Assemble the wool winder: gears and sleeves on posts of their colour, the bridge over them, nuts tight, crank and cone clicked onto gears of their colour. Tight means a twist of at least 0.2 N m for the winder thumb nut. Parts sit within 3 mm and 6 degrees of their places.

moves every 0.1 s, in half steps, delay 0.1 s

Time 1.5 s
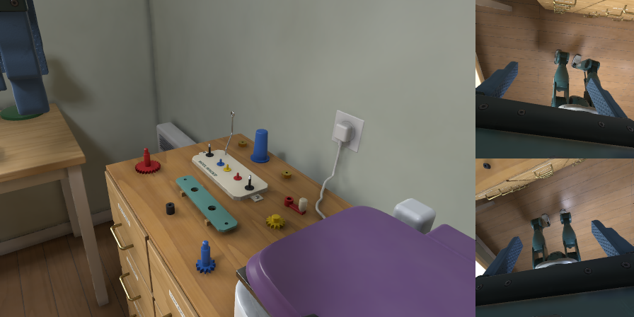C528 R454526328501600501543500410110e444483254 L399545397499600500544500410110e328490423

hold
B500501497
B502503489
B504506478
B506509467
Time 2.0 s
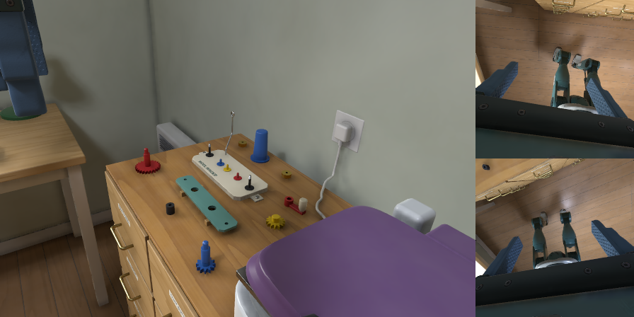C528 R454526327501600501541500409110e443483253 L401545397500600500542500409110e330490424

B507512457
B509514448
B511516439
B512518432
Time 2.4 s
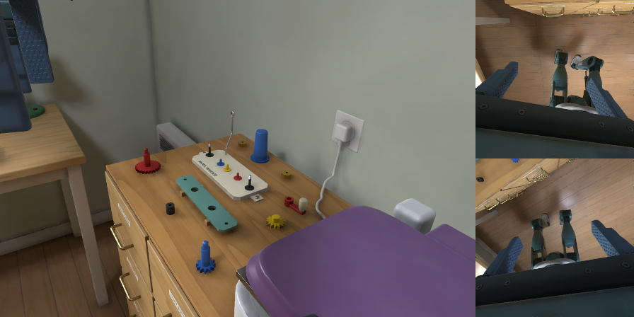C528 R457526319501600501529501404110e437483248 L414545396499600500529500404110e345490431

B513519428
B514520424
B515520421
B515521420
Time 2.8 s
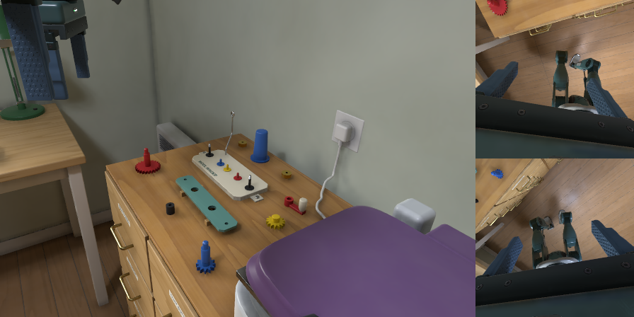C528 R460526305501600501507501400110e425483241 L434545390499600500507500400110e375490439

B514520421
B513519425
B513519428
B512518433
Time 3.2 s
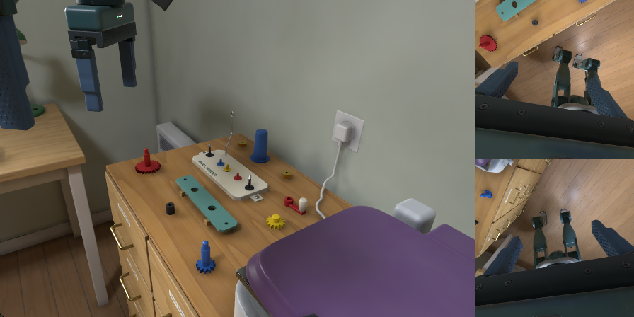C528 R459526290501600500483501401110e410483236 L454545379499600500484500401110e408490440

B511516440
B509513449
B507511458
B505509467
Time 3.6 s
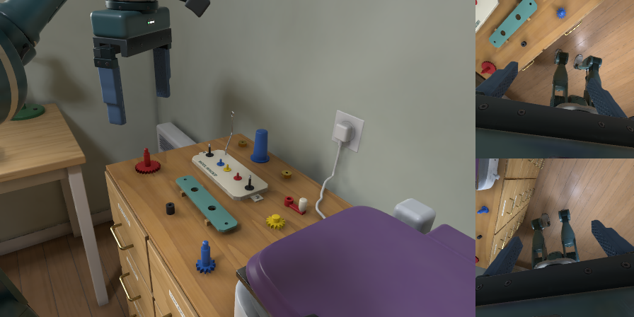C528 R456526280501600500467501406110e398483235 L467545368499600500467500406110e433490436

B504506479
B502503490
hold
hold
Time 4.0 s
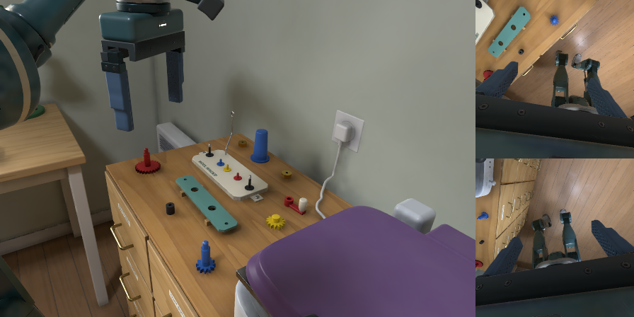C528 R455526277501600500462501408110e393483235 L470545364499600500462500408110e443490433

hold
hold
L515516507500496500460
L527534515500492500460
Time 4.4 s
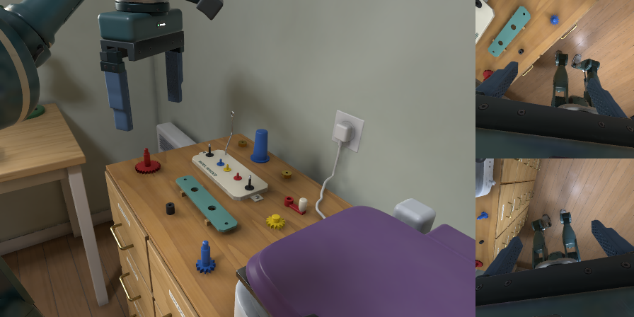C528 R455526277501600500462500408110e393483235 L470545364500600500462500407110e442490434

L543552524500488500460
L555562530500484500460
L560568531500482500460
L561570533500482500460
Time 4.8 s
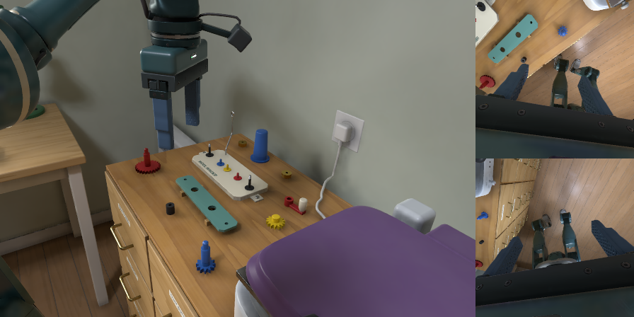C528 R455526277501600500462500408110e393483235 L480557370499600500472500404075e445495435

L561572533499482498463
L563572535501482497500
L563572535501482497500
L561572533500482500500
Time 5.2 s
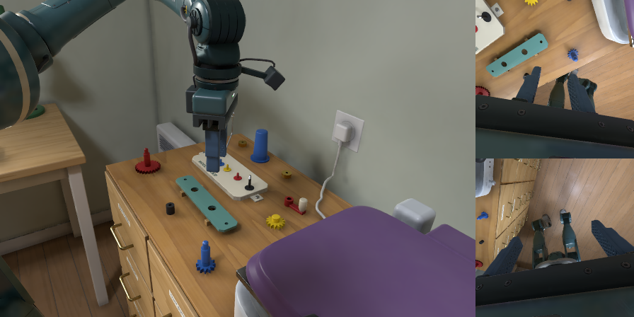C528 R455526277501600500462500408110e393483235 L493573377499600500485500401039e450501436

L561572533500482500500
L563570532501482497500
L563572532501482497500
L561570533499484498500
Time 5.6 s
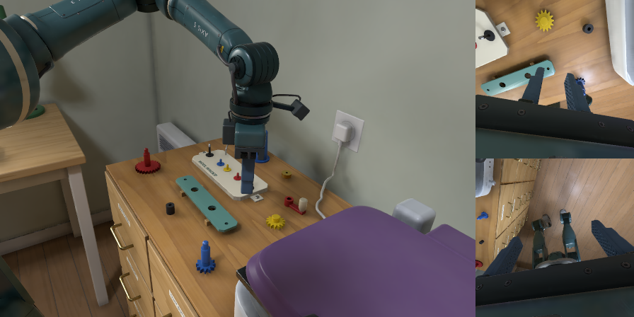C528 R455526277501600500462500408110e393483235 L507588384499600500498500400033e456506433

L559568533499484498500
L556564529499484498500
L544550521499488498500
L532534515499490498500
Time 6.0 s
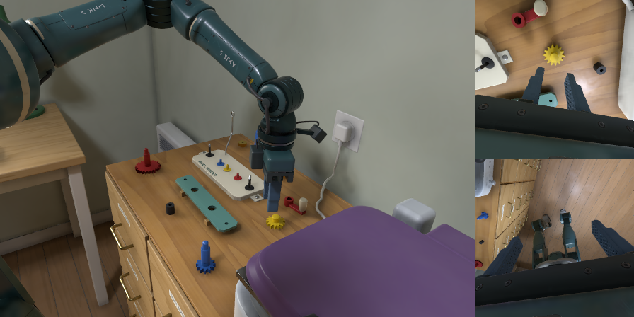C528 R455526277501600500462500408110e393483235 L519603391499600500510500401033e463512429

L516516506
L506504501
hold
hold
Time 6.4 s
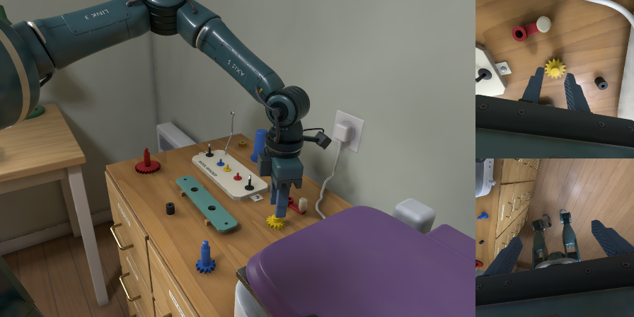C528 R455526277501600500462500408110e393483235 L522606392500600500513500401033e465515427

L499514498
L498528497503500501500
L496532498
L499526498500500500500
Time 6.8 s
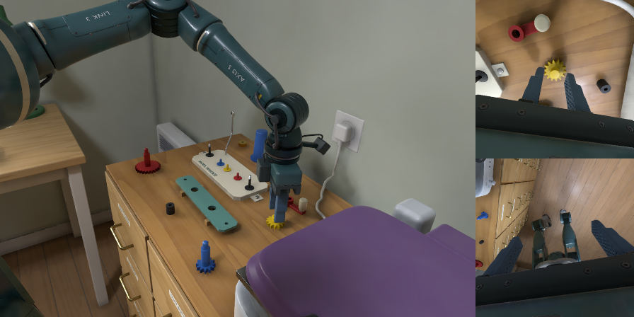C528 R455526277501600500462500408110e393483235 L521610392500600501513501401033e466516426

L500514500
hold
L500500500
L500500500500500500466
hold
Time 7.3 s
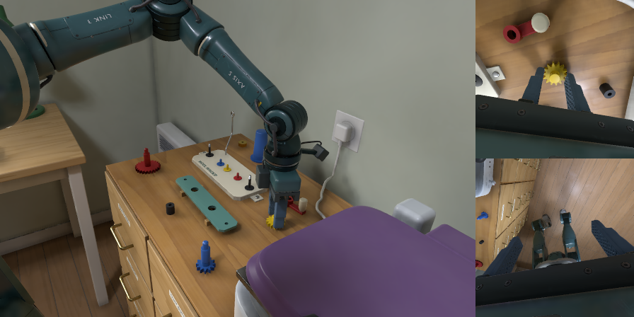C528 R455526277501600500462500408110e393483235 L521612392500600500513500401033e467517425

hold
hold
hold
hold
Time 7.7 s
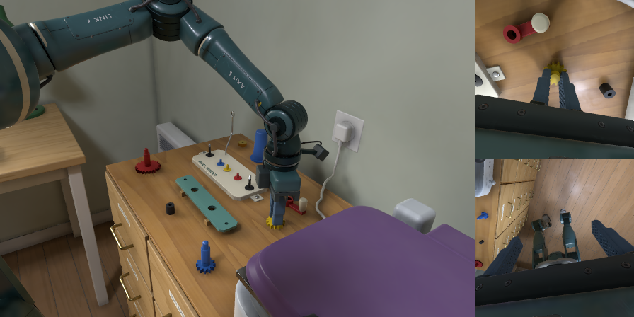C528 R455526277501600500462500408110e393483235 L521612392500600500513500401015e467517425

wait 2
L498476501
L496450508
L485432527
L473430550500498500500
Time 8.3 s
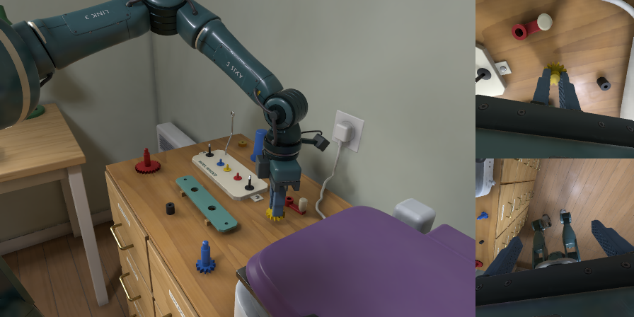C528 R455526277501600500462501408110e393483235 L521605393500600500513500401015e465515427

L463450574500496500500
L455476589501494502500
L450494597501494502500
L451500594501494502500
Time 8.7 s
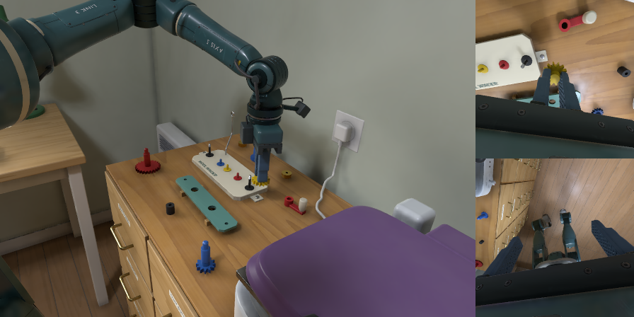C528 R455526277501600500462501408110e393483235 L512596409501600500516500401015e452514441

L456502581e425618571
L462504565501498502500e436660549
L467506561501496502500e447654522
L463508569e450624505
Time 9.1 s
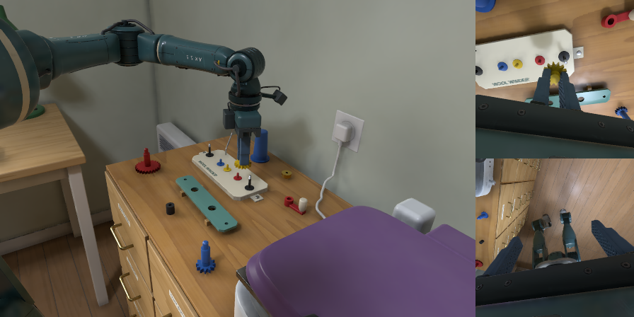C528 R455526277501600500462501408110e393483235 L504596425501600499519499402015e436538456

L454516582501496502500e443592502
L462526572501496502500e450548505
L475534549503496501500e465522505
L490526524
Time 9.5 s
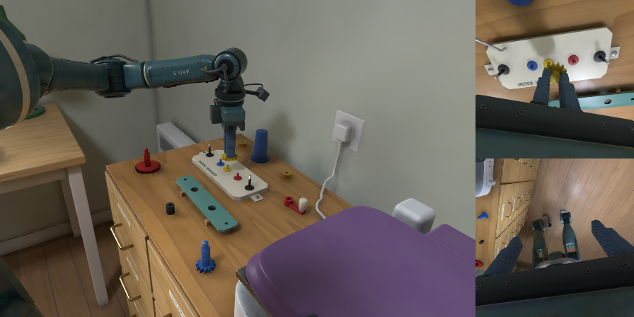C528 R455526277501600500462501408110e393483235 L496600439500600499521499402014e425559457

L496510508
hold
L498500501
hold
hold
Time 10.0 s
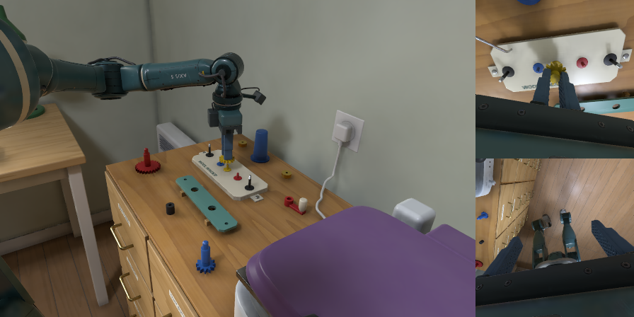C528 R455526277501600500462501408110e393483235 L495602441501600500522500402015e423560457

hold
L502502499
L505506497
L505508497
L502510499
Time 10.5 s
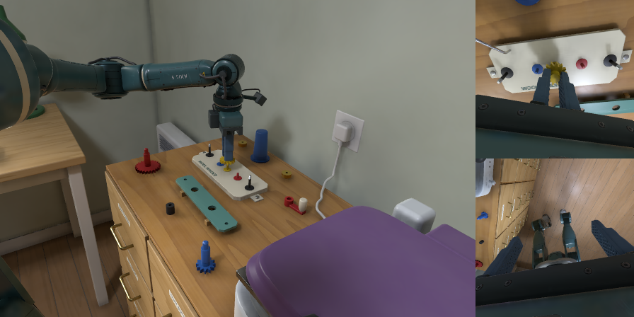C528 R455526277501600500462500408110e393483235 L496603441500600500522500402015e423560457

L500512500
L500512500
L500512500
L500512500
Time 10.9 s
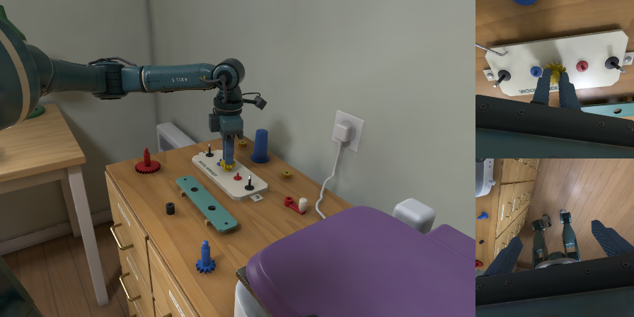C528 R455526277501600500462500408110e393483235 L496605441500600500522500402015e423560457

L500514500
L500512500
L500510500
L500508500
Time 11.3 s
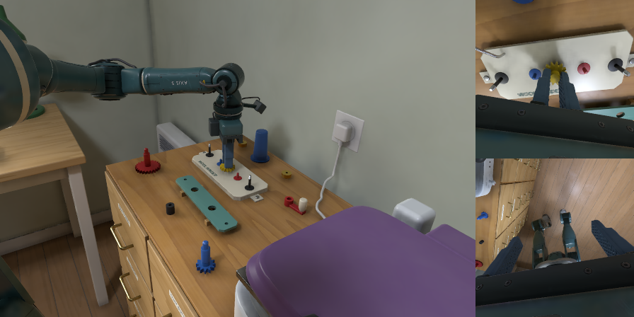C528 R455526277501600500462500408110e393483235 L496608441501600500522500402015e423561457

hold
hold
L500504500500500500511
L500502500
L500496500
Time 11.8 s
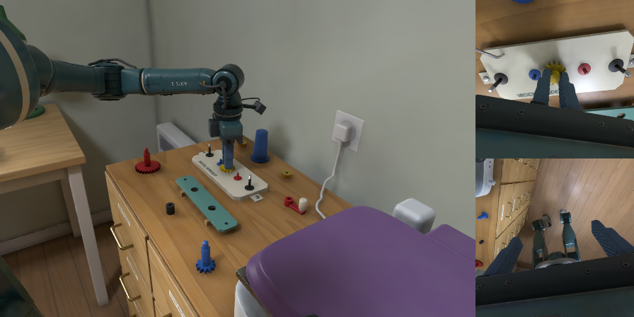C528 R455526277501600500462501408110e393483235 L496608441501600500522500402016e423561457

L497476499
L490458500500498500508
L471446503498496501500e478492507
L446444506498492501500e460488513
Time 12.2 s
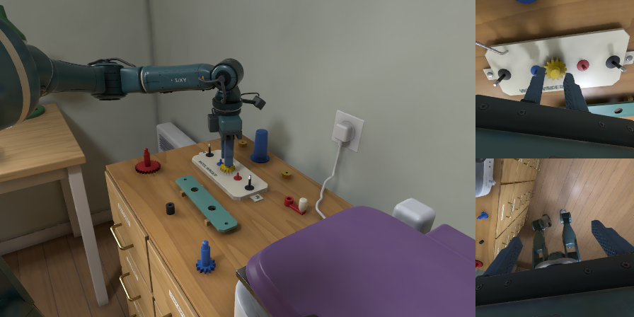C528 R455526277501600500462500408110e393483235 L495604441501600500523500403033e422561457

L424460506501490502500e439498513
L411480508501488502500e423522504
L403494511501486502500e415534496
L402500509498486501500e408524493
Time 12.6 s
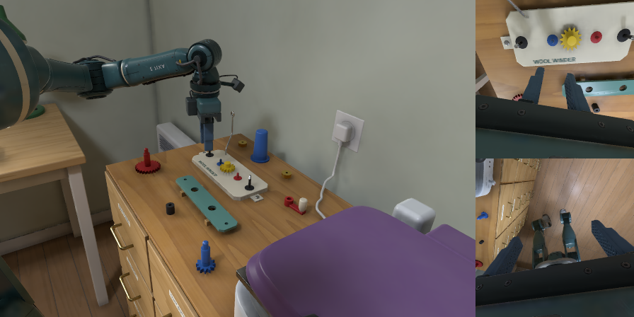C528 R455526277501600500462501408110e393483235 L480595442501600500529500404034e410562459

L402502509498486501500e407518488
L403502511499486503500
L405504510499486503500
L414506508501488502500
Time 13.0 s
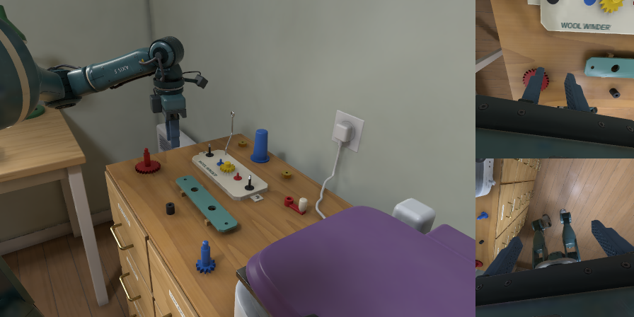C528 R455526277501600500462500408110e393483235 L459595444500600500539500408034e390567456

L431510506501490502500
L456512503499494503500
L479508502498496501500
hold
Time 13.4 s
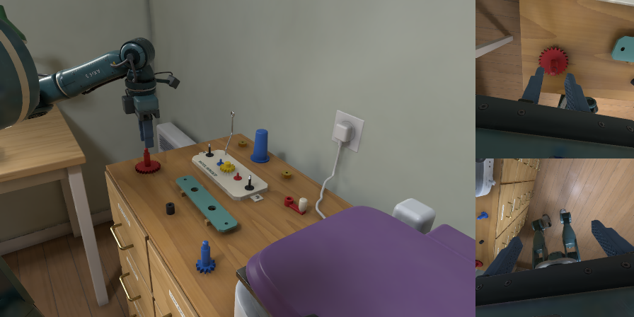C528 R455526277501600500462501408110e393483235 L444597445500600500546500411034e376571450

hold
L500500500
L500504500
L502516499
L502532499
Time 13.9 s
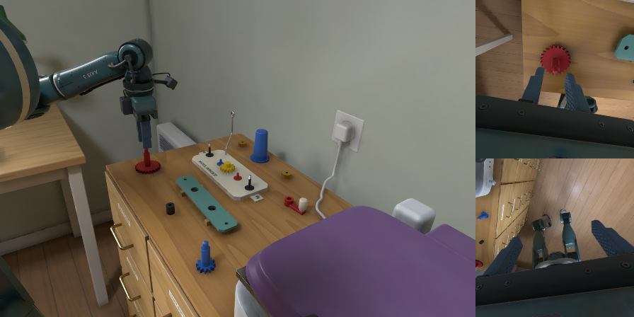C528 R455526277501600500462500408110e393483235 L444597446500600500547500412034e375571449

L502542499
L500544500
L500538500
L500528500
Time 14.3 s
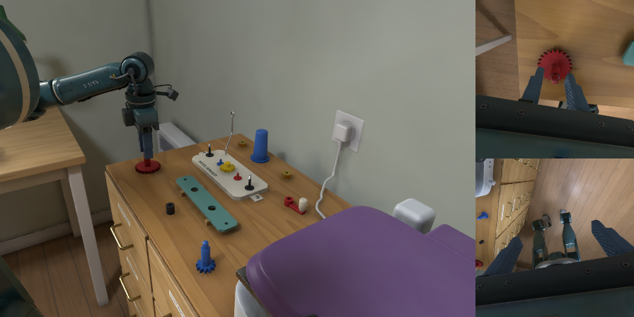C528 R455526277501600500462500408110e393483235 L444605445500600500547500412034e373572448

L500516500
hold
hold
L499498498502500499466
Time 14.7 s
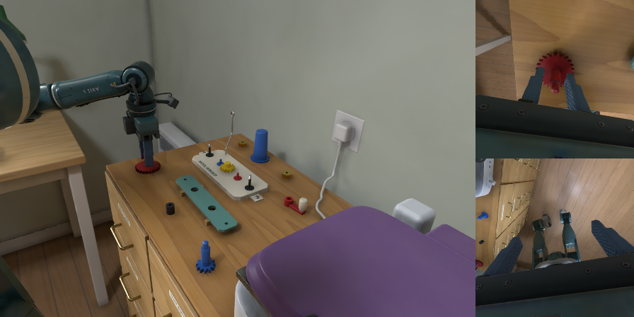C528 R455526277501600500462500408110e393483235 L444609445500600500547500412034e372573447

hold
L500500500
hold
hold
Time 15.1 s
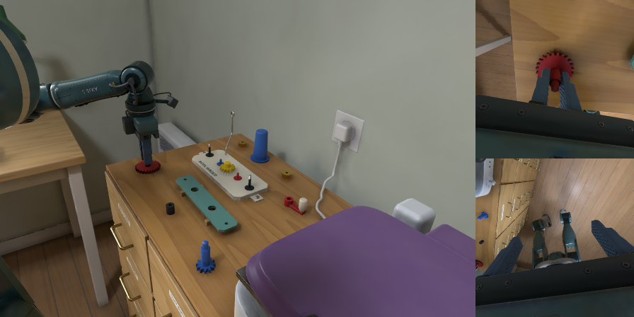C528 R455526277501600500462501408110e393483235 L444609445500600500547500412015e371573447

hold
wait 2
L504478499
L515452497
L541440489
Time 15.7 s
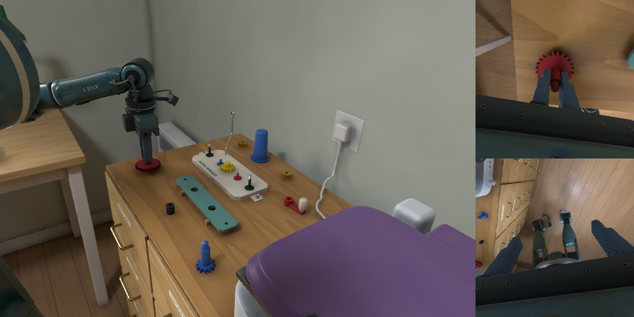C528 R455526277501600500462500408110e393483235 L444606445500600500547500412014e372573447

L568444482
L589464478499500503500
L601486474
L606496474
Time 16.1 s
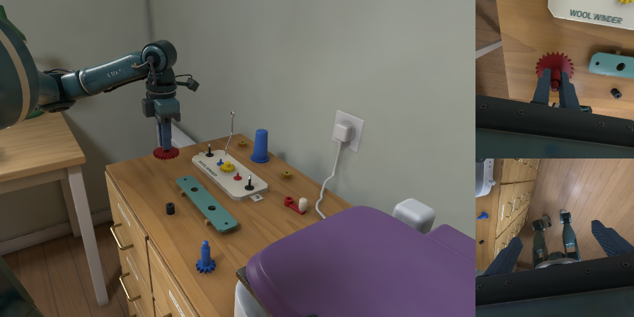C528 R455526277501600500462500408110e393483235 L460596441499600500547501412014e389568455

L606498474
L604500472499498498500
L607502473
L606504474
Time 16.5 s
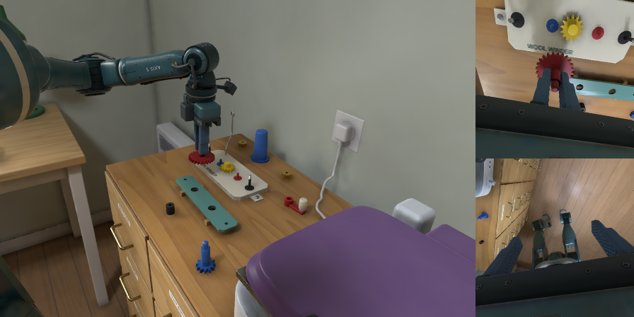C528 R455526277501600500462500408110e393483235 L483596435498600500547501412014e412559460

L597508475
L572516482
L546522490
L521518495
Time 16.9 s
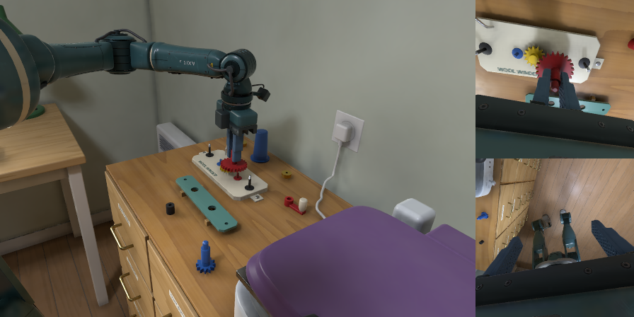C528 R455526277501600500462500408110e393483235 L501599431498600500547501412014e430544458

L506508498501500497500
hold
hold
hold
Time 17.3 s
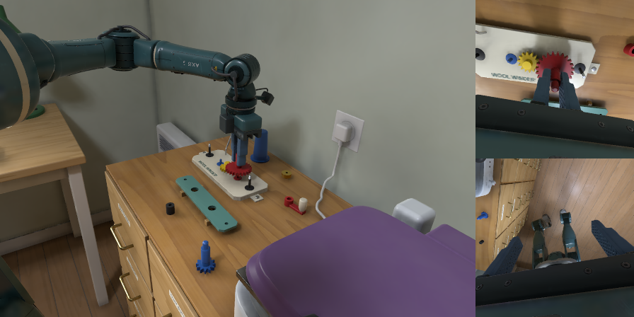C528 R455526277501600500462500408110e393483235 L502600431500600500548500412014e433542457

L499504498498508501500
L497506499498514501500
L497508499500510500500
L499510498
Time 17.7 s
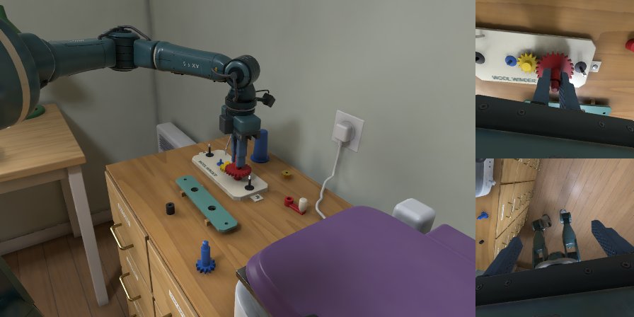C528 R455526277501600500462500408110e393483235 L502601430499600500542500409014e433542457

L500512500
L500512500
L500512500
L500512500
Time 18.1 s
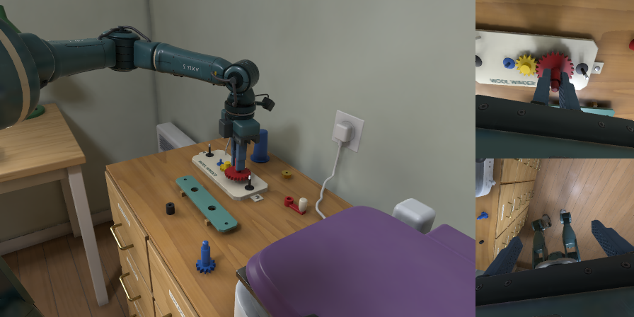C528 R455526277501600500462500408110e393483235 L502604430499600500542500409014e433542457

L500510500
L500510500
hold
hold
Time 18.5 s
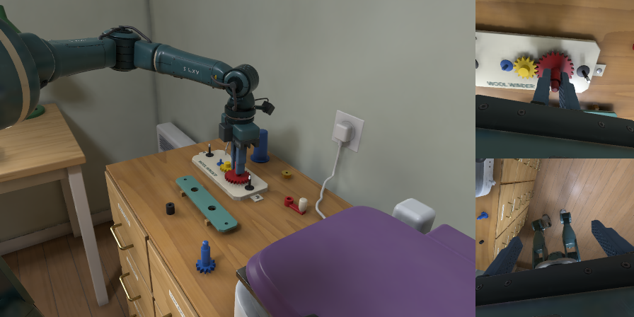C528 R455526277501600500462500408110e393483235 L502606430499600500542500409014e433542457

hold
hold
L500502500500500500511
hold
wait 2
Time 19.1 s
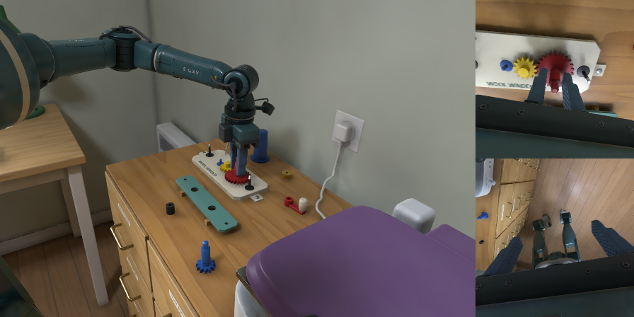C528 R455526277501600500462500408110e393483235 L502606430499600500542500409025e433542457

L500488500
L500466500
L499444491500500500508
L495428479500498500500
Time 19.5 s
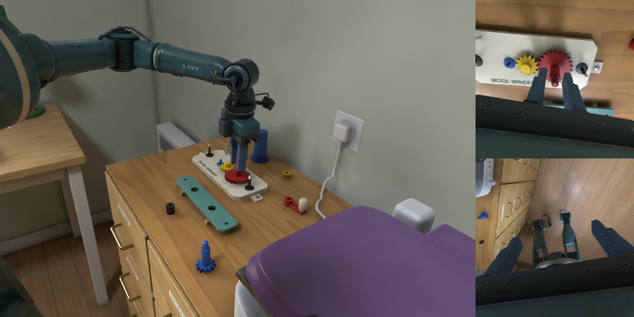C528 R455526277501600500462500408110e393483235 L502602430499600500542500409026e432542457

L490438454500492500500
L484468424500488500500
L479492403500484500500
L479500398500484500500
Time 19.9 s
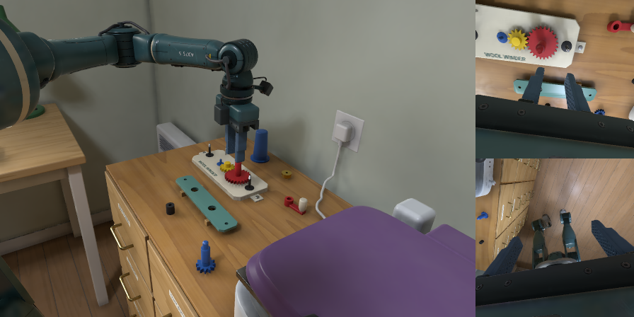C528 R455526277501600500462500408110e393483235 L499591418500600500547500412033e434540457

L477502399498484501500
L478502397498482501500
L478500397498482501500e550448463
L478500397500484500500e553452457
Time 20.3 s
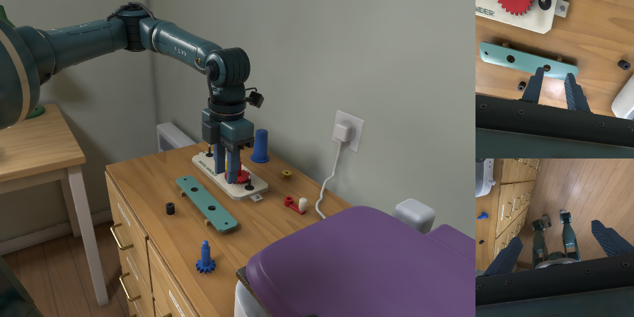C528 R455526277501600500462500408110e393483235 L495591396500600501558501419033e443529452

L479502395499484498500
L479502395497484499500
L479502398497484499500e553440425
L479506403497484499500e550444417
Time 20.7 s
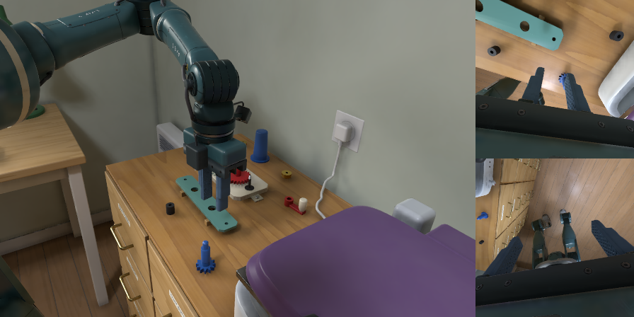C528 R455526277501600500462500408110e393483235 L490592374500600500568500426033e455518440

L484518424498488501500e541462428
L493534458498494501500e527480450
L500532486e512490472
L501516497
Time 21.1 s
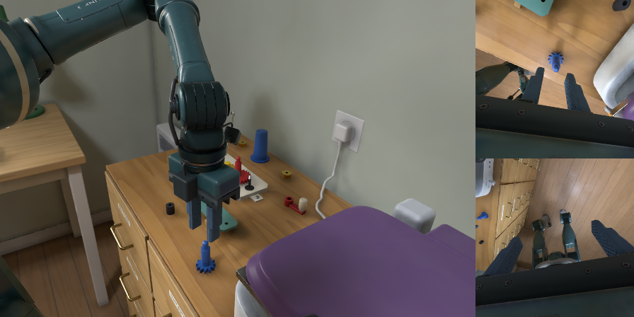C528 R455526277501600500462500408110e393483235 L487596361500600501573501431033e464509425

hold
L500500500
hold
L502510499
L503524501
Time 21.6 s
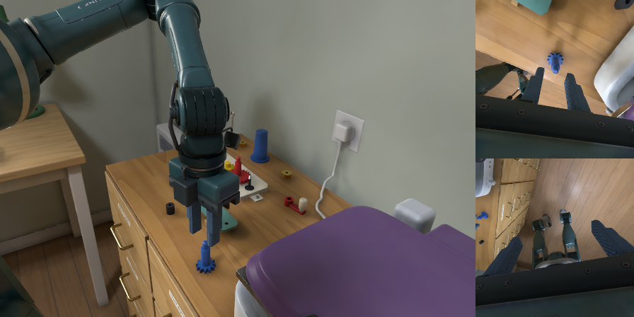C528 R455526277501600500462500408110e393483235 L487597361500600500573500431033e464509424

L503536501
L503544501
L500542500
L500534500
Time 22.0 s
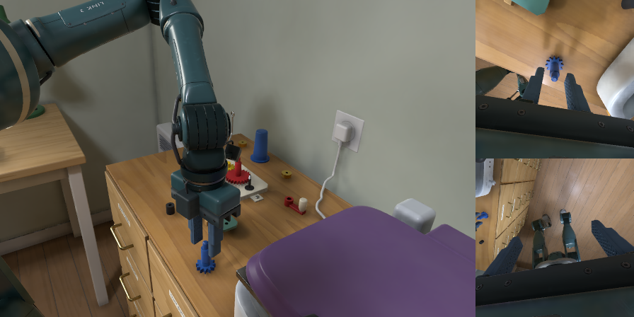C528 R455526277501600500462500408110e393483235 L488604361500600500573500431033e466511422

L500522500
hold
hold
hold
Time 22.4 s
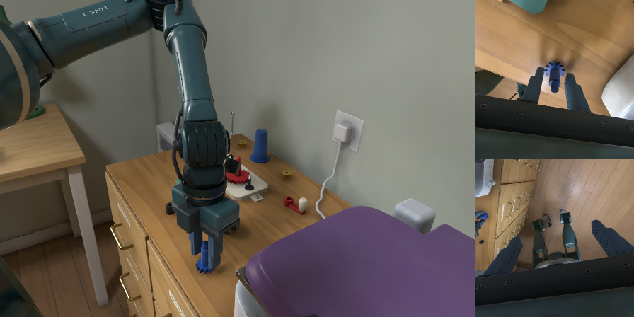C528 R455526277501600500462500408110e393483235 L488610361500600500573500431033e468513420

L500500500502500499466
hold
hold
hold
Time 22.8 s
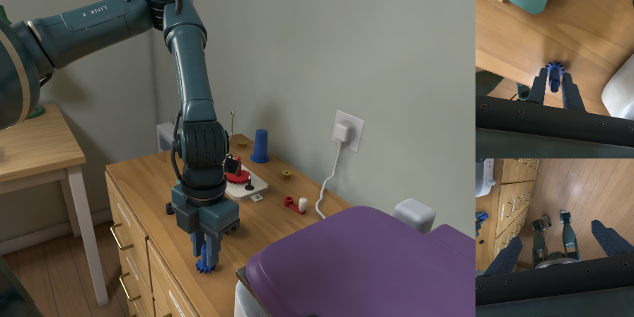C528 R455526277501600500462500408110e393483235 L488610361500600501573500431019e468512420

hold
hold
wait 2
L501478504500498500500
L501456512
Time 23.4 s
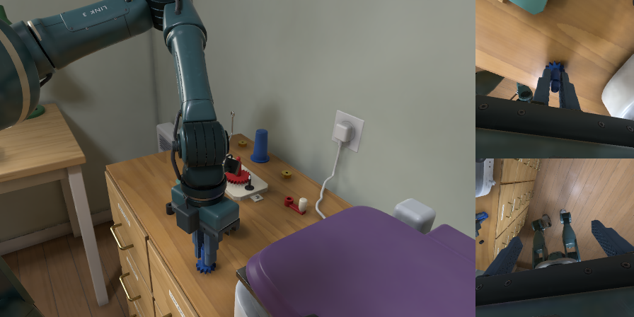C528 R455526277501600500462500408110e393483235 L488609361500600501573500431014e468512420

L500442532498496501500
L501442558498492501500
L505458581500488500500e442520586
L504482594502488499500
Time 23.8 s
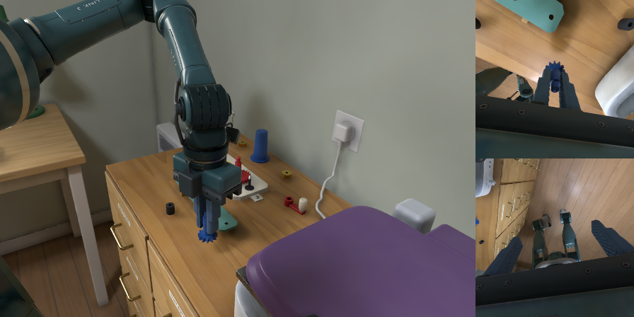C528 R455526277501600500462501408110e393483235 L488597370500600499576499435014e461510430

L504496601503486501500
L502500603501486502500
L504502604501486502500
L504502604503486501500
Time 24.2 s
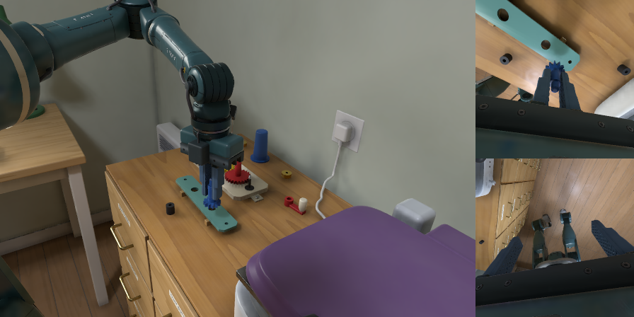C528 R455526277501600500462501408110e393483235 L489596391500600499582499443014e446521448

L504502604503486501500e430636539
L502504603501486502500e434622521
L502504605503486501500
L502504605503486501500
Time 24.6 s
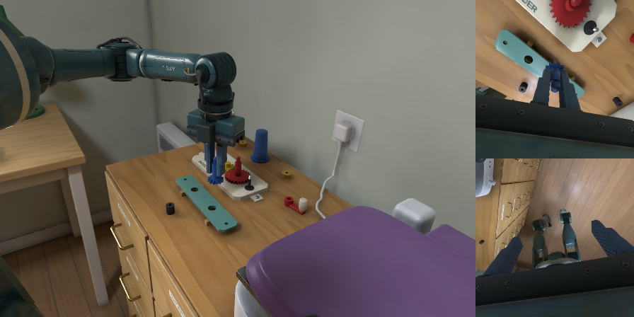C528 R455526277501600500462501408110e393483235 L490596413500600498587499451014e431548457

L504502604503486501500
L504502604503486501500e466512507
L505506599503486501500e471500508
L505510591503488501500e481504504
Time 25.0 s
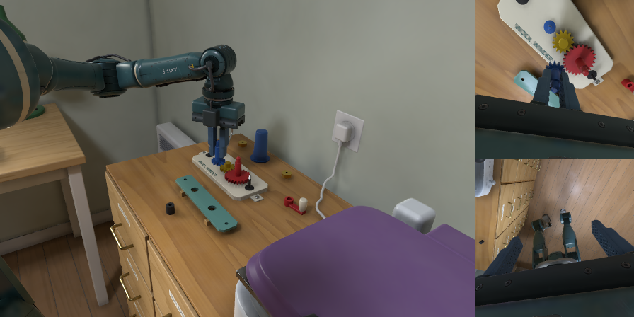C528 R455526277501600500462501408110e393483235 L490597435500600499592499460014e422559458

L504516570502490499500e486508500
L502520545502494499500
L500516522
hold
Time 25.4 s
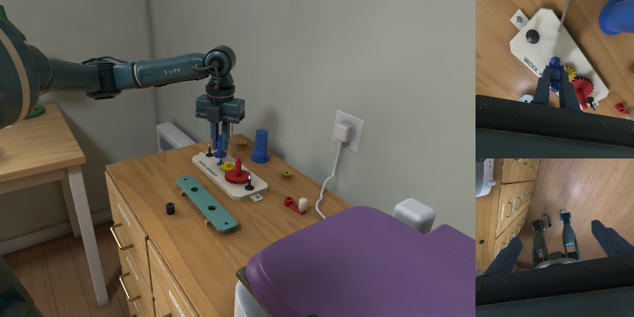C528 R455526277501600500462500408110e393483235 L491600447500600499594499466014e418560458

L501500502
hold
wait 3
L502504499500504500500
L503508498
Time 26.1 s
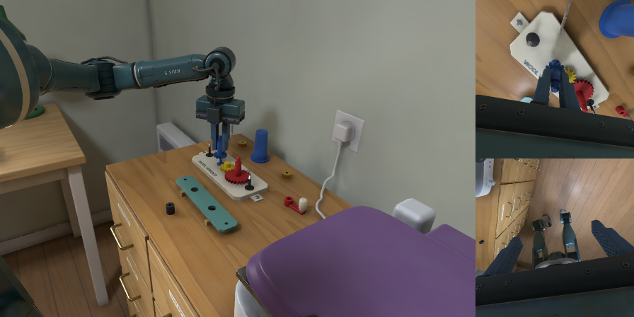C528 R455526277501600500462500408110e393483235 L491601448500600500594499465014e418561458

L502510499
L500510500
L500512500
L500512500
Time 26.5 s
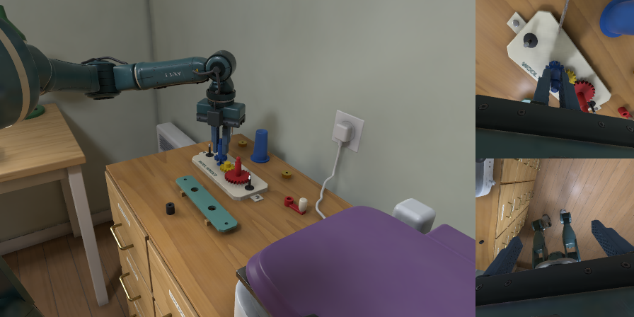C528 R455526277501600500462500408110e393483235 L491603447500600500593499464014e418561458

L500512500
L500512500
L500512500
hold
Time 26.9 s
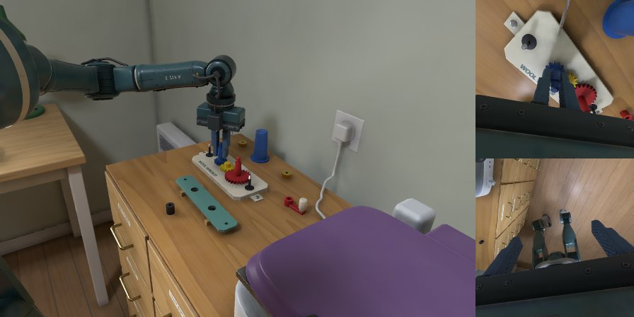C528 R455526277501600500462500408110e393483235 L491605447500600499593499464014e418561458

hold
hold
L500500500500500500511
hold
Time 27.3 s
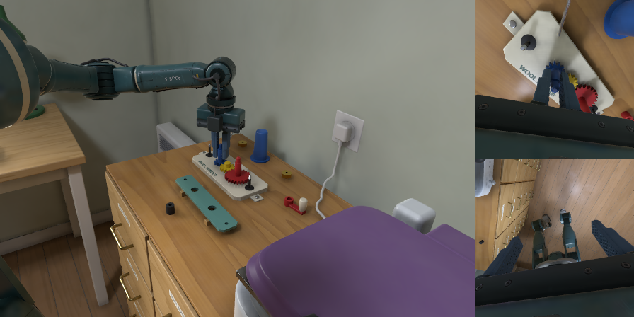C528 R455526277501600500462500408110e393483235 L491606447500600500593499464015e417561458

hold
hold
L500492500
L500468500
L503444491498496501510
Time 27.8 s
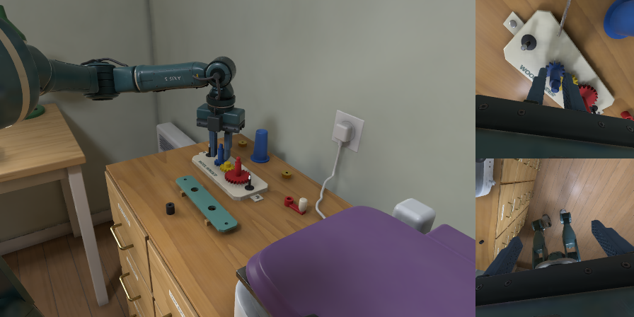C528 R455526277501600500462500408110e393483235 L491605447500600500593499464025e417561458

L512430468497484502500
L521436442495468503500
L532462415494452502500
L537488399491444501500
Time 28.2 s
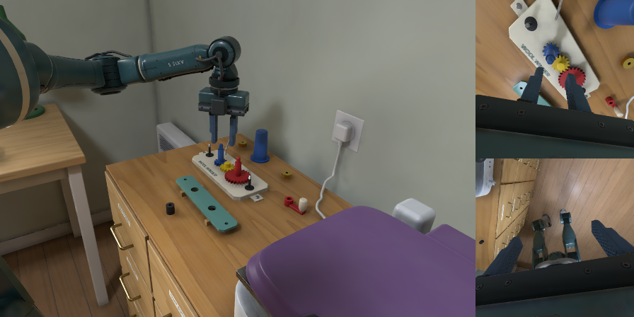C528 R455526277501600500462500408110e393483235 L494592441499600497597500476035e423556458

L540500395490440500500
L541500394489440498500
L541500394489440498500
L543498393488438496500e557402470
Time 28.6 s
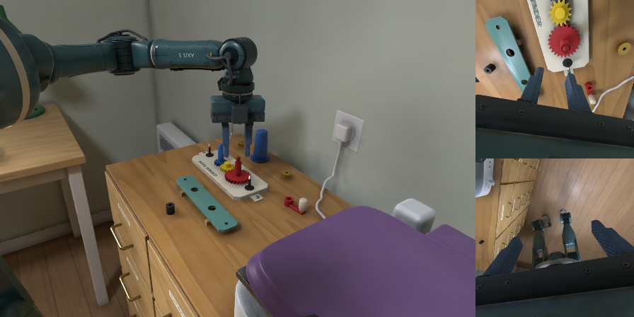C528 R455526277501600500462500408110e393483235 L502591419502600492598500518035e434542457

L543500393488438493500e558410458
L544500395490440492500e560426449
L544500395490440492500
L543500393490442492500
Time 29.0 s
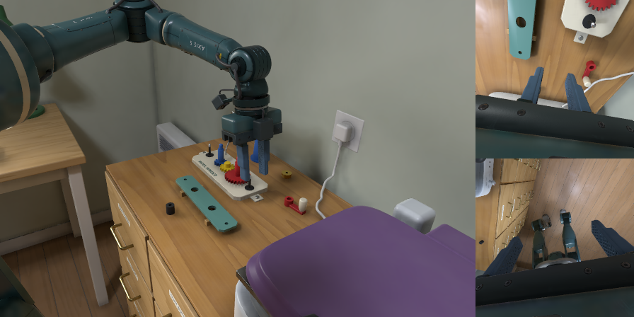C528 R455526277501600500462500408110e393483235 L511591396510599488580499560035e447522448

L544502395492440491500
L541516404492446491500
L533546424494458492500
L520568452497472495500
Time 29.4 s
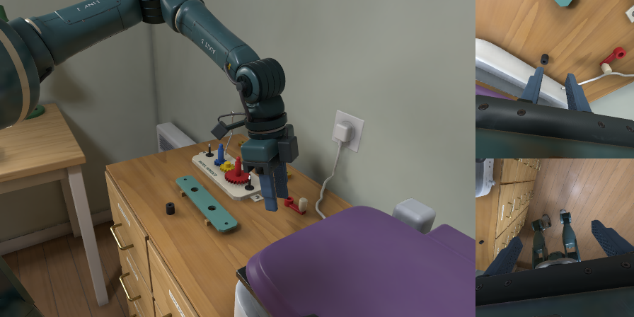C528 R455526277501600500462500408110e393483235 L520592375520597489548500588035e460510431

L510566479
L503548493
L500524500499500498500
hold
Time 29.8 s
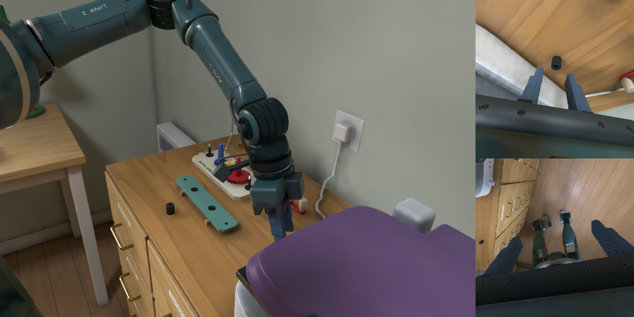C528 R455526277501600500462500408110e393483235 L522605368523597491536500593035e467512421

hold
hold
L503514501
L506528501
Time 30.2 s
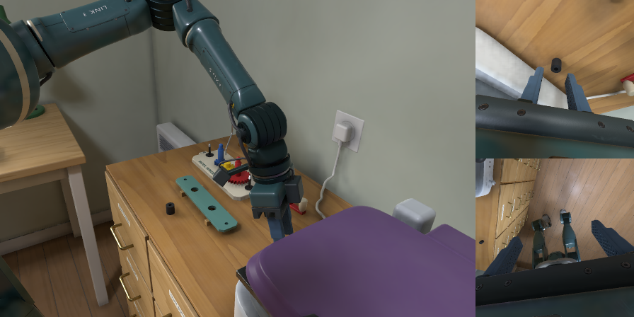C528 R455526277501600500462500408110e393483235 L522606368524597491536500593035e467512421

L504532502499500498500e508518497
L501526502e506516498
L500514500e503508498
Le502500496
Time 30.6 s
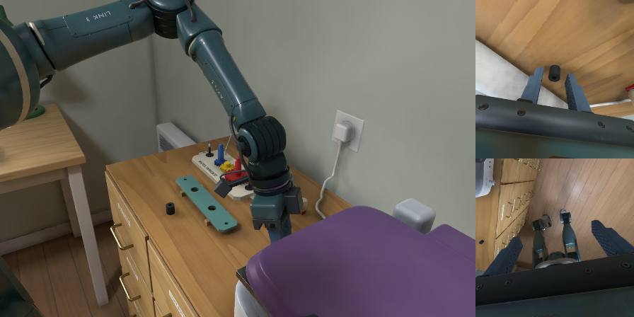C528 R455526277501600500462500408110e393483235 L523612369524597490536501593035e469515420

hold
L500500500502500499465
hold
hold
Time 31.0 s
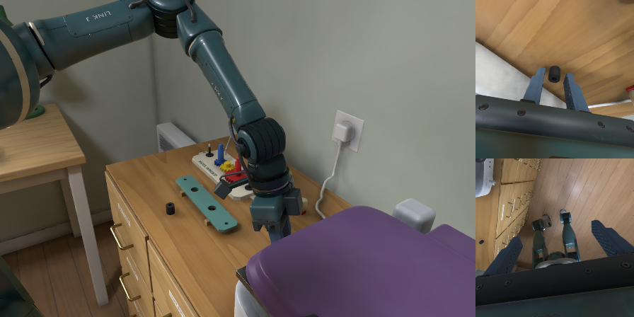C528 R455526277501600500462500408110e393483235 L523612369525596491536500593026e469515420

hold
hold
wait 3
L500478500
L499454503
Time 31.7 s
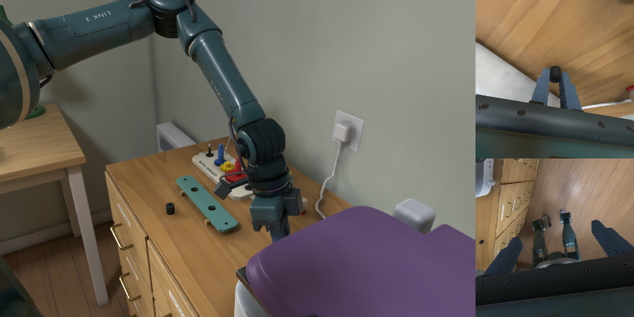C528 R455526277501600500462500408110e393483235 L523612369525596491536500593017e469515420

L494436519500504500500
L488434542501506502500e460490559
L483456570499510503500
L479482590498512501500
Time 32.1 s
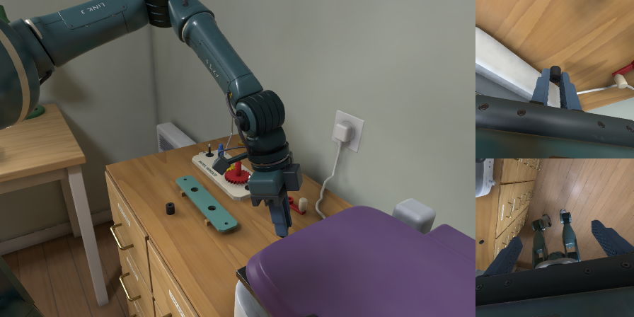C528 R455526277501600500462501408110e393483235 L522600373525596490538500592017e464511427

L476498599500514500500
L474500600501514502500
L473502599501514502500
L473502599501514502500
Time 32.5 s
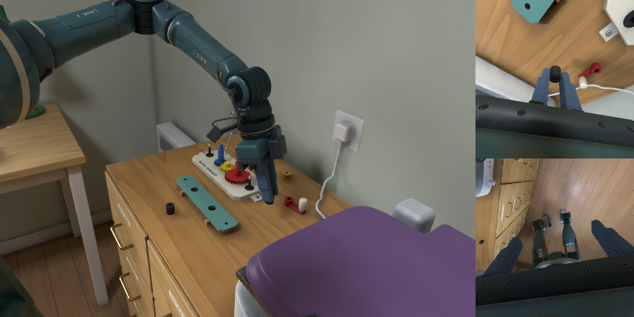C528 R455526277501600500462501408110e393483235 L517597393523596487547501588017e450519445

L474502596503514501500
L476502589503514501500e431630533
L481504571501510502500e451594514
L487502552501506502500e467552505
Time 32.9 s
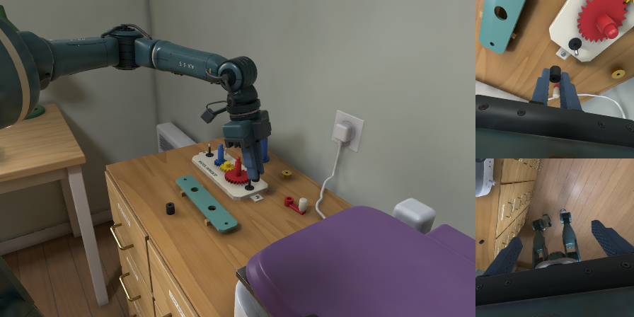C528 R455526277501600500462501408110e393483235 L511597413522596484557501582017e434544457

L493500529e488520501
L498500511
hold
hold
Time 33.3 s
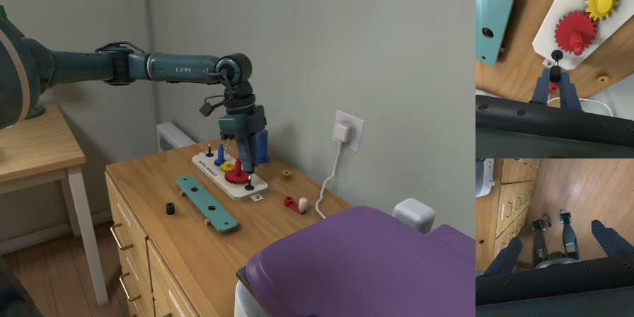C528 R455526277501600500462501408110e393483235 L509598420520597484559501581017e429551457

hold
L500504500497500502500
L501508502493500505500
L503510501493500505500
L503510501495500503500
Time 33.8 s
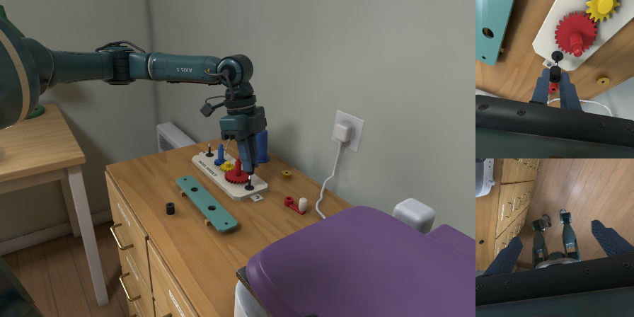C528 R455526277501600500462500408110e393483235 L510599420519597482559504581017e430551457

L501510502495500503500
L500510500
L501510502498500501500
L502514503
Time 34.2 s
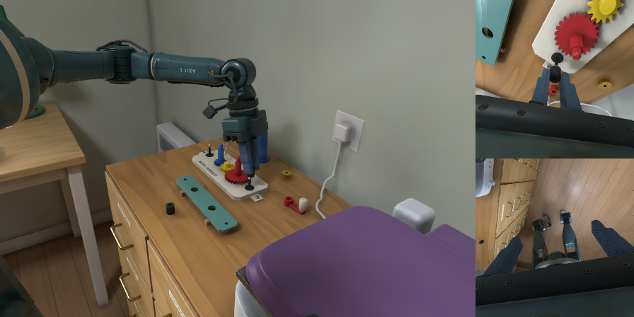C528 R455526277501600500462501408110e393483235 L510600420517596479559508581017e430550457

L502512503
L501510502
L503512501507500495500
L502512499510500493500
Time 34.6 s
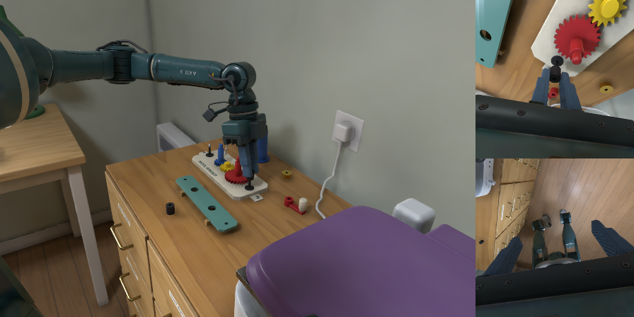C528 R455526277501600500462501408110e393483235 L510603420516596478559509580017e430550457

L500512500510500490500
L500512500
L500512500
L500512500
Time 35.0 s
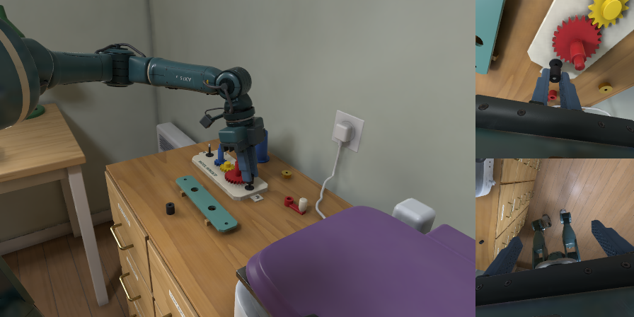C528 R455526277501600500462500408110e393483235 L510605420521597484559501581017e429552457

L500512500
L500512500
L500510500
L500508500
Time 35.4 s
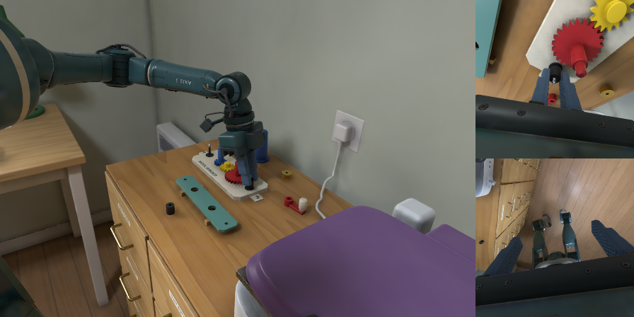C528 R455526277501600500462500408110e393483235 L510608420521597484559501581017e429552457

hold
hold
L500504500501500502500
hold
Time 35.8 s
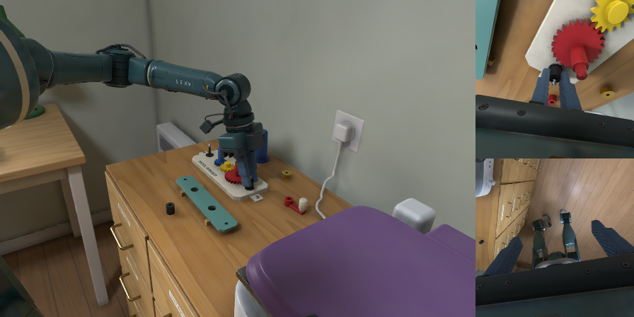C528 R455526277501600500462501408110e393483235 L510608420521596484559501581017e429552457

hold
L500502500500500500511
L500496500
L500474500
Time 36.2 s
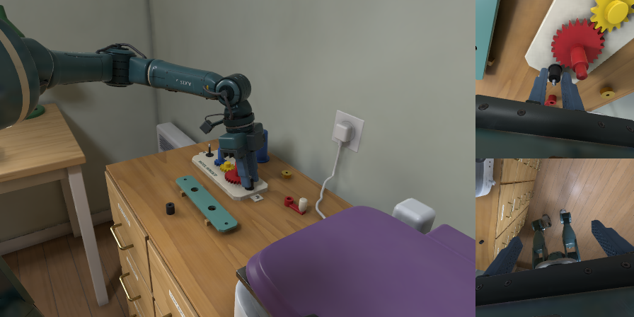C528 R455526277501600500462500408110e393483235 L510608420521597484559500581026e429552457

L492454496500500500508
L460456481503496505500
L426472466508492512500
L405488456510492515500
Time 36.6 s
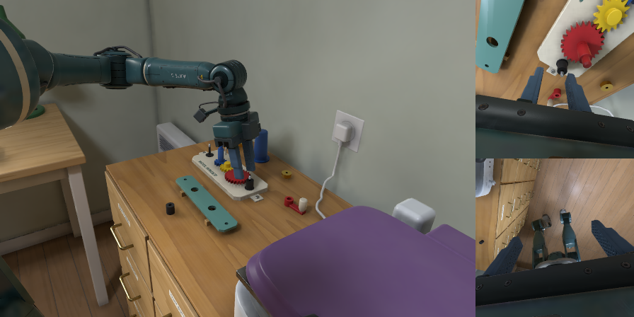C528 R455526277501600500462500408110e393483235 L504600417519597487558500582036e428554457

L400498453510492515500
L397502452510492515500
L397502452511490516500
L400506453510490518500e495496503
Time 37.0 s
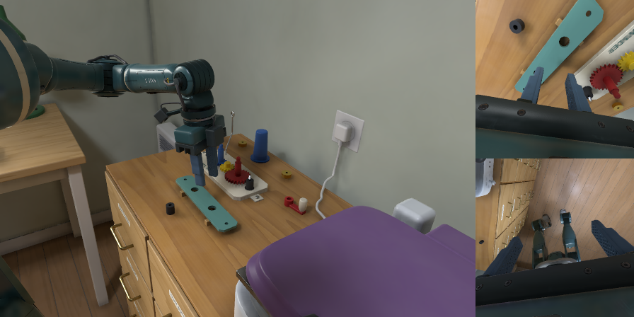C528 R455526277501600500462500408110e393483235 L483599407510599495552499585036e422559458

L406514455509492516500e498492504
L438528473505496511500e497496502
L469538487502498506500e494500502
L491528497
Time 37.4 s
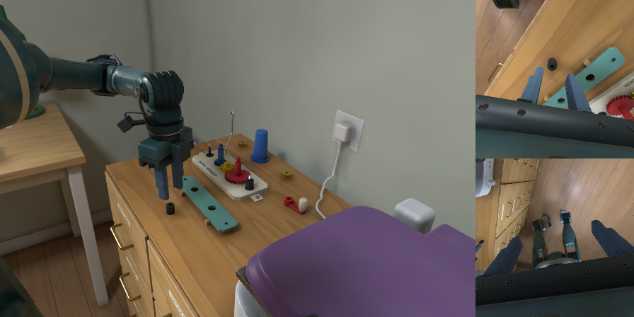C528 R455526277501600500462500408110e393483235 L467603400501600501548499588036e421558458

L499510498
hold
hold
L502514499
L502528499
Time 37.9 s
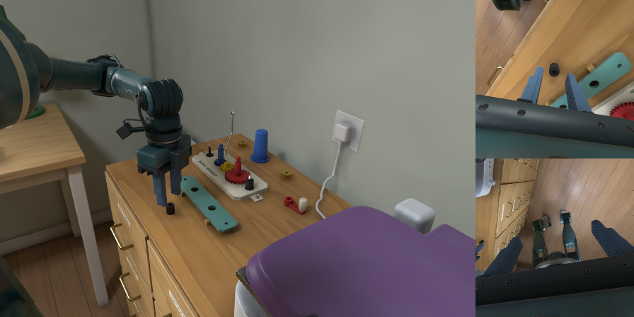C528 R455526277501600500462500408110e393483235 L466606399500600500548500588036e420558458

L502530499
L500524500
L500514500
hold
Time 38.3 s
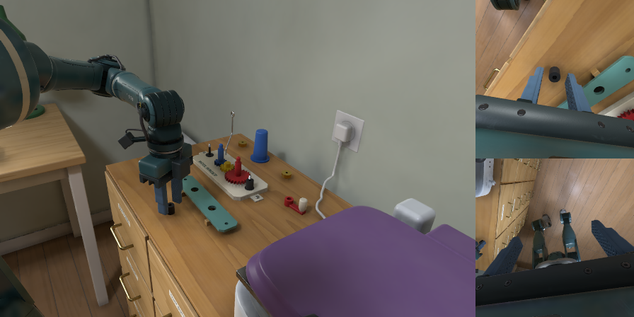C528 R455526277501600500462500408110e393483235 L466611399500600500548500588036e421558458

hold
L500500500498500501464
hold
hold
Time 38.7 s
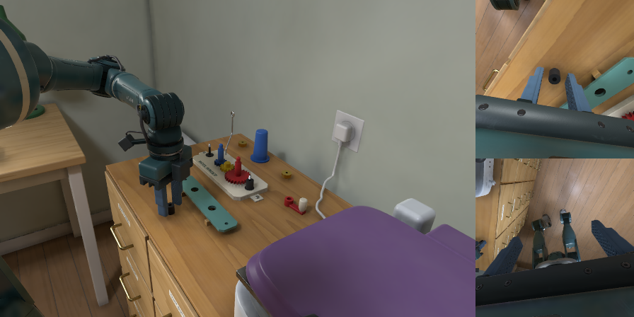C528 R455526277501600500462501408110e393483235 L466612399500600500548500588032e420559458

hold
hold
hold
hold
hold
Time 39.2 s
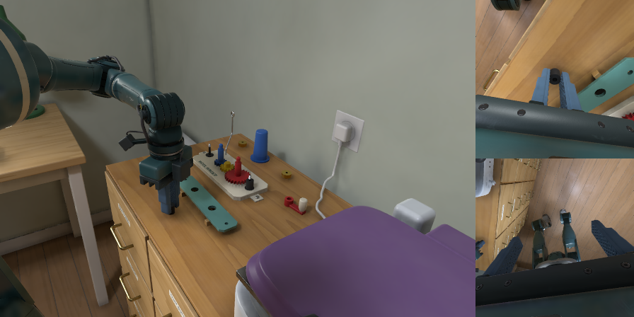C528 R455526277501600500462500408110e393483235 L466612399500600500548501588017e420559458

L500478500
L501456502
L505438518500498500500
L510436539500494500500
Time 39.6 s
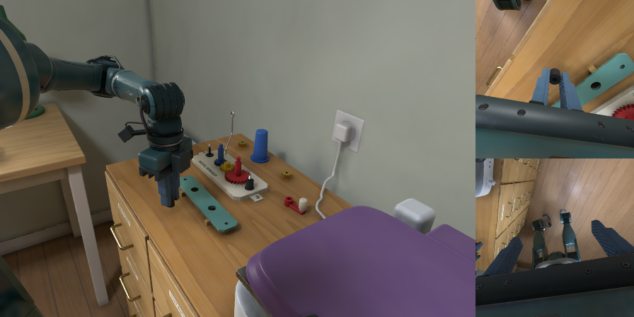C528 R455526277501600500462500408110e393483235 L467606400500600500548500588017e420559458

L516458566500492500500e466508504
L524482588500490500500e457506505
L526496598503488501500e461510503
L528500597503488501500
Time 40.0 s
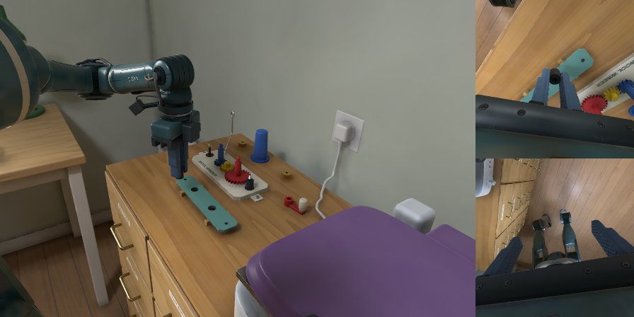C528 R455526277501600500462501408110e393483235 L471598415500600499542501591017e413562459

L528502597502488499500
L527500600502488499500
L526500598502488499500
L528502597502488499500
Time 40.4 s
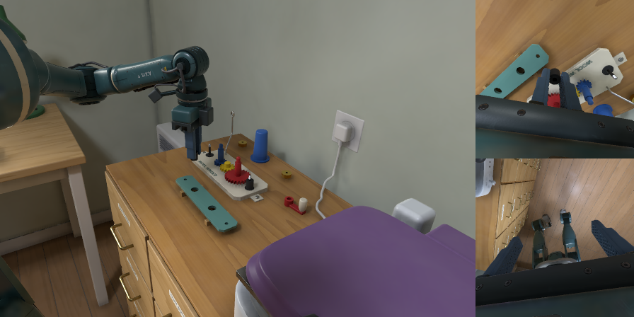C528 R455526277501600500462501408110e393483235 L476598436500600499534500594017e408564458

L527502593502488499500
L526500587503488501500
L519500570503492501500
L514500549502494499500
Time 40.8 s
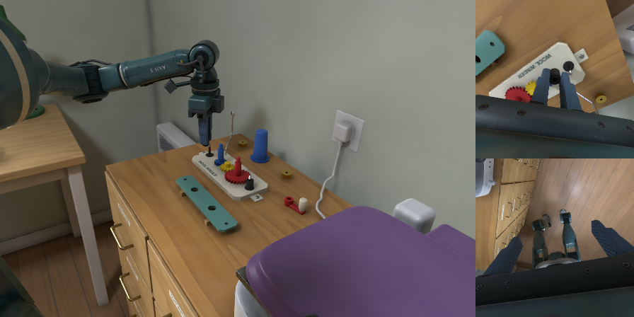C528 R455526277501600500462501408110e393483235 L482598455500600500525500597017e409563459

L508500526
L504500509
hold
hold
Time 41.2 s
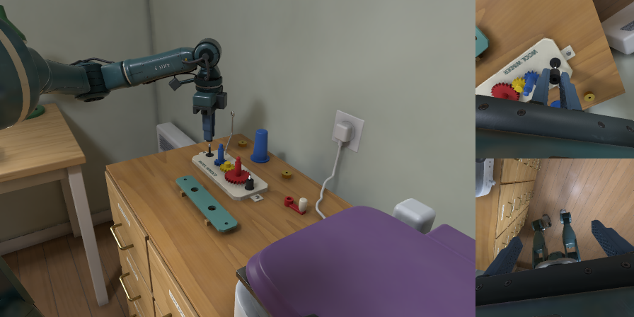C528 R455526277501600500462501408110e393483235 L483598460500600500523500597017e410562459

hold
L501504502494500502500
L503508501489500502500
L503510501491500501500
L501510502494500502500
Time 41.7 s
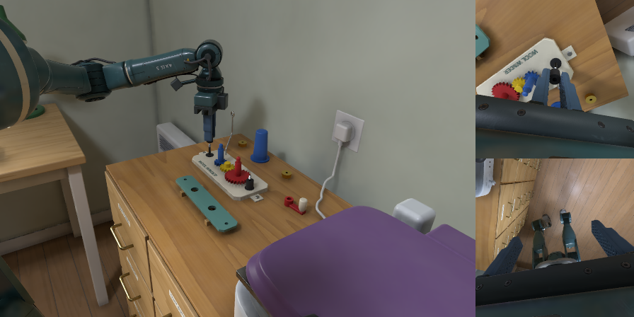C528 R455526277501600500462500408110e393483235 L483599460499600496523504597017e411562459

L498512501496500501500
L500510500
L501510502498500501500
L502508503
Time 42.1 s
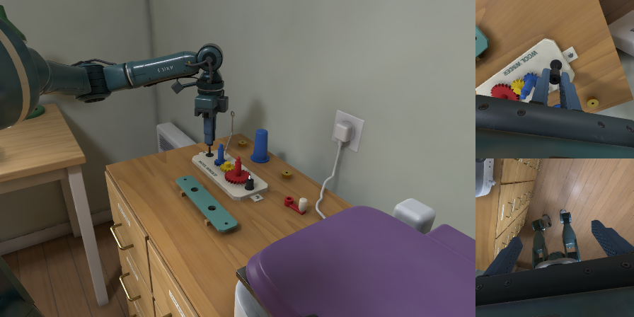C528 R455526277501600500462500408110e393483235 L483601460499600493523507597017e411563459

L501510502
L501510502503500498500
L500512500508500497500
L502512499512500497500
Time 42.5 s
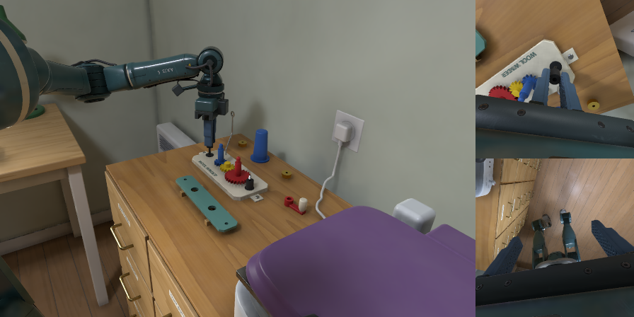C528 R455526277501600500462501408110e393483235 L483603460499600494524507597017e411563458

L502512499512500497500
L502510499
L502512499
L500512500
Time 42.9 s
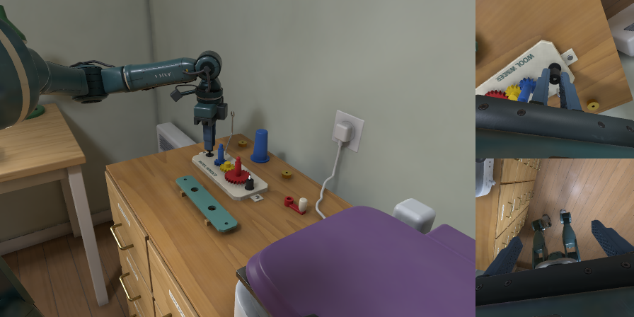C528 R455526277501600500462500408110e393483235 L483605460500600500524500597017e409563458

L500512500
L500512500
L502512499
hold
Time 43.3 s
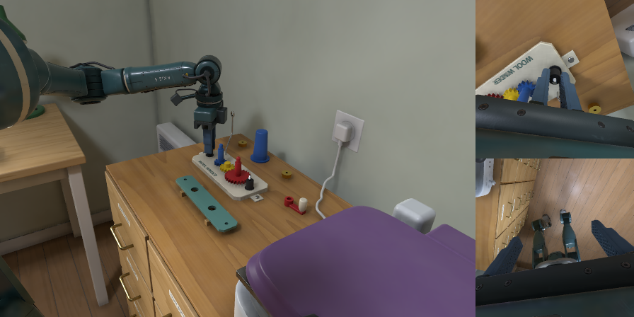C528 R455526277501600500462500408110e393483235 L483608460501600500524500597016e409564458

L500502500
hold
hold
L500502500500500500511
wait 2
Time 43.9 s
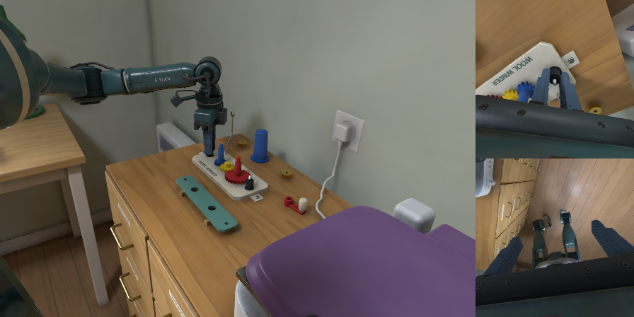C528 R455526277501600500462500408110e393483235 L483609460501600500524500597020e409564458

hold
L500490500
L501468497
L501446487500504500534
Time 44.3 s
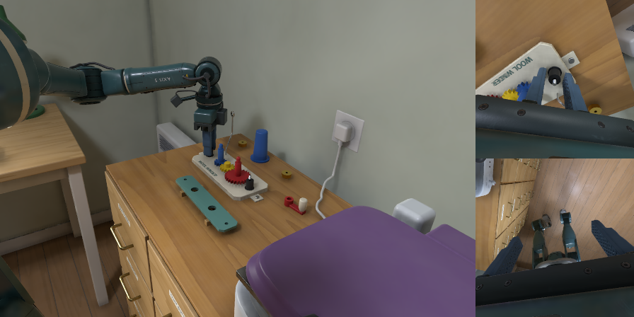C528 R455526277501600500462500408110e393483235 L483608460500600500524500597027e409564458

L499430467500514500500
L500434444500524500500
L501458427501530502500
L500482415501534502500
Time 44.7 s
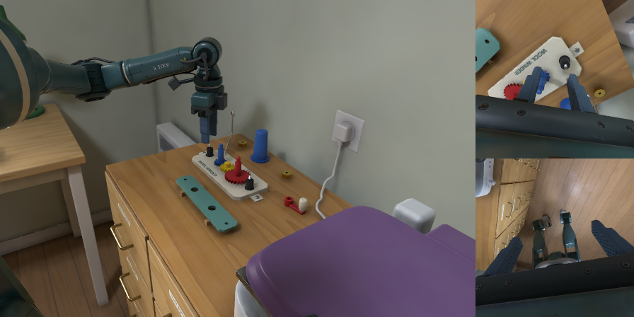C528 R455526277501600500462500408110e393483235 L483595453501600500533500594046e411562459

L499496411498536501500
L501500412498536501500e519480504
L499500411500538500500e527470504
L499500411500538500500
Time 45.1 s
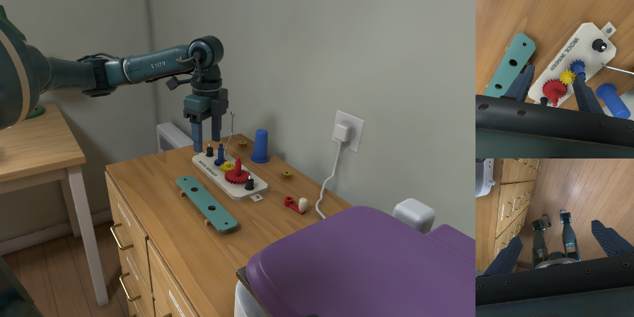C528 R455526277501600500462500408110e393483235 L483593435500600500556500583061e416558459

L499502411498536501500
L502508414498534501500
L501524417500534500500
L500540432500528500500
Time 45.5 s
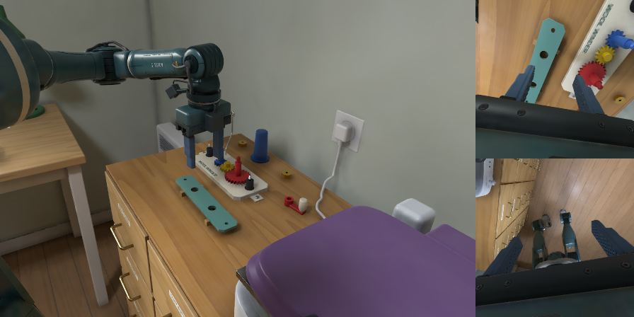C528 R455526277501600500462500408110e393483235 L483594416500600501576500564061e424551459

L499546460497516499500
L501540484497506499500
L502522496
L502506499
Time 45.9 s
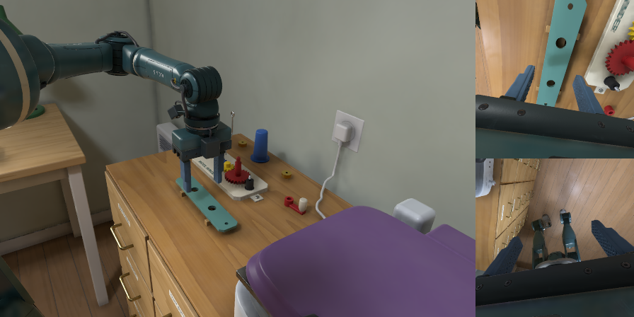C528 R455526277501600500462500408110e393483235 L483602406499600501585500553061e430545458

hold
hold
L500520500
L502540499
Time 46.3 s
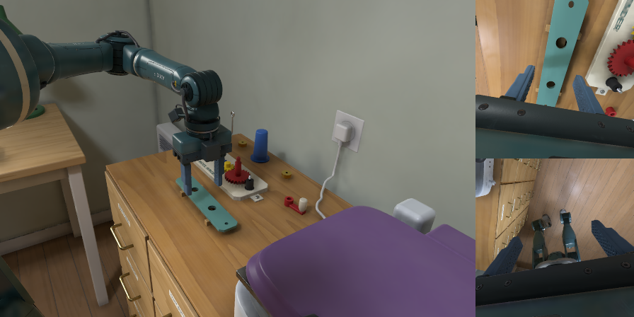C528 R455526277501600500462500408110e393483235 L483603406500600500585500553061e430545458

L503544501
L503538501499498498500
L500522500
hold
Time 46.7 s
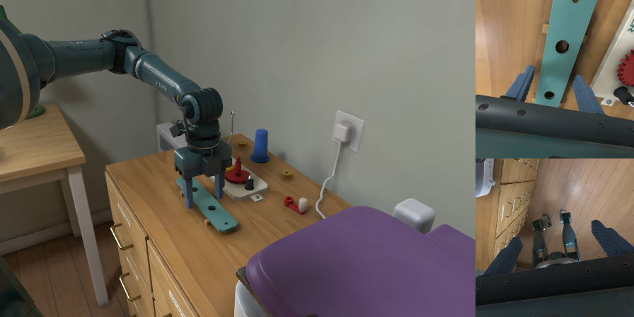C528 R455526277501600500462500408110e393483235 L484612406500600500584500554061e431543458

L500500500
L500500500500502500460
L500500500500500500460
L500500500500500500460
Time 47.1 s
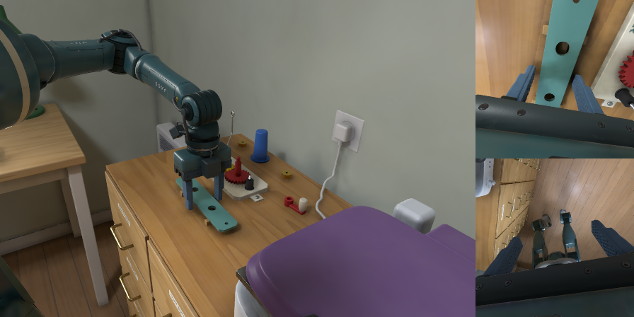C528 R455526277501600500462500408110e393483235 L483612406500600500585500553055e431544458

L500500500500500500460
L500500500500500500460
L500500500500500500490
L500500500500500500490
L500500500500500500490
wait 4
L500476500
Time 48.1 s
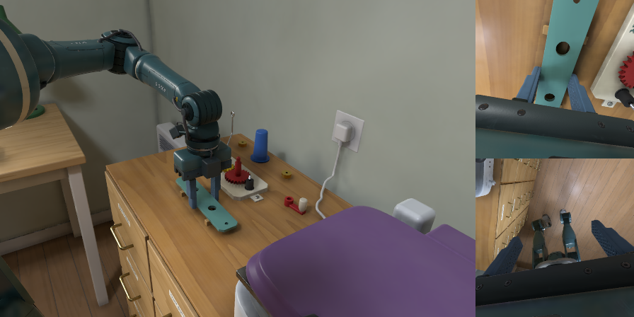C528 R455526277501600500462500408110e393483235 L483612406500600500584500554043e431544458

L500450500500498500500
L502426503500488500500
L504414509500474500500
L506432515500458500500
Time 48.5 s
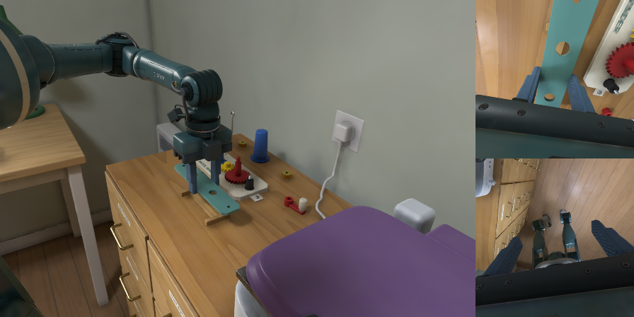C528 R455526277501600500462500408110e393483235 L484600406501600500581500559043e430545458

L507462522500442500500
L510486525501436502500
L510496525501434502500
L510500525500434500500
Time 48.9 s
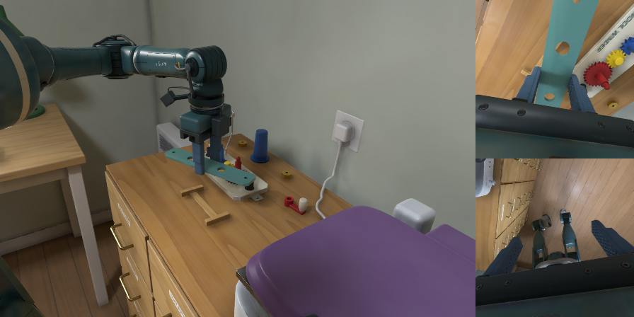C528 R455526277501600500462500408110e393483235 L486593411500600500549500587043e428547458

L510500525499434498500
L508500526500436500500e492502503
L508500526500436500500
L510500525500434500500
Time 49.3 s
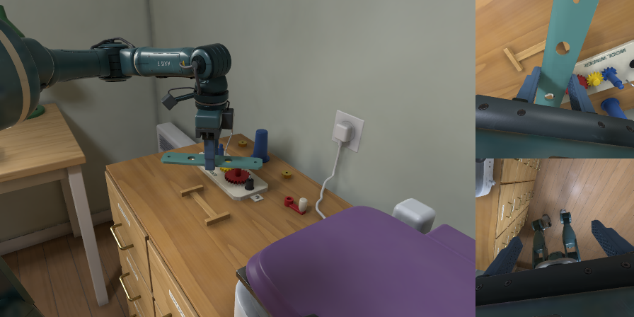C528 R455526277501600500462500408110e393483235 L488593416500600500502500600043e427549459

L511498524500434500500
L510500525500434500500
L510500525500436500500
L510500525500436500500
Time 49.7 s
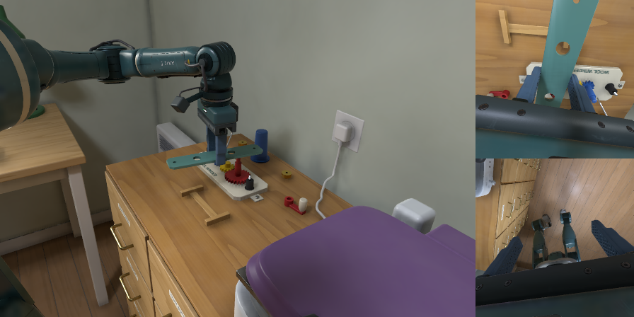C528 R455526277501600500462501408110e393483235 L490593422500600500454500589043e426551459

L509500523500434500500
L509500523500434500500
L510500525500436500500
L510500525500436500500
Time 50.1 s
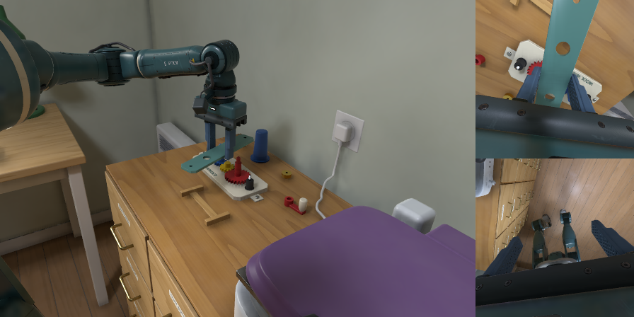C528 R455526277501600500462500408110e393483235 L492593427500600500418500557043e425552459

L510498525500434500500e498496501
L510498525500434500500
L510500525500434500500
L510500525500434500500
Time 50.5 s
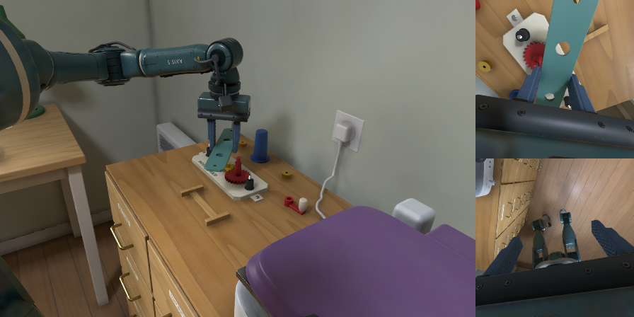C528 R455526277501600500462500408110e393483235 L494593432500600500401500511043e425552459

L509500523500436500500
L509500523500438500500
L507502522500442500500
L505508518500454500500
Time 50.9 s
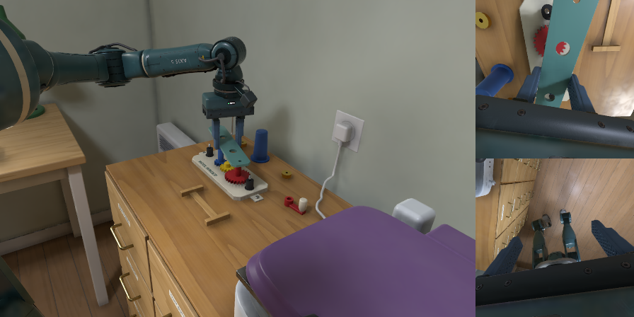C528 R455526277501600500462500408110e393483235 L496593437500600500407500464043e425553458

L505512514500466500500
L503508508500482500500
L501502502
hold
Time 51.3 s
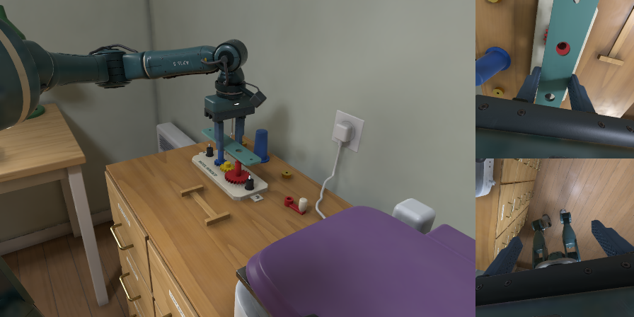C528 R455526277501600500462500408110e393483235 L497595440500600500416500446043e425553458

hold
L499502498498500504500
L499506498495500506500
L500506500495500506500
L500506500496500508500
L500506500494500509500
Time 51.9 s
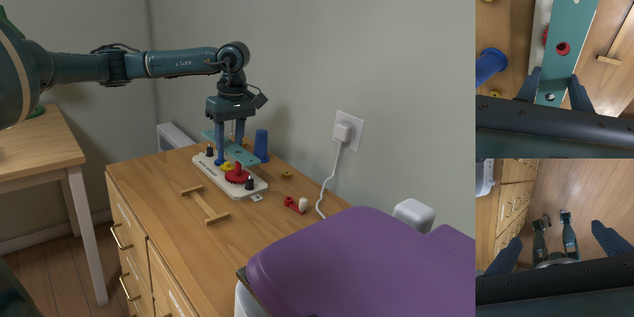C528 R455526277501600500462500408110e393483235 L496596440497600497416496446043e426552458

L499508498494500509500
L500508500496500508500
L501508502496500508500
L500508500495500506500
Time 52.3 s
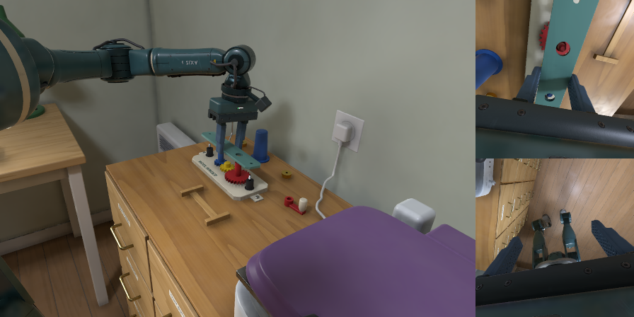C528 R455526277501600500462500408110e393483235 L496598440490599494417488446043e429549458

L500508500495500506500
hold
hold
hold
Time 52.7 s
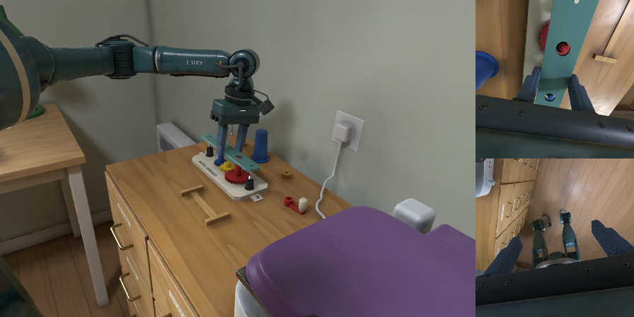C528 R455526277501600500462500408110e393483235 L496599440486598490417483446043e430547458

L500502500
L500506500
L498508501501500502500
L498506501
L500504500
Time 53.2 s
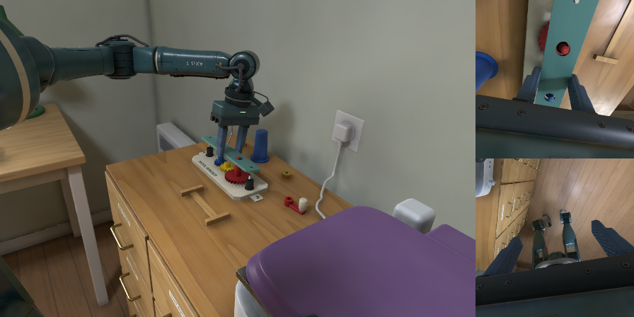C528 R455526277501600500462500408110e393483235 L496600440485598491417483446043e430547458

L499504498
L496504498
L497504499
L500506500501500497500
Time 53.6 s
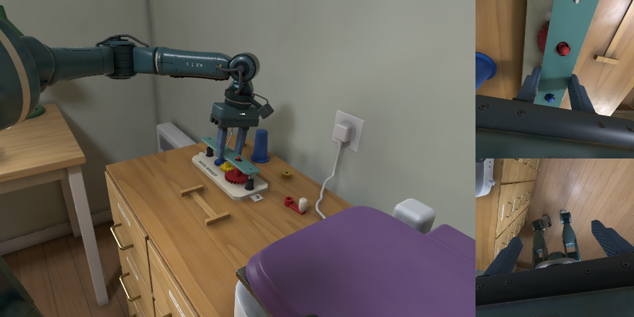C528 R455526277501600500462500408110e393483235 L496601440485598491418483446043e430547458

L503510501502500496500
L503510501504500495500
L501506502
L500504500
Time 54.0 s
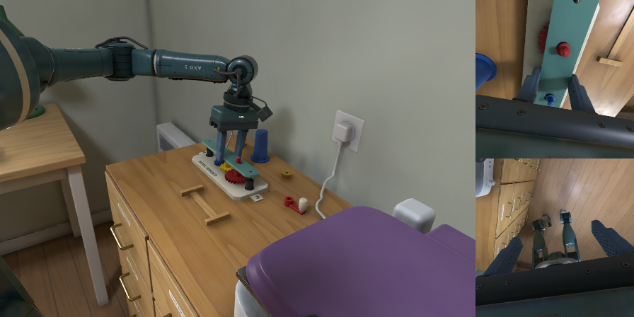C528 R455526277501600500462500408110e393483235 L496603440488599492417485446043e429549458

L499504498
L497504499
L500504500
L501504502
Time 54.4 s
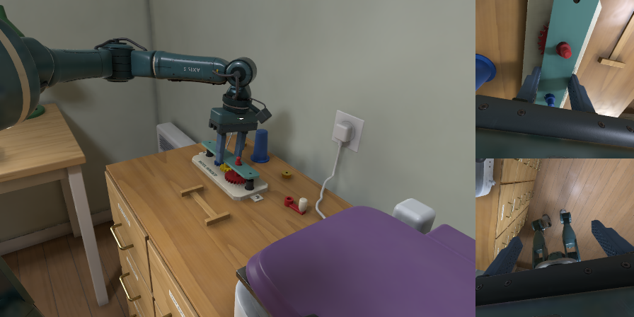C528 R455526277501600500462500408110e393483235 L496604440488599493417486446043e429549458

hold
L500500500
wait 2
L503502501
hold
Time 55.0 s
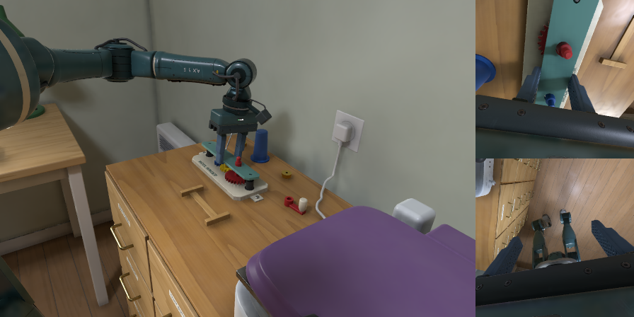C528 R455526277501600500462500408110e393483235 L496605440488599493417486446043e429549458

L504504502499498498500
L504506502
L503506501
L504506499
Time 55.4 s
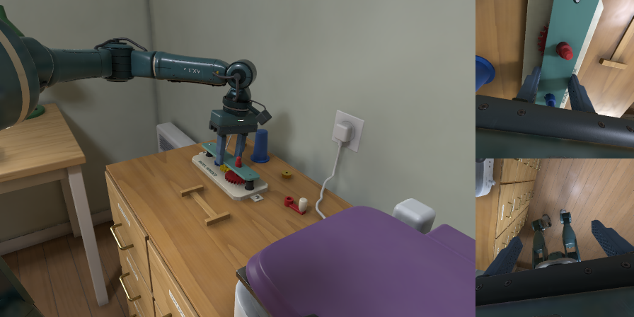C528 R455526277501600500462501408110e393483235 L496606440488599491417486446043e429549458

L502506503
L501504504502498499500
L501504504505498494500e485508503
L501504502508498487500
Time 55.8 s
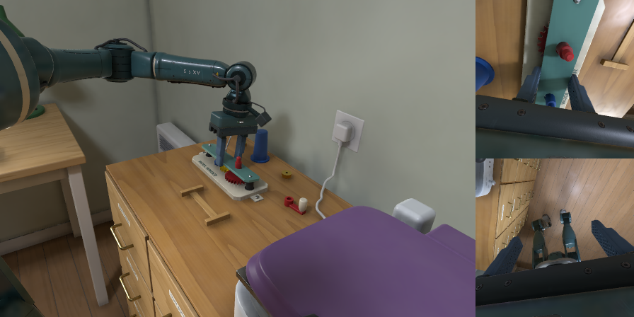C528 R455526277501600500462501408110e393483235 L496606440488599492417486446043e429549458

L500504500510498483500
L500504500509498484500
L500504500504500492500
L502502499501500497500
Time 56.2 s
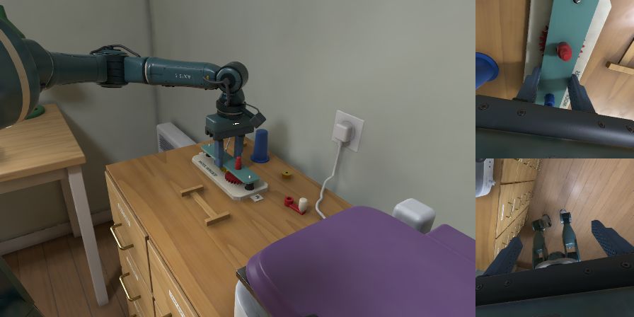C528 R455526277501600500462500408110e393483235 L496607440499600500417499445043e424554458

hold
hold
L500502500499500498511
hold
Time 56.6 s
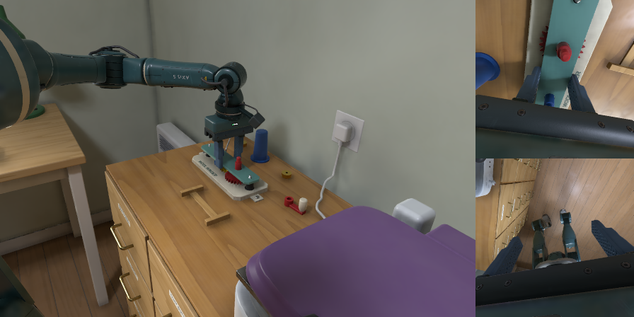C528 R455526277501600500462501408110e393483235 L496607440499600500417500445043e424554458

hold
hold
L500496500
L503480501
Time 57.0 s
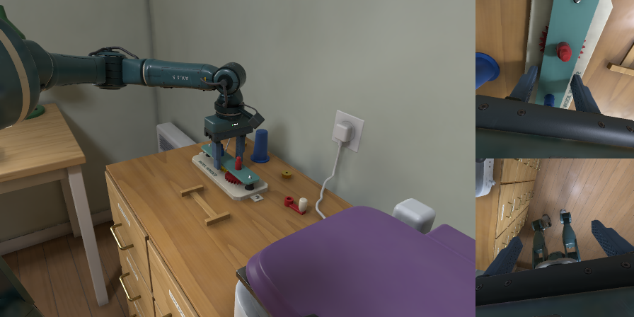C528 R455526277501600500462500408110e393483235 L496607440500600500417500445054e424554458

L509460499500502500489
L532444497500504500500
L558442496500506500500
L580458496500508500500
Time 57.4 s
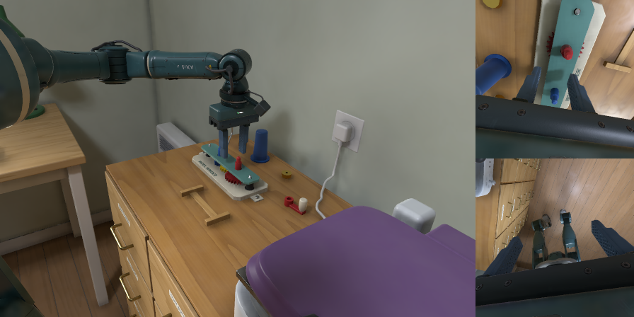C528 R455526277501600500462500408110e393483235 L501598440500600500415500447043e427551458

L591480498499508498500
L597496499499508498500e592390444
L597506496499510498500e597424426
L588530493499510498500e594460418
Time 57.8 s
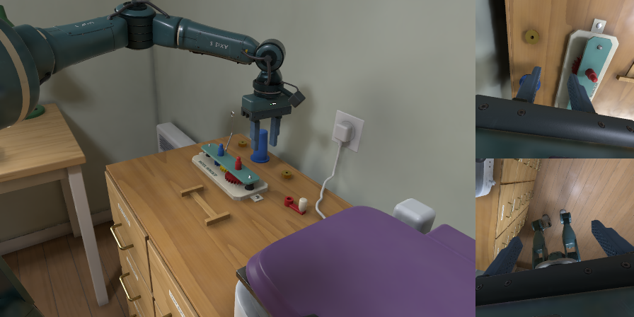C528 R455526277501600500462500408110e393483235 L520595439500600499412499452043e444528451

L571548495501508497500e579490424
L544552497e551508448
L519544499e530510470
L504526502
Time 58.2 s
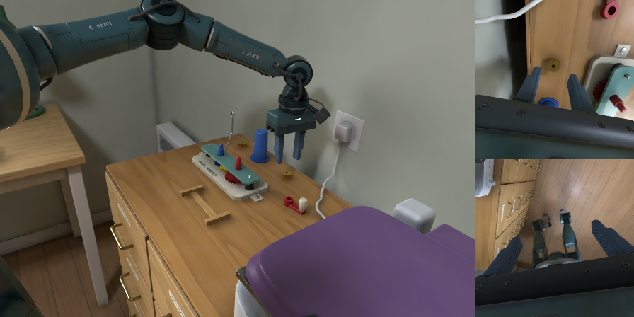C528 R455526277501600500462500408110e393483235 L533603438500600499410500456043e461523435

hold
L500502500
hold
L500504500
L499520498
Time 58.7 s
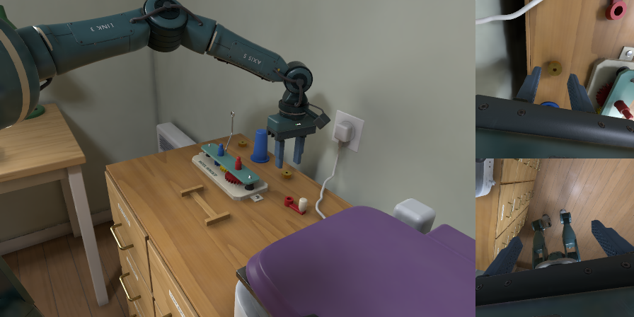C528 R455526277501600500462500408110e393483235 L533606438501600499410500456043e463524434

L499534498501502502500e517498476
L500534500e524488461
L501526497e528480452
L500518500e528478442
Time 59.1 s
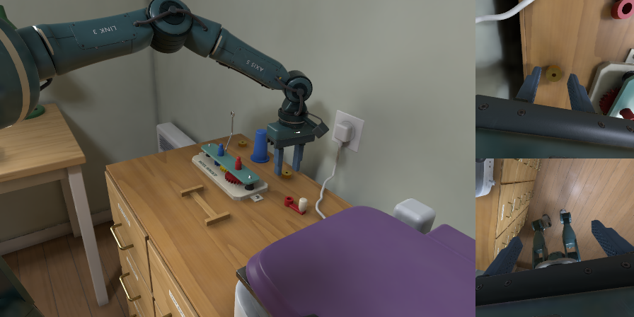C528 R455526277501600500462500408110e393483235 L533611438500600500410500457043e466524429

L502506503501500497500e522484458
hold
hold
L498502501500500500460
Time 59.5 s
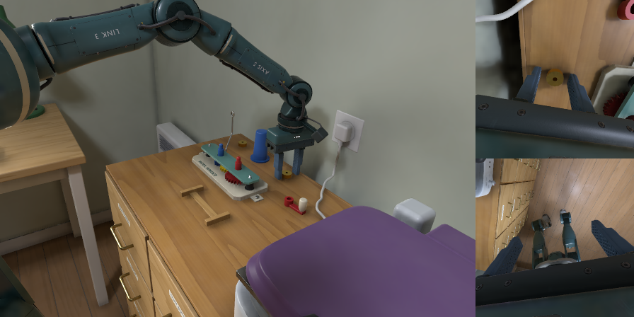C528 R455526277501600500462500408110e393483235 L533614438501600500410501457043e470520421

L500502500500500500460
L500500500501500502460
L500500500501500502467
hold
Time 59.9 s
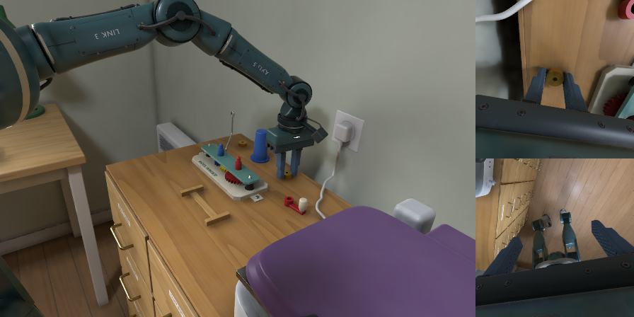C528 R455526277501600500462500408110e393483235 L533614439500600500410501457025e470521421

hold
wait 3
L497480499
L495456496
L483436485500502500500
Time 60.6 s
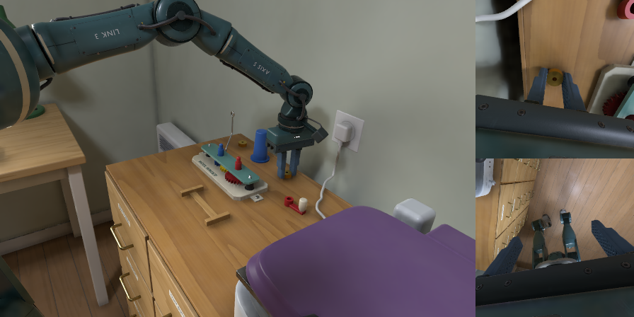C528 R455526277501600500462500408110e393483235 L533612439500600501410500457025e470519421

L465430473498506501500
L445444458498508501500
L429468449501510502500
L424490446501512502500e455438509
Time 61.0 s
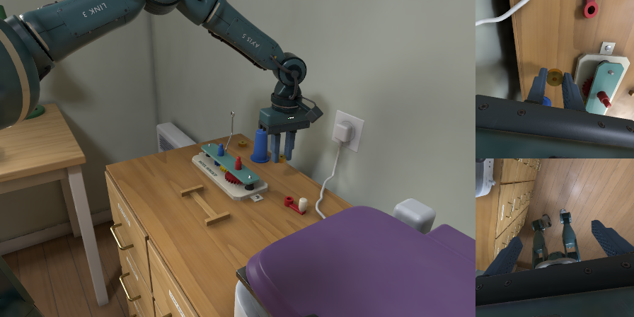C528 R455526277501600500462500408110e393483235 L526599433501600500408500460025e463504423

L428500445498510501500e458458517
L443508456498508501500e471478518
L462512470498506501500e484490509
L481510484e495498503
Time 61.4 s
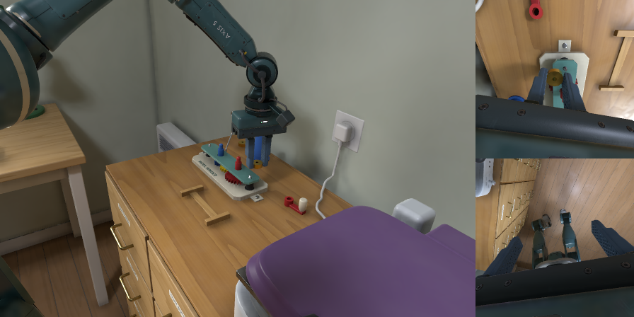C528 R455526277501600500462500408110e393483235 L511598422500600500406500467025e455494425

hold
hold
hold
hold
L500504500
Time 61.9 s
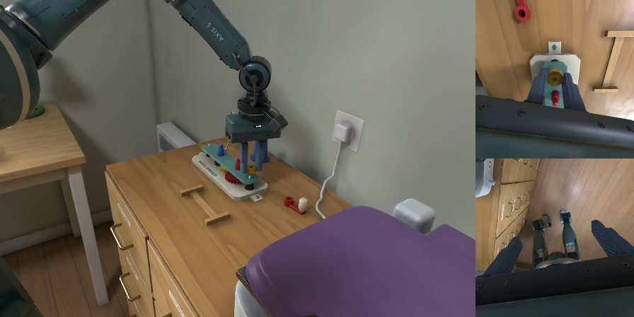C528 R455526277501600500462500408110e393483235 L509600420500600499405500468025e454493425

L500508500
L500510500
L501510502
L500510500
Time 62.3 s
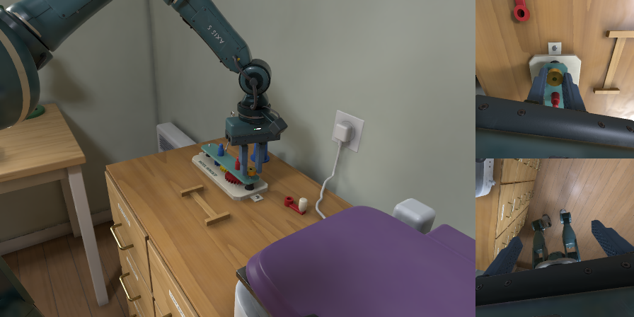C528 R455526277501600500462500408110e393483235 L509601420500600499405500468025e454494425

L500508500
L500506500
hold
L500500500
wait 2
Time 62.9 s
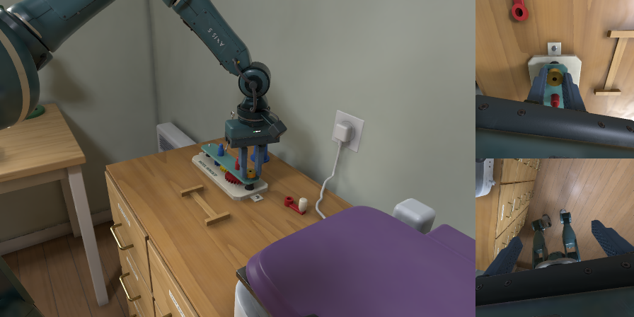C528 R455526277501600500462500408110e393483235 L509603420500600499405500468024e455495425

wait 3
L501500502502546499500
L501500502502592499500
L501500502502608499500
L501500502502608499500
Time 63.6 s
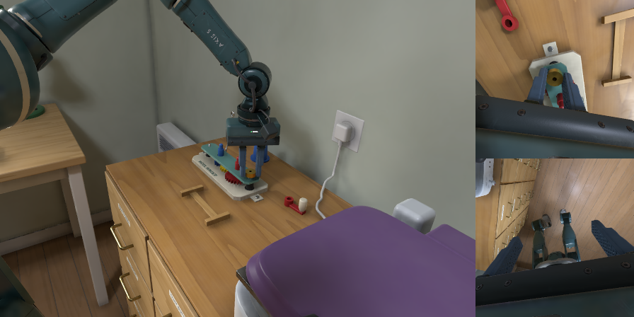C528 R455526277501600500462501408110e393483235 L509603420500600499400500500025e454497429

L501500502502608499500
L501500502501610497500
L501500502501610497500
L503500501502610499500
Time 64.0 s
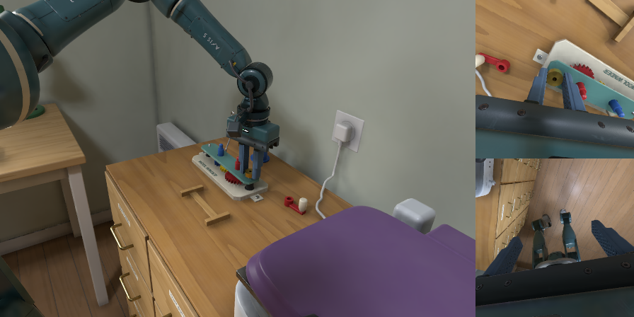C528 R455526277501600500462501408110e393483235 L509603420500600500431500573025e451502436

L503500501502610499500
L503500501499610498500
L503500501500608500500
L502502499502610499500
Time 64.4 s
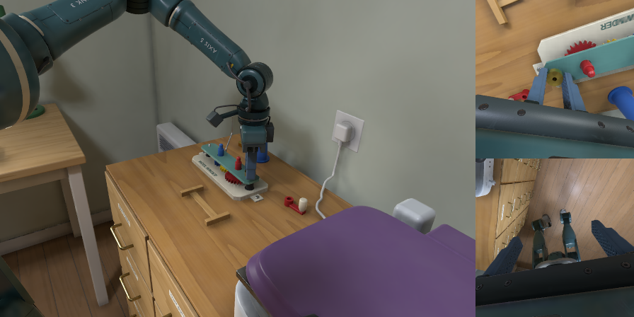C528 R455526277501600500462501408110e393483235 L509603420500600500506500600024e448508442

L502502499501608497500
L502502499499608498500
L502502499500610500500
L500502500502610499500
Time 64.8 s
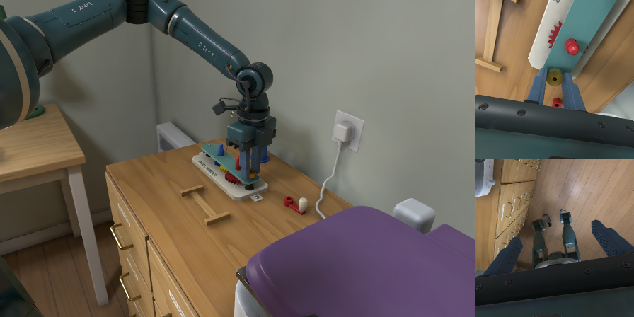C528 R455526277501600500462501408110e393483235 L509603420500600500577500564024e447513446

L500502500500610500500
L500502500500610500500
L500502500502610499500
L499502498502610499500
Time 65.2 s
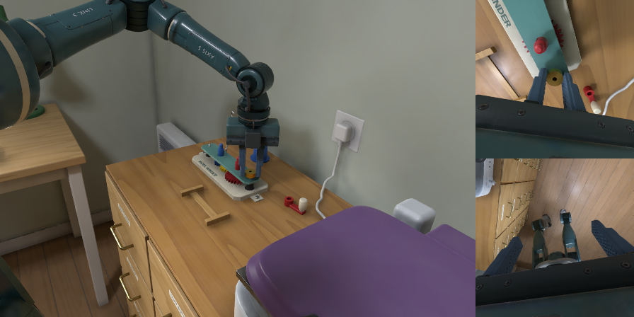C528 R455526277501600500462501408110e393483235 L509603420500600500599500488024e446517448

L499502498500612500500
L499502498500610500500
L499502498500610500500
L499502498500602500500
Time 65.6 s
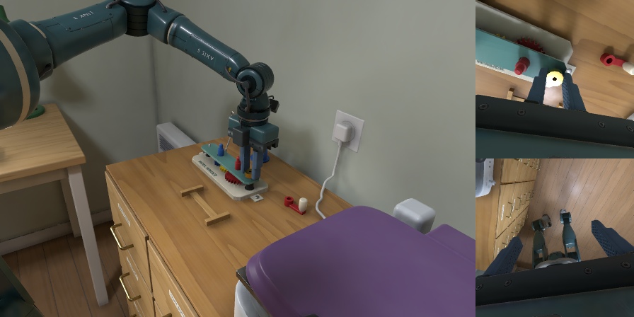C528 R455526277501600500462500408110e393483235 L509603420500600500559500419024e445520449

L499502498500564500500
L498502501500524500500
hold
hold
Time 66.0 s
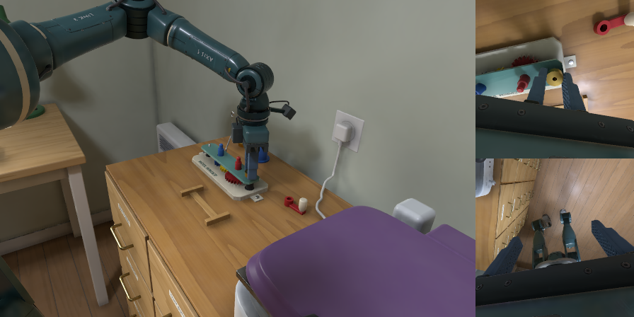C528 R455526277501600500462500408110e393483235 L509603420500600500514500401024e445521449

L499502498500500500510
L499502498500500500509
L500500500
hold
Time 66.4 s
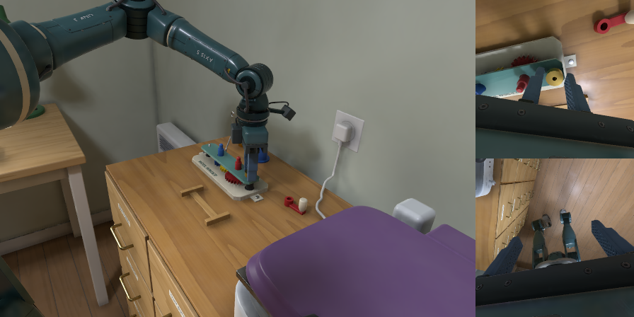C528 R455526277501600500462500408110e393483235 L509603420500600500514500401033e445521449

L500500500500492500500
L500500500498454501500
L501500502498412501500
L501498502500392500500
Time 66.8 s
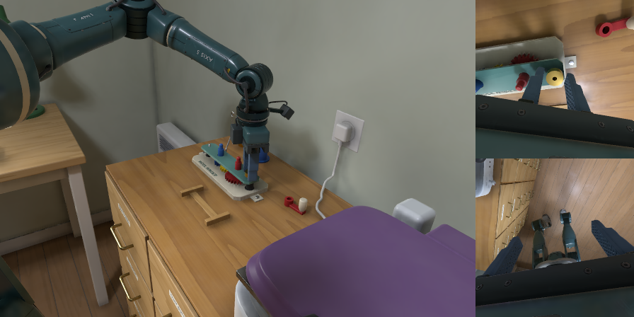C528 R455526277501600500462500408110e393483235 L509603420500600499527499404033e445521449

L502498499500388500500
L502500499498388501500
L500500500498388501500e504492495
L500500500500390500500
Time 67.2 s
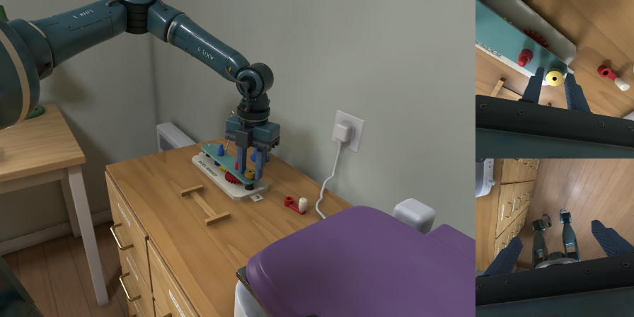C528 R455526277501600500462500408110e393483235 L509603420500600499589500454033e446518448

L500500500500390500500
L500500500498390501500
L500500500498390501500
L500500500500390500500
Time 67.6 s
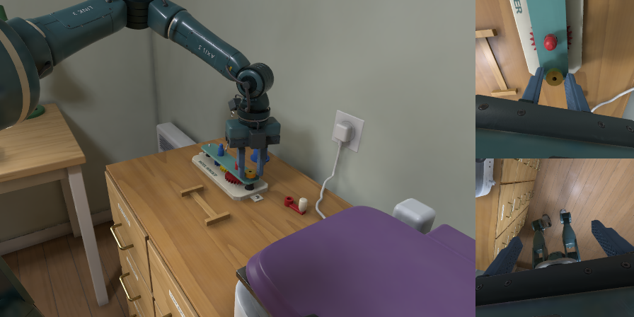C528 R455526277501600500462500408110e393483235 L509603420500600500594500534033e446515446

L500498500500388500500
L500500500500388500500
L500500500498388501500
L500500500498390501500
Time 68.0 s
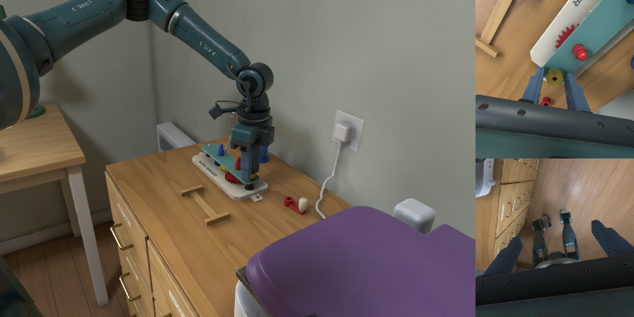C528 R455526277501600500462500408110e393483235 L509603420500600500539500592033e448510443

L500500500500390500500
L500500500500390500500
L500500500500390500500
L500500500500388500500
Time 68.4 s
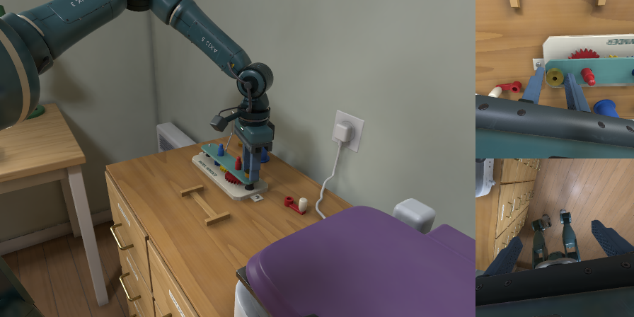C528 R455526277501600500462500408110e393483235 L509603420500600500459500591033e450505439

L500500500498388501500
L500500500498390501500
L502500499500390500500
L502498499500390500500
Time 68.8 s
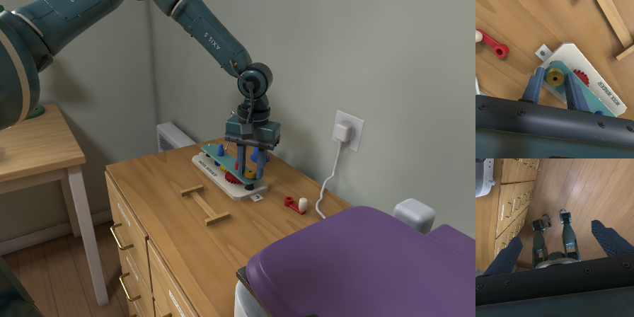C528 R455526277501600500462500408110e393483235 L509603420500600499405500531033e452500433

L499498498498388501500
L500500500498388501500e510484472
L500500500500396500500e508490480
L500500500500436500500
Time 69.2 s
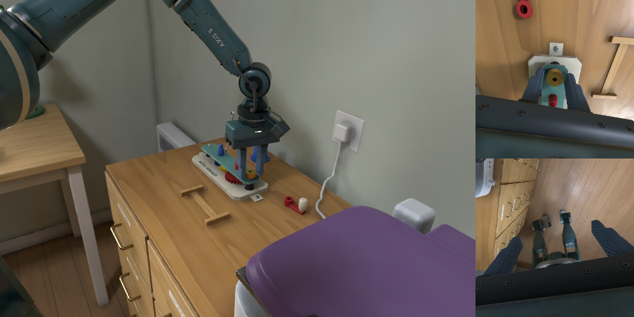C528 R455526277501600500462500408110e393483235 L509603420500600500413500451033e455495425

hold
L500500500500498500500
L500500500500500500466
hold
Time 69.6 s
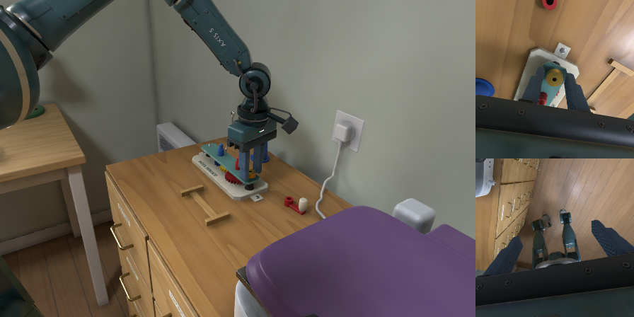C528 R455526277501600500462500408110e393483235 L509603420500600500430500428033e456494423

hold
hold
L500500500500508500500
L500500500500546500500
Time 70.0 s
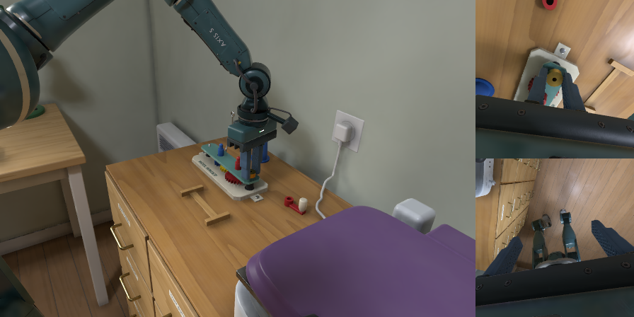C528 R455526277501600500462500408110e393483235 L509603420500600500430500428024e456494423

L500500500500586500500
L500500500500604500500
L501500502502608499500
L501500502502610499500
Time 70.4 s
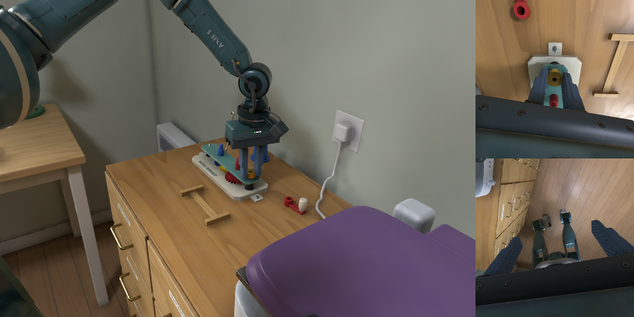C528 R455526277501600500462501408110e393483235 L509603420499600500404499473023e454497429

L501500502502610499500
L501500502499608498500
L501500502499608498500
L501500502501610497500
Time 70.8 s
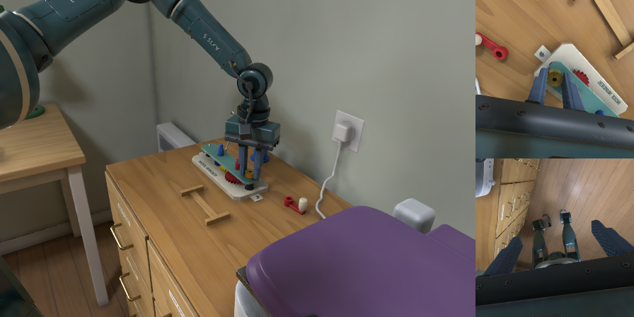C528 R455526277501600500462501408110e393483235 L509603420499600499415500552023e451503436

L503500501501610497500
L503500501501610497500
L503500501501608497500
L503500501501608497500
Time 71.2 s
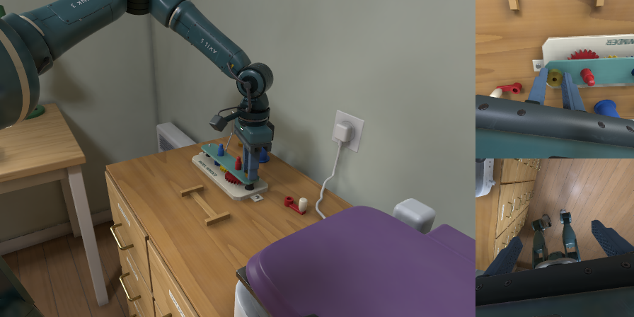C528 R455526277501600500462501408110e393483235 L508603420499600500480500598023e449508442

L503500501502610499500
L503500501502612499500
L502500499499610498500
L502500499499610498500
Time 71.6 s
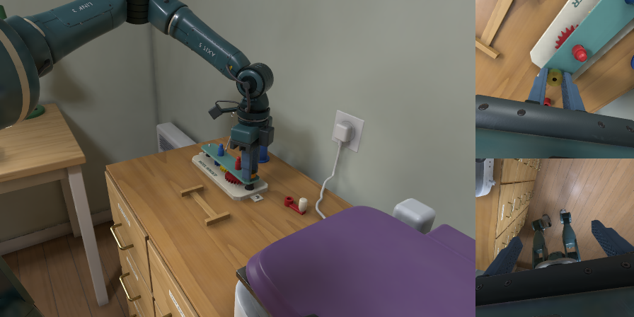C528 R455526277501600500462501408110e393483235 L509603420500600500558500582023e447513445

L502502499502610499500
L502502499502610499500
L501502497500610500500
L501502497500610500500
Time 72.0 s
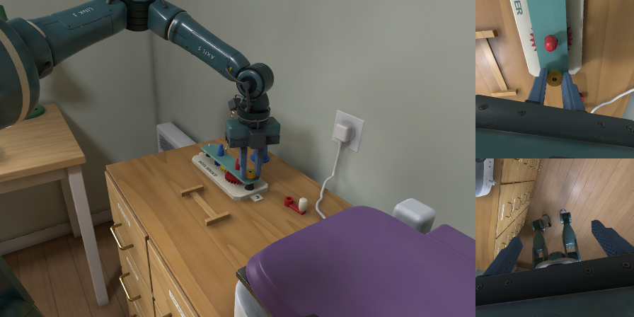C528 R455526277501600500462501408110e393483235 L509603420500600500599500514023e446517447

L499502498499610498500
L499502498499610498500
L499502498500608500500
L499502498500610500500
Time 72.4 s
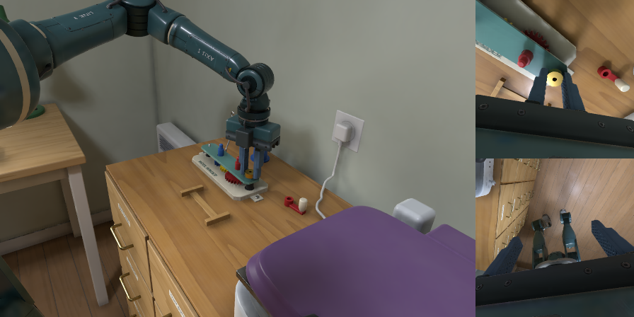C528 R455526277501600500462500408110e393483235 L509603420500600500578500437023e445520449

L499502498500612500500
L497502499502610499500
L497502499500602500500
L497502499500566500500
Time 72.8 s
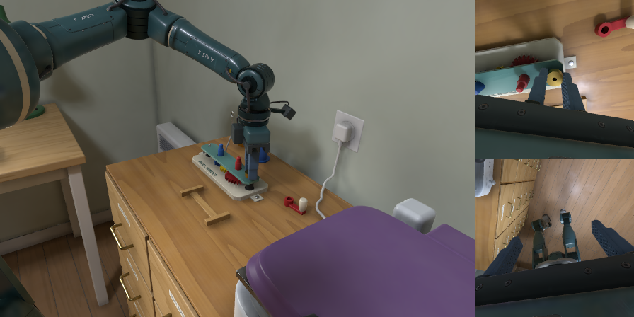C528 R455526277501600500462500408110e393483235 L509603420500600500508500400023e445522449

hold
hold
hold
L498502501500500500510
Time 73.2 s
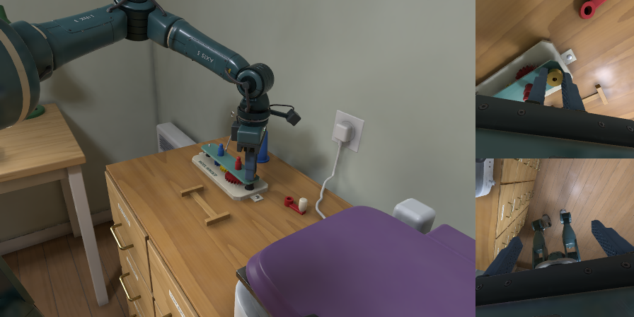C528 R455526277501600500462500408110e393483235 L509603420500600500478500402023e445522450

hold
hold
hold
L500498500500476500500
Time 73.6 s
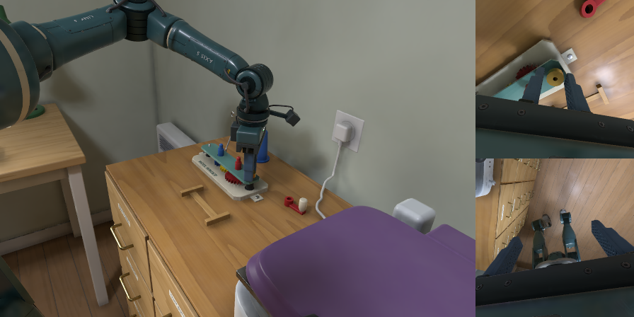C528 R455526277501600500462500408110e393483235 L509603420500600500478500402033e444523450

L500498500500434500500
L500500500498404501500e503498498
L500500500498396501500
L500502500498394501500
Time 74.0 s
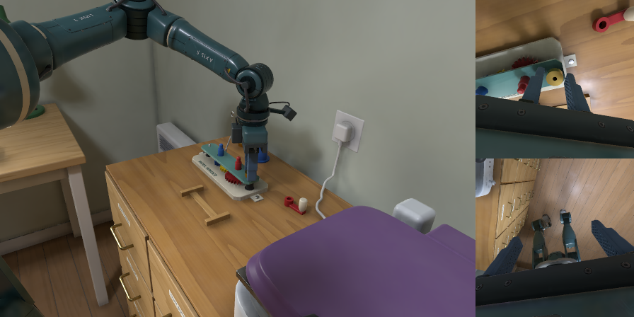C528 R455526277501600500462500408110e393483235 L509603420500600500519500402033e445522450

L500500500500394500500
L500500500500394500500
L500500500500394500500
L500500500498396501500
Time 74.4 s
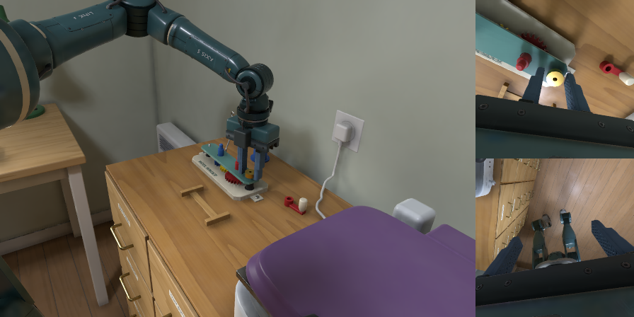C528 R455526277501600500462500408110e393483235 L509603420500600500583500445033e445520449

L500500500498396501500
L502498499500394500500e502492496
L500498500500394500500
L498500501498396501500
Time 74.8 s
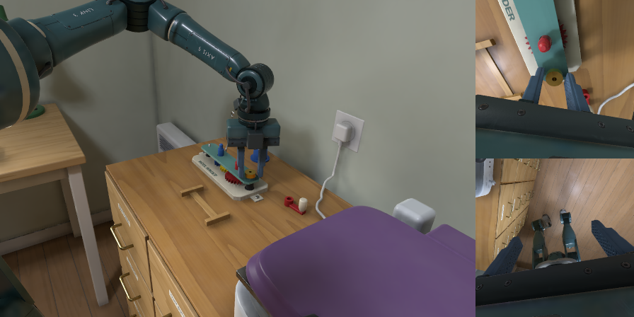C528 R455526277501600500462500408110e393483235 L509603420500600500598500520033e446517447

L500500500498394501500
L502500499500394500500
L500500500500394500500
L500500500500396500500
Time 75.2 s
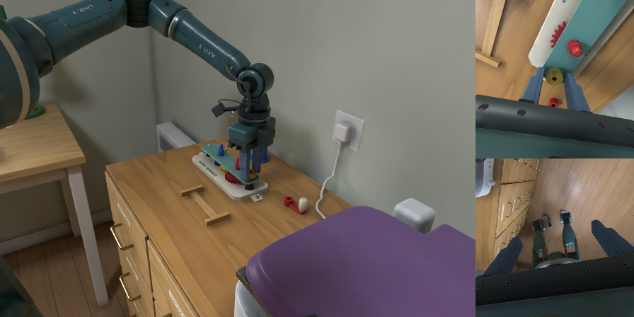C528 R455526277501600500462500408110e393483235 L509603420500600500555501583033e447514446

L500500500500396500500
L500500500500394500500
L500500500498394501500
L500500500498394501500
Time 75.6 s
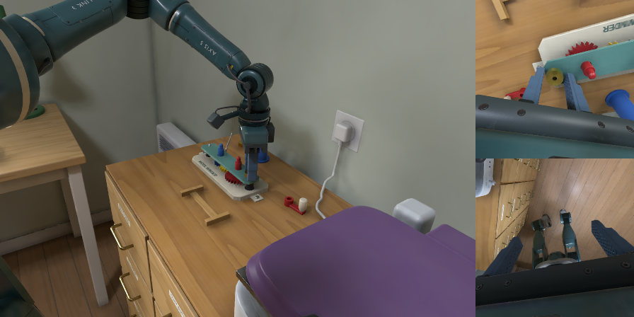C528 R455526277501600500462500408110e393483235 L509603420500600500480500598033e448509443

L500500500500394500500
L500500500500396500500
L500500500500396500500
L500500500500396500500
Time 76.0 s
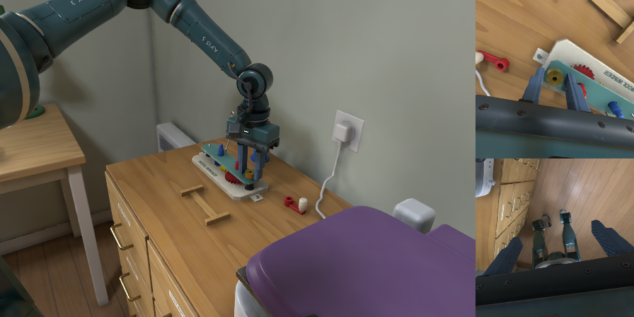C528 R455526277501600500462500408110e393483235 L509603420500600500417500555033e450504438

L499500498498394501500
L500500500498394501500
L503498501500394500500
L500500500500418500500
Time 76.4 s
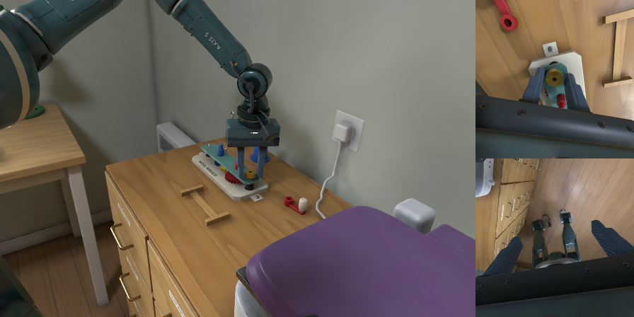C528 R455526277501600500462500408110e393483235 L509603420500600500402500480033e453499431

L499500498500462500500
L500500500
L500500500500500500500
L500500500500500500467
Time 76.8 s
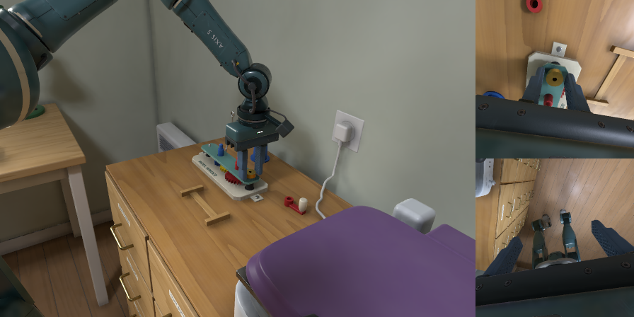C528 R455526277501600500462500408110e393483235 L509603420500600500416500446033e455496427

hold
hold
hold
L500500500500524500500
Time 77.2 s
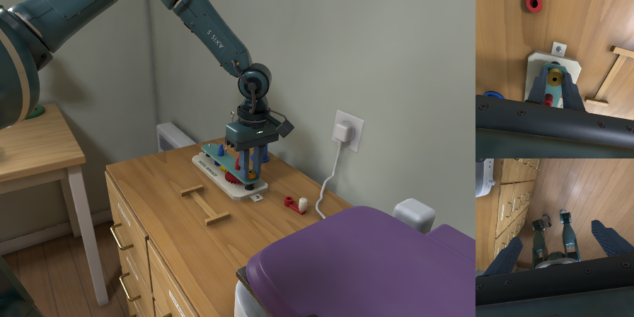C528 R455526277501600500462500408110e393483235 L509603420500600500416500446023e455496427

L500500500500566500500
L500500500500594500500
L501500502500604500500
L501500502500606500500
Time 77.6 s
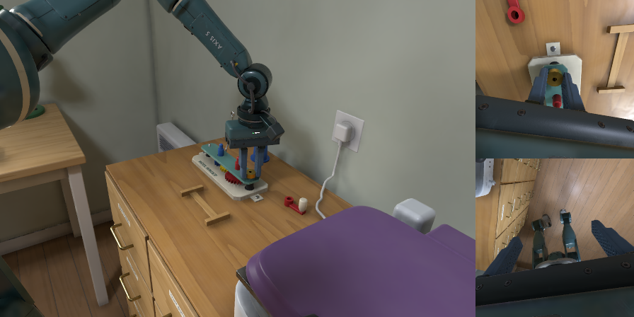C528 R455526277501600500462500408110e393483235 L509603420500600500401500484023e453499431

L501500502502604499500
L501500502502606499500
L501500502502606499500
L501500502500606500500
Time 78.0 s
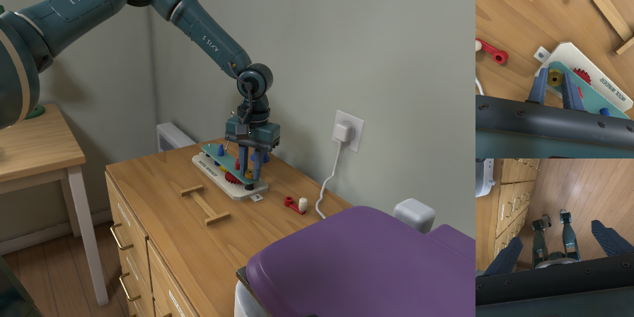C528 R455526277501600500462501408110e393483235 L509603420499600500419500558023e450504438

L501500502500606500500
L503500501501604497500
L503500501501604497500
L503500501500604500500
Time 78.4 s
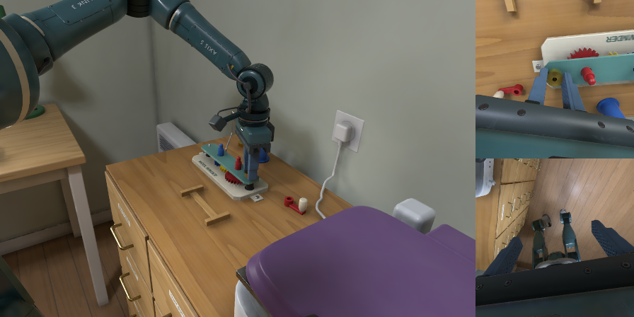C528 R455526277501600500462501408110e393483235 L509603420499600500484500599023e448510443

L502500499500606500500
L502500499499606498500
L502500499499606498500
L502500499501606497500
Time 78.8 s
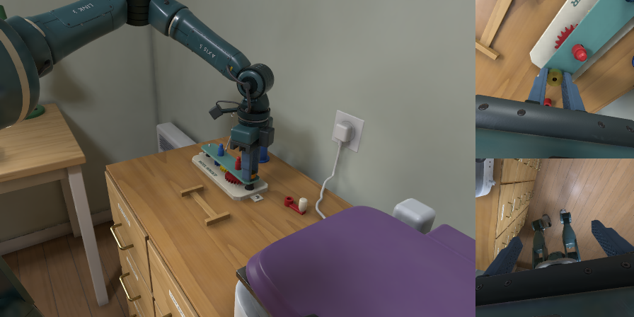C528 R455526277501600500462501408110e393483235 L509603420499600500559501581023e447514446

L502500499501606497500
L502500499499606498500
L500500500500604500500
L500500500502606499500
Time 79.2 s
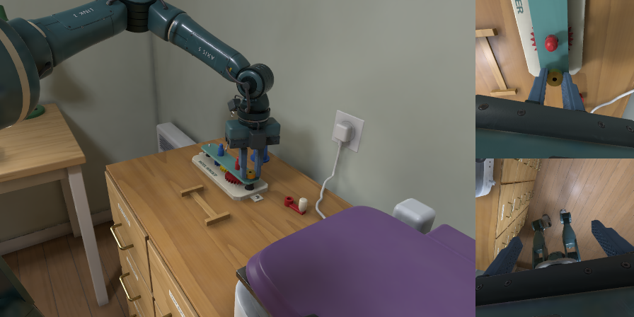C528 R455526277501600500462500408110e393483235 L509603420500600500599501516023e446518448

L499500498501606497500
L499500498500606500500
L499500498500606500500
L499500498500606500500
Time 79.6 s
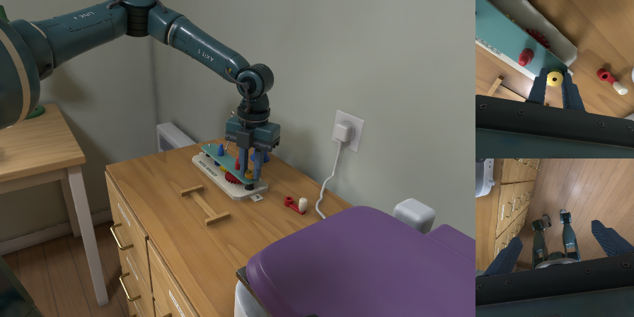C528 R455526277501600500462500408110e393483235 L509603420500600500581500442023e445520449

L499500498500606500500
L499500498500606500500
L497500499502604499500
L498500501502584499500
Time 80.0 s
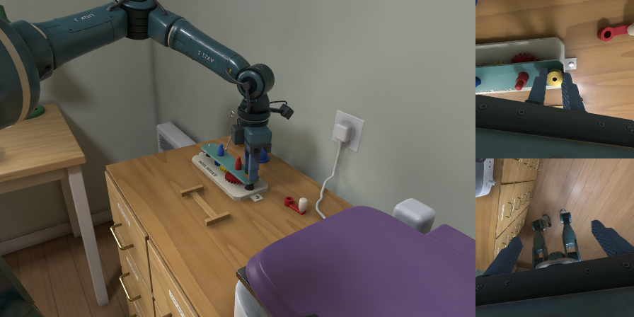C528 R455526277501600500462500408110e393483235 L509603420500600499516500401023e445522449

L498500501500542500500
hold
hold
L498500501500498500510
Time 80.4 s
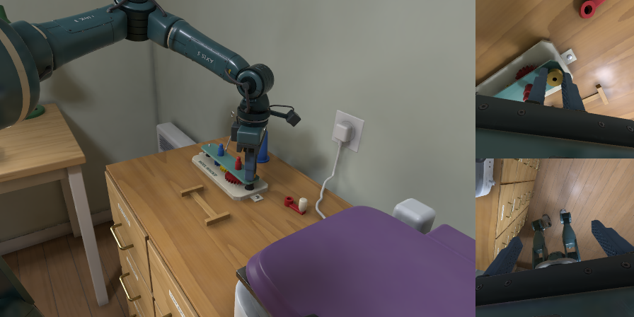C528 R455526277501600500462500408110e393483235 L509603420500600500478500402023e445523450

hold
L500500500
hold
L502500499500492500500
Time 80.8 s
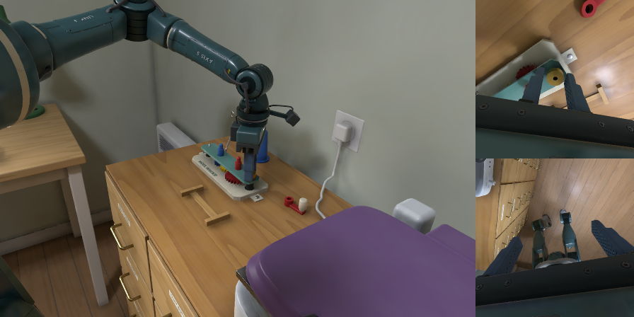C528 R455526277501600500462500408110e393483235 L509603420500600500478500402033e444523450

L500500500500456500500e500502500
L500500500500418500500
L500500500498398501500
L500498500498394501500
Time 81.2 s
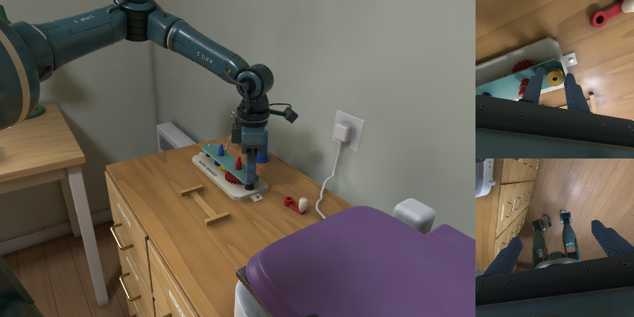C528 R455526277501600500462500408110e393483235 L509604420500600500509500400033e445523450

L500500500500394500500
L500500500500394500500
L500500500500394500500e503498498
L500500500498396501500
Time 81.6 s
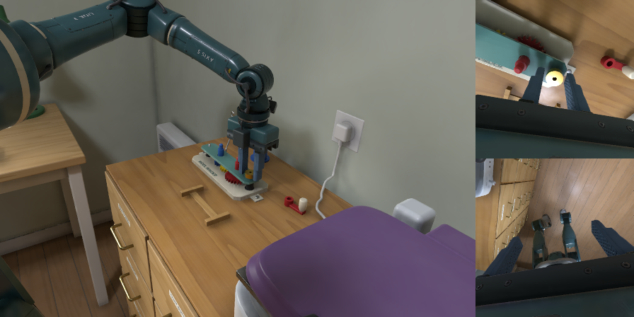C528 R455526277501600500462500408110e393483235 L509603420500600500577500437033e445520449

L500502500498396501500
L500500500500394500500
L500500500500394500500
L500500500500394500500
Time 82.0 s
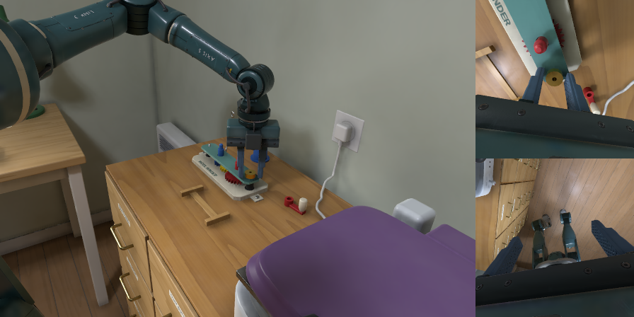C528 R455526277501600500462500408110e393483235 L509603420500600500600500510033e446518448

L500498500500394500500
L500498500500396500500
L500500500499394498500
L500500500498394501500
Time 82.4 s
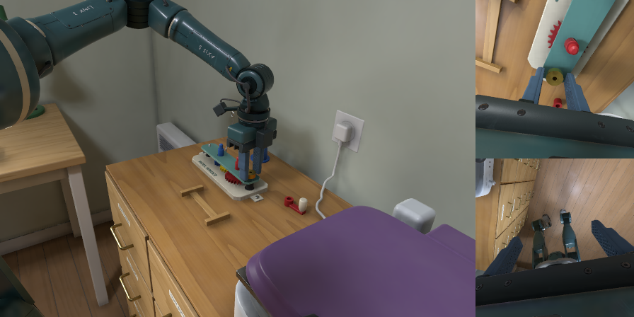C528 R455526277501600500462500408110e393483235 L509603420500600500564500577033e447515446

L500500500498396501500
L500500500500396500500
L500500500500396500500
L500500500500394500500
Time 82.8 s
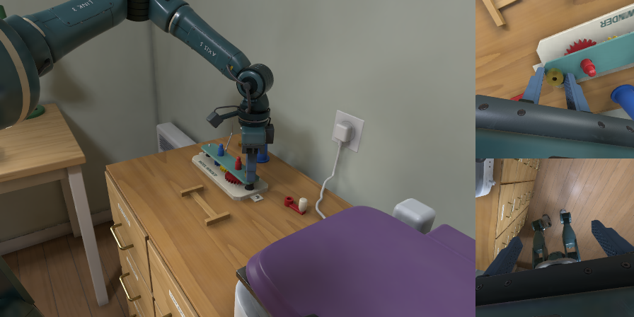C528 R455526277501600500462500408110e393483235 L509603420500600500491500600033e448510443

L500500500498394501500
L500500500498394501500
L502500499500396500500
L500500500500394500500
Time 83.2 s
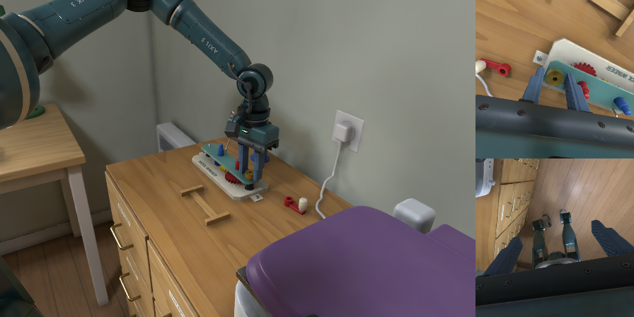C528 R455526277501600500462500408110e393483235 L509603420500600499423500564033e450505439

L500500500500394500500
L500500500498394501500
L500500500498394501500
L500498500500402500500
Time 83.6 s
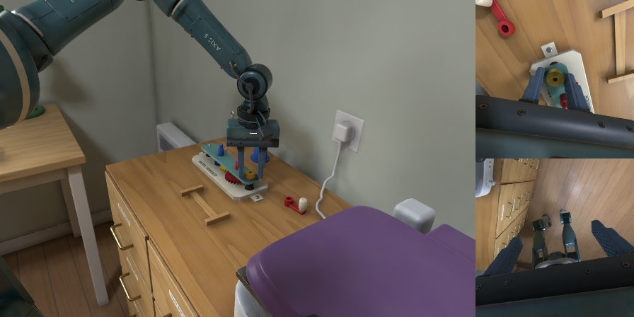C528 R455526277501600500462500408110e393483235 L509603420500600500400500490033e453500433

L500500500500438500500
L500500500
hold
L500500500500500500467
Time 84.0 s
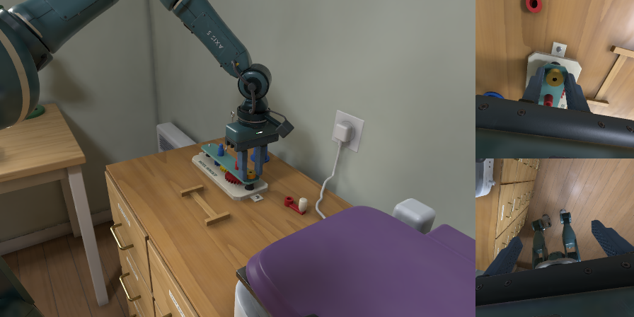C528 R455526277501600500462500408110e393483235 L509603420500600500416500446033e455497428

hold
hold
hold
L500500500500508500500
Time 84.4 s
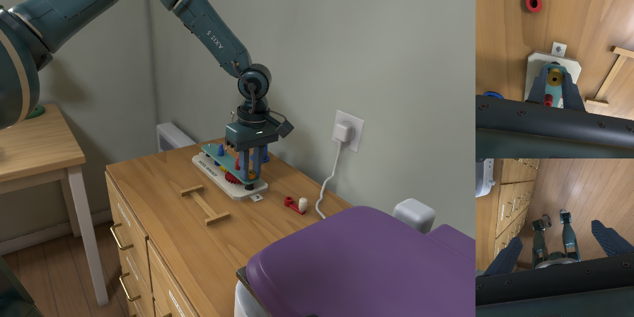C528 R455526277501600500462500408110e393483235 L509603420500600500416500446023e455497428

L500500500500544500500
L500500500500584500500
L500500500500602500500
L501500502502604499500
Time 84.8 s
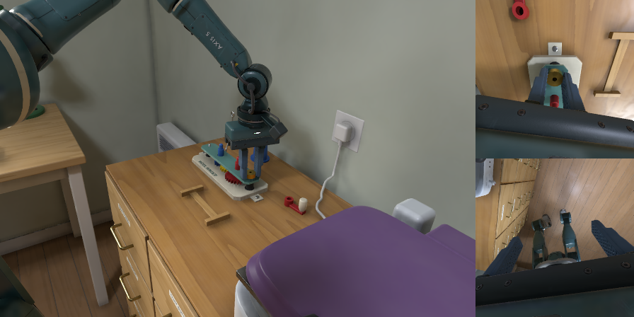C528 R455526277501600500462501408110e393483235 L509603420500600500403500475023e453499431

L501500502502604499500
L501500502502604499500
L501500502502604499500
L501500502502606499500
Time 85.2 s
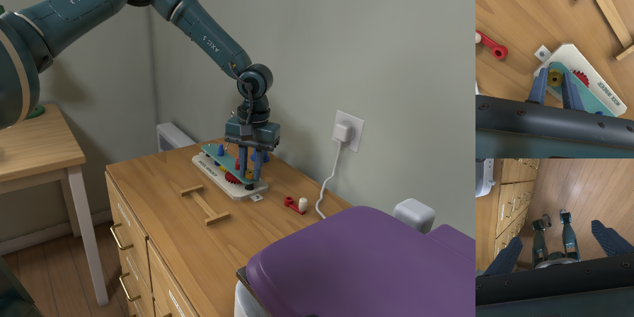C528 R455526277501600500462501408110e393483235 L509603420499600500414500550023e451504438

L501500502501606497500
L501500502499606498500
L503500501500604500500
L502500499502604499500
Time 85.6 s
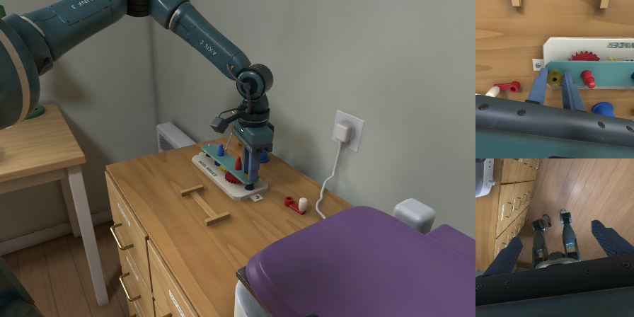C528 R455526277501600500462501408110e393483235 L509603420500600500475500597023e448509443

L502500499501606497500
L500500500499606498500
L500500500500606500500
L500500500500606500500
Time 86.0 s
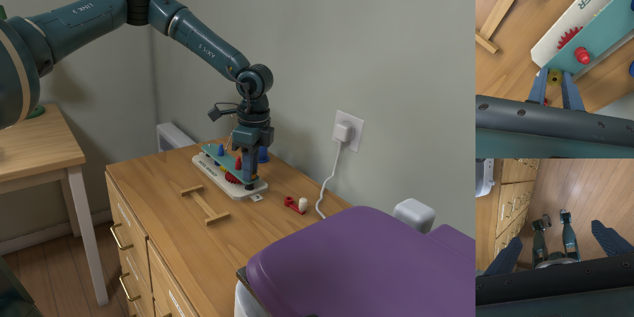C528 R455526277501600500462500408110e393483235 L509603420500600500550500587023e447514446

L502500499500604500500
L500500500502606499500
L500500500502606499500
L500500500500604500500
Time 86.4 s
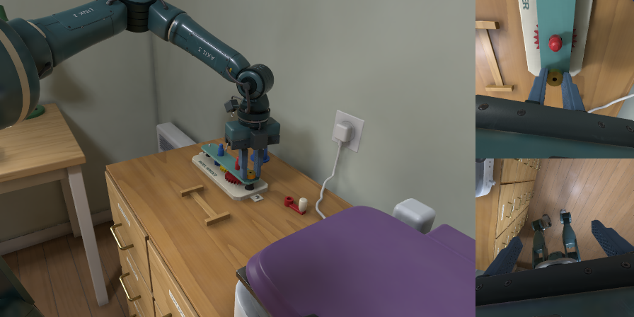C528 R455526277501600500462500408110e393483235 L509603420500600500597500525023e446518448

L500500500500606500500
L500500500500606500500
L499500498499604498500
L499500498501606497500
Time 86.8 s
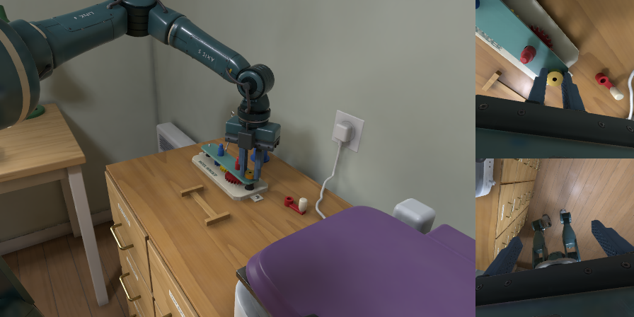C528 R455526277501600500462500408110e393483235 L509604420499600500587500450023e445520449

L499500498502606499500
L499500498500604500500
L499500498500606500500
L498500501500600500500
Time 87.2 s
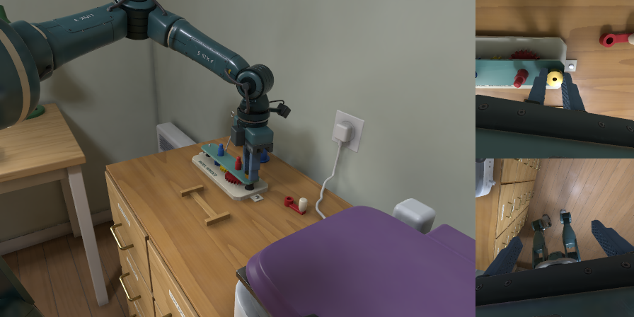C528 R455526277501600500462500408110e393483235 L509604420500600500527500404023e445522449

L498500501500562500500
L498500501500524500500
hold
hold
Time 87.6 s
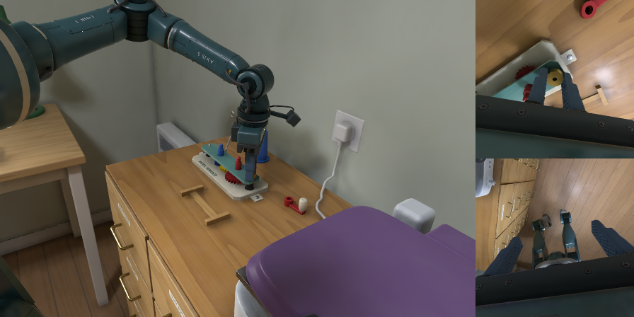C528 R455526277501600500462500408110e393483235 L509604420500600499478499402023e445523450

L498500501500498500510
hold
L500500500
hold
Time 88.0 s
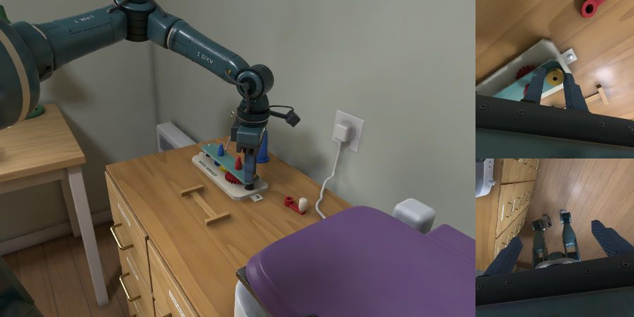C528 R455526277501600500462500408110e393483235 L509604420500600499479499402033e445523450

L502500499500492500500
L500500500500456500500e497502502
L500500500500418500500
L500500500500398500500
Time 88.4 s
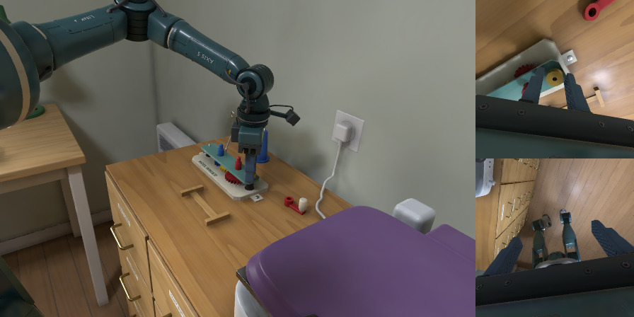C528 R455526277501600500462500408110e393483235 L509604420500600500492500400033e445523450

L500500500500396500500
L500500500498396501500
L500500500498394501500e503498498
L500500500500394500500
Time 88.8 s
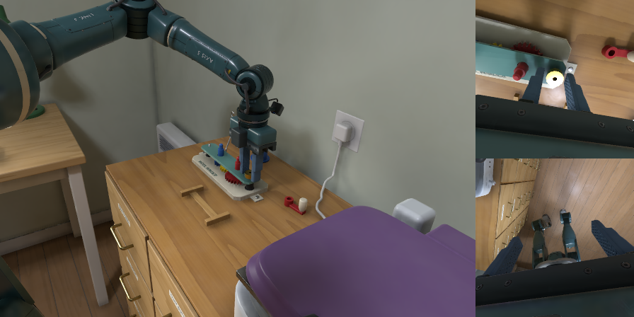C528 R455526277501600500462500408110e393483235 L509604420500600500563500422033e445521449

L500500500500394500500
L500498500500394500500
L500500500498394501500
L500500500498394501500
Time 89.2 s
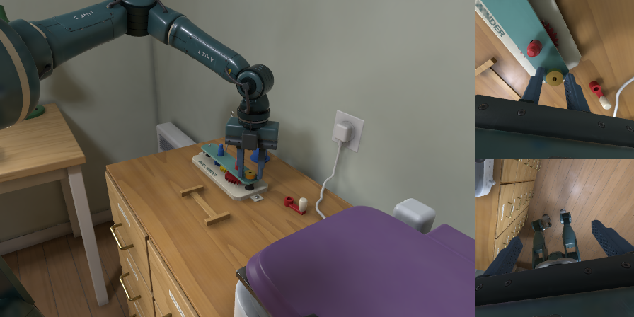C528 R455526277501600500462500408110e393483235 L509604420500600500600500490033e446519448

L500500500500394500500
L500500500500394500500
L500500500500396500500
L502498499500394500500
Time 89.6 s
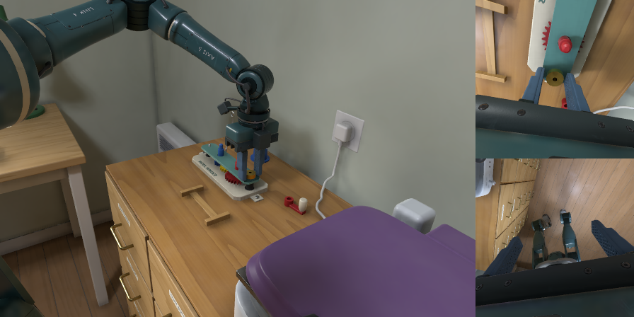C528 R455526277501600500462500408110e393483235 L509604420500600500577501564033e446516447

L500500500500394500500
L500500500500394500500
L500500500500394500500
L500500500498394501500
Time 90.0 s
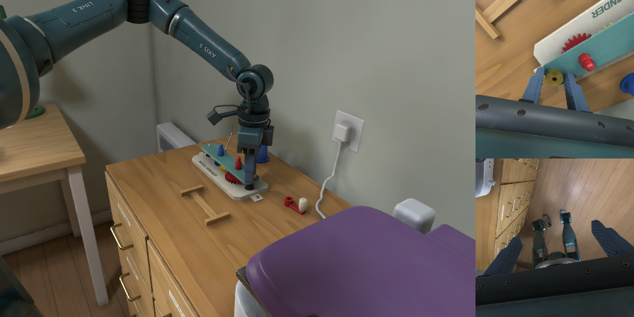C528 R455526277501600500462500408110e393483235 L509604420500600500510500600033e448512444

L500500500497394499500e504482488
L500500500500394500500
L500500500500396500500
L500500500500396500500
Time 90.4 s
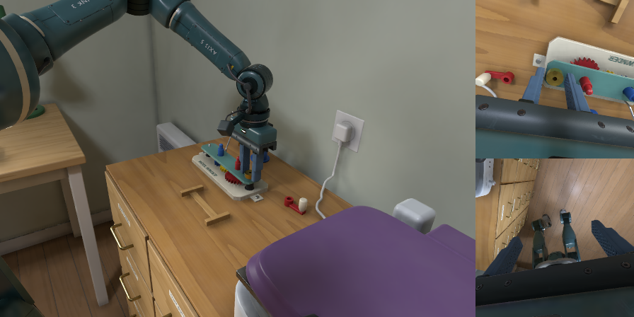C528 R455526277501600500462500408110e393483235 L509604420500600499436500577033e449507441

L500500500498402501500
L500500500500438500500
L500500500500478500500
hold
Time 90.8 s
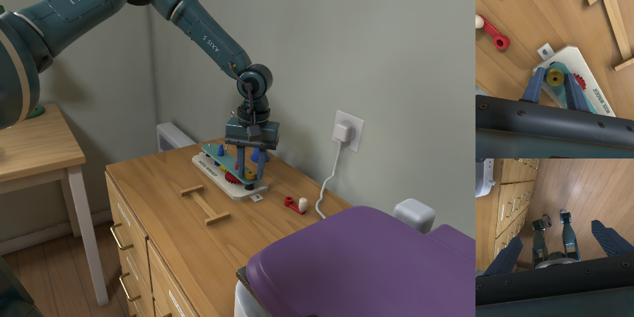C528 R455526277501600500462500408110e393483235 L509604420500600500403500523033e451503436

L500500500500500500467
hold
hold
hold
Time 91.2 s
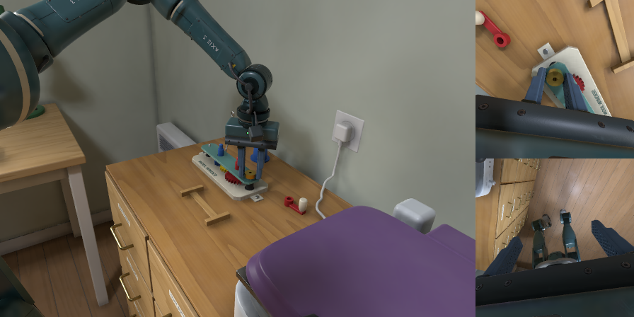C528 R455526277501600500462500408110e393483235 L509604420500600500402500521024e451502436

L501500502500506500500
L501500502500542500500
L500500500500582500500
L500500500500598500500
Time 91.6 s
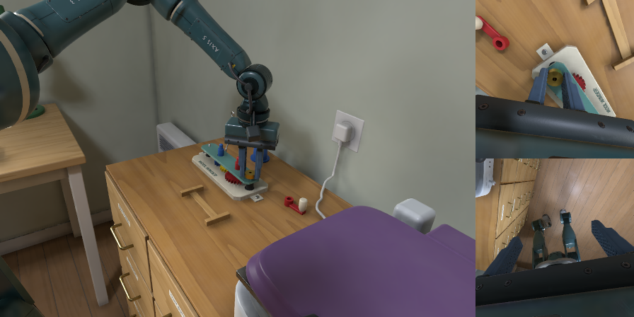C528 R455526277501600500462501408110e393483235 L509604420500600500406500534023e451503437

L500500500502600499500
L500500500502602499500
L500500500500604500500
L500500500500602500500
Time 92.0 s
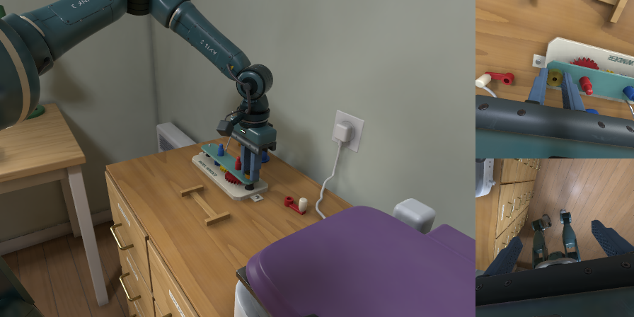C528 R455526277501600500462501408110e393483235 L509604420500600500454500589023e449509442

L500500500502602499500
L500500500502602499500
L500500500500604500500
L500500500500604500500
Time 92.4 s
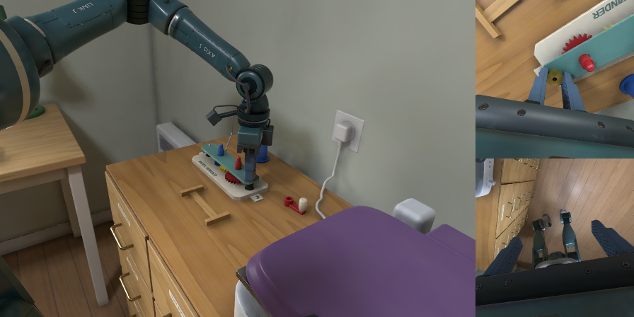C528 R455526277501600500462500408110e393483235 L509604420500600500527500596023e447513445

L500500500502602499500
L500500500502602499500
L500500500502604499500
L500500500502602499500
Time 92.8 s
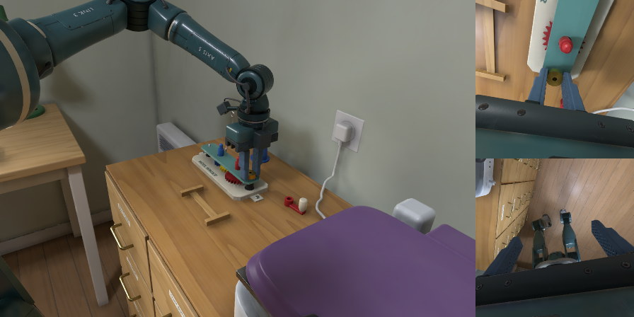C528 R455526277501600500462500408110e393483235 L509604420500600500587501550023e446517447

L500500500502602499500
L500500500500604500500
L500500500500600500500
L500500500499582498500
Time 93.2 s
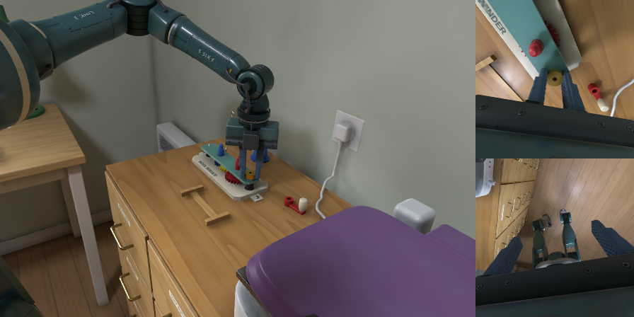C528 R455526277501600500462500408110e393483235 L509604420500600500597500476023e446520448

L500500500499566498500
L500500500502558499500
L500500500502554499500
L500500500500534500500
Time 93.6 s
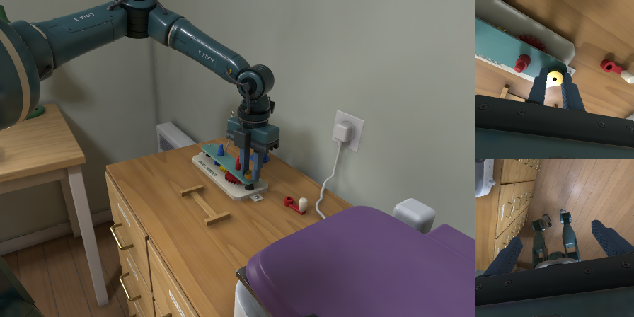C528 R455526277501600500462500408110e393483235 L509604420500600500571500430023e445521449

hold
hold
hold
L500500500500528500500
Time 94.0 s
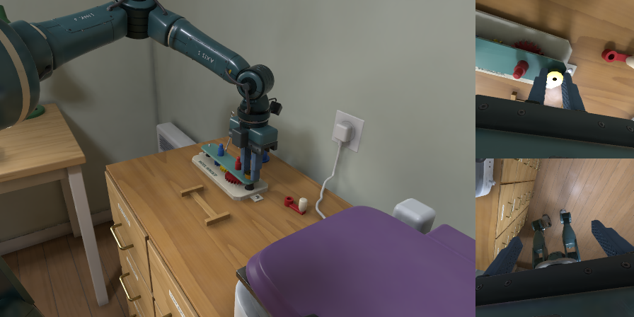C528 R455526277501600500462500408110e393483235 L509604420500600500560500420023e445521449

L500500500500550500500
L500500500500538500500
hold
hold
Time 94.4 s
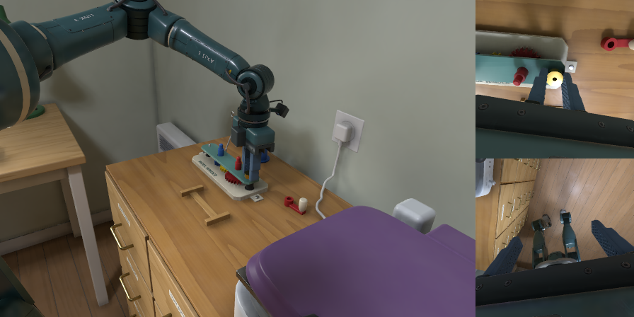C528 R455526277501600500462500408110e393483235 L509604420500600500541500409023e445522449

L500500500500502500512
hold
hold
hold
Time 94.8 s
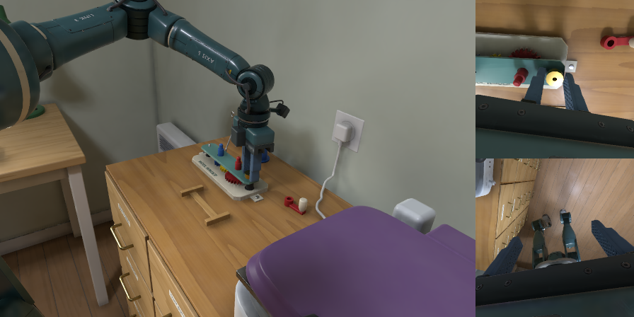C528 R455526277501600500462500408110e393483235 L509604420500600500540500408034e445522449

L499496498
L497478499
L498456501e482504512
L500430500e482504512
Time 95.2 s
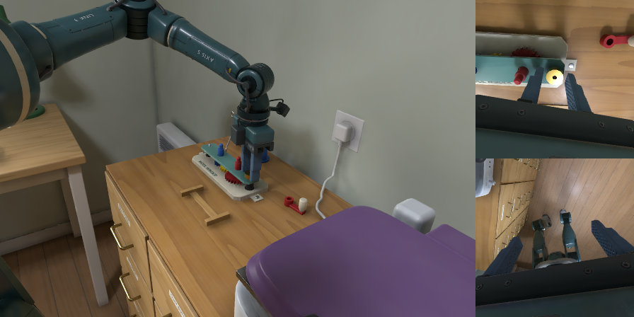C528 R455526277501600500462500408110e393483235 L509602420500600500539500408035e444522450

L501414504500500500508e482496510
L498412521500490500500
L496424544500480500500
L496454568500468500500
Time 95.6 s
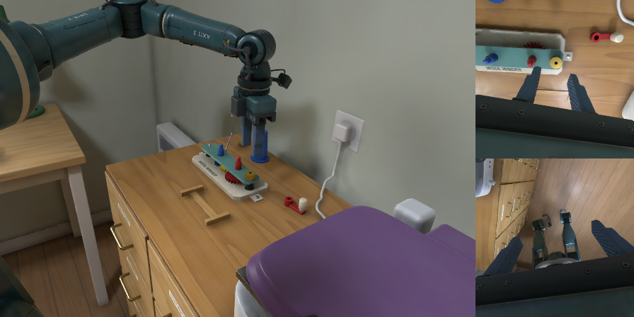C528 R455526277501600500462501408110e393483235 L509585422500600500542500409043e440522452

L496482585501460502500e486606519
L497500594499454503500e496632505
L495506598499450503500e498594497
L491508603501448502500e491540501
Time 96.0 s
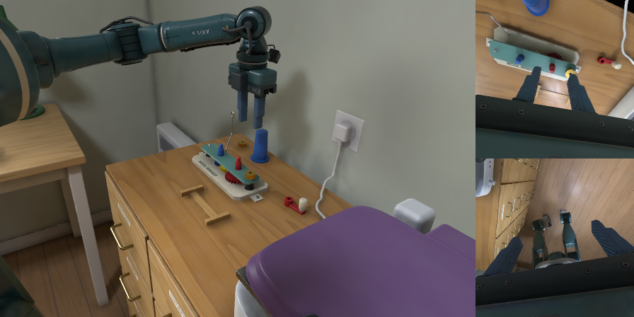C528 R455526277501600500462501408110e393483235 L509578438501600499565499424043e437541455

L494502604503450501500e489512502
L494502604503450501500
L495502603501450502500
L495508603501450502500
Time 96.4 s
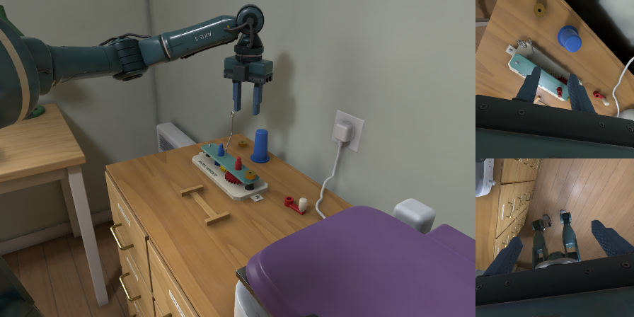C528 R455526277501600500462501408110e393483235 L507579460501600499588499453043e436547455

L497516599503452501500
L499544576503464501500
L500574546503480498500
L500594522503490498500
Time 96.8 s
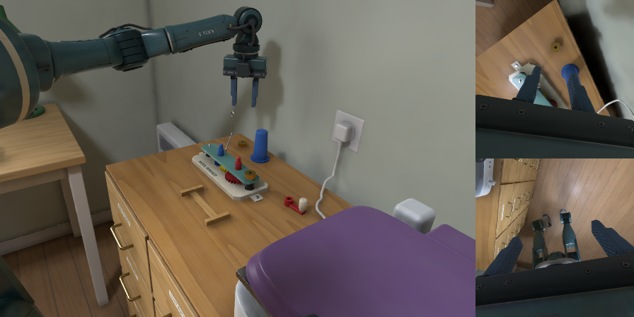C528 R455526277501600500462501408110e393483235 L506583479500600499599500484043e436541456

L501596509
L502576503
L503554501
L500530500
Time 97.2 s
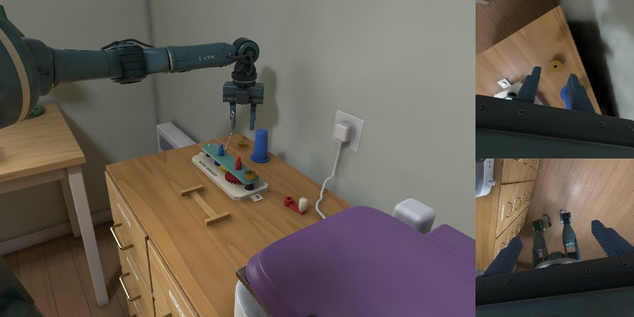C528 R455526277501600500462500408110e393483235 L506602482500600500599499488043e436550455

L500510500500500500500
hold
hold
L502516499
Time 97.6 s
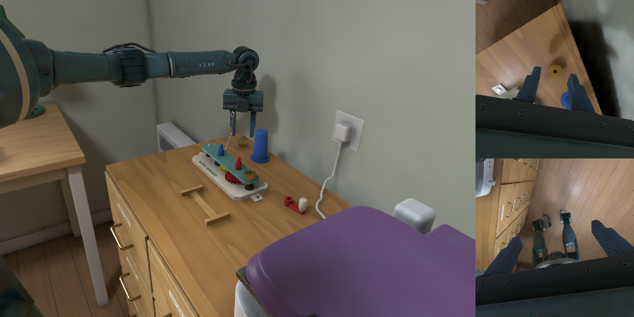C528 R455526277501600500462500408110e393483235 L506606482500600500599500488043e436551454

L502534496501500502500
L502538496
L501530497
L500516500
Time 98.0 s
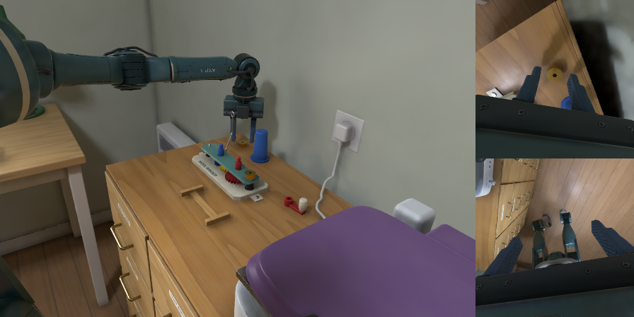C528 R455526277501600500462500408110e393483235 L506611481500600500599500488043e437553454

L500506500
hold
L500500500500500500460
L500500500500500500460
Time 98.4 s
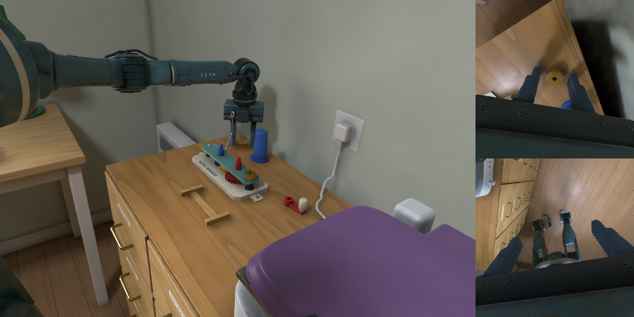C528 R455526277501600500462500408110e393483235 L506613481500600500599500488043e437554453

L500500500500500500460
L500500500500500500466
hold
hold
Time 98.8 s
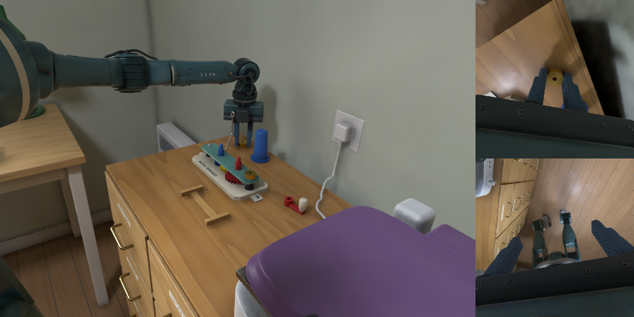C528 R455526277501600500462500408110e393483235 L506613481500600500599500488024e437554453

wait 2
L500476500e499496503
L500448500e497482507
L500418500e497466509
L500400500e501454509
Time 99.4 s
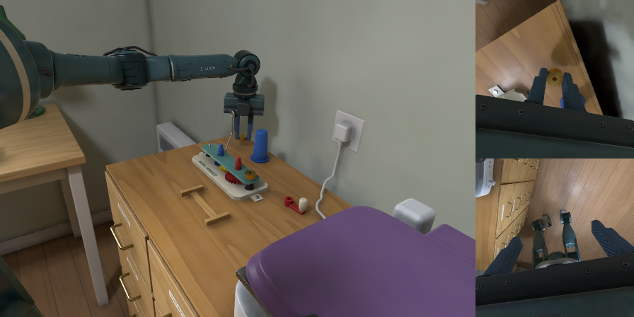C528 R455526277501600500462500408110e393483235 L507606481500600500599500488024e437553454

L497394499500496500500e500454507
L497394495498488501500e504458502
L489412491498468501500e501480502
L484436487500446500500
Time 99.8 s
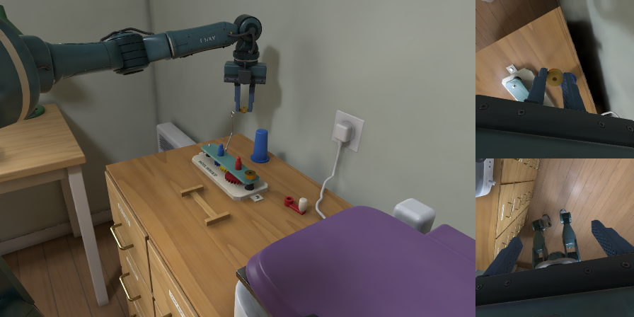C528 R455526277501600500462500408110e393483235 L506584481500600500600500495024e437544455

L480468485500436500500
L480490482498432501500
L480502482498432501500e486522505
L480502482499432503500e478510507
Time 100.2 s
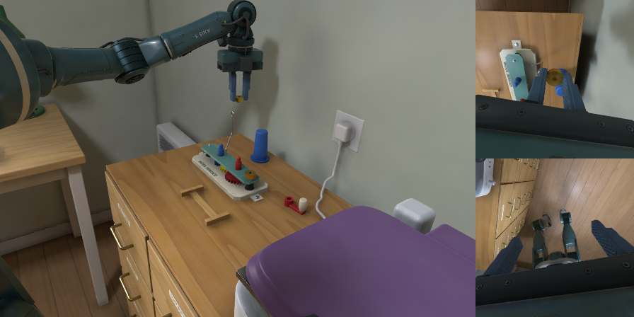C528 R455526277501600500462500408110e393483235 L502577477500600500591500541024e436548455

L480500482499430503500e478506507
L481498484500432500500e478506507
L480500482500432500500e474506508
L480502482498432501500e477502509
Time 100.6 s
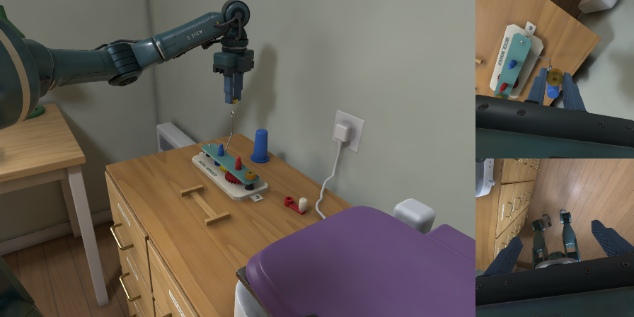C528 R455526277501600500462500408110e393483235 L498577474500600500559500581024e431550457

L480500482498430501500e477500509
L481500484500430500500e477498509
L481500484500432500500e476500507
L480500482498432501500e477502506
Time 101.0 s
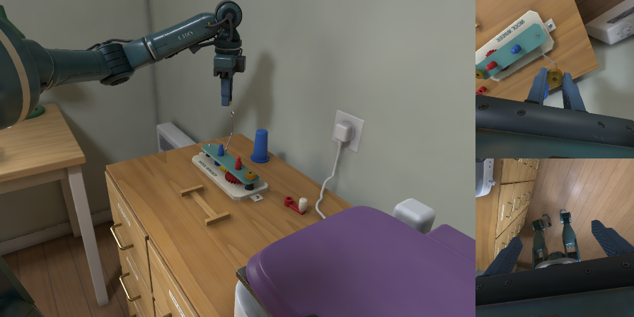C528 R455526277501600500462501408110e393483235 L494578470500600500512500599024e426551459

L480500482498430501500e483506504
L480500482500430500500e482512502
L481500484500432500500e482510502
L480500485498432501500e481504504
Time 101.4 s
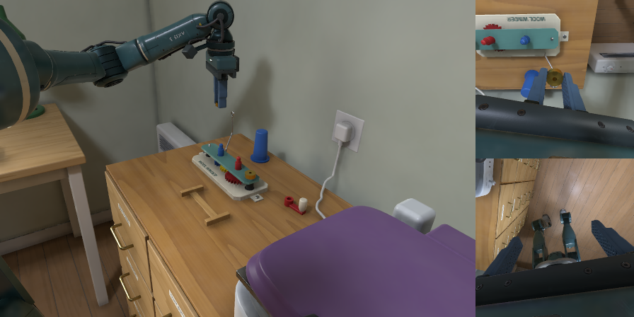C528 R455526277501600500462500408110e393483235 L489577466500600500461500592024e421552460

L480500485498430501500e481502504
L480502482500432500500e481504504
L480522482501432502500e477512501
L481544484499436503500
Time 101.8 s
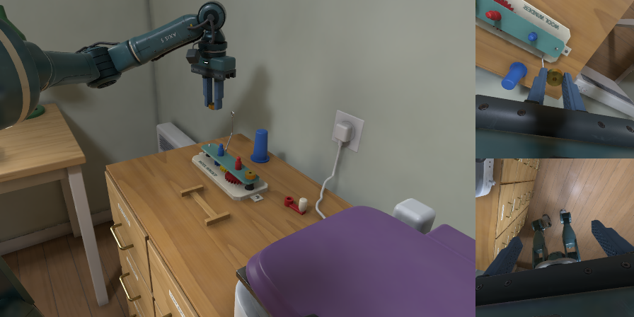C528 R455526277501600500462500408110e393483235 L485578462501600500421500562024e417553460

L488572489498454501500
L494588495500476500500
L499578498
L500556500
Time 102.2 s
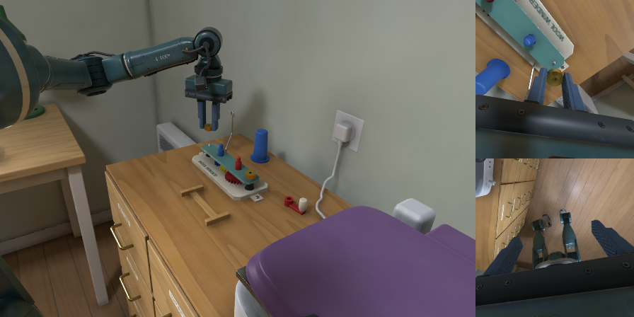C528 R455526277501600500462500408110e393483235 L483594460499600500407499536024e411559460

L500530500
L500510500
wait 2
L502500499
L503504498
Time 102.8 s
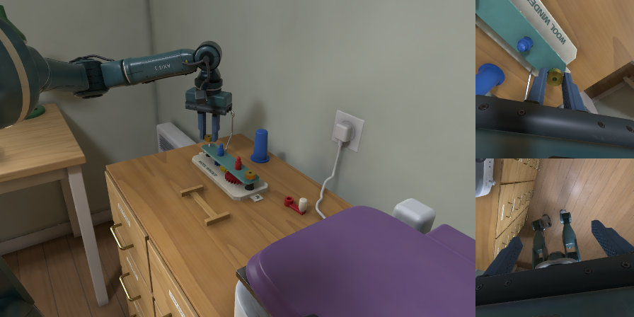C528 R455526277501600500462500408110e393483235 L483600460500600500407500537024e410560459

L503506498
L502506499
L500508500
L500510500
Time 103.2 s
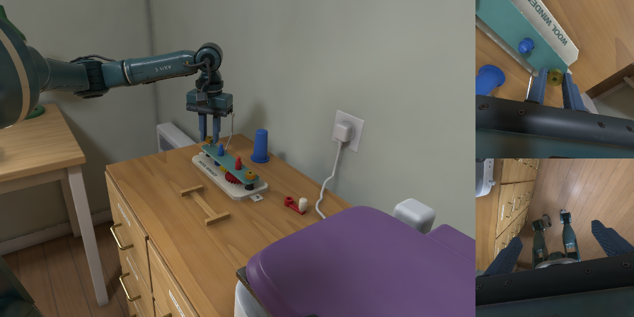C528 R455526277501600500462500408110e393483235 L483601460500600500407500537024e410560459

L500508500
hold
hold
L500498500499544498500
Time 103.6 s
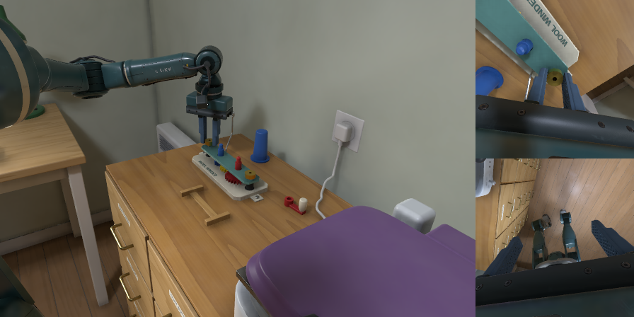C528 R455526277501600500462500408110e393483235 L483602460499600500407499537024e410561459

L500498500499590498500
L500500500499610498500
L500500500500610500500
L500500500501610497500
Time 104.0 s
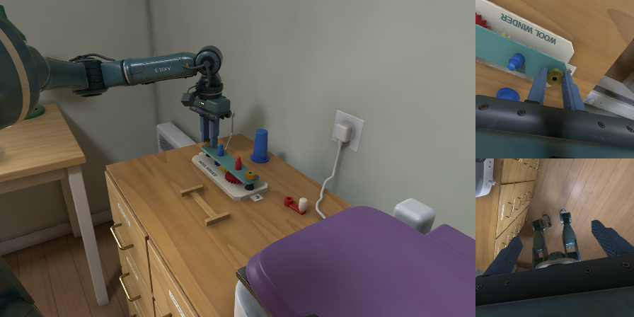C528 R455526277501600500462500408110e393483235 L483602460500600500438500579024e409559460

L500500500499610498500
L500500500500612500500e500500500
L500500500500610500500
L502500499500610500500
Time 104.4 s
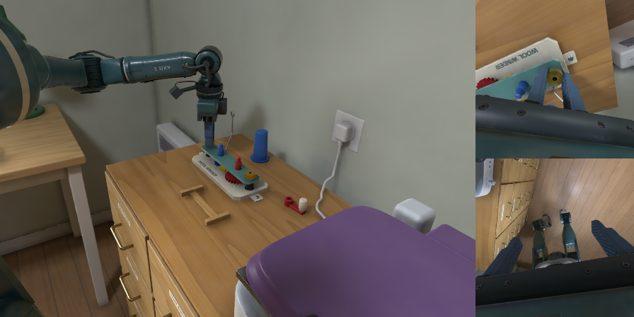C528 R455526277501600500462500408110e393483235 L483602460500600500516500599024e409558460

L502500499501610497500
L500500500499610498500e499508498
L500500500500612500500
L500500500502612499500
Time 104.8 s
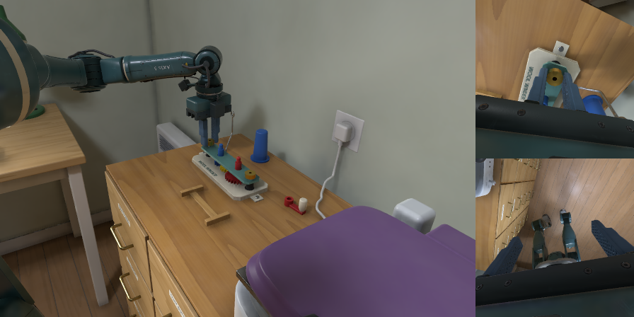C528 R455526277501600500462500408110e393483235 L483602460500600499582500557024e409558460

L502500499502610499500
L500498500500610500500
L500498500499612498500e501510497
L500498500499612498500
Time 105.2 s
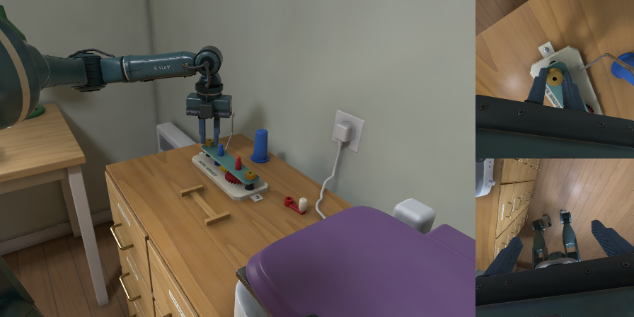C528 R455526277501600500462500408110e393483235 L483602460500600500598500478024e409557461

L502500499500612500500
L502500499502612499500
L500500500501604497500
L500500500500566500500
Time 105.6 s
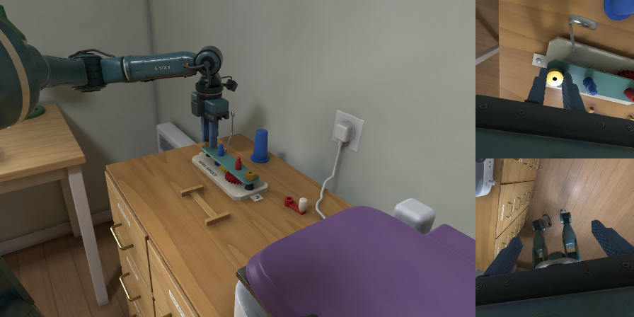C528 R455526277501600500462500408110e393483235 L483602460500600500550500413024e409557461

hold
hold
L500498500500500500500
L500500500500500500510
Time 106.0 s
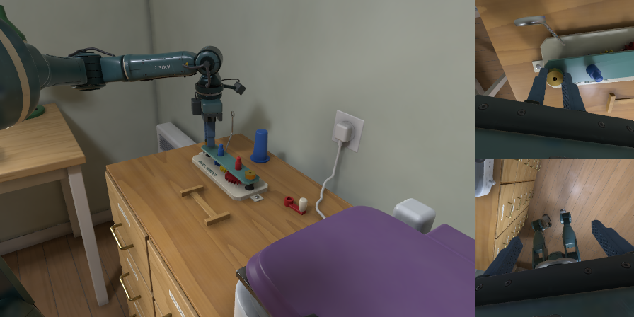C528 R455526277501600500462500408110e393483235 L483602460500600500523500403024e409556461

hold
hold
hold
L500500500500494500500
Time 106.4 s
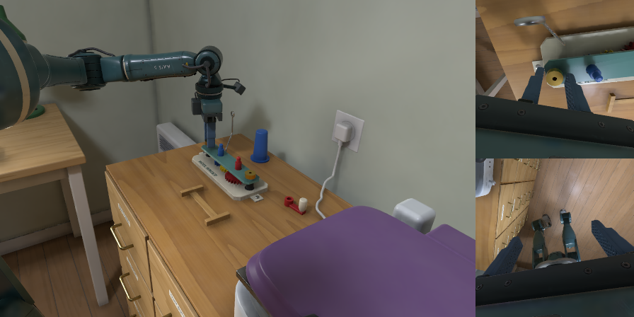C528 R455526277501600500462500408110e393483235 L483602460500600500523500403034e409556461

L500500500500456500500
L500500500500414500500
L500500500500394500500
L500500500500390500500
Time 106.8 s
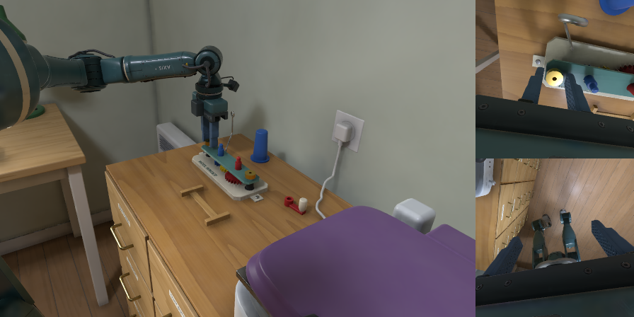C528 R455526277501600500462500408110e393483235 L483602460500600500561500420034e409557460

L500500500498390501500
L500500500498392501500
L500500500500390500500
L500500500500390500500
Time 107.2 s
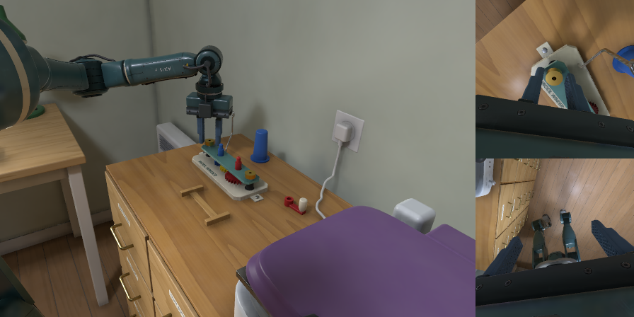C528 R455526277501600500462500408110e393483235 L483602460500600500599500489034e410560460

L500500500500390500500
L500500500500392500500
L500500500498390501500
L500500500498390501500e501506497
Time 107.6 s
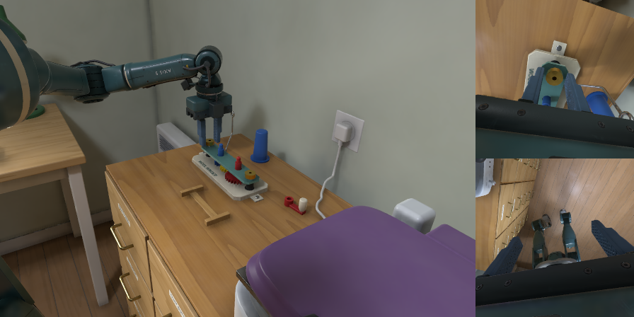C528 R455526277501600500462500408110e393483235 L483602460500600500576500565034e410563458

L500500500501392502500e499492503
L500500500501390502500
L500500500500390500500
L500500500500390500500e497496502
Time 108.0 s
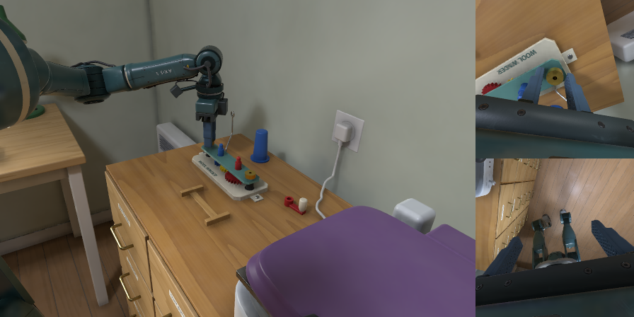C528 R455526277501600500462500408110e393483235 L483602460500600500505500600034e410563458

L500500500500390500500
L500500500500390500500
L500500500498392501500e498496501
L500500500498392501500
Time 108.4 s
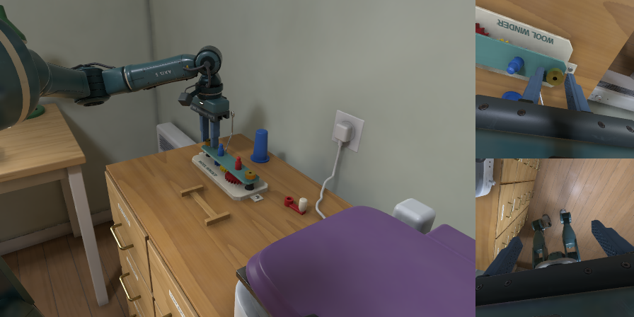C528 R455526277501600500462501408110e393483235 L483602460500600500431500572034e410565458

L500500500500390500500e500500500
L499502498500390500500
L500500500501390502500e499492503
L500500500499390503500
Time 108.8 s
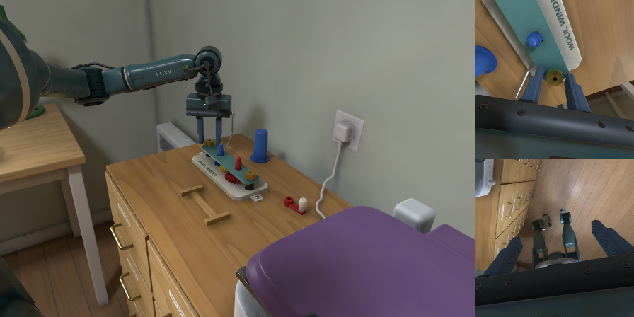C528 R455526277501600500462500408110e393483235 L483602460500600500400500499034e410565458

L500498500498392501500
L500500500500392500500e498498501
L500500500500390500500
L500500500500398500500e500500500
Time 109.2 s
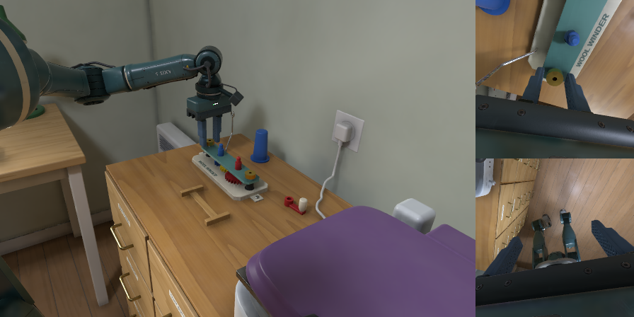C528 R455526277501600500462500408110e393483235 L483602460500600500432500427034e410564458

L500500500500436500500
L500500500500476500500
hold
L500500500500500500466
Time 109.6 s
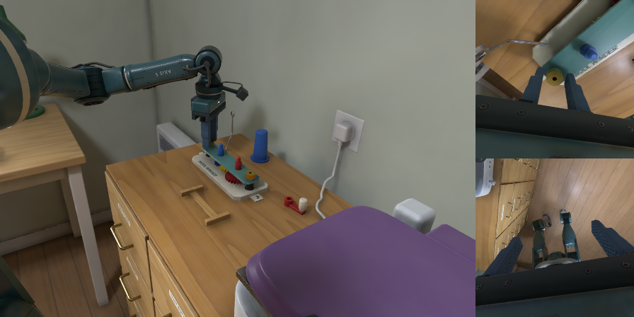C528 R455526277501600500462500408110e393483235 L483602460500600500466500406034e410564458

hold
hold
hold
L500500500500508500500
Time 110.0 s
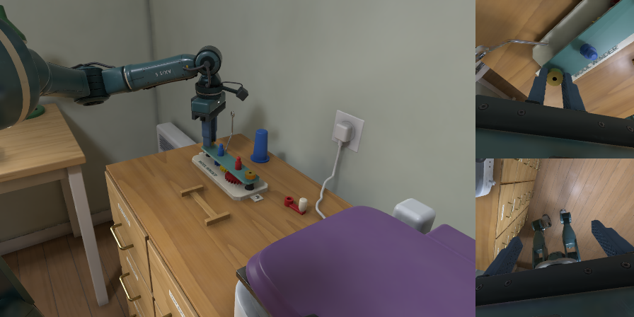C528 R455526277501600500462500408110e393483235 L483602460500600500466500406023e410564458

L500500500500546500500
L500500500500586500500
L500500500500606500500
L500500500500610500500
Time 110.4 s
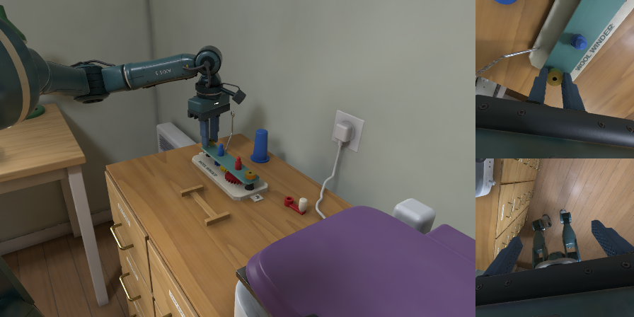C528 R455526277501600500462500408110e393483235 L483602460500600500430500429023e410563458

L500500500500610500500
L500500500500610500500
L500500500502610499500
L500500500502610499500e496484505
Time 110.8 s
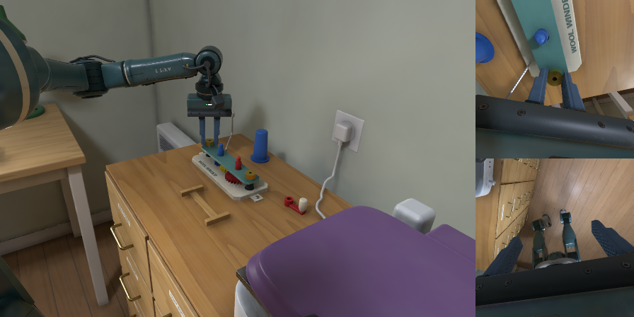C528 R455526277501600500462500408110e393483235 L483602460500600500400500503023e410560459

L500500500500610500500
L501500502499610498500
L501500502499610498500
L501500502501610497500e499506498
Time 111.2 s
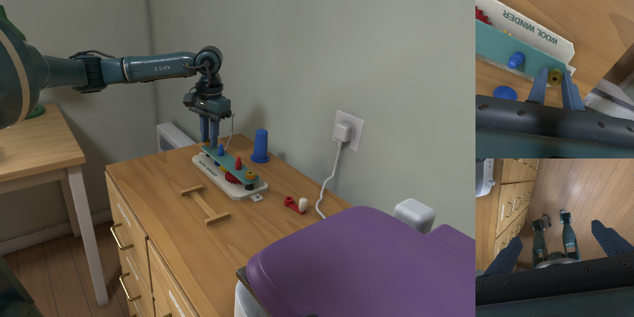C528 R455526277501600500462501408110e393483235 L483602460499600500434500575023e409558460

L502500499501610497500
L502500499499610498500
L502500499499610498500
L502500499499610498500e499508498
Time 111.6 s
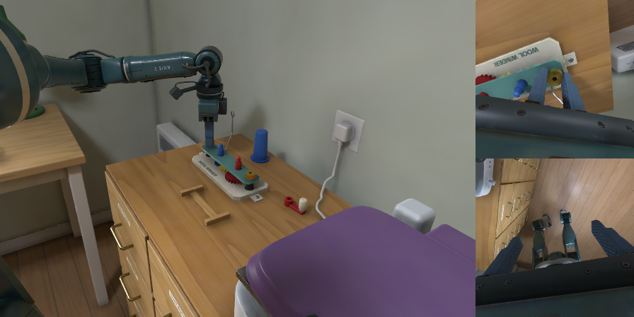C528 R455526277501600500462500408110e393483235 L483602460499600500509500600023e409557460

L502500499499610498500
L502500499499612498500
L502500499499610498500
L502500499499610498500e499504498
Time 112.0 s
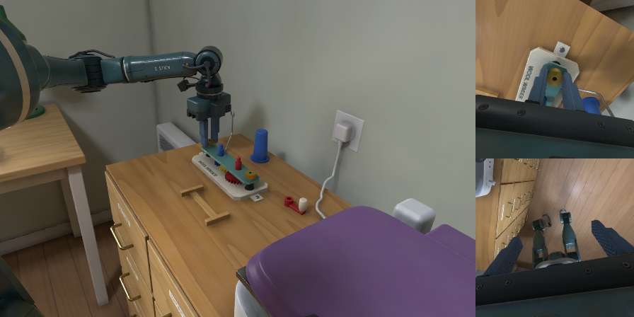C528 R455526277501600500462501408110e393483235 L483602460499600500579500561023e409557460

L502500499499610498500e502512496
L502500499499610498500
L502500499499610498500
L502500499499608498500
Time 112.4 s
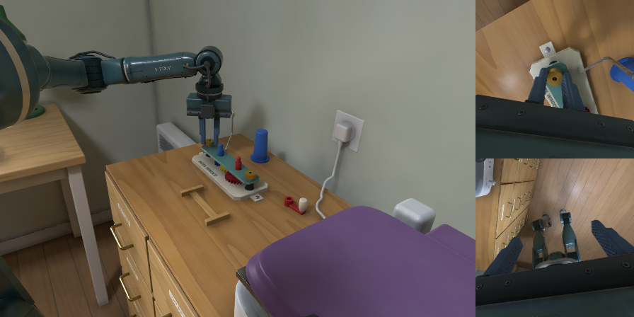C528 R455526277501600500462500408110e393483235 L483602460499600500599501484023e409558460

L502500499499610498500e499508498
L502500499499610498500
L500500500499610498500
L500500500499604498500
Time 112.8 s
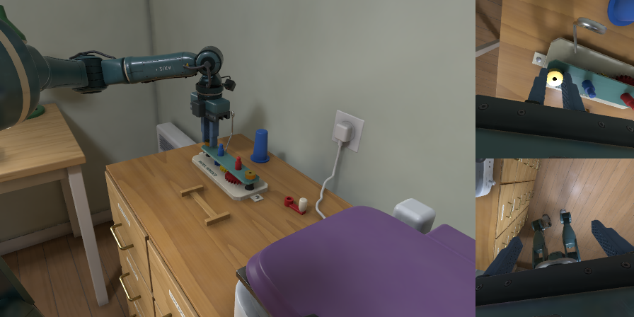C528 R455526277501600500462501408110e393483235 L483602460499600500556500417023e409558460

L500500500499566498500
hold
hold
L500500500500500500500
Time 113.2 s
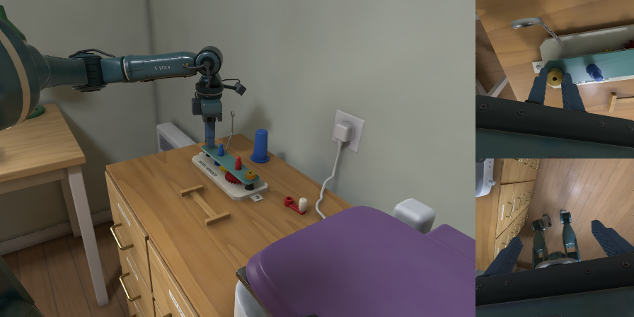C528 R455526277501600500462500408110e393483235 L483602460500600500520500402023e409557461

L500500500500500500510
hold
hold
hold
L500500500500492500500
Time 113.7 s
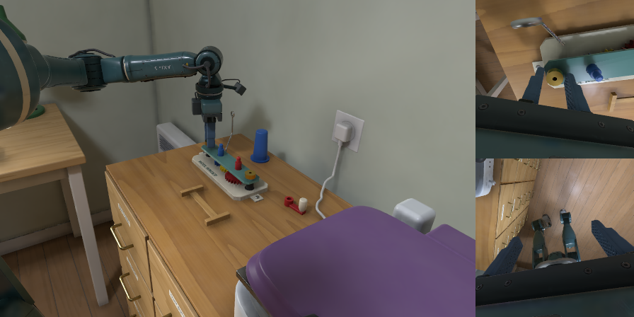C528 R455526277501600500462500408110e393483235 L483602460500600500520500402033e409557461

L500500500500456500500
L500500500500418500500
L500500500500400500500
L499500498500396500500
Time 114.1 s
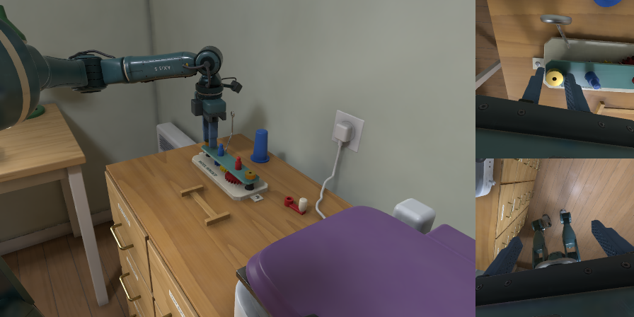C528 R455526277501600500462500408110e393483235 L483602460500600500550500413033e409558460

L499500498500394500500
L500500500498394501500
L500500500498394501500
L500502500500394500500
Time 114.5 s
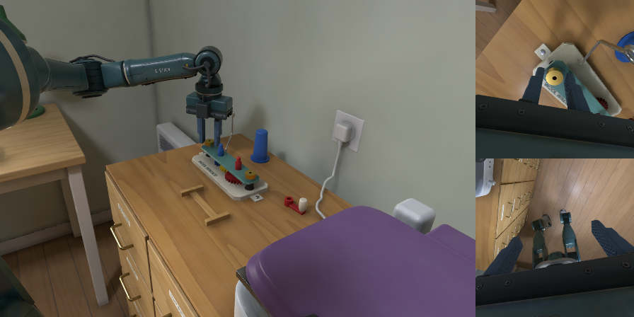C528 R455526277501600500462500408110e393483235 L483602460500600500596500473033e410561459

L500500500500394500500
L500500500500394500500
L500500500500394500500
L500500500500396500500e498496501
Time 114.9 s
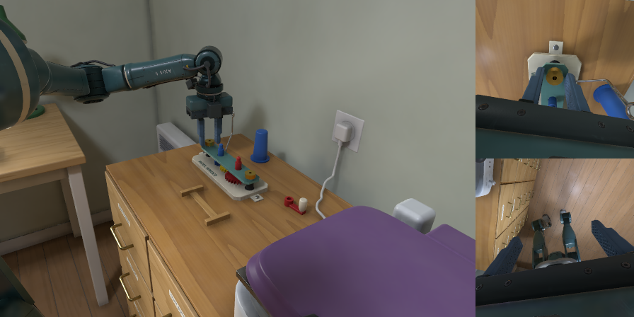C528 R455526277501600500462500408110e393483235 L483602460500600500587500550033e410564458

L500500500500396500500
L500500500498394501500
L500500500498394501500e500500500
L500500500501394502500e498490504
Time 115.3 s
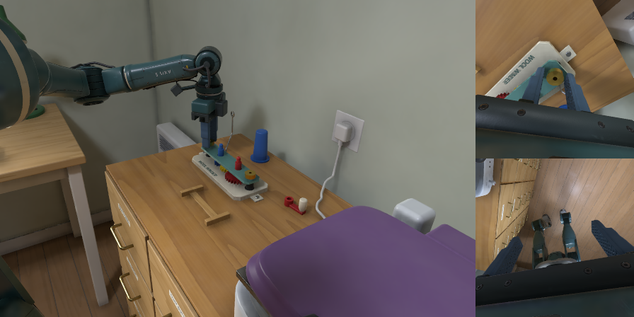C528 R455526277501600500462500408110e393483235 L483603460500600500527500596033e410565458

L500500500501396502500
L500500500500396500500e502504499
L501500502500394500500e497494502
L500500500500394500500
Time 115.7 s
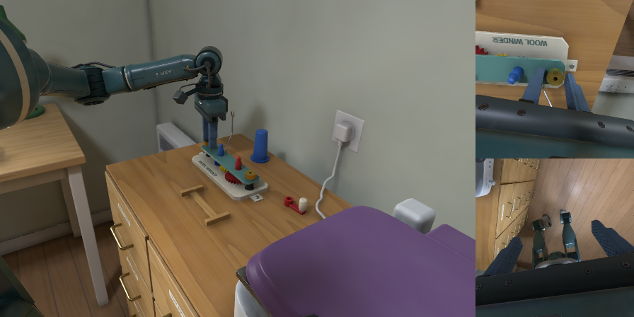C528 R455526277501600500462500408110e393483235 L483603460500600500451500587033e410564458

L500500500500394500500
L500500500498394501500e497496502
L500500500498394501500
L500500500500394500500
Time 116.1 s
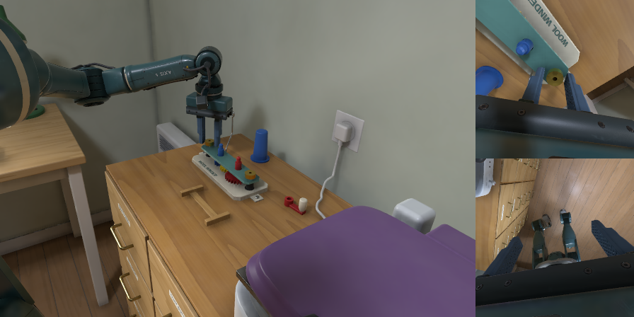C528 R455526277501600500462500408110e393483235 L483603460500600500404500527033e410564458

L500500500500394500500e500500500
L500500500501394502500e498488504
L500500500499396503500
L500500500498402501500
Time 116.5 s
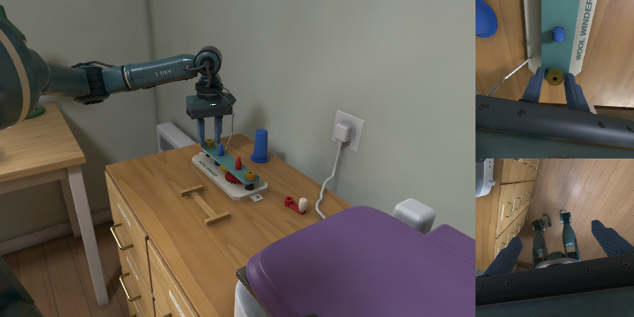C528 R455526277501600500462500408110e393483235 L483602460500600500413500451033e410563458

L500500500500438500500
L500500500500478500500
hold
L500500500500500500467
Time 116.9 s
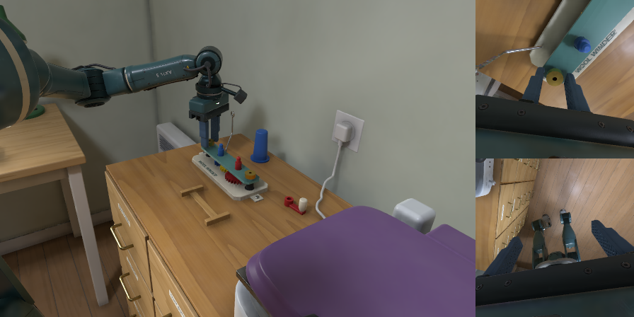C528 R455526277501600500462500408110e393483235 L483602460500600500445500416033e411565457

hold
hold
hold
L500500500500508500500
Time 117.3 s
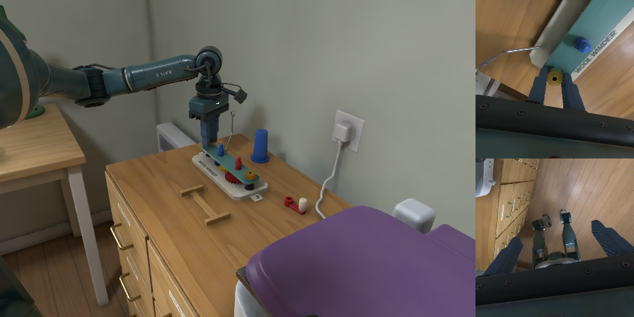C528 R455526277501600500462500408110e393483235 L483602460500600500445500416023e411565457

L500500500500544500500
L500500500500582500500
L500500500500602500500
L500500500499604498500
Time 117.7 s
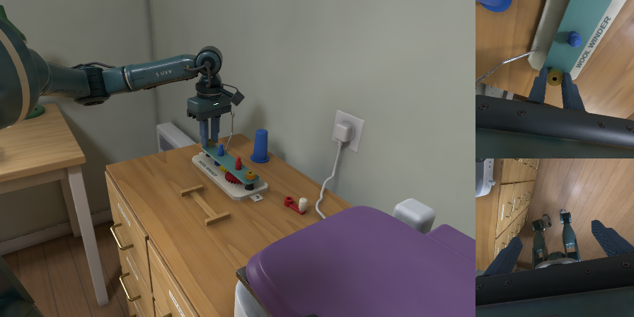C528 R455526277501600500462501408110e393483235 L483602460500600500422499438023e410564458

L500500500499606498500
L500500500502606499500e496480508
L500500500502606499500
L500500500501606497500
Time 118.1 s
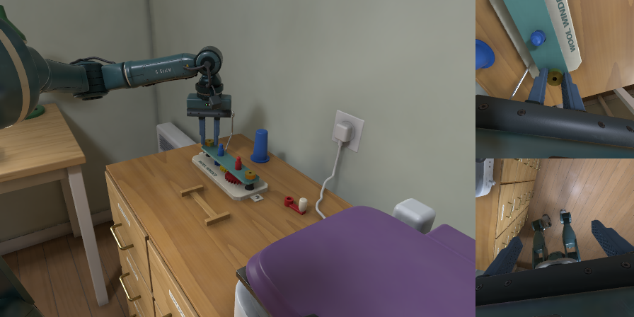C528 R455526277501600500462500408110e393483235 L483602460499600500401499510023e410561459

L501500502499606498500
L501500502499606498500
L503500501501606497500
L503500501501606497500
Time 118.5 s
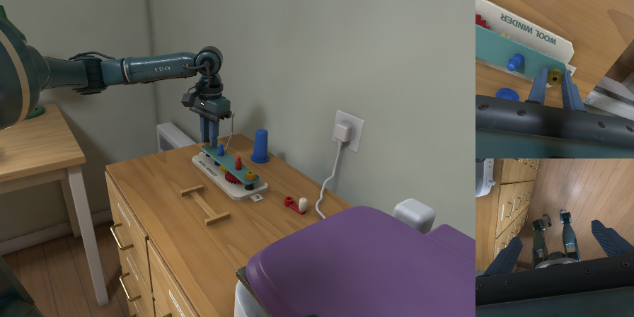C528 R455526277501600500462501408110e393483235 L483603460499600500437500578023e409558460

L502500499499606498500e499506498
L502500499499606498500
L502500499499604498500
L502500499499604498500
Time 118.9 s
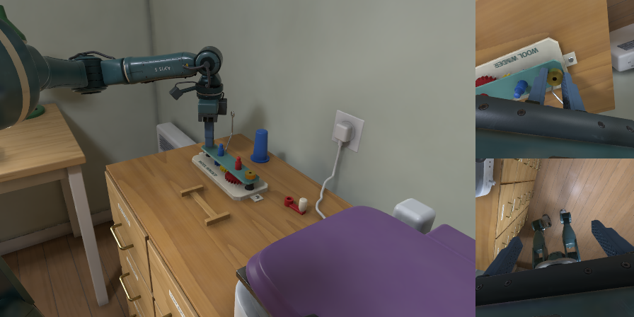C528 R455526277501600500462500408110e393483235 L483603460499600500511500599023e409558460

L502500499499606498500e499506498
L502500499499606498500
L502500499499606498500
L502500499499606498500
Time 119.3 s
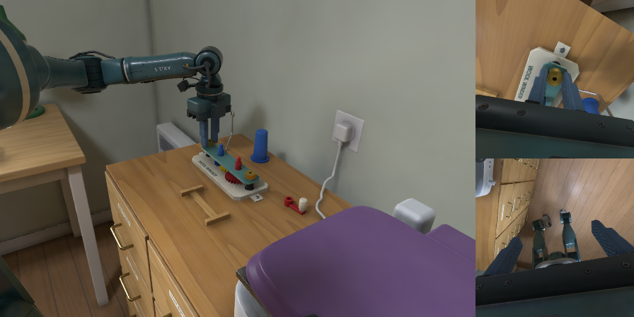C528 R455526277501600500462500408110e393483235 L483603460499600500578500563023e409558460

L502500499499606498500
L502500499499606498500e501510497
L502500499499606498500
L502500499499606498500
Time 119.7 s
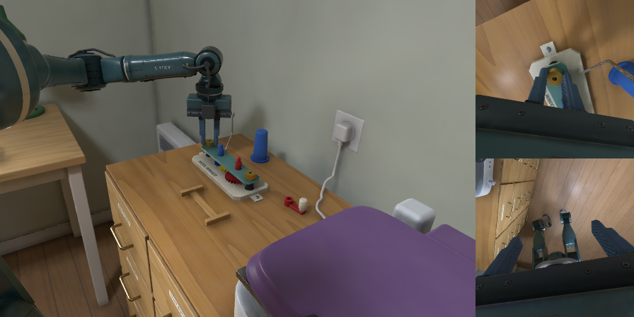C528 R455526277501600500462500408110e393483235 L483603460499600500599501489023e409557460

L502500499499606498500
L500500500499606498500
L500500500499606498500e498512497
L500500500499598498500
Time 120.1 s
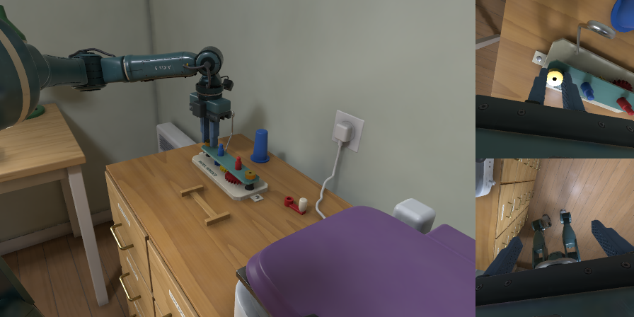C528 R455526277501600500462500408110e393483235 L483603460499600500563500422023e409556461

L500500500499560498500
L500500500499522498500
hold
hold
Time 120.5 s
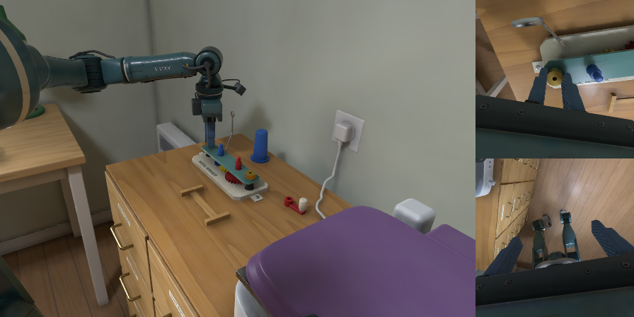C528 R455526277501600500462500408110e393483235 L483603460500600500521500402023e409558460

L500500500500500500510
hold
hold
hold
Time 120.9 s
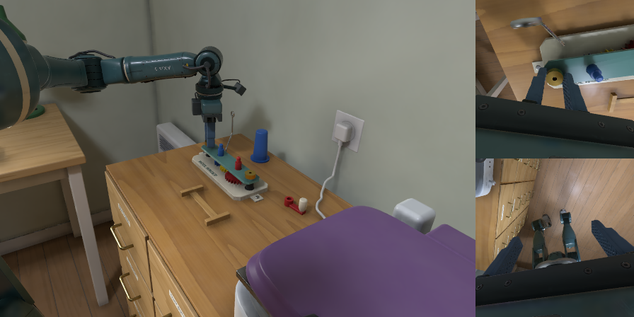C528 R455526277501600500462500408110e393483235 L483603460500600500520500402032e409558460

L500500500500492500500
L500500500500456500500
L500500500500418500500
L500500500500398500500
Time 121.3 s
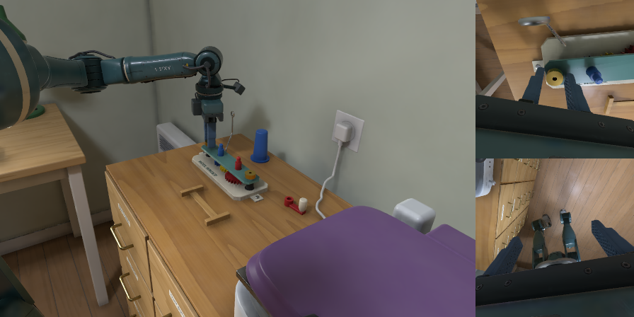C528 R455526277501600500462500408110e393483235 L483603460500600500533500406033e409558460

L499500498500394500500
L500500500500394500500
L500502500498394501500
L500500500498396501500
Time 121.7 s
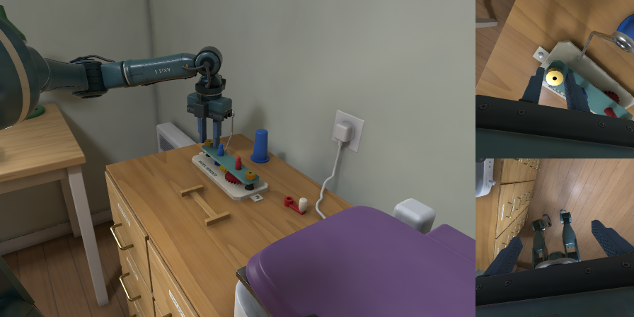C528 R455526277501600500462500408110e393483235 L483603460500600500590500456033e410561459

L500500500500396500500
L500500500500394500500
L500500500500394500500e501506497
L500500500500394500500e498496501
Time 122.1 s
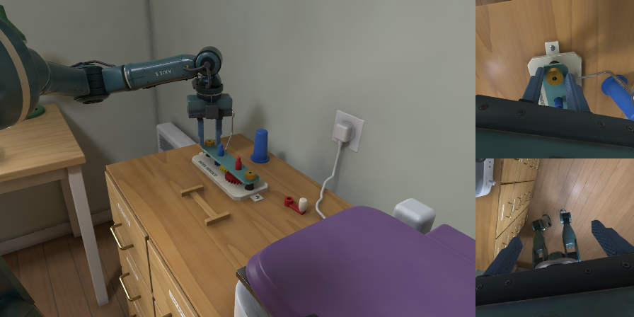C528 R455526277501600500462500408110e393483235 L483603460500600500595500531033e410564458

L500500500500394500500
L500500500500394500500
L500500500500394500500e499496503
L500500500498394501500
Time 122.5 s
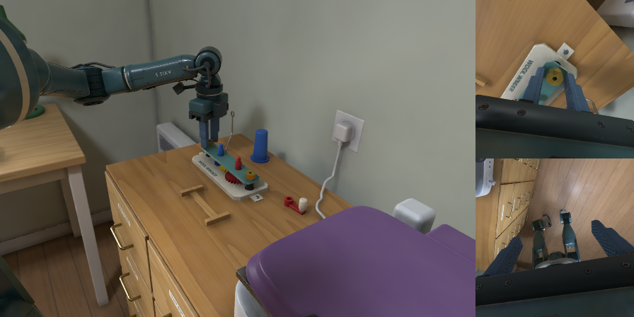C528 R455526277501600500462500408110e393483235 L483603460500600500545500589033e410565458

L500500500498396501500
L500500500500394500500e500496500
L500500500501396502500
L500500500500394500500
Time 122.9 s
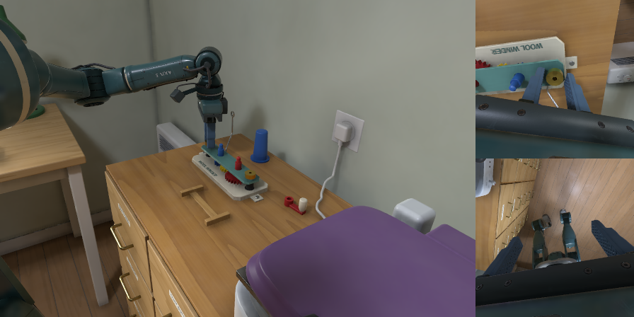C528 R455526277501600500462500408110e393483235 L483603460500600500469500595033e410564458

L500500500500394500500e498500501
L500500500498394501500e499488506
L500500500498394501500
L500500500500396500500
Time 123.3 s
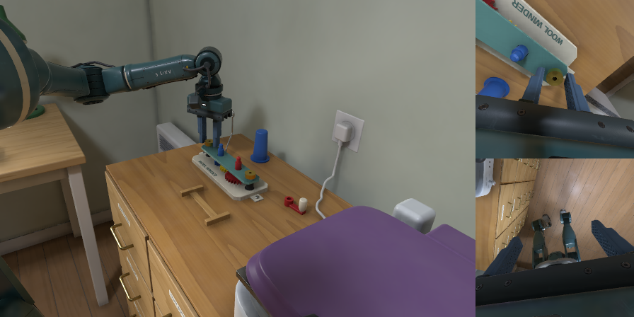C528 R455526277501600500462500408110e393483235 L483603460500600500410500544033e410564458

L500500500501396502500e501496502
L500500500498394501500
L500500500500394500500e500498500
L500500500500394500500e499492503
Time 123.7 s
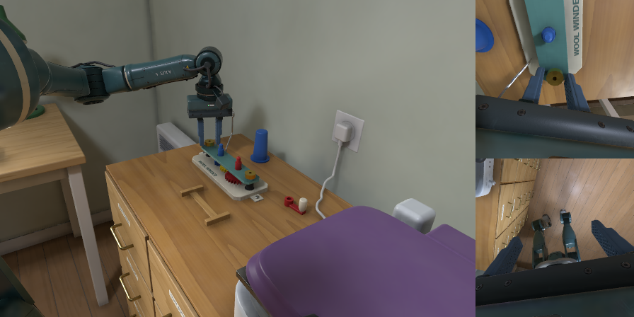C528 R455526277501600500462500408110e393483235 L483603460500600500405500469033e410564458

L500500500500402500500
L500500500498438501500
L500500500498476501500
hold
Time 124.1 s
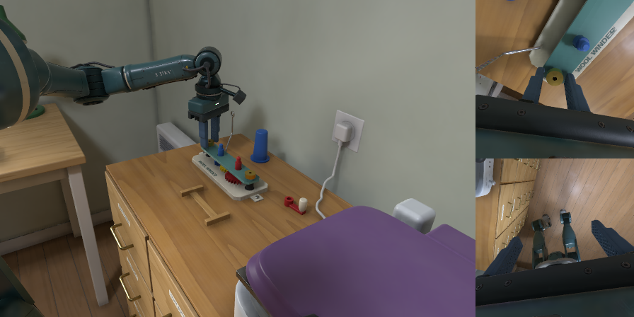C528 R455526277501600500462500408110e393483235 L483603460500600500444500417033e410564458

L500500500500500500467
hold
hold
hold
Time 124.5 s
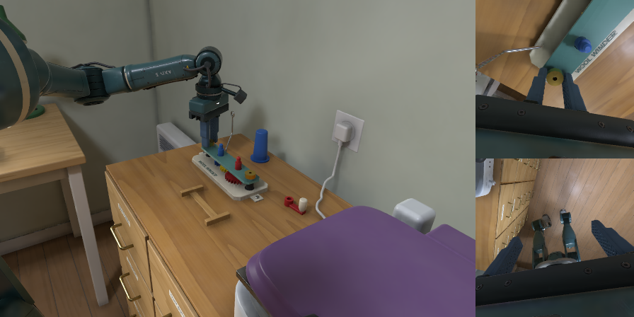C528 R455526277501600500462500408110e393483235 L483603460500600499446499416024e410564458

L500500500500508500500
L500500500502544499500
L500500500502584499500
L500500500502602499500
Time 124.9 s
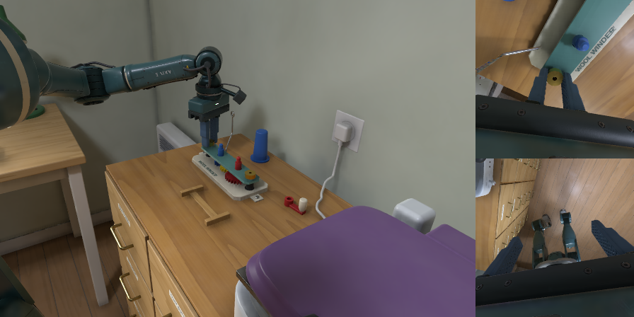C528 R455526277501600500462500408110e393483235 L483603460500600499435499424023e410564458

L500500500502604499500e496480508
L500500500502606499500
L500500500501606497500
L500500500501606497500
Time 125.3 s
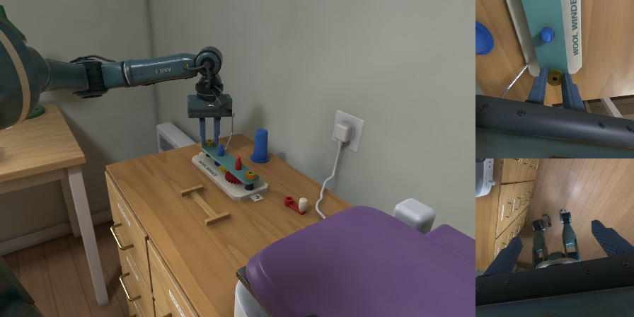C528 R455526277501600500462500408110e393483235 L483603460499600500400499491023e410560460

L500500500502604499500
L500500500500606500500
L500500500499606498500
L500500500499604498500e499504498
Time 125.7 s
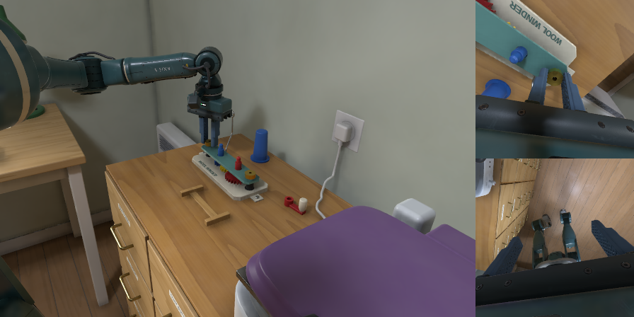C528 R455526277501600500462500408110e393483235 L483603460500600500423500564023e409558460

L500500500499604498500
L502500499499606498500
L502500499499606498500
L500500500499604498500e499506498
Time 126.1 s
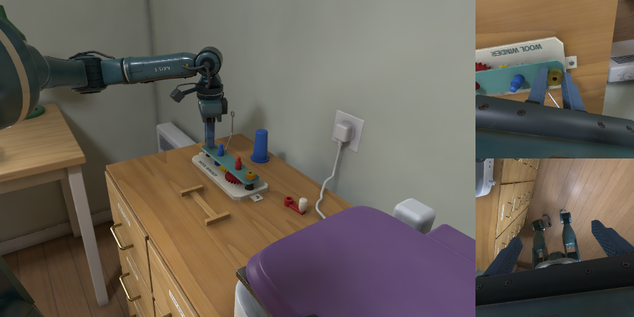C528 R455526277501600500462500408110e393483235 L483603460499600500491500600023e409558460

L500500500499606498500
L502500499499606498500
L502500499499604498500
L502500499499606498500
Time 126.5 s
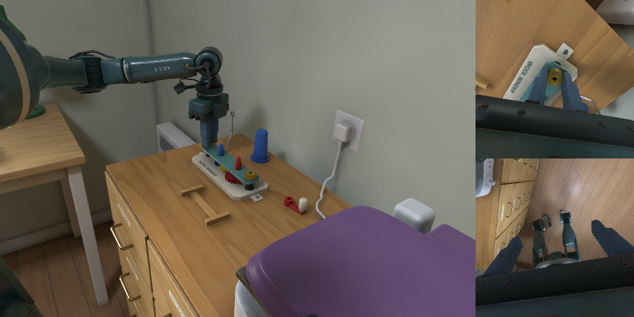C528 R455526277501600500462500408110e393483235 L483603460499600500564500577023e409557460

L500500500499606498500e501512497
L502500499501606497500
L502500499501606497500
L502500499499606498500
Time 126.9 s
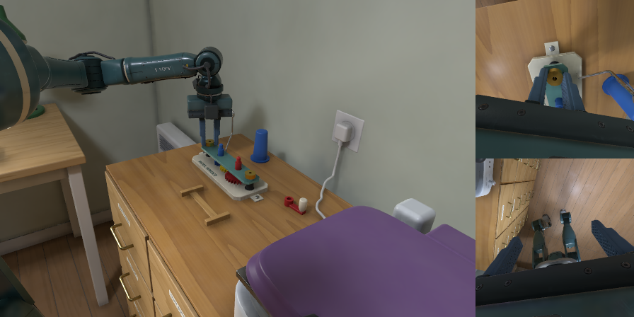C528 R455526277501600500462500408110e393483235 L483603460500600500599500510023e409558460

L500500500500604500500
L500500500500606500500e501508497
L500500500499606498500
L502500499499606498500
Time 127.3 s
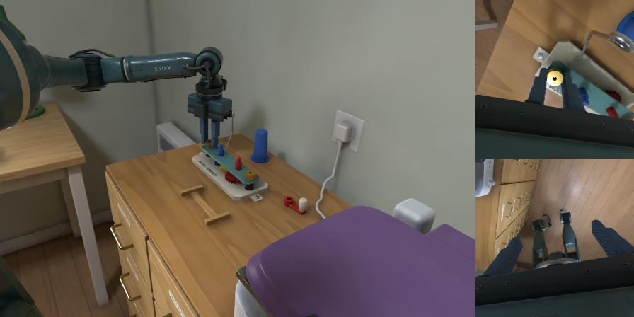C528 R455526277501600500462500408110e393483235 L483603460499600500577500436023e409558460

L500500500501598497500
L500500500499562498500
L500500500500522500500
L500500500500504500500
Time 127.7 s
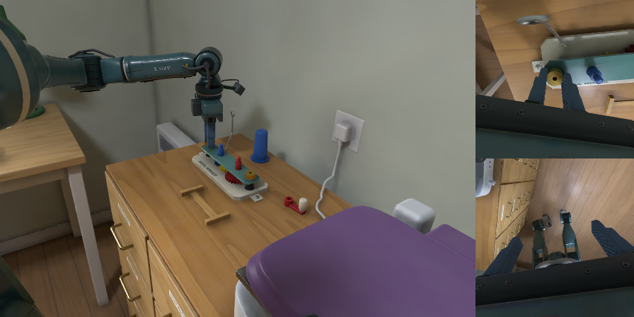C528 R455526277501600500462500408110e393483235 L483603460500600500523500403023e409557460

hold
L500500500500500500510
hold
hold
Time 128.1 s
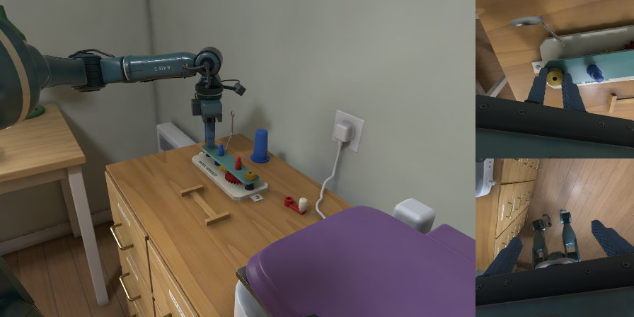C528 R455526277501600500462500408110e393483235 L483603460500600500521500402028e409557460

hold
L500500500500492500500
L500500500500456500500
L500500500500418500500
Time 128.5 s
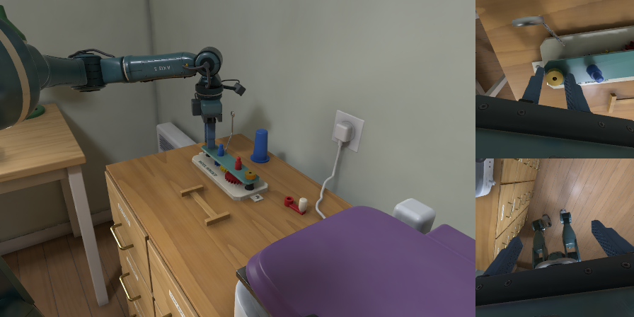C528 R455526277501600500462500408110e393483235 L483603460500600500523500403033e409557460

L500500500500398500500
L500500500498394501500
L500500500498396501500
L500500500500396500500
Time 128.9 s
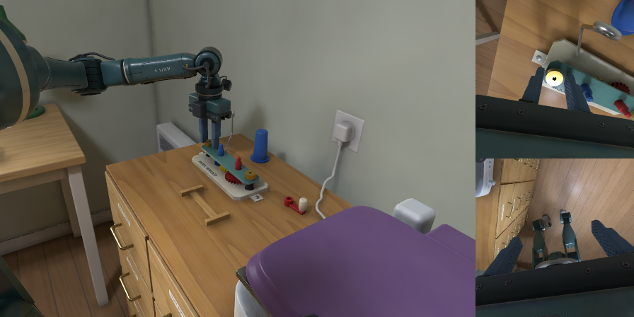C528 R455526277501600500462500408110e393483235 L483603460500600500580500439033e409559460

L500500500500394500500
L500500500500394500500
L500500500498394501500
L500500500498396501500
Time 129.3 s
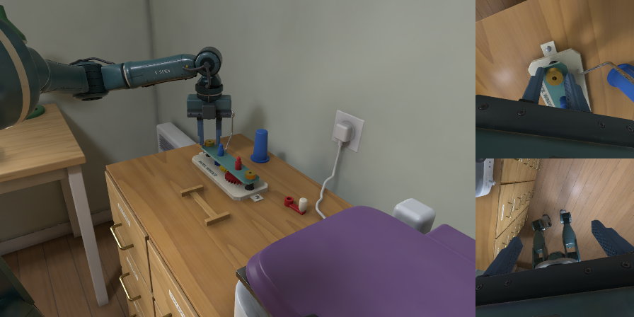C528 R455526277501600500462500408110e393483235 L483603460500600500599500514033e410562459

L500502500500394500500
L500502500501394502500e500498500
L500500500500396500500
L500498500500394500500e500502500
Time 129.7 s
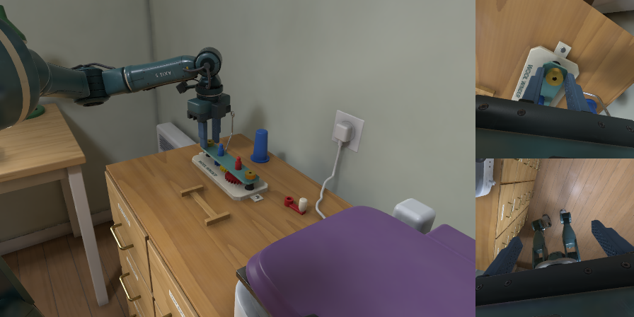C528 R455526277501600500462500408110e393483235 L483603460500600500561500579033e410564458

L500500500498394501500e498492504
L500500500498396501500
L500500500500396500500
L500500500500394500500e501506497
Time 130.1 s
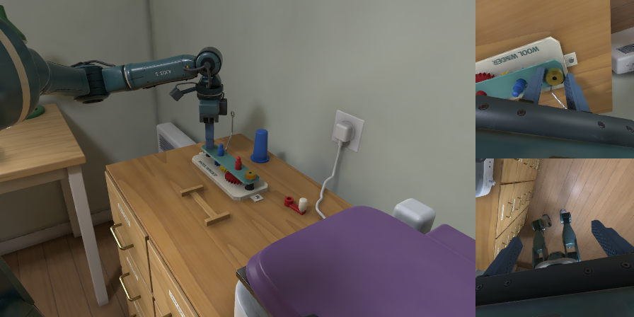C528 R455526277501600500462501408110e393483235 L483603460500600499487500599033e410563458

L500500500501394502500e499492503
L500500500501394502500
L500500500500396500500e500502500
L500500500500394500500e499494503
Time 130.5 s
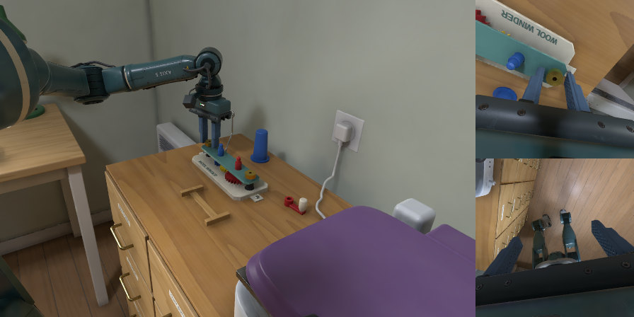C528 R455526277501600500462500408110e393483235 L483603460500600500421500561033e410564458

L500500500498394501500
L500498500500394500500
L500500500500394500500e500500500
L500500500500394500500e498490504
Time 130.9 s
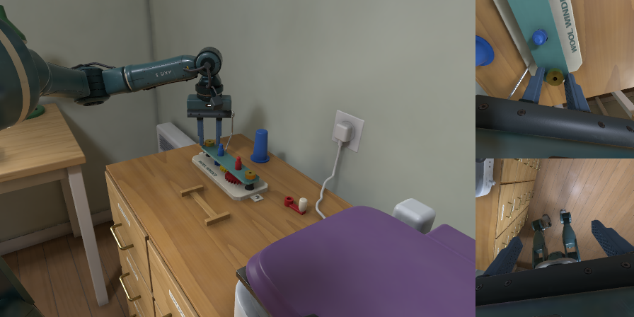C528 R455526277501600500462501408110e393483235 L483603460500600500401500487033e410565458

L500500500498396501500
L500500500498402501500
L500500500500438500500
hold
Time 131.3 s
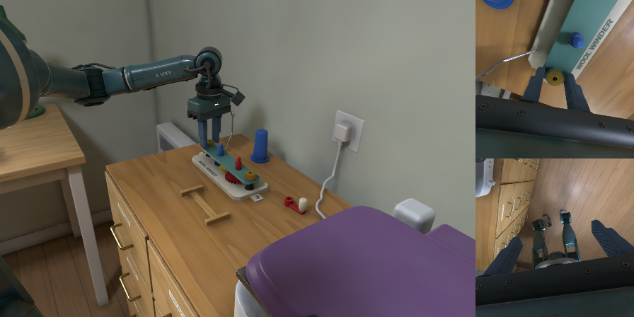C528 R455526277501600500462500408110e393483235 L483603460500600500438500422033e410565458

hold
L500502500500500500467
hold
L500500500
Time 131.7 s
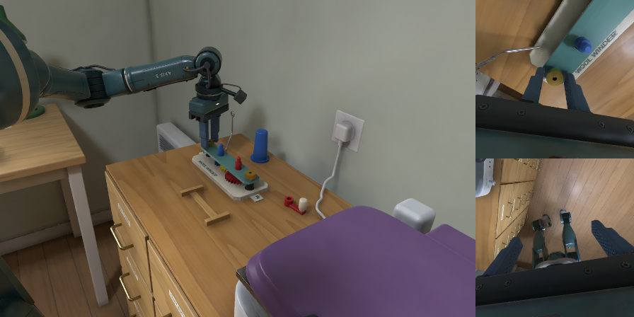C528 R455526277501600500462500408110e393483235 L483603460500600500446500416030e410566457

hold
L500500500500508500500
L500500500500544500500
L500500500500582500500
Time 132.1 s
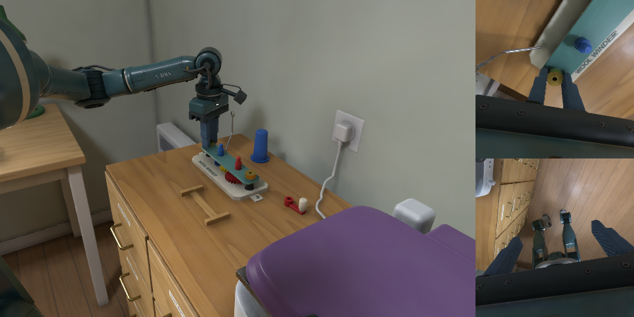C528 R455526277501600500462500408110e393483235 L483603460500600500444500417023e410566457

L500500500500600500500
L500500500500602500500
L500500500500604500500e496480508
L500500500500604500500
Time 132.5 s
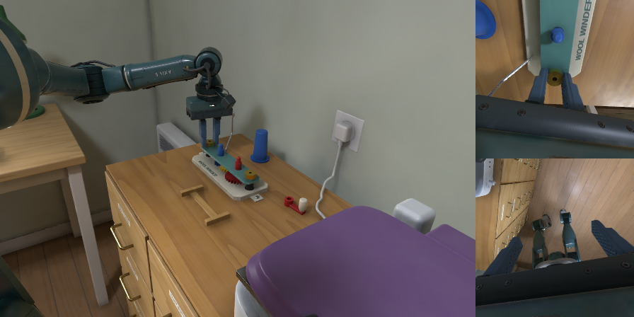C528 R455526277501600500462500408110e393483235 L483603460500600500405500469023e410563458

L500500500502604499500
L500500500501604497500
L500500500499604498500
L500500500499604498500
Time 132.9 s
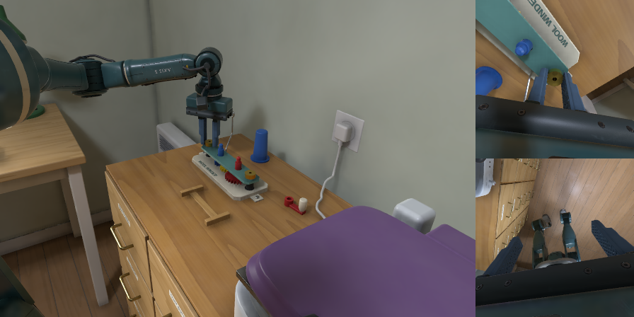C528 R455526277501600500462500408110e393483235 L483603460500600500410500545023e409560460

L500500500499604498500
L502500499499604498500
L502500499499604498500e499504498
L502500499499604498500
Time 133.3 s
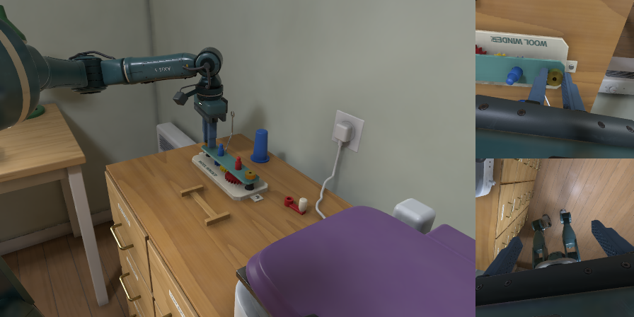C528 R455526277501600500462500408110e393483235 L483603460499600500467500594023e409558460

L502500499499602498500
L502500499499604498500
L502500499499604498500e497502499
L502500499499604498500e501510497
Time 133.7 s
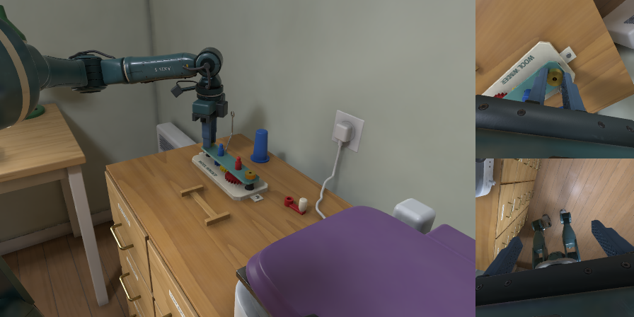C528 R455526277501600500462500408110e393483235 L483603460499600500542500591023e409557460

L502500499499604498500
L502500499499604498500
L502500499499604498500
L502500499499600498500e499506498
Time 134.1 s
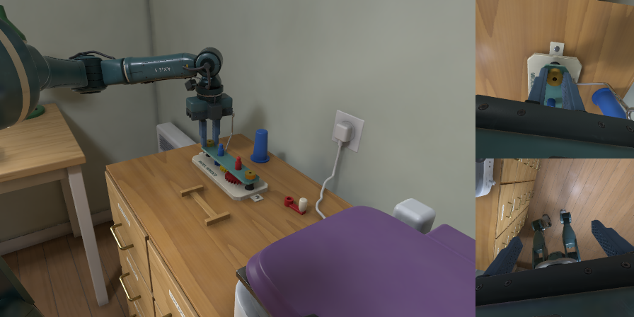C528 R455526277501600500462500408110e393483235 L483603460499600500593500536023e409558460

L502500499499584498500
L502500499499568498500
L502500499499558498500
L502500499499552498500
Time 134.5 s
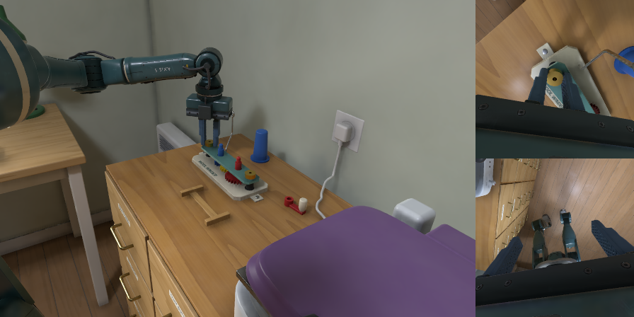C528 R455526277501600500462500408110e393483235 L483603460499600500596501473023e409558460

L502500499499534498500
hold
hold
L500500500500512500500
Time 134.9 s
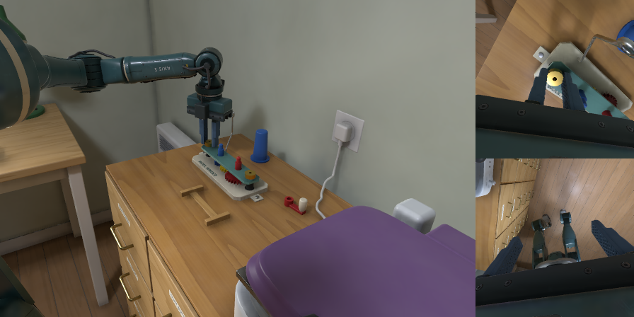C528 R455526277501600500462500408110e393483235 L483603460500600500587500451023e409557460

L500500500500520500500
hold
L502500499500506500500
hold
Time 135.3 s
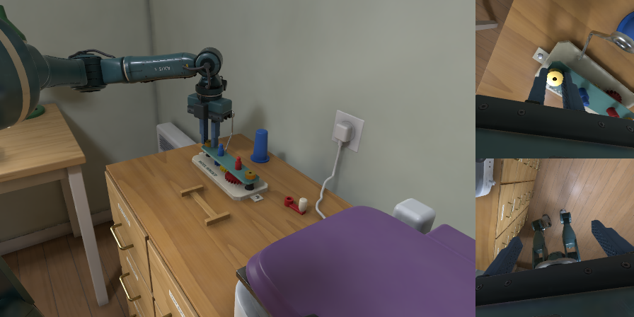C528 R455526277501600500462500408110e393483235 L483603460500600500583500444023e409557460

hold
L500500500500502500512
hold
L500500500
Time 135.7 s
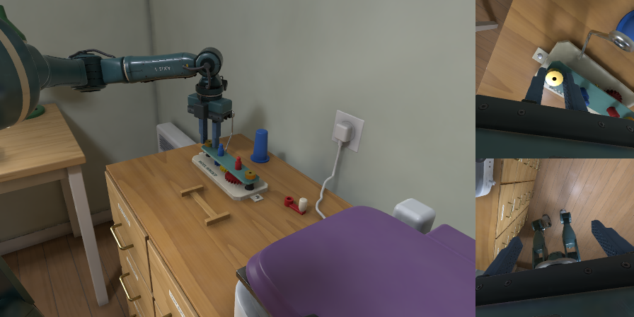C528 R455526277501600500462500408110e393483235 L483603460500600500582500443033e409557460

hold
L500488500
L501468497
L511452485500494500503
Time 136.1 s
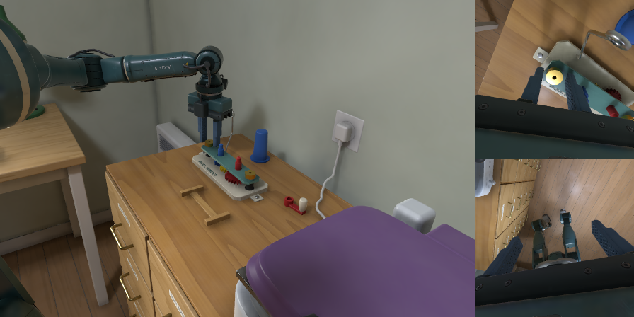C528 R455526277501600500462500408110e393483235 L483601460500600500582500443035e409557460

L531448467500482500500
L549460447500472500500
L561480434500466500500
L567496428500464500500
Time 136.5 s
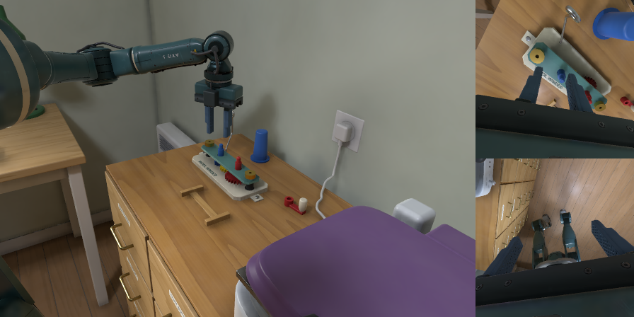C528 R455526277501600500462500408110e393483235 L491592451500600500590500456038e416553460

L567500425499464498500
L569500424499464498500
L568500426499462498500
L568498426499462498500
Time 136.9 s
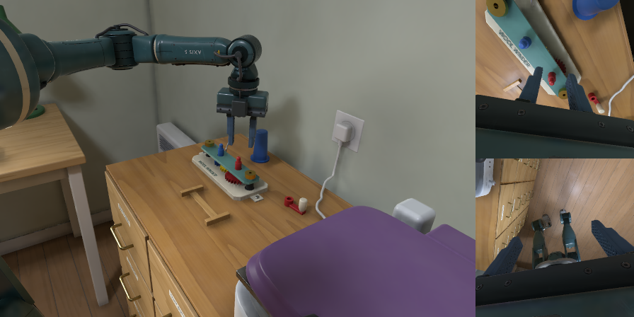C528 R455526277501600500462500408110e393483235 L506592436500600500598500481038e432542458

L567500425499462498500
L569500424499464498500e579422438
L569500424499464498500e580424426
L565508431499466498500e572442421
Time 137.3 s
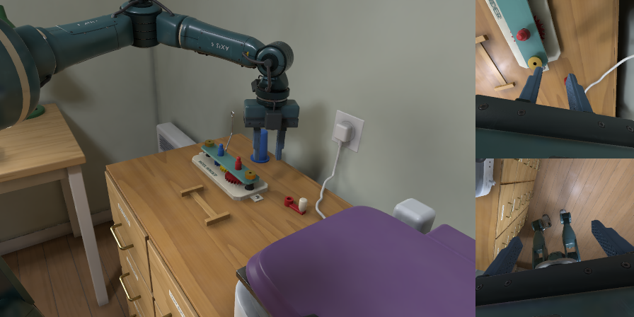C528 R455526277501600500462500408110e393483235 L520592420500600500600500509038e449526448

L552534442499470498500e563468425
L539548461499480498500e547486438
L519548482499490498500e530498462
L507534495
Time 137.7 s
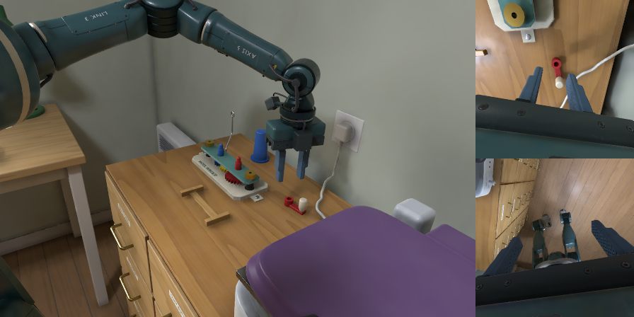C528 R455526277501600500462500408110e393483235 L530599409500600500596500528038e462517431

L500516500
L500504500
hold
hold
L501514502
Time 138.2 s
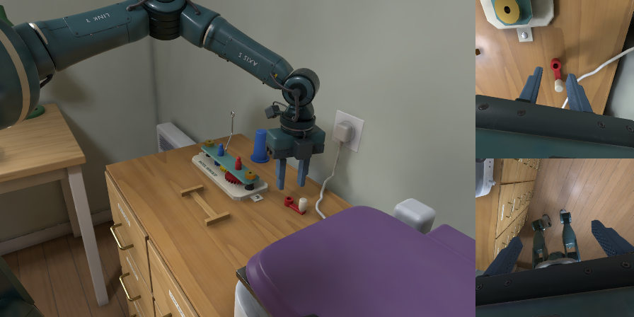C528 R455526277501600500462500408110e393483235 L530602409501600500596499529038e464518430

L502530503499500503500e514502481
L502540503
L503540501
L500534500e510506486
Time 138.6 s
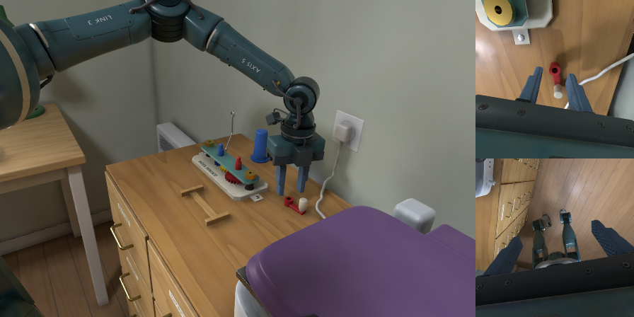C528 R455526277501600500462500408110e393483235 L531607409499600500596501528038e466519427

L500524500e510502486
L502512499e503500493
hold
hold
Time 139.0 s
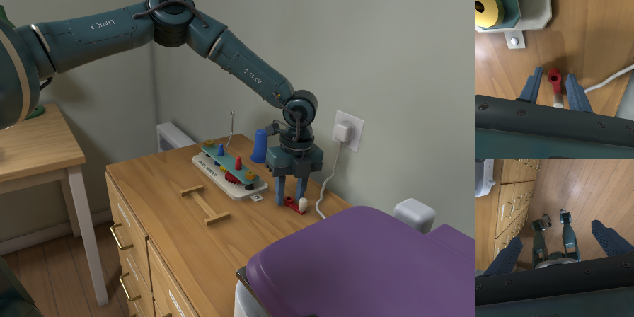C528 R455526277501600500462501408110e393483235 L531613409499600500596501529038e468520425

L500500500500500500462
hold
hold
hold
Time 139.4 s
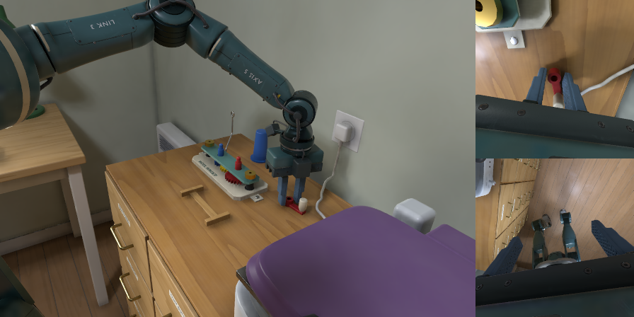C528 R455526277501600500462500408110e393483235 L531613409500600500596501529022e468520425

hold
hold
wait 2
L498478501
L498452501
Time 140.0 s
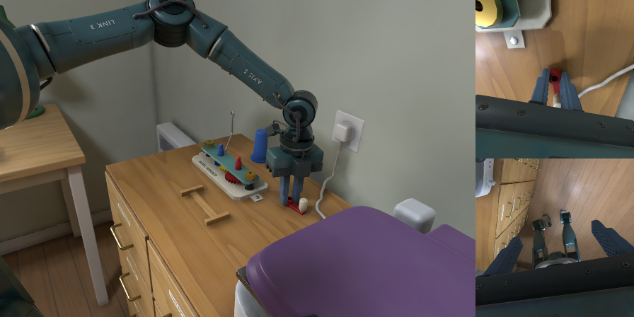C528 R455526277501600500462500408110e393483235 L531613409499600500596501528017e468520425

L495428503
L485416510500502500500
L465420527500504500500
L443438544501506502500
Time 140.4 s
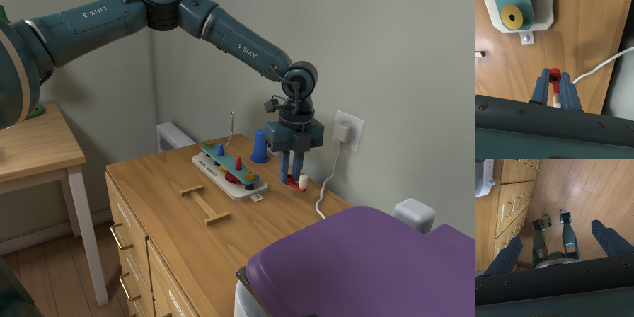C528 R455526277501600500462501408110e393483235 L529597411500600499596500528017e463513429

L428466557501506502500
L424488562501506502500
L429500556501508502500
L440504546501508502500e434524552
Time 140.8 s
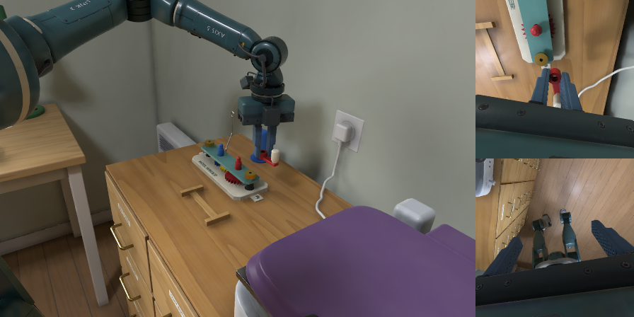C528 R455526277501600500462501408110e393483235 L514590422501600500597500523017e448512444

L447508539501506502500e448500531
L457512532
L469512526501502502500
L485508513
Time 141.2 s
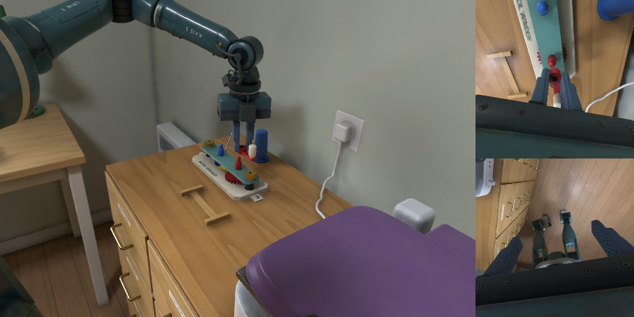C528 R455526277501600500462501408110e393483235 L503592430500600500598500519017e436514452

L496502505
hold
hold
L501500497499500503500
L502504496498500511500
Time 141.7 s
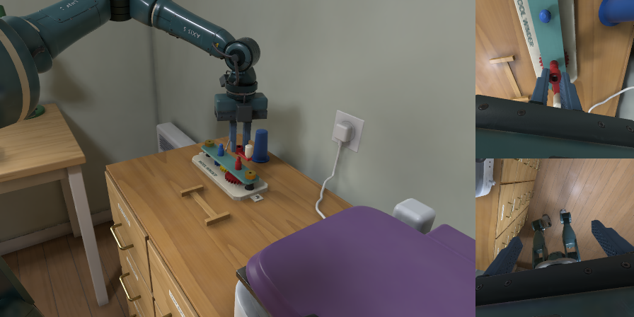C528 R455526277501600500462500408110e393483235 L502593431500600500598500519017e435513453

L503508498497500517500
L502510499497500517500
L502508499497500517500
L503508501497500514500
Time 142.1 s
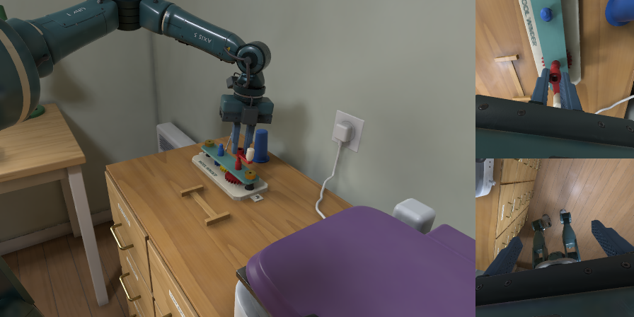C528 R455526277501600500462500408110e393483235 L503594430488599498598512518017e439518452

L502508499
L500506500
L497504499
L494504499
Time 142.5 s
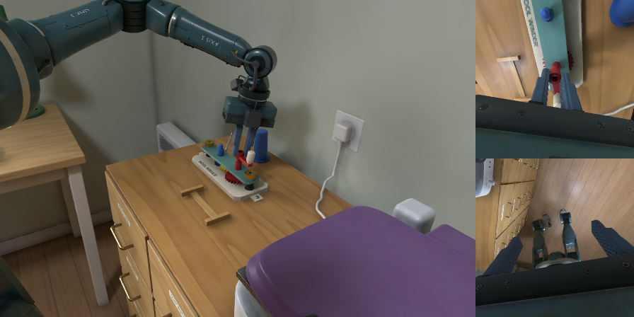C528 R455526277501600500462500408110e393483235 L503596431484599497597517518017e443518450

L496506501502500492500
L498506501504500481500
L500506500504500478500
L500506500505500479500
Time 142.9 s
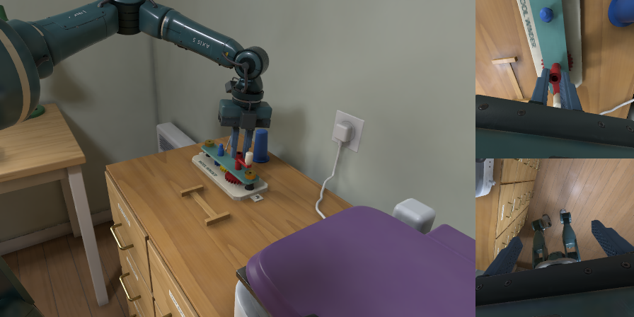C528 R455526277501600500462500408110e393483235 L502597430493600499598507518017e439520453

L500508500504500488500
L500508500
L500506500
hold
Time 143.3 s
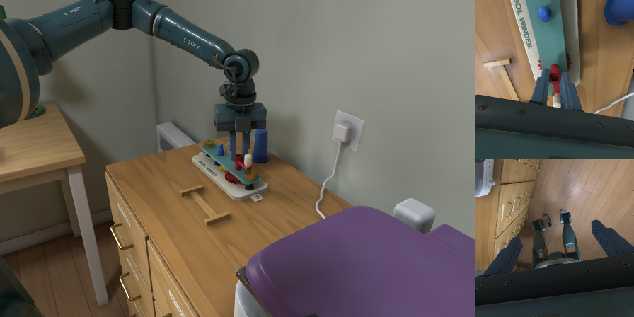C528 R455526277501600500462501408110e393483235 L502598430500600501598500518017e435517454

hold
L500508500
L500514500
L500518500
L500522500
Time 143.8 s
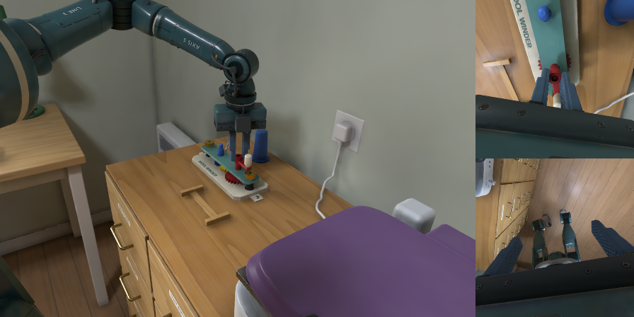C528 R455526277501600500462501408110e393483235 L502598430500600501598499518017e436518454

L500526500
L500528500
Le501518504
L498524501
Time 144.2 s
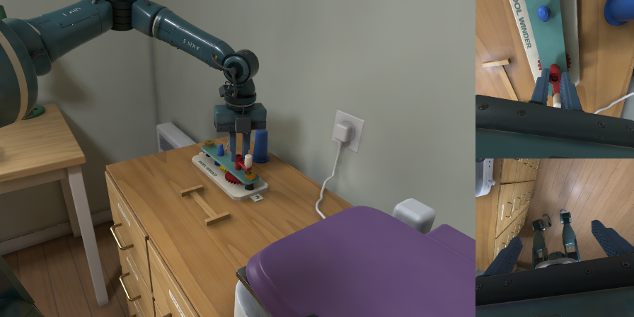C528 R454526276501600500462501408110e393483235 L502599430501600501598499518017e436518454

L498516501
L498508501498500501500
L500504500
L500500500
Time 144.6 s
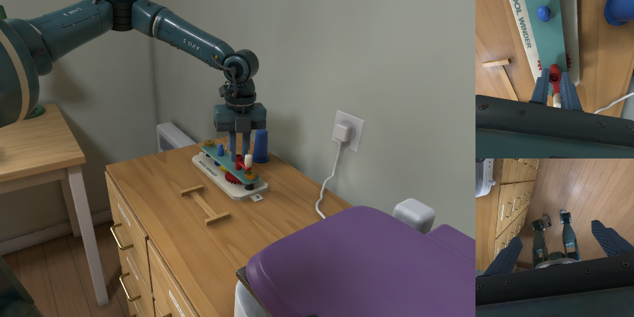C528 R455526277501600500462501408110e393483235 L502599430501600500598499518017e435518454

hold
hold
L500500500500500500512
hold
hold
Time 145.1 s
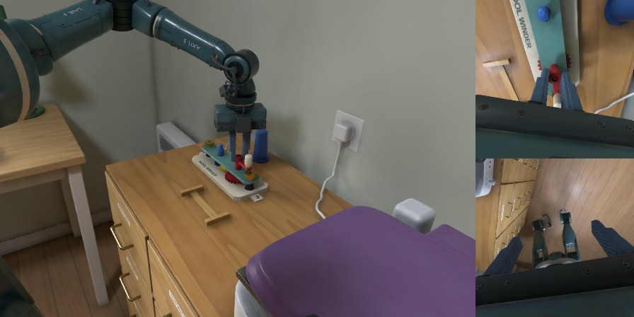C528 R455526277501600500462501408110e393483235 L502598430500600500598500518023e435518454

hold
L499488503500498500500
L503468508
L514456527500494500525
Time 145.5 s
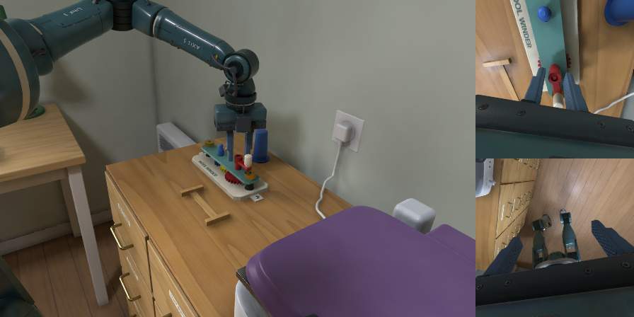C528 R455526277501600500462500408110e393483235 L502598430500600500598500519029e435518454

L525454553500488500500
L535468576500482500500
L543484587500480500500
L544498589500480500500
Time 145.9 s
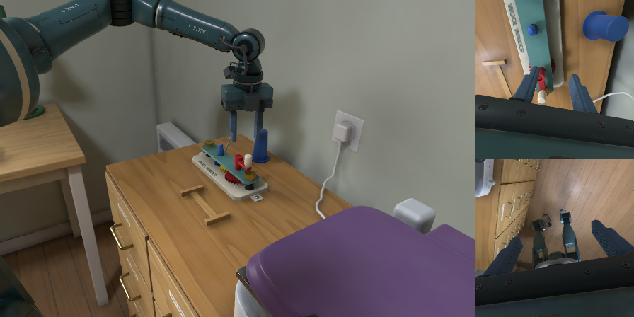C528 R455526277501600500462501408110e393483235 L507589441501600500596499527052e435516454

L539504582500482500500
L533506572500484500500e540498477
L527510554500488500500
L521510534502492499500
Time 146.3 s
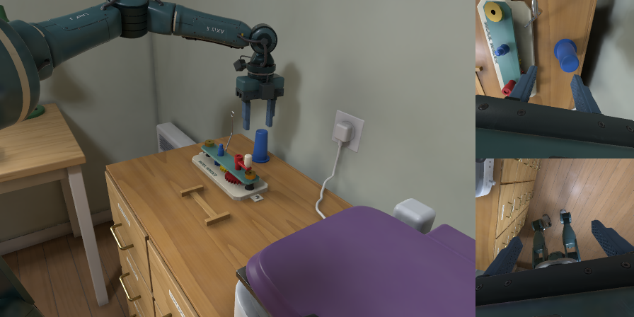C528 R455526277501600500462500408110e393483235 L515589459500600499592501540054e442521451

hold
hold
L500500500
hold
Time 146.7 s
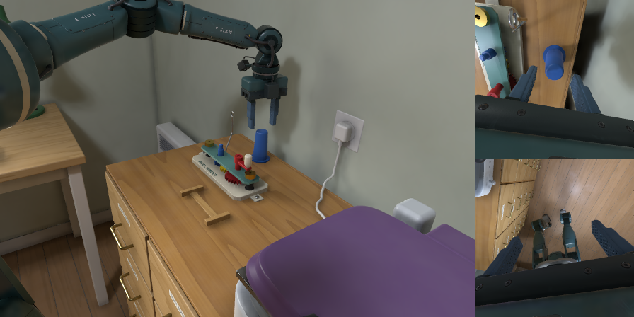C528 R455526277501600500462500408110e393483235 L518590463500600500590500543054e445520449

L500508500
L502522499
L502538496
L502548499
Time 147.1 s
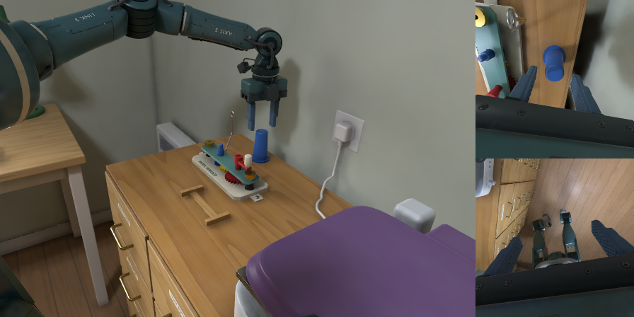C528 R455526277501600500462500408110e393483235 L518592463500600500590500543054e446521448

L502548499
L500540500
L500528500
L500514500
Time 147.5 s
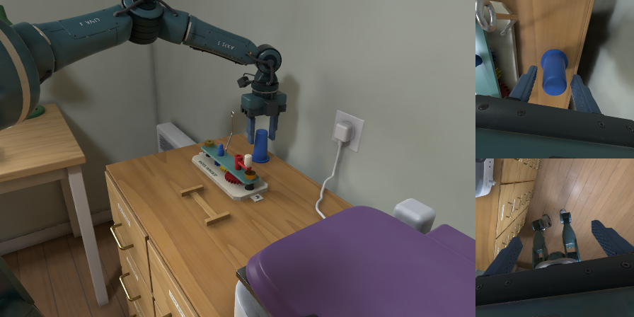C528 R455526277501600500462500408110e393483235 L518602463500600500590500544054e448524447

hold
hold
L500500500500500500460
L500500500500500500460
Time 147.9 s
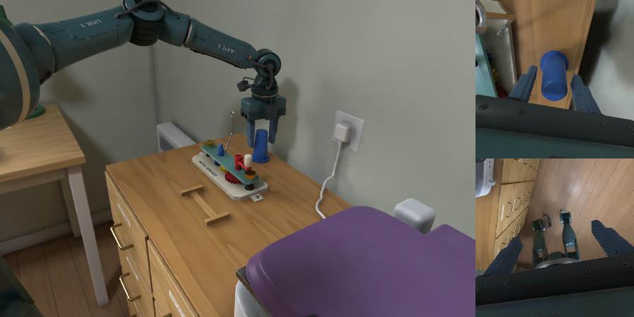C528 R455526277501600500462500408110e393483235 L518604463500600500590500544054e449524447

L500500500500500500460
L500500500500500500460
hold
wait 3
L500480500
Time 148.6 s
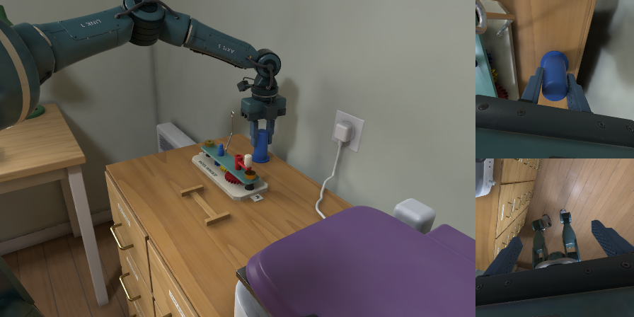C528 R455526277501600500462500408110e393483235 L518604463500600500590500544034e449524447

L499458498
L496436498
L489426495
L479434490e465498524
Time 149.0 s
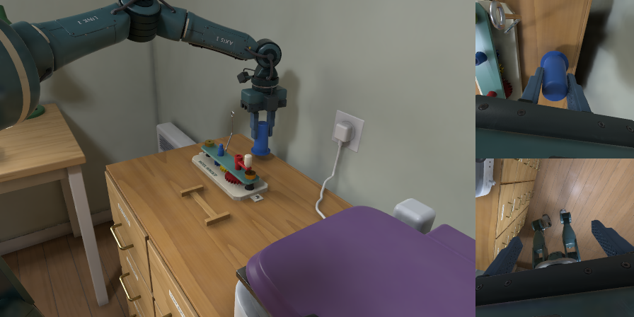C528 R455526277501600500462500408110e393483235 L518596463500600500590500543034e446522448

L470452484
L466462482e461496522
L461470478e462466512
L452480472e456446506
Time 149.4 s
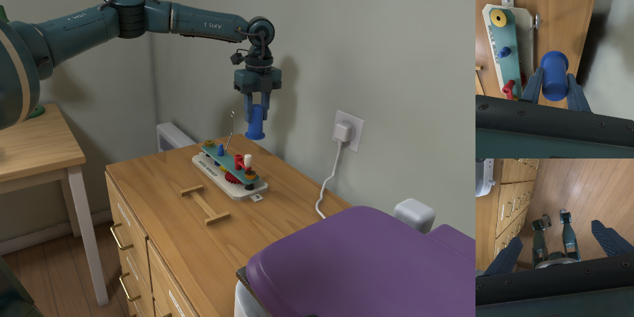C528 R455526277501600500462500408110e393483235 L513584460501600500590499543034e438521453

L444490471e450448505
L437498468e450446501
L432502464e448450499
L440506469e457460498
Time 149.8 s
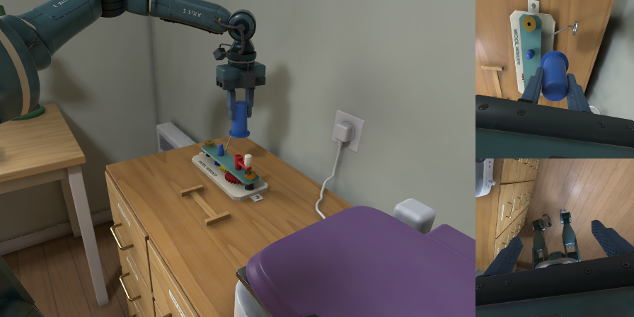C528 R455526277501600500462500408110e393483235 L501582453501600500590499543034e427510454

L455512477
L477510487
hold
L499500498
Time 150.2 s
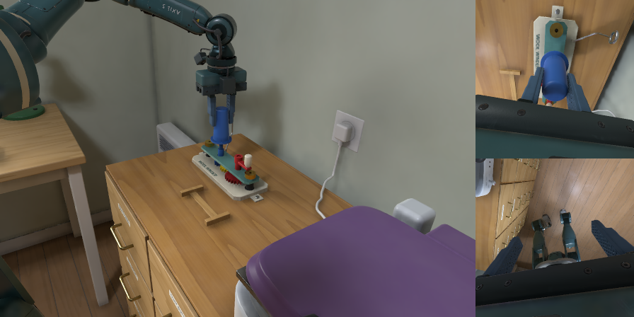C528 R455526277501600500462500408110e393483235 L491583448500600500590500543034e420503454

hold
hold
L502502499
L502504499
L502508499
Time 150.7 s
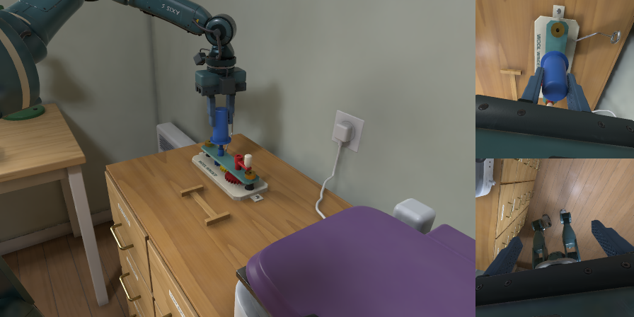C528 R455526277501600500462500408110e393483235 L491584448500600500590500543034e420503454

L500510500
L500512500
L500512500
L500512500
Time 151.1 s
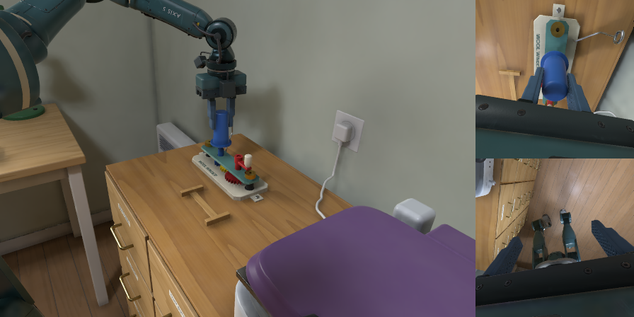C528 R455526277501600500462500408110e393483235 L491586447500600500590500543034e421504454

L500510500
L500510500
L500512500
L499510498
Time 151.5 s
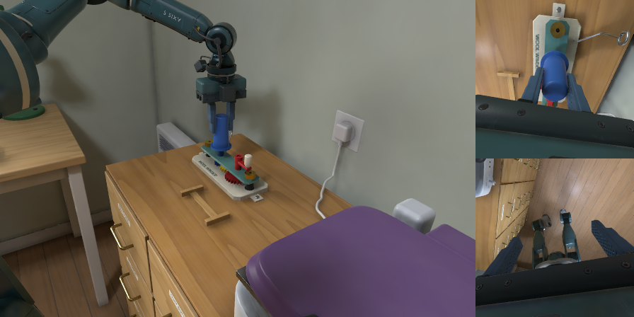C528 R455526277501600500462500408110e393483235 L491588447500600500590500543034e421505454

hold
L500504500
hold
hold
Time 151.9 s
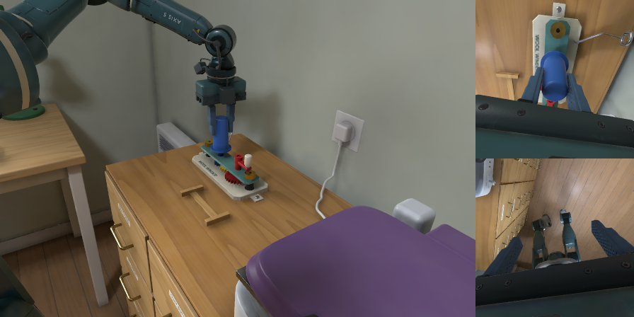C528 R455526277501600500462501408110e393483235 L491589447500600500590500543034e422505454

L500508500
L500514500
L500518500
L500522500
L500524500
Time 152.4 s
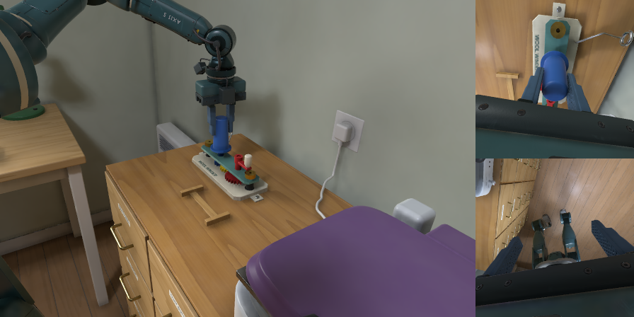C528 R455526276501600500462501408110e393483235 L491589447501600500590499543034e422505454

L500526500
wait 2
L500518500
L500510500
L500504500
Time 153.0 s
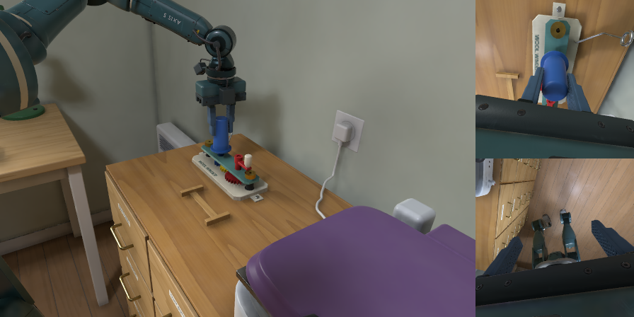C528 R455526276501600500462501408110e393483235 L491589447501600500590499543034e422506454

L500500500
hold
hold
L500500500500500500512
hold
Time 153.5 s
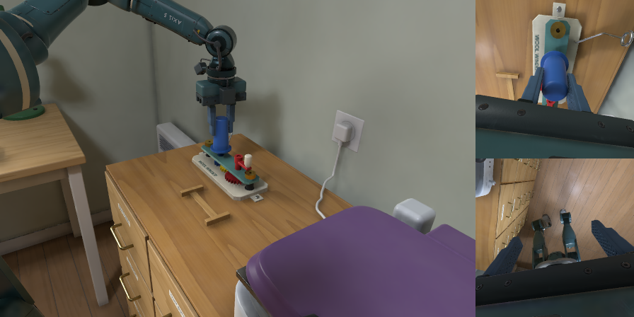C528 R455526277501600500462500408110e393483235 L491589447500600500590500543034e422505454

hold
hold
L500488500
L500468500
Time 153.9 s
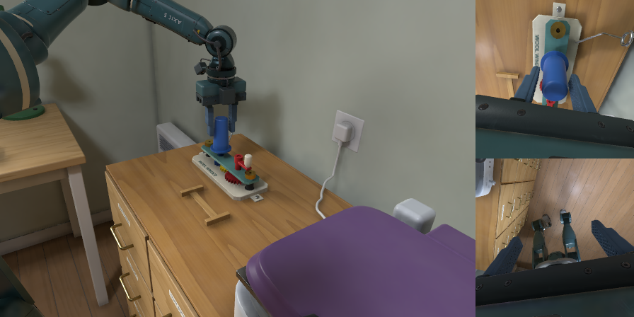C528 R455526277501600500462500408110e393483235 L491589447500600500590500543046e422505454

L497446499500500500540
L492426496500500500540
L476430483500500500540
L448452463500500500540
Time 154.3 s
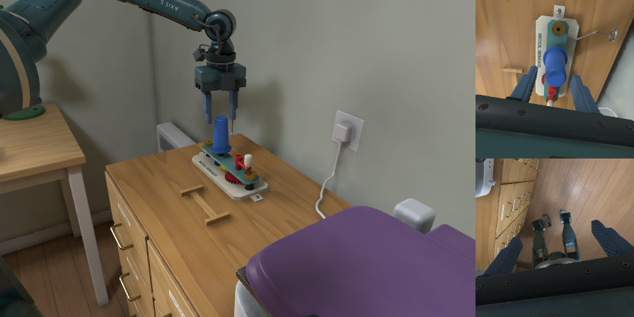C528 R455526277501600500462500408110e393483235 L490579447500600500590500543057e419501453

L430474451499500503540
L427484450499500503535
L437490458
L453494467
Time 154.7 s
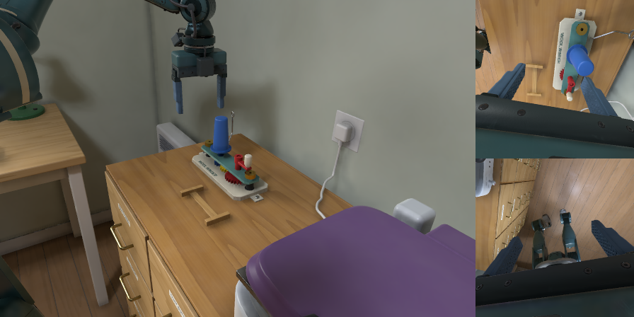C528 R455526277501600500462500408110e393483235 L478571438500600500590500543093e407493450

L471496479
L487498492
hold
L500502500500500500500
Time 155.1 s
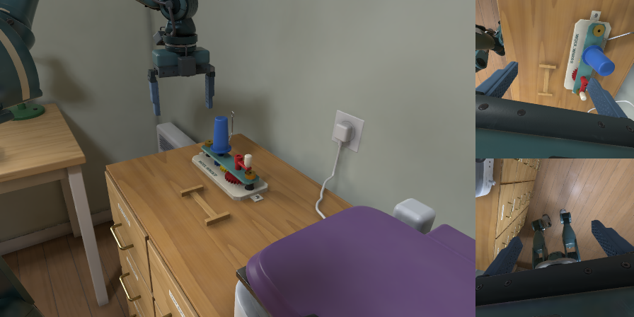C528 R455526277501600500462500408110e393483235 L471570433500600500590500543110e401491449

hold
hold
hold
hold
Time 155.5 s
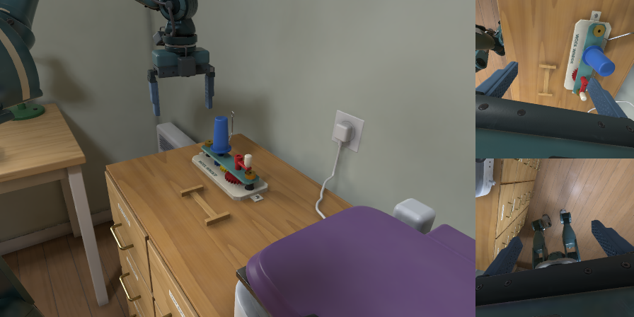C528 R455526277501600500462500408110e393483235 L471570433500600500590500543110e401491449

hold
hold
hold
hold
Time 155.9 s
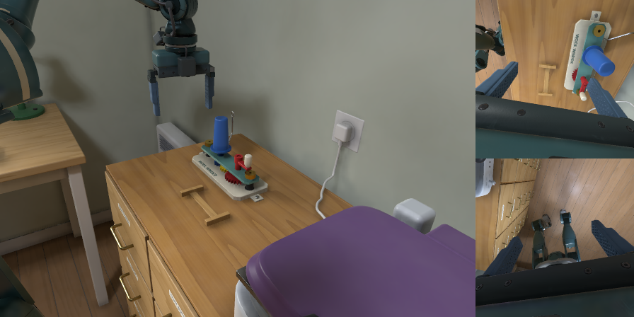C528 R455526277501600500462500408110e393483235 L471570433500600500590500543110e401491449

hold
hold
hold
hold
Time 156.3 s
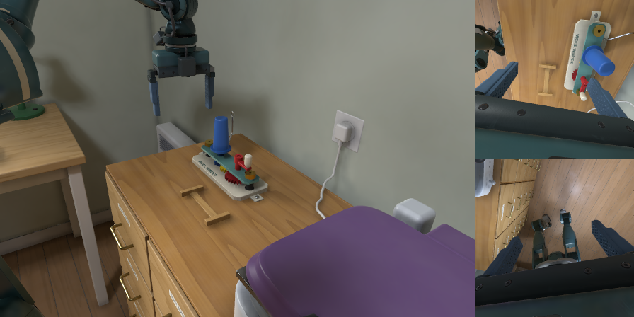C528 R455526277501600500462500408110e393483235 L471570433500600500590500543110e401491449

done
